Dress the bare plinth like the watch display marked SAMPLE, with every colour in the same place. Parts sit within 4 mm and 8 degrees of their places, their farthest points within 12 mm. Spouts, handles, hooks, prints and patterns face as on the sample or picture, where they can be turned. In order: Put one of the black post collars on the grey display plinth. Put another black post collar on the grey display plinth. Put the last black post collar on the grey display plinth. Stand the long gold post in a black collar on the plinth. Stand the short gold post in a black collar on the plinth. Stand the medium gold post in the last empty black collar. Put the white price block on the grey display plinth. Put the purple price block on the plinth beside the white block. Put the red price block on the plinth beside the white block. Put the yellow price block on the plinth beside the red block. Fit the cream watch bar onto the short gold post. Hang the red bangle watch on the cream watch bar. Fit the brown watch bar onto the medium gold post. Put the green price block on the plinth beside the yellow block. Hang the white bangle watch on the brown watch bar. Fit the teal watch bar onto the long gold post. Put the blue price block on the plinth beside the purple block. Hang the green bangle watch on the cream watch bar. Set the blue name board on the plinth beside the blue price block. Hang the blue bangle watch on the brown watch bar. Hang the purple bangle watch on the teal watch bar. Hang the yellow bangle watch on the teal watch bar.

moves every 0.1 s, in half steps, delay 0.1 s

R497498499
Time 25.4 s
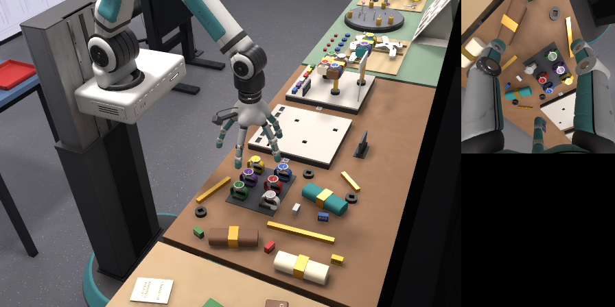C538 R502692502500600500543500590158t500410647i585472647m553573647r447573647l415472647e436562543

R492502498500502500500t500504500i496501500m498497500r502497500l504501500
R484506498500506500500t500507500i493502500m496494500r504494500l507502500
R479512497500508500500t500510500i491503500m494492500r506492500l509503500
R476518496500508500500t500510500i490503500m494491500r506491500l510503500
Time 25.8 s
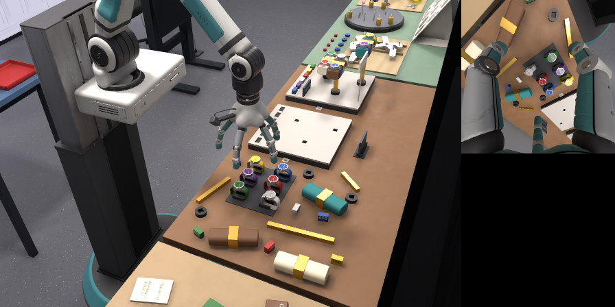C538 R499694502500600500546500589150t500417647i579474647m549567647r451567647l421474647e436562542

R476522496500508500500t500509500i490503500m494491500r506491500l510503500
R476522496500508500500t500506500i490504500m494491500r506491500l510504500
R476522496500508500500t500505500i490504500m493491500r507491500l510504500
R475522498500508500500t500505500i490504500m493491500r507491500l510504500
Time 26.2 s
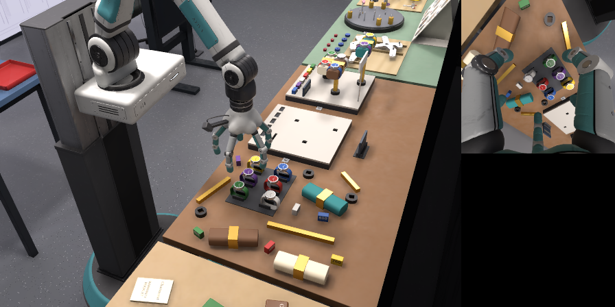C538 R494699501500600500551500586126t500427647i567478647m541556647r459556647l433478647e436563541

R476522496499508498500t500507500i490503500m493491500r507491500l510503500
R476522496499508498500t500508500i489503500m493491500r507491500l511503500
R476522496500508500500t500508500i489503500m493491500r507491500l511503500
R476522496500508500500t500508500i489503500m493491500r507491500l511503500
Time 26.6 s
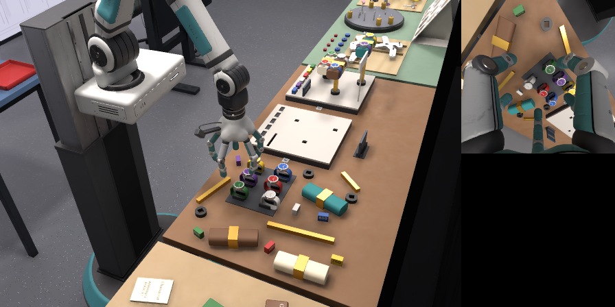C538 R490704500500600500556500583103t500435647i555482647m533546647r467546647l445482647e436563539

R477524498500508500500t500509500i489504500m493490500r507490500l511504500
R477524498500508500500t500509500i489504500m493490500r507490500l511504500
R476522496500508500500t500509500i489504500m493490500r507490500l511504500
R476522496500508500500t500509500i488504500m493490500r507490500l512504500
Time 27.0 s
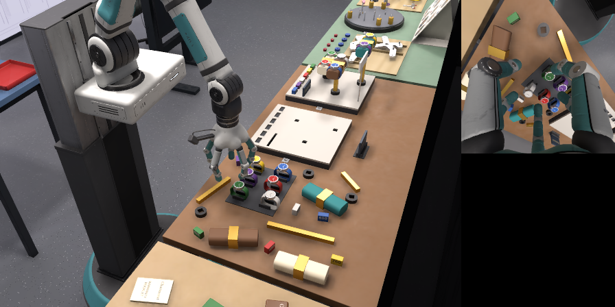C538 R485709500500600500561500579078t500446647i542486647m525535647r475535647l458486647e437565537

R476522496500508500500t500510500i488504500m493490500r507490500l512504500
R477522498500508500500t500511500i494502500m496495500r504495500l506502500
R477522498500508500500t500512499i494502499m497496499r503496499l506502499
R476522496500508500500t500512499
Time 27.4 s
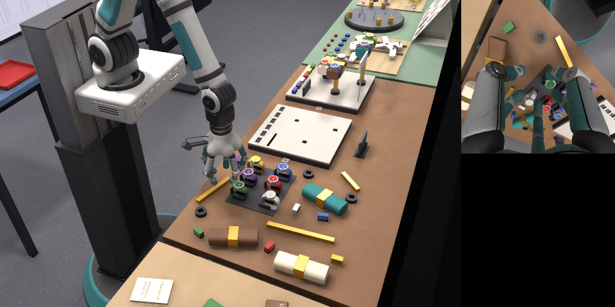C538 R481715499500600500566500575056t500459647i532490647m519527647r481527647l468490647e438566534

R476524496500508500500t500506499i498501499m499498499r501498499l502501499
R476524496500508500500t500508497i486504495m491488495r509488495l514504495
R476522496499508498500t500500501i499500500m500499500r500499500l501500500
R477522498499508498500t500503501m501501501r499501501
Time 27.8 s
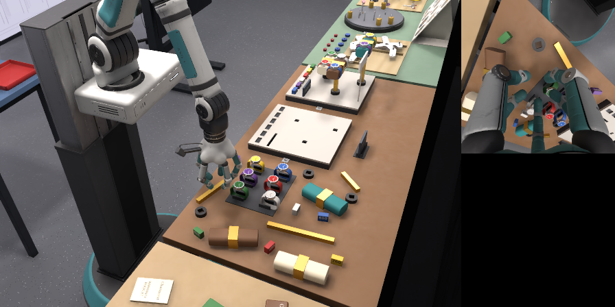C538 R476720498500600500570500571038t500468645i524492644m514520644r486520644l476492644e439568531

R477522498500508500500t500500501i504499502m503504502r497504502l496499502
R476522496500508500500t500511496i486505494m491488494r509488494l514505494
R476522496500508500500t500501500i501500500m501501500r499501500l499500500
R477522498500508500500i504499501m502503501r498503501l496499501
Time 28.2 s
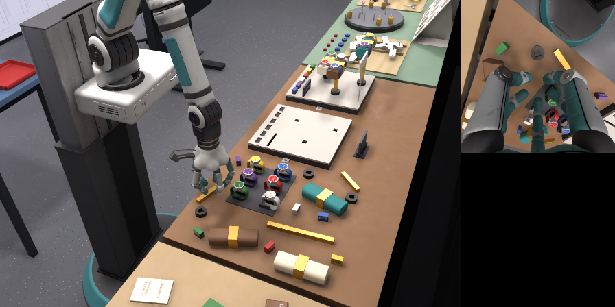C538 R471725498500600500575500567031t500473644i520494643m513517643r487517643l480494643e440570527

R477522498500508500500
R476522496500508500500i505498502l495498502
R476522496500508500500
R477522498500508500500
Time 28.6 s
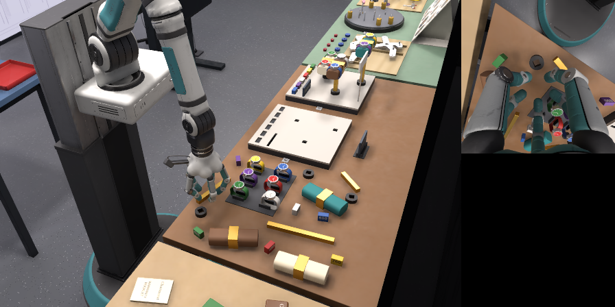C538 R467730497500600500579500562045t500469646i529491646m518524646r482524646l471491646e441572523

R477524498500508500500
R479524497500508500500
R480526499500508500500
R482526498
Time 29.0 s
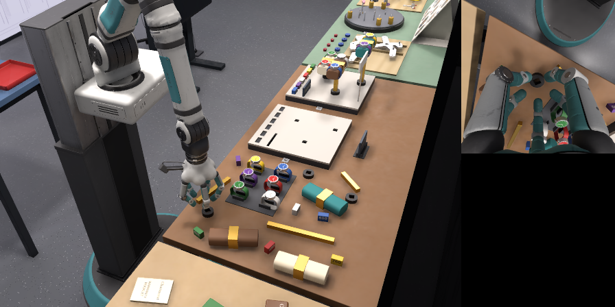C538 R463736496500600501582499557045t500469646i529490647m518525646r482525646l471490647e443576519

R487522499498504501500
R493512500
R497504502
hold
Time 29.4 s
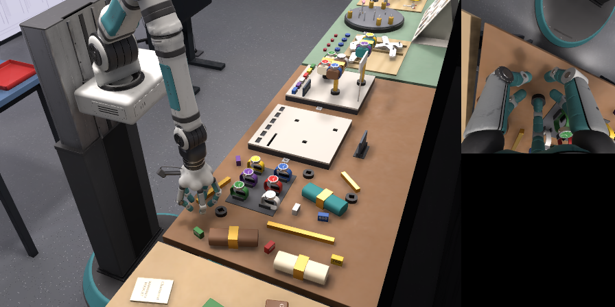C538 R461739496500600500583500555045t500469646i529490647m518525646r482525646l471490647e444578516

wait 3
R497498499
hold
hold
R498498501
R506494501
R517492501
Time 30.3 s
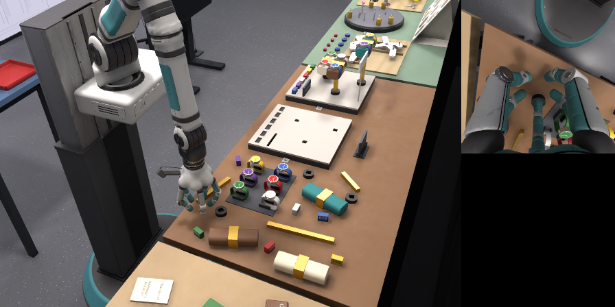C538 R461739496500600500583500556045t500469646i529490647m518525646r482525646l471490647e444578517

R540498500
R559504499
R562506500
R548504500501500497500
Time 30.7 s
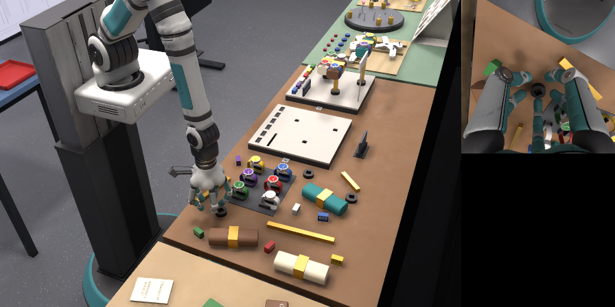C538 R473739496499600500583501556045t500469646i529490647m518525646r482525646l471490647e449580519

R526506500
R507506500
hold
hold
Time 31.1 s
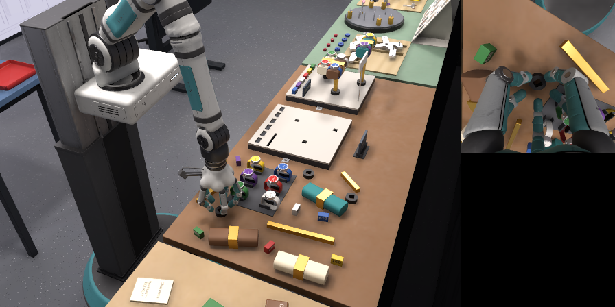C538 R476741496500600500583500556046t500469646i529490647m518525646r482525646l471490647e451582519

hold
R500512500
R500526500
R500526500
R497518499
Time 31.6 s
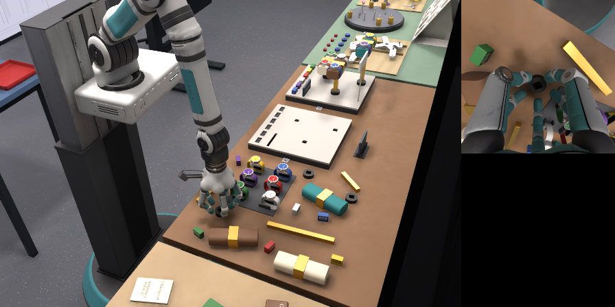C538 R476745496500600500583500556046t500469646i529490647m518525646r482525646l471490647e454585517

R497508499
hold
hold
Rt500503500i497501500m498498500r502498500l503501500
Rt500505500i495502500m497496500r503496500l505502500
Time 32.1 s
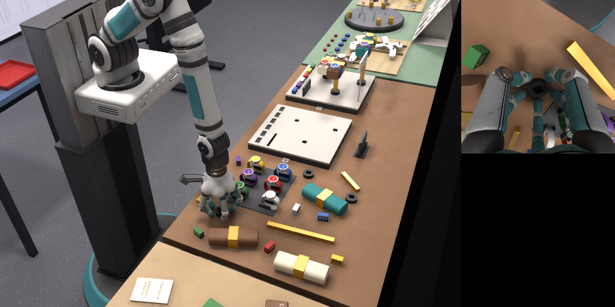C538 R476746496501600500583499556045t500469646i529490647m518525646r482525646l471490647e454586516

hold
Rt500505500i495502500m497496500r503496500l505502500
Rt500505500i495502500m497496500r503496500l505502500
Rt500502499i496501498m498497498r502497498l504501498
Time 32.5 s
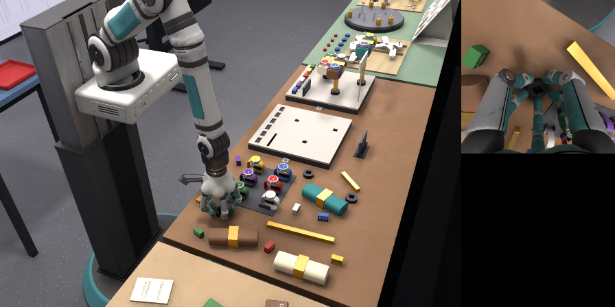C538 R476746496501600500583499556035t500475647i524492647m515521647r485521647l476492647e454586516

Rt500505497i492502496m495494496r505494496l508502496
R498500501t500508496i488504494m493490494r507490494l512504494
R498496501
R498486501t500507497
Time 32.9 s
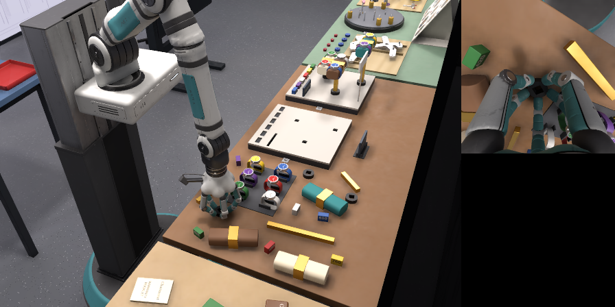C538 R476746496501600500583499556032t500476646i522493646m514519646r486519646l478493646e454586516

R498478501
R497474499
R499478498r506492496
hold
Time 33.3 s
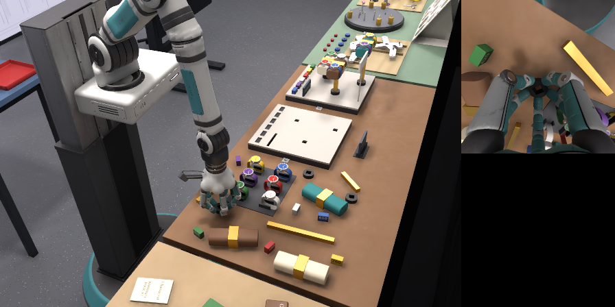C538 R476742496501600500583499556031t500476646i522493646m514519646r486519646l478493646e452582518

hold
R498498501
hold
R498488501
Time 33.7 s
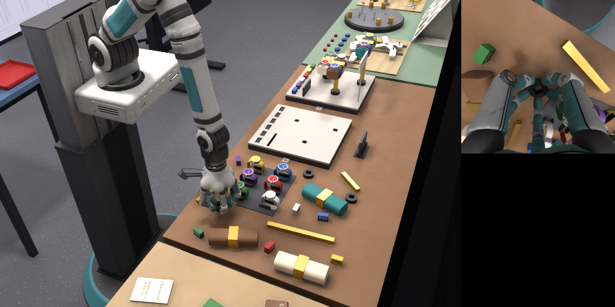C538 R476741496501600500583499556032t500476646i522493646m514519646r486519646l478493646e452582518

R498472501
R506452513500498500500
R519434533500494500500
R534438556500490500500
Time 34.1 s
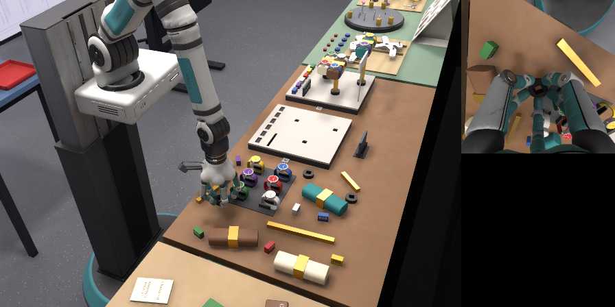C538 R479732499501600500582499557032t500476646i522493646m514519646r486519646l478493646e448575525

R547466579501486502500
R556490590501484502500
R557500591500484500500
R556500593502484499500
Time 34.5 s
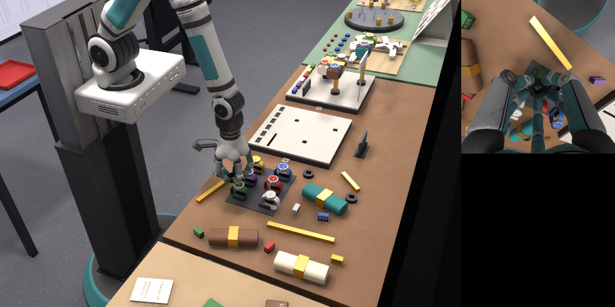C538 R490728517500600499575501566032t500476646i522493646m514519646r486519646l478493646e452573537

R556498593502482499500
R556498593502482499500
R556500593502484499500
R557500591502484499500
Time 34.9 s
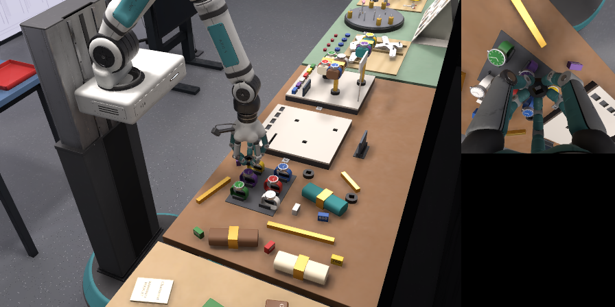C538 R503728538500600500566500575032t500476646i522493646m514519646r486519646l478493646e458574549

R557500591502484499500
R557498591502484499500
R557498591502484499500
R555498591502482499500
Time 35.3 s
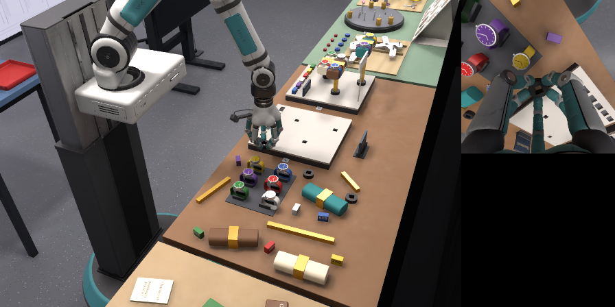C538 R516728558500600500557500582031t500476646i522493646m514519646r486519646l478493646e464577560

R555498591500484500500
R557498591500484500500
R557498591502484499500
R556498590502484499500
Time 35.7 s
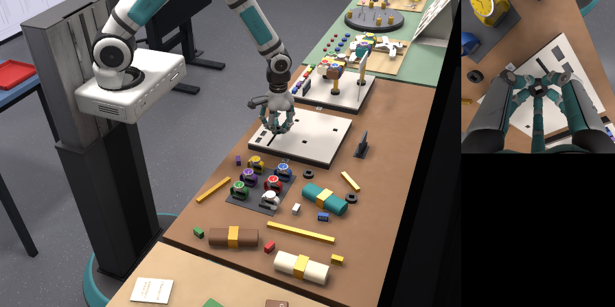C538 R529728578499600499546501589031t500476646i522493646m514519646r486519646l478493646e469583571

R556498590501484497500
R556502590501482497500
R555510591502484499500
R547526575502488499500
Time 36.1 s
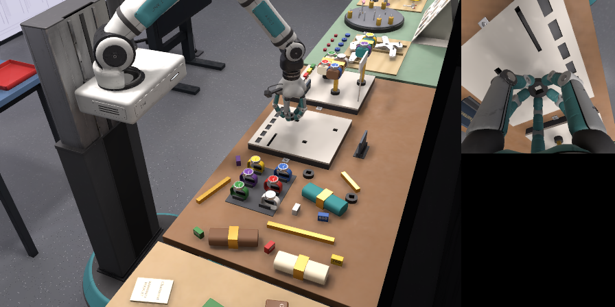C538 R542729598500600499534501594031t500476646i522493646m514519646r486519646l478493646e474591581

R529546548502492499500
R511546521502494499500i490504495m494492496
R502528506
R500508500
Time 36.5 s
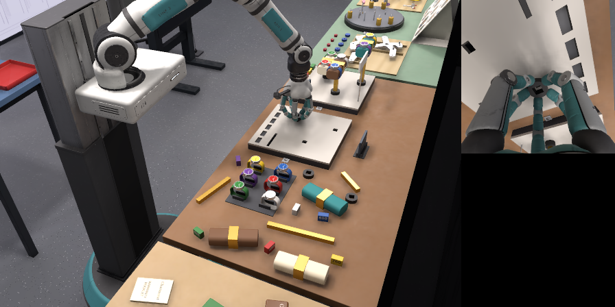C538 R546738605500600500530500595032t500476646i522493646m514519646r486519646l478493646e479600585

hold
hold
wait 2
R496496498
hold
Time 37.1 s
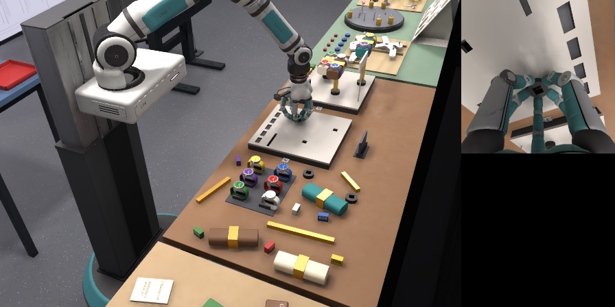C538 R546738605500600500530500595032t500477646i522493646m514519646r486519646l478493646e479600585

hold
hold
R497502499
R497506499
R497506499
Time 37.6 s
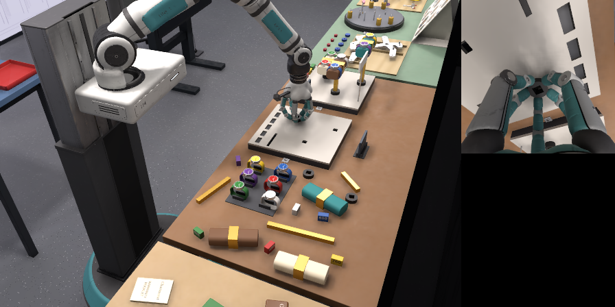C538 R546739605500600500530500595032t500477646i522493646m514519646r486519646l478493646e479601585

hold
hold
R499498498
hold
hold
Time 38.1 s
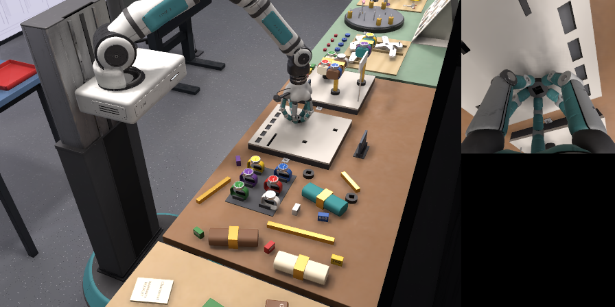C538 R546739605500600500530500595032t500477646i522493646m514519646r486519646l478493646e479601585

R497498499t500505497i492503496m495494496r505494496l508503496
Rt500502499i497501499m498498499r502498499l503501499
Rt500499500i501500500m501500500r500501500l499500500
Rm501500500
Rt500499500i501500500m501501500r499501500l499500500
Rt500499500i501500500
Rt500497500i502499500m501502500r498502500l498499500
Ri502499500m501502500l498499500
hold
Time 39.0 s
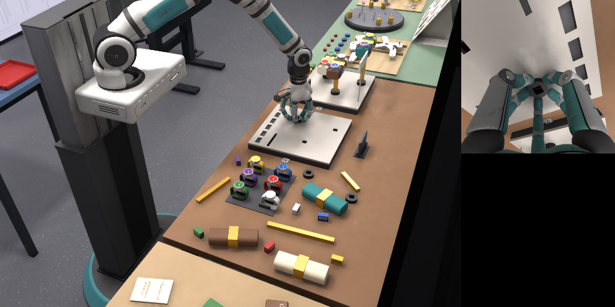C538 R546739605500600500530500595037t500473646i525492646m516521646r484522646l475492646e479601585

Ri502499500l498499500
R497494499i499500500m500499500r500499500l501500500
R499484496t500504500i495502500m497496500r503496500l505502500
R501472487t500508500i491503500m495494500r505494500l509503500
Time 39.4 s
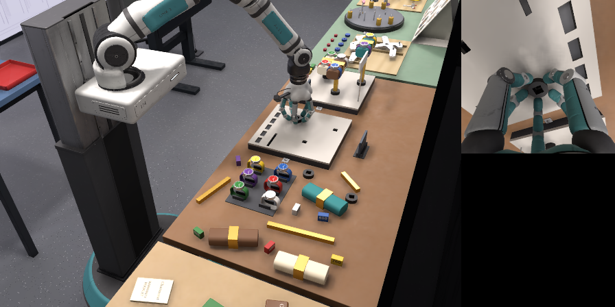C538 R546738604500600500530500595038t500473646i525492647m516522646r484522646l475492647e479601585

R510464457t500511500i489504500m494492500r506492500l511504500
R519464428t500511500i493502500m494492500r506491500l505501500
R525466410t500504500i495502499m498496500r503496500l505502499
R526468404t500504501i496501500m497496500r503496500l504501500
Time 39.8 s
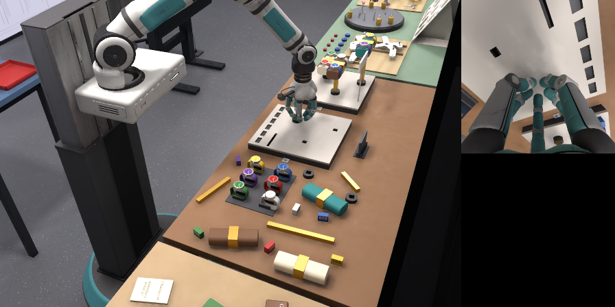C538 R550731591500600500530500595017t500484646i516495647m510514647r490513647l483495647e478597577

R526468404500498500500t500502499i495502498m498497498r502497498l506502498
R527468406t500501500i499500500m499499500r501499500l501500500
R526468404t500501499i498500499m499499499r501499499l502500499
R526468404t500500501i501500501m500500501r500500501l499500501
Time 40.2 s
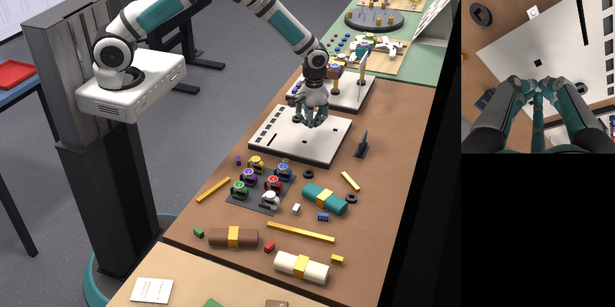C538 R556725570500600500529499596013t500486646i513496646m509512646r492512646l487496646e479595566

R526468404
R524470405
R524470405
R527468406500498500500
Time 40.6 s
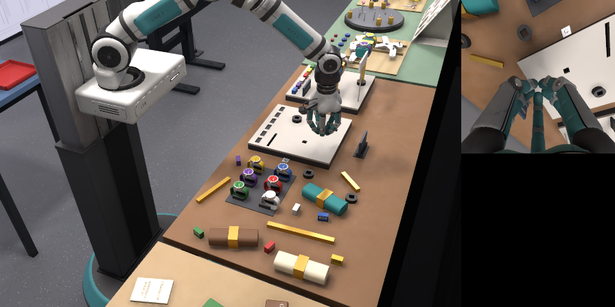C538 R562719550500600500529500596013t500486647i514496647m508512647r492512647l486496647e479596556

R525470407
R522474414
R517480434
R510488457
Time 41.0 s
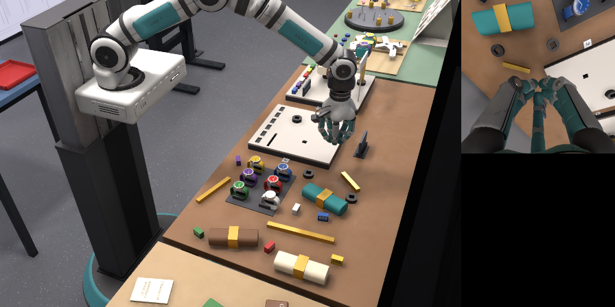C538 R568713532500600501528499596013t500486647i514496647m508512647r492511647l486496647e480600548

R503494479
hold
hold
R497498499
R497500499
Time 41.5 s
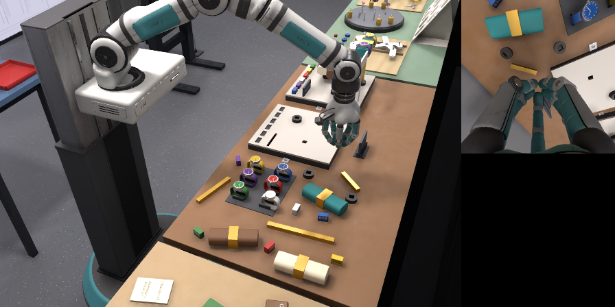C538 R568713529500600500528500596013t500486647i514496647m508512647r492511647l486496647e480601547

R497508499e503512501
R497522499e501526502
R497536499e503540501
R497546499e504548499
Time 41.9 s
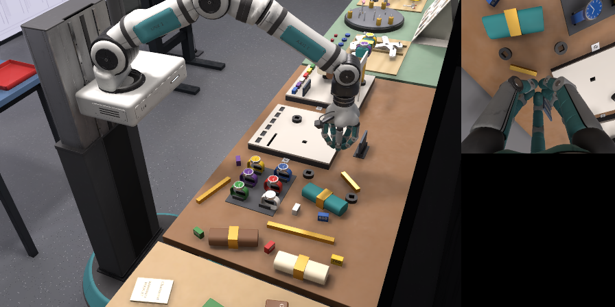C538 R568718529500600500528500596013t500486647i514496647m508512647r492511647l486496647e481605547

R497546499e503548501
R497542499e503546501
R497536499e501542502
R497534499e501542502
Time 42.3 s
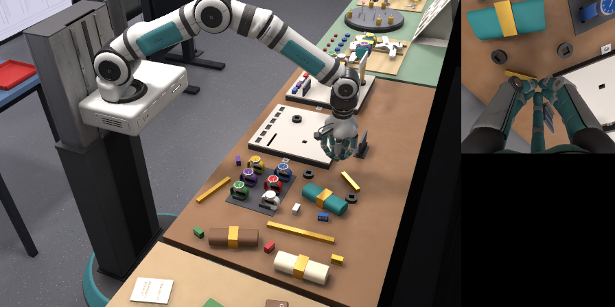C538 R568728529500600500528500596013t500486647i514496647m508512647r492511647l486496647e481615547

R497538499e501544502
R499536498e501542502
R499524498e498534501
Re498520501
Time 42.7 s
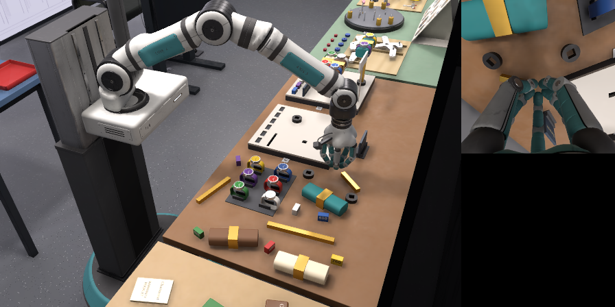C538 R569735529500600500528500596013t500486647i514496647m508512647r492511647l486496647e481623547

hold
hold
hold
hold
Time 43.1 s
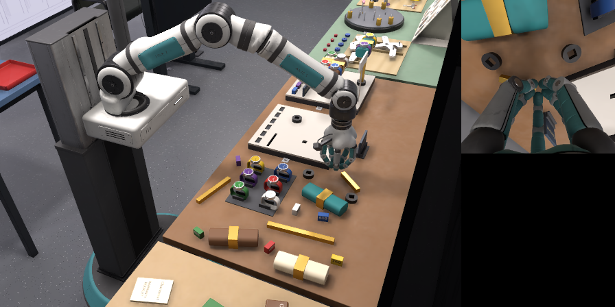C538 R568735529500600500528500596013t500486647i514496647m508512647r492511647l486496647e481623547

R500496488
R504496473
R512502452
R518508436499498498500
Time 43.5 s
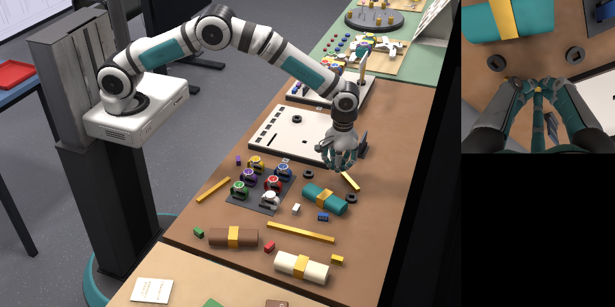C538 R570735524500600500528500596013t500486647i514496647m508512647r492511647l486496647e481626544

R522510424
R522510421
R517512431
R512512449
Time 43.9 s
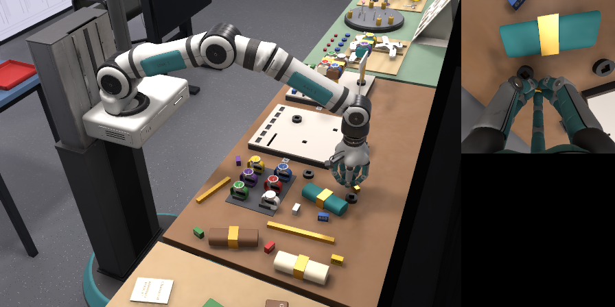C538 R575738508500600500528500596013t500486647i514496647m508512647r492511647l486496647e484637537

R505508471498500501500
R501506490
hold
hold
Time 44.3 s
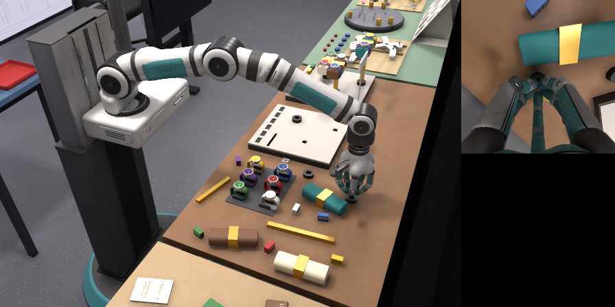C538 R576740504499600500527501596013t500486647i514496647m508512647r492511647l486496647e485642535

hold
R497508499502498499500
R497518499
R496520498
R499512498
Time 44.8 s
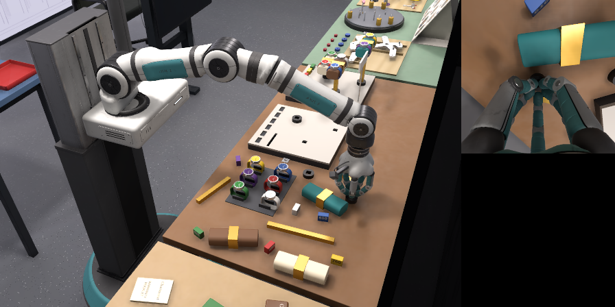C538 R576743504500600500527500596013t500486647i514496647m508512647r492511647l486496647e485644535

R499506498
R499502498
R505504497
R511504495
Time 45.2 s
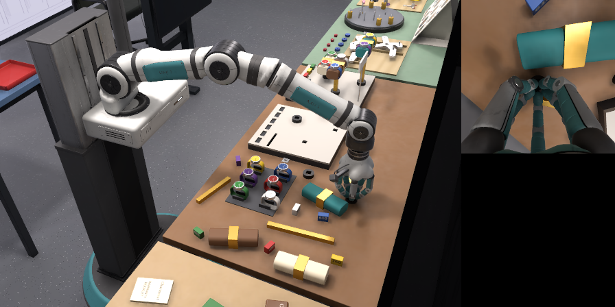C538 R576744504500600500527500596012t500486647i514496647m508512647r492511647l487496647e486646535

R516502495i500499500
R516502495t500499500
R508496497l500499500
R499488498t500497500i501499500m501501500r499502500l499499500
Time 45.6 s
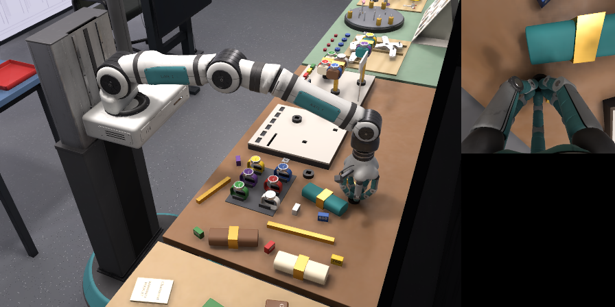C538 R580744503500600500527500596011t500487646i513496647m508511646r492511646l487496647e487653534

R493482500t500494500i505499500m503504500r497505500l495498500
R488480503t500492500i508498500m505507500r495507500l492498500
R489488502t500490500i511497500m506509500r493509500l489497500
Rt500489500i511496500m507510500r493509500l488496500
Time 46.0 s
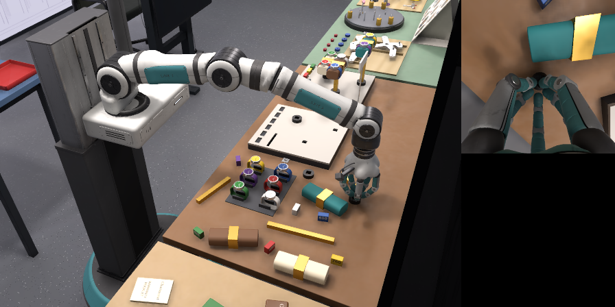C538 R579741503500600500527500596023t500480646i518494646m511515646r489516646l482494646e486648535

Rt500491500i510497500m506508500r494508500l490497500
R496498501
hold
hold
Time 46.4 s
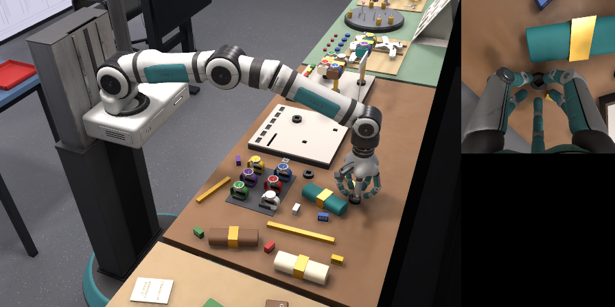C538 R579741503500600500527500596044t500470646i529491646m517524646r483524646l471491646e486648535

R496512498499496498500
R494524499499494498500
R494526499500496500500
R497516499
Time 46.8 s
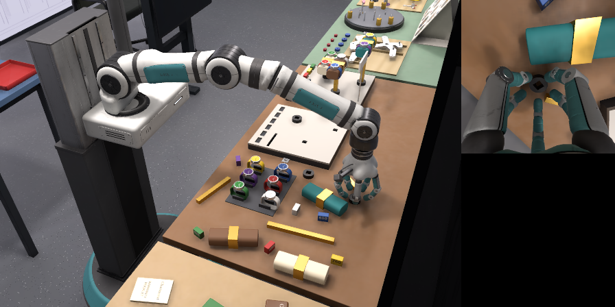C538 R578745503500600500524500597045t500469646i529491646m518525646r482525646l471491646e487649534

R497508499
hold
hold
Rt500501500i499500500m499499500r500499500l501500500
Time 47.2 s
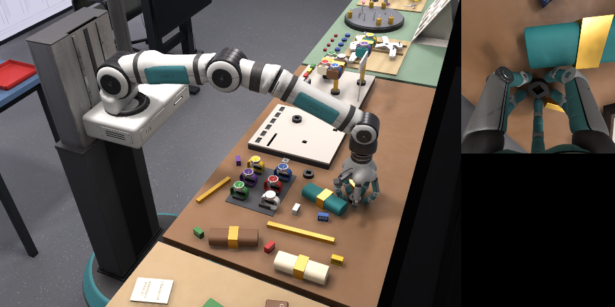C538 R578747503500600500524500597045t500470646i529491646m518524646r482525646l471491646e487650534

Rt500505500i496501500m498497500r502497500l504501500
hold
Rt500505500i496501500m497497500r503497500l504501500
Rt500505500i496501500m497497500r503497500l504501500
Ri496501500m497497500r503497500l504501500
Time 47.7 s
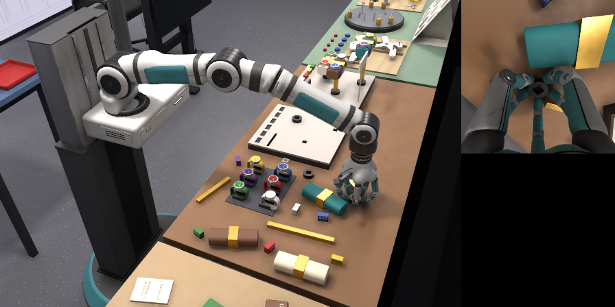C538 R578746503500600500524500597036t500475646i525492646m515521646r485522646l475492646e487650534

Ri496501500m498496500r502496500l504501500
Rt500502498i497501498m498497498r502497498l503501498
Rt500506497i493502496m495493496r504493496l507502496
Rt500509496i489504494m493490494r507491494l511504494
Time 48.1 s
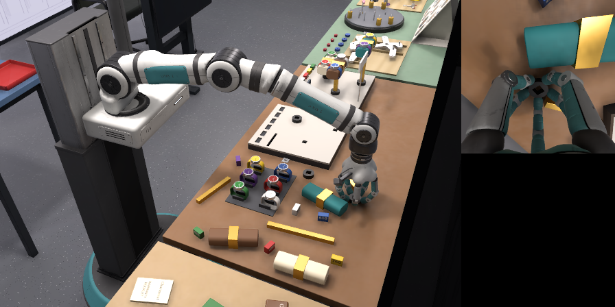C538 R578746503500600500524500597033t500477646i523492646m514520646r486520646l477492646e487650534

R497496499t500508496i490503495l510504495
R497490499
R497482499l509503496
R496474501
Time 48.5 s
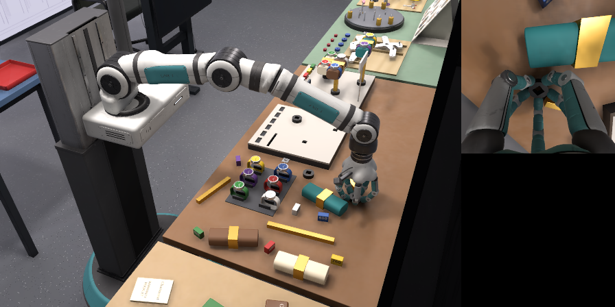C538 R579745503500600500524500597032t500477646i522493645m514520646r486520646l478493646e487649534

R496472501
R497482499
R497492499
hold
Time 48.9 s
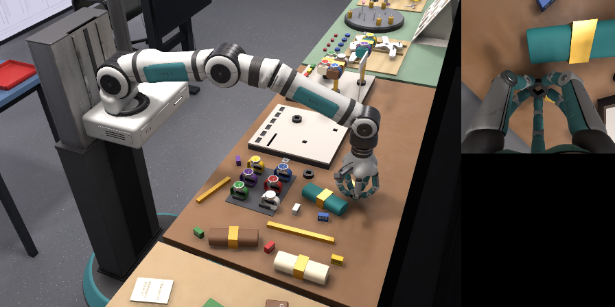C538 R578741503500600500524500597032t500477646i522493645m514520646r486520646l478493646e486647535

hold
R496482501
R492468510
R481460536500504500500
R468466564500508500500
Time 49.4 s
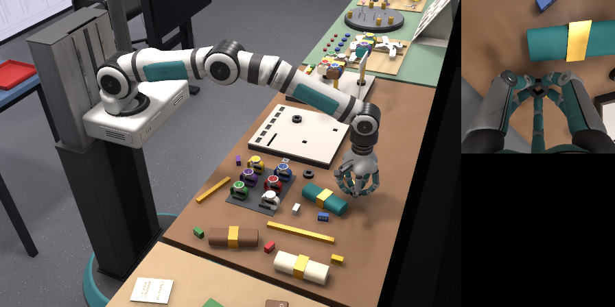C538 R578737505500600500524500597032t500477646i522493645m514520646r486520646l478493646e485640536

R461480583500508500500
R457496591500508500500
R454502594500510500500
R454502594502510499500
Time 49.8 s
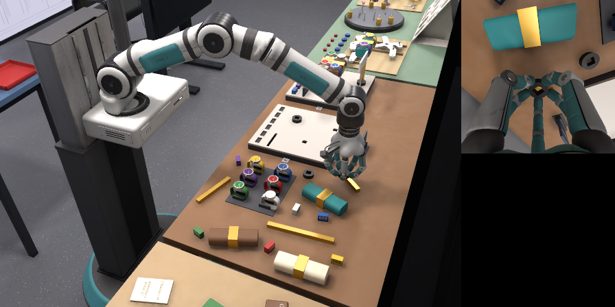C538 R570735523501600499530501595032t500477646i522493645m514520646r486520646l478493646e480623546

R456500593503510501500
R456500593501510502500i492503496l509502496
R456498593501510502500
R456498593500508500500
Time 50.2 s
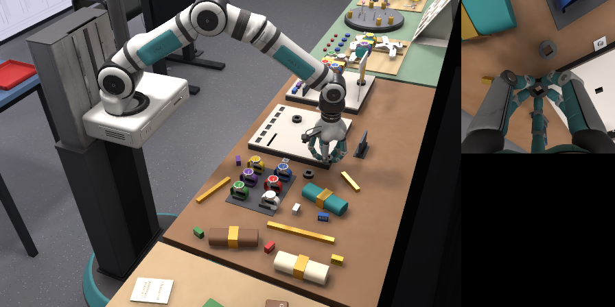C538 R560735544500600500538500593032t500477646i522493645m514520646r486520646l478493646e476613555

R456500593500508500500
R455504592503510501500
R462508580503508501500
R471512562500506500500
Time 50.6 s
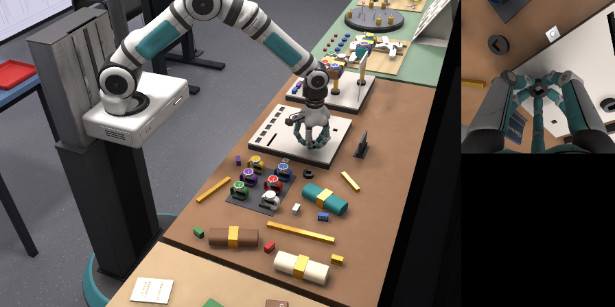C538 R551736564501600500544500590032t500477646i522493646m514520646r486520646l478493646e472608564

R481512534500504500500
R492506513
hold
hold
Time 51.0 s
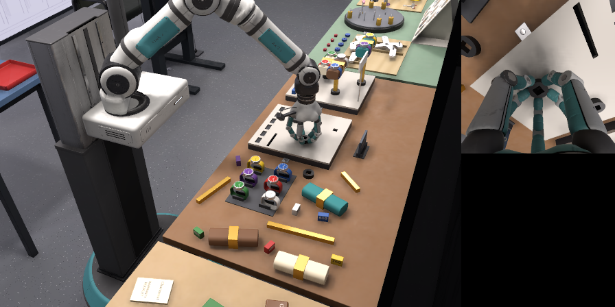C538 R549738571501600500546500589032t500477646i522493646m514520646r486520646l478493646e472608567

hold
R499502498
R499506498
R499504498500498500500
hold
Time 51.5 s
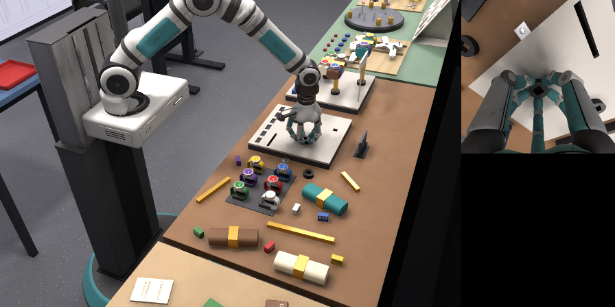C538 R549739571500600500546500589032t500477646i522493646m514520646r486520646l478493646e472609566

R497500499m493490494r506491495
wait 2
Rt500506497i494502497m495493496r505494496l506502497
Rt500502499i498501499m498498499r502498499l502501499
Rt500499500i501500500m500501500r500501500l499500500
hold
Rt500499500i501500500m501501500r500501500l499500500
Rt500499500r499501500
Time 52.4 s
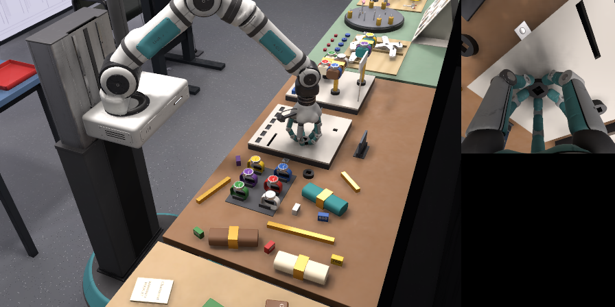C538 R549740571500600500545500589036t500475646i524492646m515521646r484521646l476492646e472609566

Rt500498500i502499500m502502500r498502500l498499500
Rt500498500i502499500l498499500
Rm501501500r499501500
Rt500498500i502500500m501501500l498500500
R497494499t500497500i502499500m501501500r499501500l498500500
R499480498t500497501i503499501m502502501r499502501l497499501
R498466494
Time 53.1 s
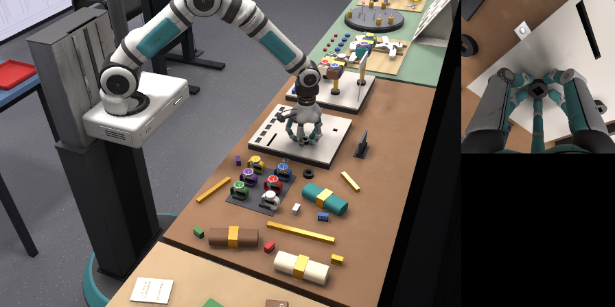C538 R549739571500600500545500589041t500471646i527491646m517523646r483523646l473491646e472608566

R496458469500502500500
R496462438500504500500t500499500r499501500
R495486412500506500500
R495508401500508500500
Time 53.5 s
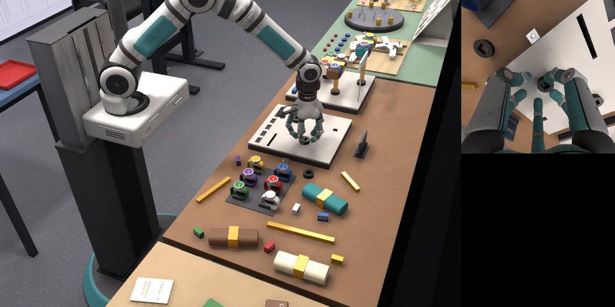C538 R549732562501600500547500588045t500470647i529491647m518524647r482524647l471490647e469605561

R493520397500508500500
R495520401500506500500
R496526417500504500500
R496532438498504501500
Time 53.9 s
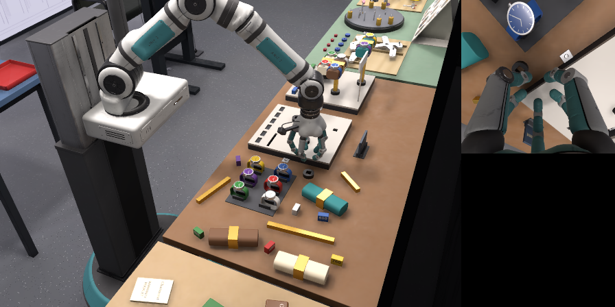C538 R548736540500600501551499586045t500469647i529491647m518524647r482525647l471490647e471608551

R495524467
R497510488
R499500498
hold
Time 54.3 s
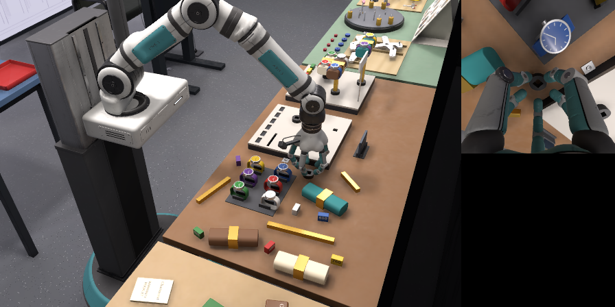C538 R547741534500600500553500585045t500469647i529491647m518524647r482525647l471490647e472610549

hold
hold
R497512499
R497526499
R498526501
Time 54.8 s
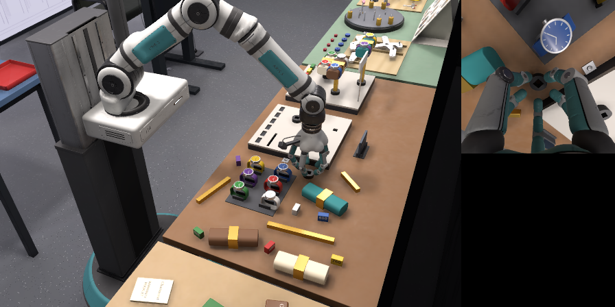C538 R547743534499600500553501585045t500469647i529491647m518524647r482525647l471490647e474612549

R500516500501500497500
R497508499
hold
hold
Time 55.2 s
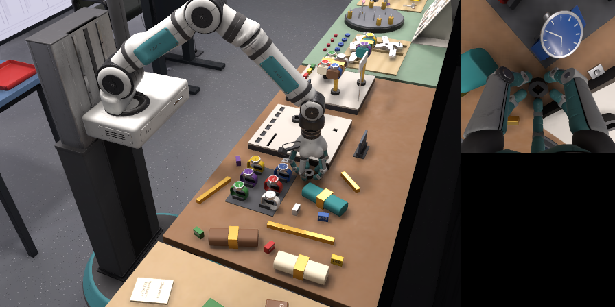C538 R547747534500600500553500585045t500469647i529491647m518524647r482525647l471490647e475613549

Rt500502500i498501500m499498500r501499500l502501500
Rt500505500i495502500m497496500r503496500l505502500
Rt500505500
Rt500505500i495502500m496495500r503496500l505502500
Rt500505500i496501500r503496500l504502500
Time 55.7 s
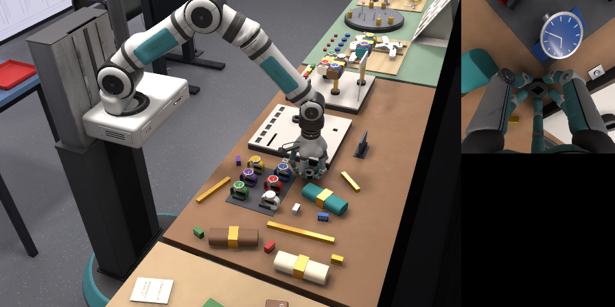C538 R548747534500600500553500585037t500474647i525492647m516521647r484522647l475492647e475613549

Rt500502499i497501499m498497499r502498499l503501499
Rt500504497i493502496m495494496r504495497l507502496
Rt500507496i489504494m493490493r507491494l512503494
Rt500508496i489504494m493490494l512504494
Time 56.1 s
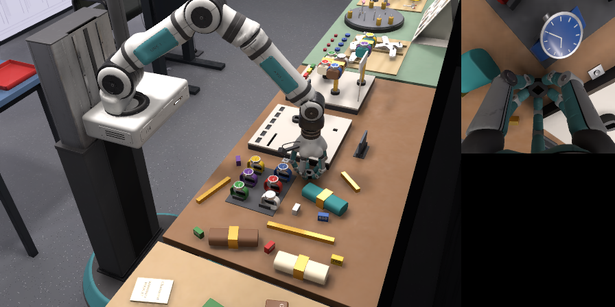C538 R548746534500600500553500585033t500476646i523493646m514519647r486520646l477493646e475613549

R497490499
R497482499
R497474499
R497474499
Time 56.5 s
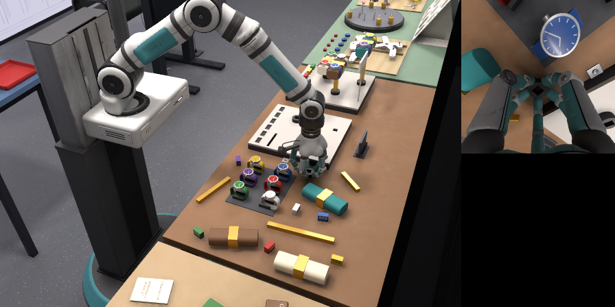C538 R547744534501600500553500585031t500476646i522493646m514519646r486519646l477492646e473611549

R497482499
hold
hold
hold
hold
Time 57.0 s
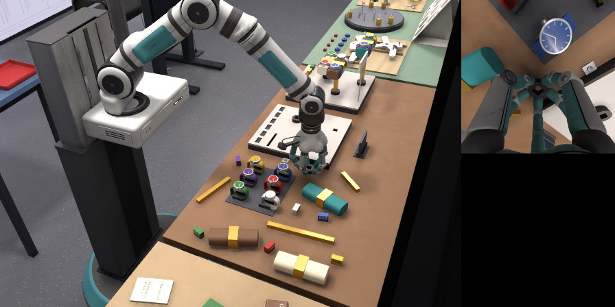C538 R547742534500600500553500585031t500476646i522493646m514519646r486519646l477492646e473610549

R499482503
R504468509
R516464532500502500500
R533468557500504500500
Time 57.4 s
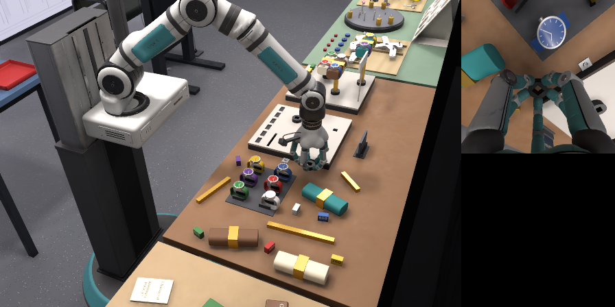C538 R549737538500600500553500585031t500476646i522493646m514519646r486519646l477492646e471609551

R545480576500504500500
R548494584500504500500
R547502586500504500500
R547502586500504500500
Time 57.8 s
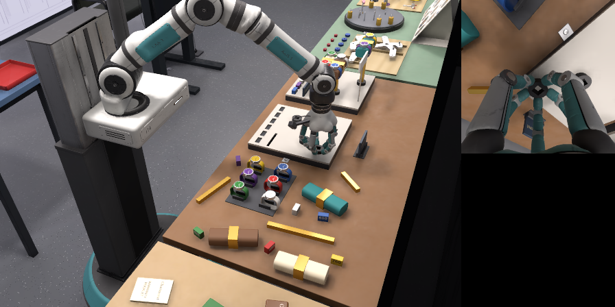C538 R560735555500600499556501583031t500476646i522493646m514519646r486519646l477492646e476613559

R549500585501504497500
R549500585501506497500
R549502585
R548502584500504500500
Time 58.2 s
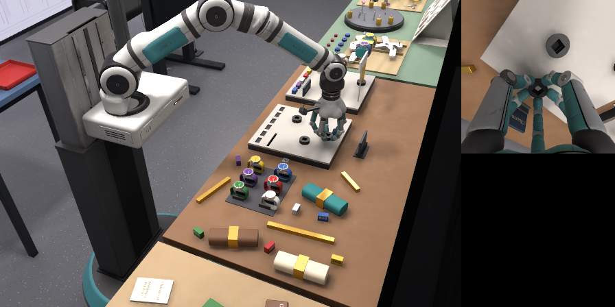C538 R571736574500600499559501581031t500476646i522493646m514519646r486519646l477492646e482623568

R540506572
R529512555501502497500
R515512531501502497500
R505506511
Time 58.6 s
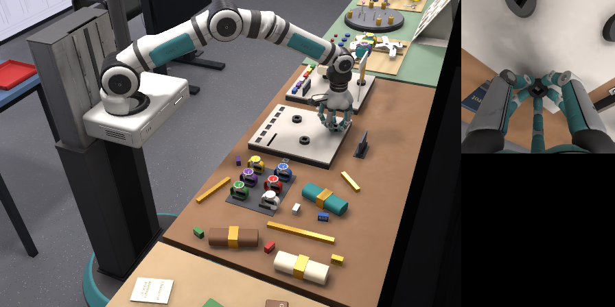C538 R578738587501600499560501580031t500476646i522493646m514519646r486519646l477493646e485632574

hold
hold
hold
R497502499502500499500
R497504499
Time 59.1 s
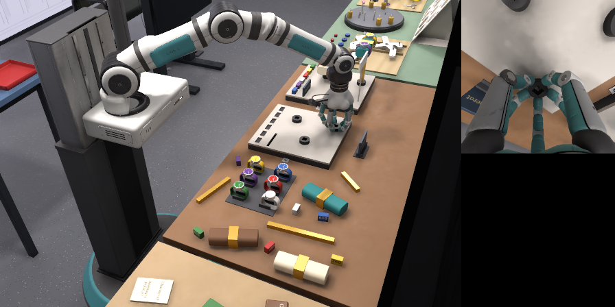C538 R578739587501600499560500580031t500476646i522493646m514519646r486519646l477493646e486633574

R496504498
hold
hold
R497498499
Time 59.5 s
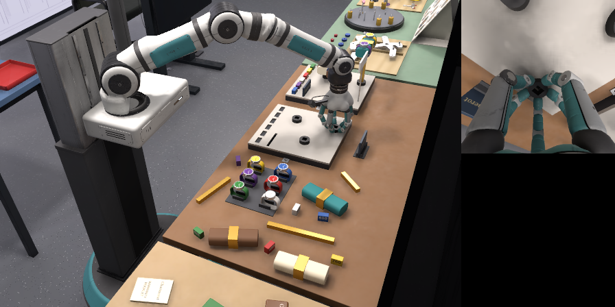C538 R578740587501600499560500580034t500475646i523493646m514520646r485520646l476492647e486633574

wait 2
Rt500505498i493502497m495494497r504493497l509503496
Rt500502499i497501499m498498499r501498499l503501499
Rt500499500i501500500m500501500r500501500l499500500
Rr500501500
Rt500499500i501500500m501500500r500501500l499500500
Rt500499500m501501500r500501500
Rt500497500i502499500m502502500r499502500l498499500
Ri503499500l497499500
Rt500499500i502499500l498499500
Rt500499500i502499500m501502500r499501500l498499500
R499494498t500498500i502499500m501502500r499502500l498499500
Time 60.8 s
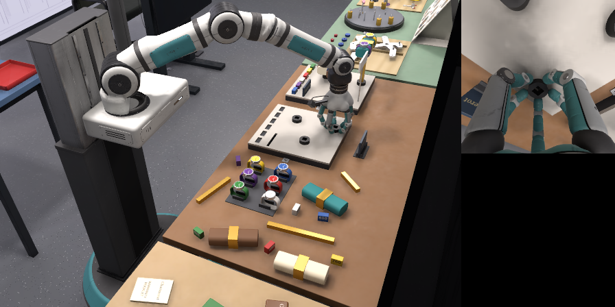C538 R578740587501600499560500580039t500472646i526492646m516522646r484522646l474491647e486633574

R499480498t500496500i504499500m502504500r497503500l496499500
R497462495500502500500m502503500r497503500
R491446475500512500500t500497500
R486444449500522500500i502499500
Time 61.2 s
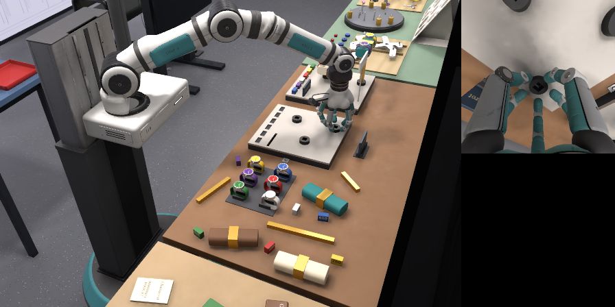C538 R578735586501600499562500579047t500469646i529491646m518525646r481525646l470490647e484629573

R481474424500534500500
R478510407500542500500
R475522399500546500500
R475514397500546500500
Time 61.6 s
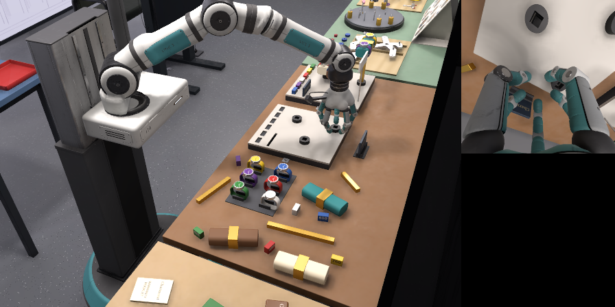C538 R574732569501600499580500560048t500468646i531490646m519526646r481526646l470490647e482623564

R474506395500546500500
R474504395500548500500
R474500395500548500500
R474498395500546500500
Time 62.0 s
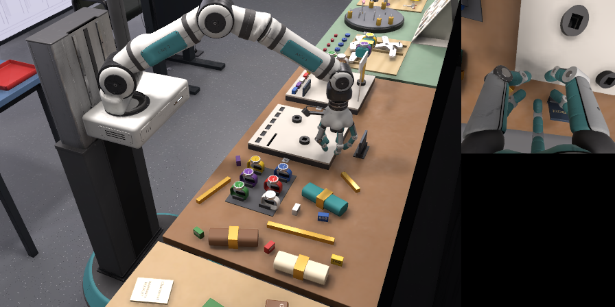C538 R569734546501600499596499528049t500468646i531490646m519526646r481526646l470490647e480620554

R474496395500546500500
R473496396500548500500
R475496397500548500500
R475496397500548500500
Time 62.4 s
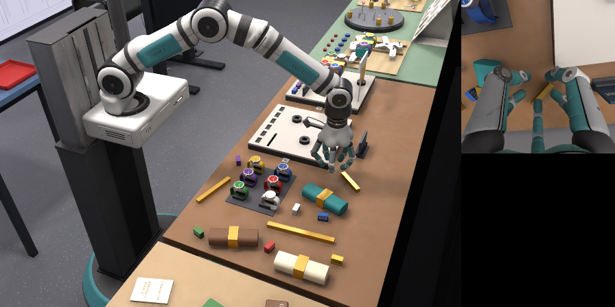C538 R564734523501600500600499492049t500468646i531490646m519526646r481526646l470490647e477619543

R474494395500548500500
R474494395500546500500
R474496395500546500500
R475496397500548500500
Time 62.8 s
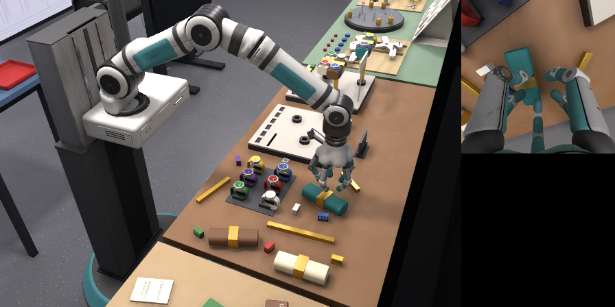C538 R559733501500600500591500458049t500468646i531490646m519526646r481526646l470490647e475621533

R475496397500548500500
R474498395500548500500
R474502395500546500500
R478510400500544500500
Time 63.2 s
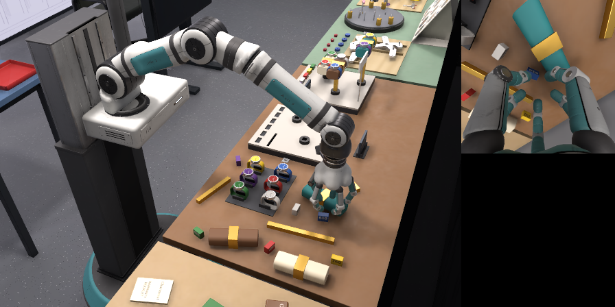C538 R554733478500600501570500428049t500468646i531490646m519526646r481526646l470490647e473627522

R482530426498534501500
R488544456498520501500
R495536482499510498500
R497516495
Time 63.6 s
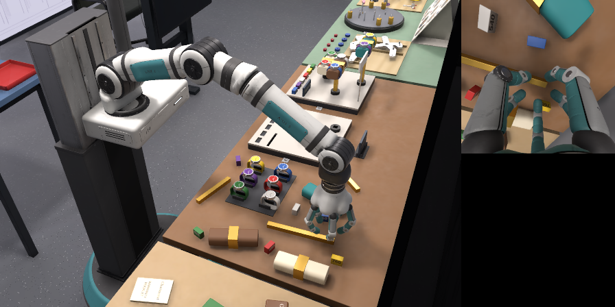C538 R551740464499600501552501415049t500468646i531490646m519526646r481526646l470490647e473636516

hold
R498498501
hold
hold
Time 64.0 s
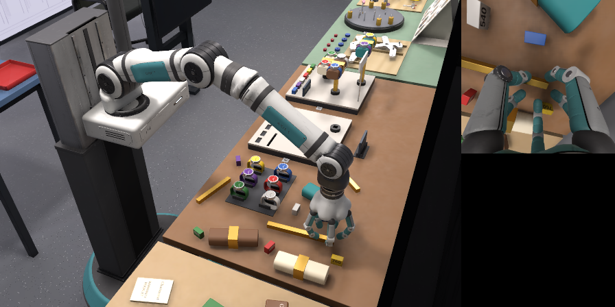C538 R551741464500600500552500414049t500468646i531490646m519526646r481526646l470490647e473636516

hold
hold
R499498503
hold
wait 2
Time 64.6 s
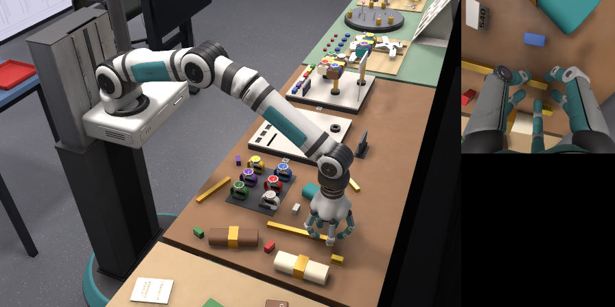C538 R551741464500600500552500414049t500468646i531490646m519526646r481526646l470490647e473636516

R497512499
R498524497
R498526497
R497518499
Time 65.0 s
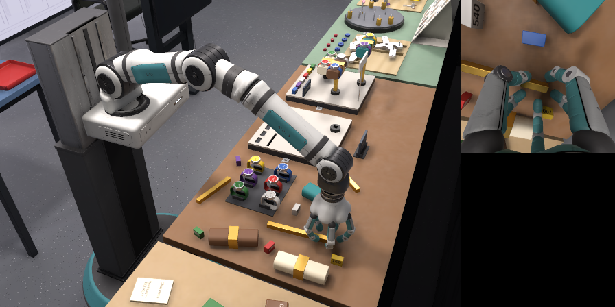C538 R551745464500600500552500414049t500468646i531490646m519526646r481526646l470490647e474639515

hold
hold
R498498501m499499500r501500500l502501500
Rt500504500i497501500m497496500r503497500l505502500
hold
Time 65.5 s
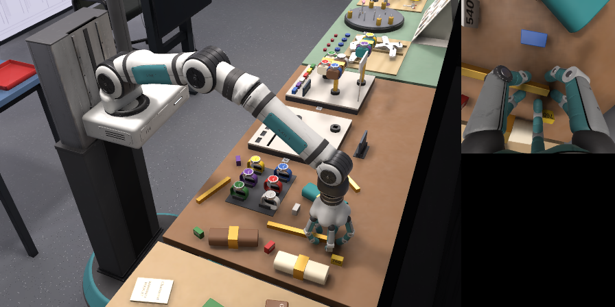C538 R551747464500600500552500414048t500468646i531490646m518525646r481526646l470490647e474639515

Ri497501500m497496500l505501500
Rt500504500i496501500m497496500r502497500l505501500
Ri496501501m497496500r502497501l505501500
Rt500504501i496501501m500499500r502497501l505502500
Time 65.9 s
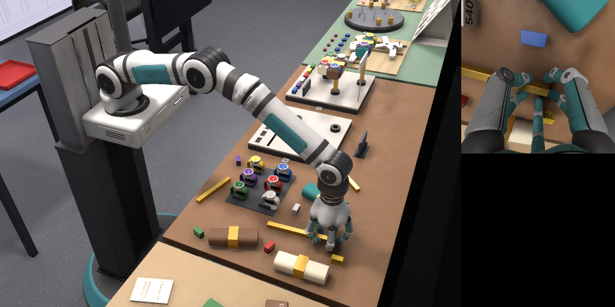C538 R551747464500600500552500414038t500473646i527491646m515521647r484522646l475492647e474639515

Rt500504500i496502500m500501499r503496500l501500499
Rt500499500i495502499r503495499l500500499
Ri495502500m500501500r504495500
Rt500498500i495502500r503496500
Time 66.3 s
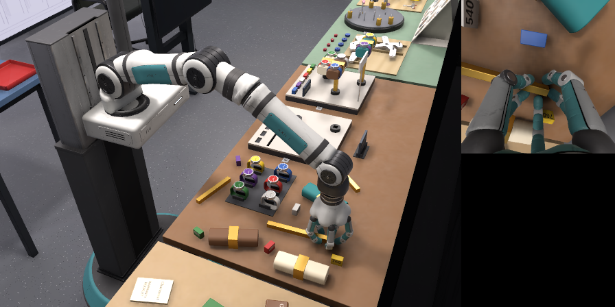C538 R551747464500600500552500414034t500475646i522493646m515522646r487518646l476493647e474639515

Ri496502500r503496500
Ri495502500r503495500
Ri495502500r503495500
Ri495501500r503495500
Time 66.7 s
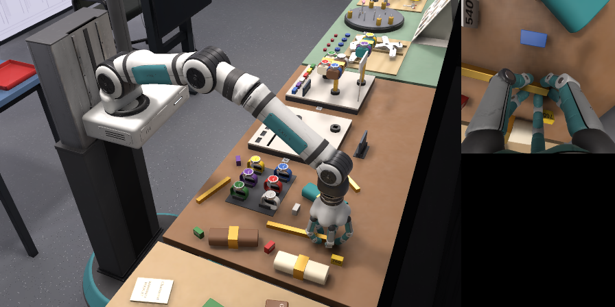C538 R551747464500600500552500414031t500473647i517495647m516522647r490513647l476492647e474639515

Ri494501500r504495500
Rt500502499i497501498m498497499r502497498l502501499
Rt500506497i492503494m495492496r506493494l508503496
Rt500510496i486505491m492488494r509489491l513504494
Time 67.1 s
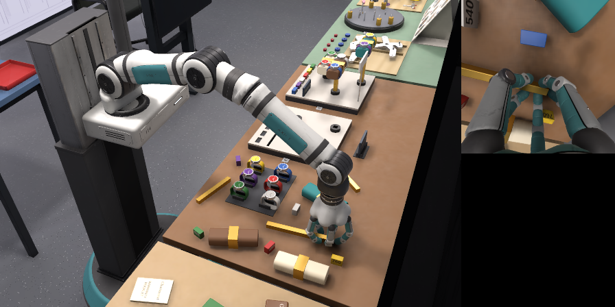C538 R551747464500600500552500414028t500474646i515495648m515521647r491511648l477493646e474639515

Rt500510495i485506490m492488493r510487489l514504493
R497496499t500509496m493490494r510488490
R497488499t500505498i490505494m496494497r508492494l506501497
R498480501r508493494
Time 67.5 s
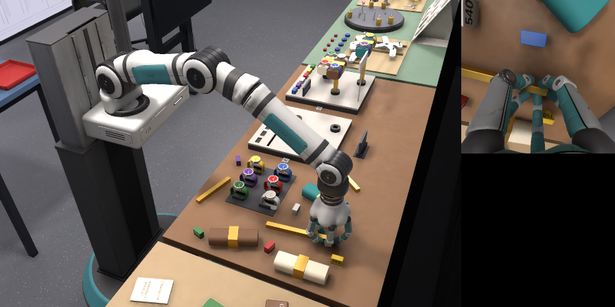C538 R551747464500600500552500414023t500476645i513494646m513518645r492509646l480494645e474639515

R498472501l506500497
R498470501m496495497l507500497
R497478499t500506497i490506494m495494497l508500497
Rt500507497i489507493m495493496r510491493l510501496
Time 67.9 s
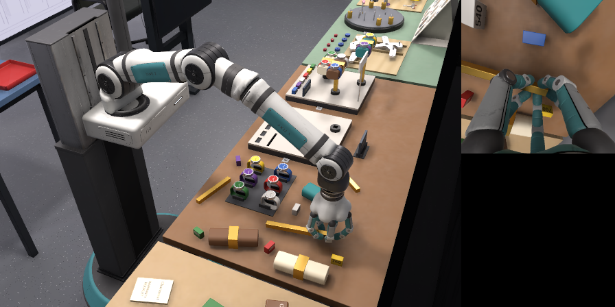C538 R551742464501600500552500414024t500476646i513494646m513518645r491509646l479494645e473636516

Rt500509496i488507492m494492496r511490492l511501495
Ri487508492r511490491l512501494
R498494501t500511494i484509489m492489493r514487488l515502492
R498486504498498494500t500519490i474512480m486480486r519479479l525505484
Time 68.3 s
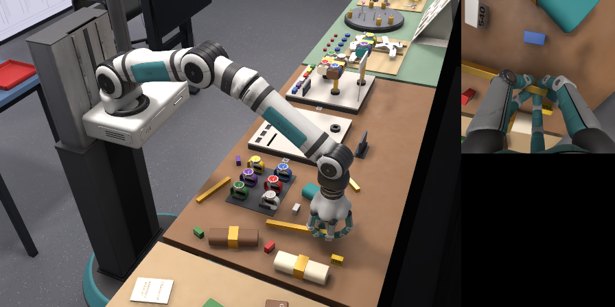C538 R551741464501600500552500414023t500476645i513494646m513518645r491509646l480494645e473636516

R495472508496496486500t500522486i470513475m483477481r522476474l529506480
R490454511492494477500t500521487m483477482r522476474
R487442516488494467500
R482436519482494462500i471514476r523476474l528504481
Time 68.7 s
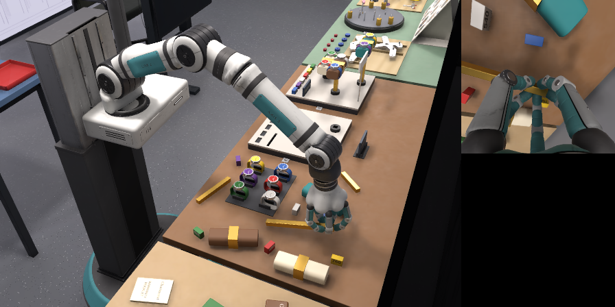C538 R550733466518598494554485417021t500478644i512494645m512517644r491508646l481496644e466619520

R475434521478496462500
R470434524474498464500
R468438524471500466500
R471450521475502473500
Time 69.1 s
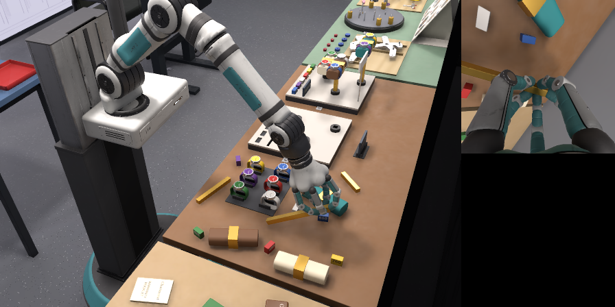C538 R546719470544586476547455424021t500478644i512494645m512517644r491508646l481495644e453599529

R477464515481504482500i472515476r524477474l529503481
R482472512484504487500
R484472513486502485500
R480464518482504483500
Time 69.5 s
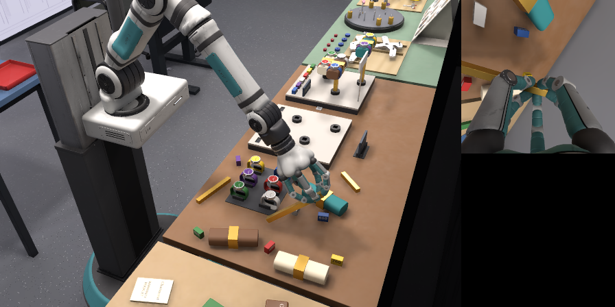C538 R542712473554576464538440430021t500478644i512494645m512517644r491508646l481495644e447592535

R475450528475506480500
R480440546480506480500
R504440569495500484500i472516475l529502481
R529448584508494487500
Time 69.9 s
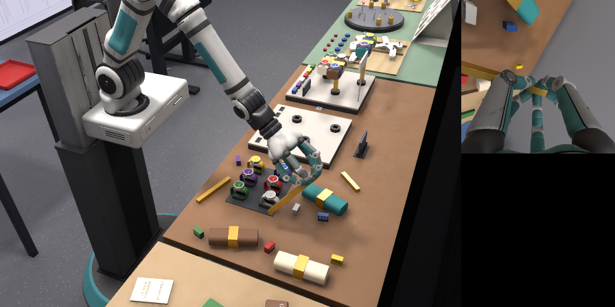C538 R540700483563563454527427437021t500478644i512494645m512517644r491508646l481495644e439586544

R540458591512492490500
R539466596510492489500
R539474599505492485500
R538482602501496480500i472517475m483477482r525478474l529501481
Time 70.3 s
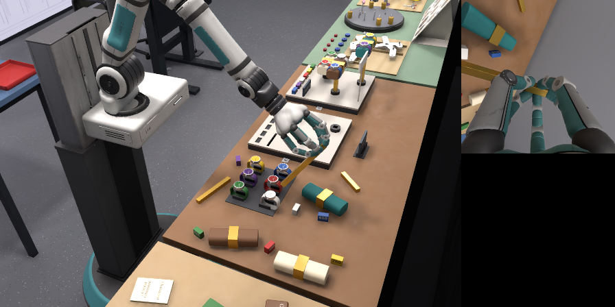C538 R550693504571559462524429434021t500478644i512495645m512517644r491508646l481495644e437583551

R536488603496498479500
R535496604492500477500
R533500605486502475500
R533504605482506473500
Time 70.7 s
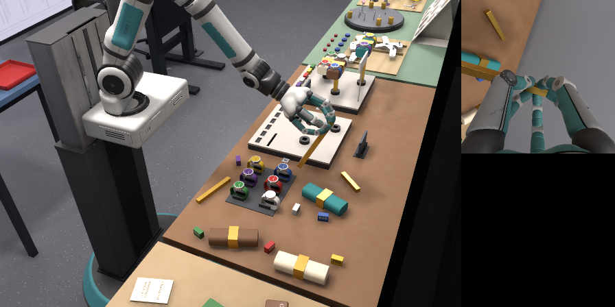C538 R558691527580544458511422439021t500478644i512495645m512517644r491508646l481495644e443586559

R530508607477508472500
R528510608475510473500
R527510607477510477500
R526508605483508478500
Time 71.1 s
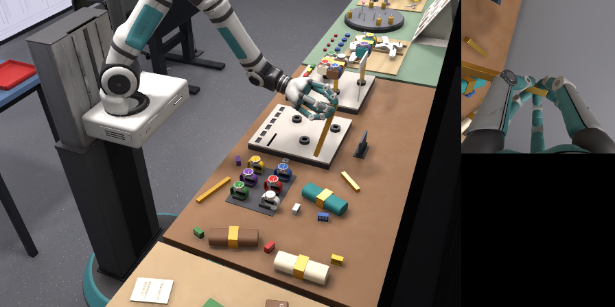C538 R565693550582520447491412453021t500479644i512495645m512517644r491508646l481495644e458595573

R526506605491504479500i472517475r526478474l529500481
R528500606499498484500
R530494605508490487500
R529492596515486490500
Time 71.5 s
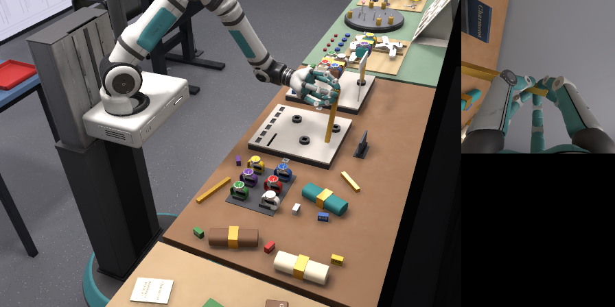C538 R572694573585509447481413454021t500479644i512495645m512517644r492509646l481495644e464604585

R526496583516486492500
R518502560513490494500
R508504531i472518475m482476481r526479473l529499481
R500502507
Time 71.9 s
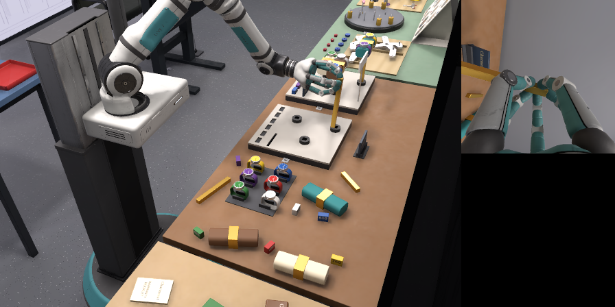C538 R577694587588510454480419445021t500479644i512495645m512517644r492509646l481495644e465607590

hold
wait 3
R496496498
Rt499519488i473519475m482476480r527479473l529498481
hold
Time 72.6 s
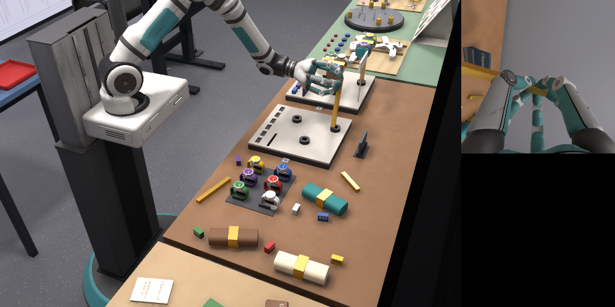C538 R577694587588510454480419445021t500479644i512495645m512517644r492509646l481495644e465607590

hold
R497498499499500498500
R497498499499500496500
R498498501498500494500
R497498502498500494500
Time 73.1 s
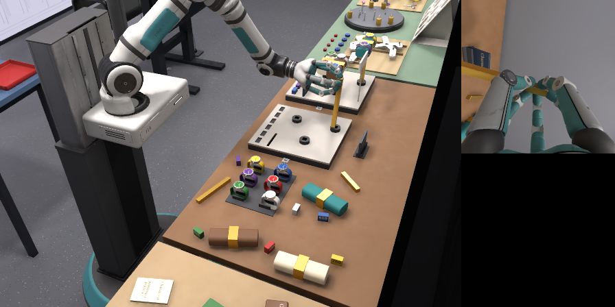C538 R577695587589508454479419445021t500479644i512495645m512518644r492509646l481495644e466608591

R496498501498500494500
Rt499519489i474519476m482475480r528480474l529497482
R497498499
R497496499499502498500
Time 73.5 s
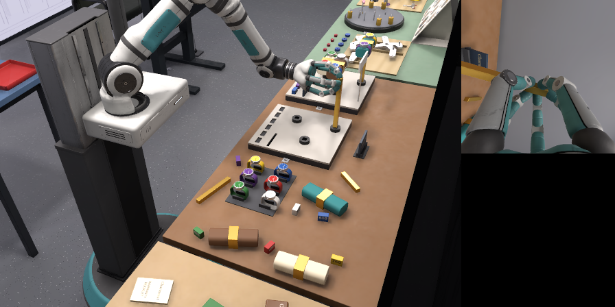C538 R577695587589505454476419446021t500479644i512495645m512517644r492509646l481495644e466609591

hold
hold
R497498499
R497500499502498499500
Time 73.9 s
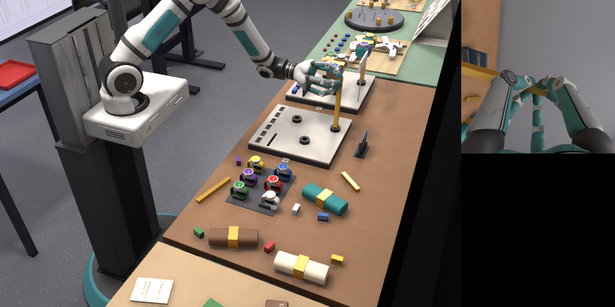C538 R577695587588504453476419447021t500479644i512495645m512517644r492509646l481495644e467609591

R497504499501496497500t499519488i474520476m482475479l529496481
R496506498
R496508498
R497508499
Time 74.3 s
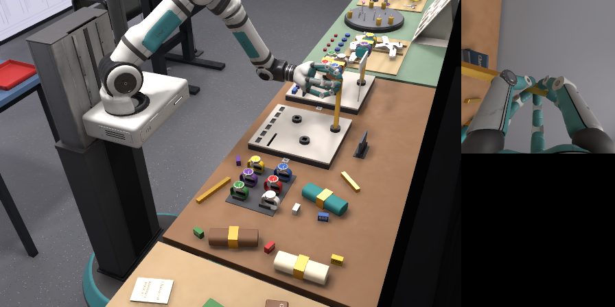C538 R577696587589503455476419446021t500479644i512495645m512517644r492509646l481495644e468610591

R499508498
R499508498
R497508499
R497508499t499519489m481475479r528480473l529495482
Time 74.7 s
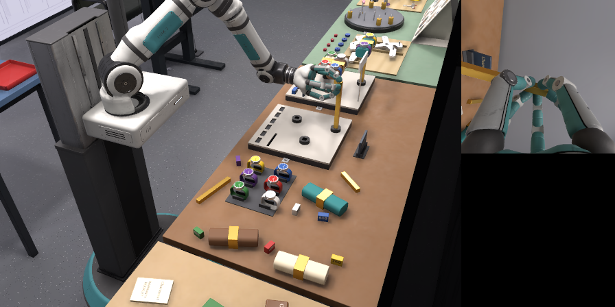C538 R577699587589503455476419446021t500479644i512495645m512517644r492509646l481495644e469612592

R497508499
R496512498t499518489m482476481
R496516498
R496520498
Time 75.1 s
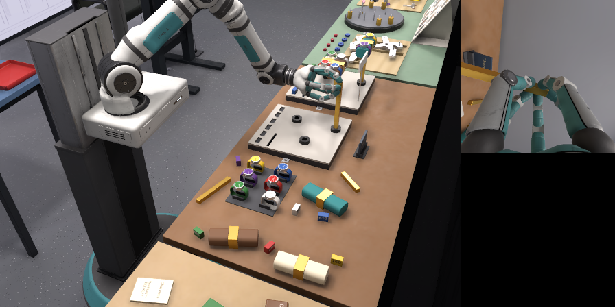C538 R577699587589502455475419446021t500479644i513496646m513518645r493510646l482496644e470613592

R496524498
R496526498t500518489i469509475m481474479r519473474l527506481
R496530498
R495534496
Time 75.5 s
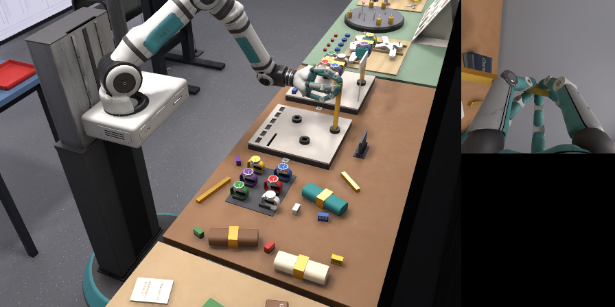C538 R577700588589500455473420447022t500481643i513496646m515519646r494511646l483500643e470615593

R501500497500500500500
hold
Rm480476480l526501482
hold
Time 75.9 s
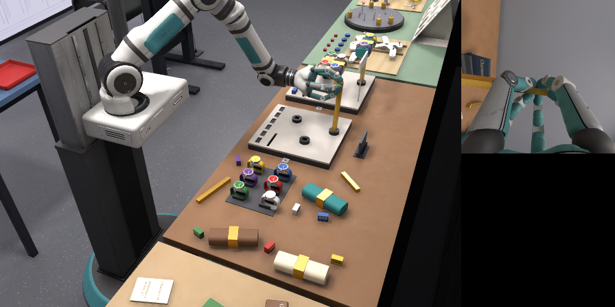C538 R578700588589499455473420447020t500481643i512493645m515516645r493510646l483501643e470615593

R495502496i471514475
hold
R496500498
R496490498
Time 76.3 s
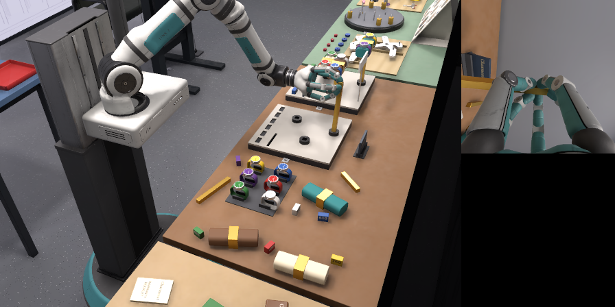C538 R577700588589500455473420447019t500481643i512493645m515516645r493510646l483501643e470614593

R496484498t500517489i471515475m480479481r519475475l526500482
R497484499
hold
hold
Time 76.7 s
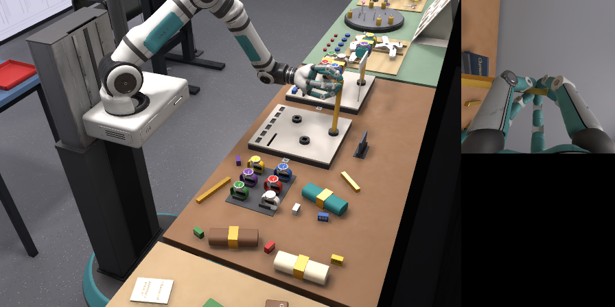C538 R577698588589500455473420447019t500481643i511493645m514516645r493509646l483500643e469613592

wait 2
R496494498502500499500i472516475m481480482r521476475l527500481
R496492498503500498500
R496492498507500496500
R496496498507500496500
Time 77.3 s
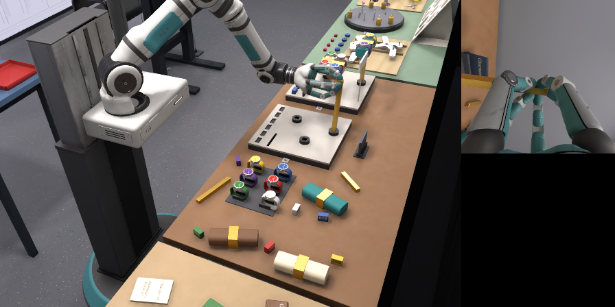C538 R577697588589500455473421445019t500481643i511493645m514516645r493509646l483500643e469612592

R496498498508500495500
R496498498508500495500i472517476l527499482
R495496496508500495500
R495496496507500496500
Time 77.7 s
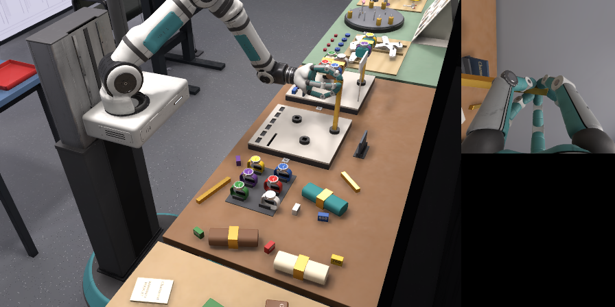C538 R577697587589500455470426440019t500481643i511493645m514516645r493509646l483500643e469612592

R496496498507500496500
R496496498505500497500
R496498498503500498500t499518489i472517475m481480483l527498481
hold
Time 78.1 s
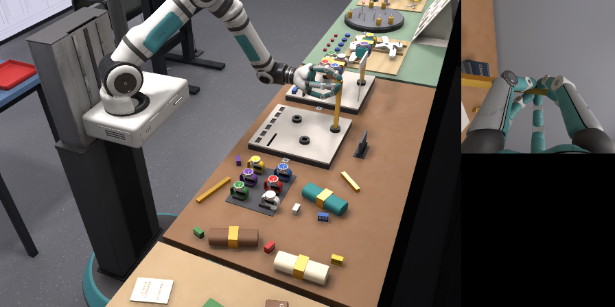C538 R577697587589499455468429437019t500481643i511493645m514516645r493509646l483500643e469612592

hold
hold
R497498499499502498500
R498504501497504499500
R498508501
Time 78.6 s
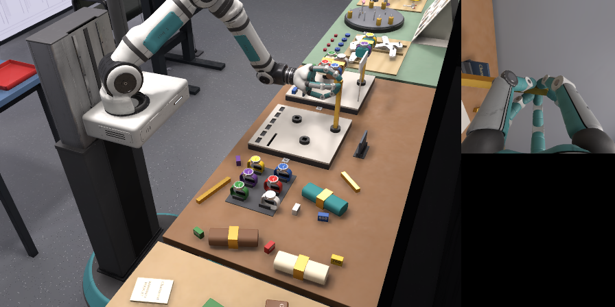C538 R577697587589499454467429438019t500481643i511493645m514516645r493509646l483500643e469613592

R498506501500502500500t499518489i473518476r522476475l528497482
R497502499
hold
hold
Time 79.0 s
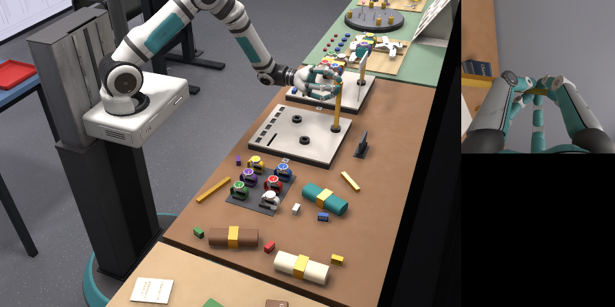C538 R577699587588499453466429438019t500481643i512493645m514516645r493509646l483500643e470614593

hold
R497500499
R497504499
R497508499
R497508499
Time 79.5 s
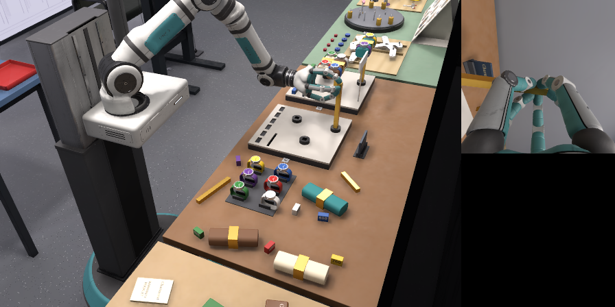C538 R577700587588499453466429438019t500481643i512493645m514516645r493509646l483500643e471615593

R497510499498500501500t499518488i473519475r522477474l528496481
R497512499
R497512499
R497510499
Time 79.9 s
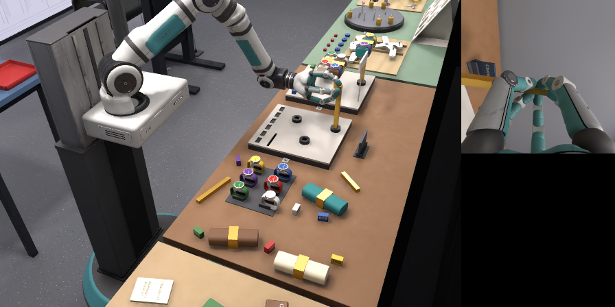C538 R577703587588499453467428439019t500481643i512494645m514516645r493509646l483500643e472617594

R497508499
R497510499
R497510499t499518488r523477474
R497510499t499518488l528495481
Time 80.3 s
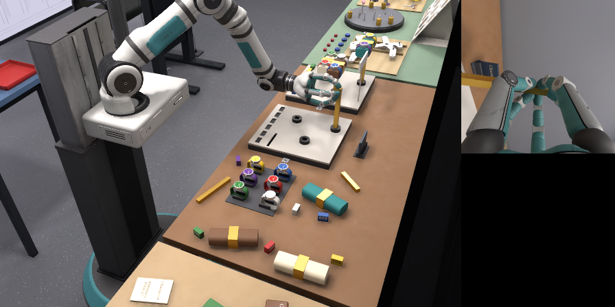C538 R577705587588499453466428439019t500481643i512494645m514517645r493510646l483500643e473619594

R496510498t499518488
R496514498t499518489
R496510498t499518489
R496506498t499517489
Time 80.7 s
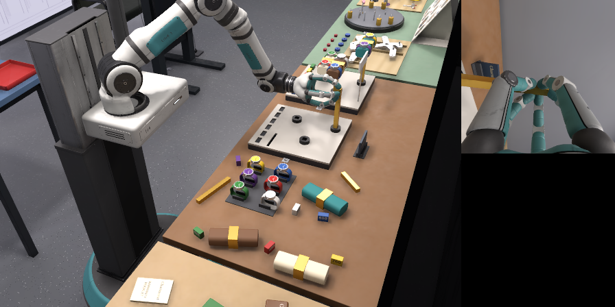C538 R577705588588498453466429439020t500482643i512495645m515517645r494510646l483500642e473620595

R496500498t499517488
R496496498t499517488
R496494498t499518489
Rt499518489
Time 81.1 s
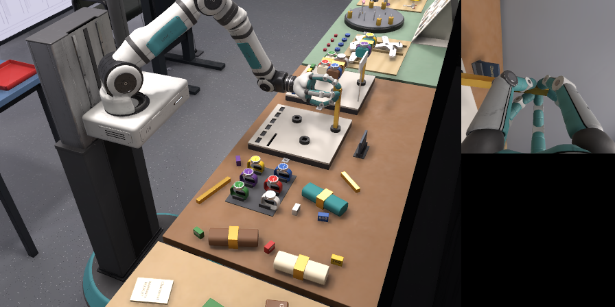C538 R577705587588499453466428439019t500481643i512494645m514517645r493510646l483500643e473619594

Rt499518489
Rt498518489
Rt499516490i473515477m483481485r519477478l526498483
Rt499508496i487507492m492491495r511490492l512500494
Rt500500499i500501500m500500501r501500500l501500500
Rt500499500i501500500m500501500r500501500l499500500
Rm500501499
R499498498t500500499i501501499m500501499r500501499l500499499
Rt500499499i502501499m501501499r500501499l500499499
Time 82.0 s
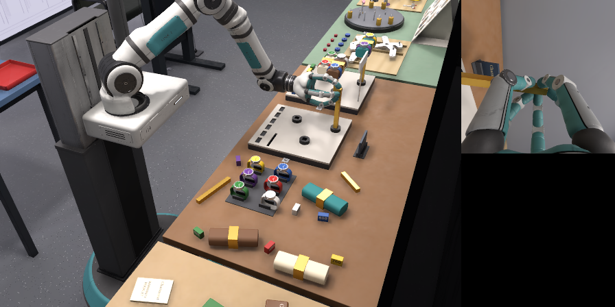C538 R577705587588499453467428439024t500479644i513493646m515518645r491511647l480500644e473619594

Rt500494500i507500500m503505500r497505499l495496500
Rt500490502i512499500m503506501r494510500l492493502
Rt500489503i514498501r493512500l490492503
Rt500494503i509498501m500502501r494509501l495494503
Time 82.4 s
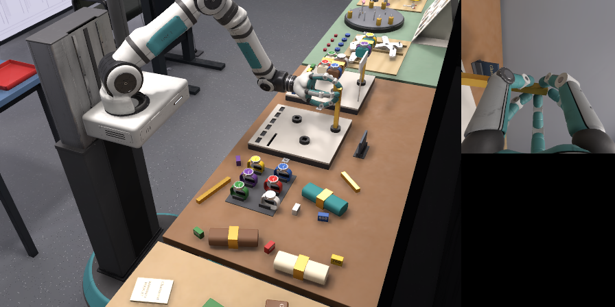C538 R577705587588499453467428439036t500472644i521493645m518523646r488517646l475496644e473619594

R489490505t500499502
R478482510t500499501i504499501m501502501r496504501l497498501
R464472511504498499500
R453468509509494503500t500499500l498499500
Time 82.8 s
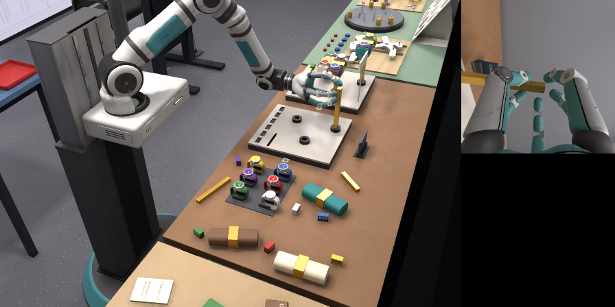C538 R574703589588499453467428439046t500468647i528491646m518524647r482524646l471491646e470615595

R459478477517490511500m501501500
R469496434526488519500r500501500
R479518406531490525500
R487532403533494529500
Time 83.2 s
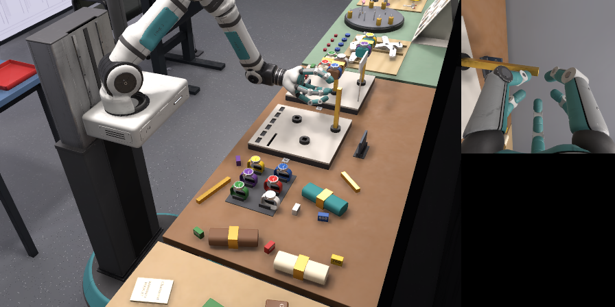C538 R566701581591515461478436426049t500467647i530490647m519526647r481526647l469490646e462602584

R493540409532496531500
R494544411531498532500
R496548414531500532500
R503548421532500531500
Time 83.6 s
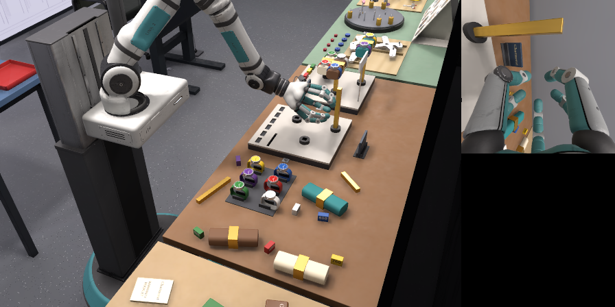C538 R565711561585543470493452412049t500467647i530490647m519526647r481526647l469490646e460596570

R510544431532502531500
R517540441532502531500
R520536451532502531500
R523532459531502532500
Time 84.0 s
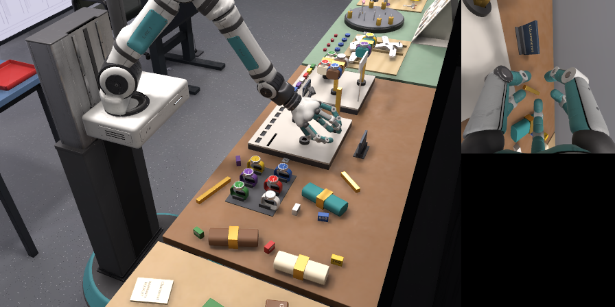C538 R568722548572567483501474403049t500467647i530490647m519526647r481526647l469490646e462598560

R521524467526502529500
R517518472520504523500
R515516476516504521500
R515514476515506523500
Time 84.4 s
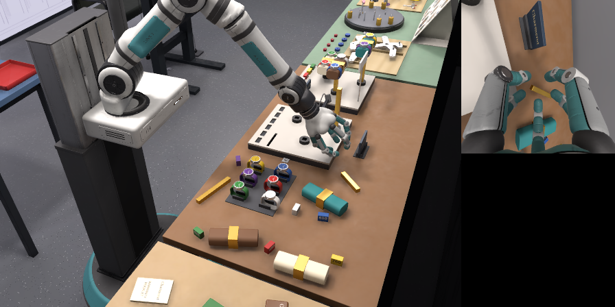C538 R572728541557582495502492400049t500467647i530490647m519526647r481526647l469490646e467603554

R522518469515508531500
R526522459516510535500
R525524450515514538500
R520522446511518538500
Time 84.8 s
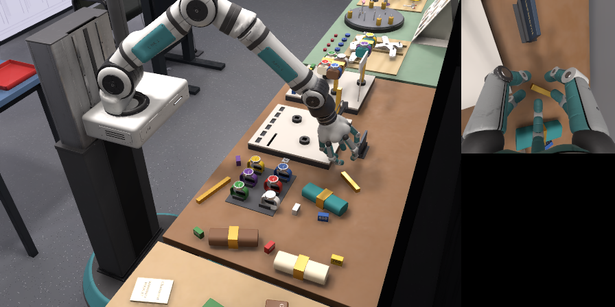C538 R577733534536593502495504400049t500467647i530490647m519526647r481526647l469490646e476615548

R516520444505518537500
R515520442500518533500
R511520447498518530500
R508518454496518524500
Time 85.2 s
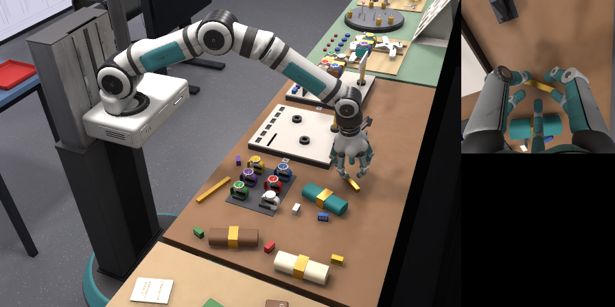C538 R580738522510599502480504402049t500467647i530490647m519526647r481526647l469490646e485635542

R503512472497512514500
R500506488499504506500
hold
hold
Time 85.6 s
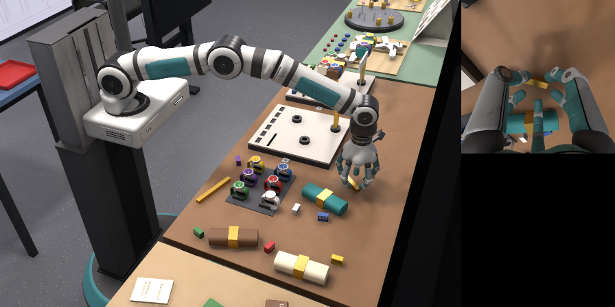C538 R581741516500600500473500404049t500467647i530490647m519526647r481526647l469490646e487644541

hold
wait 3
R498498501
hold
hold
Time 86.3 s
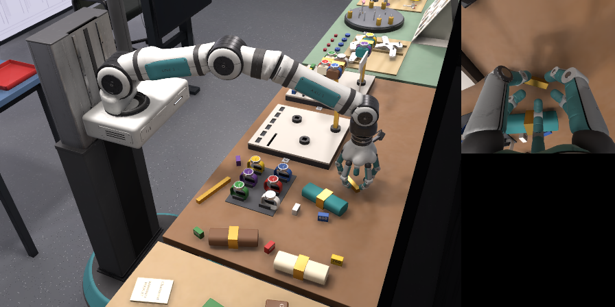C538 R581741517500600500473500404049t500467647i530490647m519526647r481526647l469490646e487645541

hold
R496510498
R496524498500502500500
R497526499
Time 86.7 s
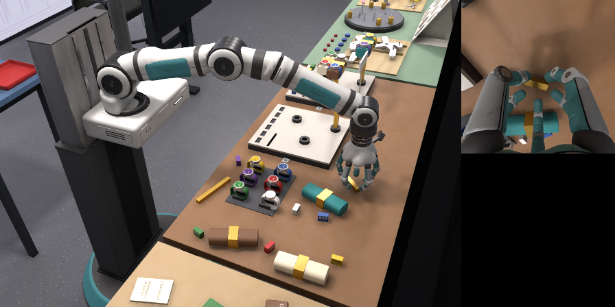C538 R581744517500600500473500404049t500467647i530490647m519526647r481526647l469490646e488646541

R497518499
R497506499
hold
R497498499t500502500i498500500m498498500r501498500l501500500
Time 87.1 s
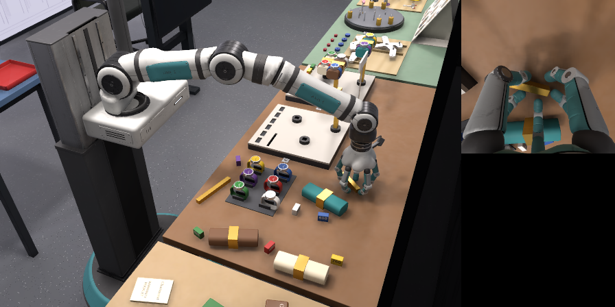C538 R581746517500600500473500404049t500467647i530490647m519526647r481526647l469490646e488648541

Rt500505500i495501500m497496500r503496500l505501500
Rt500505500m497496500r503496500
Rt500505500i495502500m497496500r503495500
Rt500505500i495502500m497496500r503495500l505502500
Rt500505500i495502500m497496500r503495500l505502500
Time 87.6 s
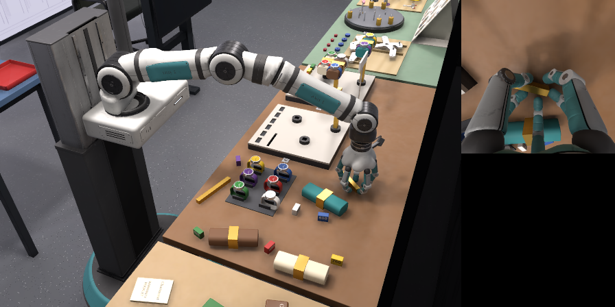C538 R581747517500600500473500404037t500474647i524492647m516521647r485521647l474491647e488648541

Rt500505500i494502500m496495500r503495500
Rt500501500i494502500m499499500r504495500l501500500
Ri494502500r504495500
Ri494502499r504495499
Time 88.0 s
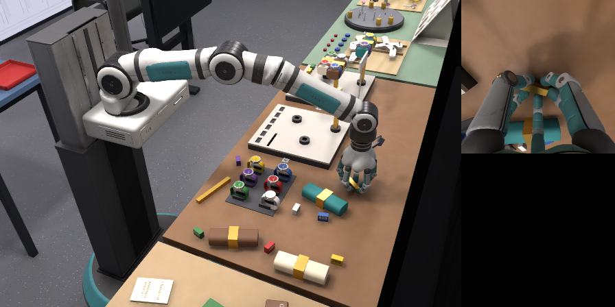C538 R581746517500600500473500404030t500475647i518494647m515520648r488516647l475492647e488648541

Ri494502499r504495499
Ri494502500r504495500
Rr501500500
Rt500504499i497501498m496495498r502497498l505502498
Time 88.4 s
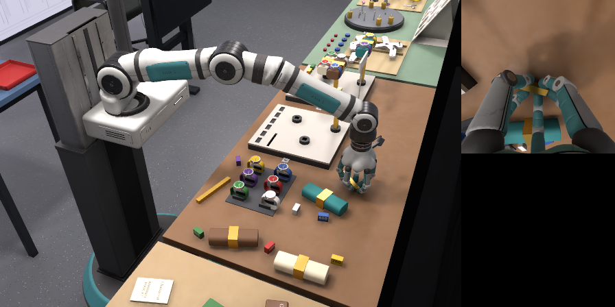C538 R581746517500600500473500404028t500475647i513496648m515520648r491513648l475492647e488648541

Rt500508497i491503494m493490495r506492494l511504495
Rt500512494i486505490m490486491r510487490l517505492
R497496499i486505490m490486491
R497488499i487506491m490487492r510488491
R497480499l514503493
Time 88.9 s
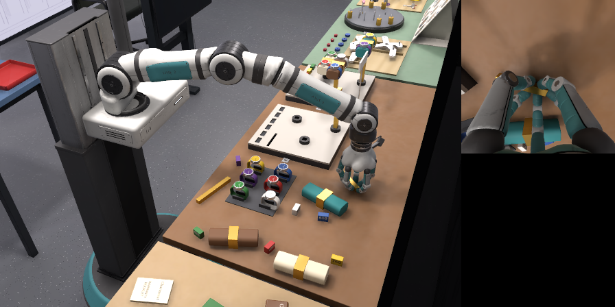C538 R581746517500600500473500404023t500479646i512495646m513518646r491511646l478494646e488648541

R497472499t500509496r511489491
R497470499i488507492m491488493l514502493
R497478499
hold
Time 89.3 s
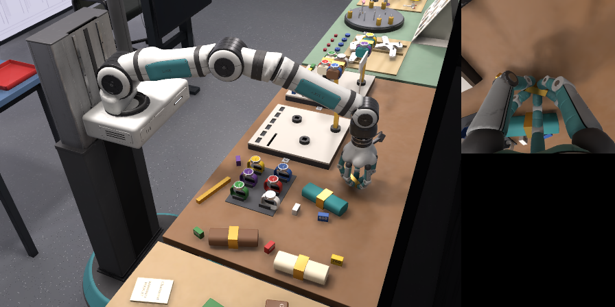C538 R581741517500600500473500404023t500478646i512495646m513518646r491511646l478494646e487645541

hold
R496486512501496497500t500512494i484508489m488485490r513486488l518503491
R496474527502492489500t500519489i475511480m482477482r519478479l528506483
R495462551503484479500t500522486i471513475m480474477r522475474l532507478
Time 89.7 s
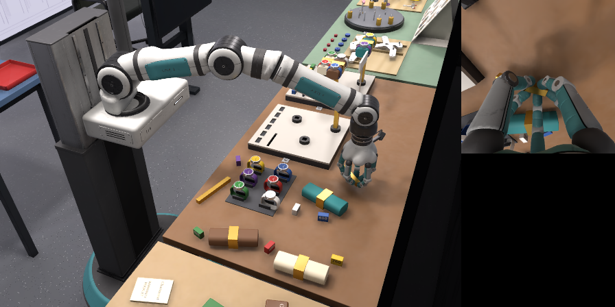C538 R581740518502600500475501403022t500479646i511495646m513518646r491510646l478494646e486639542

R494460571504480473500t500522486m480474477
R494458585503478467500
R492458594500476464500t500521487i472514475m480474478r522476474l531505479
R489456596499478462500
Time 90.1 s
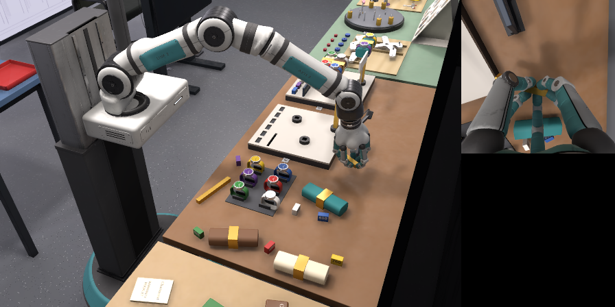C538 R581732535523597504490506401020t500480645i511495645m513517646r491510645l480495645e478618550

R488458591498480463500
R489468571497486473500
R493480548499492484500
R496490524500496493500i472515475r523476474l531504479
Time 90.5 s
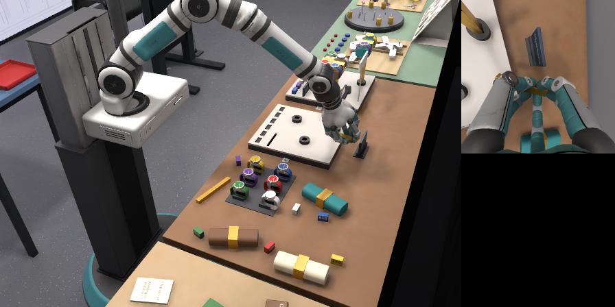C538 R580724552544590506504504400020t500480645i511495645m513517646r491510645l480495645e470607557

R498496508
hold
hold
hold
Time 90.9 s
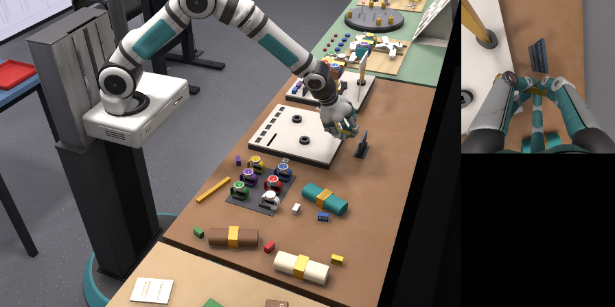C538 R580724555546589506506504400020t500480645i511495645m513517646r491510645l480495645e470606557

Ri472516475m479474478r524476473l531503479 B494497500
B482492500
B467486500
R490490499 B456481500
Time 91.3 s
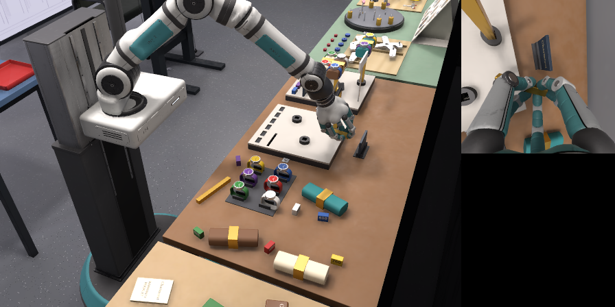C538 R573724555545589506505504400020t500480645i511495645m512517646r491510645l480495645e462606557

B450478499
B449477499
Rt500520488i472517474m479474477r525477472l531502479 B453479500
B463483500
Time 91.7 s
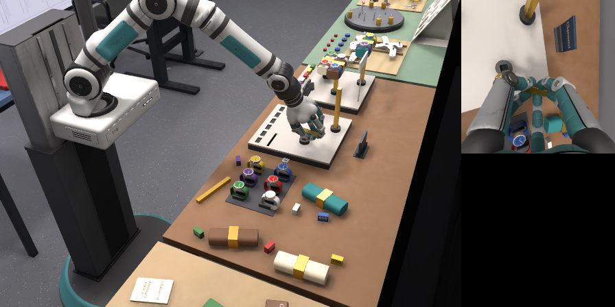C538 R549723555546589506505504400021t500480645i511495645m512517646r491510645l480495645e439606558

B476489500
Rr525477474l531501480 B490496500
hold
hold
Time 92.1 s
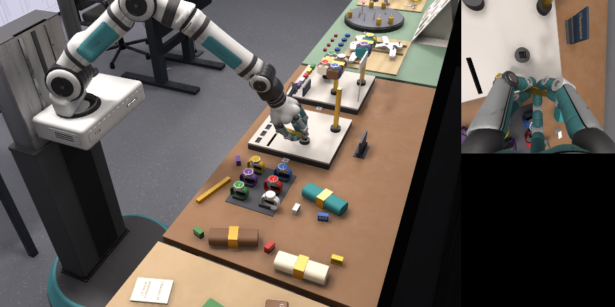C538 R542723555546589506505504400021t500480645i511495645m512517646r491510645l480494645e432607558

hold
hold
hold
hold
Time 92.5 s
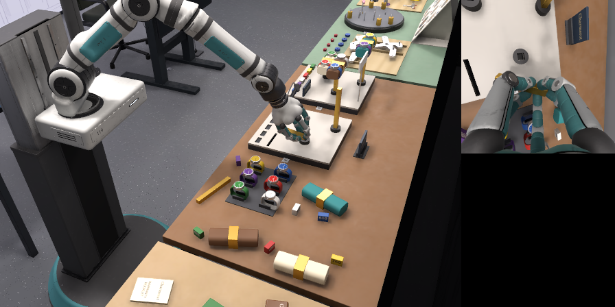C538 R542723555546589506505504400021t500480645i511495645m512517646r491510645l480494645e432606558

Ri472518474m478474477r526478473l531500480
hold
hold
R498494511498498494500
R499492527496494486500
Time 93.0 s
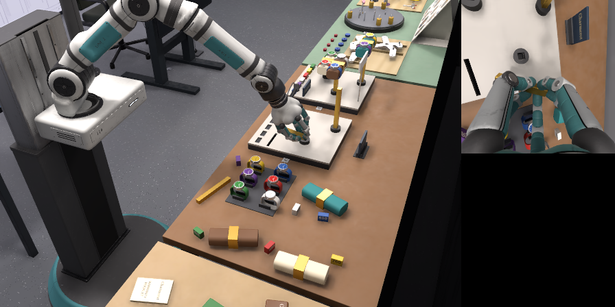C538 R542723556547588506506504400021t500480645i511496645m512517646r491510645l480494645e432606558

R499492542488492474500
R497492550484490465500i472518473m478473476l531499480
R494494545480492465500t499519489r526478472
R490496533475496466500
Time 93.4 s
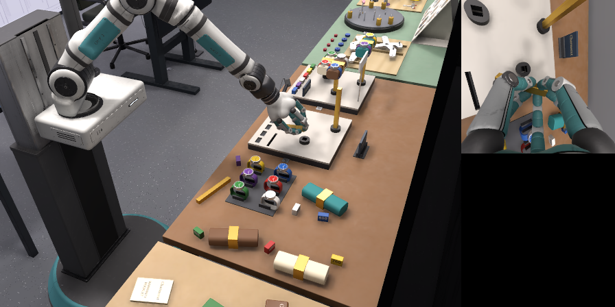C538 R543722566565576500512490401021t500480645i511496645m512517646r491510645l480494645e429603564

R490496528471498466500
R487500528468500469500
R486500526465500473500
R486500526464502474500
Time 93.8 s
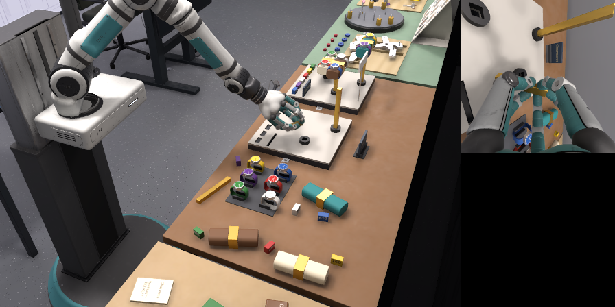C538 R541722571580558485508465407021t500480645i511496645m512517646r491510645l480494645e430604572

R488498532461504473500
R490498540459506474500
R498494559462506475500t499519489i473519473r527478472l531498481
R505492578462506475500
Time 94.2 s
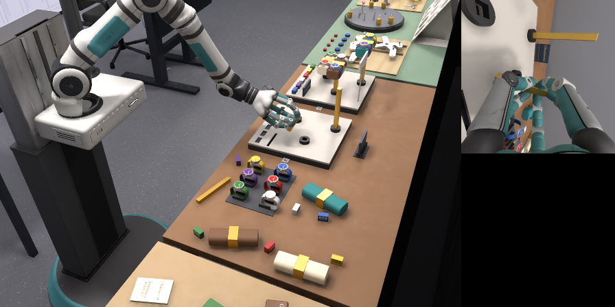C538 R540721580588535468496439421021t500480645i511496645m512517646r491510645l480494645e434612584

R511492593462508475500
R515490600463512476500
R513494589467514479500
R511502572473514484500
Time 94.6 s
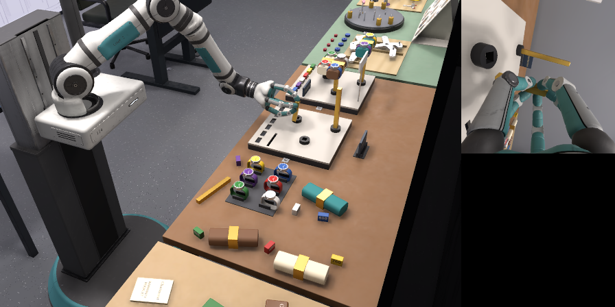C538 R543719600589510455478422441021t500480645i511496645m512517646r491510645l480494645e437628601

R506506542483510492500
R501504516
R498500501499500498500
Rt499519489i473520474r528479471l531498481
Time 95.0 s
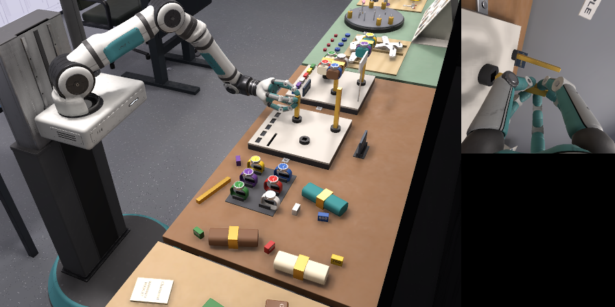C538 R544721606587503450473419449021t500480645i511496645m512517646r491510645l480494645e438636606

hold
hold
R497498499499500498500t499519489m479474477l531497481
R496502501499498498500t499518489
R497506502499496498500t499518489
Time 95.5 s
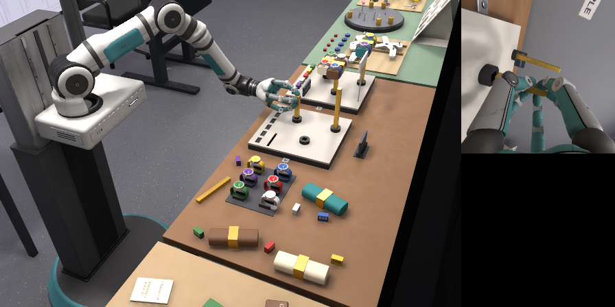C538 R544721606587502451473418449021t500480645i511496645m512517646r491510645l480494645e438637606

R497506502499498498500t499518489m478473476r529479471
R497508499t499518489
R496508498t499518490
R498508497t499518490m479474477
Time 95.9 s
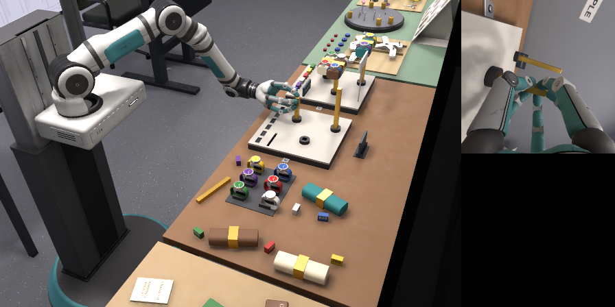C538 R544723606587501451473418449021t500480645i511496645m512517646r491510645l480494645e439639607

R499508498t499518490
R499508498t499518490
R497508499t499518489m478473476l530497481
R497510499t499518489i473520473
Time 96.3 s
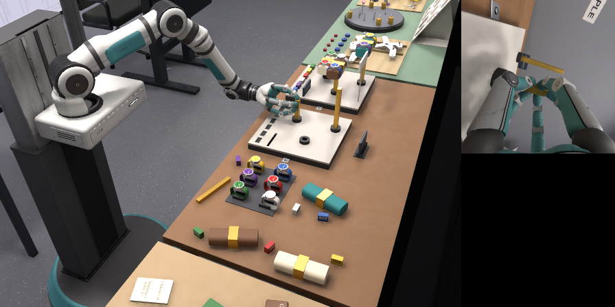C538 R545726606587501451473418449021t500480645i511496645m512517646r491510645l480494645e439641607

R497510499t499518489
R496510498t499518489m480475478
R496512498t499518490l530496482
R497512499t499518490i473520473r529479470
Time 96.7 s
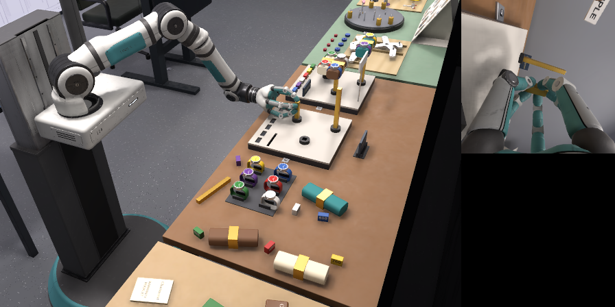C538 R544728606587501451472418449021t500480645i511496645m512518646r492510645l480494645e440643607

R497514499t499518490m479474478
R497514499t499518490
R496512498t499518490
R496512498t499518490
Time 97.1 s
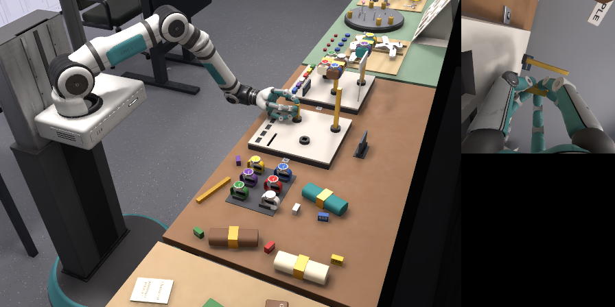C538 R544730606587501451472418449021t500480645i511496645m512518646r492511645l480494645e440645607

R497512499t499518490
R497516499t499517490
R496520498498500501500t499517490i473520473
Rt500521486i471509476m480472477r519474475l531509478
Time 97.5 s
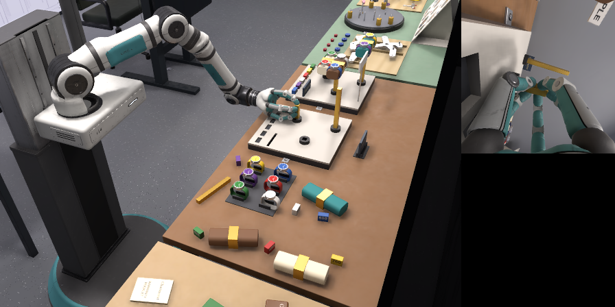C538 R544731606587501451472419448021t500481645i511497645m512518646r492511646l480495645e440646607

R498516497
R496510498
R496504498
R496502498
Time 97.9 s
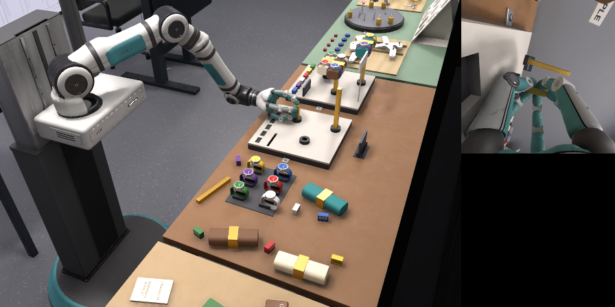C538 R545731606588502452473419448020t500481645i510495645m512518646r490510646l480496645e440645607

R496502498
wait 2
R497500499502500499500i472511476m481473477l530506479
R497500499505500497500t500516490i478509483m485479484r517481482l523505485
R497498499505500497500t500506497i492503495m494492496r506493495l509501496
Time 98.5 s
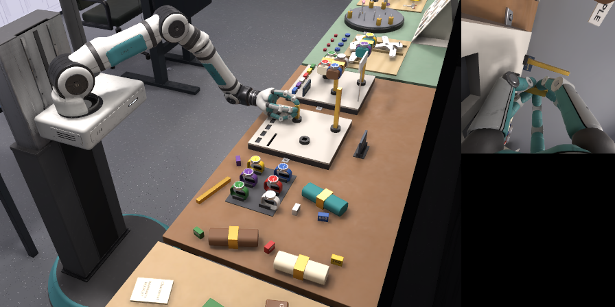C538 R545731606588502452472420447020t500481645i510495645m512517646r490510645l480497645e440645607

Rt500499500i500501500m499500500r499500500l500499500
Ri501500500m500501500r499500500l500499500
Rt500499500r499500500l500499500
Ri500500499m500501499r500500499l500499499
Rt500497499i502500499m501502499r499502499l498498499
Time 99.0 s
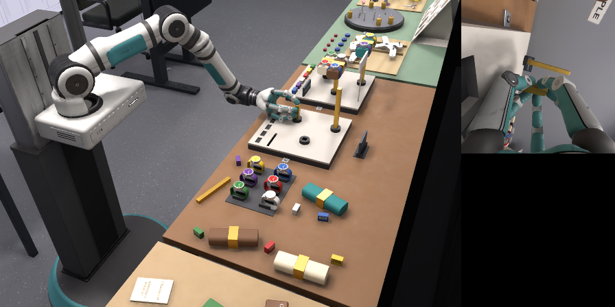C538 R545731606588502452472421446025t500478646i512494645m514519646r489511646l477497646e440645607

Rt500492500i510498500m504506500r495508500l494496500
Rt500489500i517497500m504506500r493513500l491493500
Rt500488501i514497501m503504501r495511501l490492501
Rt500490502i509498502l491493502
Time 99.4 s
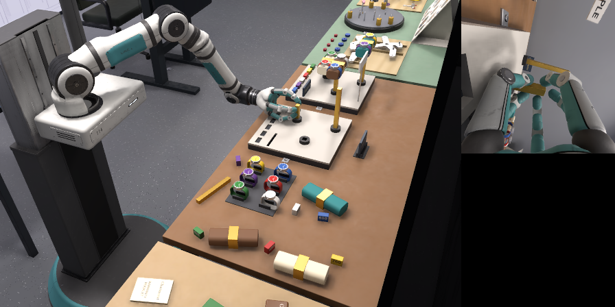C538 R545730606588502452471421446041t500471645i525491645m517524646r483521646l473493645e440644607

Rt500492502l491493502
Rt500499501i501500501l499498501
Rt500508497i489504495m492489495r507490495l511502496
Rt500518492i477508487m485479487r515480488l523506489
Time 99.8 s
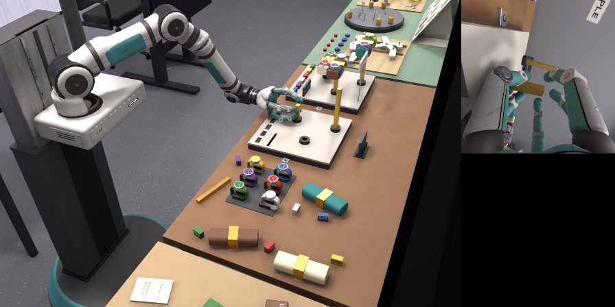C538 R545730606588502452472421445041t500470646i526491646m516523646r484522646l472493645e440644607

Rt500521489i471510482m482475482r518475482l529508483
R494502499t500510495i485505491m490487491r510487491l518504490
R482494505t500503499i497501500m494493496r501498500l510501496
R469482511500500500500t500500501i501500502m498497499r499502502l504499499
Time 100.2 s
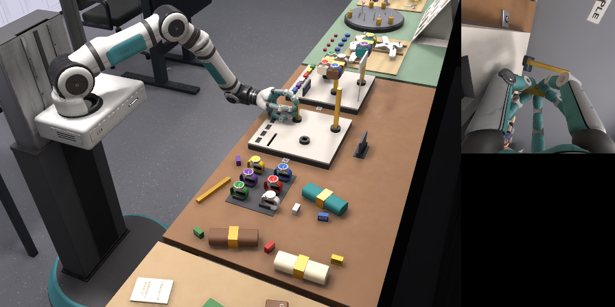C538 R544730606588502452472421446020t500478643i514494640m511515642r492510640l480496642e440644607

R452470507509496499500t500501499i500501500m499499499r500501500l501499500
R441460498518492498500i499501498m501502500r501500499l499500500
R447466470531490499500t500495501i507498501m506507503r496506502l493498502
R452478445540490503500t500491503i512496504m507510504r492511504l490496503
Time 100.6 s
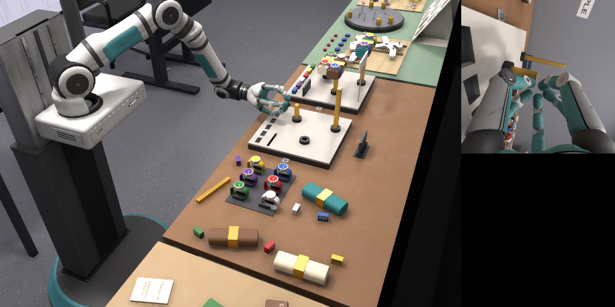C538 R534724605590507457475429434021t500478642i514495640m511515642r491512640l480496643e435630606

R451488429545492506500i514496505m507510504r491512505l490495503
R451492425546496508500t500494503i511497505m505507503r493510505l493496503
R450494420545500511500t500496502i507498503m503505502r496506503l495498502
R448498417545504514500i504499502m502503501r498504502
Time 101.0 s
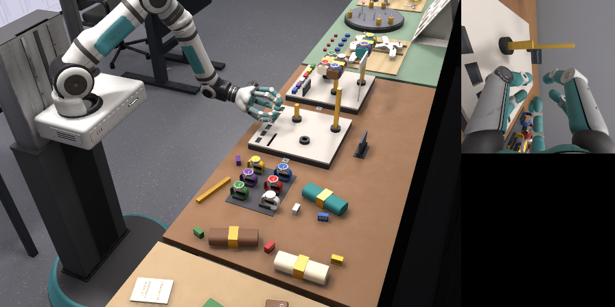C538 R524723590591526467481454413045t500469646i528491646m518524646r482524646l471491646e431612594

R446502411543510515500
R445504409543514518500l499499500
R446506406541516519500i501500500r499501500
R445506405538518518500
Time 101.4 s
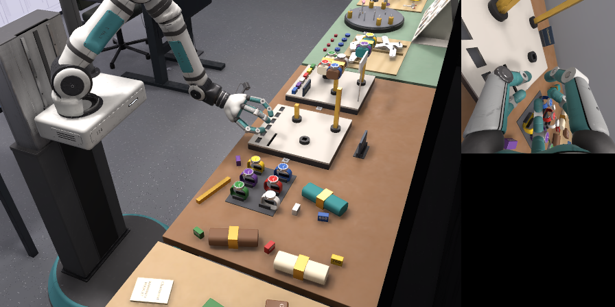C538 R512725570583547471477481405048t500468647i530490647m519526646r482526647l469490646e424600579

R443508406536520519500
R441508407536522522500
R444508410536524522500
R444510415533526521500
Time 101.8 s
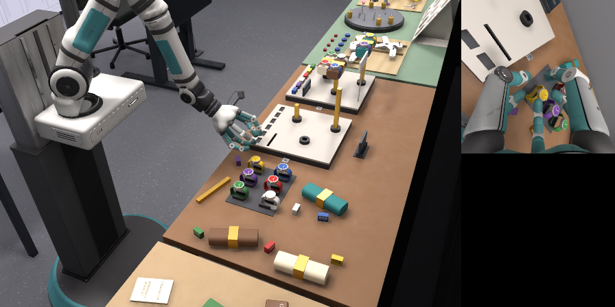C538 R499727551570566474463503407049t500468647i530490647m519526646r481526647l469490646e416592565

R446510418532526520500
R447510422532528520500
R448510429530528521500
R450512435530528521500
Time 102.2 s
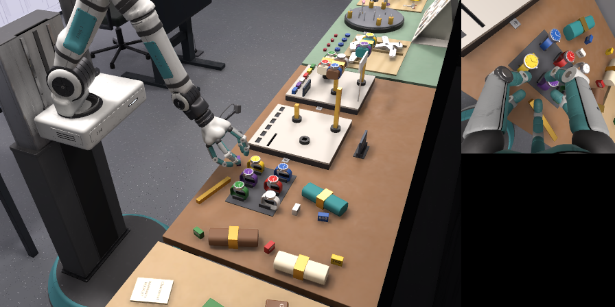C538 R488730534554581479444517419049t500468647i530490647m519526646r481526647l469490646e409588555

R453512440529530522500
R456512447527530523500
R464510459524526518500
R466510467517524515500
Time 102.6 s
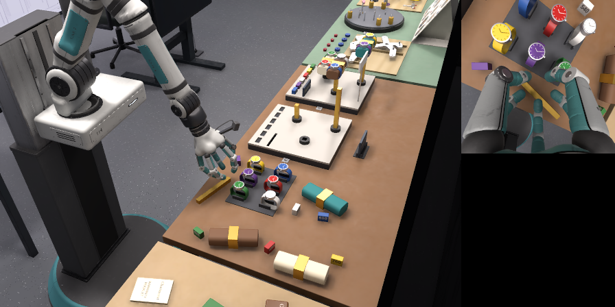C538 R479733524537592488425522437049t500468647i530490647m519526646r481526647l469490646e407588549

R468510473515522516500
R465510473516526521500
R464512471517530522500
R459514470516534525500
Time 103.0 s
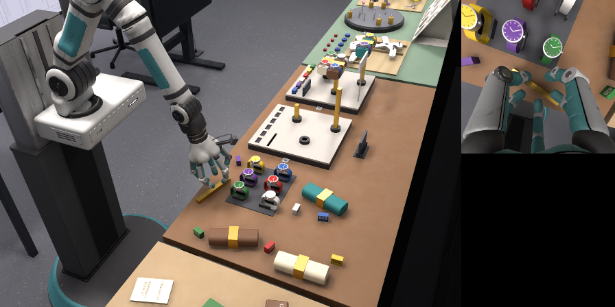C538 R471736518522597494412517456049t500468647i530490647m519526646r481526647l469490646e407589545

R458514468515536526500
R461514470509532525500
R466518474507526522500
R477514484504518514500
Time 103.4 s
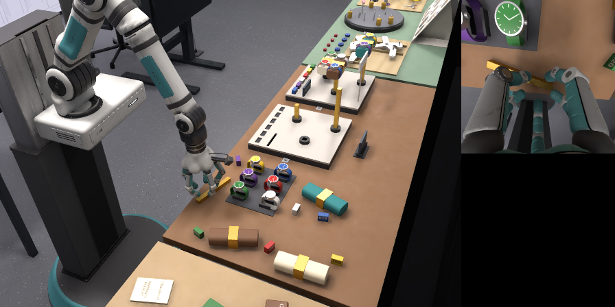C538 R463740512503600499402503479049t500468647i530490647m519526646r481526647l469490646e411592539

R490508492502508506500
hold
R498500501
R498500501500500500500
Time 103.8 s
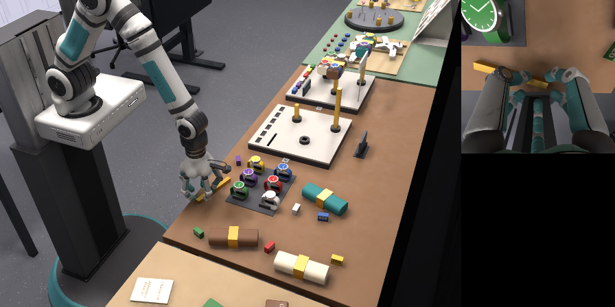C538 R461741511500600500402500483049t500468647i530490647m519526646r481526647l469490646e412593538

hold
R499498498
hold
hold
R499498498
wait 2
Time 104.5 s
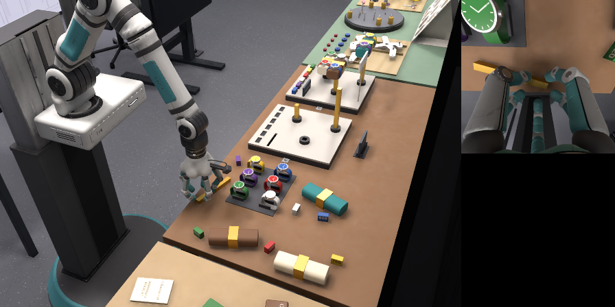C538 R462741511500600500402500483049t500468647i530490647m519526646r481526647l469490646e412594538

R497514499
R497526499
R499526498
R497518499
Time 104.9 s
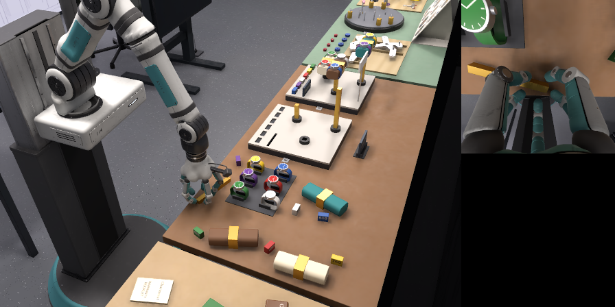C538 R462745511500600500402500483049t500468647i530490647m519526646r481526647l469490646e415596537

hold
hold
hold
R498500501t500504500i497501500m498497500r502497500l503501500
Rt500505500i495501500m497496500r503496500l504501500
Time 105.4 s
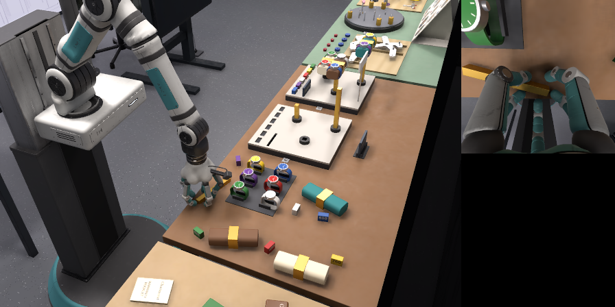C538 R461747511500600500402500483049t500468647i530490647m519526646r481526647l469490646e415597536

Rt500505500r503496500
Rt500505500i495502500m497496500r503496500l504502500
Rt500505500i495502500m497496500r503496500l504502500
Rt500505500i495502500m497496500r503496500l504502500
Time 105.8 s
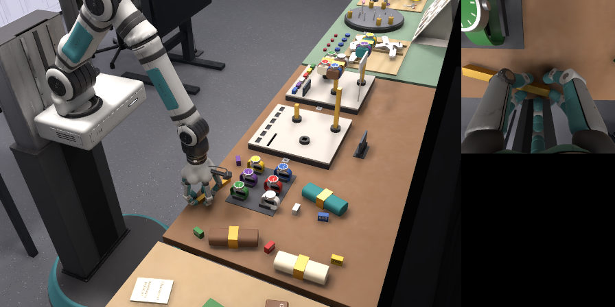C538 R462747511500600500402500483038t500474647i525492647m516522647r484522647l473491646e415597536

Rt500505500i495502500m497496500r503496500l504501500
Rt500500499i495502500m500499500r503496500l505501500
Rt500500499i495502500r503496500l500499500
Ri495502500r503495500
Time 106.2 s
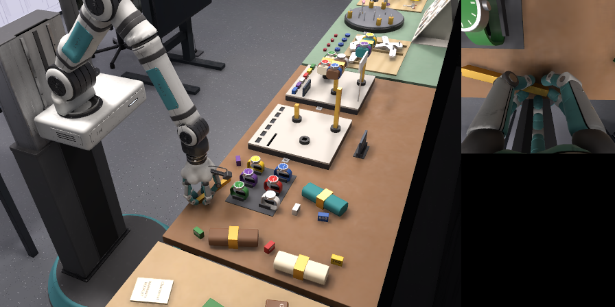C538 R462747511500600500402500483031t500476647i520494647m515521648r487517647l476492647e415597536

Ri495501500m500500499r503495500
Ri495501500r503495500
Ri494502500r504495500
Ri494502500r504495500
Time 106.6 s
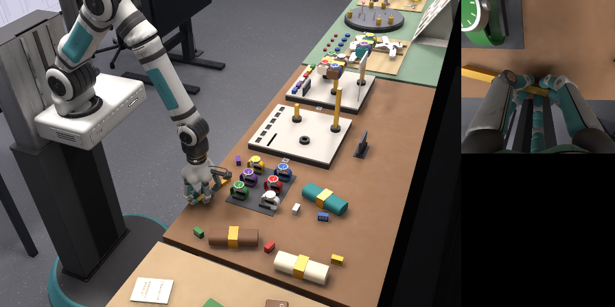C538 R462747511500600500402500483028t500476647i515495647m515521647r490513647l475492647e415597536

Rt500502499i496501498m498497499r503497498l504501499
Rt500506497i491503494m495492496r506492494l510503496
Rt500510496i486505490m491488494r509488490l515505493
Rt500511495i485506489m491488493r510487489l515505492
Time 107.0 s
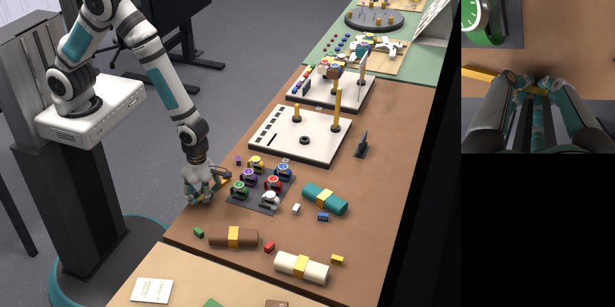C538 R461747511500600500402500483025t500477646i513495647m514519646r491511647l477493646e415597536

R499492498l513503494
R499484498r511488490
R497476499i486507491r511489491l512501495
R497472499m493491495
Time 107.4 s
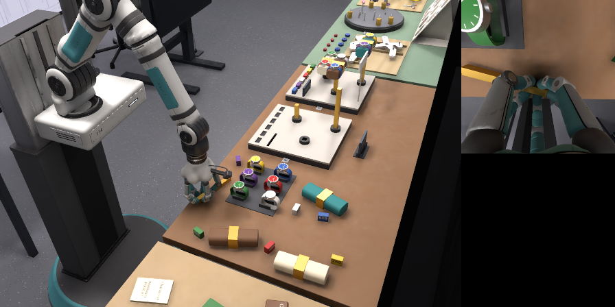C538 R462745511500600500402500483023t500478646i512495646m513518645r491510646l478494646e414595537

R497474499l512501494
hold
R500494500
R500498500
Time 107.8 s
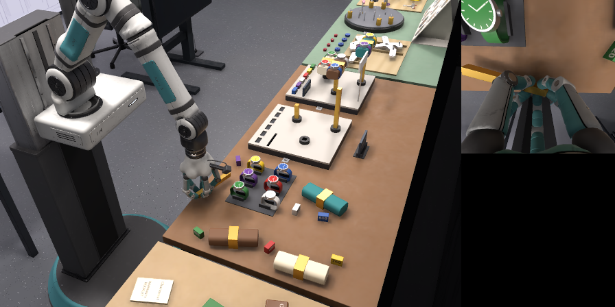C538 R461741511500600500402500483023t500478646i512495646m513518645r491510646l478494646e412594538

hold
Ri487508491r512490491l512500495
hold
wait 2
R503492505499496496500t500516491i479511484m488484489r517483484l521502488
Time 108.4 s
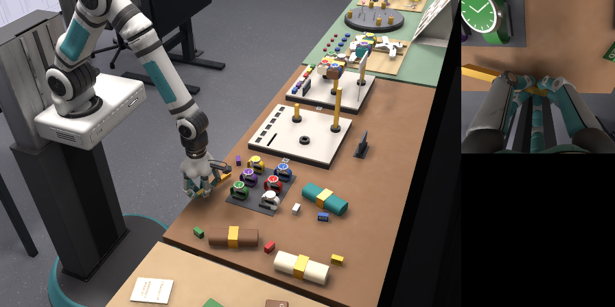C538 R462741511500600500402500483023t500478646i512495646m513518645r491510646l478494646e412594538

R508486509498488489500t500522486i470514474m483476481r522476474l530505480
R515480516493478483500t500523486r523475474l530505480
R521478522491472479500i470514474m483476481r523475474
R528476525489468476500t500521487l529503481
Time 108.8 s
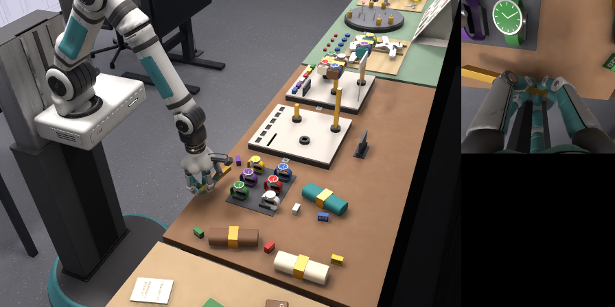C538 R466738514511599496406509469021t500480645i511495645m513517645r491509646l480495645e408590542

R530476524486466475500m482476481r523476473
R526476521482466476500i471515474
R526476521480466477500
R527476523479468478500
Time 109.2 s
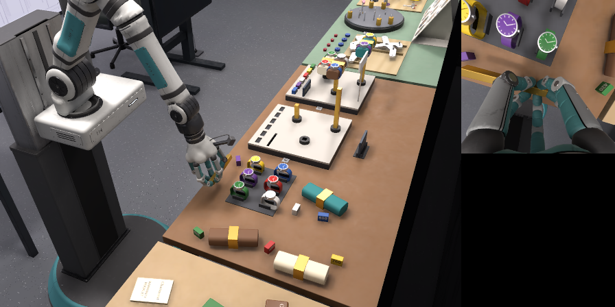C538 R473733519530595489419519444020t500480645i511495645m512517645r491509646l480495645e404587547

R530476524479470478500r524476473l530502481
R535474527476470478500
R538474533472470480500
R541474538471472481500
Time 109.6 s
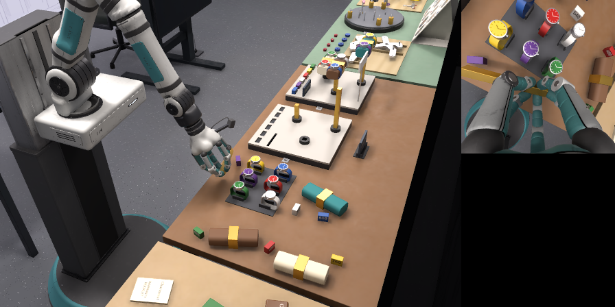C538 R481728524547586481437517424020t500480645i511495645m513517645r491509646l480495645e403585552

R545474540471472481500i471516474l530501481
R550474544471472481500
R555474548471472481500
R560474552469474482500
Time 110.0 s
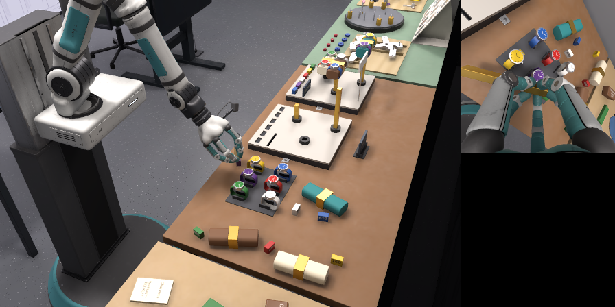C538 R493722533563573474456505410020t500480645i511495645m513517645r491509646l480495645e406586557

R565474555469474482500i471517473r525476473l530500481
R571474561468476480500
R573476564468478480500
R576476565466480481500
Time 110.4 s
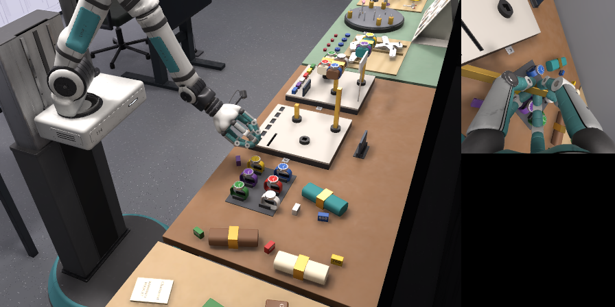C538 R509717546577557470473487405020t500480645i511495645m512517645r491510646l480495645e414591564

R575476563465480482500l530499481
R574478562463484484500
R572478558463488484500
R569480555461490485500
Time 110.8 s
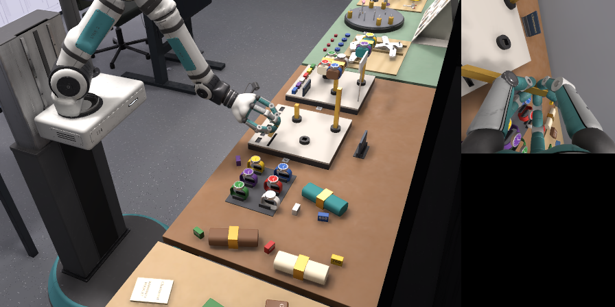C538 R526712560586538467481463409020t500480645i511495645m512517645r491509646l480494645e424598573

R565480548458492487500i471518472m482476480l530498481
R558480541456496488500
R551482534457500490500
R544484526457504492500i471518473r526477473l530498482
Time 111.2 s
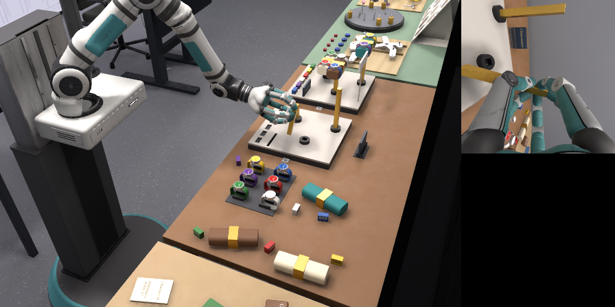C538 R540708569590519460479438425021t500480645i511495645m512517645r491509646l480494645e432609581

R535488520458506494500
R526494514463508495500
R520500508470508498500
R509504503481506500500
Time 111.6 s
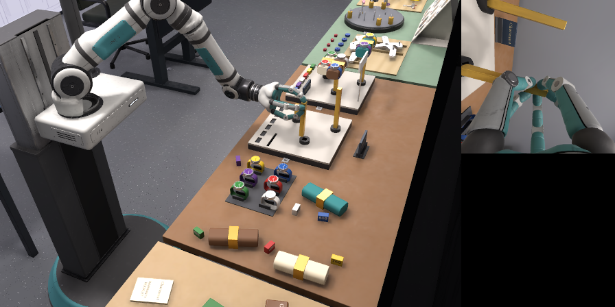C538 R547707572587504452474420446021t500480645i511495645m512517645r491510646l480494645e438618586

R502504499l530497482
hold
R497498499
hold
hold
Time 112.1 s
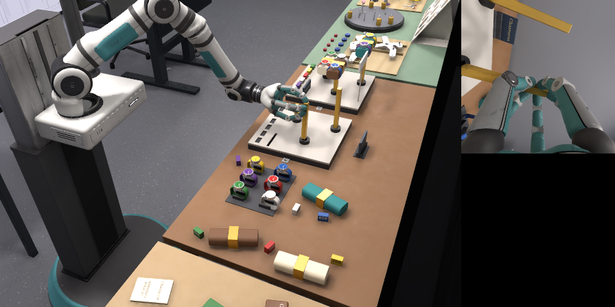C538 R547708572587503451474418449021t500480645i511495645m512517645r491510646l480494645e439620586

R497498499499500498500
R499500498t499521487r527478472l529496482
R499504498501498497500
R499506498
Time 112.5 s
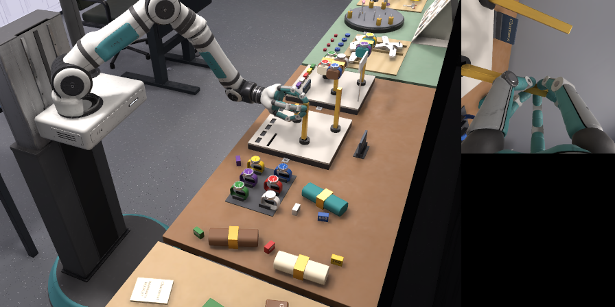C538 R547708572587502451473418449021t500480645i511495645m512517645r491510646l480494645e439621586

R497508499
R497508499
R497508499
R499508498t499520487i471519472m482475479l529495482
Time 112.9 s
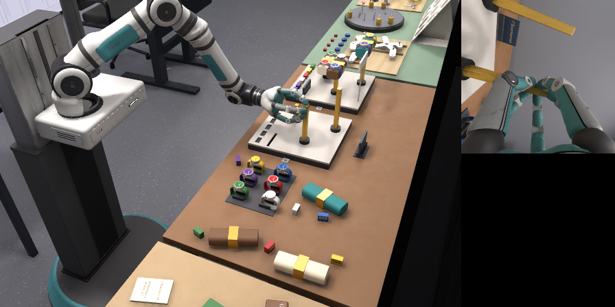C538 R547711572587502451473419449021t500480645i511495645m512517645r491510646l480494645e440623587

R499508498
R497508499
R497508499t499520488i472519474r528478472l529495483
R497508499
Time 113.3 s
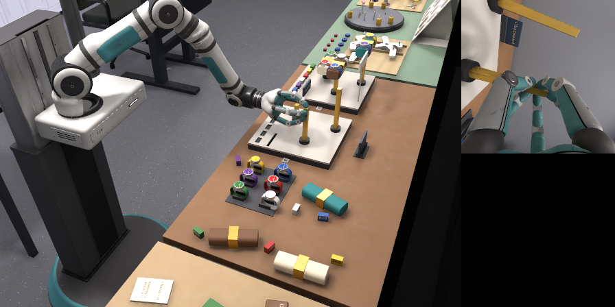C538 R548713572587501451473419449021t500480645i511496645m512518645r491510646l480494645e441625587

R497512499
R497514499
R496516498t499520488i472519473m482475481l529494483
R496516498
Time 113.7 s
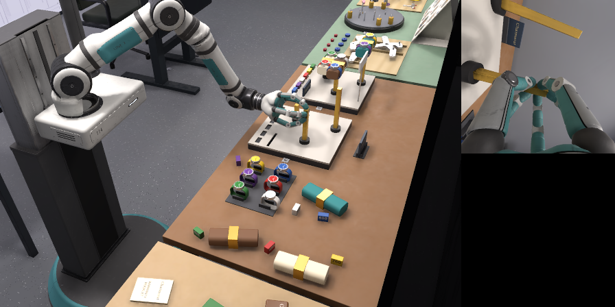C538 R548715572587501451472419449021t500480645i511496645m512518645r492510646l480494645e442627587

R496516498t499520488m482475480
R497516499t499520488m481474479l529493483
R497516499
R494514499
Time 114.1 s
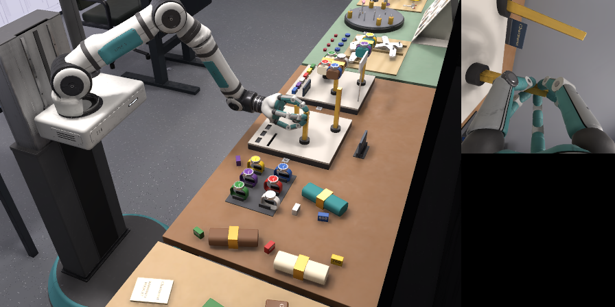C538 R548717572587501451472419449021t500480645i511496645m512518645r492510646l480494645e443629587

R494514499
R496516498
R496516498
R496510498t499520488i472519473m482475480r528477471
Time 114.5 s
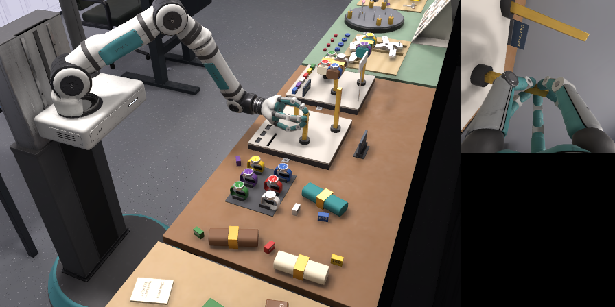C538 R548718572587500451472419449021t500480644i512496645m513518645r492511646l480495645e444630588

R496506498
R496500498
R496496498t499519488m481474479l529492484
Rt499519488m481473478
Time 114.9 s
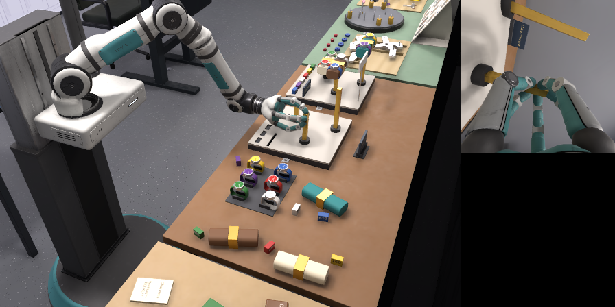C538 R548718572587501451473419449021t500480645i511496645m512518645r492510646l480494645e443629588

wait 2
Rt500510495i484508489m490485491r514486488l516499493
Rt500501500i500501500m500500501r501500500l501500500
R497498499t500499500i501500500m500501500r500501500l499500500
Rm500501500
Rt500500499i501501499m500500499r501501499l500499499
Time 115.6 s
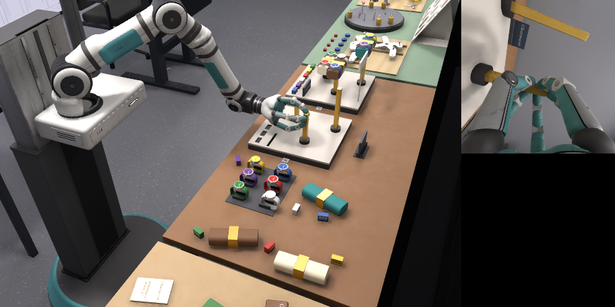C538 R548718572587502451473419449026t500478645i513495646m513520646r489512647l477494646e443629587

R497498499t500499499m501500499r501501499
Rt500495499i505499499m503503499r499504499l496497499
Rt500491500i512497500m506506500r495510499l493495500
Rt500489502i515496501m506506501r492514500l492495501
Rt500494502i511497502m503503502r494510501
R491492504t500499501i506498501m500500501r497505501l499500501
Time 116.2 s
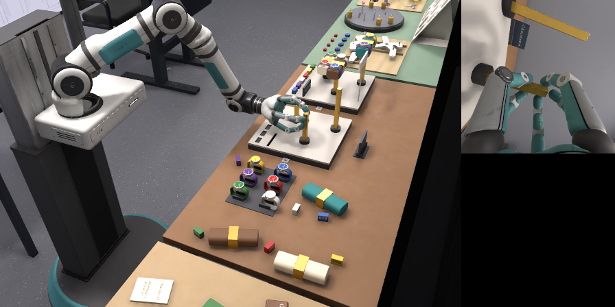C538 R547718572587502451473419449044t500468646i524492646m518525646r484522646l471490646e443629588

R479482509t500503501l502501501
R466470510503496501500
R455460508507492507500m499499500
R459464484509488518500t500501500
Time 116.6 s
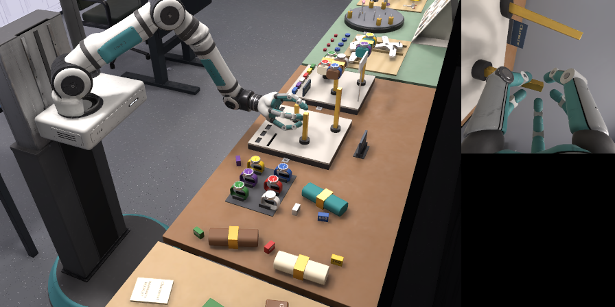C538 R543714574588503453475419447044t500470647i528491646m518524646r483524647l471491647e439620588

R469480449512486530500
R479496420516486540500
R483504408516488542500
R486508406514488543500
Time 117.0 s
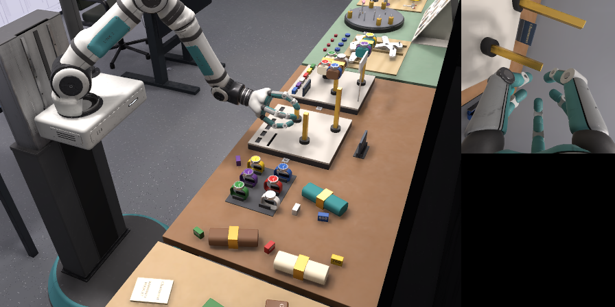C538 R537712563589529464500422437043t500471647i528491646m517524646r483524647l472491647e430604574

R487512403514488543500
R489514402514486543500
R490518404512486544500
R495520408512488544500
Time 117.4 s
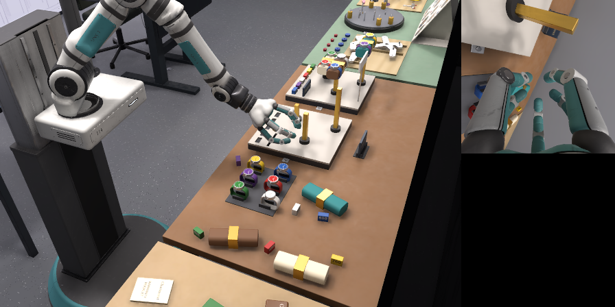C538 R534716542577559476530433432043t500471647i528491646m517524646r483524647l472491647e424598559

R499524415515488545500
R502528420517486544500
R502532422514488543500
R501536421512492544500
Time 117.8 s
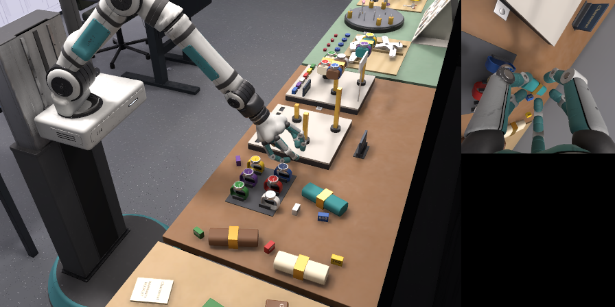C538 R534723525556582491555455430043t500471647i528491646m517524646r483524647l472491647e427603547

R503538424511494546500
R502538427508496545500
R502536430507500543500
R501532432505502540500
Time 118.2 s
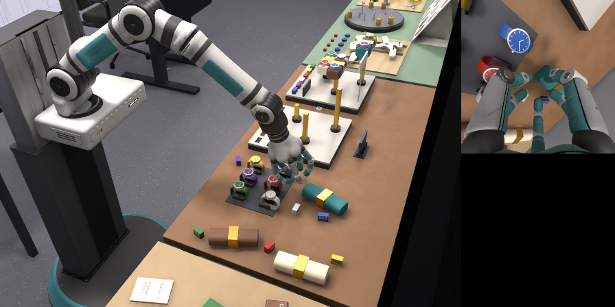C538 R534732508526597499569481430043t500471647i528491646m517524646r483524647l472491647e437620537

R499532436501504535500
R496530443500504529500
R496520464499504517500
R497508488
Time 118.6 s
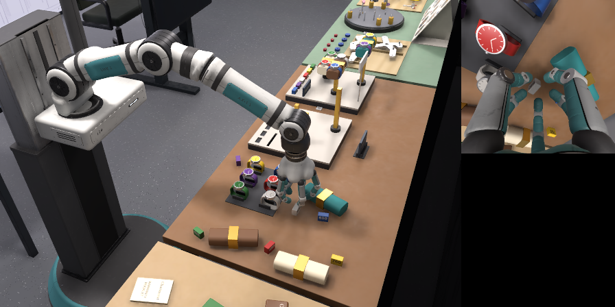C538 R533739495501600500569499428043t500471647i528491646m517524646r483524647l472491647e444640531

R497500499
R497498499500500500500
hold
hold
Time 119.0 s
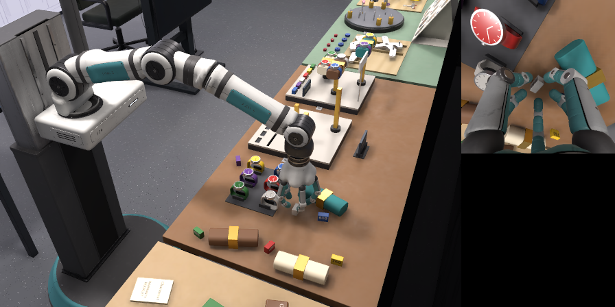C538 R533740495500600500569500427043t500471647i528491646m517524646r483524647l472491647e445641531

R500512500
R500524500
R499526498
R497518499
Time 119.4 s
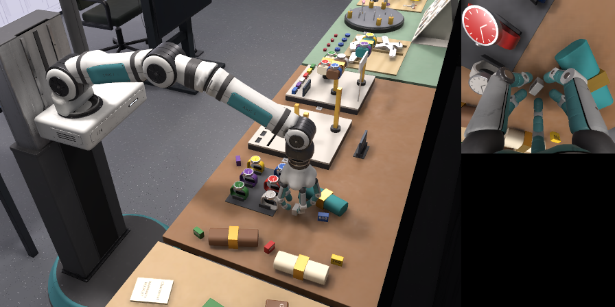C538 R534743495500600500569500427043t500471647i528491646m517524646r483524647l472491647e445644531

hold
hold
R497498499
Rt500502500i499500500m499499500r501499500l502501500
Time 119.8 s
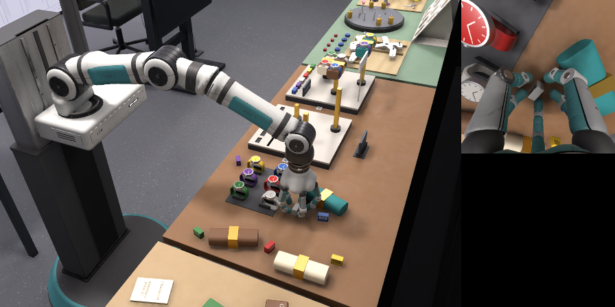C538 R534745495500600500569500427043t500471647i528491646m517524646r483524647l472491647e446645531

R497498499t500506500i495502500m497496500r503496500l505502500
Rt500509500i492503500m495493500r505493500l508503500
Rt500508500i490503500m494491500r506491500l511503500
Rt500506500i495501500m497496500r503495500l506502500
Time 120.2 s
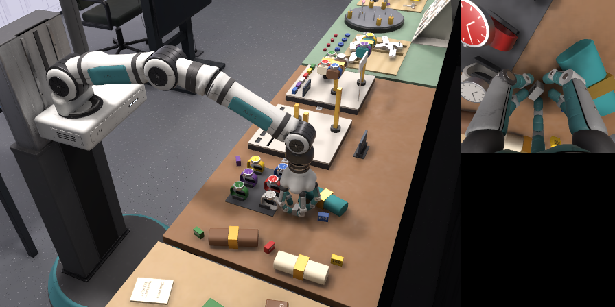C538 R534745495500600500569500427032t500477647i523493647m514520647r486520647l477492647e446645531

Rt500504500i495502500m497496500r499500500l500500499
Rt500502498i497501498m498498498r501496497l504503497
Rt500504497i493502496m496494496r504491495l509505495
R497496499t500507496i490503494m494492494r507488494l514506494
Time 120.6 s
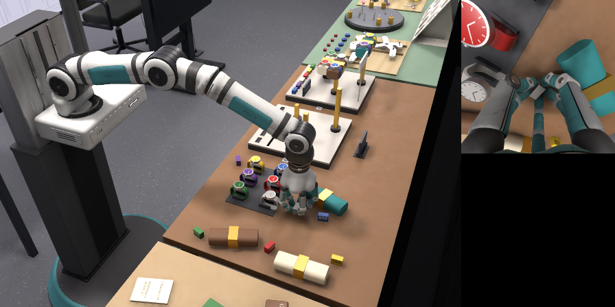C538 R534745495500600500569500427023t500482646i518494646m511515646r488519647l480492647e446645531

R497490499t500506497i490503494r507488494l513506493
R497482499t500503499i492503496m497496498r505491496l510505495
R497476499i491503495
R497474499m497496498r504490495l509506495
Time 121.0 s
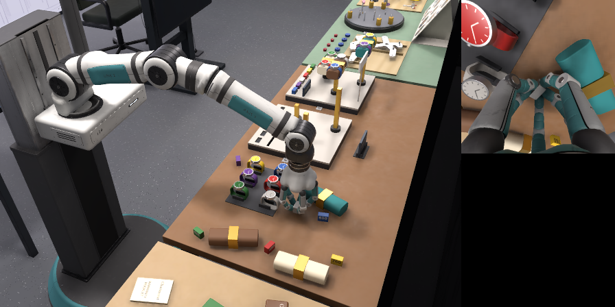C538 R534743495500600500569500427017t500485644i518494646m509512644r490518646l482492646e445643531

R497482499m497496497
hold
Rl510506495
Rt500503498i490504495m497496497r504489495l510506494
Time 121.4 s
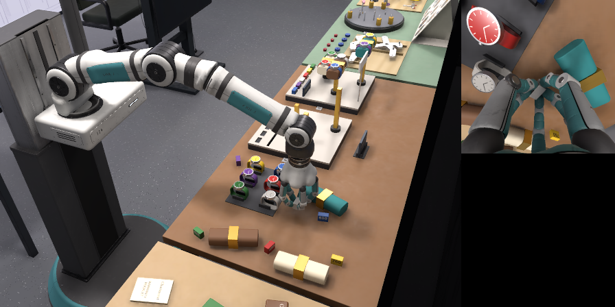C538 R534740495500600500569500427017t500485644i518494646m509512644r490517646l482492646e445642531

R497494499m497495497
R496480501l511506494
R496462505r505489494
R495440525
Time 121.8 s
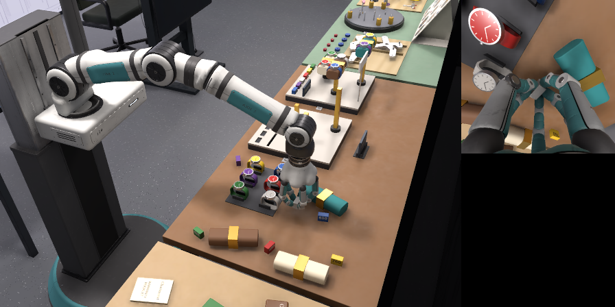C538 R534738495500600500569500427017t500485644i518494646m509512644r490517646l482492646e444639532

R490430550
R485448576r504489494l510507494
R483478595501500502500
R484496606
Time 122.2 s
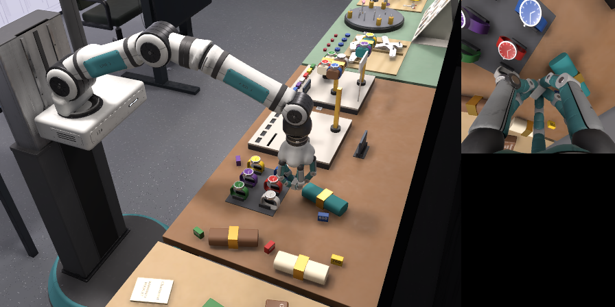C538 R532727508500600500569500427017t500485644i518494646m509512644r490517646l482492646e441625539

R484498606501500502500
R481498606
R481498606501500502500
R481500606
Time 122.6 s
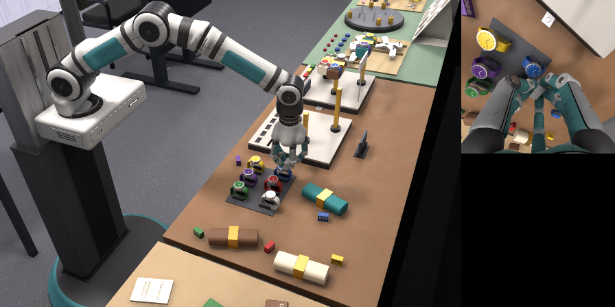C538 R528727531499600500569501427017t500485644i518494646m509512644r490517646l482492646e439617550

R484500606
R484498606501500502500i489504494
R482498605
R482498605501498502500
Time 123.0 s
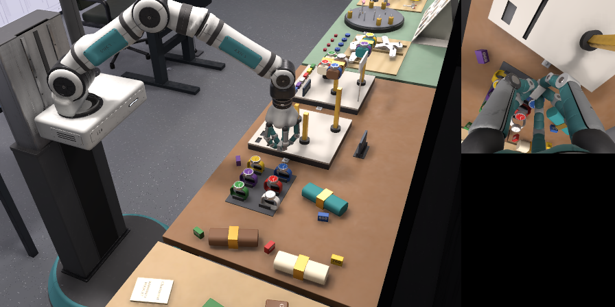C538 R525727554498600500569502427017t500485644i518494646m509512644r490517646l482492646e438613561

R481498606
R481498606
R482500605500500500500
R484506604498500501500
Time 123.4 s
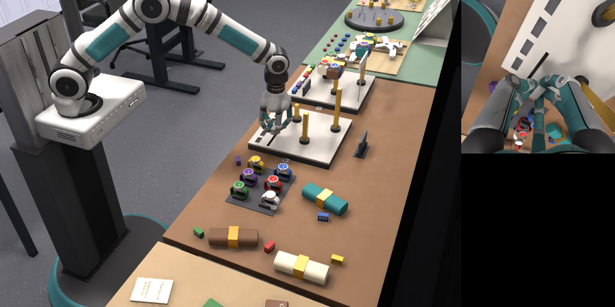C538 R522727578497600500569502428017t500485644i518494646m509512644r490517646l482492646e436612571

R484516596
R488536570
R490550540
R495538515
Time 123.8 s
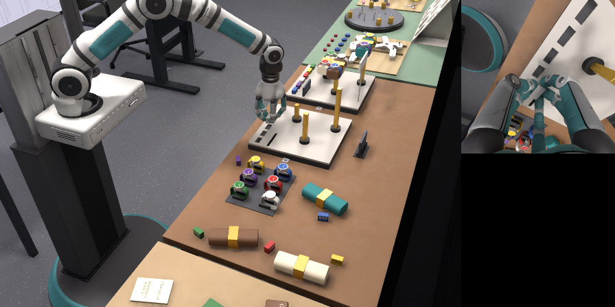C538 R520733596497600499569501428017t500485644i518494646m509512644r490517646l482492646e438616579

R498516504
R497502499
hold
hold
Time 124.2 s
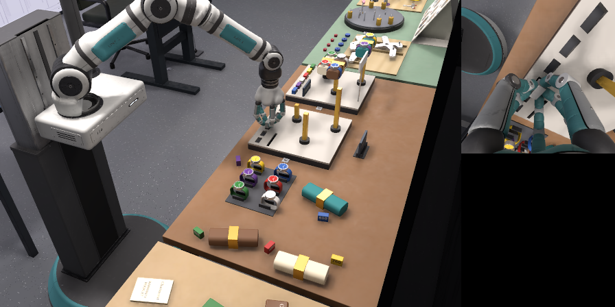C538 R519737597497600499569502428017t500485644i518494646m509512644r490517646l482492646e439617579

hold
R497500499
R497502499502498499500
R499504498
R499506498
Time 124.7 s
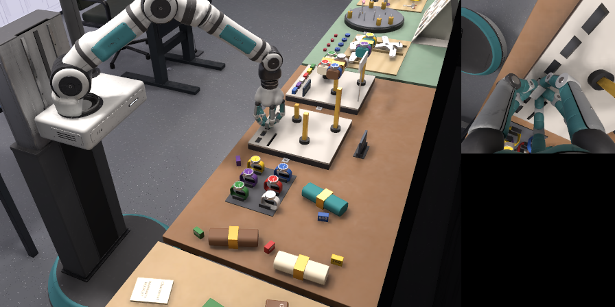C538 R519738597497600500570502429017t500485644i518494646m509512644r490517646l482492646e439617579

R497508499
R497508499
R497504499
Rl510508494
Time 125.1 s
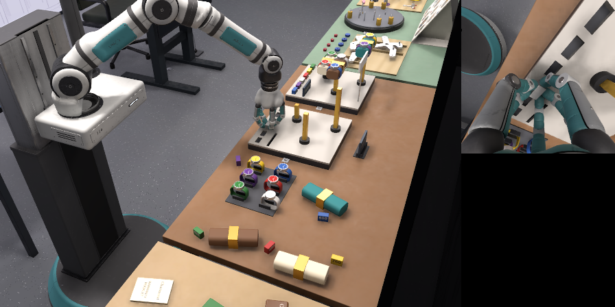C538 R519740597497600500570502429017t500485644i518494646m509512644r490517646l482492646e439618579

hold
Rr503488495
hold
Rt500501499i495502497m498498498r502494497l505504497
Rt500499500i499500500m500499500r501500500l501500500
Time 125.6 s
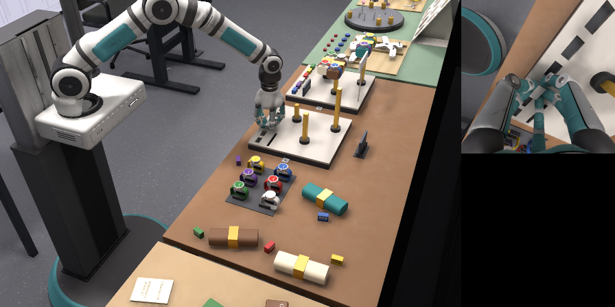C538 R519740597497600500570502429017t500485644i518494646m509512644r490517646l482492646e439618579

Ri501500500m501500500r500501500l499500500
Ri501500500m501501500
Rt500499500r499500500l499500500
Ri501500500m501501500r499501500l499500500
Rt500495500i505498499m503504500r496504499l495499499
Rt500491501i508498500m505507501r493506499l492499499
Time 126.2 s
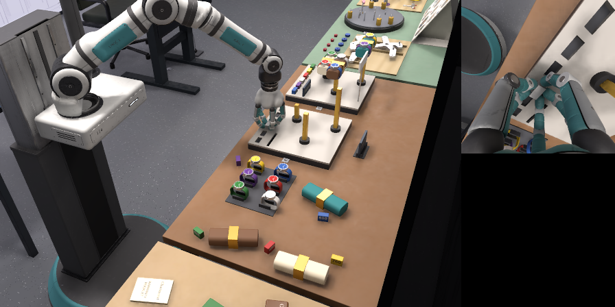C538 R519740597497600500570502429021t500483644i520493646m510513644r490519646l480491647e439618579

Rt500491502i506498501m505508502r493505500l493500500
Rt500493502m504506502r496502501
Rt500496501m503504502r499499501
Ri502500501
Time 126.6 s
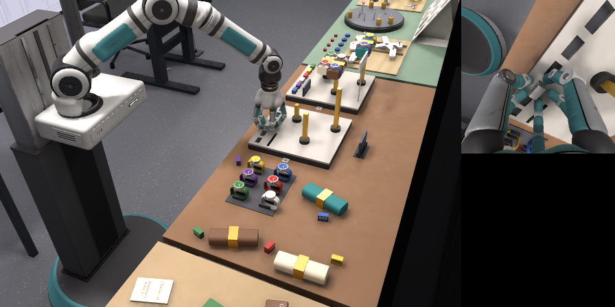C538 R519740597497600500570502429039t500474646i525492646m515521646r483524646l473491646e439618579

R497490499t500497501i504499501m502503501r500500501l499500501
R496472498t500498500l499500500
R486460483500502500500i502499500r499501500
R469458453
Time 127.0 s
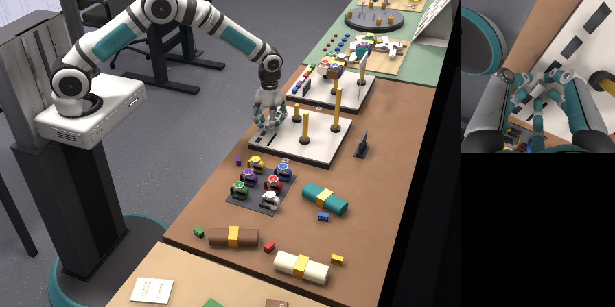C538 R519737597497600500570502428043t500471647i529491647m517523647r483524647l472491647e437615578

R453470428502504499500
R444492415501506497500
R439508411499506498500
R438512409499506498500
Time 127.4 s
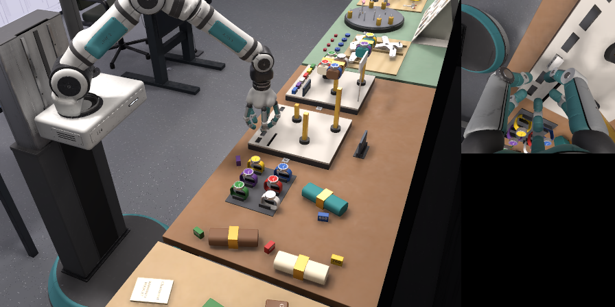C538 R509733581499600501567501426043t500471646i529491647m517524647r482524646l472491646e430605570

R438512409499506498500
R438512409499504498500
R442514416500504500500
R451518429500504500500
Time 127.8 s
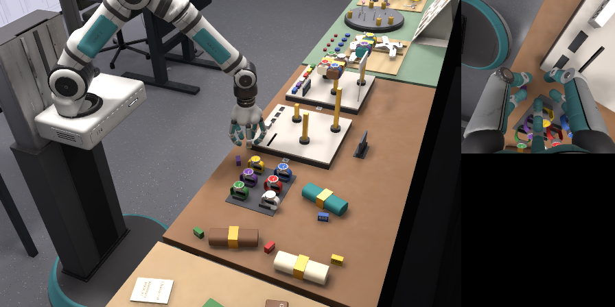C538 R496736562500600501565500424043t500471646i529491647m517524647r482524646l472491646e425599561

R467518450
R485514477497502499500
R494506494
hold
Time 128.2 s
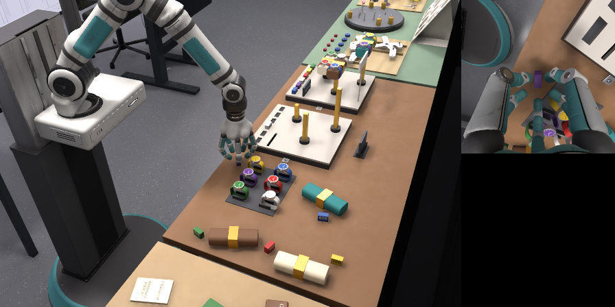C538 R491740553500600500563500422043t500471646i529491647m517524647r482524646l472491646e425599559

hold
hold
R499512498
R501526497
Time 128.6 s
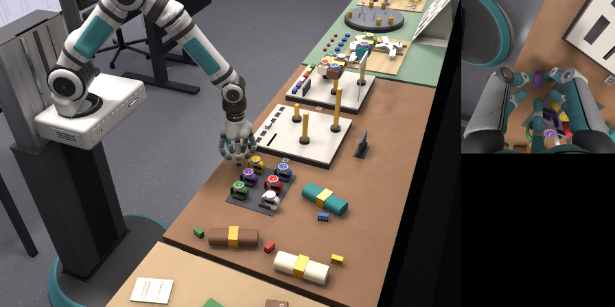C538 R491741553500600500563500422043t500471646i529491647m517524647r482524646l472491646e425600559

R499526498
R499518498
hold
R497500499
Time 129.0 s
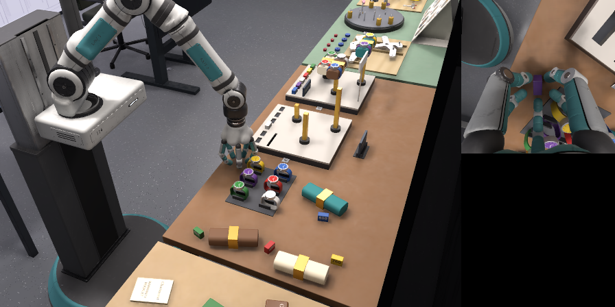C538 R491745553500600500563500422043t500471646i529491647m517524647r482524646l472491646e428602558

Rt500501500i498501500m499498500r501499500l501501500
Rt500504500i495502500m497496500r503496500l504502500
Rt500508500i492503500m495493500r505493500l508503500
Rt500510500i490503500m493491500r506491500l510503500
Rt500505500i495502500m497495500r503496500l505501500
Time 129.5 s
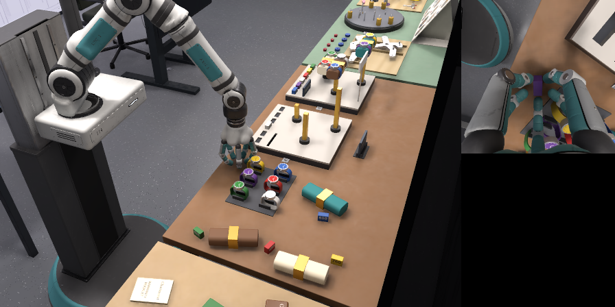C538 R491745553500600500563500422033t500476646i524493647m514520647r485520647l477493647e428602558

Rt500498500i500499500m497495500r503496500l505501500
Rt500502498i494499497m498497498r502498498l502501498
Rt500506497i489501495m495494496r505494496l507502496
Rt500510496i485503493m493492493r507491494l510503494
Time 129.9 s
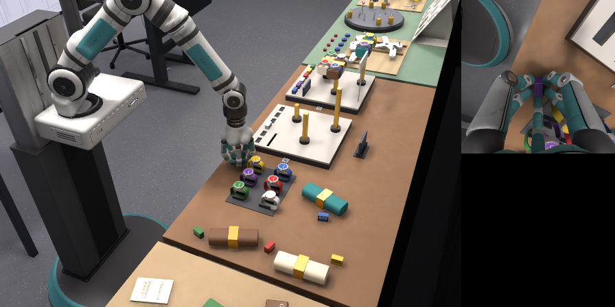C538 R491745553500600500563500422024t500477646i522494647m511514646r488516646l482494646e428602558

hold
Rm496494496
R497490499t500506498i491500496m499498499r505495497l501501500
R497482499
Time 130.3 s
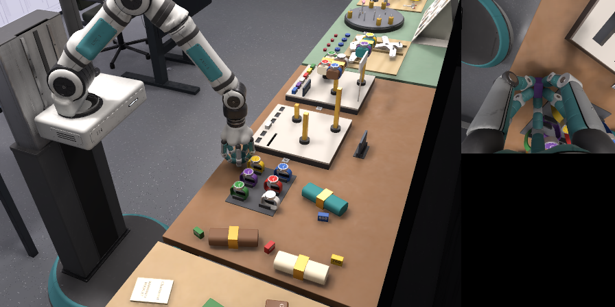C538 R491745553500600500563500422020t500479646i521496646m509512644r488515646l486495643e428602558

R497474499
R499474498i490499496l502502498
R499482498
hold
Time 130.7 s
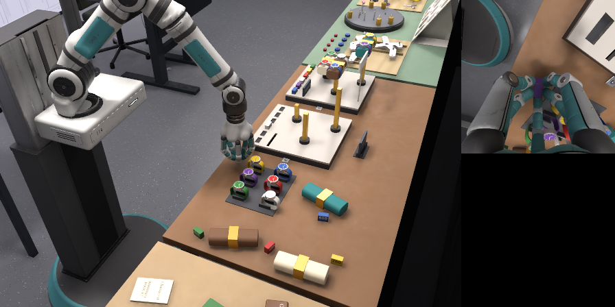C538 R491741553500600500563500422021t500479647i521495647m509512644r488515646l486495644e425599559

hold
hold
R499482503
R504466509500504500500
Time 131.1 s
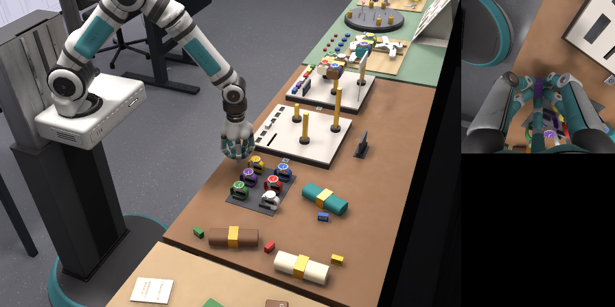C538 R491739553500600500563500422021t500479647i521495647m509512645r488515646l486495643e425599559

R519464533500516500500
R538472559500526500500
R551486579500532500500
R556498585502536499500t500507496i489499495m497497498r506494496l503502498
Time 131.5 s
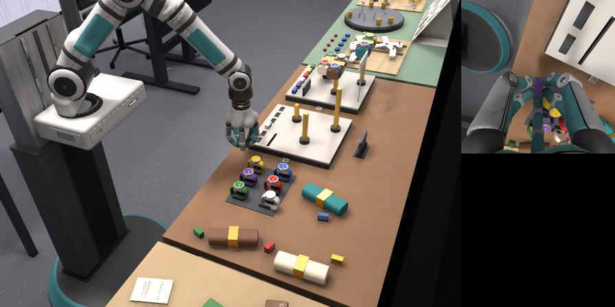C538 R499733564500600499549499413021t500479647i521495647m509512645r488515646l486495643e426599564

R556504585502538499500t500508496i488499495m496496497r507493495l504503498
R554504582502536499500t500509496i486499494m496495497r507492495l505503497
R547508572502532499500
R536512558502526499500
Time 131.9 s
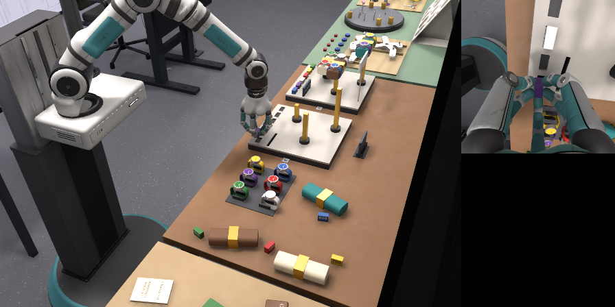C538 R511735582500600500524500403021t500479646i521495647m509512644r489515646l486496643e433607572

R519512533500514500500t500508496
R507508510t500507497i488499495m497497498r506494496l503502499
R500502500502500499500t500506497i490498496m498498499r505495497l501501500
Rl501501499
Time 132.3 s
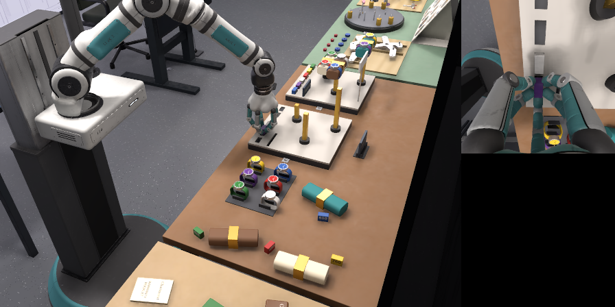C538 R514737586500600500518500402021t500479646i521495647m509512645r489516646l486496644e435611574

hold
hold
R497498499502500499500
R496500498504502499500
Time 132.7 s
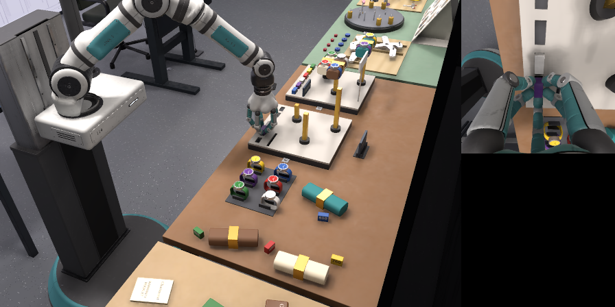C538 R514737587500600501518501402021t500479646i521495647m509512645r489516646l486496643e435610574

R498504497504502499500
R499506498
R497508499
R497508499
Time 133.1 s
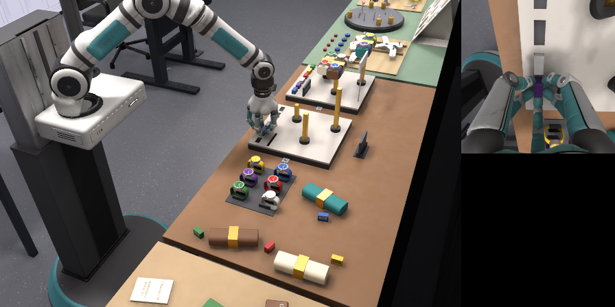C538 R514739586500600503517503401021t500479646i521495647m509512645r489516646l486496643e436611573

R497504499
hold
R497498499
hold
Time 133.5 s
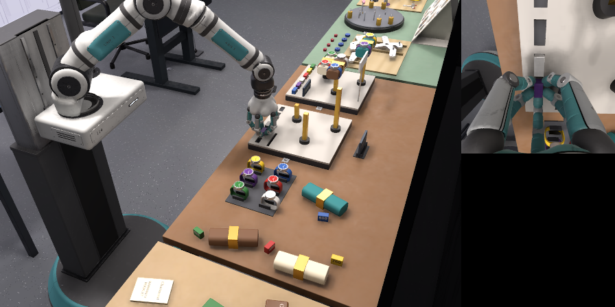C538 R514740586500600503517503401021t500479646i521495647m509512645r489516646l486496643e436612574

hold
Rt500503498i495499498m498499499r502498498
Rt500499500i499500500m500499500r500499500l501500500
Ri501500500m500501500r500501500l499500500
Rm501501500r500501500
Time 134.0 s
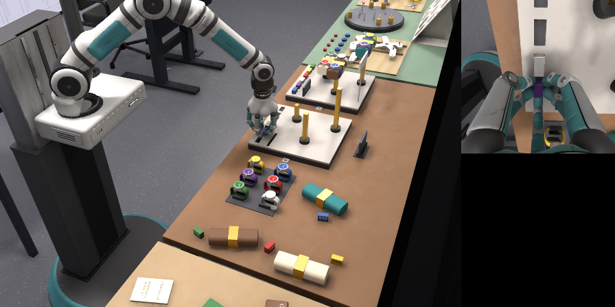C538 R514740586500600503517503401023t500478646i522496647m509512645r488516646l486495644e436612574

Rt500499500i501499500r500501500l498500500
Rm501502500r499501500
Rt500495500i504497500m503505500r497504500l495498501
Rt500493500i506496499m506508501r496506500l492497502
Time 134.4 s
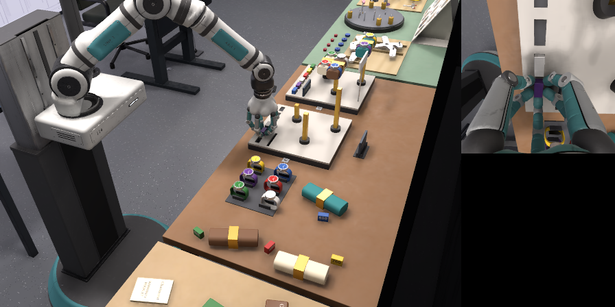C538 R514740586500600503517503401025t500477647i524495647m510514645r488517646l484495644e436612574

Ri505495499l491497502
Rt500498500i502498500m504506501
Ri500499500m502503501l496498501
Rl497499501
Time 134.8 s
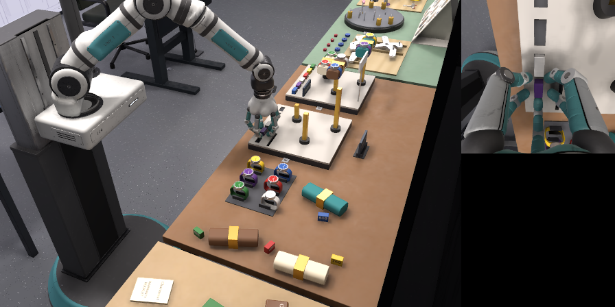C538 R514740586500600503517503401040t500471647i528491646m516521646r484522646l475492646e436612574

R497488499t500499500i500499500m501502501r499502501l497499501
R498472497i501500500m501502500
R497454481502498499500r499501500
R495442453503496501500
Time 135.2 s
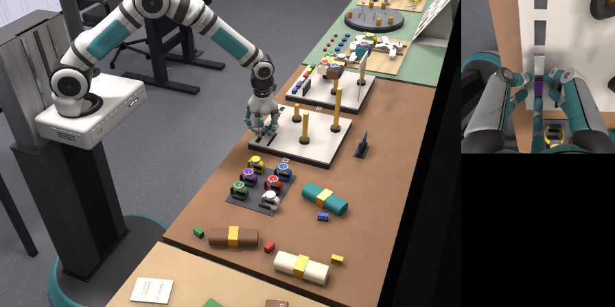C538 R514736586500600503517503402043t500470647i528491646m517523647r483524647l473491647e434609572

R495450422501494502500
R493474402501494502500
R492492393503494501500i499500500
R493496390503492501500
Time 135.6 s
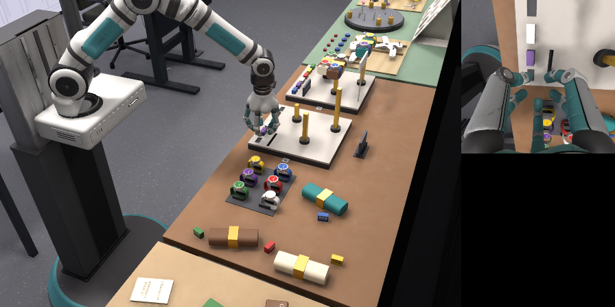C538 R513728568499600504521504402043t500470647i529491646m517524646r483524646l472491647e431605563

R493496390500492500500
R494496389500492500500
R495496391502492499500
R495496391502492499500
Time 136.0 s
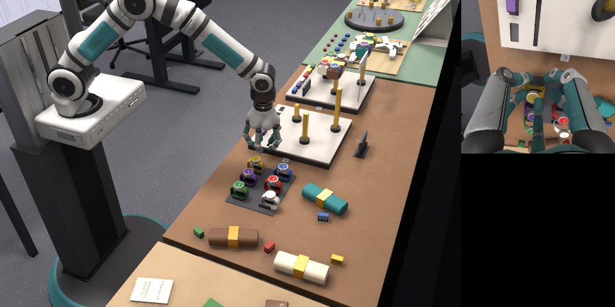C538 R512728545499600506527506404043t500470647i528491646m517524646r483524646l472491647e431606552

R494496389502492499500
R494496389502492499500
R495496391502492499500
R496494392503492498500
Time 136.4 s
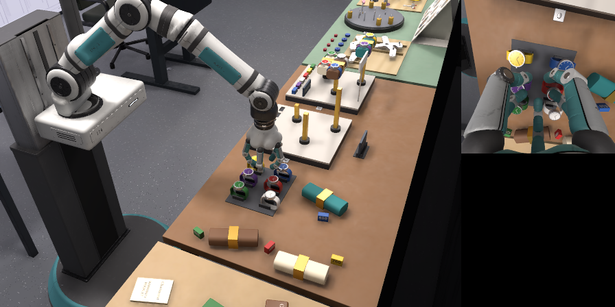C538 R511728521499600508533508406043t500470647i528491646m517524646r483524646l472491647e431609541

R497496390503492498500
R497496390501492497500
R497496390501492497500
R498496391502492496500
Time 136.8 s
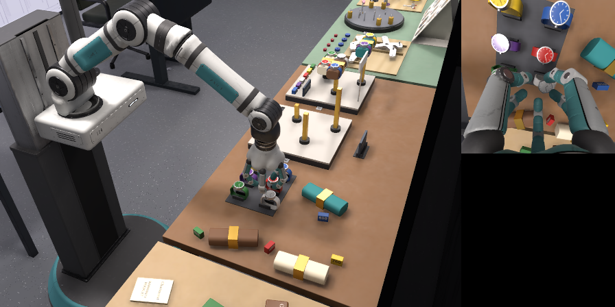C538 R511727497500599510539509408043t500470647i528491646m517524646r483524646l472491647e431616529

R500496390502490496500
R500496390502490496500
R499506393502490496500
R499524400502490496500
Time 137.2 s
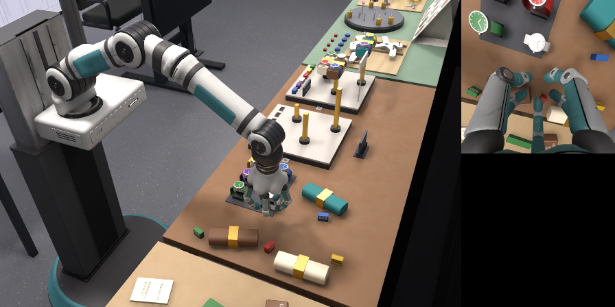C538 R511727473502599513546510412043t500470647i528491646m517524646r483524646l472491647e432628517

R498544425
R499560458501498497500
R499554484
R498530497
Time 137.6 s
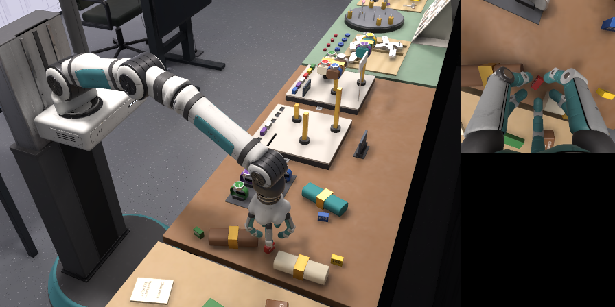C538 R511737459503599515549511414043t500470647i528491646m517524646r483524646l472491647e433643510

R498510501
hold
hold
hold
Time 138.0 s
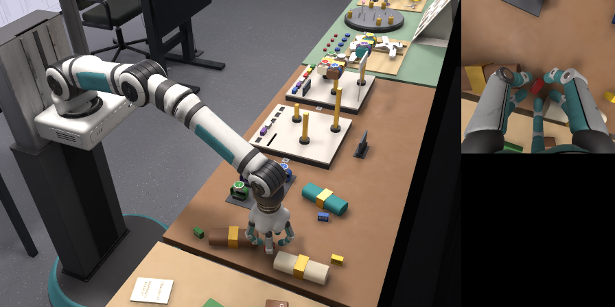C538 R511740459503599514549511414043t500470647i528491646m517524646r483524646l472491647e433644510

hold
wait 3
R498510501
R498524501
R498526501
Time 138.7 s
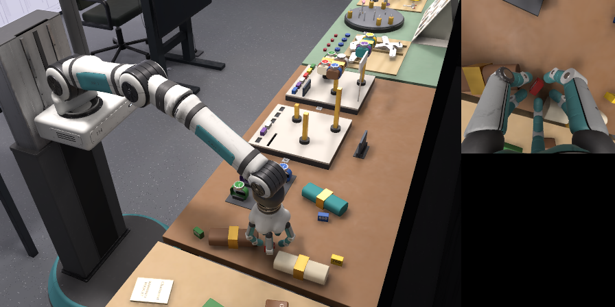C538 R511743459503599514549511414043t500470647i528491646m517524646r483524646l472491647e434646510

R498516501
R498506501
R498500501
hold
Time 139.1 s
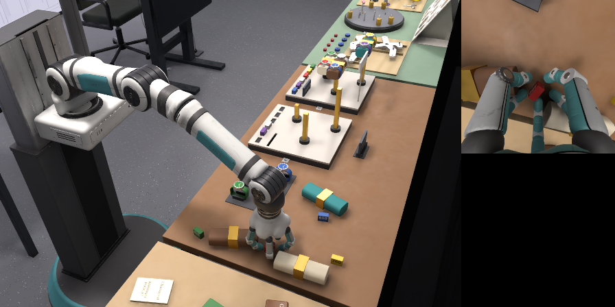C538 R511745459503599514549510414043t500470647i528491646m517524646r483524646l473491647e434647510

Rt500502500i499500500m500499500r501499500l502501500
Rt500505500i495501500m497496500r503496500l505502500
Rt500508500i492502500m495493500r505493500l508503500
Rt500510500i490503500m494491500r506491500l510503500
Rt500505500i495502500m497496500r501498500l503501500
Rt500505500i495502500m497496500r498501500l499500499
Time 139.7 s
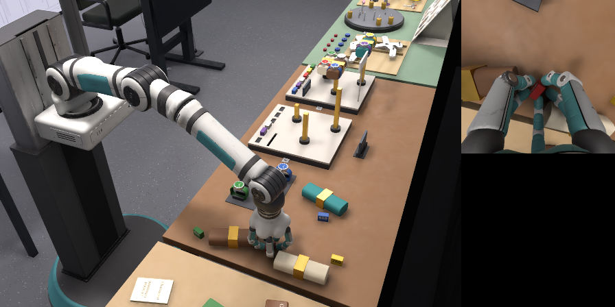C538 R511745459503599514549510414026t500480647i520493647m512517647r488519647l480492648e434647510

Rt500501499i497501499m498498499r501496498l504503498
Rt500504497i493502496m496494496r505491496l510505495
Rt500506496i490503494m494492494r508487494l515506494
Rt500506497i490503494m495493495r507488494l513506494
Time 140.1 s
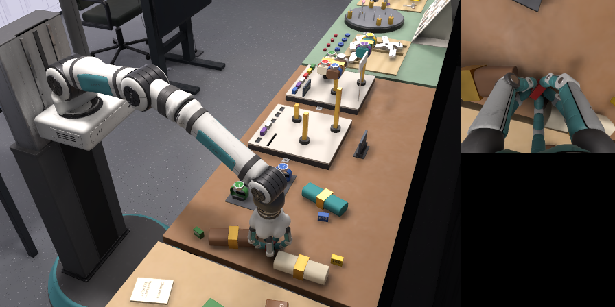C538 R511745459503599514549510414019t500484644i518494646m509512644r489518646l481492646e434647510

Rl512506494
Rt500501499i492503495m498497498r504490495l510506494
Rt500501499i491503495
R498490501m497496498
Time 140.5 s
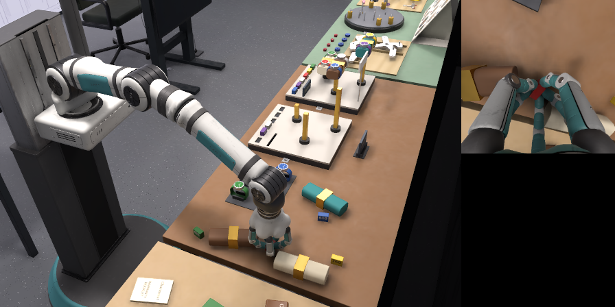C538 R511745459503599514549510414018t500485644i518494646m509512644r490518646l482492646e434647510

R498482501t500502499
R498474501i490504495
R497474499m497496497r505489495
R497482499l511506494
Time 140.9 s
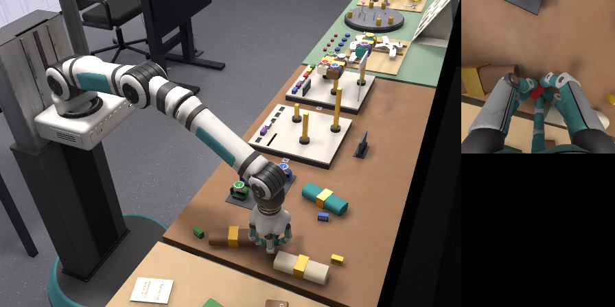C538 R512741459503599514549510414018t500485644i518494646m509512644r490518646l482492646e434645510

Rt500503499r505489494
Rl511507494
hold
R498496501
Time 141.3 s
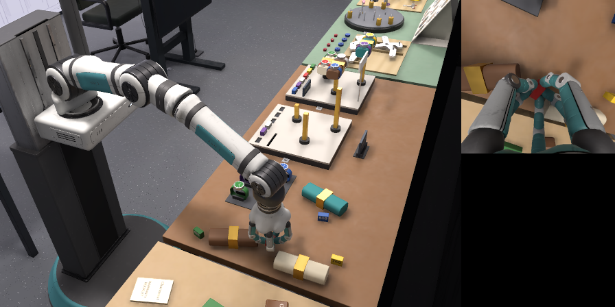C538 R511740459503599514549511414017t500485644i518494646m509512644r490517646l482492646e433644510

R498480504
R498462508
R500440526500498500500
R502430547500496500500
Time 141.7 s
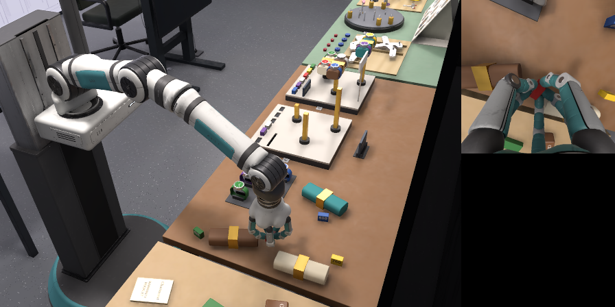C538 R512733462503599514550510414017t500485644i518494646m509512644r490517646l482492646e433638512

R504448576
R506478597498496501500
R506494608m497495497
R506498608500496500500
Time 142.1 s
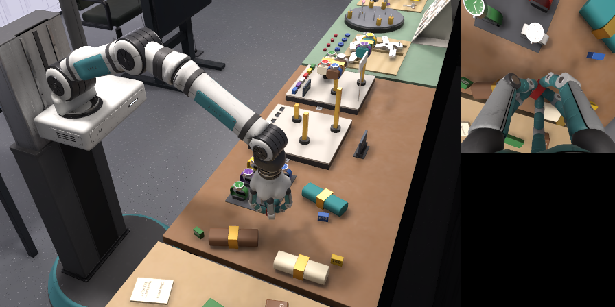C538 R513726481503599513552510415017t500485644i518494646m509512644r490517646l482492646e432623522

R505498607500496500500
R505498607500496500500
R505498607501496502500
R505498607501496502500
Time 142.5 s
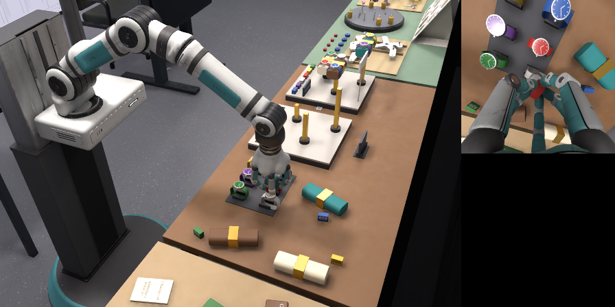C538 R515726504502599512554509417017t500485644i518494646m509511644r490517646l482492646e432615533

R505498607500496500500
R505496607500496500500
R504496605500496500500
R504496605500496500500
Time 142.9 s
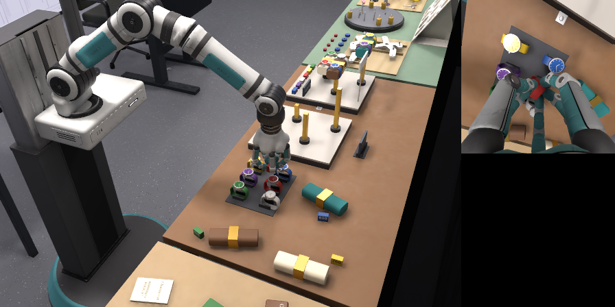C538 R517726527501599512557509418017t500485644i518494646m509511644r490517646l482492646e433610544

R504498605501496502500m496496497
R505498607503496501500
R507498605502496499500
R507496605502494499500
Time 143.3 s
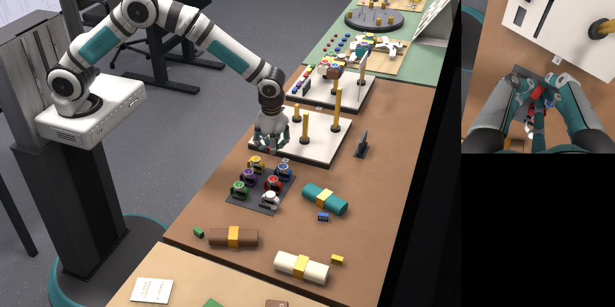C538 R519726551501599512559509420017t500485644i518494646m509512644r490517646l482492646e433608554

R504496605502494499500l511508493
R504498605502494499500
R505498607501494502500
R507498605503494501500
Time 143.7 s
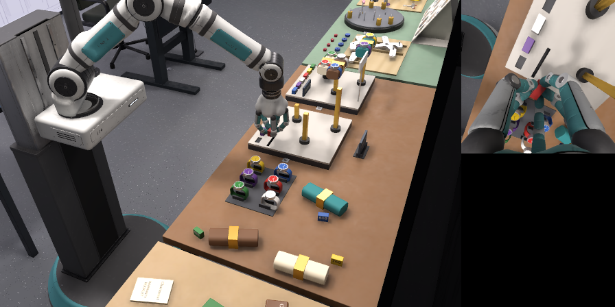C538 R520726574500599512563510423017t500485644i518494646m509512644r490517646l482492646e434609565

R507496605502492499500m497495497l511507494
R509498604502490496500r504488494
R509508602502488496500
R508522593503488498500
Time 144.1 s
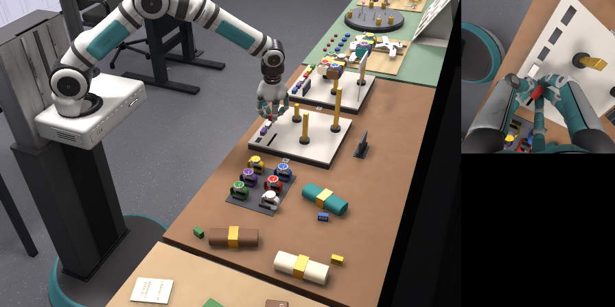C538 R523727597500599513569510428017t500485644i518494646m509511644r490517646l482492646e436612575

R507540565503492498500
R503552534501496497500
R499540510
R498516501m497496497
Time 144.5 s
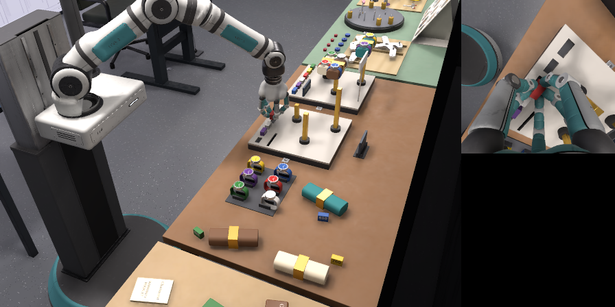C538 R524737607500599514571509431017t500485644i518494646m509511644r490517646l482492646e440619580

R499502498
Rt501503498
Ri490505495
Rt501503499l511508494
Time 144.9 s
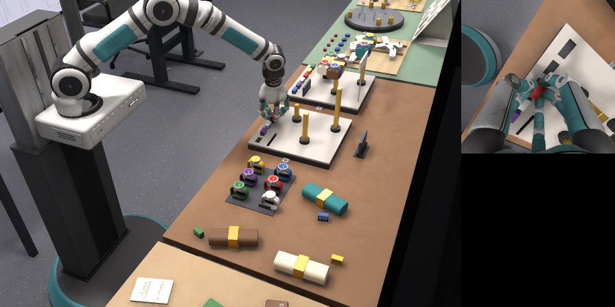C538 R524737606501599514571509431017t500485644i518494646m509512644r490517646l482492646e440619580

Rt501502499
Rt501502499
R496498498t501503498
Rt501503498
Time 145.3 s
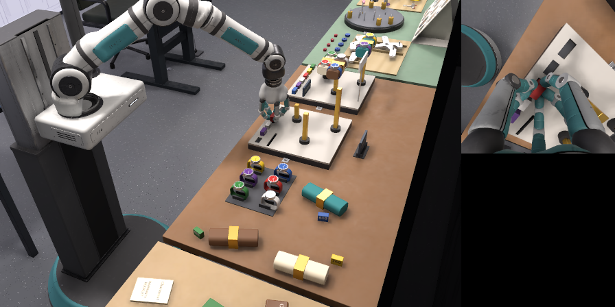C538 R524737606501599514571509431017t500485644i518494646m509512644r490517646l482492646e440619580

R496496498t501503498
hold
Rt501502499
Rt501502499
R500500500498502501500t501502499
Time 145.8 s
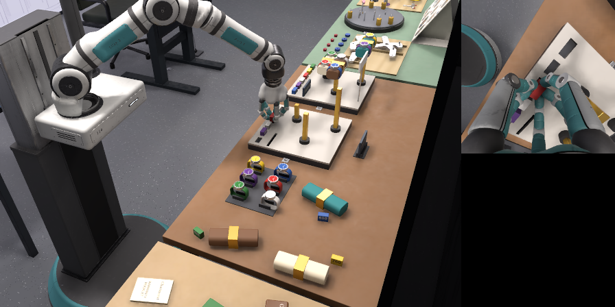C538 R524737606501599514571509431017t500485644i518494646m509512644r490517646l482492646e440619579

R500502500496502501500
R498504501496502501500t501502498
R497506502t501502498
R497506499t501502499i490504495
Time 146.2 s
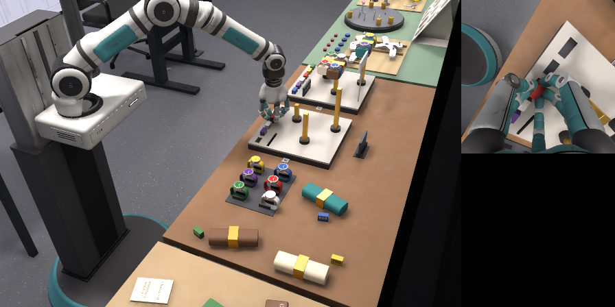C538 R524739607500599511570508429017t500485643i518494646m509512644r490517646l482492646e440620580

R496506498t501502499
Rt501502499
Rt501503499
Rt501503499l511508493
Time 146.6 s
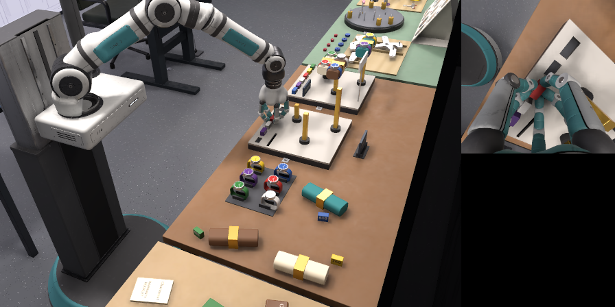C538 R524740606500599511570508429017t500485644i518494646m509512643r490517646l482492646e441621580

Rt501502499
Rt501502499
Rt501501499i495502497m498498499r502494497l506504497
Rt500501500i499500500m499500500r500499500l500500501
Rt500499500i501500500m500501500r500501500l499500500
R499498498m501501500
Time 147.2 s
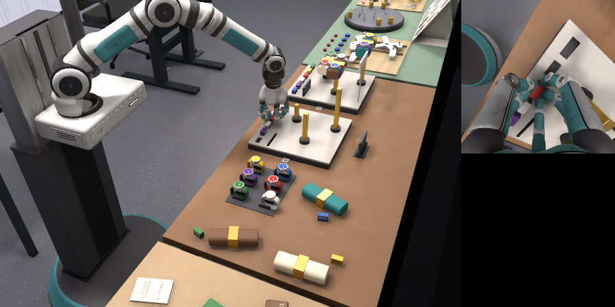C538 R524740606500599511570508429019t500485644i519493646m509513644r490518646l481491647e441621580

Rt500499500i501500500r499501500l499500499
Rt500498500i501500500m501501500
Rt500495500i505498500m503504500r496504500l495499500
Rt500491501i507498500m505507501r493506500l491499500
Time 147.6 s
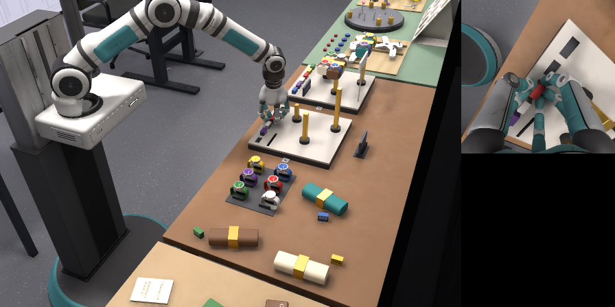C538 R524740606500599511570508429023t500482644i521493646m510514644r489519646l480491646e441621580

Rt500491502i506498500m505507502r492506500l491500500
Rt500493502m504506502r492505500l495501500
Rr494504501l499501500
Rt500498501m502503501
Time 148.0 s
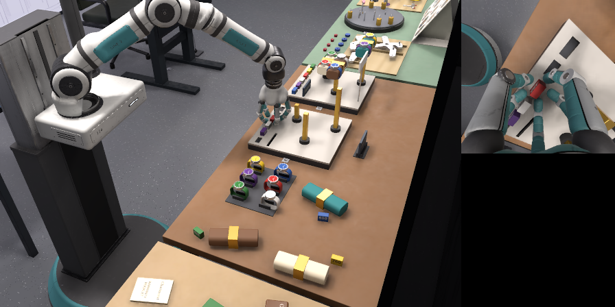C538 R524740606500599511570508429040t500473646i527491646m515521646r482524645l472491646e441621580

R497488499t500498501i502500501m502503501r496503502l500500501
R498474497r497503502
R494462473499492498500t500498500i501500500r501500501l499500500
R489462436496478498500t500499500r503498500
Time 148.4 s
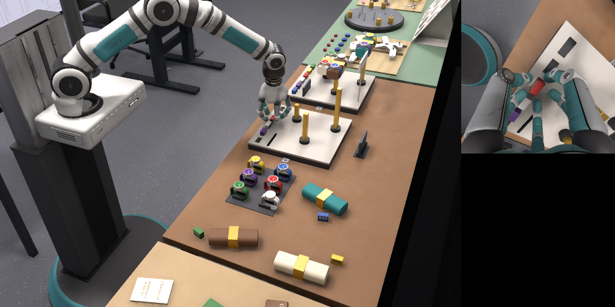C538 R524735604500599511572507431046t500471647i528491647m517523647r479527647l472491647e439618579

R486466409496472498500
R485476397498474497500
R486482394498478497500r501499500
R488482393496482498500r501499500
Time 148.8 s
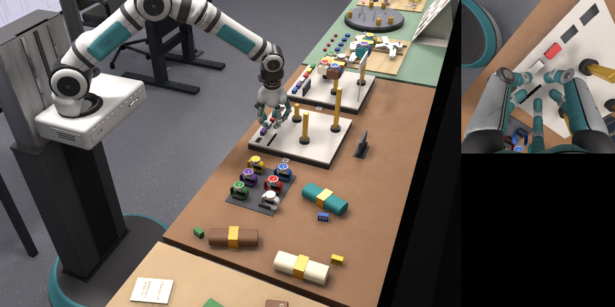C538 R521730583501600509584504446044t500470647i528491646m517524647r482525647l472491646e436611570

R488482393496484498500
R485482393496486498500
R485482393498488497500
R488482393499488498500
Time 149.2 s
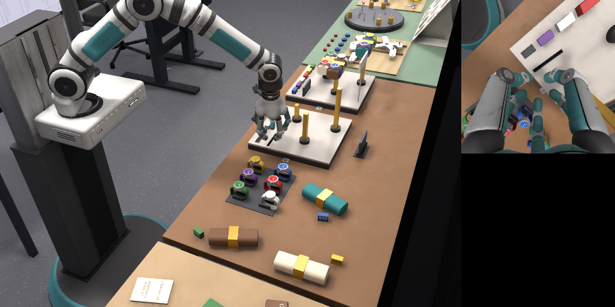C538 R519727560502600507589501455043t500470647i528491646m517524647r482524647l472491646e433607560

R488482393497486499500
R485484393496484498500
R484486396496484498500
R485488397497486499500
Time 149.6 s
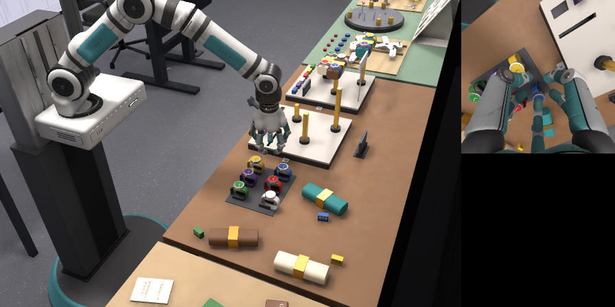C538 R516723537503600506594500466043t500470647i528491646m517524647r482524647l472491646e430606550

R488492412497488499500
R490500437
R493502464
hold
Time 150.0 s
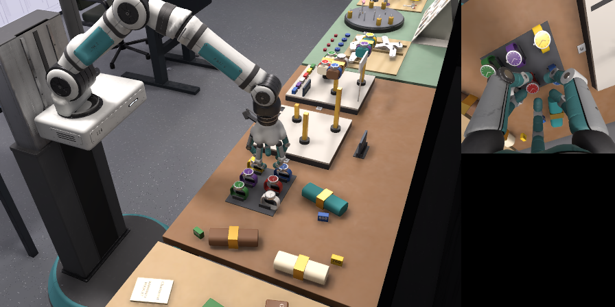C538 R515723522503600505596499471043t500470647i528491646m517524647r482524647l472491646e430607544

R498498497499498498500
hold
R497498499500500500500
B502501500
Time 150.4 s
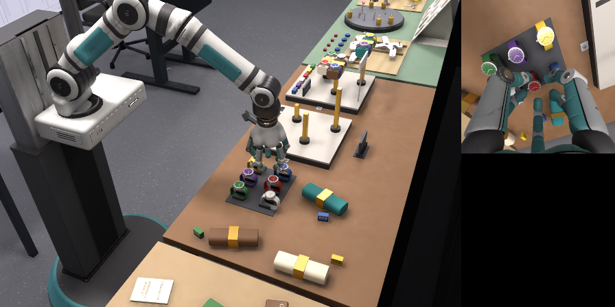C538 R515723522503600505596499472043t500470647i528491646m517524647r482524647l472491646e430607544

B509505500
B518511500
B527517500
B535521500
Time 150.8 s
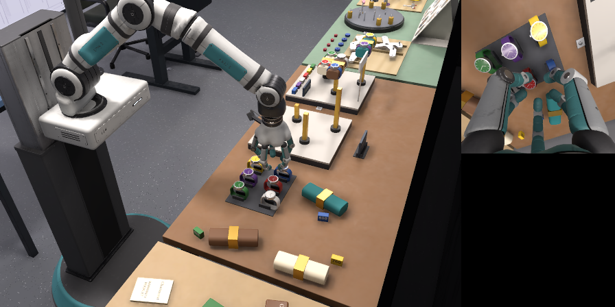C538 R522723523503600505596499471043t500470647i528491646m517524647r482524647l472491646e438607545

B541525501
B545527501
B546528500
B545528500
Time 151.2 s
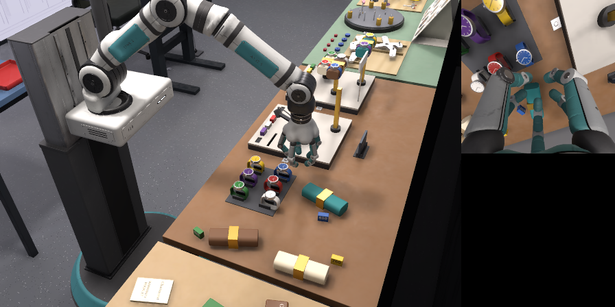C538 R545724525503600505596499472043t500470647i528491646m517524647r482524647l472491646e460607547

B543526500
B539524500
B533520500
B525515500
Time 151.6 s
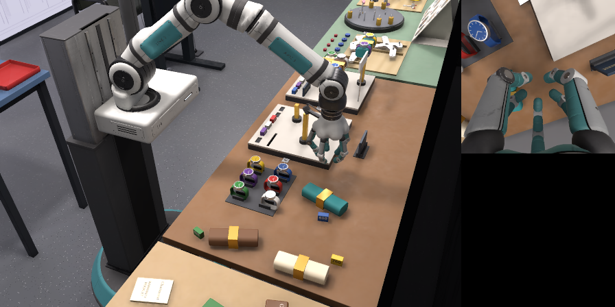C538 R565724528503600505596499472043t500470647i528491646m517524647r482524647l472491646e479607550

B516509501
B507504500
hold
hold
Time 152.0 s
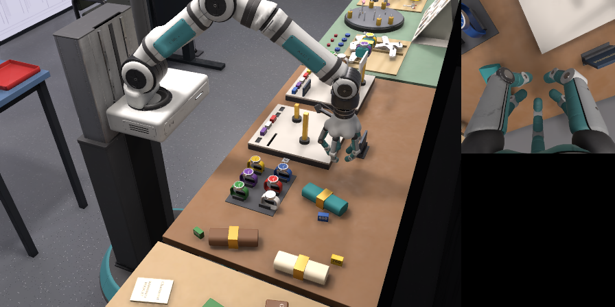C538 R569723528503600505596499472043t500470647i528491646m517524647r482524647l472491646e484606550

hold
hold
hold
hold
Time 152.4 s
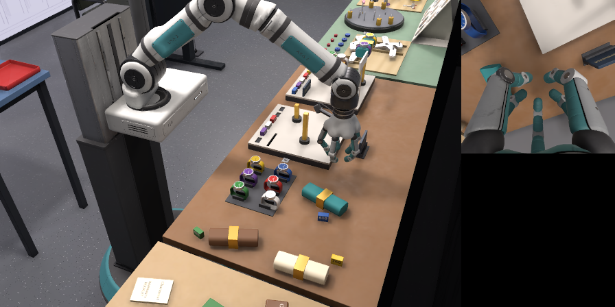C538 R569723528503600505596499472043t500470647i528491646m517524647r482524647l472491646e484607550

hold
R495498484500498500500
R493500467500496500500
R489506440499492498500
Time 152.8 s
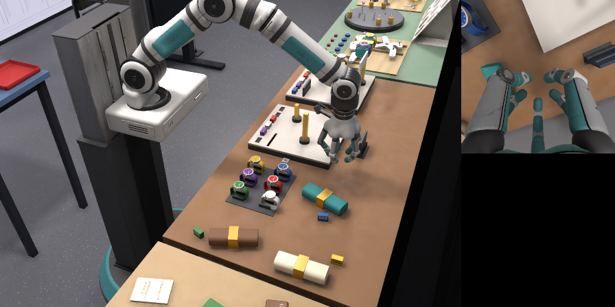C538 R569724525502600505596499473043t500470647i528491646m517524647r482524647l472491646e484607548

R487510418497486499500
R484514406497484499500
R483516404497484499500
R483516404497484499500
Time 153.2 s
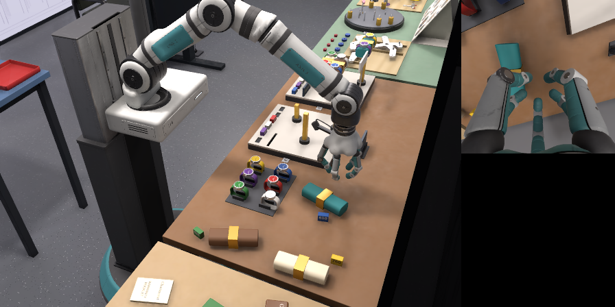C538 R566727506502600504599498484043t500470647i528491646m517524647r482524647l472491646e485611540

R483518404497484499500
R483520404497482499500
R483520404497482499500
R483520404497484499500
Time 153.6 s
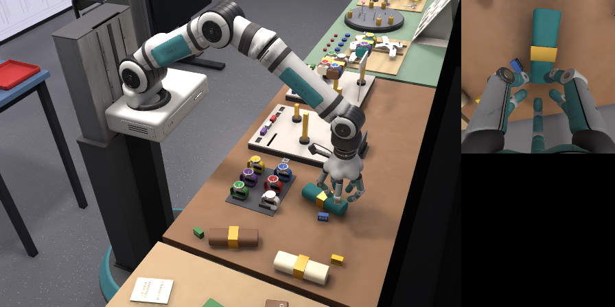C538 R563731485502600503600498497043t500470647i528491646m517524647r482524647l472491646e485619530

R483518404497484499500
R481518405497484499500
R481516405497484502500
R481512402497482502500
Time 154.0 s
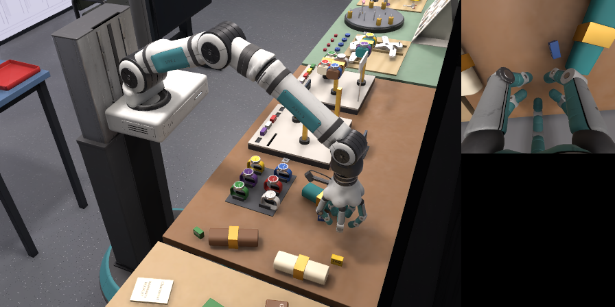C538 R559736464501600502600499509043t500470647i528491646m517524647r482524647l472491646e485630520

R481510405498482501500
R482510418497486499500
R487514437497490499500
R491510465
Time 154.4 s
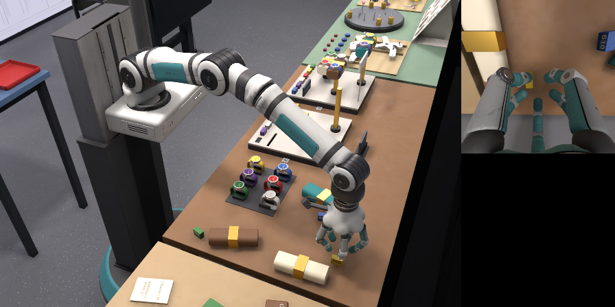C538 R556738446500600501598500520043t500470647i528491646m517524647r482524647l472491646e484643511

R497508488498498501500
hold
hold
hold
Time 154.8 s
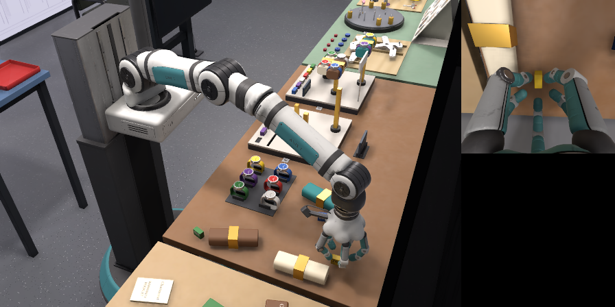C538 R555740444500600500598500521043t500470647i528491646m517524647r482524647l472491646e484646510

hold
hold
R497498502
R498498504
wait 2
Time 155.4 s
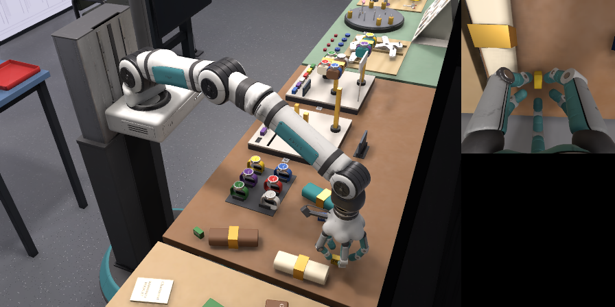C538 R555740445500600500598500521043t500470647i528491646m517524647r482524647l472491646e484645511

hold
R497512499
R497526499
R498528501
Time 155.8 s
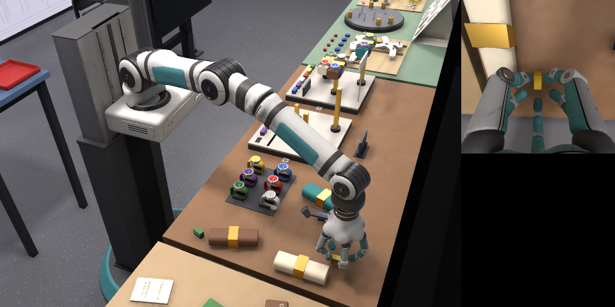C538 R555743444500600500598500521043t500470647i528491646m517524647r482524647l472491646e484648510

R498516501
R498506501
hold
R498498501
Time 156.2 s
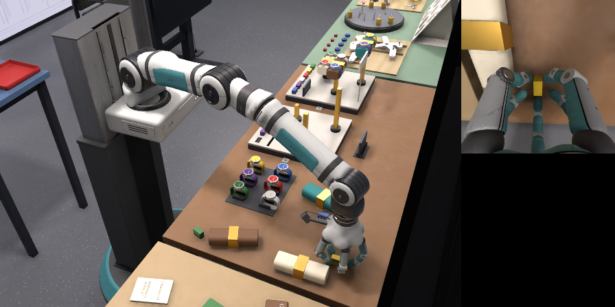C538 R555745444500600500598500521043t500470647i528491646m517524647r482524647l472491646e485649510

Rt500502500i499500500m499499500r502498500l501500500
Rt500506500i496501500m497496500r504496500l505501500
Rt500509500i492502500m495493500r505493500l508502500
Rt500511500i490503500m493491500r506491500l510503500
Rt500503500i496501500m497496500r503495500l505502500
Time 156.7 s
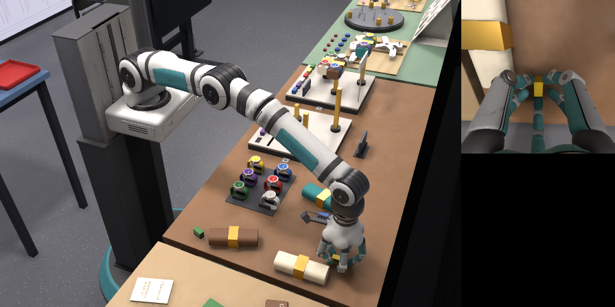C538 R555745444500600500598500521029t500478647i523493647m513518647r487518647l478493647e485649510

Rt500498500i502499500m497495500r503496500l505502500
Rt500504498i494500498m498497499r503497498l503501499
Rt500509496i489502495m496494496r505494495l507502496
Rt500513495i484504493m494491494r507491494l510503494
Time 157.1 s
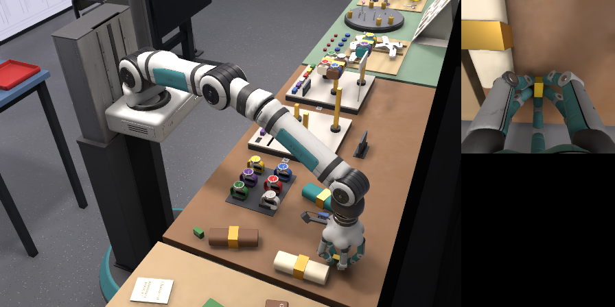C538 R555745444500600500598500521022t500479647i523494647m510513646r489516647l483495646e485649510

Rm494492494r507490493
Rt500508496i487500495m497496497r507492495l503501498
R498490501t500506497i489499496m498497498r506493496l501501500
R498482501i489498496r506494496
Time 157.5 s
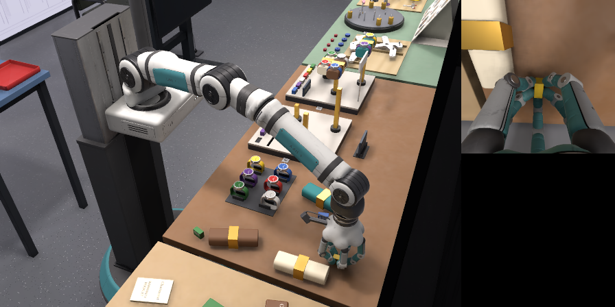C538 R555745444500600500598500521020t500480647i522496647m509512645r488515646l486495644e485649510

R497474502l501501499
R497474502
R498482501
R498492501
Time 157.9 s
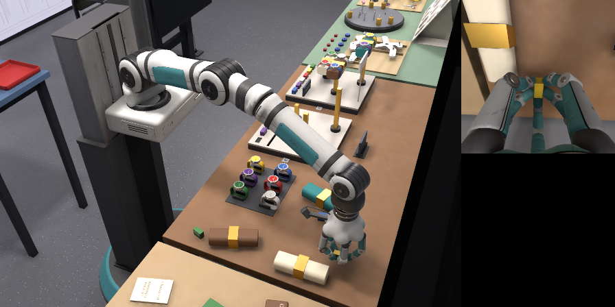C538 R555740444500600500598500521021t500480647i522495647m509512645r488515646l486495644e484646511

hold
hold
R496482505500498500500m499498498
R495466515500494500500
R492468546500480500500
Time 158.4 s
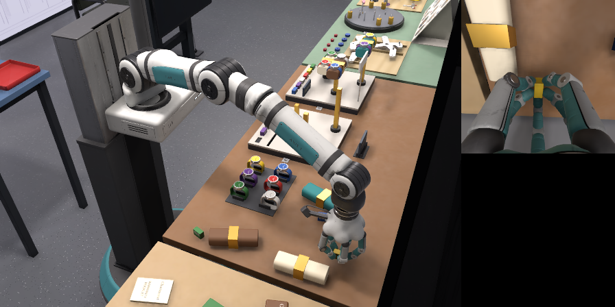C538 R555738445500600500598500522021t500480647i522495647m509512645r489516646l486495644e484642511

R485484579500464500500t500507497i488498495m498498499
R481494599501460502500
R476496606501464502500
R476494609501468502500
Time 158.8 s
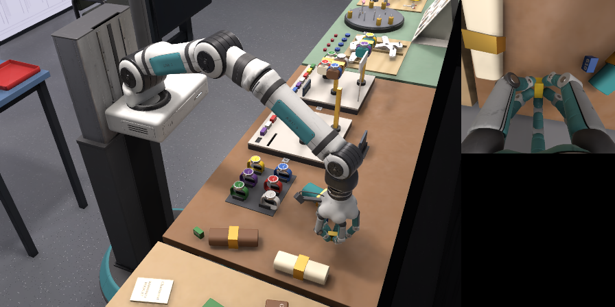C538 R552735462499600500589501545021t500480647i522495647m510513645r489516646l486495644e482623521

R475490607501470502500t500508496i487498494m498497498r506493496l503501499
R475488607501472502500t500509495i485498493m497496497r507492495l504502498
R475486607501472502500t500509496i486498494m498497498r506493496l502501499
R474484606501472502500t500507496i488497495m499498499r506494496l501501499
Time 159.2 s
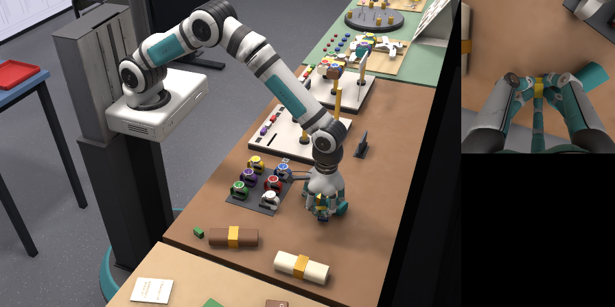C538 R547733486499600500577501564020t500480647i522495647m509512644r489516646l487495644e479609533

R472482607501474502500t500508496i487498494m498498499r506493496l502501499
R474482606503476501500t500507496i488497495m499499499r506494496l501501499
R474482606503474501500t500508497i487498495m498498499l502501499
R472480604501474502500
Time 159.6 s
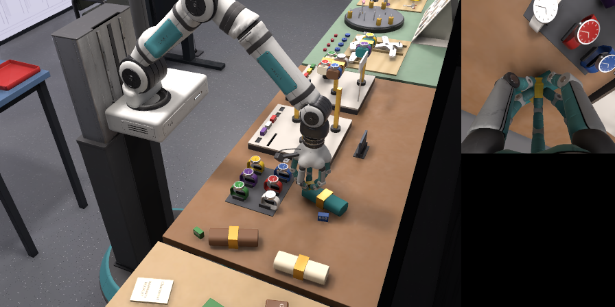C538 R542730509498600500563501578021t500480647i522495647m510513645r489516646l486495644e474599544

R472480604501476502500t500508496
R474480606501476502500t500509495i485498493m497497498r506492495l503501498
R475480605501476502500m497496498
R474480603501476502500t501510495i484498492m496495497r507491494l504501497
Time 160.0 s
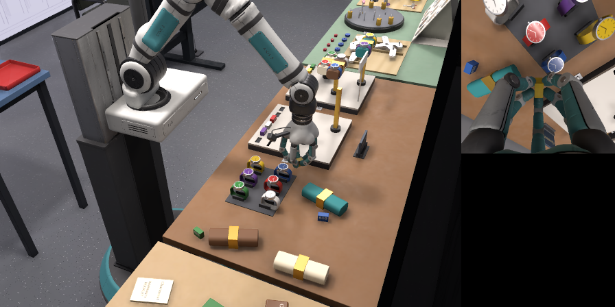C538 R537726532497600499547502588021t500481647i522495647m510512645r489516646l487496643e468591556

R472480604501476502500l504501498
R474480606501476502500
R475480605501474502500
R477482604503474501500
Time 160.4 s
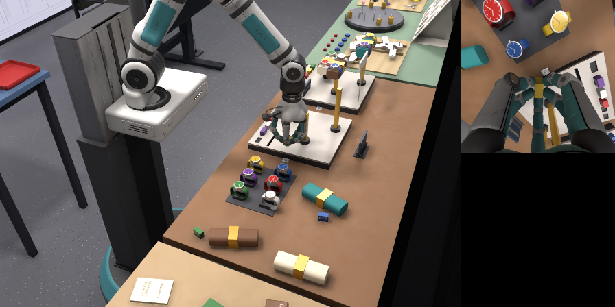C538 R532722555497600498530503595020t500480647i522495646m509512645r489516646l487495643e462587566

R478484605503476501500
R479484607501476502500
R479486607501474502500
R484488606500474500500
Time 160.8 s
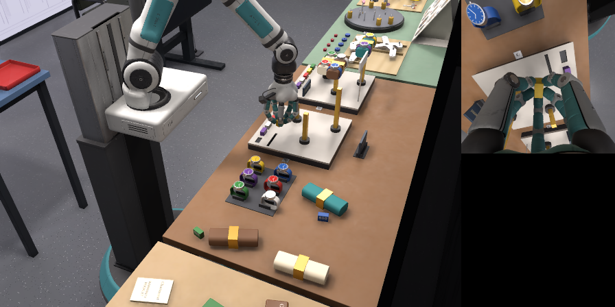C538 R527719578496600497511503599020t500480647i522495646m509512645r489516646l487495643e457584574

R486492607500474500500
R496500608501474502500t501509496i486497494m498498499r506493496l501502499
R506514604501474502500t501509495i485498493m497497498r507492495l503502498
R514540591501478502500t501510495i484498493
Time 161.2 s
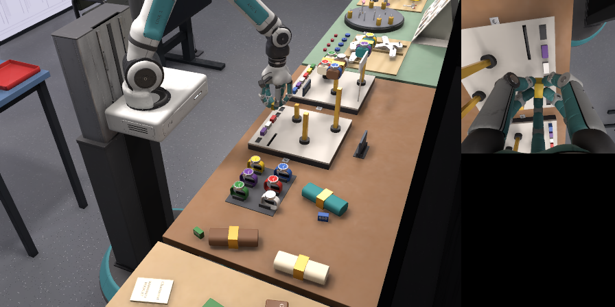C538 R526719602496600496492504600020t500480647i522495646m510512645r489516646l487496643e459586583

R519564573503482501500t501510495
R513574546502488499500t501510495
R507570522502494499500
R500546507
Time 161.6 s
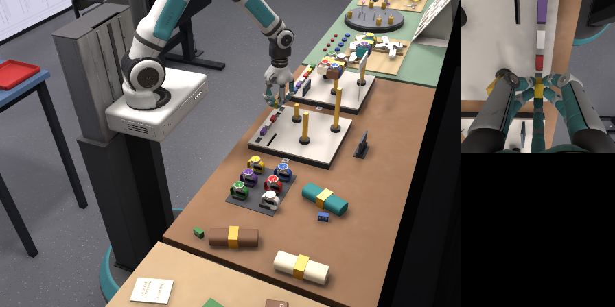C538 R529732616496600495480504598020t500481646i522495646m509512645r489516646l487496643e470595591

R500522500
R499506498t501509496i486497494m497498498r506493496l501501499
Rt501507497i488498495m498499499r505494497l500501500
R497498499t501507497
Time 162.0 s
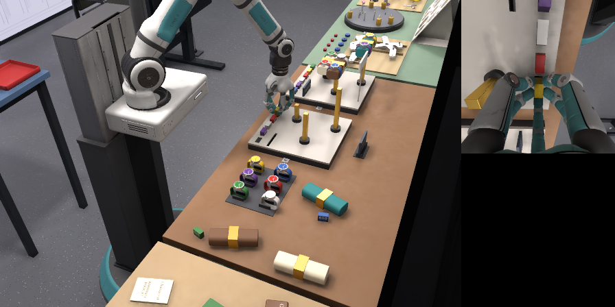C538 R530737616496600496479503598020t500480647i522495646m509512645r489516646l487496643e472596592

Rt501508496m499499499
Rt501508496
hold
R498498497
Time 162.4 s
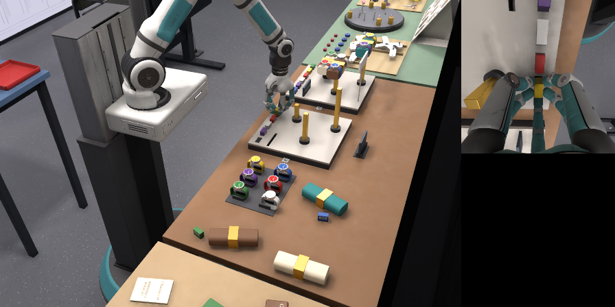C538 R530737616496600496480503598021t500480647i522495646m510513645r489516647l486496644e472596592

hold
hold
hold
R497498499501500497500
R496500498503504493500
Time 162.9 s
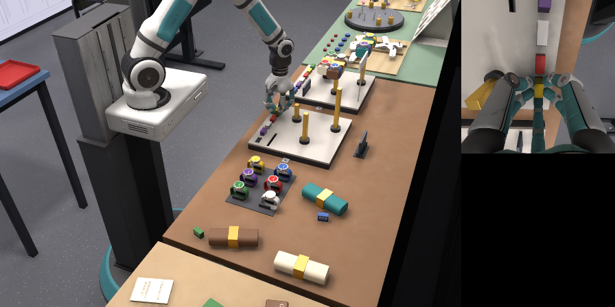C538 R530737616497600496480503598021t500480647i522495646m510513645r489516647l486496644e472596592

R496502498
R497506499
R500508500502502499500
R499508498
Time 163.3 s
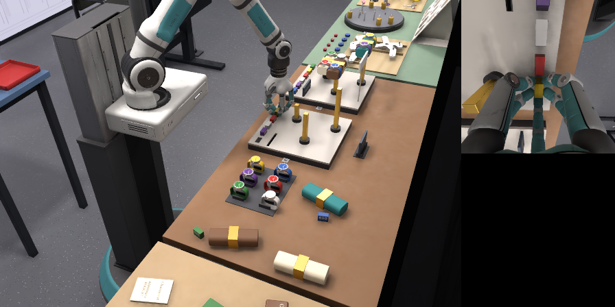C538 R530739616499600498482502598021t500481646i522495646m510513645r489516647l486496644e472596592

R496506498500500500500t501508496i487497495m498498499r506493495l502500499
R497502499
hold
Rt501507497i488497495m498499499r505494496l501500500
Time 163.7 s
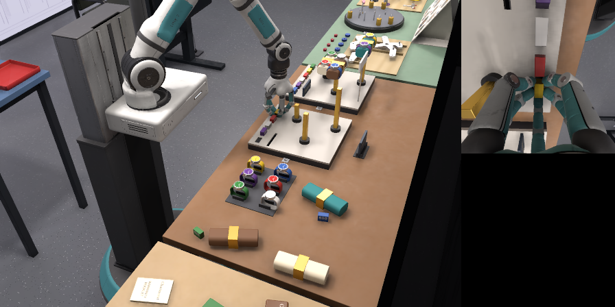C538 R530740616499600497482502598021t500481647i522495647m510513645r489516646l486495644e472597592

hold
Rt500504498i493499498m499499500r503497498
Rt500501500i499500500m500499500r500499500l500500499
Rt500500499i501500500m500501500r500501500
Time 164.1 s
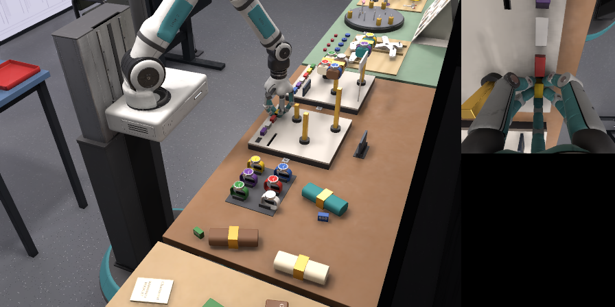C538 R530740616499600498482502598022t500480647i523495647m510513645r489516646l486495644e472597592

Rt500499500m500501500r500501500l499500500
Ri500499499m501501499r500501499l498500500
Rt500499500i501499500m501501500r499501500
Rt500495500i504497500m503504500r497504500l495498501
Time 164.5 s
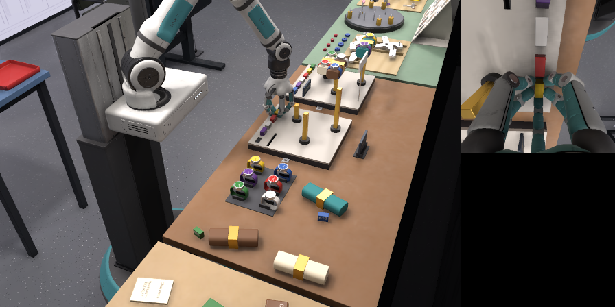C538 R530740616499600498482502598024t500479647i524495647m511514645r488517646l485495643e472597592

Rt500491499i506495499m505508501r496505500l491497502
Rl491497502
Rt500497500i502498500m504506501l492498502
Ri499500501
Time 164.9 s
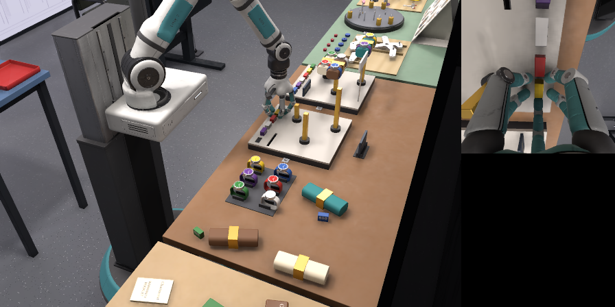C538 R530740616499600497482502598039t500470646i529491646m515521646r484522646l476492645e472597592

hold
R496490498t500496500i502499500m503505501r497504501l494498501
R497474495t500492500i506498500m505507501r495507501l491497501
R487458477500502500500t500489500i510496499m506509500r493509500l489496500
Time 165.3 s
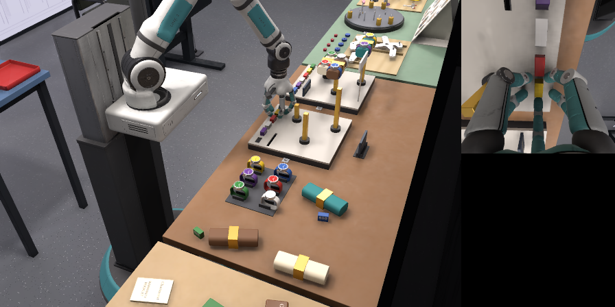C538 R529738616499600497482502598047t500468647i530491647m518525647r482525647l470491647e471595591

R469450449500504500500t500489500i511496500m507510500r492510500l488496500
R460454421500508500500t500489500i512496500m507510500r492510500l488496500
R464468402500510500500t500489500i512496500m507510500r492510500l488496500
R474480395500512500500t500489500i512496500m507510500r493510500l489496500
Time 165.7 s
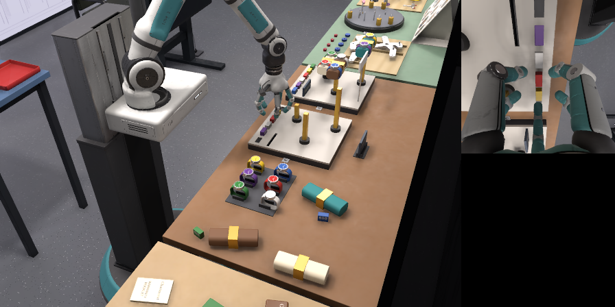C538 R523729600499600498487502599075t500454647i543486647m526536647r473536647l457486647e461587582

R484488391500512500500t500489500i511496500m507510500r493510500l489496500
R489492388500512500500t500490500i510497500m506509500r494509500l490497500
R493496387500514500500
R496496388498514501500
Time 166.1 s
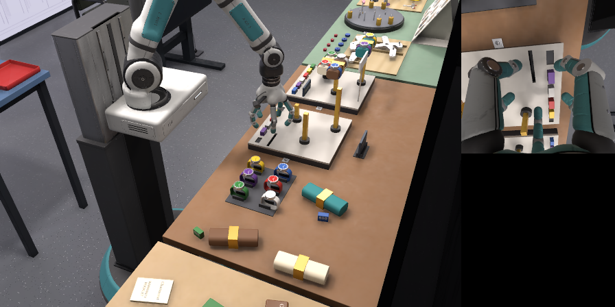C538 R520727577499600499497501600099t500442647i555482647m533547647r466547647l445482647e458584572

R496496388498514501500
R499498388500514500500
R500498387500514500500
R500498387497514499500
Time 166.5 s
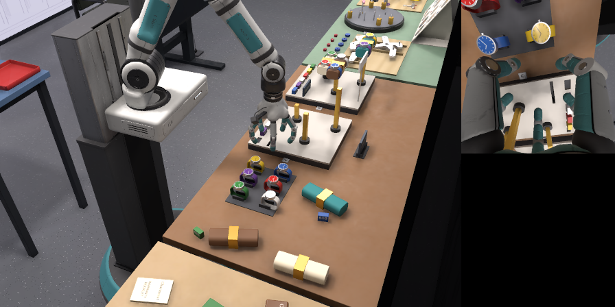C538 R520727552499600500507500600102t500441647i556482647m534548647r465548647l444482647e458585563

R500500387497514499500
R503500388498514501500
R503500388500514500500
R503500388499514498500
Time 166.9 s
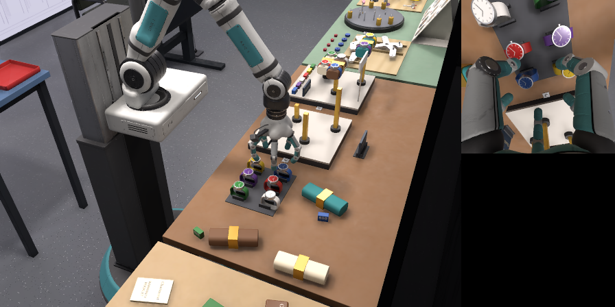C538 R521727528499600500518500598102t500441647i556482647m534548647r465548647l444482647e460587553

R503500388497514499500
R503500388497514499500
R502502389500514500500
R502502389500516500500
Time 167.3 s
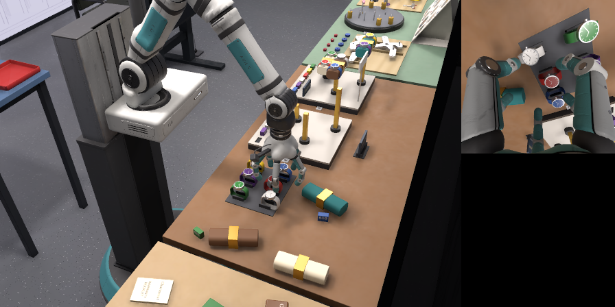C538 R522728504499600500528500596102t500441647i556482647m534548647r465548647l444482647e463592542

R503502388497516499500
R503502388497516499500
R502502389499516498500
R502504389499518498500
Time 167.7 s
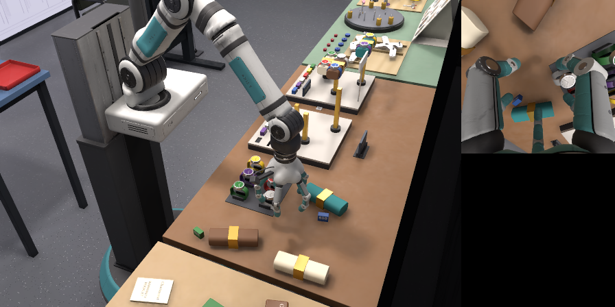C538 R522728479499600500540500592102t500441647i556482647m534548647r465548647l444482647e465599530

R503504391499520498500
R503508391500522500500
R500512390499528498500
R500518397497530499500
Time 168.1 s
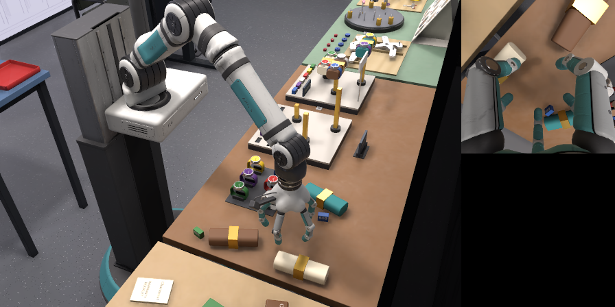C538 R523731455500600501555499583102t500441647i556482647m534548647r465548647l444482647e467610517

R499522415497530499500
R498524442499524498500
R499516472499512498500
R498506494
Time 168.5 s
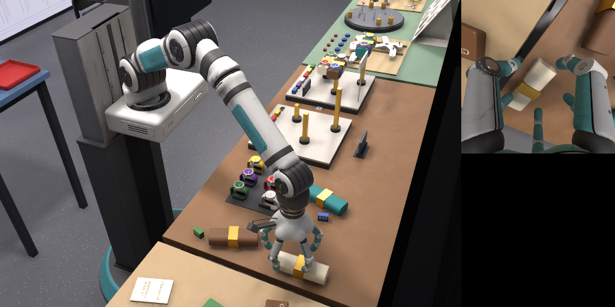C538 R523735442500600501568499573102t500441647i556482647m534548647r465548647l444482647e468620510

hold
hold
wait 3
R499498503
R501498504
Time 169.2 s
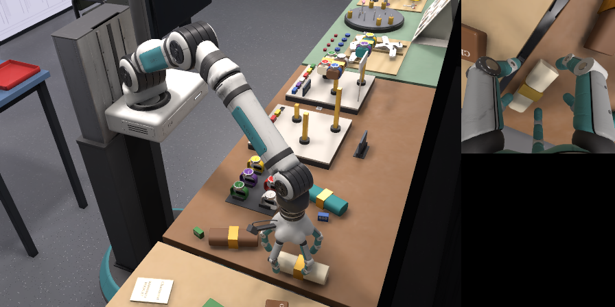C538 R523736442500600500568500573102t500441647i556482647m534548647r465548647l444482647e468620510

hold
hold
hold
R498512501
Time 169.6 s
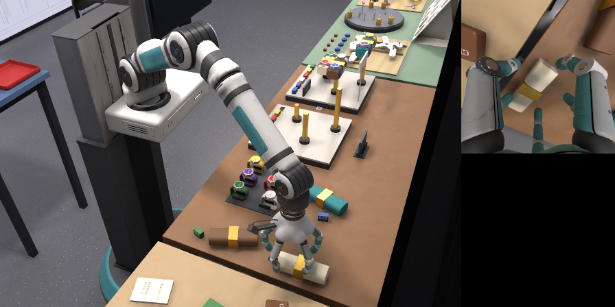C538 R523736442500600500568500573102t500441647i556482647m534548647r465548647l444482647e468620510

R498526501500502500500
R498532501
R498528501
R498524501
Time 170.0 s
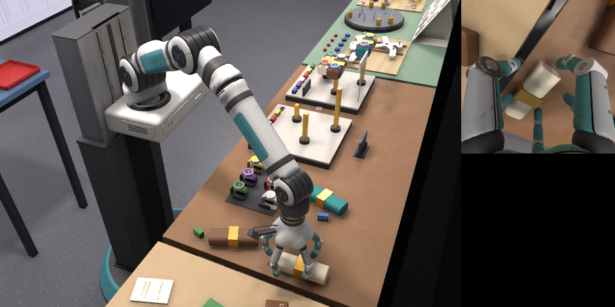C538 R523742442500600500569500573102t500441647i556482647m534548647r465548647l444482647e470623508

R498516501
R498506501
R498500501
hold
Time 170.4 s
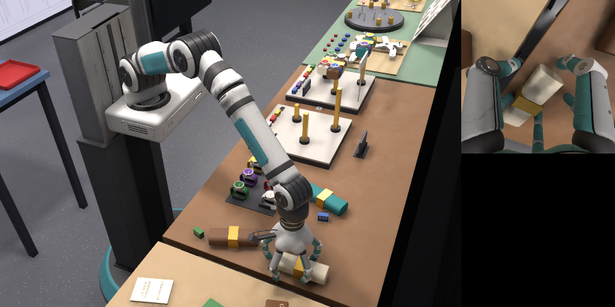C538 R523745442500600500569500573102t500441647i556482647m534548647r465548647l444482647e470624508

Rt500504500i497501500m498497500r502497500l503501500
Rt500507500i493502500m496494500r504494500l507502500
Rt500510500i490503500m494492500r506492500l510503500
Rt500511500i489503500m494491500r507491500l511504500
Rt500511500i489504500m493490500r502497500l499500500
Rt500512500m493490500r498501500l497500500
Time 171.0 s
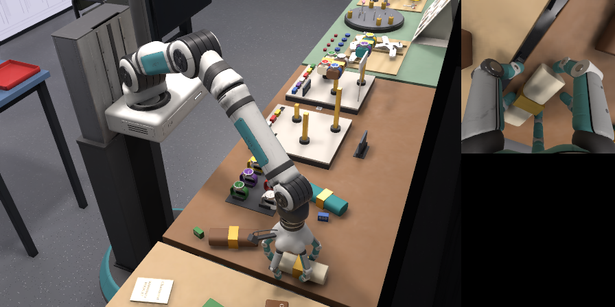C538 R523745442500600500569500573082t500452647i547485647m528540647r471542647l452483647e470624508

Rt500511500i501500500m493490500
Rt500502498i494502498m497496498r505491498l510504498
Rt500506496i485505495m494491495r512482495l521507495
Rt500511494i474508491m489485491r518475491l530510491
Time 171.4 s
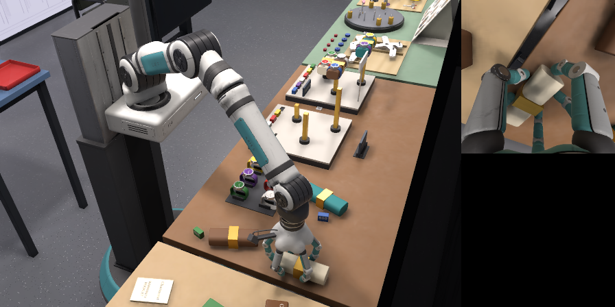C538 R523745442500600500569500573068t500462646i545486647m521530646r471542647l451483647e470625508

R498498501t500513495i472509490m489484492r517475491l530511491
Rm491488494l527512491
Rt500506498r513477492
Ri472510490
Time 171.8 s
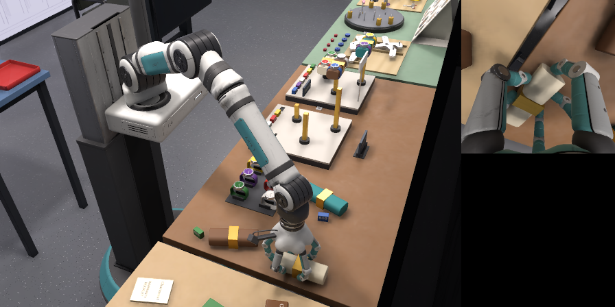C538 R523745442500600500569500573056t500469643i545485646m518525643r476538646l456482646e470625508

R498492501m492489494
R498486501r512477492
R498478501l525513492
R498472501
R500474500
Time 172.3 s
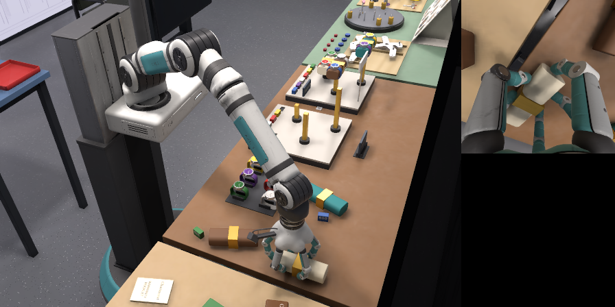C538 R523742442500600500569500573056t500469643i544485646m518525643r476538646l456482646e469622509

R498486501m493489495
Ri472511490
Rm493489494l525514491
Rr511477492
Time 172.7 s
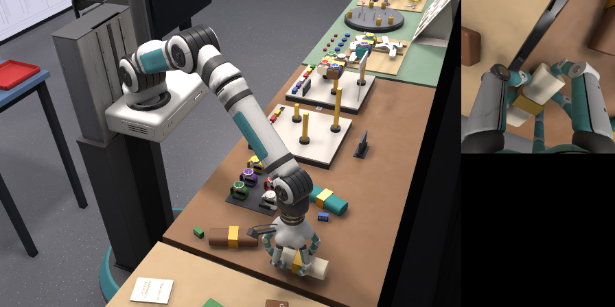C538 R523740442500600500569500573056t500469643i545485646m518525643r476538646l456482646e469622509

R499488503
R500472507500498500500
R501450523500494500500
R505430547499486498500
R508426571499480498500r511476492
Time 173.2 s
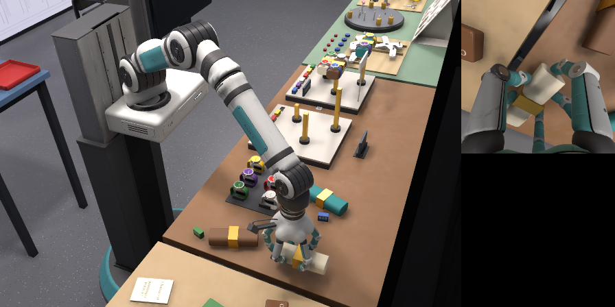C538 R523733445500600500566500575056t500469643i545485646m518525643r475538646l456482646e467614514

R509438590500476500500
R511454600501472502500m494488494
R511462605500470500500l525515491
R510468606500470500500
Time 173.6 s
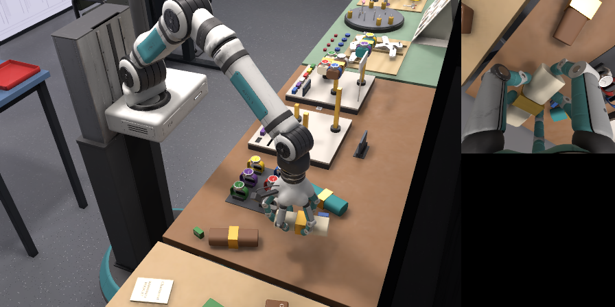C538 R526721465500600500551500586056t500469643i545485646m518525643r475538646l456482646e464601527

R510472606500470500500
R511474608501470502500
R511476608501470502500r510476492
R511476608502470499500
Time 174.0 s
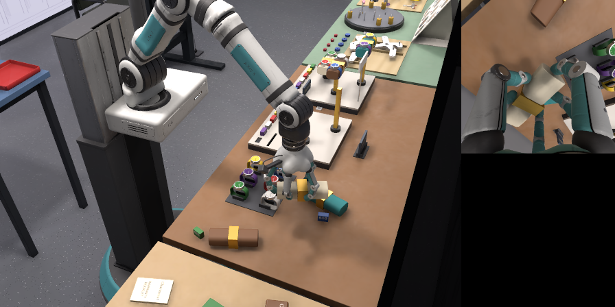C538 R529715488500600499530501595056t500469643i545485646m518524643r475538646l456482646e462592540

R510478606502470499500
R510478606500470500500
R511478608500470500500
R511478608502470499500
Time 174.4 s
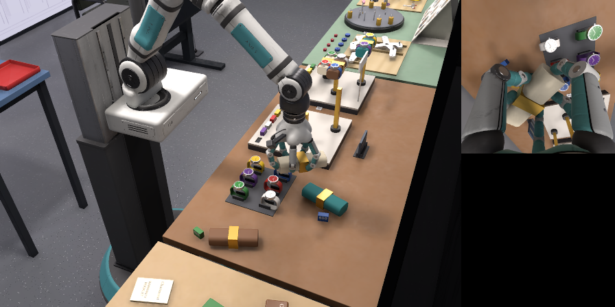C538 R531711511500600498508502600056t500469643i545485646m518524643r475538646l456482646e458587551

R510480606502470499500
R511482605503470501500l524516491
R512482607501470502500
R511482608500468500500
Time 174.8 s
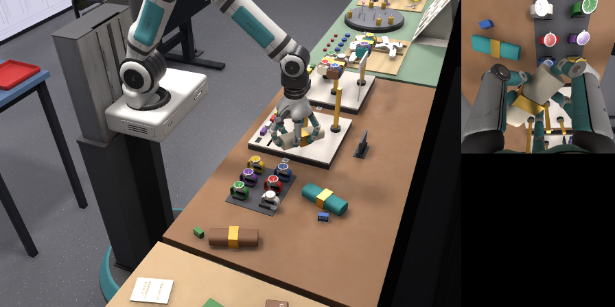C538 R534707535500600499485501599056t500469643i545485646m518524643r475538646l456482646e455584560

R510482606502468499500
R510482606502470499500
R512484607502470499500
R512486607502470499500
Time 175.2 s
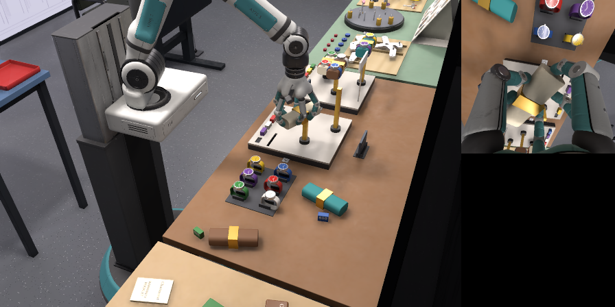C538 R537703558500600498462502593056t500469643i544485646m518524643r475538646l456482646e453583567

R512488607502470499500m495488494r509475492
R511492608500470500500
R510500606500470500500
R510518599502472499500i472512489
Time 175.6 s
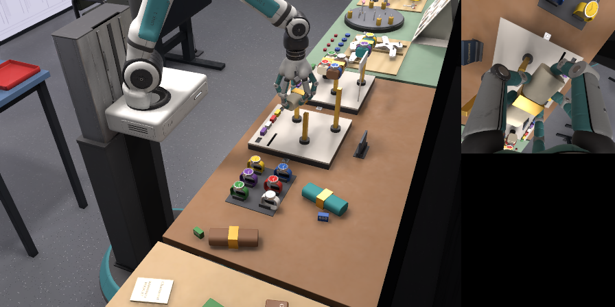C538 R540702582501600498442502581056t500469643i544485646m518524643r475538646l456482646e456584574

R508546585503476501500
R507566562503482501500i472512490
R503572534502490499500
R499556513502496499500
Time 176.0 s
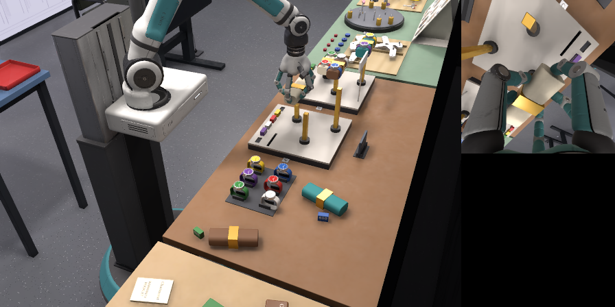C538 R543713599500600498429502571056t500469643i544485646m518524643r475538646l456482646e465589581

R497530502m495488495
R497510499
hold
Rl524517491
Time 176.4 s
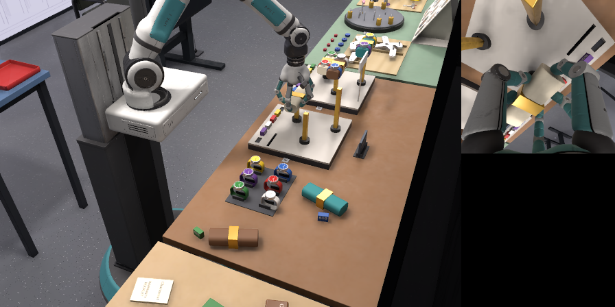C538 R543720600500600499429501570056t500469643i544485646m518524643r475538646l456482646e467591581

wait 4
R496496498
hold
hold
Rr508475492
hold
hold
R496502498
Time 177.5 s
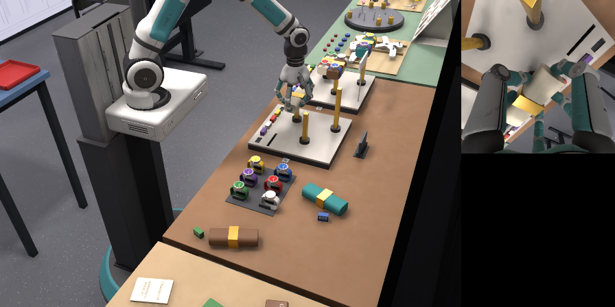C538 R543720600501600499429501570056t500469643i544485646m518525643r475538646l456482646e467590581

R496506498
R497508499r508474492
R497508499
R499508498498500501500
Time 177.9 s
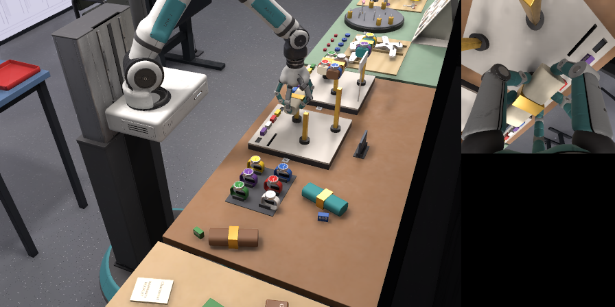C538 R543722600501600499429501570056t500469643i544485646m518525643r475538646l456482646e468591581

R498508497t501506498
R499510498497500499500t501506498
R499512498496500501500t501506498
R499512498l524518491
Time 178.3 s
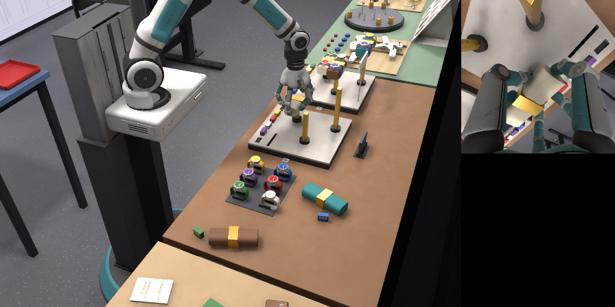C538 R543724599500600497429502570056t500469643i544485646m518525643r475538646l456482646e470592582

R499512498
R498510497
R498512497t501506497
R498512497498500501500i473512490
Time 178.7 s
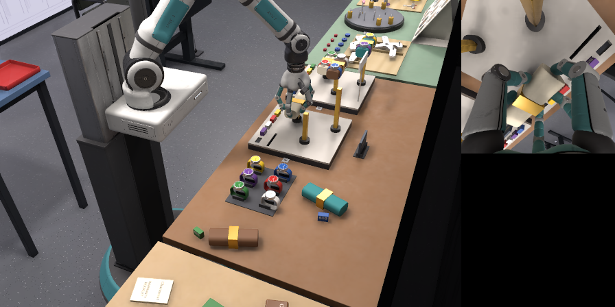C538 R543726599500600496429503570056t500469643i544485646m518525643r475538646l456482646e471593582

R497512499
R497514499t501506498
R496512498500500500500t501506498
R497508495502500499500i472509490m492489494r513478492l525512492
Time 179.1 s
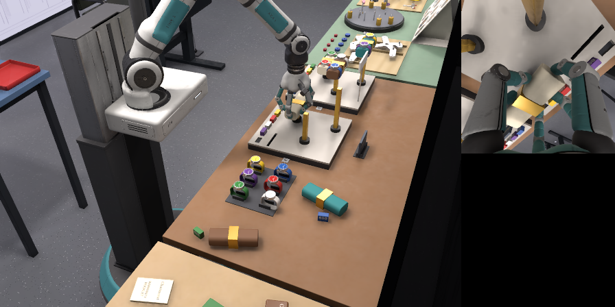C538 R543727599500600497429502570056t500469643i545485646m518525643r475538645l456482646e472594583

R497504495503500498500
hold
R496502498500500500500r512477492
hold
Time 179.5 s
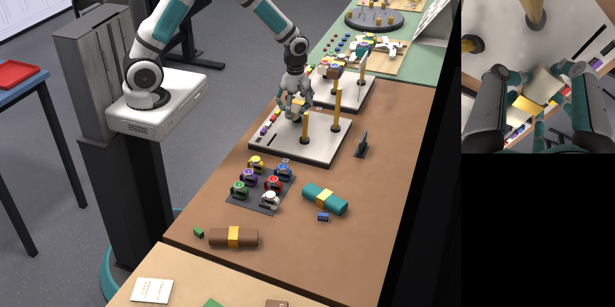C538 R543727599501600499429502570056t500469643i544485646m518525643r476538645l456482646e471593582

Ri473510490
R497498499500500500500
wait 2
Rr511477492
R497496499t500507497
Rm493489494
Rl525513491
hold
R497498499t500506498i475510492m494490496r511480494l523511493
Rt500503499i488504497m497495498r505490498l510506498
Rt500499500i500500501m500500501r500500501l500500501
Ri501500500m500501500r499500500l499500500
Rt500499500
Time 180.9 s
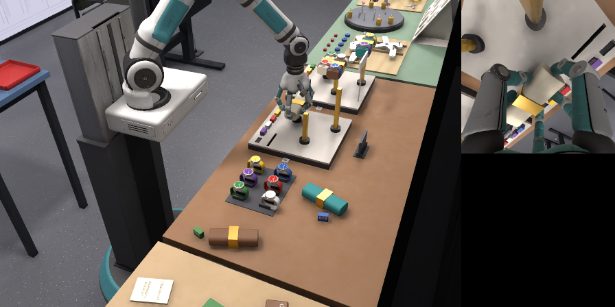C538 R543727599501600499429502570059t500467643i547484647m519526644r475540646l454480646e471593582

Ri500500499m500500499r500500499l500501499
Rt500498500i501500500m501501500r499501500l499500500
Rt500492501i505498500m505506501r496504500l495500500
Rt500484502i509497500m512516502r492507500l489500500
Rt500481503i511497500m513517503r490509501l485500501
Rt500485502i508498500m510514502r493506500l490500500
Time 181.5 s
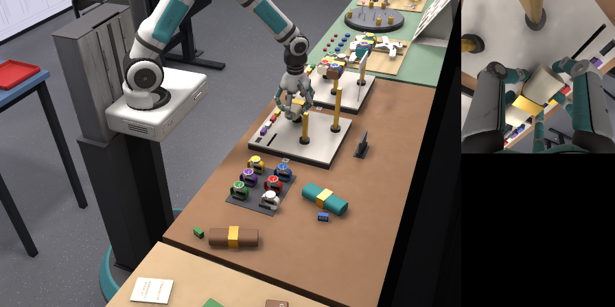C538 R543727599501600499429502570078t500456645i552482647m525535645r470545646l448480646e471593582

Rt500491501i504499500l496500500
Ri500501500r499499500l501501500
R499488498t500498500i498501500m501502500r501498500l502501500
R498476497t500501500i499500500m500499500r500499500l501501500
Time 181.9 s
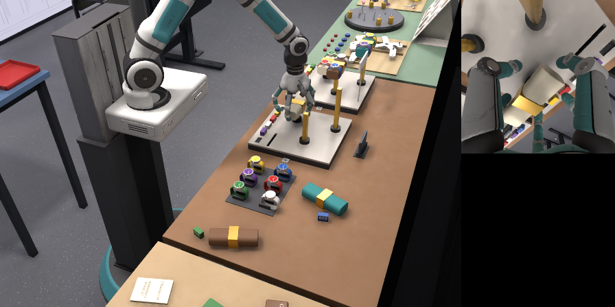C538 R543727599501600499429502570098t500444646i557481647m532545646r465549646l441481646e470593582

R497452495500502500500t500505500i497501500m497496500r502497500l503501500
R494428494t500508500i494502500m495493500r504494500l506502500
R492412484500506500500t500510500i491503500m494491500r506492500l509503500
R489408469500514500500t500511500i489504500m493491500r507491500l511504500
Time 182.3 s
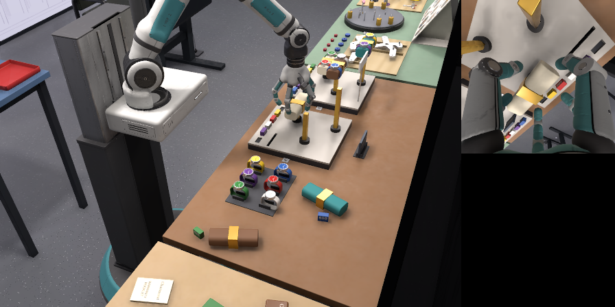C538 R543715598501600499430502571088t500450646i553483647m530541646r468545646l445482646e462587579

R482426443500522500500t500511500i489504500m493491500r507490500l511504500
R474456419501530502500t500512500i488504500m493491500r507491500l511504500
R469490405501532502500t500511500i488504500m493490500r507491500l511504500
R468512404500528500500t500504500i488504500m494492500r507491500l511504500
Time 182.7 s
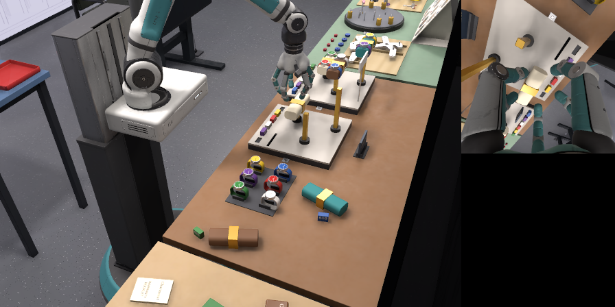C538 R538702584501600500444501583062t500463646i541487647m522531647r475534646l458486647e453583573

R468526404500522500500t500504500i489503500m497496500r506491500l511503500
R469532405500518500500t500503500i495501500m498497500r502496500l507502500
R469538408498516501500i496501500r503496500l505501500
R469540408498514501500t500501499i497501499m499498499r501498499l502501499
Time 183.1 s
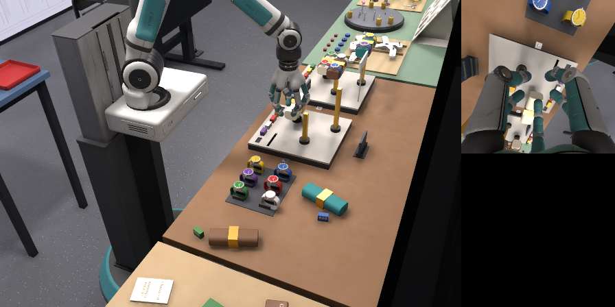C538 R532708564501600500458500591046t500469646i530490647m518525647r481526646l469490647e452582567

R470542410500514500500t500506498i489504496m494492496r506492497l509503497
R470542410500514500500t500501500i499500500m500500501r501499500l502501500
R470540407497514499500t500504499i494502498m497495498r503495498l506502498
R470538407497516499500t500497502i505499502m503504502r498503502l498499502
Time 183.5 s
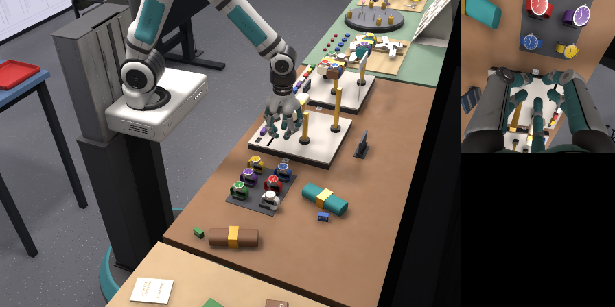C538 R526718544500600500468500595037t500473645i524492645m515521645r484521645l474492645e455584560

R469536408500518500500t500498501i503499501
R470534407500518500500
R471532416500516500500
R476530430498514501500
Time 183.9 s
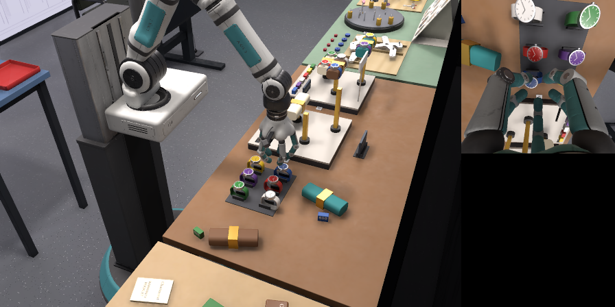C538 R520726524500600501481499598042t500471647i527491646m517523646r483524647l472491647e459587551

R483522456497510499500
R492512481
R498504497
hold
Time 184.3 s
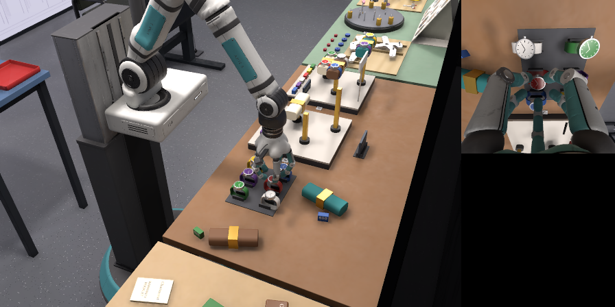C538 R517730516500600500486500599043t500471647i527491646m517524647r483524647l472491647e460589547

hold
hold
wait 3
R498500501
hold
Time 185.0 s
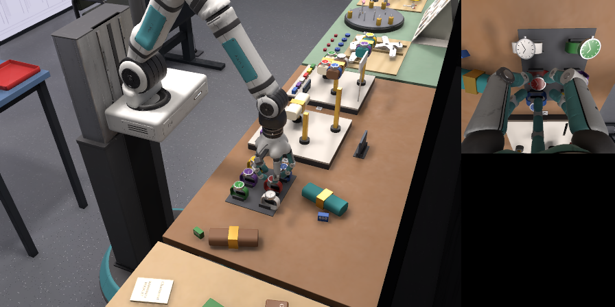C538 R517730516500600500486500599043t500471647i527491646m517524647r483524647l472491647e460589547

hold
hold
R497512499500502500500
R497524499
R499524498
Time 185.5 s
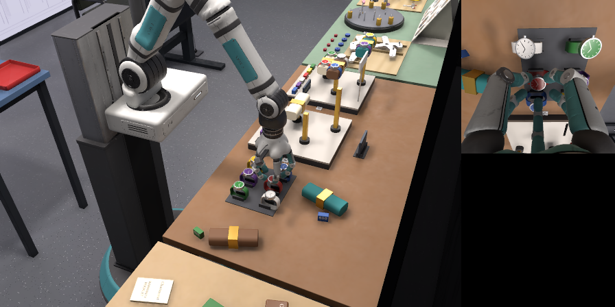C538 R517733516500600500487500599043t500471647i527491646m517524647r483524647l472491647e462590546

R499518498
R497508499
hold
hold
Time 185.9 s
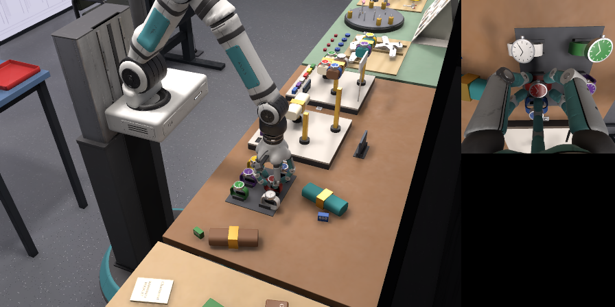C538 R517736516500600500487500599043t500471647i527491646m517524647r483524647l472491647e464591546

Rt500502500i499500500m499499500r501498500l502501500
Rt500505500i496501500m497496500r503496500l505502500
Rl506502500
Rt500505500i496502500m497496500r503496500l506502500
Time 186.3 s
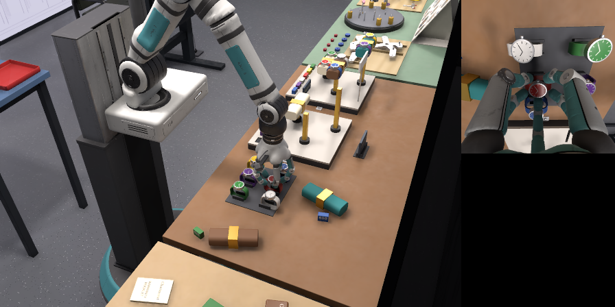C538 R517736516500600500487500599036t500474647i525492646m515521647r485521647l476492647e464591546

Rt500505500i496502500m497496500r503496500l506502500
Rt500505500i496502500m497496500r503496500
Rt500502500i495501500m500500499l501500499
Rt500504497i494502497m495494496r504495496l508503495
Rt500506496i492503495m494491495r506492495l511503494
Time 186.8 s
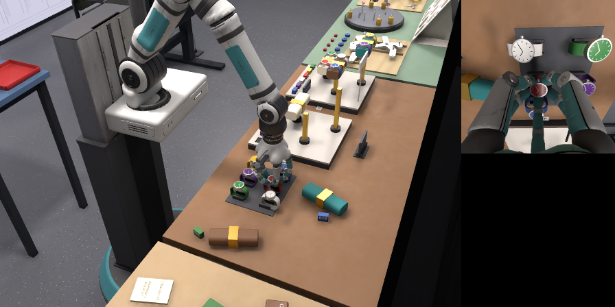C538 R517736516500600500487500599030t500478647i522493647m514519647r487518647l479493647e464591546

R497492499t500507496i491503494m493491495r506492494l512504494
R497482499t500507497i490503495m492490495r507491495l513504495
R497474499t500508497i489503495m492489494r507490494l514504494
R499472498t500509496i488504494m491488493r508489493l513504494
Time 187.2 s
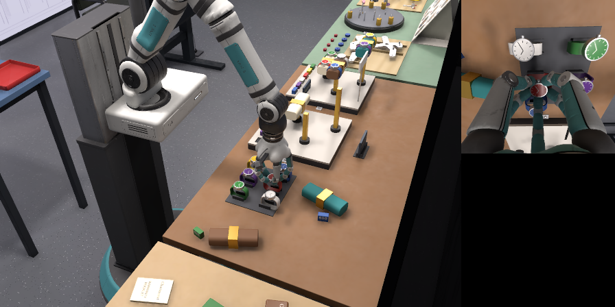C538 R517733516500600500487500599028t500479646i521493646m514518646r487518647l480494647e462590547

R497480499i486504493m491488493r509488492l514504493
Rt500510495i485505492m490487492r509487491l515505492
R497498499t500511494i484505491r510486491l516505491
Rt500512494m489486491r511485490l517506490
R499496498
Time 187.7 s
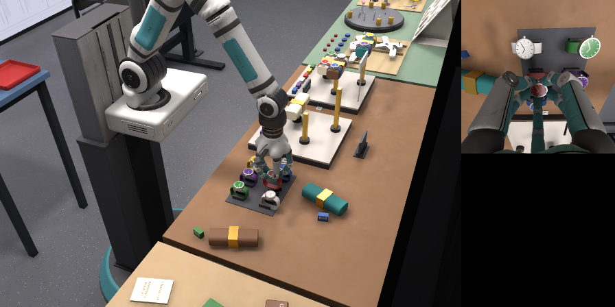C538 R517730516500600500487500599027t500479646i521493646m514518646r487517646l481494646e460589547

R498482501
R500464507
R504446528
R511436553502500499500
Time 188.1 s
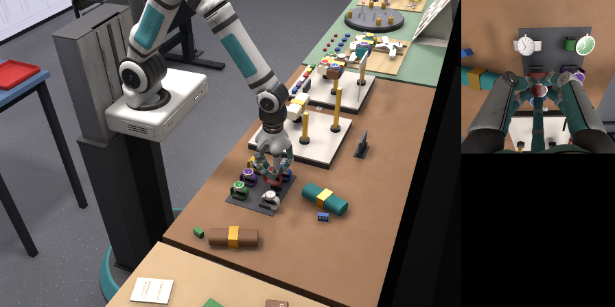C538 R518724519500600500487500599027t500479646i521493646m514518646r488517646l481494646e456586551

R517452577
R522478596501500497500
R525492603
R524494602503500498500t500511494i484506491l516505491
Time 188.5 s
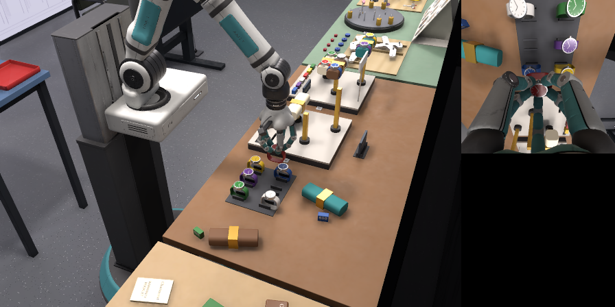C538 R523717538502600500487501599027t500479646i521493646m514518646r488517646l481494646e452583560

R522494603
R522492603503500498500
R521486601505500497500
R521484601
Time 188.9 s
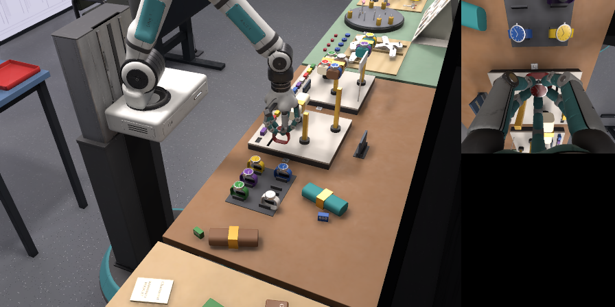C538 R528716561503600501487499599027t500480646i521494646m513518646r487517646l481494646e453582566

R524492599503500498500
R527506597
R528518582
R525522560504500499500
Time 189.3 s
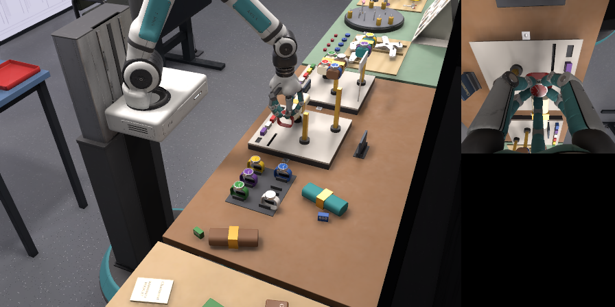C538 R534717581504600502487498599027t500480646i521494646m513518646r487517646l481494646e458585573

R516516535
R505508516502500499500
hold
hold
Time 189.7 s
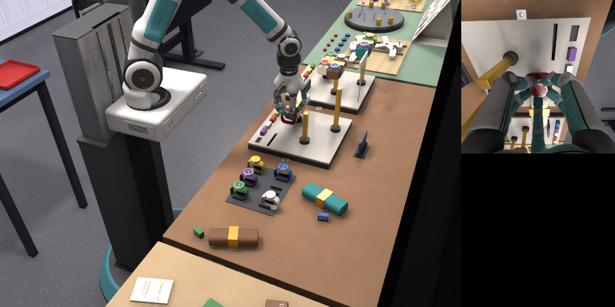C538 R537719587504600503487497599027t500480646i521494646m513518646r487517646l481494646e461586575

hold
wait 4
R500498500
R503498505501500502500
R504498509i483506490r512485489l515504492
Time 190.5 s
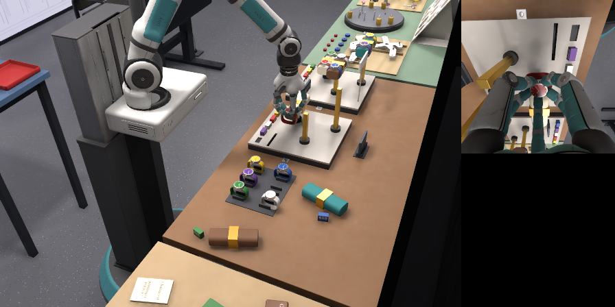C538 R537719587504600504487497599027t500480646i521494646m513518646r487517646l481494646e462587575

R504498514
R506498520
R509498525
R512498526
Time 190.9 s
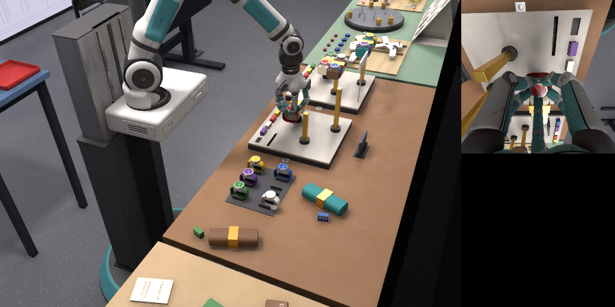C538 R539719590503600504487496599027t500480646i521494646m513518646r487517646l481494646e463588576

R510498522
R507498514
R502500506
R498500501
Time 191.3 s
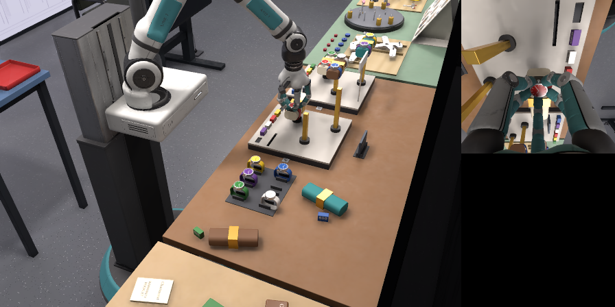C538 R541720595503600504487496599027t500480646i521494646m513518646r487517646l481494646e465589578

hold
hold
Rt500506497i491503495m494493496r506492495l508502496
Rt500499500i499500500m500499500r500499500l501500500
Ri501500500m500501500r500501500l499500500
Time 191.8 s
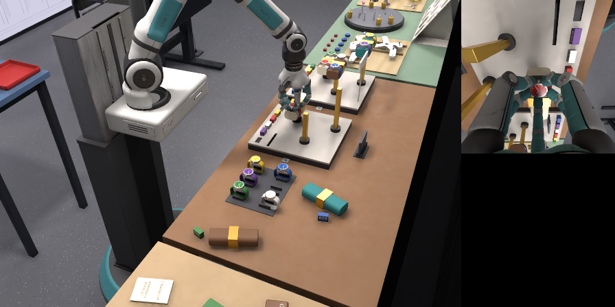C538 R541720595503600504487496599028t500479646i521493646m514518646r487518647l480494647e465589578

Rm501501500r500501500
Rt500500499i501500500l499500500
Rt500499500m501501500r500501500
Rt500496499i503499499m502503499r498503499l497499499
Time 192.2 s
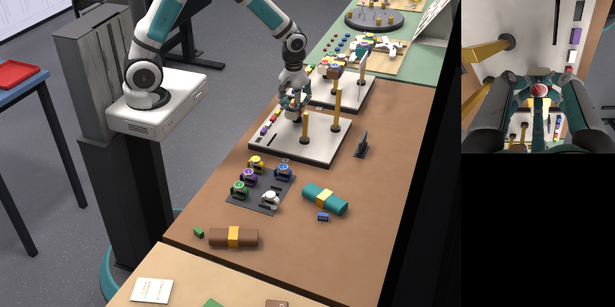C538 R542720595503600504487496599032t500477646i523493646m515520647r486519647l479493647e465589578

Rt500497500i504499499
Rm501501500
Rt500499501i501499501l497499501
R497488499t500495501i504498501m502503501r497503501l494498501
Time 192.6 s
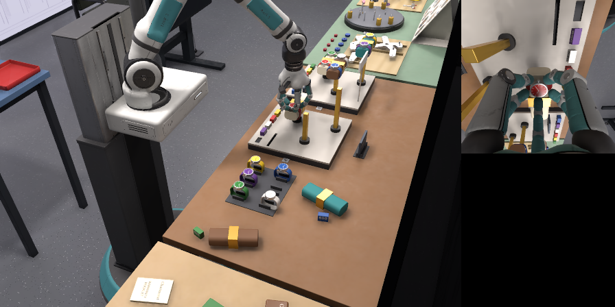C538 R541720595503600504487496599038t500474646i526492645m516522646r484522646l476493646e465589578

R497472499t500492500i507497501m504506500r495506500l491497500
R493448490t500489500i510497500m506508500r494508500l489496500
R487426473t500488500i511496500m507509500r493510500l489496500
R478434445t500488500i511496500m507510500r493510500l488496500
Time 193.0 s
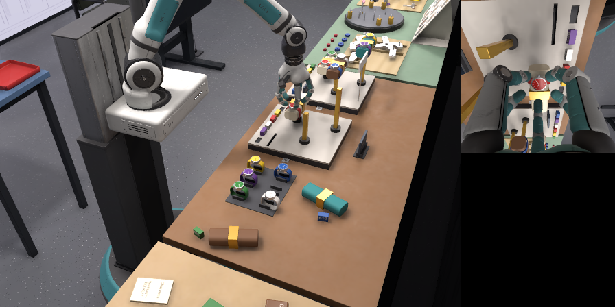C538 R541710592503600504487496599057t500463646i535489646m521529646r479529646l465489646e458585576

R470470417498498501500t500488500i512496500m507510500r493510500l488496500
R464502402t500488500i512496500m507510500r493510500l488496500
R462516398498498501500t500489500i512496500m507510500r493510500l488496500
R462520398497498499500t500489500i511496500m507510500r493510500l489496500
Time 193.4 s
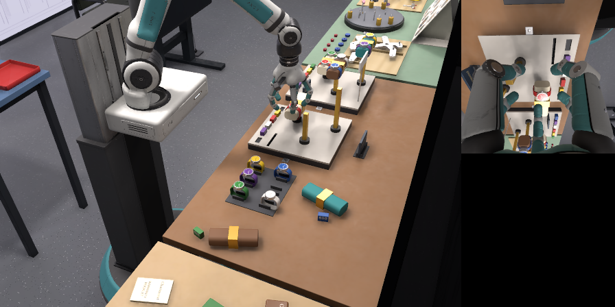C538 R534708573503600504486497599085t500449646i548484646m529540647r471540646l452485647e452582570

R462520398497498499500l492497500
R461522396497498499500
R459522398496498501500
R460522399r499501500
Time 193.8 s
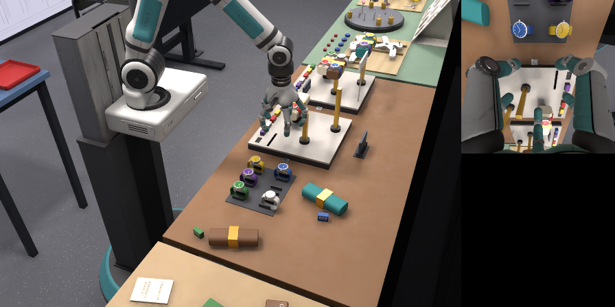C538 R526713551503600502484498599101t500442646i555482646m534547647r466547646l445482647e450581564

R460522399498498501500
R460522399498498501500
R460522399496498501500
R460522399496496501500
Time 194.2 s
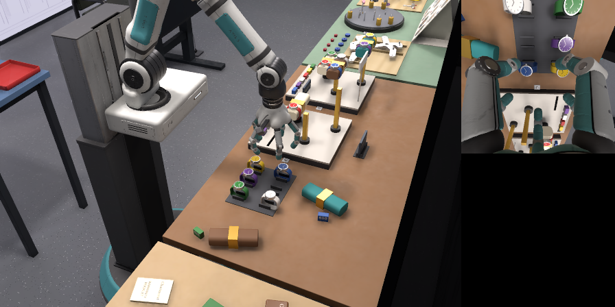C538 R517718529502600501483499599101t500441646i555482646m534547646r466547646l444482647e450582556

R460522399
R460522399498498501500
R459520398
R459518398498498501500
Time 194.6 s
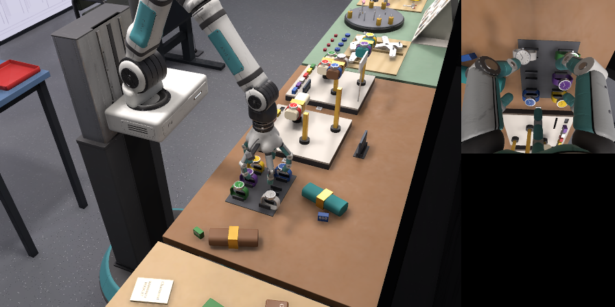C538 R509723507502600501481499598101t500441646i555482646m534547646r466547646l444482647e452585547

R460518399
R460516399498498501500
R459510398497498502500
R458506399497498502500
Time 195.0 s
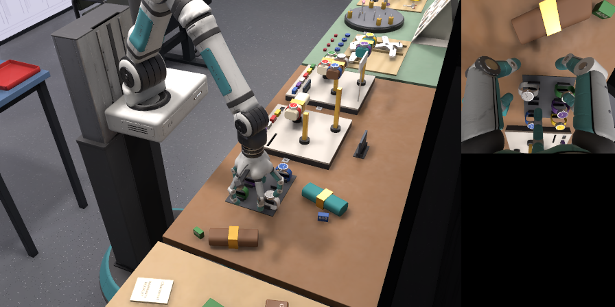C538 R500726485501600501479500598101t500441646i555482646m534547646r466547646l444482647e452589535

R459504400498498501500
R467516417498498501500
R478540448498498501500
R489548476
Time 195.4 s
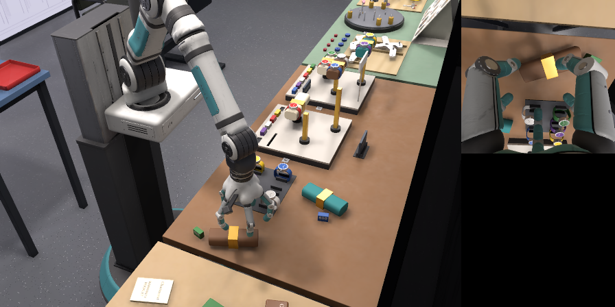C538 R493731467500600500478500598101t500441646i555482646m534547646r466547646l444482647e452595525

R496530493
R498510501
hold
hold
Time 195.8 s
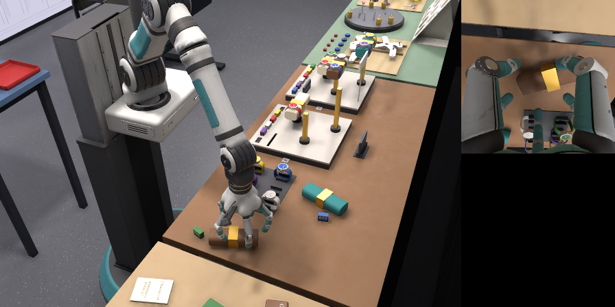C538 R493736466500600500478500598101t500441646i555482646m534547646r466547646l444482647e453597522

R500498500
hold
R498506501
R498518501
R500528500
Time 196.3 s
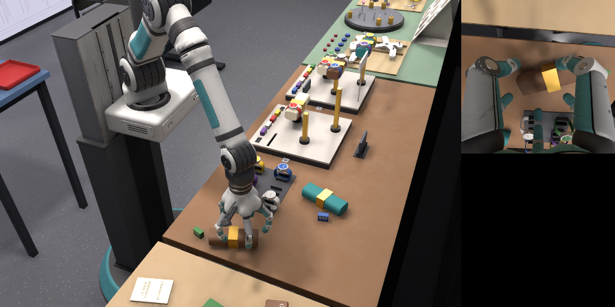C538 R493738466500600500478500598101t500441646i555482646m534547646r466547646l444482647e454598521

R500532500
R498528501
R497520502
R498512501
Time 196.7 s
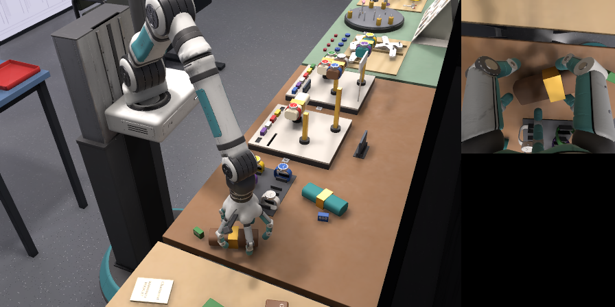C538 R493744466500600500478500598101t500441646i555482646m534547646r466547646l444482647e456602519

hold
hold
R499498503500498500500t500502500i498501500m499498500r501498500l502501500
Rt500506500i495502500m497496500r503496500l505502500
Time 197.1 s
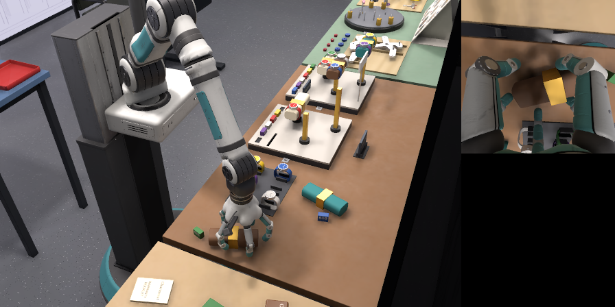C538 R493744466500600500477500597101t500442646i555482646m534547647r466547646l444482647e456602518

Rt500509500i492503500m495493500r505493500l508503500
Rt500511500i490504500m494491500r507491500l510503500
Rt500511500i489504500m493490500r507490500l511504500
Rt500511500i501500500m501501500r507491500l511504500
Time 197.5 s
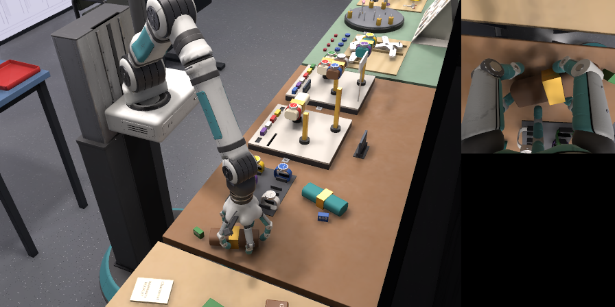C538 R493744466500600500477500597081t500453646i548483647m529542647r472539646l453485647e456602518

Rt500511500i503500500r507491500l499500500
Rt500501500i497502499m499496499r501499500l503501499
Rt500503498i486506497m491486497r504494497l511503497
Rt500509496i475509494m485478494r509487494l521507494
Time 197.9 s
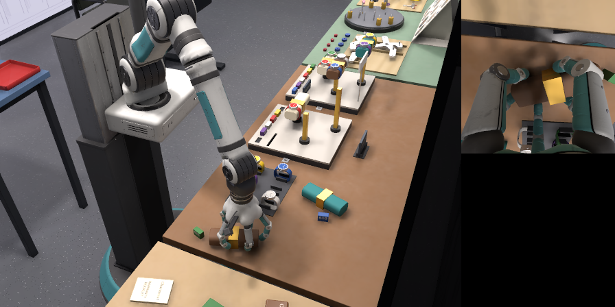C538 R493744466500600500477500597072t500460646i548483646m529542647r477532646l454485647e456602518

Rt500516494i470511491m482473490r514481490l529509490
Ri472511491r511485493
Rt500508497r507490495
Ri474512491m487476492
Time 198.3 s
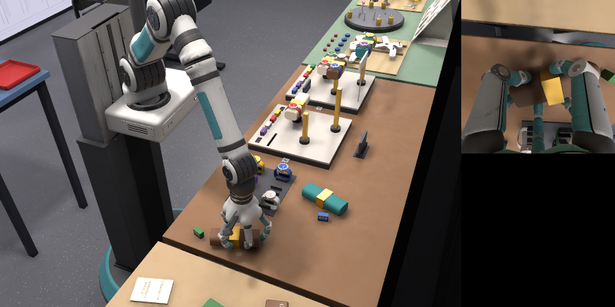C538 R493745466500600500477500597056t500468644i544482646m525539646r483524642l454485646e456602518

Ri474513491
R498490501
R498482501
R498474501
R498472501
R498480501
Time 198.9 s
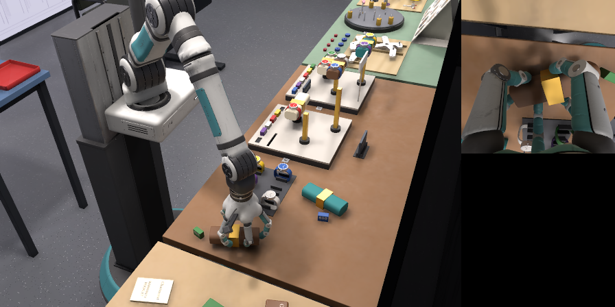C538 R493741466500600500477500597056t500468644i544482646m524539646r483524642l454485646e455600520

hold
Rr506490496
Rm488476492
hold
Ri474514491r506489495
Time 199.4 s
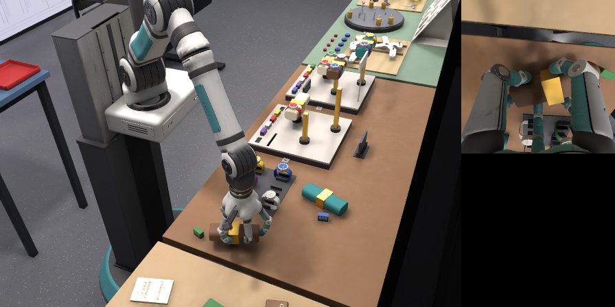C538 R493739466500600500477500597056t500468644i544482646m524539646r483524643l454485647e455599521

hold
R499498503r505489495
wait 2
Rm489476492
hold
R498488501
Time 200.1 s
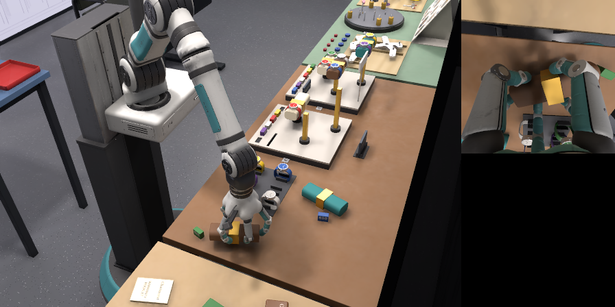C538 R493740467500600500477500597056t500468644i544482646m524539646r482524643l454485647e455599521

R499472503500502500500
R505454516500510500500
R518440538500520500500
R532448563500532500500m490475492
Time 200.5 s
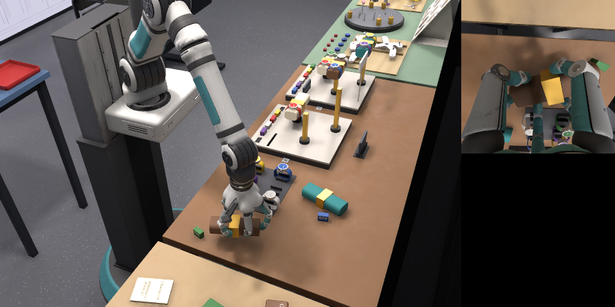C538 R495731470500600500485500599056t500468644i544482646m524539646r482524643l454485647e453594527

R541476581500544500500
R545492590501550502500
R546486592503552501500
R546476592502552499500
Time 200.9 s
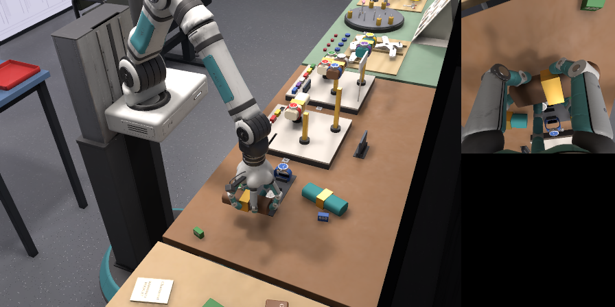C538 R505727488500600500520500598056t500468644i544482646m524539646r482524643l454485647e455590537

R545470590500552500500
R546466589500550500500
R546464589502550499500
R546464592502552499500
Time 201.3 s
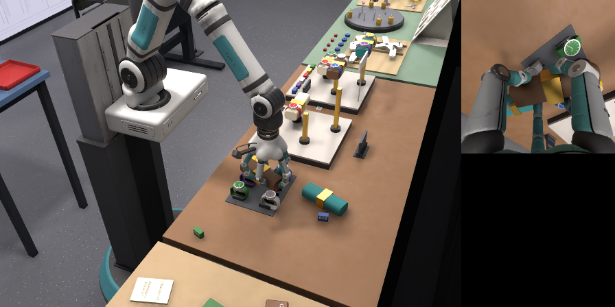C538 R515720508500600499555501584056t500468644i544482646m524539646r482524643l454485647e454586548

R545462590503552501500
R546460589503552501500
R546460589502552499500
R546460589502550499500
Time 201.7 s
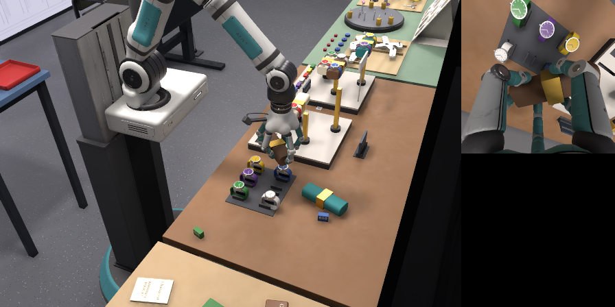C538 R526713528500600500583501556056t500468644i544482646m524539646r482524643l454485647e454584556

R545460587502550499500m491475492
R545460587500552500500
R546460589501552502500
R546464589503552501500r505489495
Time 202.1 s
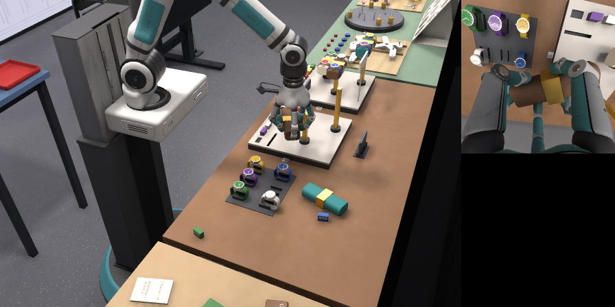C538 R536704548499600499598501522056t500468644i544482646m525539646r482524643l454485647e455583563

R545470587502552499500
R538488576502544499500
R529518555502532499500
R516532532502520499500i474515491m491474492
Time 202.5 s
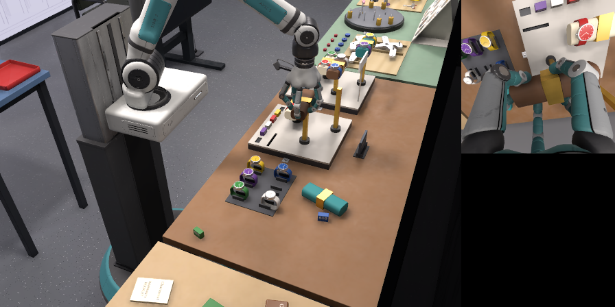C538 R545703564499600500599501490056t500468644i544482646m525539646r482524643l454485647e460585568

R505524511
R498508501
hold
hold
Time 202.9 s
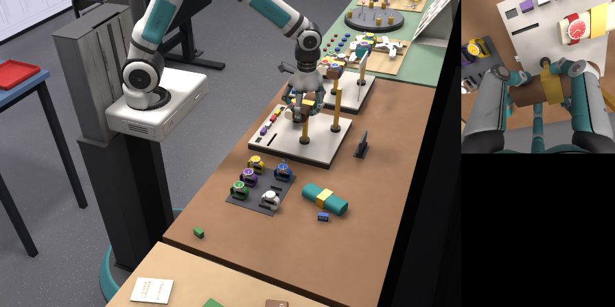C538 R546706566499600500599501486056t500468644i544482646m525539646r482524643l454485647e462587568

Rr504488495
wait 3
R496496498
hold
Rl530510489
Rm492474491
hold
hold
R499502498
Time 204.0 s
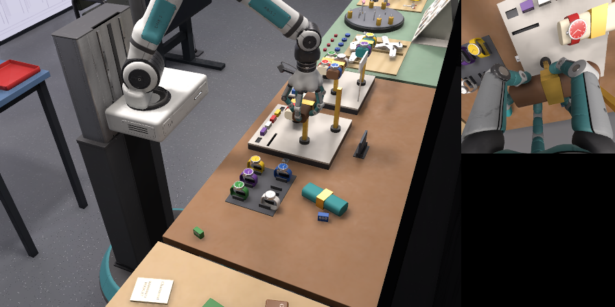C538 R546706565499600500599501486056t500468644i544482646m525539646r482523643l454485646e462587568

R499506498500502500500
R499508498
R497508499
R496508501499500498500
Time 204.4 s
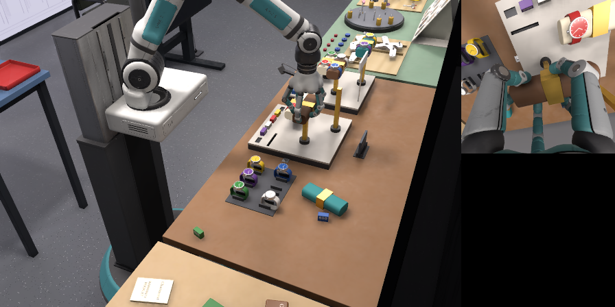C538 R546708565499600500599501485056t500468644i544482646m525539646r482523643l454485646e463587568

R496510501497500499500l529509490
R497512499
R497514499498500501500
R496514498
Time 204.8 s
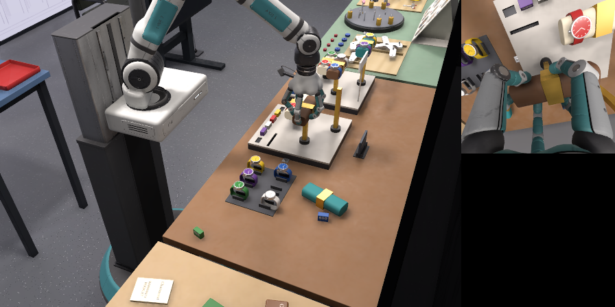C538 R546710566499600499599501485056t500468644i544482646m525538646r482523643l454485646e464588568

R496514498498500501500m492474492
R496514498
R496514498
R496514498498500501500
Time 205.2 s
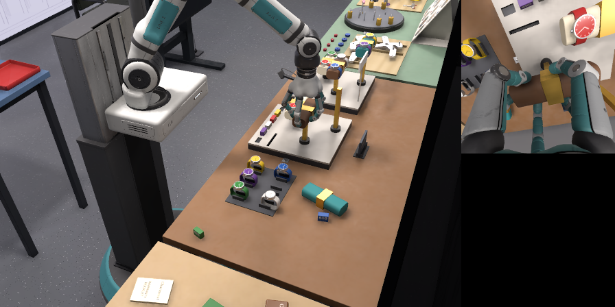C538 R546713565499600498599501485056t500468644i544482646m525538646r482523643l454485646e465589568

R496516498
hold
R496504498502500499500
R496502498504500499500
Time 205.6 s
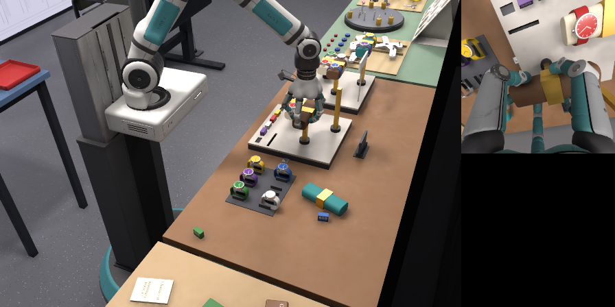C538 R546713566499600499599500485056t500467644i544482646m525538646r482523643l454485646e466589568

R496502498
hold
Ri475516491m493474492
hold
R497498499
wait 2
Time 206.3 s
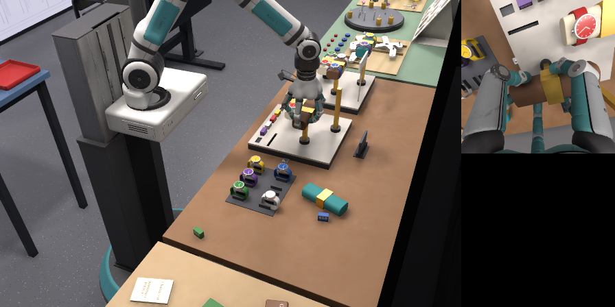C538 R546713565499600500599501485056t500467644i544482646m525538646r482523643l454485646e466589568

hold
R497496499t499508497
Rt499508497
Rt499508497
hold
R497498499t499507497i478513492m493477493r503490496l526508492
Rt500503499i491506498m497490498r501496498l511503498
Rt500499500i500500501m500500501r500500501l500500501
Ri501500500m501500500r500501500l499500500
Rt500499500m501500500r499501500
Ri500501500m501500500l500500499
Rt500498500i502500500m502501500r498501500l499500500
Rt500491501i506500500m505504500r495507501l495498500
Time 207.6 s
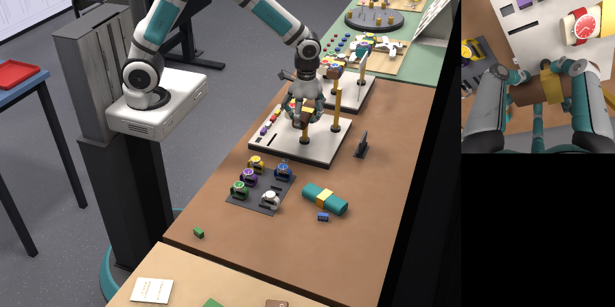C538 R546713565499600500599501485061t500465644i546481647m526541647r481525643l452484647e466589568

Rt500484502i511500500m509507500r490514503l490497500
Rt500482502i514500500m511510500r488518503l489497500
Rt500486501i509500500m507507500r490515502
Ri503500500m502502500l497500500
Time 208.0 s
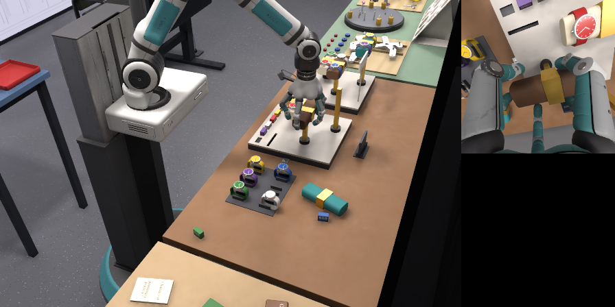C538 R546713566499600500599501485094t500447646i559481647m536549647r470541646l442481647e466589568

Rl501500500
R496488498i498501500m498497500l502501500
R496472498t500501501i499500500m500499500r501499501l501500500
R494448494t500505501i496501500m498497500r503496501l503501500
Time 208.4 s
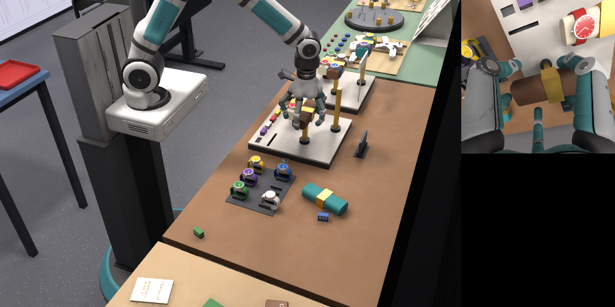C538 R546711565499600500599501485098t500444646i558481647m535548647r467545646l442481647e464588568

R491428489t500508500i493502500m496495500r505493500l506502500
R473436470t500510500i490503500m494492500r506491500l509503500
R452460445498500501500t500511500i489504500m493491500r507490500l511504500
R441494428497502502500t500511500i489504500m493490500r507490500l511504500
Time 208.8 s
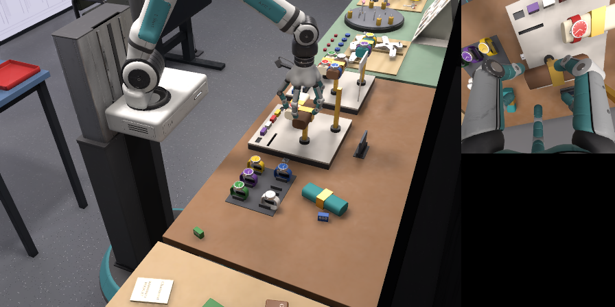C538 R541699559499600500599501485079t500454647i549484647m530541647r473536647l450484647e454583566

R436518425t500512500i489504500m493490500r507490500l512504500
R435532426498500504500t500512500i488504500m493490500r507490500l512504500
R432534425t500505500i488504500m493490500r503495500l512504500
R432534425t500505500i488504500m494491500r503496500l511504500
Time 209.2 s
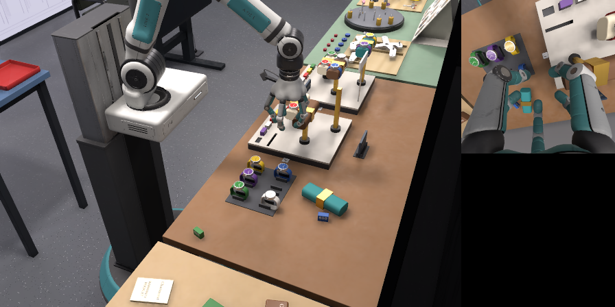C538 R527705543497600499599502485052t500468647i536488647m522530647r481526647l464488647e449581563

R433532427t500505498i495502498m496495498r504494497l506502498
R433532427499502503500t500501500i499500500m499499500r501499500l502500500
R431534428t500501500i498501500m499498500l503501500
R431536428t500504499i492502498m496494498r504495498l508502498
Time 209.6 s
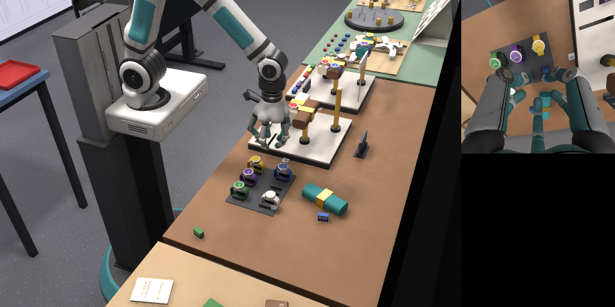C538 R513712527496600499599504484045t500470646i531490646m519526646r483523646l469490647e446581558

R432534430t500500501i500500501m500500501r500501500l501500500
R432534430499500503500t500499500i499500500m500500501l501500500
R431534428m501502501l498499501
R431534428501500502500t500499500
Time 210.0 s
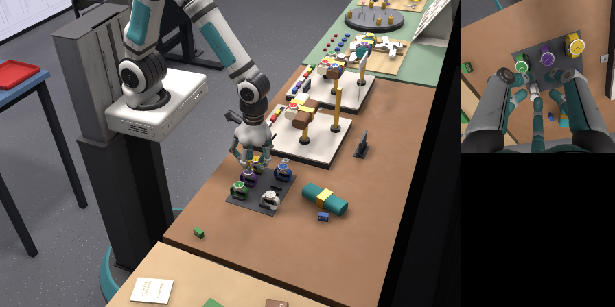C538 R498720512495600500599505484043t500470646i528491646m518524647r483523646l472491646e446582551

R431534428
R431534428499500503500
R432534430501500504500
R432534430
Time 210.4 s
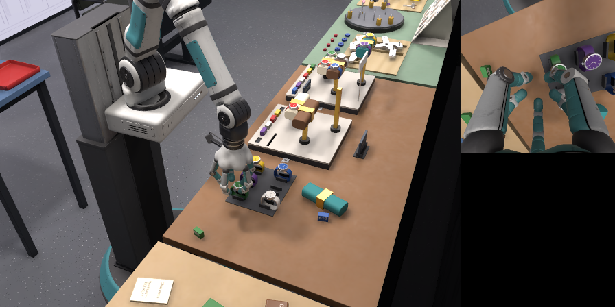C538 R484728496494600501599506484043t500470646i528491646m517524646r483524646l472491646e446585541

R433532427499500503500
R431530428502500506500
R431528428503500508500
R441526436501500509500
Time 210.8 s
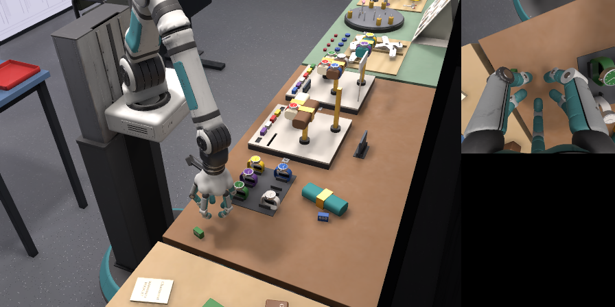C538 R469735481491600503598510484043t500470646i528491646m517524646r483524646l472491646e444590529

R452526448500500507500
R470520469499502506500
R488510489
R497502499
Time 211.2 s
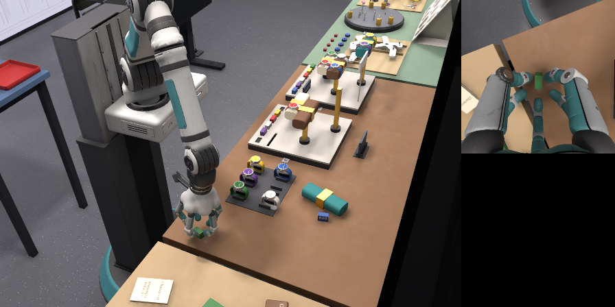C538 R462740473487599504598514483043t500470646i528491646m517524646r483524646l472491646e444594522

R499500503500498500500
hold
hold
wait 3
R499498503
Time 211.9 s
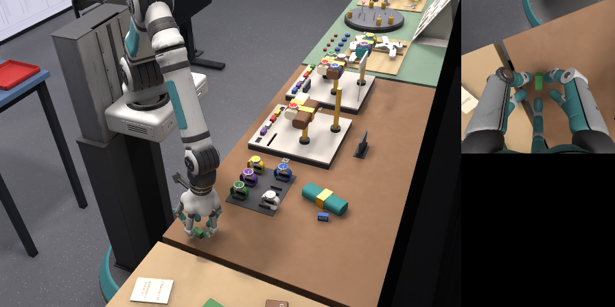C538 R462740473487599504598514484043t500470646i528491646m517524646r483524646l472491646e444594522

hold
hold
hold
R498514501
R500526500500502500500
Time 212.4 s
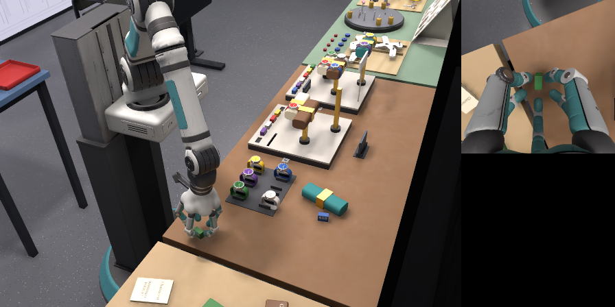C538 R462740473487599504598514484043t500470646i528491646m517524646r483524646l472491646e445594522

R500526500
R498518501
R498508501
hold
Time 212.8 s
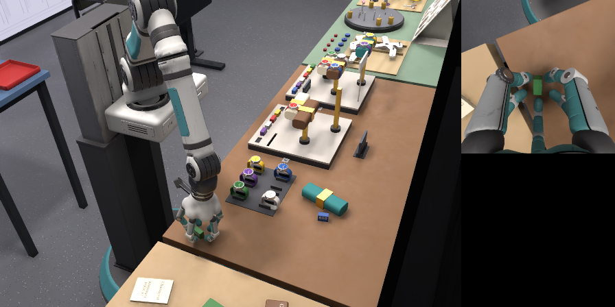C538 R462745473487599504598514483043t500470646i528491646m517524646r483524646l472491646e446597519

hold
Rt500503500i497501500m498497500r501498500l503501500
Rt500507500i494502500m496494500r503495500l506502500
Rt500510500i491503500m494492500r505492500l509503500
Rt500508500i492503500r505493500
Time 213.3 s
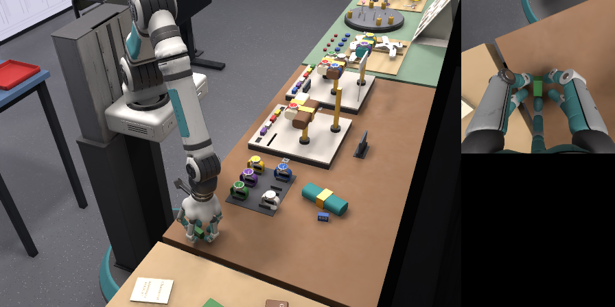C538 R462745473487599504598514483033t500476647i524492647m514520647r485520646l477492647e446597519

Rt500502499i496501498m498497498r502497498l504502498
Rt500503497i492501495m497495496r503496496l506502496
Rt500505495i489501493m495494494r505494494l508503494
Ri490500495r505495496l506502496
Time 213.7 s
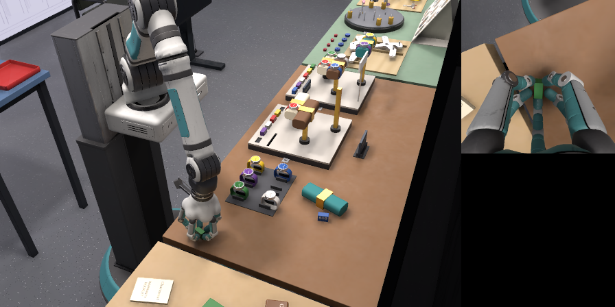C538 R462745473487599504598514483024t500479645i522495645m510514643r487516644l484495643e446597519

R498494501t500507497i489500495m496495497r506494497l506502497
R498486501t500505499i491499497m499498500r504496499l502501500
R499480503t500504500i492498498m500500501r503498500l500500501
R499474503m499499500
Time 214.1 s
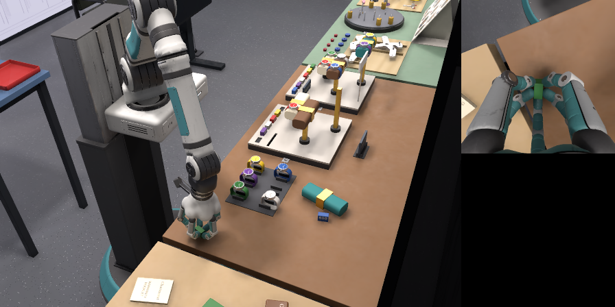C538 R462743473487599504598514483023t500479646i522495646m509513643r488516645l486495643e445595520

R498478501r504497498
R498488501t500504498i491497497
hold
hold
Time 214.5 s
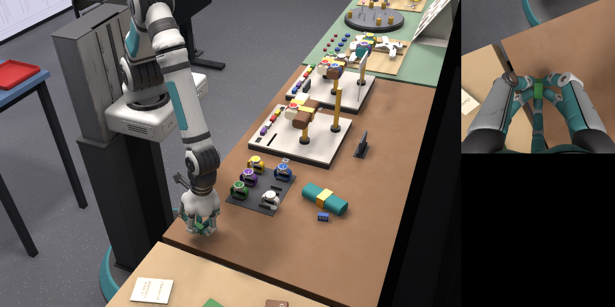C538 R462740473487599504598514483023t500479646i522494646m509513643r488517645l485495643e445594522

hold
R504488514r503498498l501501499
R512478530498498501500
R523470557497496499500
R533468579497492499500
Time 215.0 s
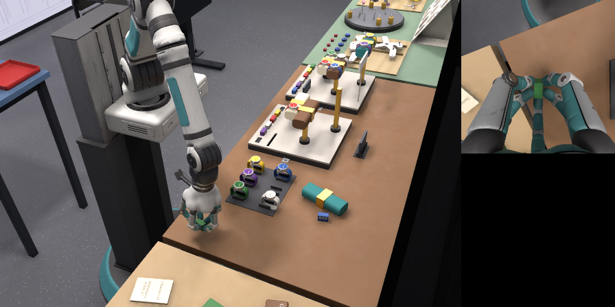C538 R464737478486599503598514484023t500479646i522494646m509513643r488517645l486495643e445590528

R536472596500482500500
R534480602502472499500i490497496m498498498r503498499l502501499
R530484605503464498500t500505497i489497495m497497497r504497498l503501498
R530486605503460498500t500506497i488497495m496496497r504496498l504502498
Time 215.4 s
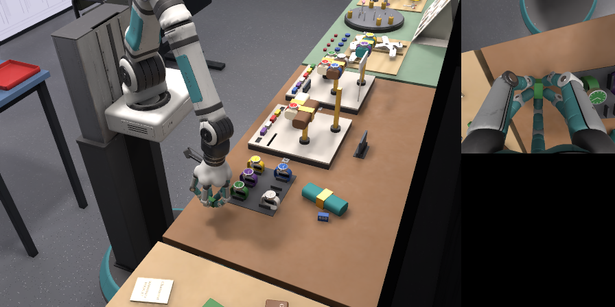C538 R472732498486599500599514500023t500479646i522494646m509512643r488517645l486495643e445584542

R530486605504458499500i487497494m496495497r505495497l505502497
R530488605503456501500
R530488605502456499500r504496498
R530488605503456498500
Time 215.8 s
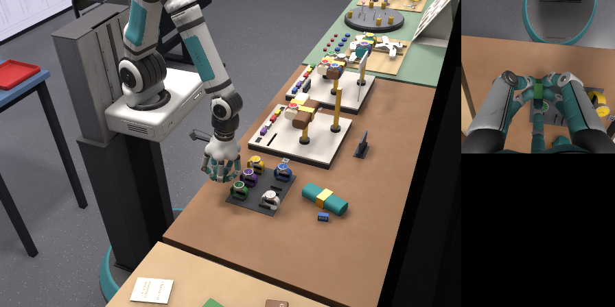C538 R479730521487599497594514531022t500479646i521494646m509512643r488516645l487496642e443580555

R532488603504454499500
R534490602503454501500
R532490603502454499500
R534490602502452499500
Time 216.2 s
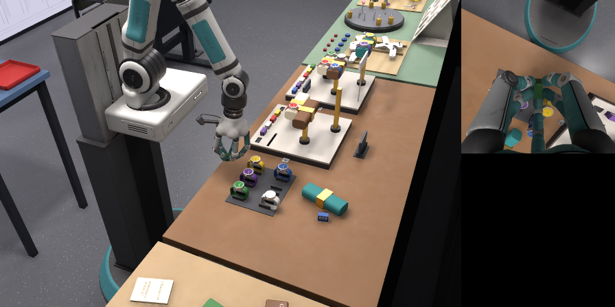C538 R486727543488599493578514561022t500479646i521494646m509512643r488516645l487496642e441579564

R534490602503452501500
R536492603503454501500
R538492602503456501500
R538494602503456501500
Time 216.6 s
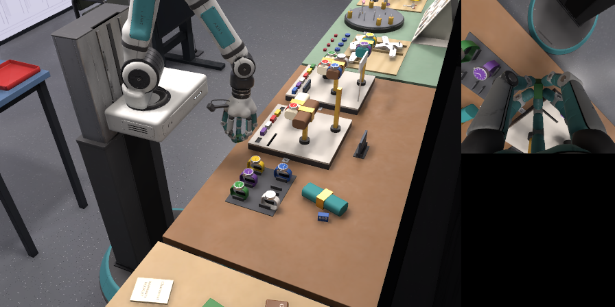C538 R494726565491599489553514584022t500479646i521494646m509512643r488516645l487496642e443579571

R540494601503456501500
R541494600503456501500
R542496601503458501500
R544498600503460501500
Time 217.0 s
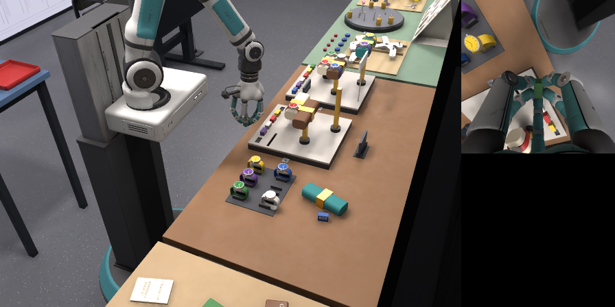C538 R503724587494599487523514596022t500479646i521494646m509512643r488516645l487496642e449581579

R545502597503462501500
R548504595503462501500
R551508593501466502500
R558514589501470502500
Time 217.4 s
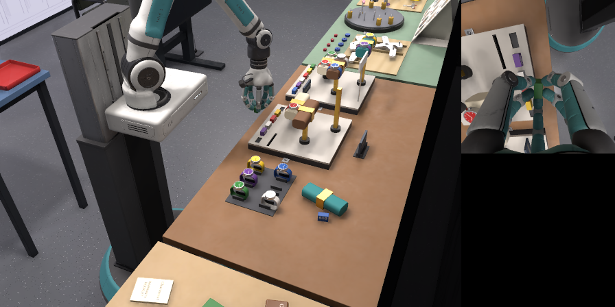C538 R513725609497599486494514599022t500479646i521494646m509512643r488516645l487496642e457587589

R569526572501480502500
R576538553502490499500
R569544536
R554542527i488496495m495496496r503497498l505501497
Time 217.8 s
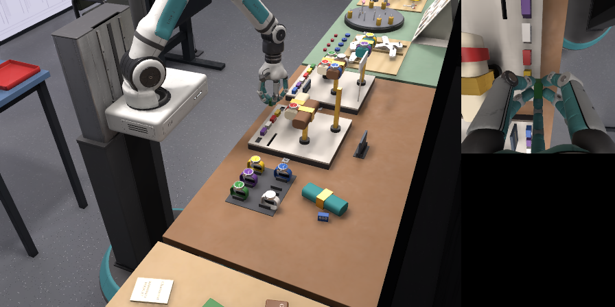C538 R529732623497599486482514597022t500479646i521494646m509512643r488516645l487496642e470597598

R530528514
R509512503
hold
hold
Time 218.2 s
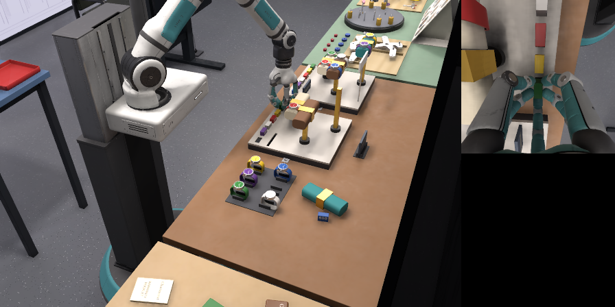C538 R535738626498599486482513597022t500479646i521494646m509512642r488516645l487495642e474601600

R499498498
hold
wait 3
R496496498
Rm496495497l506502497
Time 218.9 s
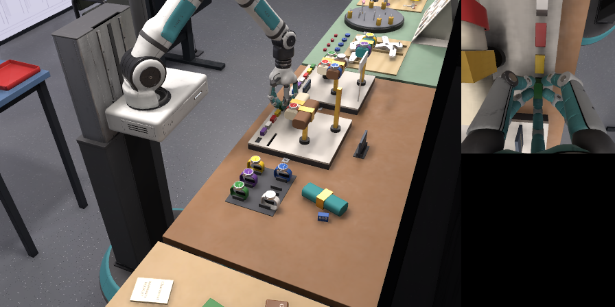C538 R534738626498599486482513597022t500479646i521494646m509512642r488516645l487495642e474601600

hold
hold
R497500499
R497502499497502499500
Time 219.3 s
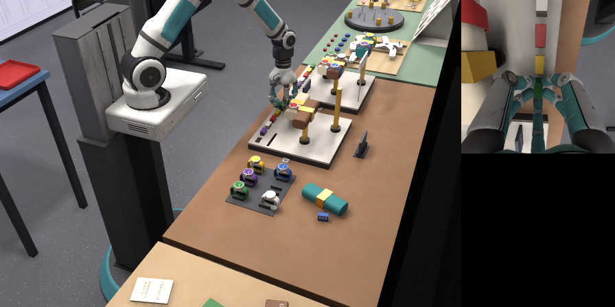C538 R534738626498599486482513597022t500479646i521494646m509511643r488516645l487495643e474601600

R498506501497504499500
R498508501
R499506498
R499504498
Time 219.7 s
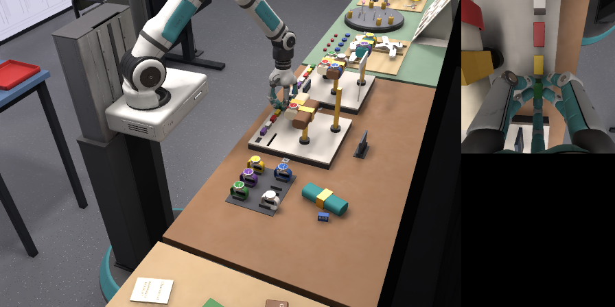C538 R534739626498599485484514598022t500479646i521494646m509511643r488516645l487495643e475603601

R497502499
R497500499
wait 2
Rt500503499i494499498m498498498r502499499l503501498
Rt500501500i499500500m499500500r500499500l501500500
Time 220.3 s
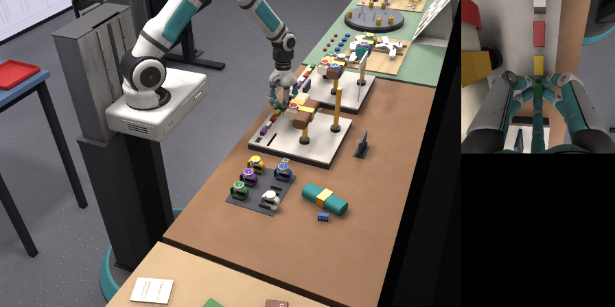C538 R534740626498599485484514598022t500479646i521494646m509511643r488516645l487495643e475603601

Rt500499500i501500500m500501500r500501500l499500500
Rm500501500r499501500l499500500
Rt500499500m501501500l499500500
Rt500499500i501499500r499502500l498500500
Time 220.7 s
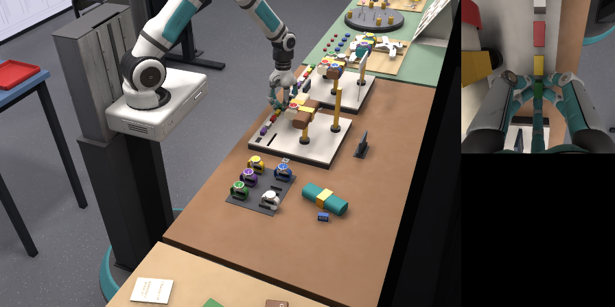C538 R534740626498599485484514598024t500477646i523494646m510513643r487517645l486494643e475603601

Rt500496499i503497499m502503500r497504500l496499500
Rt500495499i503497499r497504500
hold
Rt500499500i501500500
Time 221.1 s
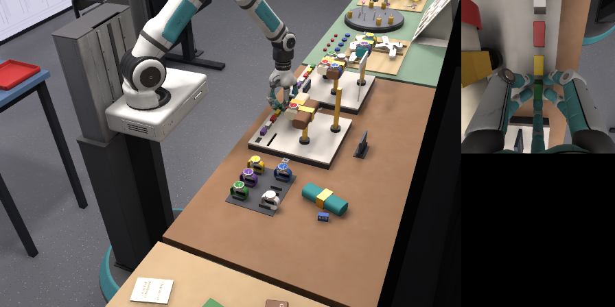C538 R534740626498599485484514598032t500473645i526492645m512515643r485520644l482494643e475603601

R497490499t500499501i501500501m503504502r497504502l495498502
R496474498t500499501i501500501m504506502r496505502l493498502
R481456493m504507503r498503502l492498503
R457440485m503505502l494499502
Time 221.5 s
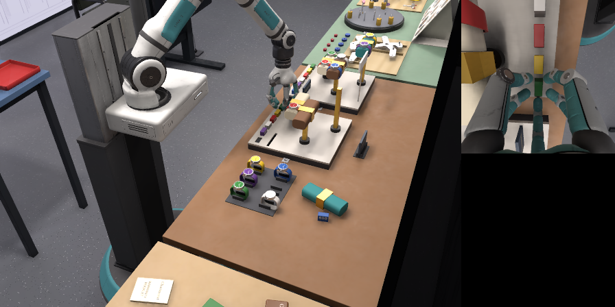C538 R533735625498599485484514598040t500472646i527491646m515520645r482524646l477492645e472600599

R429440479i501499500
R411454474t500499500l498499501
R404468470m501501500
R402478466500498500500
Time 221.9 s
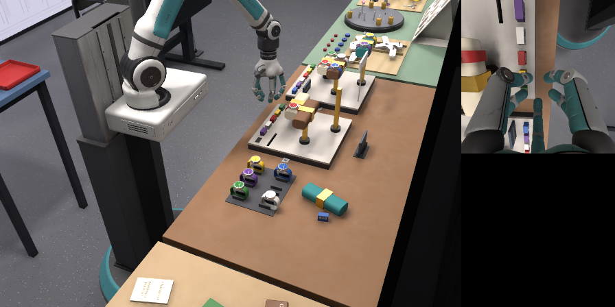C538 R516725620498599485484514598042t500471646i528491646m517523646r482524647l473491646e458588593

R410484454l499500500
R425488432499498503500
R446492414501500504500
R465496403502500506500
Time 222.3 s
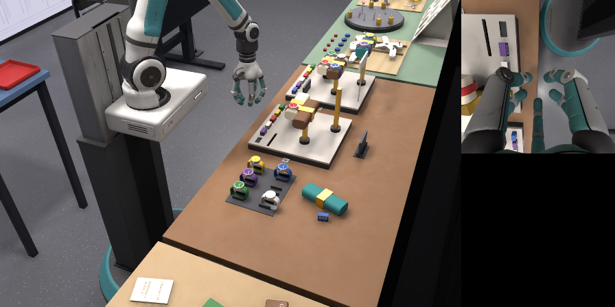C538 R500722607498599486482514597043t500471646i528491646m517523646r482524647l472491646e445581584

R481500398502500506500
R493502395502500506500
R502502394502500506500
R510504395501500504500
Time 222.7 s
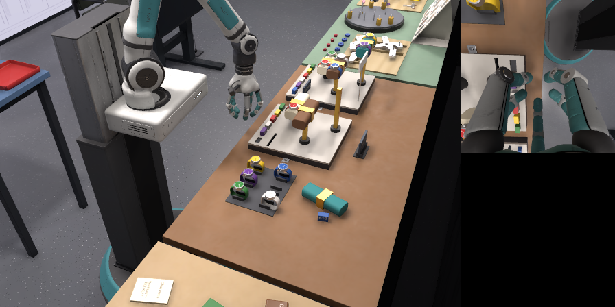C538 R497723585493599488482510598043t500471646i528491646m517523646r482524647l472491646e442579575

R518506395502500503500
R523506396502500503500
R528506396502502503500
R528506396502502503500
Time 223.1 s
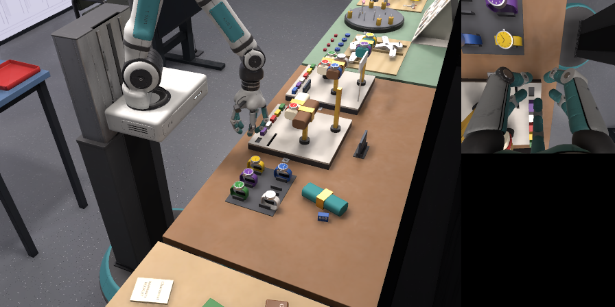C538 R502724562490599491482507598043t500471646i528491646m517523646r482524647l472491646e447580569

R528506396501500502500
R528506396501500502500
R528506396503500501500
R526506394502502499500
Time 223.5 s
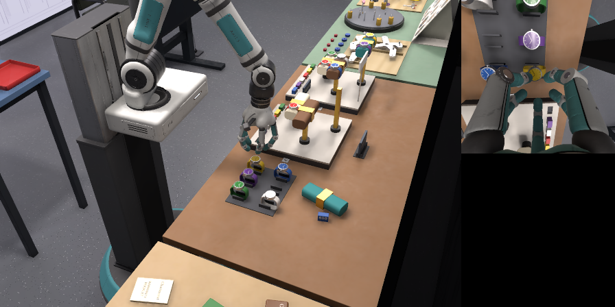C538 R507726540489599494483504598043t500471646i528491646m517523646r482524647l472491646e454583560

R524506394502502499500
R522504395502502496500
R518504395505504492500
R512502394504504488500
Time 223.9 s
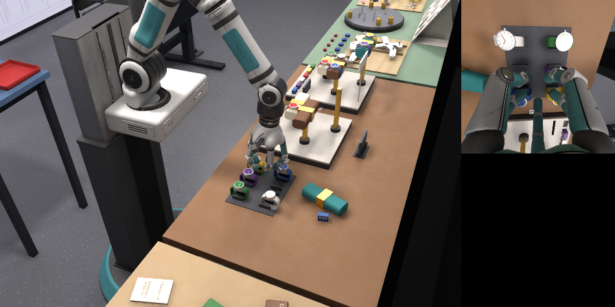C538 R512727518491600498485501599043t500471646i528491646m517523646r482524647l472491646e459587550

R508504402504504488500
R503510417501504487500
R501512442501504490500
R500508474
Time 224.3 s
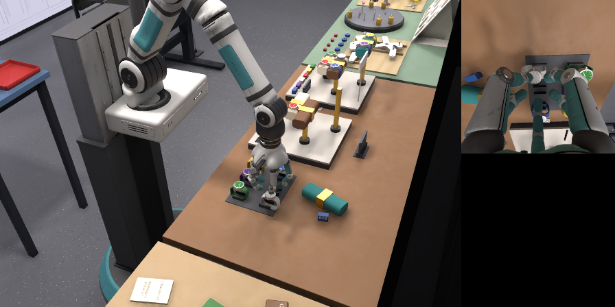C538 R514729500499600500488500599043t500471646i528491646m517523646r482524647l472491646e459591540

R500504493
hold
R498500501
hold
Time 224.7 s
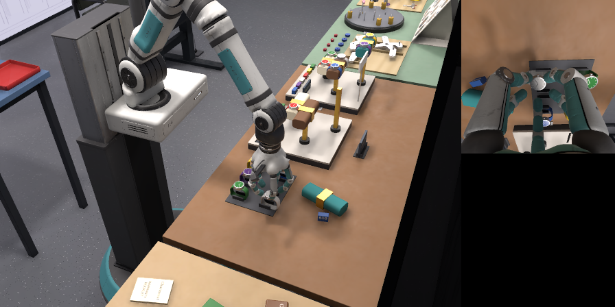C538 R514730499500600500488500599043t500471646i528491646m517523646r482524647l472491646e460591540

hold
hold
hold
R498498501
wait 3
R497512499
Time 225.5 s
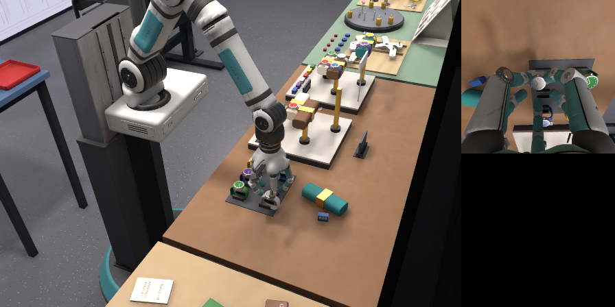C538 R514730499500600500488500599043t500471646i528491646m517523646r482524647l472491646e460591540

R497526499
R497528499
R499518498
R498508501
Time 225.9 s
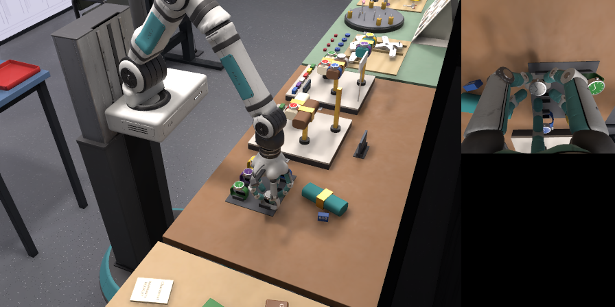C538 R514736499500600500488500599043t500471646i528491646m517523646r482524647l472491646e462594538

hold
hold
Rt500501500i499501500m499500500r501498500l501500500
Rt500504500i496502500m497497500r503496500l504501500
Rt500508500i492503500m495494500l508503500
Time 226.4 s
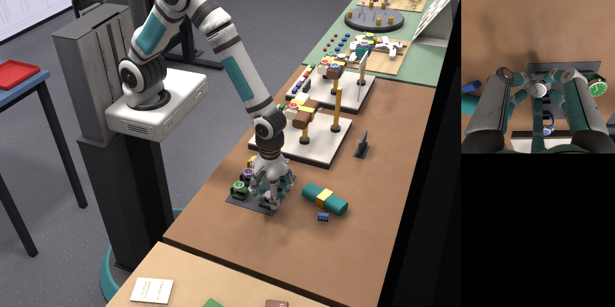C538 R514736499500600500488500599041t500472646i527491646m516523646r483523647l473491646e463594538

Ri496501500m498497500r503496499l504502500
Ri495501500m498496500r504496500l504502500
Rt500499500i496501500m501500500r503496500l499500500
Rt500499500r503496500
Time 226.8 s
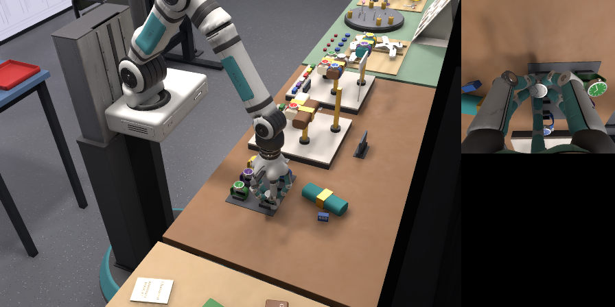C538 R514736499500600500488500599031t500477647i522493647m514519647r486519647l477493647e463594538

Rt500505498i495502497m496495497r503496497l506502497
Rt500510496i489504493m492490494r507491493l513504494
Rt500510496i488504493m492490494r507490493l513504494
R497498499m492489494r508490493l513504494
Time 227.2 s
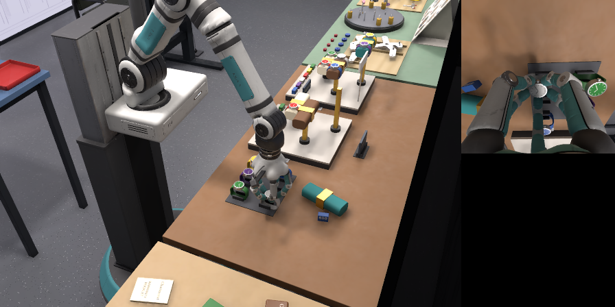C538 R514736499500600500488500599028t500479646i520493646m513518645r487518646l479494646e463594538

R497490499i488504494r508489493l513503494
R497482499t500509496m492489494
R497474499r509488493l513504494
R497472499t500509495i487504493r509488492
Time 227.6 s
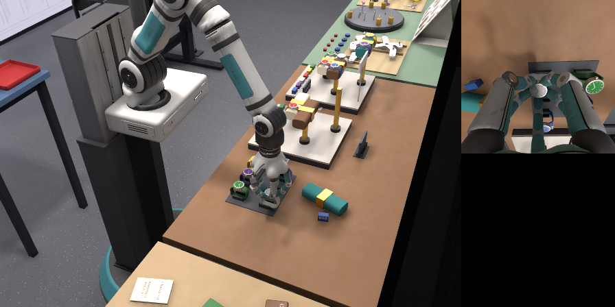C538 R514733499500600500488500599028t500479646i520493646m513518645r487518646l479494646e461592539

R499480498t500511494i485505492m491488492r510487491l515505492
Rt500512494i484505491m490487491r511486490l516505491
hold
R498498501t500511494m490487492
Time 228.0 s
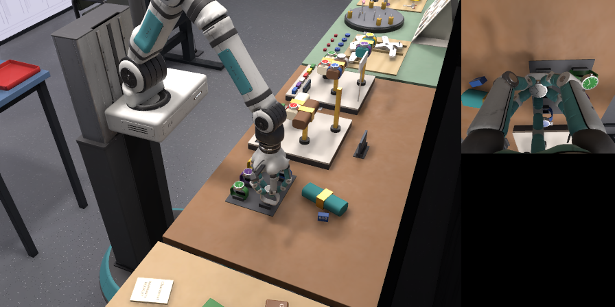C538 R514731499500600500488500599027t500479646i520493646m513517645r487518646l480494645e460591540

R498494501
R498480501
R499462503
R502434511
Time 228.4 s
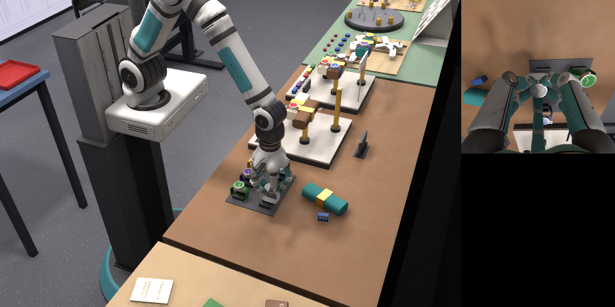C538 R514726499500600500488500599027t500479646i520493646m513517645r487518646l480494645e458590541

R506412520
R515406538
R526416555
R534432571i485506492m489487492
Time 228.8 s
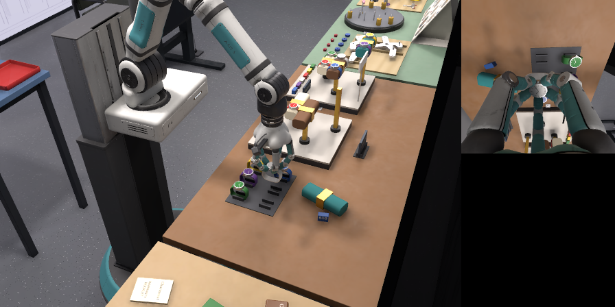C538 R518708507500600500488500599027t500479646i520493646m513517645r487518646l480494645e449583551

R539448582
R543460587
R545468590
R544474593502500499500
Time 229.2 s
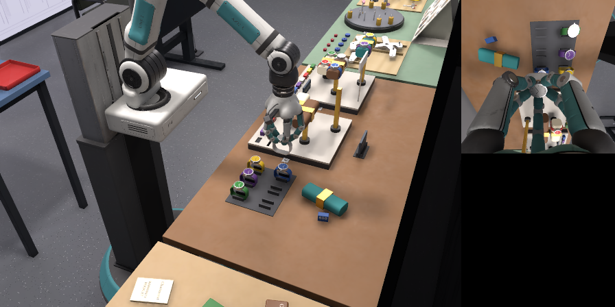C538 R527699526500600499488501599027t500479646i520494646m513518645r487518646l480494645e448581558

R542476594
R544476593
R544480593503498498500
R544482593
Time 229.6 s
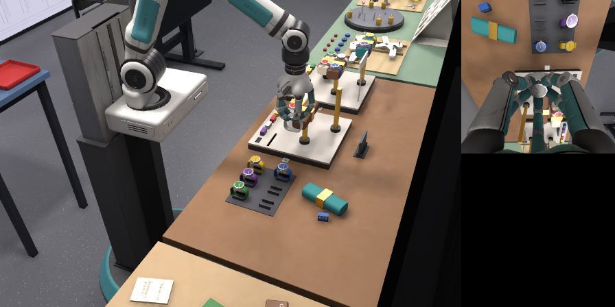C538 R538694546500600500488500599027t500479646i520494646m513518645r487518646l480494645e450582564

R542484594
R542484594
R544484593502500496500
R544488593l515506492
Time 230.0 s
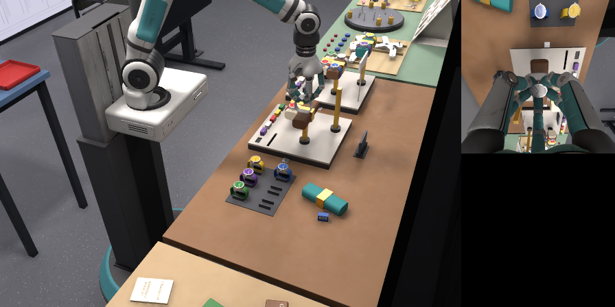C538 R548691567501600500487500599027t500479646i520494646m513518645r487518646l480494645e455583569

R542490594
R544494596
R544498596504498499500
R542508594
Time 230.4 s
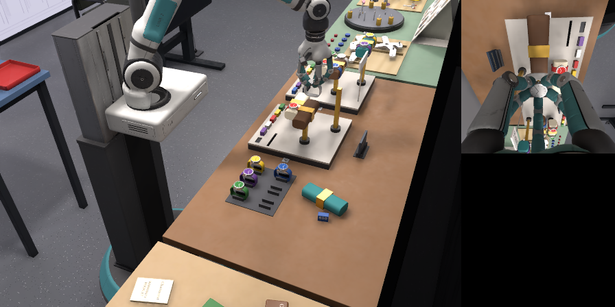C538 R558690588502600501487499599027t500479646i520494646m513518645r487518646l480494645e464588575

R538520583
R514546536
R490566485
R476560456
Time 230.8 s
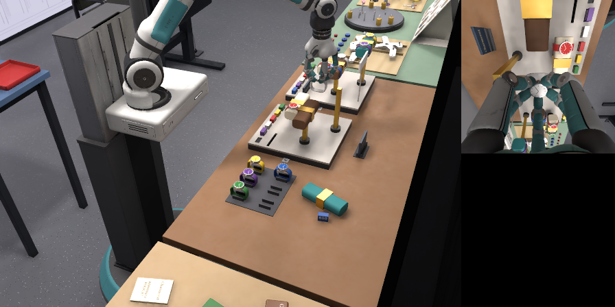C538 R562700597501600502487498599027t500479646i520494646m513518645r487518646l480494645e471592579

R474540453501500497500
R480522465
R487510480
R495504492
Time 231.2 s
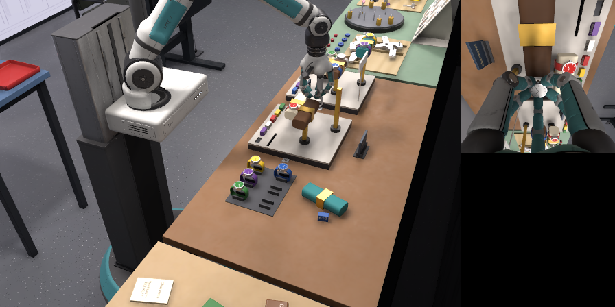C538 R558706590503600502486498599027t500479646i520494646m513518645r487518646l480494645e470592576

Rt500511494i486506492m488487491r511486491
hold
hold
hold
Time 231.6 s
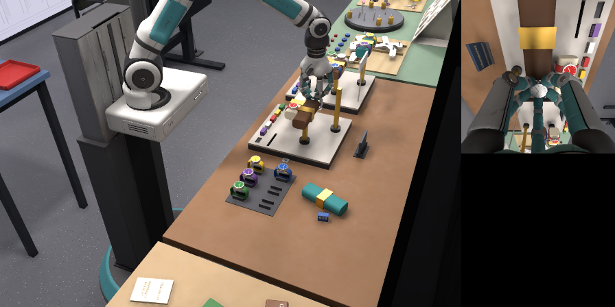C538 R558707590503600502487498599027t500480645i520494646m513518645r487518646l480494645e470592576

hold
R496496498
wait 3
R497496495501500502500
R496496491504500502500
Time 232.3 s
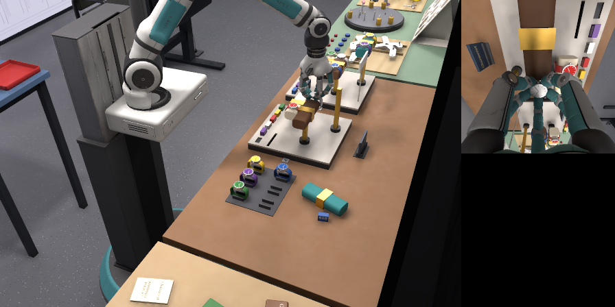C538 R558706589502600502487498599027t500480645i520494646m513518645r487518646l480494645e470592576

R494498487l515507491
R490498485
R486496478
R482496473
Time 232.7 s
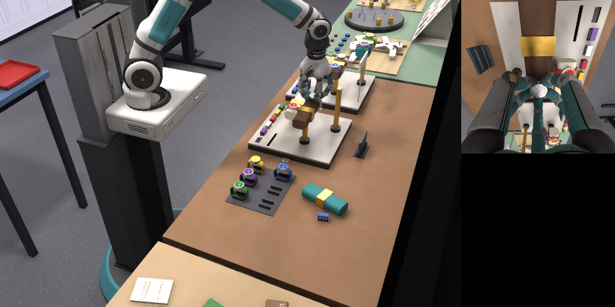C538 R557706586501600504487496599027t500480645i520494646m513518645r487518646l480495645e469591574

R483498470
R485498474
R489500483
hold
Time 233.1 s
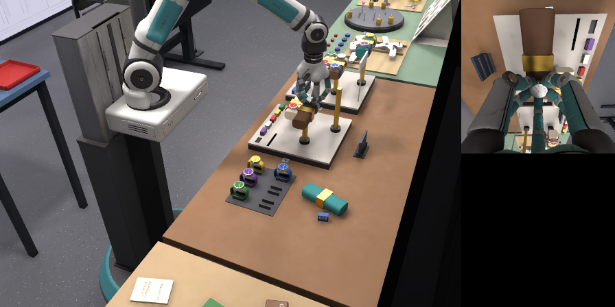C538 R554707581501600504487496599027t500480645i520494646m513518645r487518646l480495645e467589572

hold
R497498499
Ri487505493m487487490
hold
Rt500508496i490504495m490490493r509489493l512505494
Rt500503499i497501499m497496498r503496498l504502498
Rt500499500i501500500m501500500r500501500l499500500
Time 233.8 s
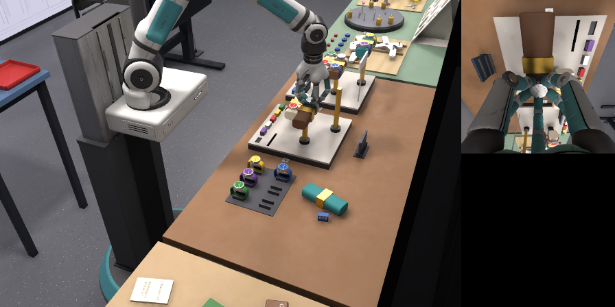C538 R554707581501600504487496599028t500480645i520494646m513518645r487518646l480495645e467589572

hold
Rt500499500m500501500r500501500
Ri501500500m500501500r499500500l499500500
Rt500497500i503499500m501502500r498502500l498499500
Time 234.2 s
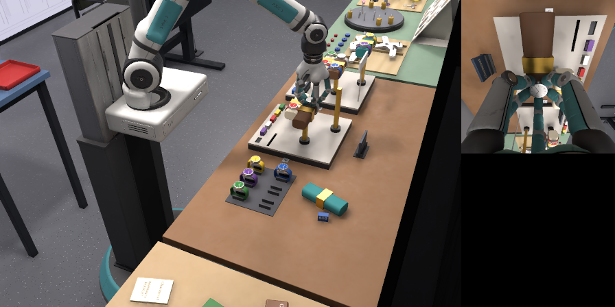C538 R554707581501600504487496599031t500478646i522493646m514520646r486520647l478494646e467589572

Rm501502499r498502499l497499499
Rt500497499r499501499l499499499
Rt500499500m500500499
R497496499t500499500r500501500l499500500
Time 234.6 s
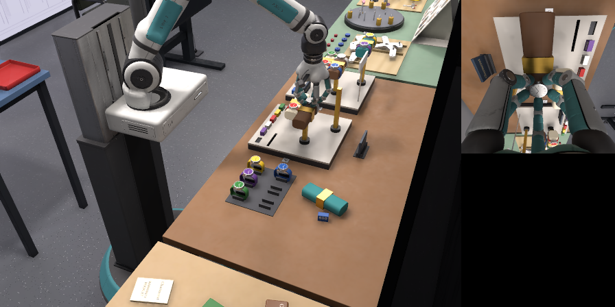C538 R554707581501600504487496599036t500475645i524493646m515521645r485521646l476493645e467589572

R498480497t500495501i505498500m503503501r497504500l495498501
R496464491500502500500t500490500i509497500m505507501r495507500l491496501
R495456467500514500500t500488500i512496500m507510501r493509500l488495501
R495458441500528500500t500487501i513495501m508511501r492510501l487495501
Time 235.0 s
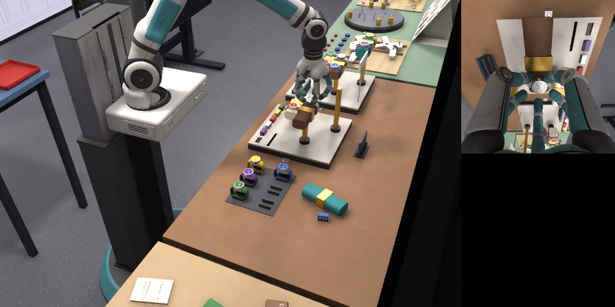C538 R554701578502600504491496600051t500466646i531490646m519526646r481527646l469490646e464588571

R495472422498536501500t500488501i512496501m508511501r492510501l488496501
R496490417498538501500t500488500i512496500m508510500r492510500l488496500
R496506417498538501500t500488500i512496500m508510500r493510500l488496500
R492516419498538501500t500488500i512496500m507510500r493510500l488496500
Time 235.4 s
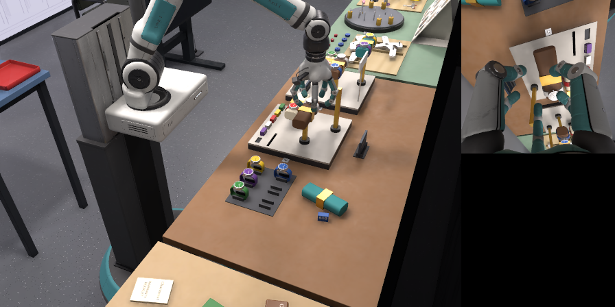C538 R553698561502600503519497598080t500452646i545485647m528538647r472538647l455486647e462587566

R492526422498538501500t500489500i511496500m507509500r494509500l489496500
R493534423498538501500t500493500
R494538425498536501500
R494538425498534501500m501502500
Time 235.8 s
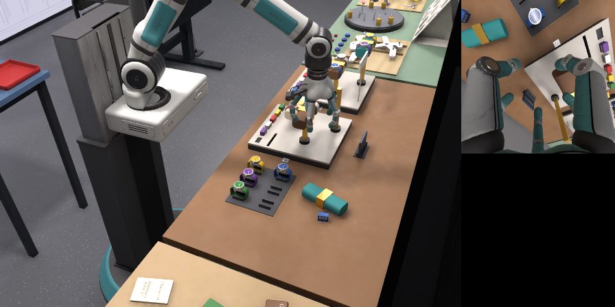C538 R552705544501600502545498589101t500441646i555482647m534547647r466547647l445482647e466589560

R494538425500534500500r499501500
R493538423500536500500
R493536423498536501500
R493534423498536501500
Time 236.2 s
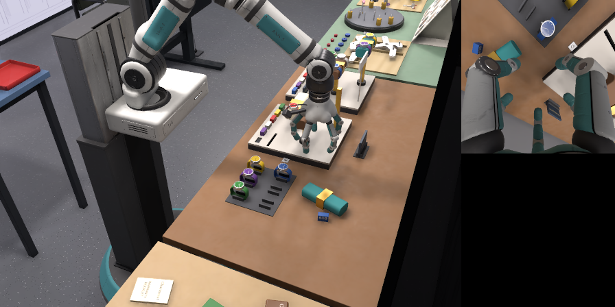C538 R551714527501600501567499574102t500441647i556482647m535548647r466547647l444482646e471594553

R493532423498536501500
R493532423497536499500
R493544431497532499500
R493556445498526501500
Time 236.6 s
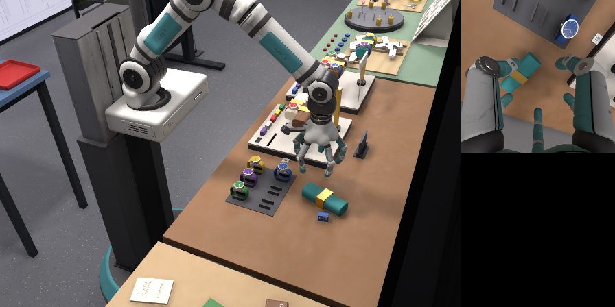C538 R550722511500600500584500554102t500441647i556482647m535548647r465547647l444482646e475599545

R494562466500516500500
R498560482499508498500
R498540494499504498500
R497518499
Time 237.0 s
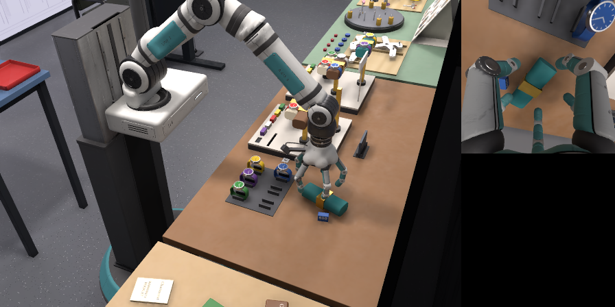C538 R550735506500600500589500546102t500441647i556482647m535548647r465547647l444482646e480606540

R497504499
hold
hold
hold
R497512499
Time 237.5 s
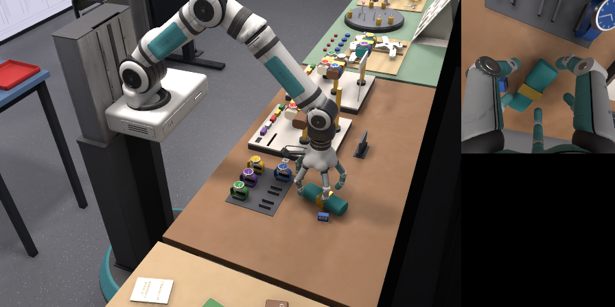C538 R550735506500600500589500546102t500441647i556482647m535548647r465547647l444482646e480606540

R497526499
R497532499
R498530501500500500500
R498524501
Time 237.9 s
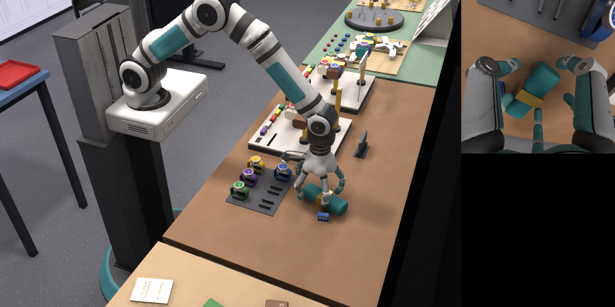C538 R550742506500600500589500546102t500441647i556482647m535548647r465547647l444482646e483609539

R497516499
R497508499
R497502499
hold
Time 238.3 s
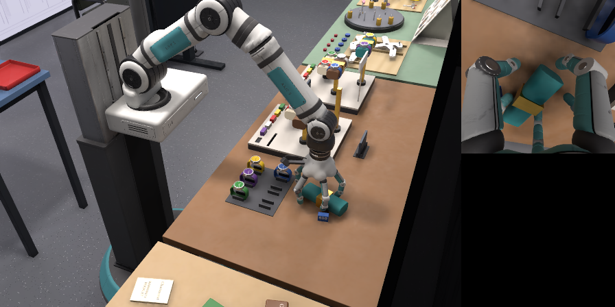C538 R550744506500600500589500546102t500441647i556482647m535548647r465547647l444482646e484611539

Rt500502500i498501500m499499500r501499500l502501500
Rt500505500i495502500m497496500r503496500l505502500
Rt500509500i492503500m495493500r505493500l508503500
Rt500511500i490503500m493491500r507491500l510503500
Rt500511500i489504500m493490500r507490500l511504500
Rt500511500i489504500m493490500r499501500l499500500
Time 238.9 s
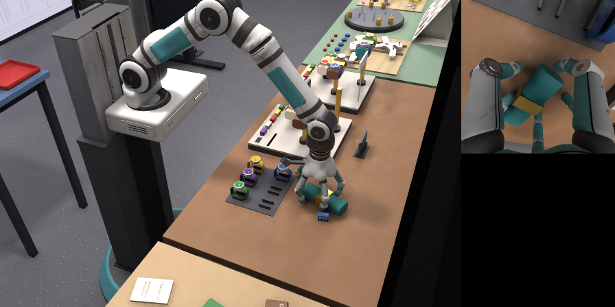C538 R550744506500600500589500546085t500451647i548484647m529541647r471542647l451483647e484611539

Rt500511500i501500500m493490500
Rt500501499i497501499m499498499r501496499l503502499
Rt500504498i489503497m495494497r509486497l515505497
Rt500509496i479507494m491487494r515478494l525509494
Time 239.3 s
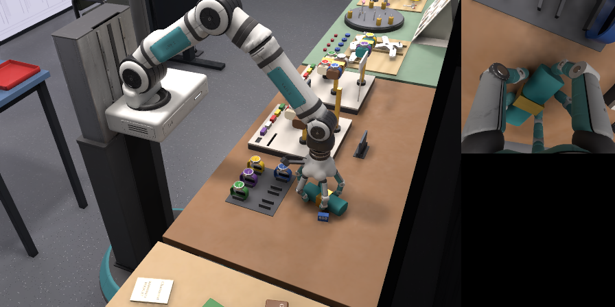C538 R550744506500600500589500546072t500460646i546485647m523532646r470543647l450483647e484611539

Rt500516494i471509490m486481491r518473490l530511491
hold
Rt500507497m492489494
Rl526513491
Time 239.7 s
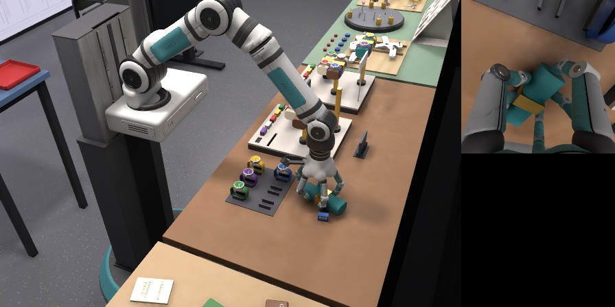C538 R550745506500600500589500546056t500468643i546485647m518524643r475538646l456482646e484611539

hold
R497490499r513477491
R497482499
R497474499
R497472499
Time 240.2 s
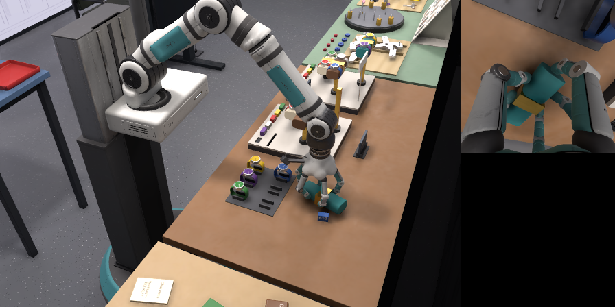C538 R550742506500600500589500546056t500468643i546485647m518524643r476538646l456482646e482609539

R499480498
Rl526514491
Rm493489495
Rr512476492
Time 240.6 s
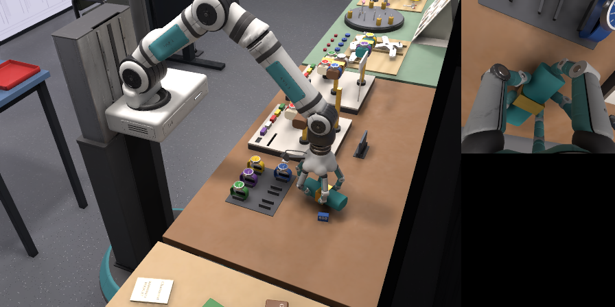C538 R550740506500600500589500546056t500468643i546484647m518524643r476538646l456482646e482608539

R498494501m493489494
R501484509500492500500
R504474521500482500500i471511489
R510462537500468500500
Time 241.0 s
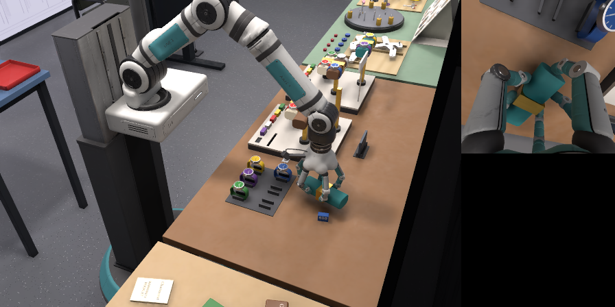C538 R550737508500600500585500552056t500468643i546484646m518524643r476538646l456482646e481607541

R514454551500458500500m494489494
R518448560499452498500i472511490r511476491
R520448563500448500500
R521444565500448500500
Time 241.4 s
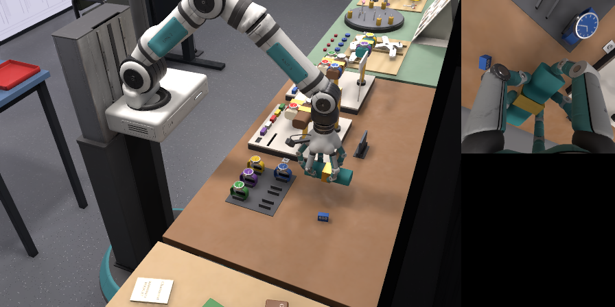C538 R555727521500600500562500578056t500468643i546485646m518524643r476538646l456482646e479601548

R522442570500448500500
R522440574500448500500
R524438577500450500500
R525434579500450500500
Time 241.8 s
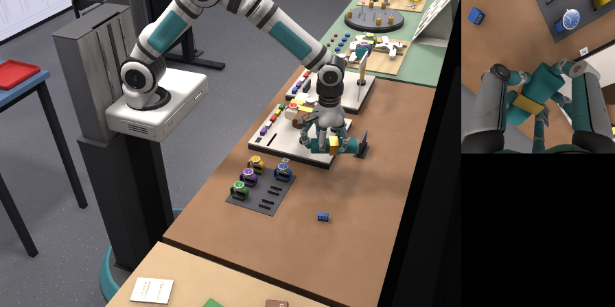C538 R560715537500600499528501596056t500468643i546485646m518524643r476538646l456482646e476597557

R524432580502448499500
R524434580502448499500
R525434579500450500500
R525436579500450500500r511475491
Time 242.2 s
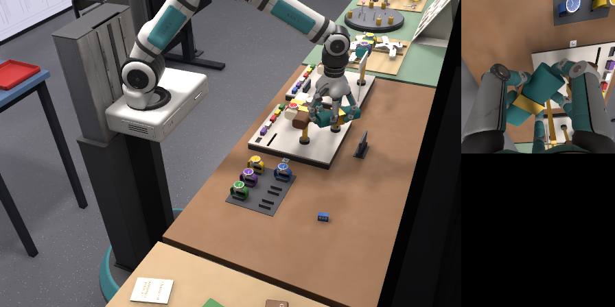C538 R566700555500600499490501599056t500468643i546485646m518524643r476538646l456482646e474594564

R523438576500450500500
R521440572500448500500
R522446570502448499500
R521460565502450499500i471510490
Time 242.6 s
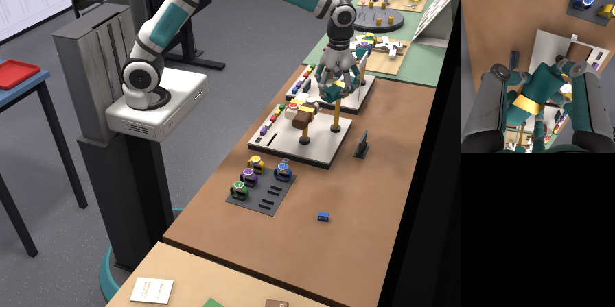C538 R572688571501600499452501588056t500468643i546485646m518524643r475538646l456482646e474594570

R518478560500452500500m495488495l526515491
R512514544500464500500
R506544527500478500500r510475491l526515490
R502540511502490499500
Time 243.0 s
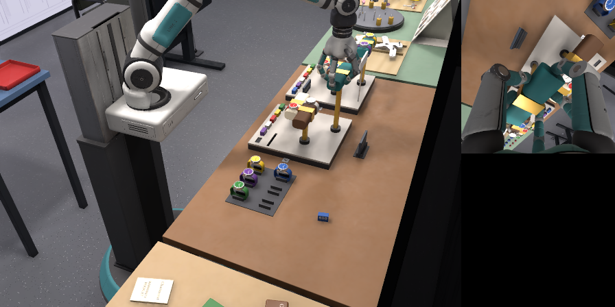C538 R575691581500600498430501572056t500468643i545484646m518524643r475538646l456482646e478597574

R499518503i472511490
R496502498
hold
R497498499
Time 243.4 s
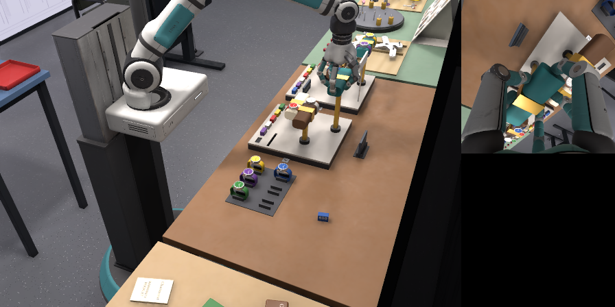C538 R575694581501600499429501571056t500468643i546485646m518524643r475538646l456482646e478598574

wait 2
R496500498
R496504498
R496506498m495488494
R496508498498500501500
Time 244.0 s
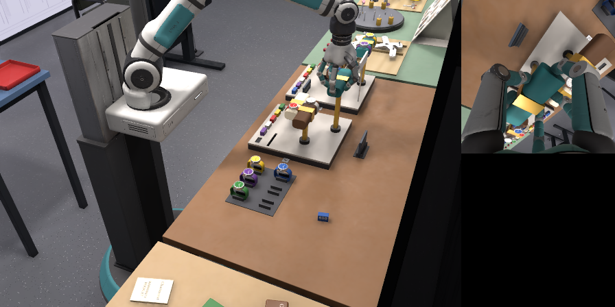C538 R575695581501600499429501571056t500468643i546485646m518524643r475538646l456482646e478598574

R497508499
R497508499498500501500t500506498
R497510499
R497512499498500501500r509475492
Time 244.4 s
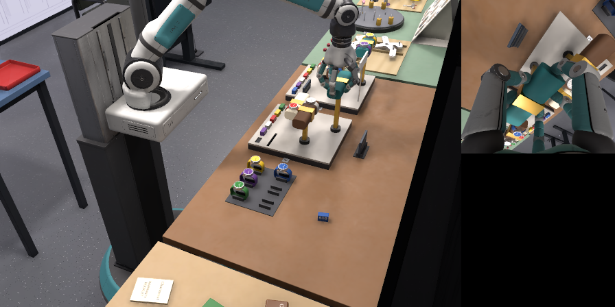C538 R575696581500600498429501571056t500468643i546485646m518524643r475538646l456482646e479599574

R497514499
R497514499
R494514499498500501500
R494514499
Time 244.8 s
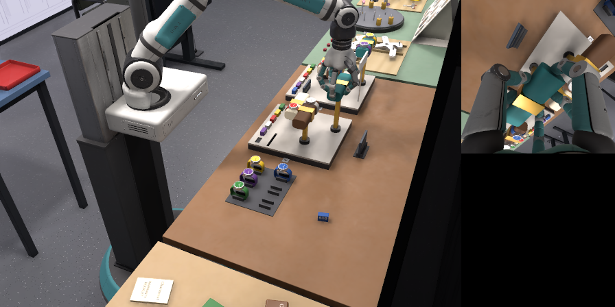C538 R575699581500600498429502571056t500468643i546485646m518524643r475538646l456482646e480600575

R497514499l526516491
R497514499
hold
R496504498502500499500
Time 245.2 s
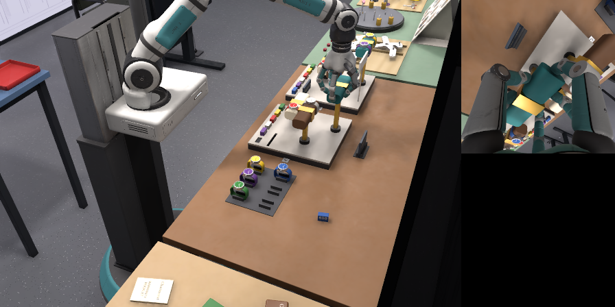C538 R575700581500600497429502571056t500468643i546485646m518524643r475538646l456482646e481600575

R496502498504500499500
R496500498
R496500498500500500500
Rm495488495
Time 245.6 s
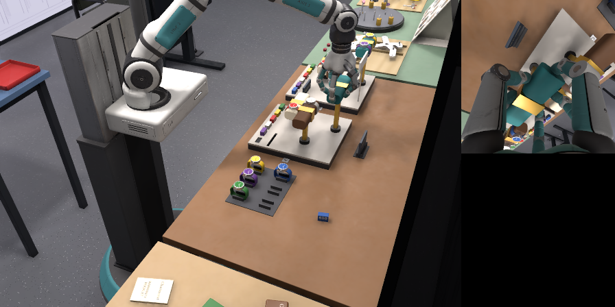C538 R575700581500600500429501571056t500468643i546485646m518524643r475538646l456482646e480600574

R496500501
hold
Rr508474492
R496500501499500498500t500504499i481507495m497492497r507484496l518509495
Rt500501499i495502499m499498499r501496499l504503499
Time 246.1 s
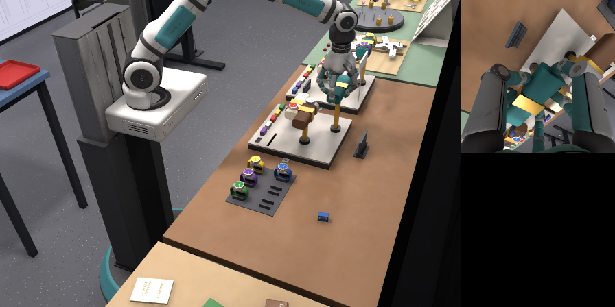C538 R575700581501600499429501571056t500468643i546485646m518524643r475538646l456482646e480599574

Rt500499500i501500500m500501500r500501500l499500500
Rm500501500
Rt500499500m501500500r499500500
Rt500499500i501500500m501500500r499500500l499501500
Rt500496500i503499500m503503500r497502500l497500500
Rt500488502i507498500m508511502r494505500l492500500
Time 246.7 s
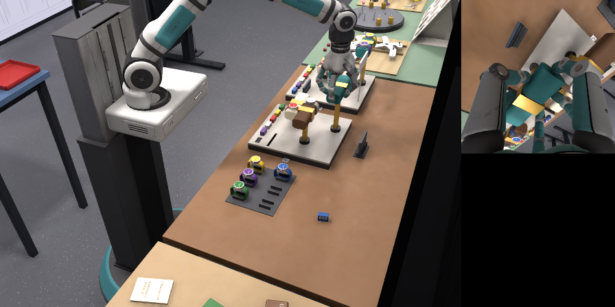C538 R575700581501600499429502571060t500466643i548484646m519526643r475541646l454480646e480599574

Rt500483502i510497500m512517502r490508500l487500500
Rt500482502i510497500m512517502r491508500l487500500
Rt500488501i506499500m508512501r495505500l493500500
Ri501500500m504506501r499501500l499500500
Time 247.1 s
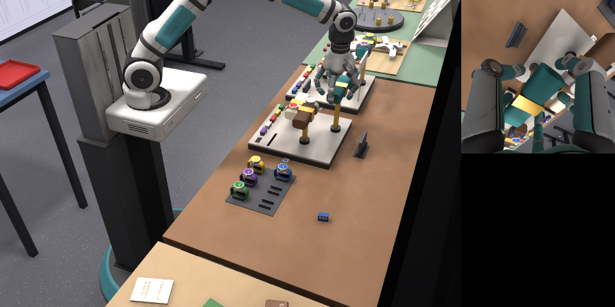C538 R575701581501600499429502571093t500448646i558481647m531542645r466548646l441481646e480599574

R496492498t500497501r501499501
R496476498i498501500m501501501r501498501l503501501
R497456495500502500500t500503500i498501500m498498500r501498500l502501500
R496432486500508500500t500507500i495502500m496495500r503495500l505502500
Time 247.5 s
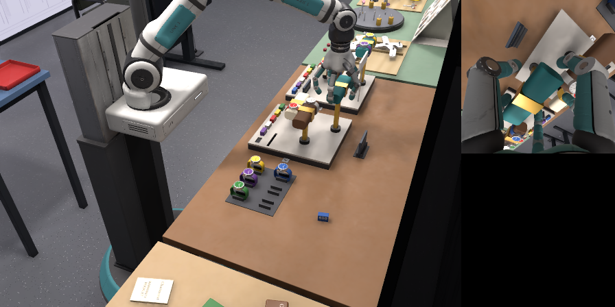C538 R575698581501600499430502571099t500443647i557481647m533546646r466548647l442481647e478598574

R491426468500518500500t500510500i492502500m494492500r505493500l508503500
R483444442500532500500t500511500i490503500m493491500r506491500l510503500
R478478419500546500500t500511500i489503500m493491500r507491500l511504500
R477510410500552500500t500511500i489504500m493490500r507490500l511504500
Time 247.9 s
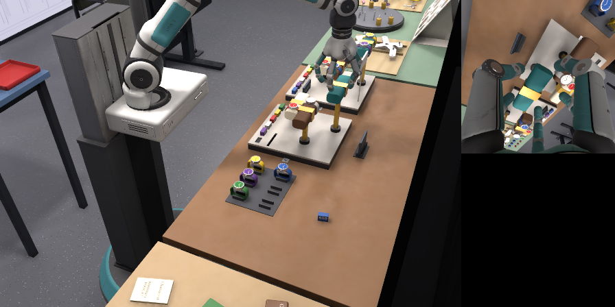C538 R573685572501600499444502583079t500454647i549484647m527538646r471540647l450484647e473594570

R476530408500552500500t500511500i489504500m493490500r507490500l511504500
R477542410500552500500t500511500i488504500m493490500r507490500l511504500
R477548410500552500500t500505500i488504500m497496500r507491500l511504500
R477554410500552500500t500504500i490503500m497496500r503496500l511503500
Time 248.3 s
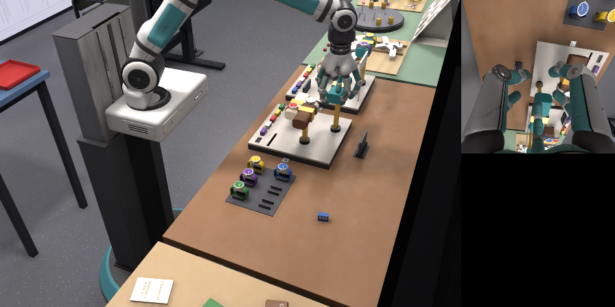C538 R568692553501600499480501598052t500468647i537488647m519527647r479529647l463488647e473594563

R477558410500552500500i495502500r503496500l505501500
R477560410500552500500t500501500i499500500m500499500r501499500
R477560410500552500500t500506498i492502497m495493497r506492497l507502497
R477560410499552498500t500501500i498500500m500499500r501499500l502501500
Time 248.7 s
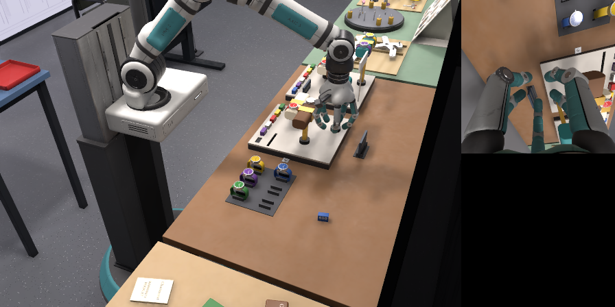C538 R564706533500600499519501598045t500470647i530490647m518524647r482525647l470490647e476597554

R477562410499552498500
R477560410500552500500
R477558410500552500500
R478558412499552498500t500499500i501500500m500501500
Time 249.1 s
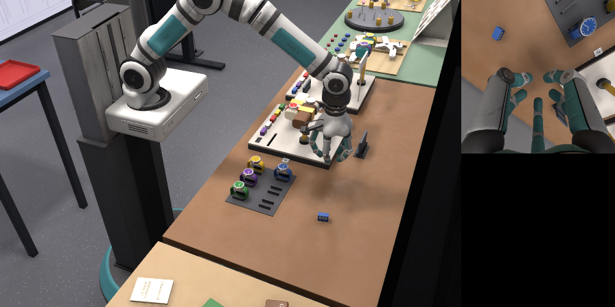C538 R559719514500600500556500583042t500471646i527491647m517523646r483524647l472491647e479603545

R478558412499552498500
R477554410500552500500
R477550414500550500500
R482548426499542498500
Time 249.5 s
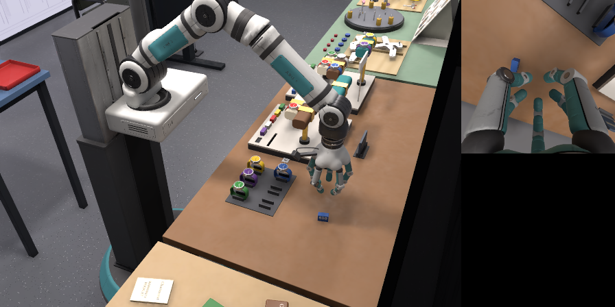C538 R555732494500600500583500555043t500470647i528491647m517524646r483524647l472491647e482612534

R486542445499532498500
R491526472500518500500
R496510491
hold
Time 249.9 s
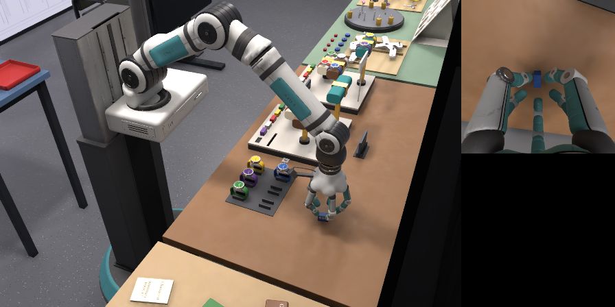C538 R553740484500600500593500537043t500470647i528491647m517524646r483524647l472491647e483617529

hold
hold
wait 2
R499498503
hold
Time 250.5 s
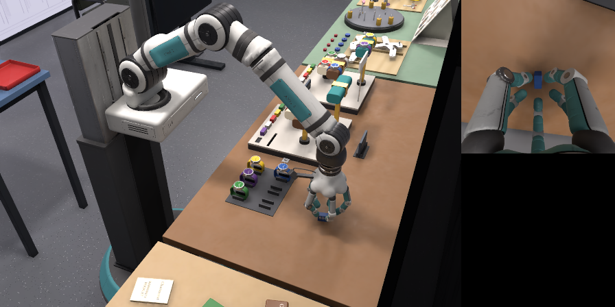C538 R553740484500600500593500538043t500470647i528491647m517524646r483524647l472491647e483617529

hold
hold
R497512499
R499526498
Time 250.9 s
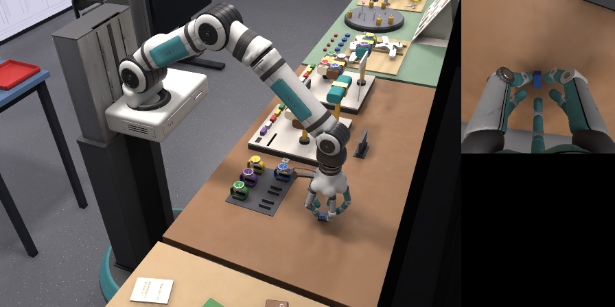C538 R553741485500600500593500538043t500470646i528491647m517524646r483524647l472491647e484617529

R499526498
R499516498
R497506499
hold
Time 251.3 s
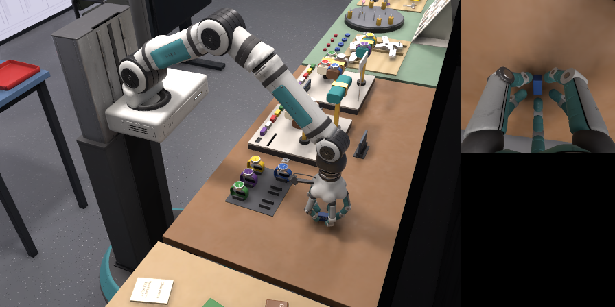C538 R553745484500600500593500538043t500470646i528491647m517524646r483524647l472491647e485620528

hold
Rt500503500i497501500m498498500r502497500l503501500
Rt500507500i493502500m496495500r504494500l507502500
Rt500510500i490503500m494492500r506491500l510503500
Rt500506500i494502500m497495500r502497500l506502500
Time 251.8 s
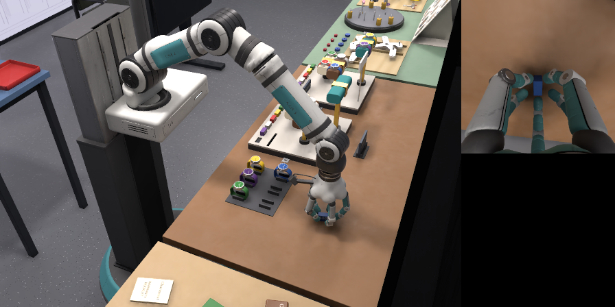C538 R553745484500600500593500538033t500476647i524492647m514520647r486519647l477492647e485620528

Rt500502498i495501497m498496498r503496497l504501497
R498500501t500504496i491501494m497495495r504494495l506502495
Rt500506495i489501493m495493494r506492494l508503494
Rt500506497i491500495m496495496r505494496
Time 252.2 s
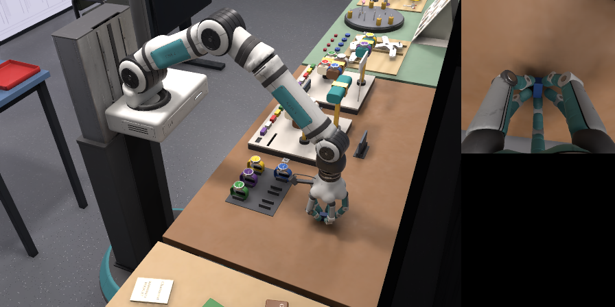C538 R553745484500600500593500538023t500478645i521495645m510514643r488516645l484495643e485620528

R497494499t500504499i493498498m499499500r503497498l502501500
R497486499t500502499i495497498m502502502r502498499l499499501
R497478499t500502499
R498472501i494498498l499500500
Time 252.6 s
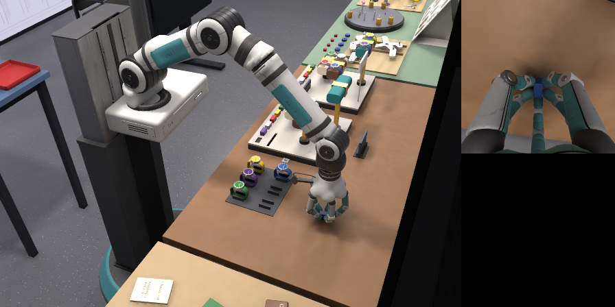C538 R553743484500600500593500538023t500478645i522494645m510513643r489516645l484495643e484619528

R498476501m500501500
hold
hold
R499498498
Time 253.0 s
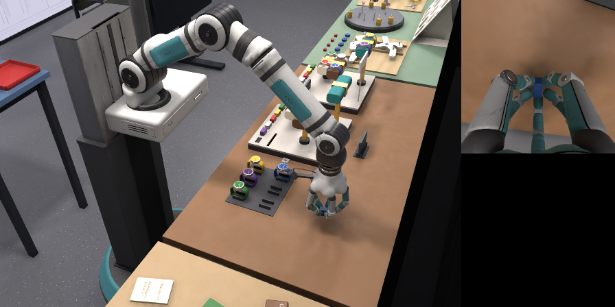C538 R553740485500600500593500538024t500478645i522494645m510514643r489516645l484495643e483617529

hold
R494492506500504500500i493497497r501498499
R488484518500510500500
R476478540500520500500
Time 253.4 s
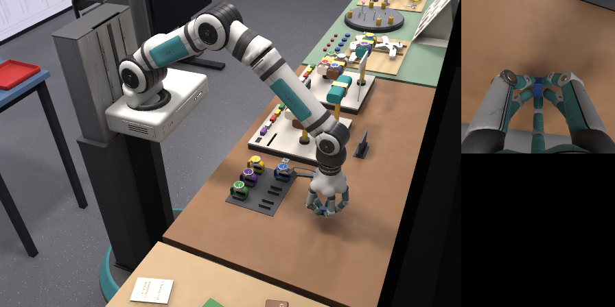C538 R552739486500600500594500535024t500477645i521494645m510514643r489516645l483495643e483615530

R462476566500536500500
R454476583500546500500
R449476591500550500500t500504498r502498499l501500500
R450474592500550500500t500505498i492497497m499498499r503497498l502501499
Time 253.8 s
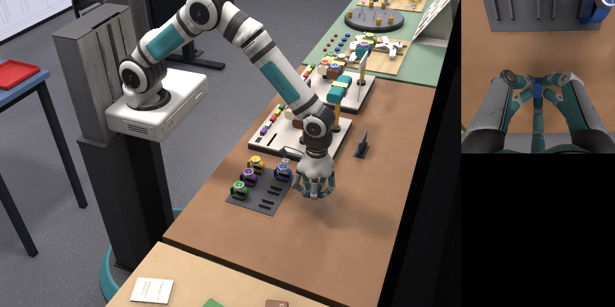C538 R543734503500600500600500504024t500477645i521494645m510514643r489516645l483495643e476603539

R451472594500550500500t500506497i490498496r503496497l504501498
R454470594501550502500m498497498r503495497
R454468594501550502500
R453468593500550500500m499499499
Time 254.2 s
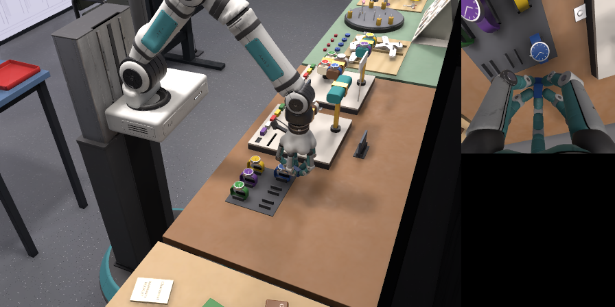C538 R533728523500600499594500467022t500478645i521494645m509512642r489516644l485495642e467592550

R453468593500550500500i490497496
R454470594501550502500
R454472594503552501500
R456476593502552499500
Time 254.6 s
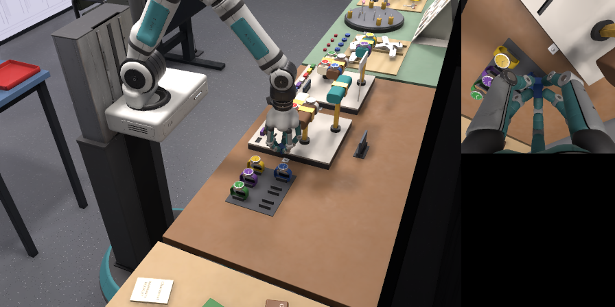C538 R524722544499600499575500434022t500478645i521494645m509512642r489515644l485495642e456584561

R455480592500550500500r502496499
R455490589500550500500
R457502588502552499500
R460522581502550499500
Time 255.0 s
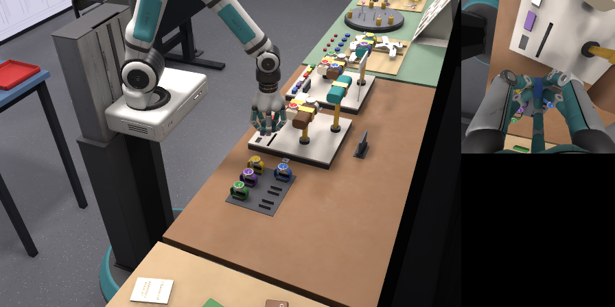C538 R515720564500600498546498411022t500478645i521494645m509512642r489516645l485495642e448581568

R463550572501544502500
R473568554503534501500
R484572530502520499500
R490556511502510499500
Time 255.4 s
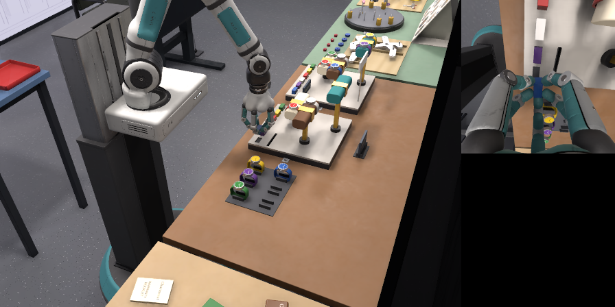C538 R509733576499600498522499402022t500478645i521493645m509512642r489516645l485495642e456584572

R497532502m500498499l503502498
R497510499t501504498i491497497m501499500r500498499l501501499
Rt501503499i493497498m502501501r499499500l499500500
R497498499m501501501
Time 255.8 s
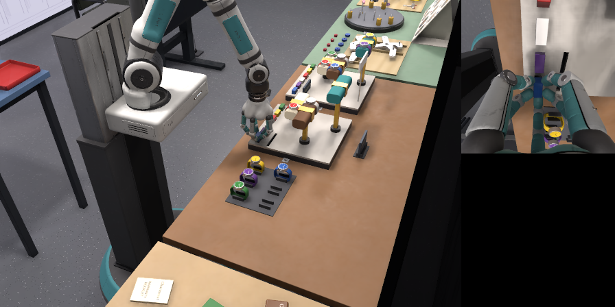C538 R509737577499600499520499402022t500478645i522493645m510512642r489516645l485495643e460586573

Rm501502501l501500499
Rm500502501
R499500498
R501502497503500498500
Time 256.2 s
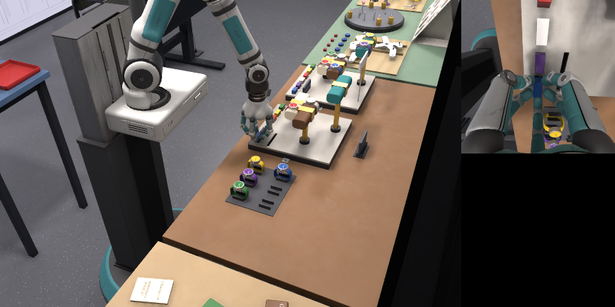C538 R509738577499600499520499402024t500477645i522493646m510514643r488516645l484495642e460586573

R501504497
R498506497504500499500
R497508499
R497508499
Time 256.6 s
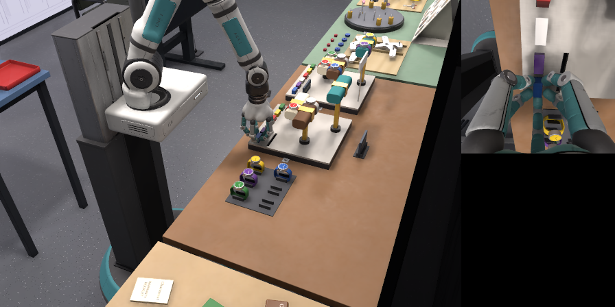C538 R509739576500600502520502402024t500477645i522493646m510514643r488516645l484495642e461586572

R500506500
R499502498
hold
Ri492497497m499499500r502499499l503501499
Ri493497497m501500500r501500499l501501499
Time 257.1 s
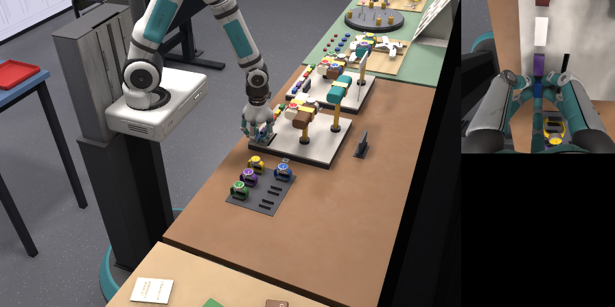C538 R509740576500600502520502402024t500477645i521493646m510514643r488516645l484495642e462587572

Rt500502499i496499499m501500500l501500500
Rt500499500i500500501m500501500r499500500l499500500
Ri501500500m500501500
Rt500499500i501499500m500501500r499501501l499500500
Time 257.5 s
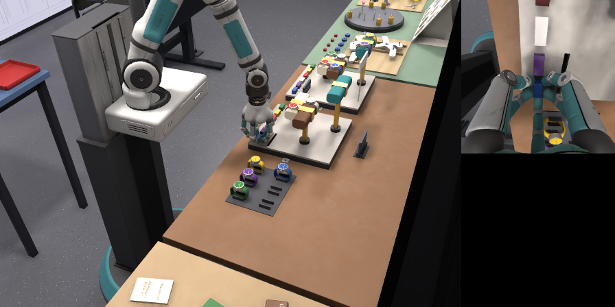C538 R509740576500600502520502402025t500477645i522494646m510514643r488516645l484494643e462587572

Rt500499500m501501500l498499500
Rt500498500i501499500m501502500r499502500
Rt500497500i502498500m502502500r498502500l498499500
hold
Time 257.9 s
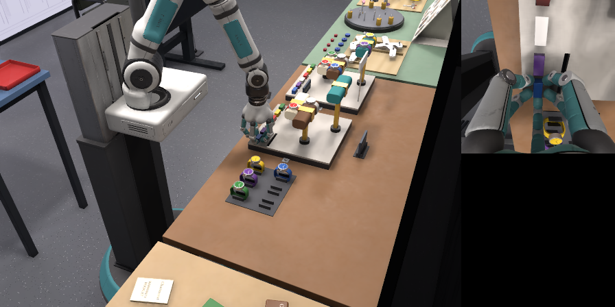C538 R509740576500600502520502402028t500475645i524494646m511515643r487517645l482494642e462587572

R497490499t500498500i503498500m502502500r498502500l498500500
R497476499i502499500m502502501r498502500l497499501
R494460487i502499500m503504502r498504501l495499502
R490444466500496500500t500499501m503505503r498504501l494498503
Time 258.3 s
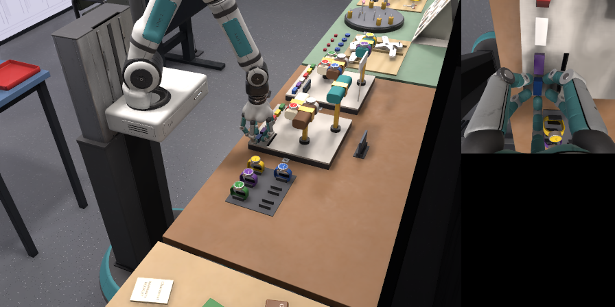C538 R509737576500600502520502402033t500473645i526492646m513518643r485519645l480493643e458585571

R482448440500492500500t500498501i501499501m503505502l494498503
R475470418499488498500i501500501m502504502l495499502
R475490407497486499500m502502501l497499501
R474498402497484499500r499501501
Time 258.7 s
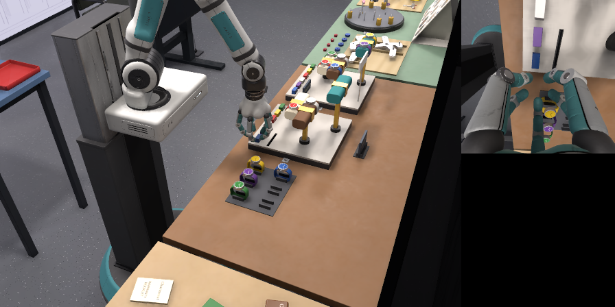C538 R505729562501600502527502404041t500471646i527491647m516523646r484523646l474491646e448581566

R473498403498480501500m501501500l499500501
R470498403498478501500
R471498402497476499500
R471498402497478499500
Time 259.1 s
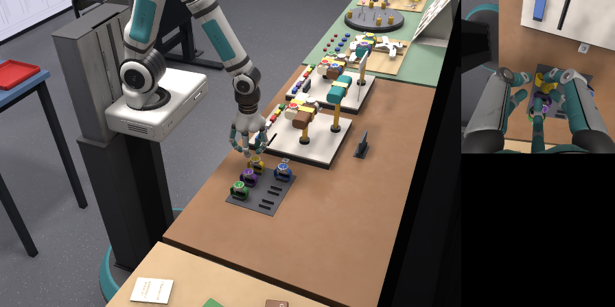C538 R499728541501600501541501409043t500471646i528491647m517524646r483524647l472491647e446581559

R473498403498480501500
R473498403497482502500
R474502409496484501500
R477508424497488499500
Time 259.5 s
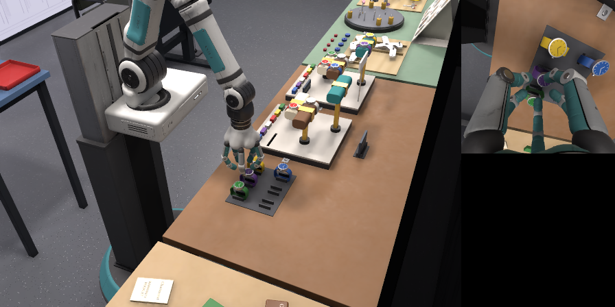C538 R493728521500600501554500416043t500471646i528491647m517524646r483524647l472491647e445582552

R483512449498492501500
R492510474498496501500
R497506492
hold
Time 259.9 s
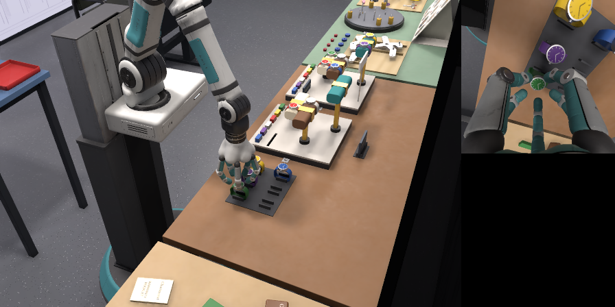C538 R491730511500600500558500419043t500471646i528491647m517524646r483524647l472491647e447583548

hold
R498512501
R498526501
R500528500
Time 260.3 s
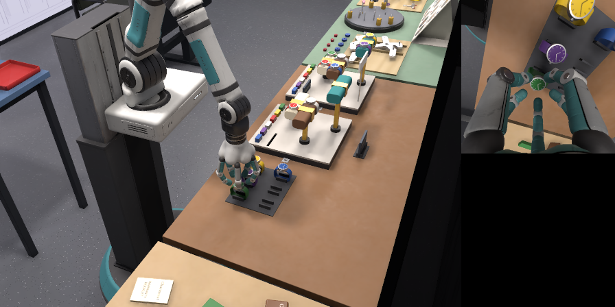C538 R491732511500600500558500419043t500471646i528491647m517524646r483524647l472491647e449584546

R499518498
R497508499
hold
hold
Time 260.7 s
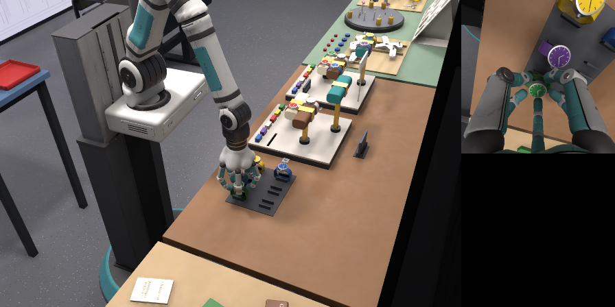C538 R491736511500600500558500419043t500471646i528491647m517524646r483524647l472491647e451586544

Rt500501500i498500500m499499500r502498500l502501500
Rt500505500i495501500m497496500r504495500l505502500
Rt500508500m495494500l506502500
Rt500505500i495502499m497496500r504495499l506501499
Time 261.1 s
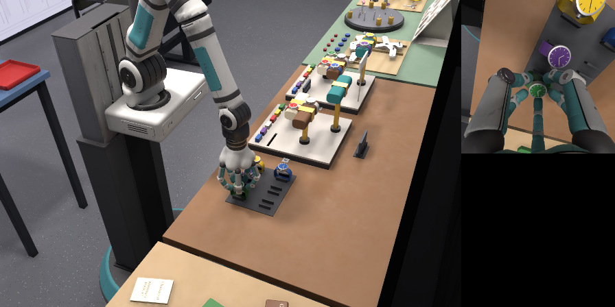C538 R491736511500600500558500419035t500475647i524492647m515521646r485520647l476493647e451585544

Rt500505500i495502500m497496500r503495500l506501500
Rt500500499i499501499m500499499r501498499l502500499
Rt500505498i494502497m496495497r504494497l506502497
Rt500509496i489504494m493490494r507489493l512504493
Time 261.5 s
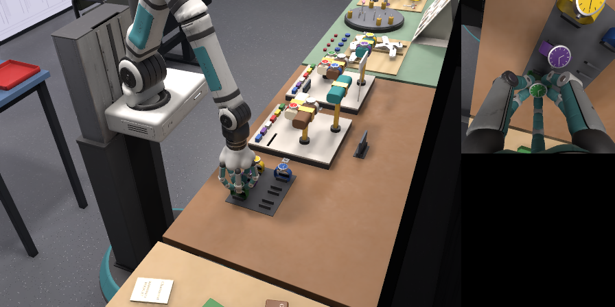C538 R491736511500600500558500419030t500477646i522493646m514519646r487518647l479493647e451585544

Rt500511494i485505492m491488492r509487491l515506491
R498490501t500508496i489503494m493490494r507490493l512504494
R498482501r506490494l511504495
R497474499m493491495
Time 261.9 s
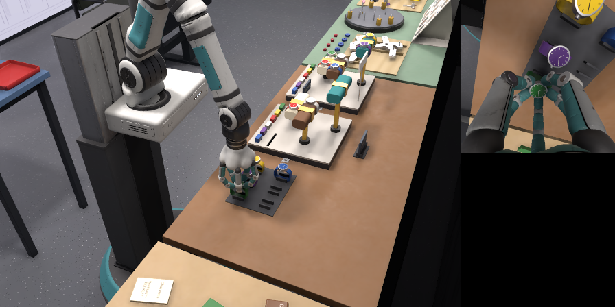C538 R491734512500600500558500419028t500478646i521493646m513518645r488518646l480494646e450585546

R497472499
R499480498
hold
hold
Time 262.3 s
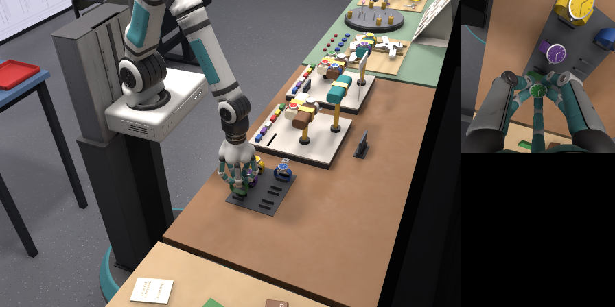C538 R491730511500600500558500419028t500478646i521493646m513518645r488518646l480494646e447583548

R498498501
R498496501
R498482501
R498462501
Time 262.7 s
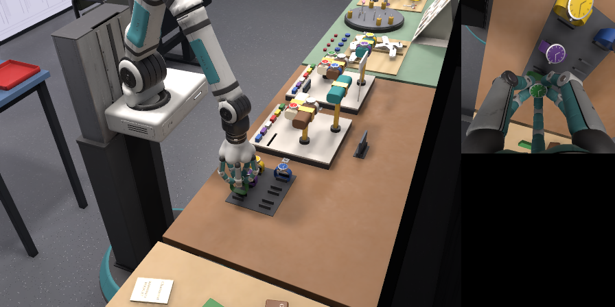C538 R491729511500600500558500419028t500478646i521493646m513518645r488518646l480494646e446583548

R502432506
R505410516
R515406531t500509496i488504494m492491495r506489494l512504494
R525414548t500510495i487505493m491490494r507488493l514504493
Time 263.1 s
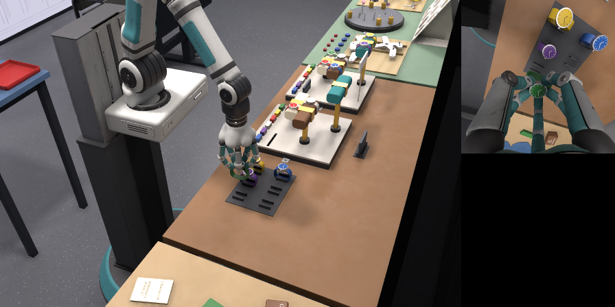C538 R493712515500600499558499419028t500478646i521493646m513518645r488518646l480494646e435578559

R537436567t500511495i485505492m490488493r508486492l516505492
R546458582t500512494i484505491m490487492r509485491l517505491
R552476588502500499500
R554486589l516505491
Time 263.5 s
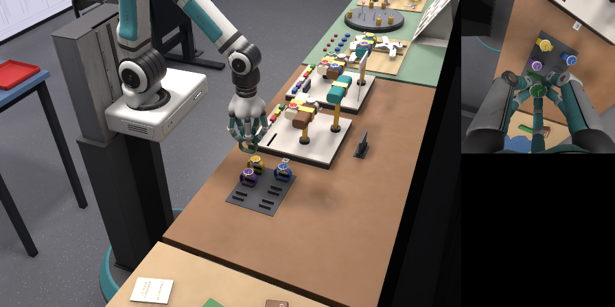C538 R503702532500600499558499419027t500478646i521493646m513518646r488517646l480493646e429577565

R553494592
R551496593501500497500
R553498592502502496500
R553500592
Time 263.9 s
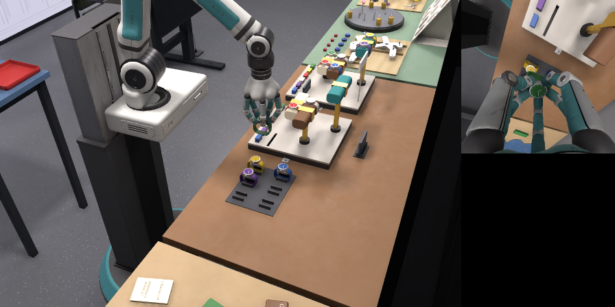C538 R514701552501600499558498418027t500478646i521493646m513518646r488517646l480493646e433577567

R553502592
R553502592502500496500
R553504592
R551504593
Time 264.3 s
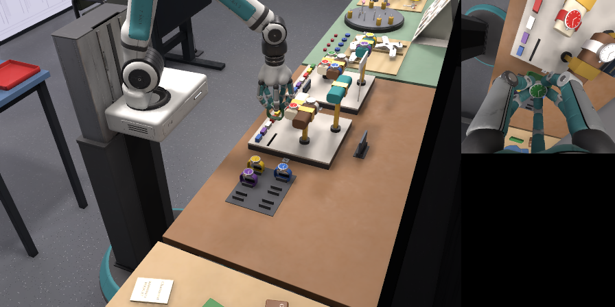C538 R526701572502600499557498418027t500478646i521493646m513518646r488517646l480493646e442579570

R551504593503502498500
R551504593
R551506593502500496500
R551508593502500496500
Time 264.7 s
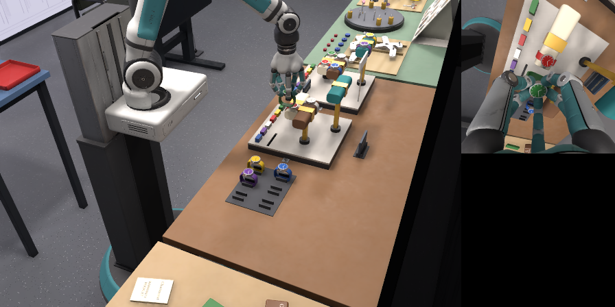C538 R538702592504600500557498418027t500478646i521493646m513518646r488517646l480493646e452582576

R550508591503500498500
R550510591503500498500
R547514591
R546522589
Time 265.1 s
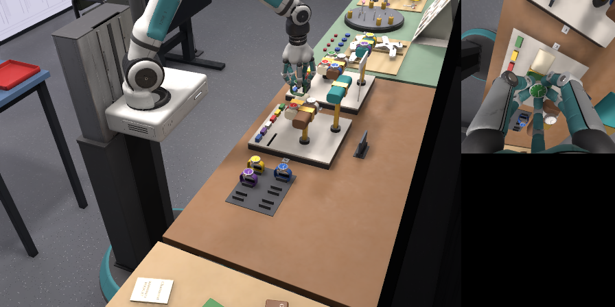C538 R549705613504600501556498417027t500478646i521493646m513518646r488517646l480493646e464589584

R544536581503500498500r508486492
R537550567
R515556526
R493550486
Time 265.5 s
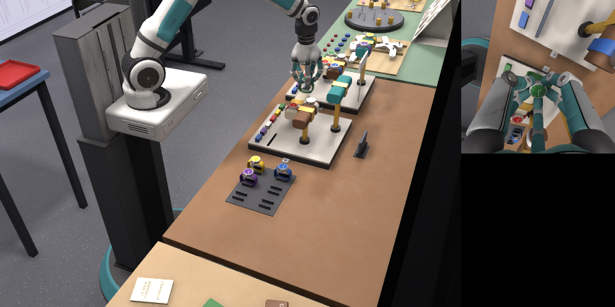C538 R557715626505600502556499417027t500478646i521493646m513518646r488517646l480493646e474598592

R487530473
R491512482t500510495i487503493m492489494r507488494l513505493
R494502494t500509496i489502495m494491495r505490495l510504495
hold
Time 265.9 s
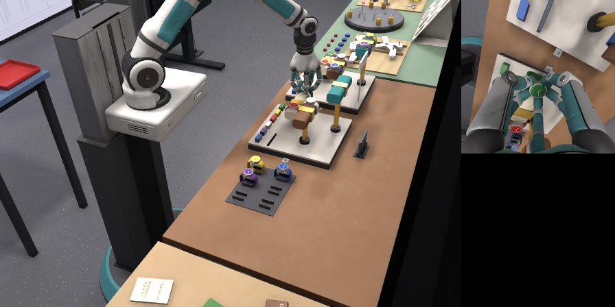C538 R555720623505600503556499417028t500478646i521493646m513517646r488517646l480493646e474598590

hold
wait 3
R498498497
hold
hold
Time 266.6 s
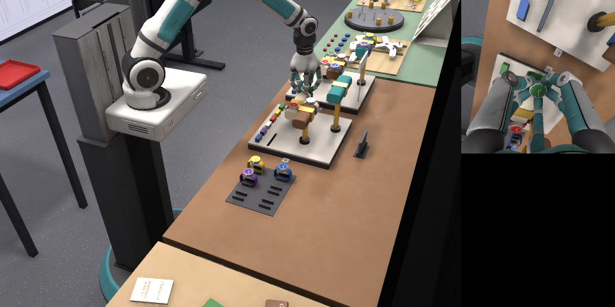C538 R555720622505600502556499417028t500478646i521493646m513517646r488517646l480493646e474598590

hold
R498498501497500502500
R501498504495502503500
R500498507494502502500
R499498506494500502500
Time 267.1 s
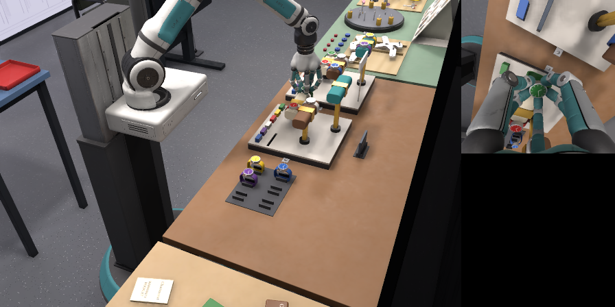C538 R556720623504600500556498417028t500478646i521493646m513517646r488517646l480493646e475599592

hold
hold
R499498498
hold
hold
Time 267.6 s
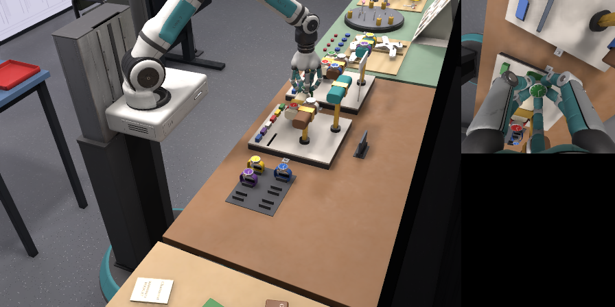C538 R556720624503600498556496417028t500478646i521493646m513517646r488517646l480493646e476600592

R494498499498500501500
R493498497496498501500
R493498493
R490496488
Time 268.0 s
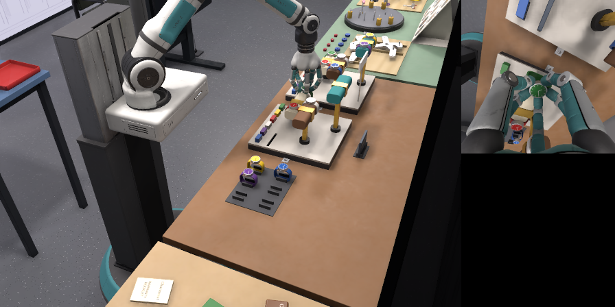C538 R555720623503600496557495418028t500478646i521493646m513517646r488517646l480493646e476600593

R486496478
R484496472
R484496472
R484496475
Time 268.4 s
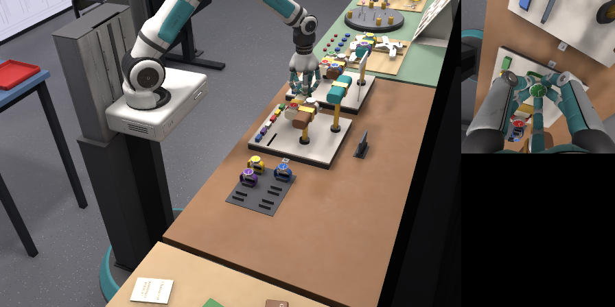C538 R553720619503600496557495418028t500478646i521493646m513517646r488517646l480493646e474597590

R489500483
R495502492
R495502492504500499500
R493500486511500498500i489504494m493492495l511503495
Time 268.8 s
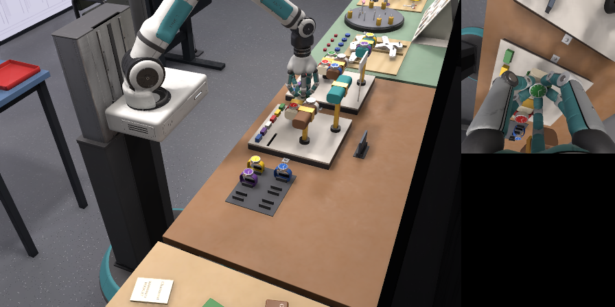C538 R551720616503600496557495418028t500478646i521493646m513517646r488517646l480493646e473596589

R494500487509500499500t501510495i488504494
R496500493t501511494i486505492m491490493r506488493l513504493
Rt501512493i484505491m491488492r507486492l515505492
Rt501513493i483505491m490488492r508486492l515506492
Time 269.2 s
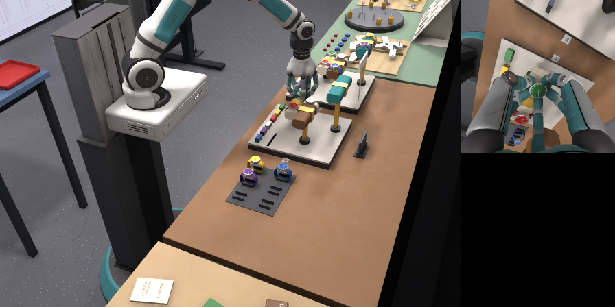C538 R551720614503600501557499418027t500478646i521493646m513518646r488517646l480493646e472595587

Rt500510495i487504493m493491494r506489494l512505494
Rt500503498i496501498m498497498r502496498l504502498
Rt500499500i501500500m500501500r500501500l499500500
Rm500501500
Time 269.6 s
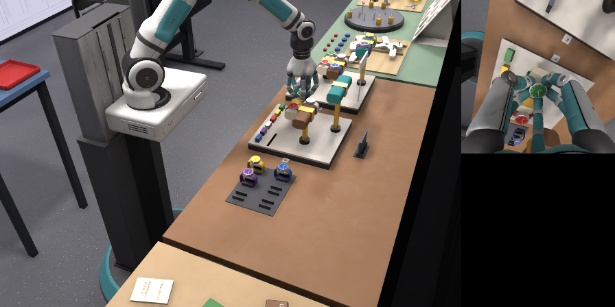C538 R551720614503600501557499418029t500477646i522493646m513518645r487518646l479493646e472595587

Rt500499500i501500500m500501500r499501500l499500500
Rt500499500m500501500r499501500l499500500
Rt500498500i502499500m501502500r498503500l497499500
Rt500498500i502499499
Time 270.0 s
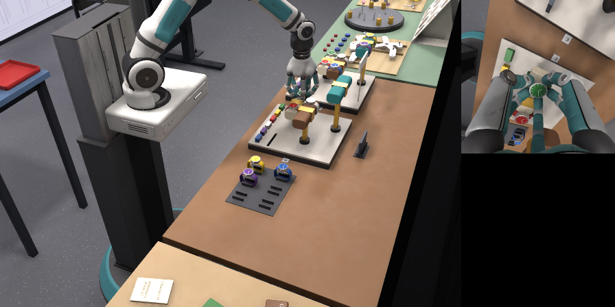C538 R551720614503600501557499418032t500476646i523492646m514519646r487518646l478492646e472595587

Rr497503501l496499501
Rr497503501l497499501
R499496498t500501501i500500501m500500501r498502502l498500501
R499482498t500501500i499501500m499499500r500499500l501501500
R499460498t500506498i493502498m496494497r504494497l508503497
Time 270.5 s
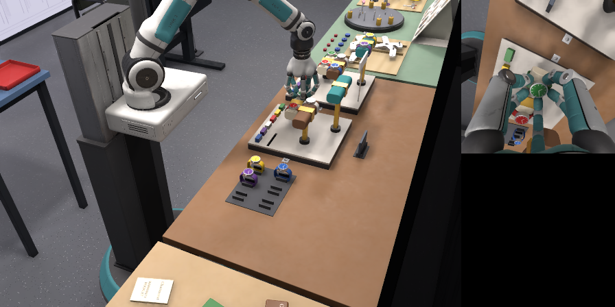C538 R551720614503600501557499418035t500474647i525492646m515521646r485521646l476491646e472595587

R501428494t500501500i499500500m500500501r500499500l501501500
R504406488500502500500t500499500i501500501m501501501r499501501l499500501
R516400473500506500500t500497501r498503502
R529408457500510500500
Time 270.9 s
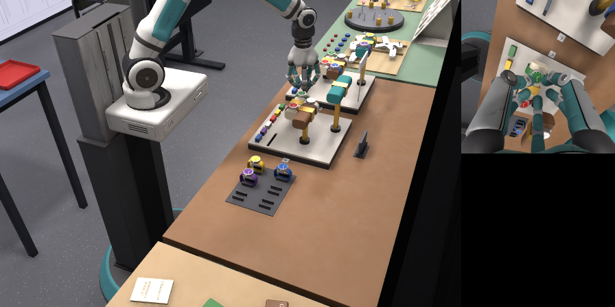C538 R552704612503600501556499417032t500476646i523492646m514519646r486519646l478493646e465590583

R545432437501514502500
R554456422499518503500
R561472415499524503500
R563476413498526501500
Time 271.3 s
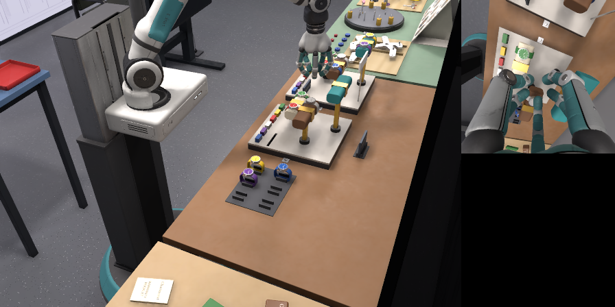C538 R563691598502600501545500411034t500475646i524492646m515520647r485520646l477492647e469591578

R562480412498526501500
R561488410498526501500
R562502412498524501500
R561518415500522500500
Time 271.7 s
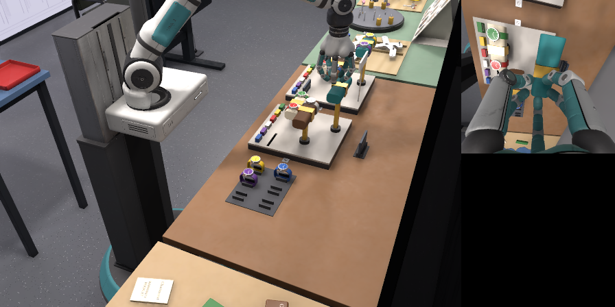C538 R577688579501600500527500404034t500475646i524492646m515520647r485520646l477492647e479599572

R556540421500516500500
R548560431500510500500
R539578443
R530590454499502498500
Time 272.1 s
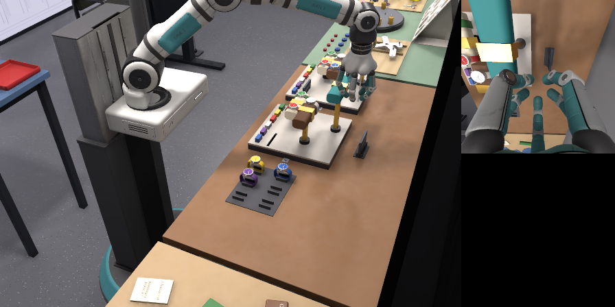C538 R589698562500600501517501401034t500475646i524492646m515520647r485520646l477492647e491611566

R520598468499502498500
R511600481499502498500
R505588490
R501570494
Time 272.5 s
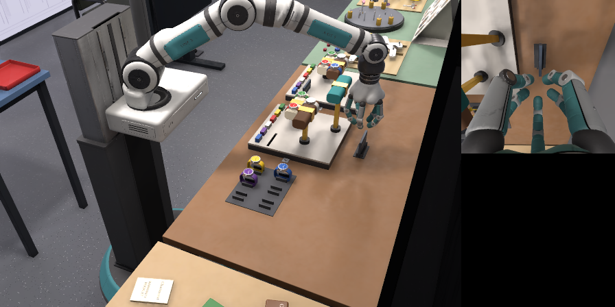C538 R593720556499600500515500401034t500475646i524492646m515520647r485520646l477492647e498622563

R498544497
R496522498
R497506499
hold
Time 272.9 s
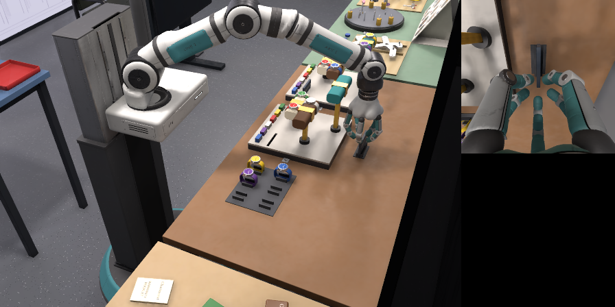C538 R593729556500600500515500401034t500475646i524492646m515520647r485520646l477492647e500625563

hold
hold
R499508498
R499518498
R499524498
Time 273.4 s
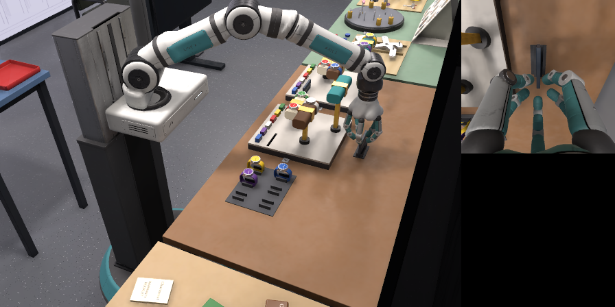C538 R593730556500600500515500401034t500475646i524492646m515520647r485520646l477492647e500627563

R497522499
R497518499
R497510499
R497504499
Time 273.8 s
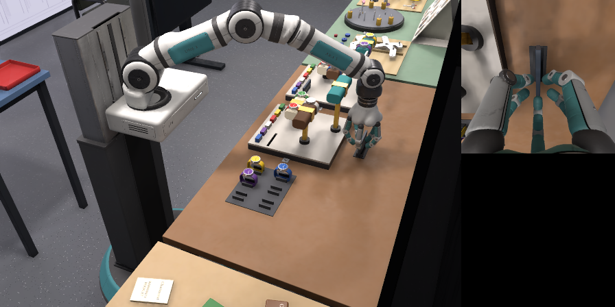C538 R594735556500600500515500401034t500475646i524492646m515520647r485520646l477492647e501629563

hold
hold
Rt500503500i497501500m498497500r502498500l503501500
Rt500506500i494502500m496494500r504495500l506502500
Rt500509500i491503500m494492500r506492500l510503500
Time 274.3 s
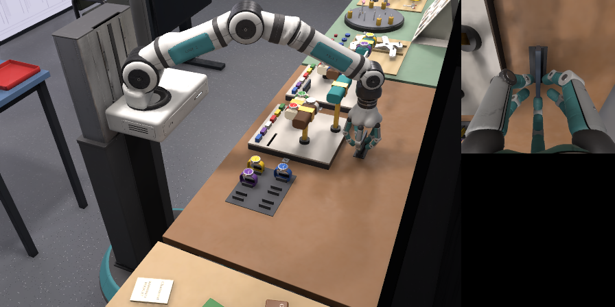C538 R594736556500600500515500401032t500476646i523493646m514519647r486519646l478493647e501629563

Rt500511500i489503500m493491500r507491500l511504500
Rt500502499i496501498m497496498r502497498l504502498
Rt500507496i488503493m493491493r507490493l510504493
Rt500513491i481506486m490486487r512483486l516505487
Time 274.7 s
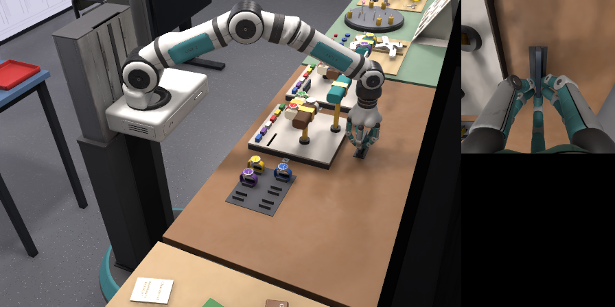C538 R594736556500600500515500401016t500483647i517495647m508511646r490514647l487496646e501629563

Rt500515490i478506485m489485487r514482485l518505487
R497492499t500514491i480506487m491488490l514505490
R497482499t500513492i481505488
R497472499
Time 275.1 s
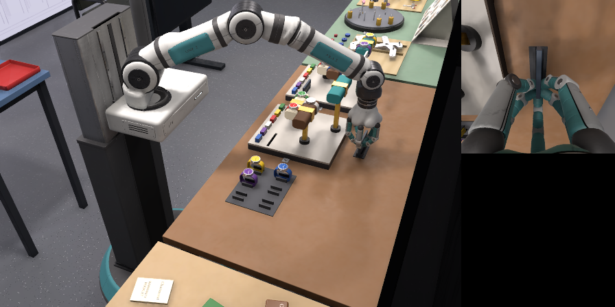C538 R594735556500600500515500401011t500485645i515496645m506507643r491512645l491497642e501628563

R497464499
R497470499l512506491
R497484499
hold
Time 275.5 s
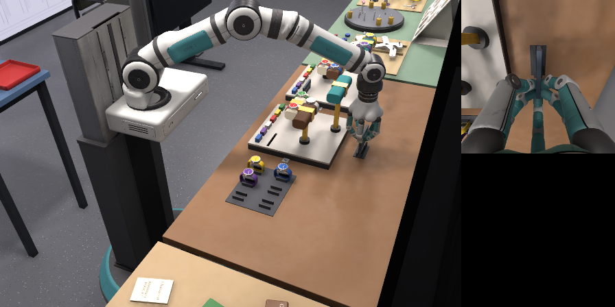C538 R593729556500600500515500401011t500485645i515496645m506507643r491512645l491497642e500626563

hold
R496480498i480504488m490489491
R490458495
R470438486
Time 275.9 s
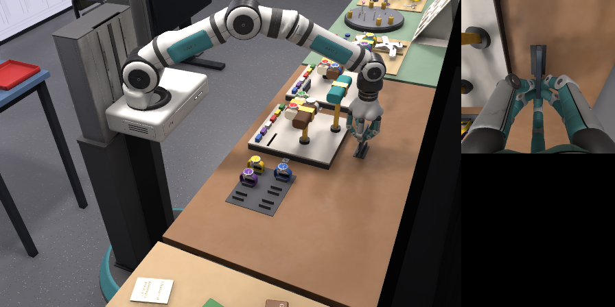C538 R593727556500600500515500401011t500485645i515496645m506508643r491512645l491497642e498623563

R446430476
R422436468
R405450469
R403452480
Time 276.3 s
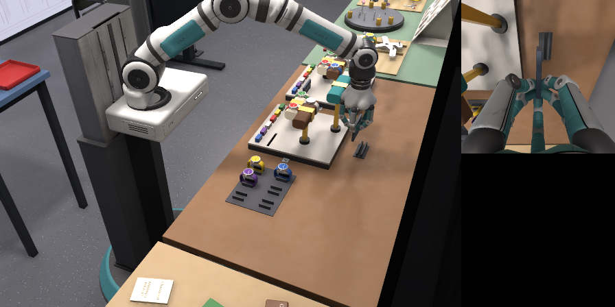C538 R580714551501600500515500401011t500485645i515496645m506508643r491512645l491497642e486605561

R405446493
R406438506
R411434513i480503488m490490491l512507492
R412430519502500499500
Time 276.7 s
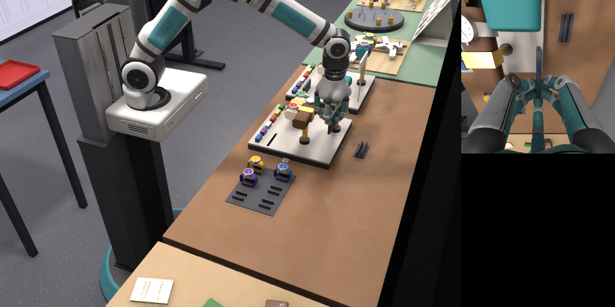C538 R560702550501600500515500401011t500485645i515496645m506508643r491512645l491497642e468590563

R413432524
R412440529
R409452536501498502500
R407474544503498501500
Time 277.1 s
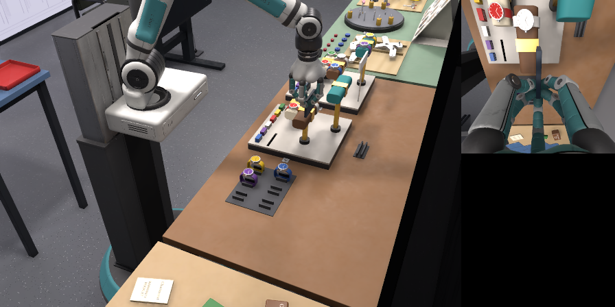C538 R542689556502600500516500401011t500485645i515496645m506508643r491512645l491497643e447580566

R407500549
R421538547
R438568541
R456590528
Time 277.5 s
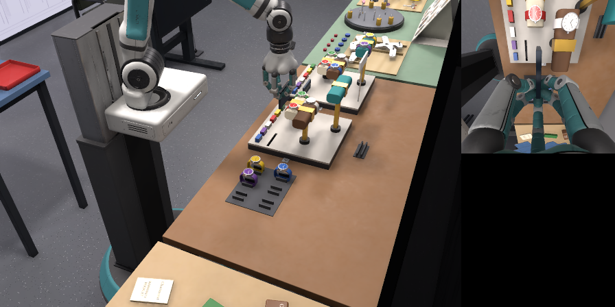C538 R523693566502600501516501401011t500485645i515496645m506508643r491512645l491497643e435578569

R472600519502500499500
R480604510
R486602504
R491588501500500500500i480502487m489490491l511508491
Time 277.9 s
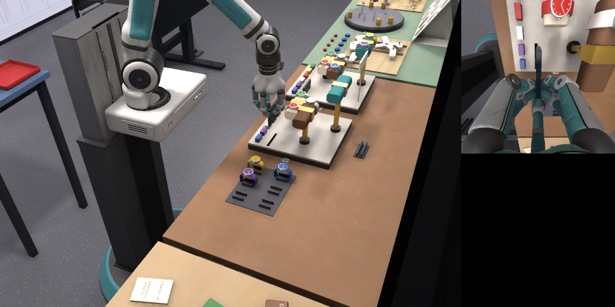C538 R518715570502600502516501401011t500485645i515496645m506508643r491512645l491497643e447580569

R496568501
R497544499
R497524499
hold
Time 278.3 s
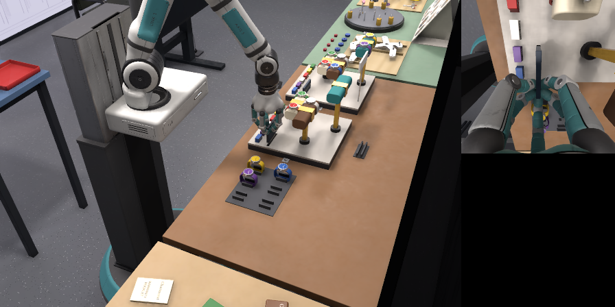C538 R518728570502600501516501401011t500485645i515496645m506508643r491513645l491497642e456584569

R497500499
hold
hold
R499498498
R499500498498502501500
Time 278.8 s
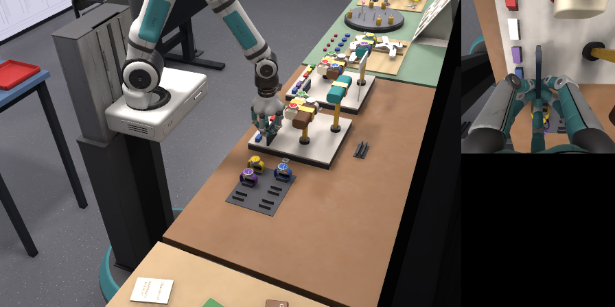C538 R517729570502600502516501401011t500485645i515496645m506508643r491513645l491497642e456584569

R499504498
R497506499
R497508499
R497508499
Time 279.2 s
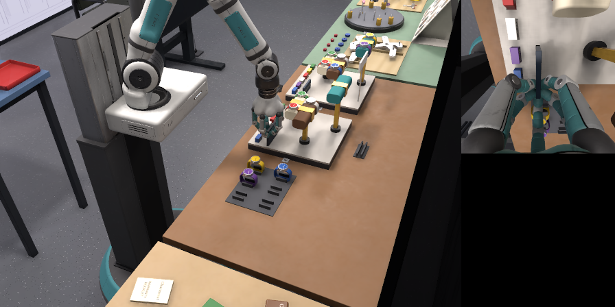C538 R518731570502600501515500401011t500485645i515496645m506508643r491513645l491497642e458585569

R497510499m488491490
R497510499
R497510499
R499508498t500509495i485499492m492496495r510488491l506506495
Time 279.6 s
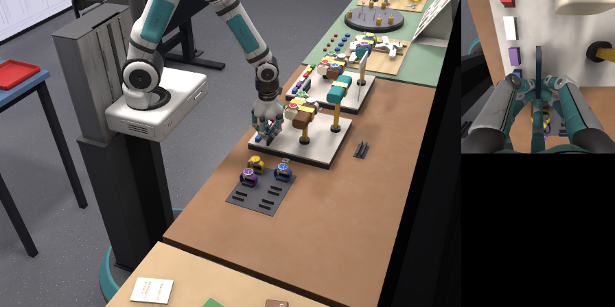C538 R518733570501600501515500401011t500485645i514496645m506508643r491513645l491497642e460586570

R499508498t500508496i486499493l505506496
R497508499
R497510499
R497508499
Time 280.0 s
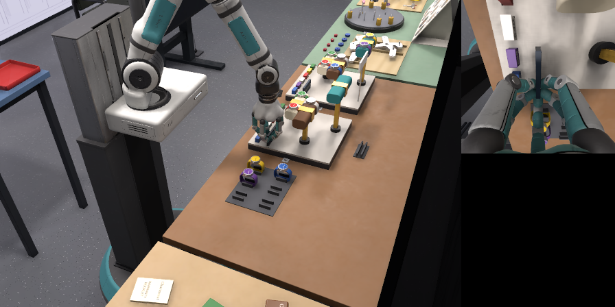C538 R518736570501600501515500401012t500485645i515496645m506508643r491513645l490497643e462587569

hold
Rt500510495i485499492m492495495l507506495
Rt500511493i483500490m490493493r511485489l509507493
Rt500513492i480501488m489491491r512483487l511508491
Rt500506496i490500495m494496496r507491494l506504496
Rt500499500i500500501m500500501r501500500l500500501
Ri501500500m500501500r500501500l499500500
Rt500499500i501499500m500501500r500501500l499500500
Rt500499500m500501499r499501499l499500499
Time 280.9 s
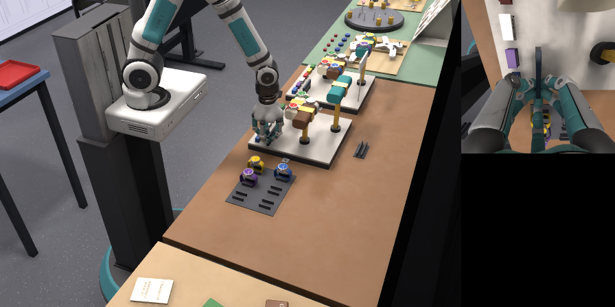C538 R518736570502600501515500401015t500483645i517496646m507509643r490514646l489497643e462587569

Rt500499500i501499500m500501500l498500500
Rt500495500i504498500m502504500r497503500l495499500
Ri504497499m502505500
Rt500495501i504497500m502504500r499502501
Rt500498501m503504502r499501501l496499502
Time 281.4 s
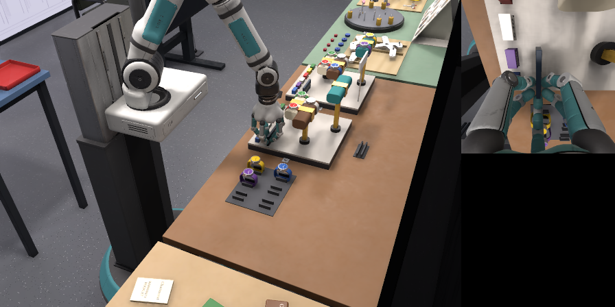C538 R518736570502600501515501401023t500478645i520494645m509513643r487517645l485496643e463587569

R497490499t500499501m503504503r499501501l495498503
R497478499t500499501i501500502m504504503r499501501l494498503
R493466486500504500500t500495500i505499501m505506501r497504500l492497502
R484460465500512500500t500494500i506498501m506507501r496506500l491497501
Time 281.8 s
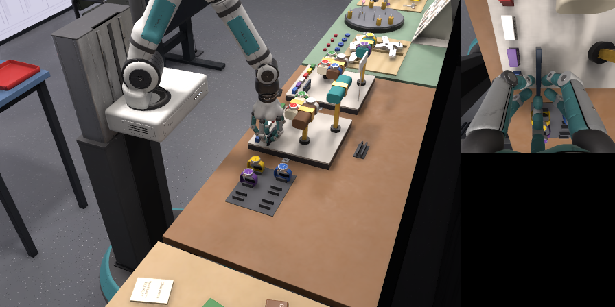C538 R517732569501600501514500401030t500476646i522493646m513518646r486518646l479494646e459585569

R481466441500522500500t500494500l493497501
R483482423500530500500
R498496413501536502500
R522498414499540503500
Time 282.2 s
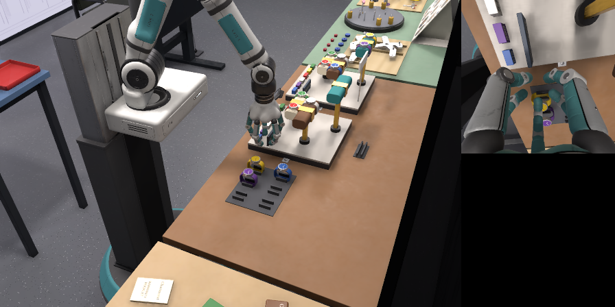C538 R515728554501600501493501400043t500470646i527491647m517523647r483523646l473491647e454583563

R540498414498542501500
R543498417498542501500
R538502423498538501500
R529508435498532501500
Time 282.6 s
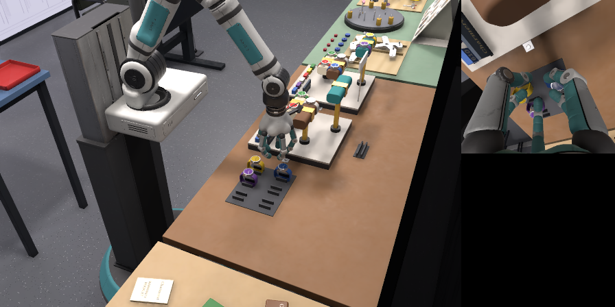C538 R524728536500600501463501407043t500470646i528491647m517524647r483524646l473491647e461587556

R516510456497522499500
R506508480499510498500
R499504496
R500500500
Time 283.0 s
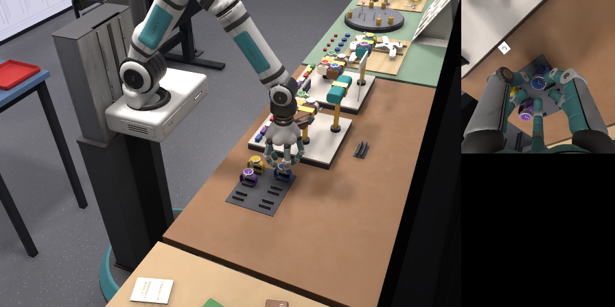C538 R526730531500600500454500411043t500470646i528491647m517524647r483524646l473491647e464590553

hold
hold
hold
R497512499
R499526498
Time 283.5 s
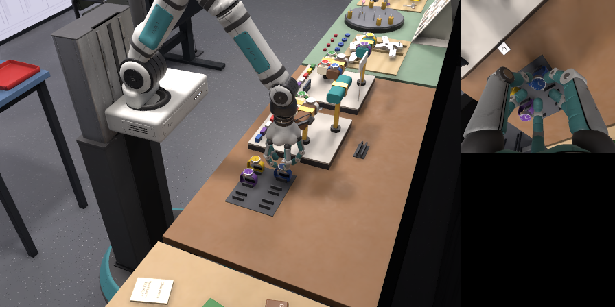C538 R526731531500600500454500411043t500470646i528491647m517524647r483524646l473491647e465590553

R499526498
R499518498
hold
hold
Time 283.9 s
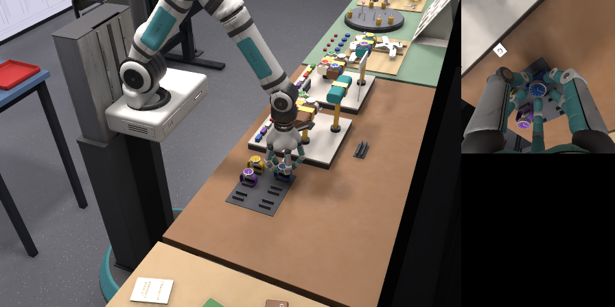C538 R526736530500600500454500411043t500470646i528491647m517524647r483524646l473491647e468592552

Rt500501500i498501500m499499500r501499500l502501500
Rt500505500i495502500m497496500r503496500l505502500
Rt500508500r505494500
Rt500505500i495502500m497496500r502496500l505501500
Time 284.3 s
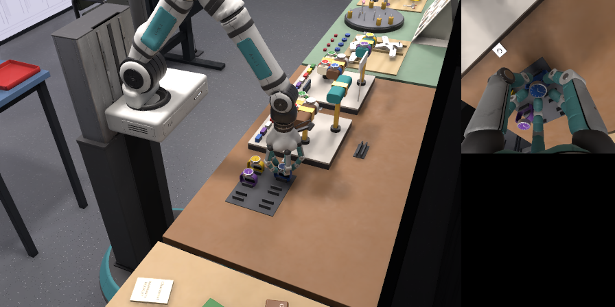C538 R526736530500600500454500411036t500474646i524492647m515521647r485521646l476492647e468592552

Rt500505500i495501500m497496500r503496500l505501500
Rt500504500i495501500m497496500r502496500l505501500
Rt500503499i495501498m497497498r503496498l505501498
Rt500505497i491503495m495494496r505493496l509503495
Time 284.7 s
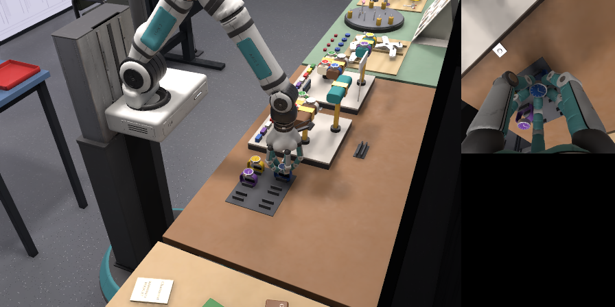C538 R526736530500600500454500411030t500478647i522493648m513518647r487519647l478493648e468592552

Rt500506496i490503494m495493495r505492495l510503494
R497492499t500507496i490503494m495492495r506492495l510504494
R497482499t500507496i489504494m494492495r506491495l511504494
R497474499t500508496i489504495m494491495r507491494l511504495
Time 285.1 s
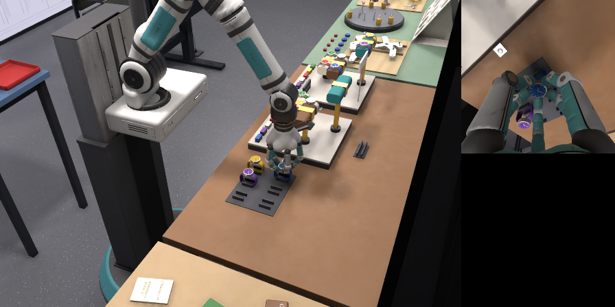C538 R526734530500600500454500411028t500478646i521493646m513517646r487518646l479493646e467591552

R497472499
R499480498
hold
hold
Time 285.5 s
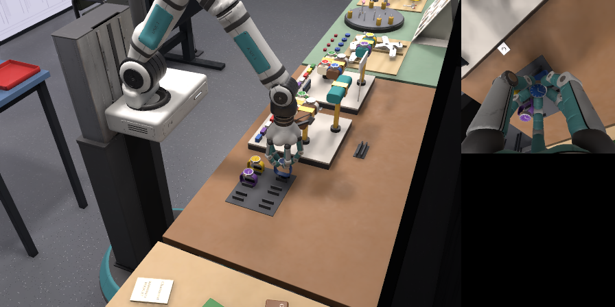C538 R526730530500600500454500411028t500478646i521493646m513517646r488518646l479493646e464590553

hold
hold
R497484499
R498466501
R501442504
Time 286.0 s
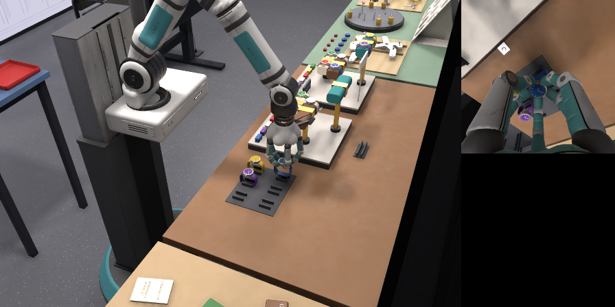C538 R526728530500600500454500411028t500478646i521493646m513517646r488518646l479493646e462588554

R504428514
R519432536502500499500m493492495r506490495l511502495
R533446557t500509495i488504494m492491494r506490494
R538452569503500498500t500510495i487504493m491490493r507488493l513503493
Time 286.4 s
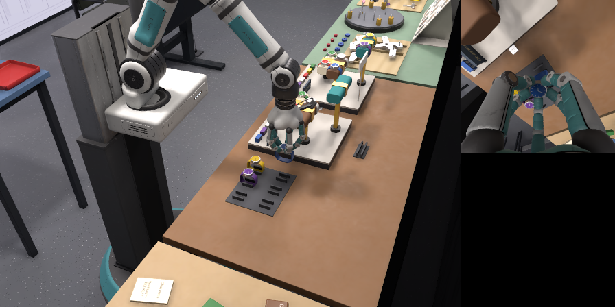C538 R530715536501600501454501411028t500478646i521493646m513517646r487517646l479493646e456584559

R537452567t500512494i485505492m491488492r509487492l515504492
R531462561504500499500i484505492m491487492r510487491l516505492
R526478550504500499500t500510495i487504494m493489494r508489493l513504494
R515492531t500508496i490502495m495492495r507491494l510503495
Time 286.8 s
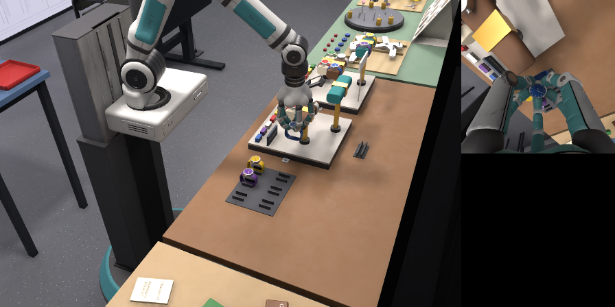C538 R538706550501600503454503411027t500478646i520494646m512517646r487517646l480493646e456584563

R506498513
R498500504502500499500m494492495
Rr506491495
hold
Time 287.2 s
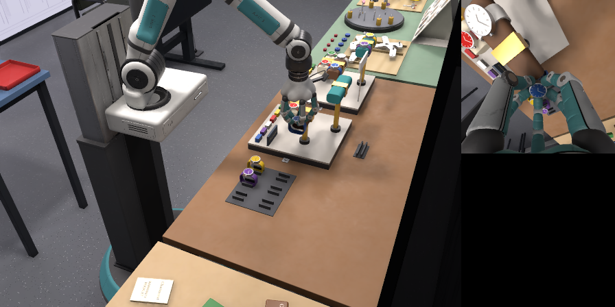C538 R539706553502600503454504411027t500478646i521493646m513517646r487517646l480493646e456584564

hold
R501498502
R503498505502498499500
R503498508
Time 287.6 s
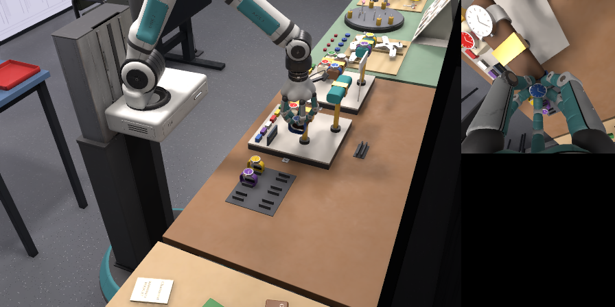C538 R540706554502600504455505411027t500478646i521493646m513517646r487517646l479493646e457584564

R505498511
R508498519
R512498526
R510498527
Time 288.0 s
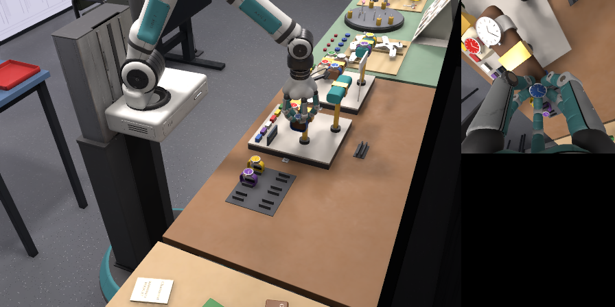C538 R542706558502600504455505411027t500478646i521493646m513517646r487517646l479493646e458585565

R508498523
R505500516
R503500508
hold
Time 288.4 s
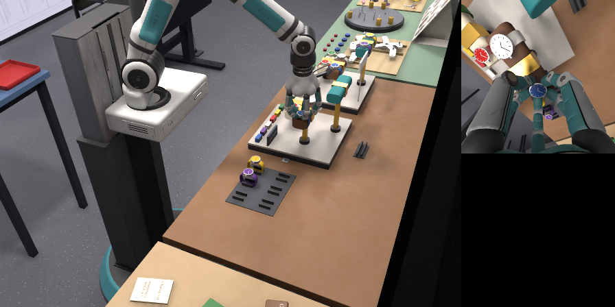C538 R544707562502600504455505411027t500478646i521493646m513517646r487517646l479493646e459585566

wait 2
Rt500505498i495501498m497496498r503495497l505502498
Rt500501500i499500500m500499500r501500500l501500500
Rt500499500i501500500m500501500r500501500l499500500
Rm500501500r499501500
Rt500499499i501500499m500501499l499500499
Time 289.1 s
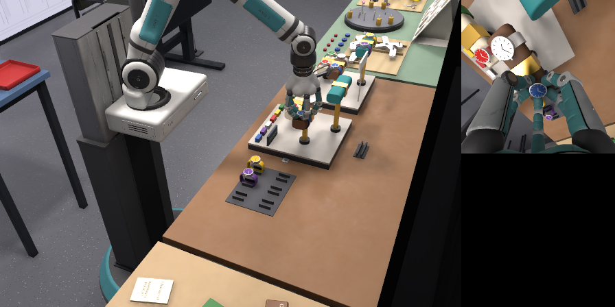C538 R544707562502600504455505411030t500477647i522493646m514518646r487519646l478493646e459585566

Rt500499500m501501500r499501500
Rt500497500i502499500m502502500r498502500l498499500
Rt500498500l498499500
Rm501501500
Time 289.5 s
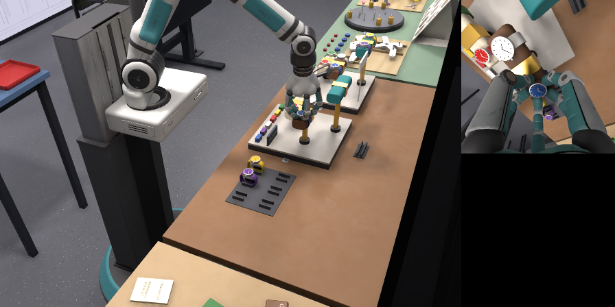C538 R544707562502600504455505411034t500475646i523493646m515520646r486520646l477492646e459585566

Rr500501500
R497490499t500498500i503499500m501502500r499502500l498499500
R497476499t500497500l497499500
R488458493i503499500m502503500r498502500
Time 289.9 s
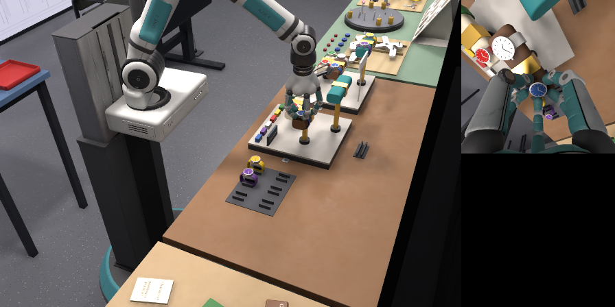C538 R544705562502600504455505411038t500473646i526492646m516522646r484522646l474491646e458585566

R474444481m501502501l498500501
R455460465r499501501
R440504453497500499500i501500501
R433540446
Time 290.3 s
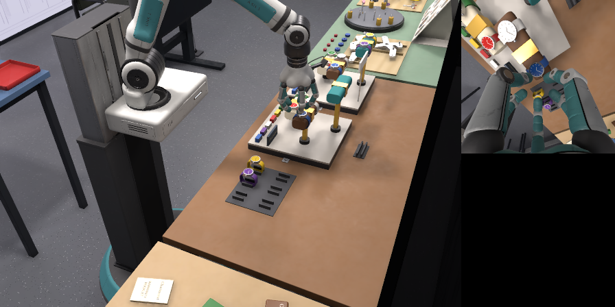C538 R536699555503600504455505411042t500471646i527491646m517524647r483523647l472491647e449581565

R432552444497502502500
R429552443497502502500
R431552445
R429552446497500502500
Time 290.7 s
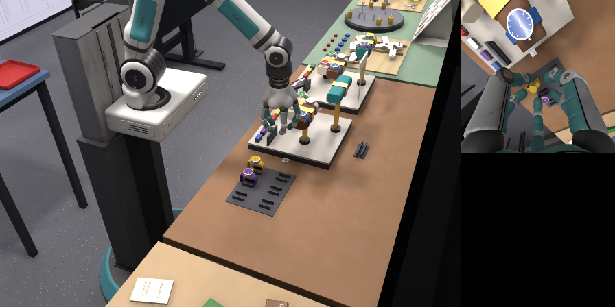C538 R521710543502600502454503411042t500471646i528491647m517524647r483523647l472491647e446580562

R429552446
R430552448
R430552448498500501500
R436550453
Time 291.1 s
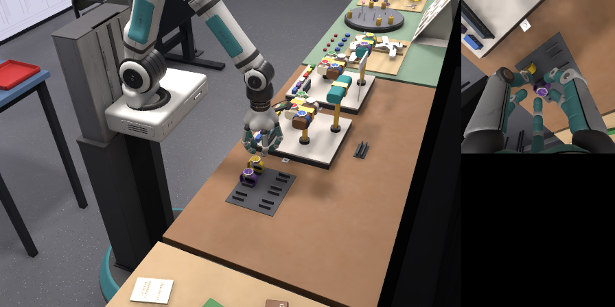C538 R506722532501600501454501411042t500471646i528491647m517524647r483523647l472491647e446581558

R449548462498500501500
R466536474
R482520488498500501500
R493506497
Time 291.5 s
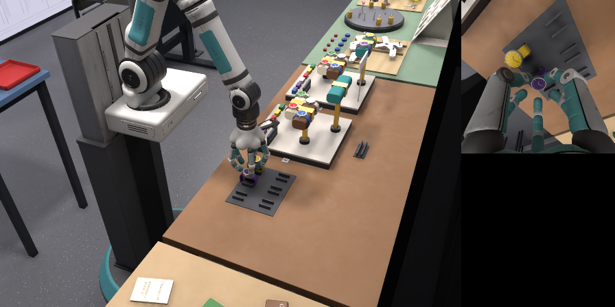C538 R499730526500600501454501411042t500471646i528491647m517524647r483523647l472491647e449583553

hold
hold
hold
R499514498
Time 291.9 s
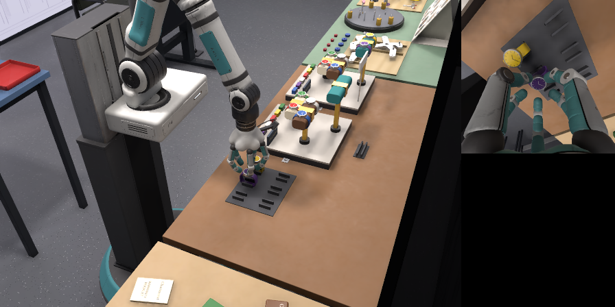C538 R498730526500600500454500411042t500471646i528491647m517524647r483523647l472491647e449583553

R501526497
R501526497
R499518498
R497508499
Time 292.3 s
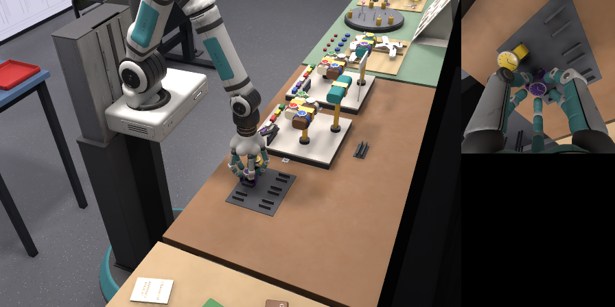C538 R499736526500600500454500411042t500471646i528491647m517524647r483523647l472491647e454585551

hold
R498498501
Rt500503501i496501500m498497500r503497500l504501500
Rt500506501i494502500m497495500r504495500l505502500
Rt500504501m497495500l505502500
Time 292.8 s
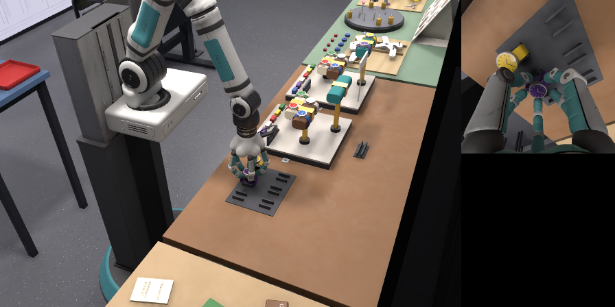C538 R499736526500600500454500411040t500472647i527492647m516523647r484522647l474492647e454585551

Rt500506500i494502500m497495500r504495500l506502500
Rt500502499i498500499m499499499r501498499l502500499
Rt500505498i493502497m496495497r504494497l507502497
Rt500506496i491503495m495493495r505492495l509503495
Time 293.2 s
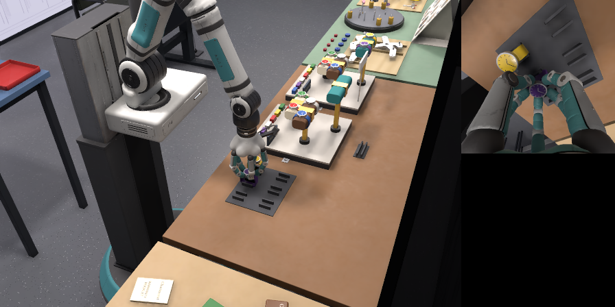C538 R499736526500600500454500411030t500477647i523493647m514519647r487519647l477493647e454585551

Rt500506497r505493496
R497494499
R497486499t500507497i490503495m495493496r505492495l510503495
R497478499i489503495m494492496r506491495l511503495
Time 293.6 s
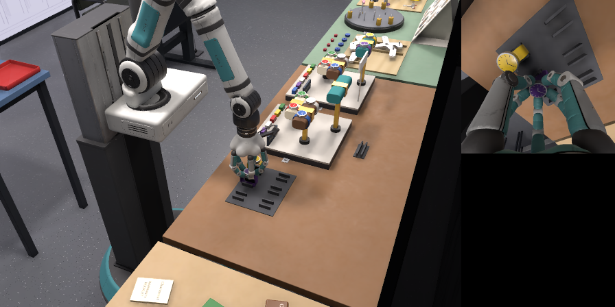C538 R499735526500600500454500411028t500478646i522493647m513518646r487518646l478493647e453584551

R497472499t500508496i488504494m493491495r507490494l512504494
R499476498t500510496r508490494
R497488499t500511495i488504494m492490494r508489493l512504494
Rt500511494i487504493m491489493r509488492l513504493
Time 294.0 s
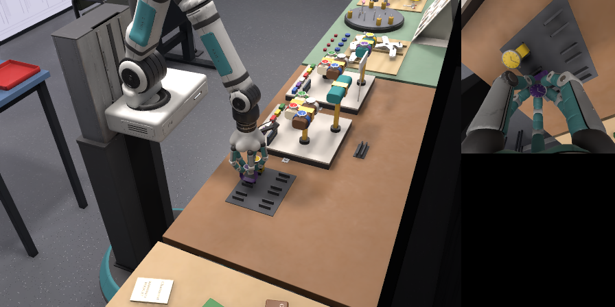C538 R499731526500600500454500411027t500478647i521493646m513517646r487517646l479493646e450583553

R497498499t500512494i486504493m491488492r510487492l514504493
Rt500513493i485505492m490487491r510486491l515505492
R503490501
R509476503
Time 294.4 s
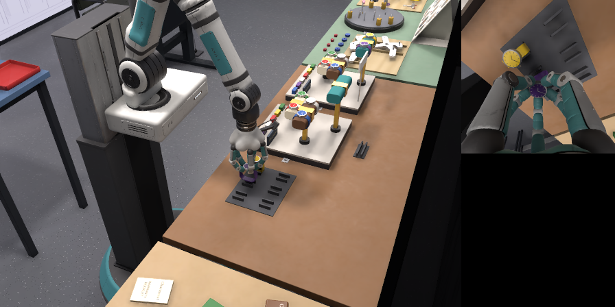C538 R499730526500600500454500411027t500478646i520494646m512517646r488517646l479493646e449583554

R528458513
R555446526
R573442536502500499500
R581440540
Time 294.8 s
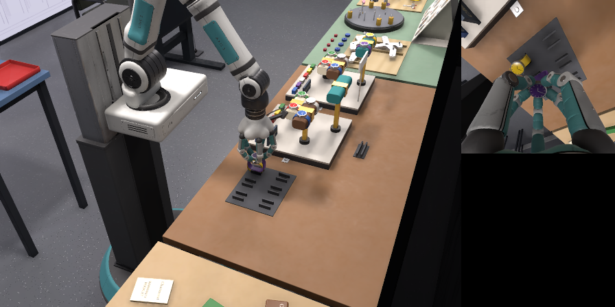C538 R510720531500600500454500411027t500478646i520494646m512517646r488517646l479493646e447581558

R581438540502502496500
R581438540
R578436540503500498500
R578436540
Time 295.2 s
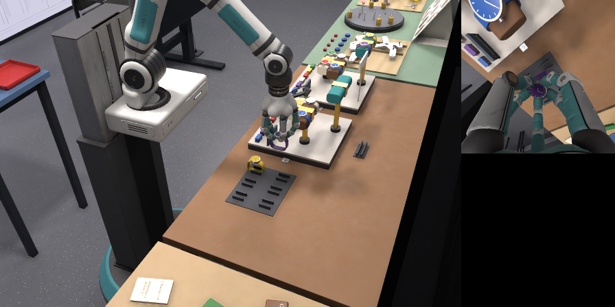C538 R528706540502600501453502412027t500478646i520494646m512517646r488517646l479493646e449581561

R581438540503500498500
R582440542503500498500
R582442542503498498500
R583448543503498498500
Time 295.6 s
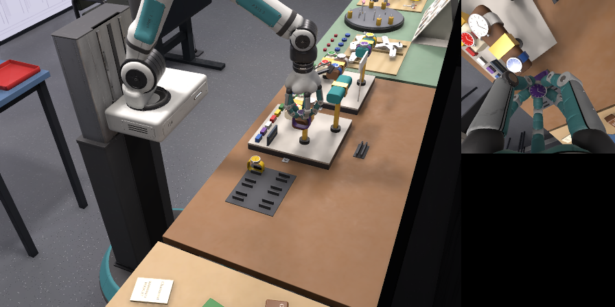C538 R547693549502600503454504411027t500478646i520494646m512517646r488517646l479493646e456584563

R582464549503500498500
R582486559503500498500i485504493m490486491r511486490
R569506565
R549520561503500501500
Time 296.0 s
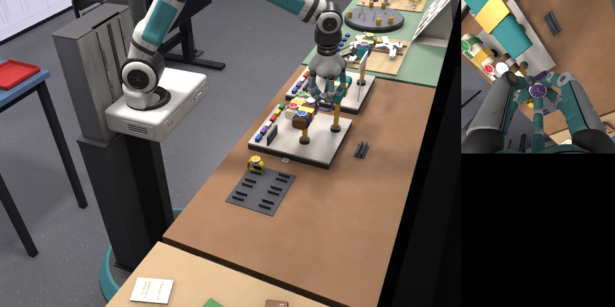C538 R564690562503600505454505411027t500478646i520493646m513517646r488517646l479494646e468590566

R528520546
R511512524
R503504508t500512494i488504495m491489493r509488493l512504495
Rt500510495i491503496m492491494r507490494l509503496
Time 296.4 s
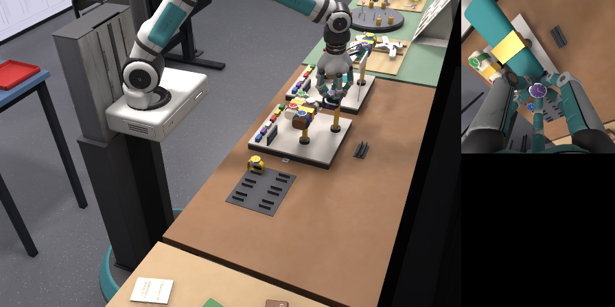C538 R569693569502600505454506411027t500478646i520493646m513517646r488517646l479494646e472593568

R497498499
hold
hold
R499496503501502497500
R502496506
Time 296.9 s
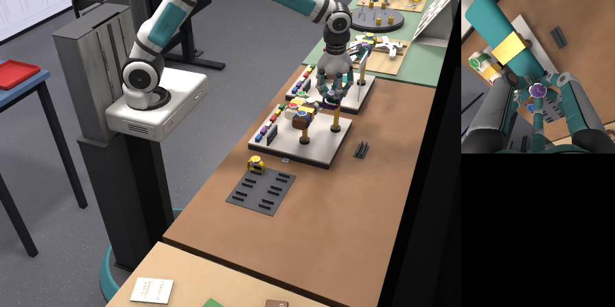C538 R569693569503600506454506411027t500478646i521494646m513517646r488517646l479494646e472593568

R504496509
R505498511
R508498519
R509498525
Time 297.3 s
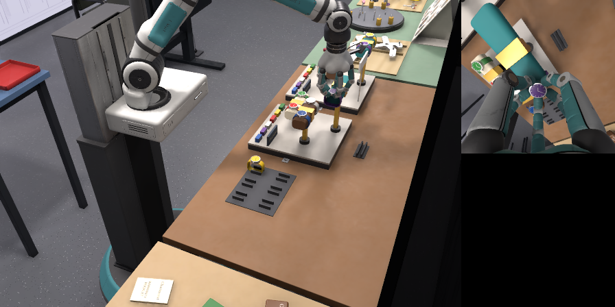C538 R570693571504600506453507412027t500478646i521494646m513517646r488517646l479494646e473594569

R510498527
R510498522
R506498513
R502500506
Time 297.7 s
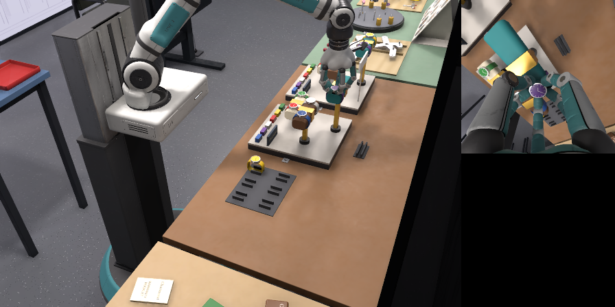C538 R573693577504600506453507412027t500478646i521494646m513517646r488517646l479494646e475595571

hold
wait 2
Rt500505497i496502498m496495497r504495497l504501498
Rt500499500i499500500m500499500r500499500l501500500
Ri501500500m500501500r500501500l499500500
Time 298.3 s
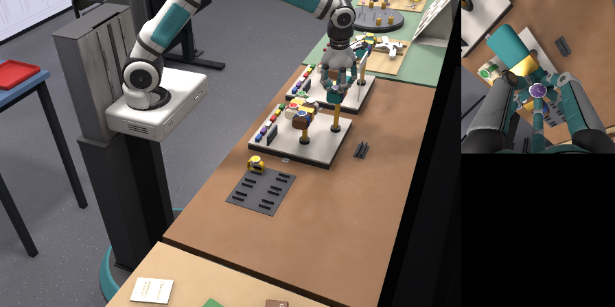C538 R573694577504600506453507412029t500477647i521493646m513517646r487518646l479493646e475595571

Rm500501500r500501500
Rt500500499i501500500m500501500r499501500l499500500
Rt500499500
Rt500496500i503499500m502503500r498503500l497499500
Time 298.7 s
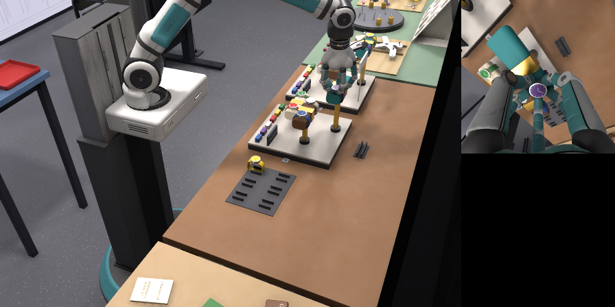C538 R574694577504600506453507412031t500476646i523493647m514519646r486519646l477493646e475595571

Rt500497500m502502499
Rr498503500
Rr499501500l500500499
R497490499t500498500i502499500m501502501r498502500l498499500
R497472499i502499500m501502501
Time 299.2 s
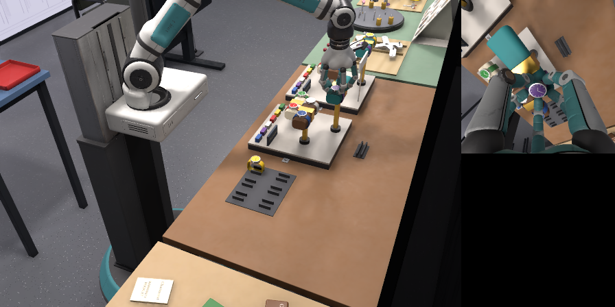C538 R573693577504600506453507412037t500473646i525492647m515521645r485522646l475492646e475595571

R486452493t500498500i502499500m501502501l497499501
R466436484i502499500m501502500
R444452472498500501500
R424496461m501501500
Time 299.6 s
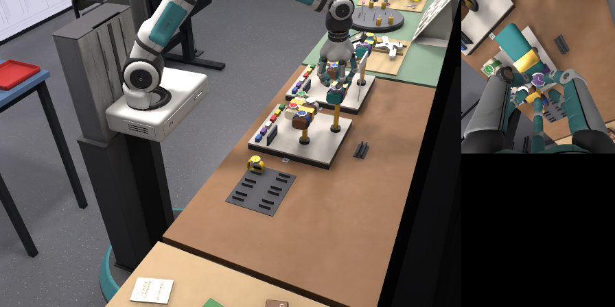C538 R569683575504600506453507412042t500471646i527491646m517523646r483523646l473491646e467590570

R414534453497500502500
R413546452
R414546453497500502500
R413546454
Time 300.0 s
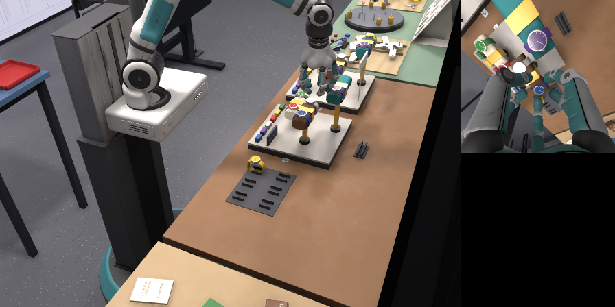C538 R551690565503600504453505412042t500471646i528491647m517523646r483523646l473491647e456584567

R413546454497500502500
R413546454
R411546455
R411548455497500502500
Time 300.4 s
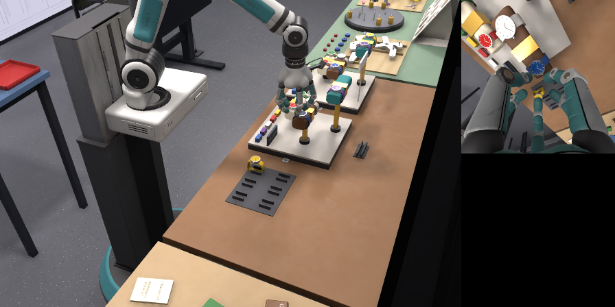C538 R533701556502600502453503412042t500471646i528491647m517523646r483523646l473491647e447580565

R412548457
R414548456
R419554460498500501500
R429568465497498502500
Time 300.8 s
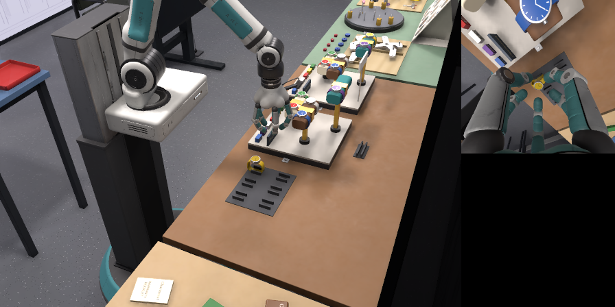C538 R514712546501600501453502412042t500471646i528491647m517523646r483523646l473491647e442579564

R449576476
R471574485
R486556493
R495532496
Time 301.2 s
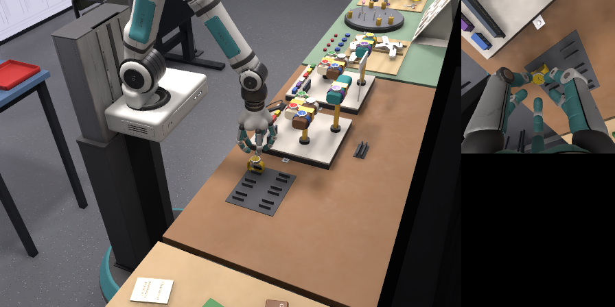C538 R505728542500600500454500411042t500471646i528491647m517523646r483523646l472491647e450582560

R497512499
hold
hold
hold
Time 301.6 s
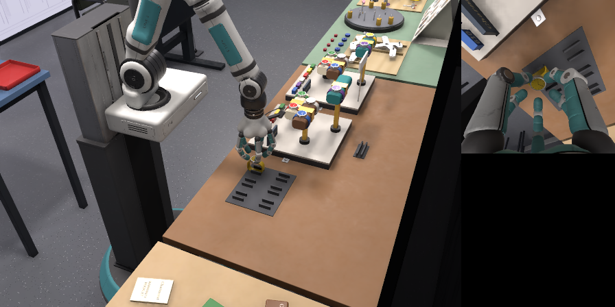C538 R505731542500600500454500411042t500471646i528491647m517523646r483523646l472491647e452583559

R499512498
R499524498
R499526498
R499518498
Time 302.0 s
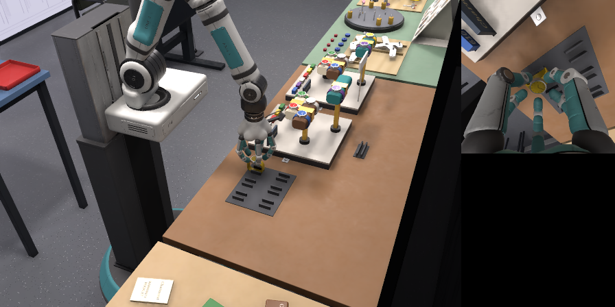C538 R505735542500600500454500411042t500471646i528491647m517523646r483523646l472491647e456584558

R497508499
hold
hold
Rt500501500i499500500m499499500r501499500l502500500
Rt500505500i495502500m497497500r503496500l505501500
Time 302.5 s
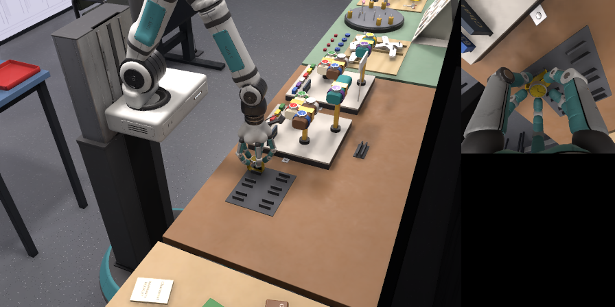C538 R505736542500600500454500411042t500471646i528491647m517523646r483523646l473491647e457585558

Rt500506500i492503500m495494500
Ri495502500m498497500r503496500l505502500
Rt500505500i495502500m498496500r503496500l505502500
Rt500504500i499500500m498496500r503496500l501500500
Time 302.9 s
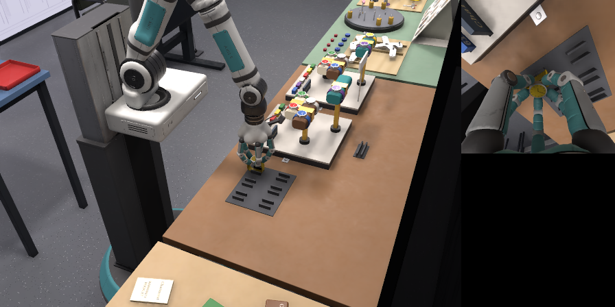C538 R505736542500600500454500411031t500477647i523493647m514519646r486519647l477493647e457585558

Rt500502499i495501498m498497498r502497498l504501498
Rt500505497i490503495m495493496r504493495l509503495
R497498499t500506496i489503495m495493495r505493495l510503495
R497490499i489504495m495493496r505492496l511504495
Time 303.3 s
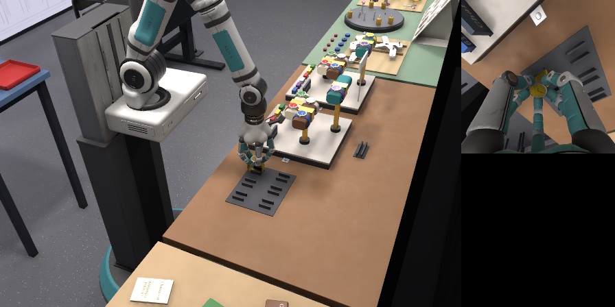C538 R505736542500600500454500411028t500478646i522493647m513518646r487518646l478493646e456585558

R497482499t500507496i488504494m494492495r506492495l511504494
R497474499t500508496i487504493m493491495r507491495l513504494
R499472498t500509495i487504493m493490494r508490494l512504494
R499480498t500510495i486504493m492489493r508489493l513504493
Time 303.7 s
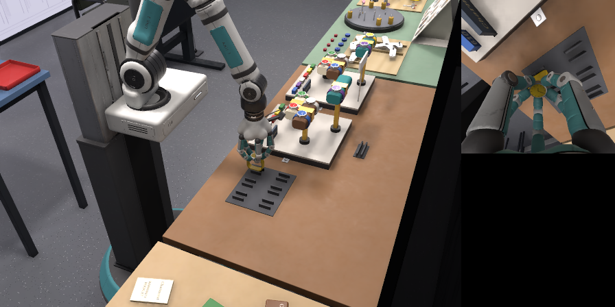C538 R505731542500600500454500411028t500478646i520494646m513517646r487518646l479493646e452583559

Ri486504493m492488493r509488493l514504493
Rt500511494i484505492m491487492r509487492l516505492
hold
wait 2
R497480499
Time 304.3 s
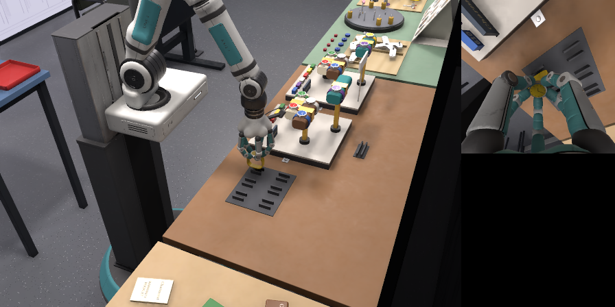C538 R505730542500600500454500411027t500478646i520493646m513517645r487517646l479493646e452583559

R501458502
R509432511
R519412518
R532404527
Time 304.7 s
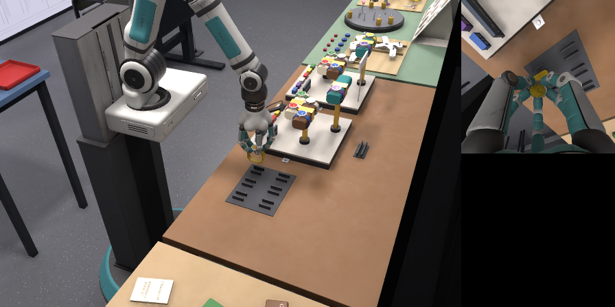C538 R507720543500600500454500411027t500478646i520493646m513517645r487517646l479493646e441579563

R542406535
R552416543
R561426549
R568436553502500499500
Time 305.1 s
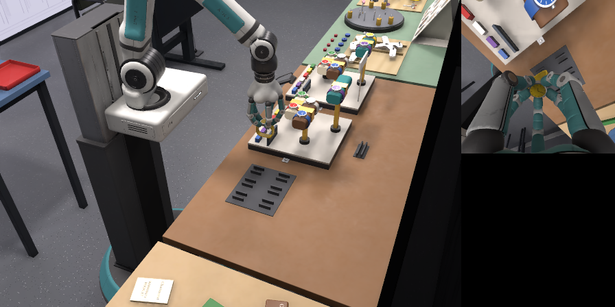C538 R517701552500600499454499411027t500478646i520493646m513517645r487517646l479493646e436578567

R572444556503500498500
R576452558
R577456559503502498500
R578462561503502498500t500512494l515504492
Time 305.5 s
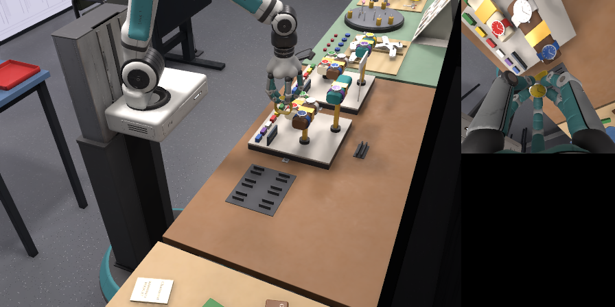C538 R534689564501600500454501411027t500478646i520493646m513517645r487517646l479493646e444579569

R580466560503502498500
R581468562503500498500
R580470564505500497500
R580474564
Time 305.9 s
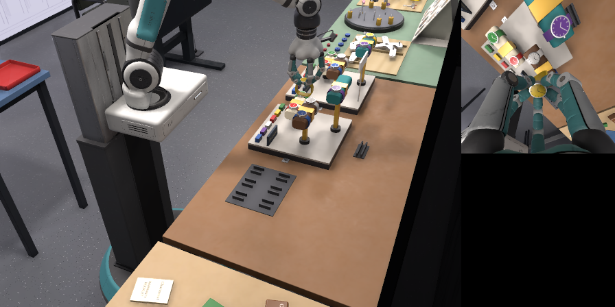C538 R552682578502600502453503412027t500478646i520494646m513517645r487517646l479493646e457584572

R580476564503500498500
R580480567503500498500
R578486568503500498500
R579496570503500498500
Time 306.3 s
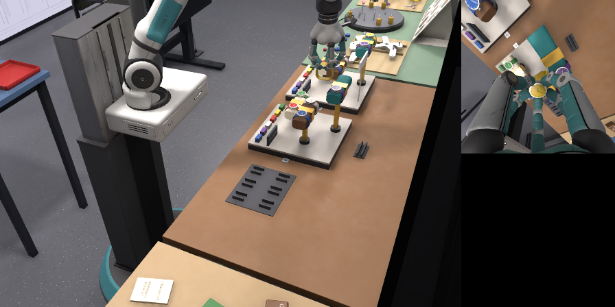C538 R570678593502600505453505412027t500478646i520494646m513517645r487517646l479493646e472593577

R577510569503500498500
R568534563
R553554549502500499500
R527560511
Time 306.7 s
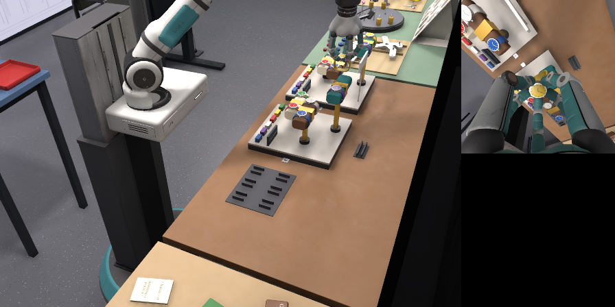C538 R586683607503600506453506412027t500478646i520494646m513517645r487517646l479493646e487608583

R500552478
R489530472
R491510482
Rt500510494i487504493m492490493r507489493l512502494
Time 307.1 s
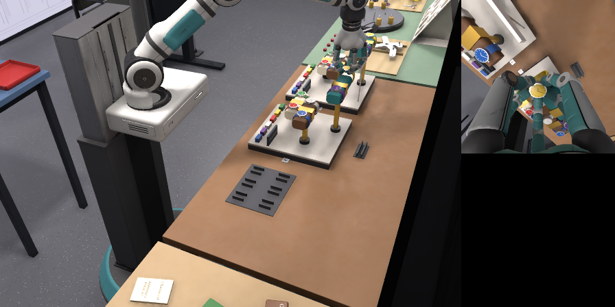C538 R588692605503600506453507412027t500478646i520494646m513517645r487517646l479493646e487608582

hold
hold
Rr508490494
R496498498
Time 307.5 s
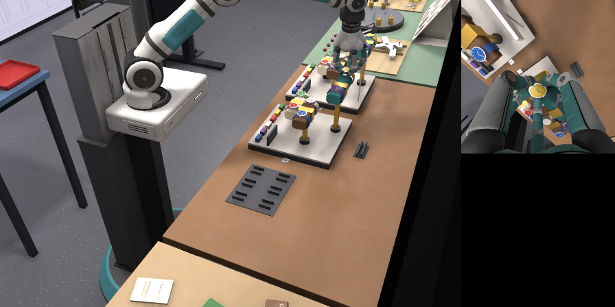C538 R588693605503600506453507412027t500478646i520494646m512517645r487517646l479493646e487608582

R497498495
R496498491497498499500
R492498488
R490498485
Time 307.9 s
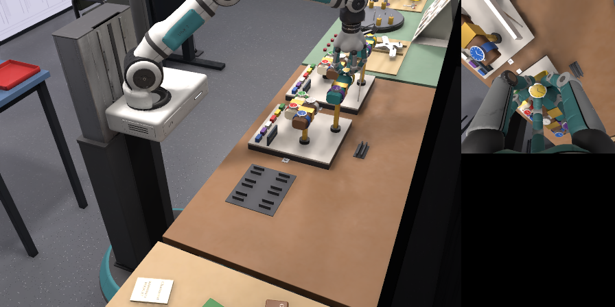C538 R587693603503600505454506411027t500478646i520494646m512517645r487517646l479493646e487607582

R486496478
R484496472
R483498470
R484498475
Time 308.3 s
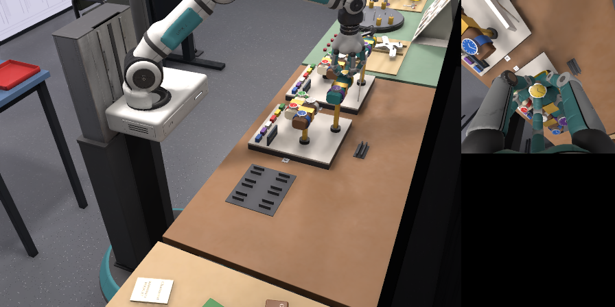C538 R585693599503600505454506411027t500478646i520494646m512517645r487517646l479493646e484604579

R487498484
R493500493i487503494m493489494l512504495
hold
R498498497
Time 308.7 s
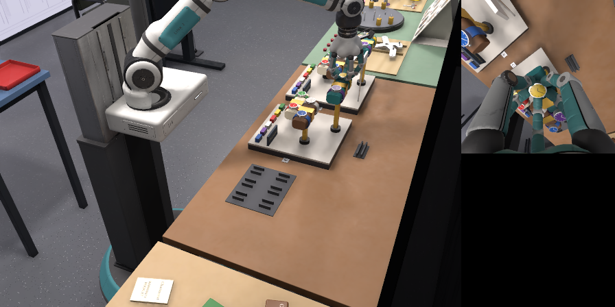C538 R583693596503600505454506411027t500478646i520493646m512517645r487517646l479493646e484603578

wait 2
Rt500508496i490502495m494492495r506492495l509502496
Rt500503499i496501499m498497499r502497499l503501499
Rt500499500i501500500m500501500r500501500l499500500
hold
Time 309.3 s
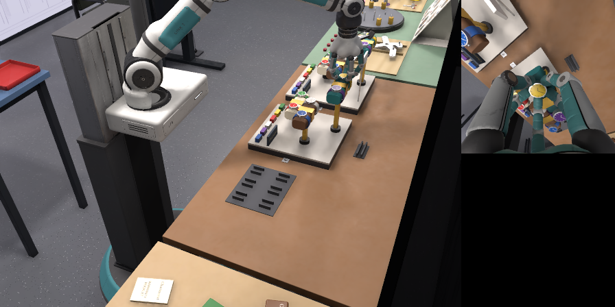C538 R583693596503600505454506411029t500477646i521493646m513517646r487518646l478493646e484603578

R497498499m501501500r499501500l499500500
Rt500499500i501500500r499501500
Rt500498500i502499500m501502500r498502500l498499500
Rm501502500
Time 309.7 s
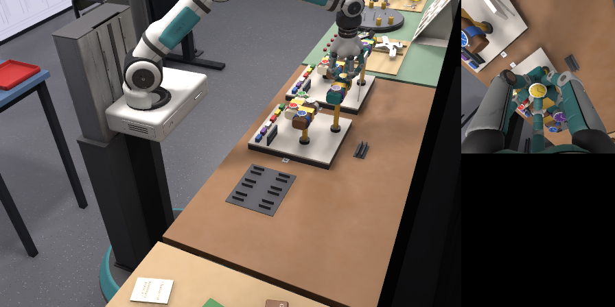C538 R583693596503600505454506411032t500475646i523492646m514519646r486519646l477493646e484603578

Rm502502500
Rm501501500
R497496499t500501500
R496484498
R492468495t500500499i501500500
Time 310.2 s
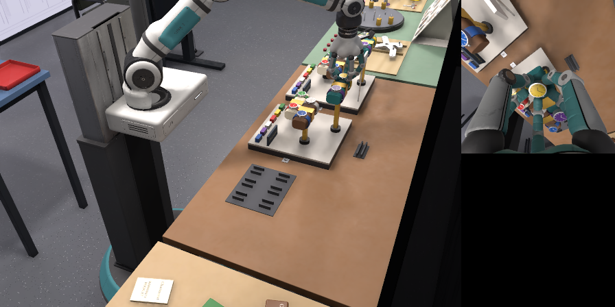C538 R583692596503600505454506411034t500475646i524492646m515520646r485520646l476492646e483603578

R473458477500504500500t500499500i502500500m501501500r499501500l499500500
R450458456500510500500t500498500
R435472440500514500500t500498501m501502501r499502501
R426490434500514500500l499500500
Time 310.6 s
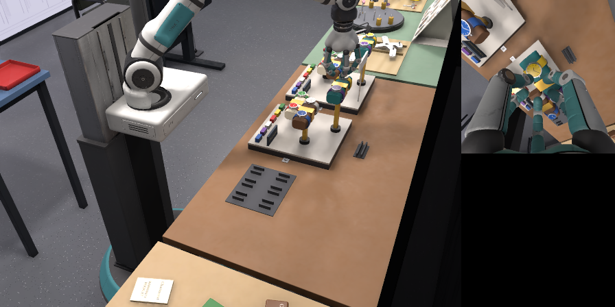C538 R574685588504600505449506414037t500474646i525492646m516521646r484521646l475492646e474594575

R423502431501514502500
R423502431500514500500
R425500432500516500500
R423500431500516500500
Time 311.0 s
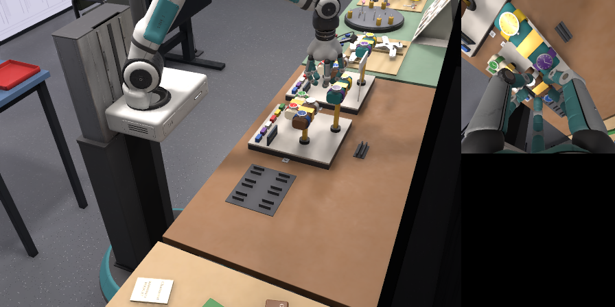C538 R558686573505600505439507421039t500473646i526492646m516522647r484522647l474492646e460586569

R423502431498514501500
R423502431499514503500
R423500431501514502500
R425500429500514500500
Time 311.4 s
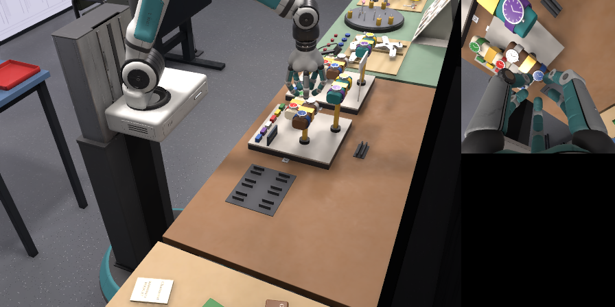C538 R542686558505600505431507428039t500473646i526492646m516522647r484522647l474492646e447581566

R425500429498514501500
R427502433498514501500
R436504442498512501500
R448506453498510501500
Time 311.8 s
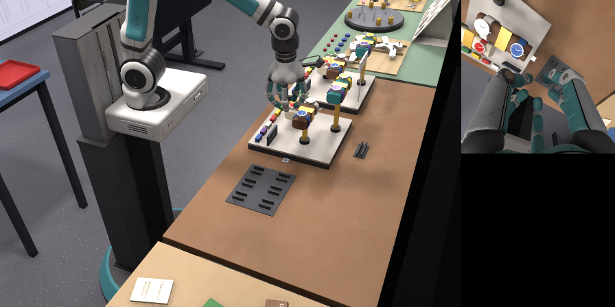C538 R527687544505600504424507435039t500473646i526492646m516522647r484522647l474492646e437578565

R469506470
R487504487500502500500
R495502496500502500500
hold
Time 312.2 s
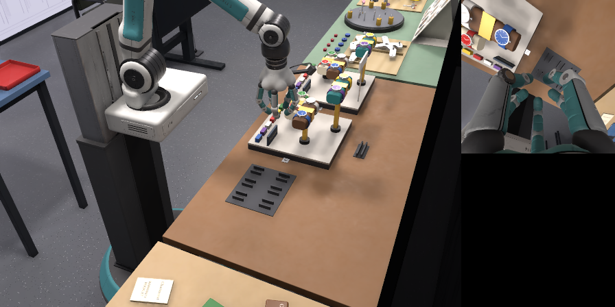C538 R523688540505600504422506438039t500473646i526492646m516522647r484522647l474492646e434578565

hold
hold
hold
hold
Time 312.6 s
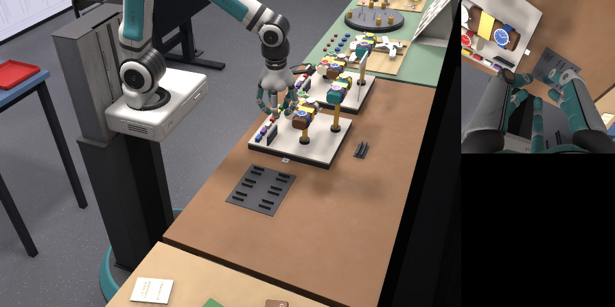C538 R523688540505600504422506438039t500473646i526492646m516522647r484522647l474492646e434578565

hold
hold
hold
hold
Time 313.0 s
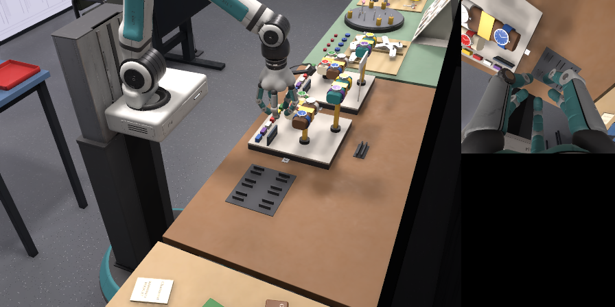C538 R523688540505600504422506438039t500473646i526492646m516522647r484522647l474492646e434578565

done
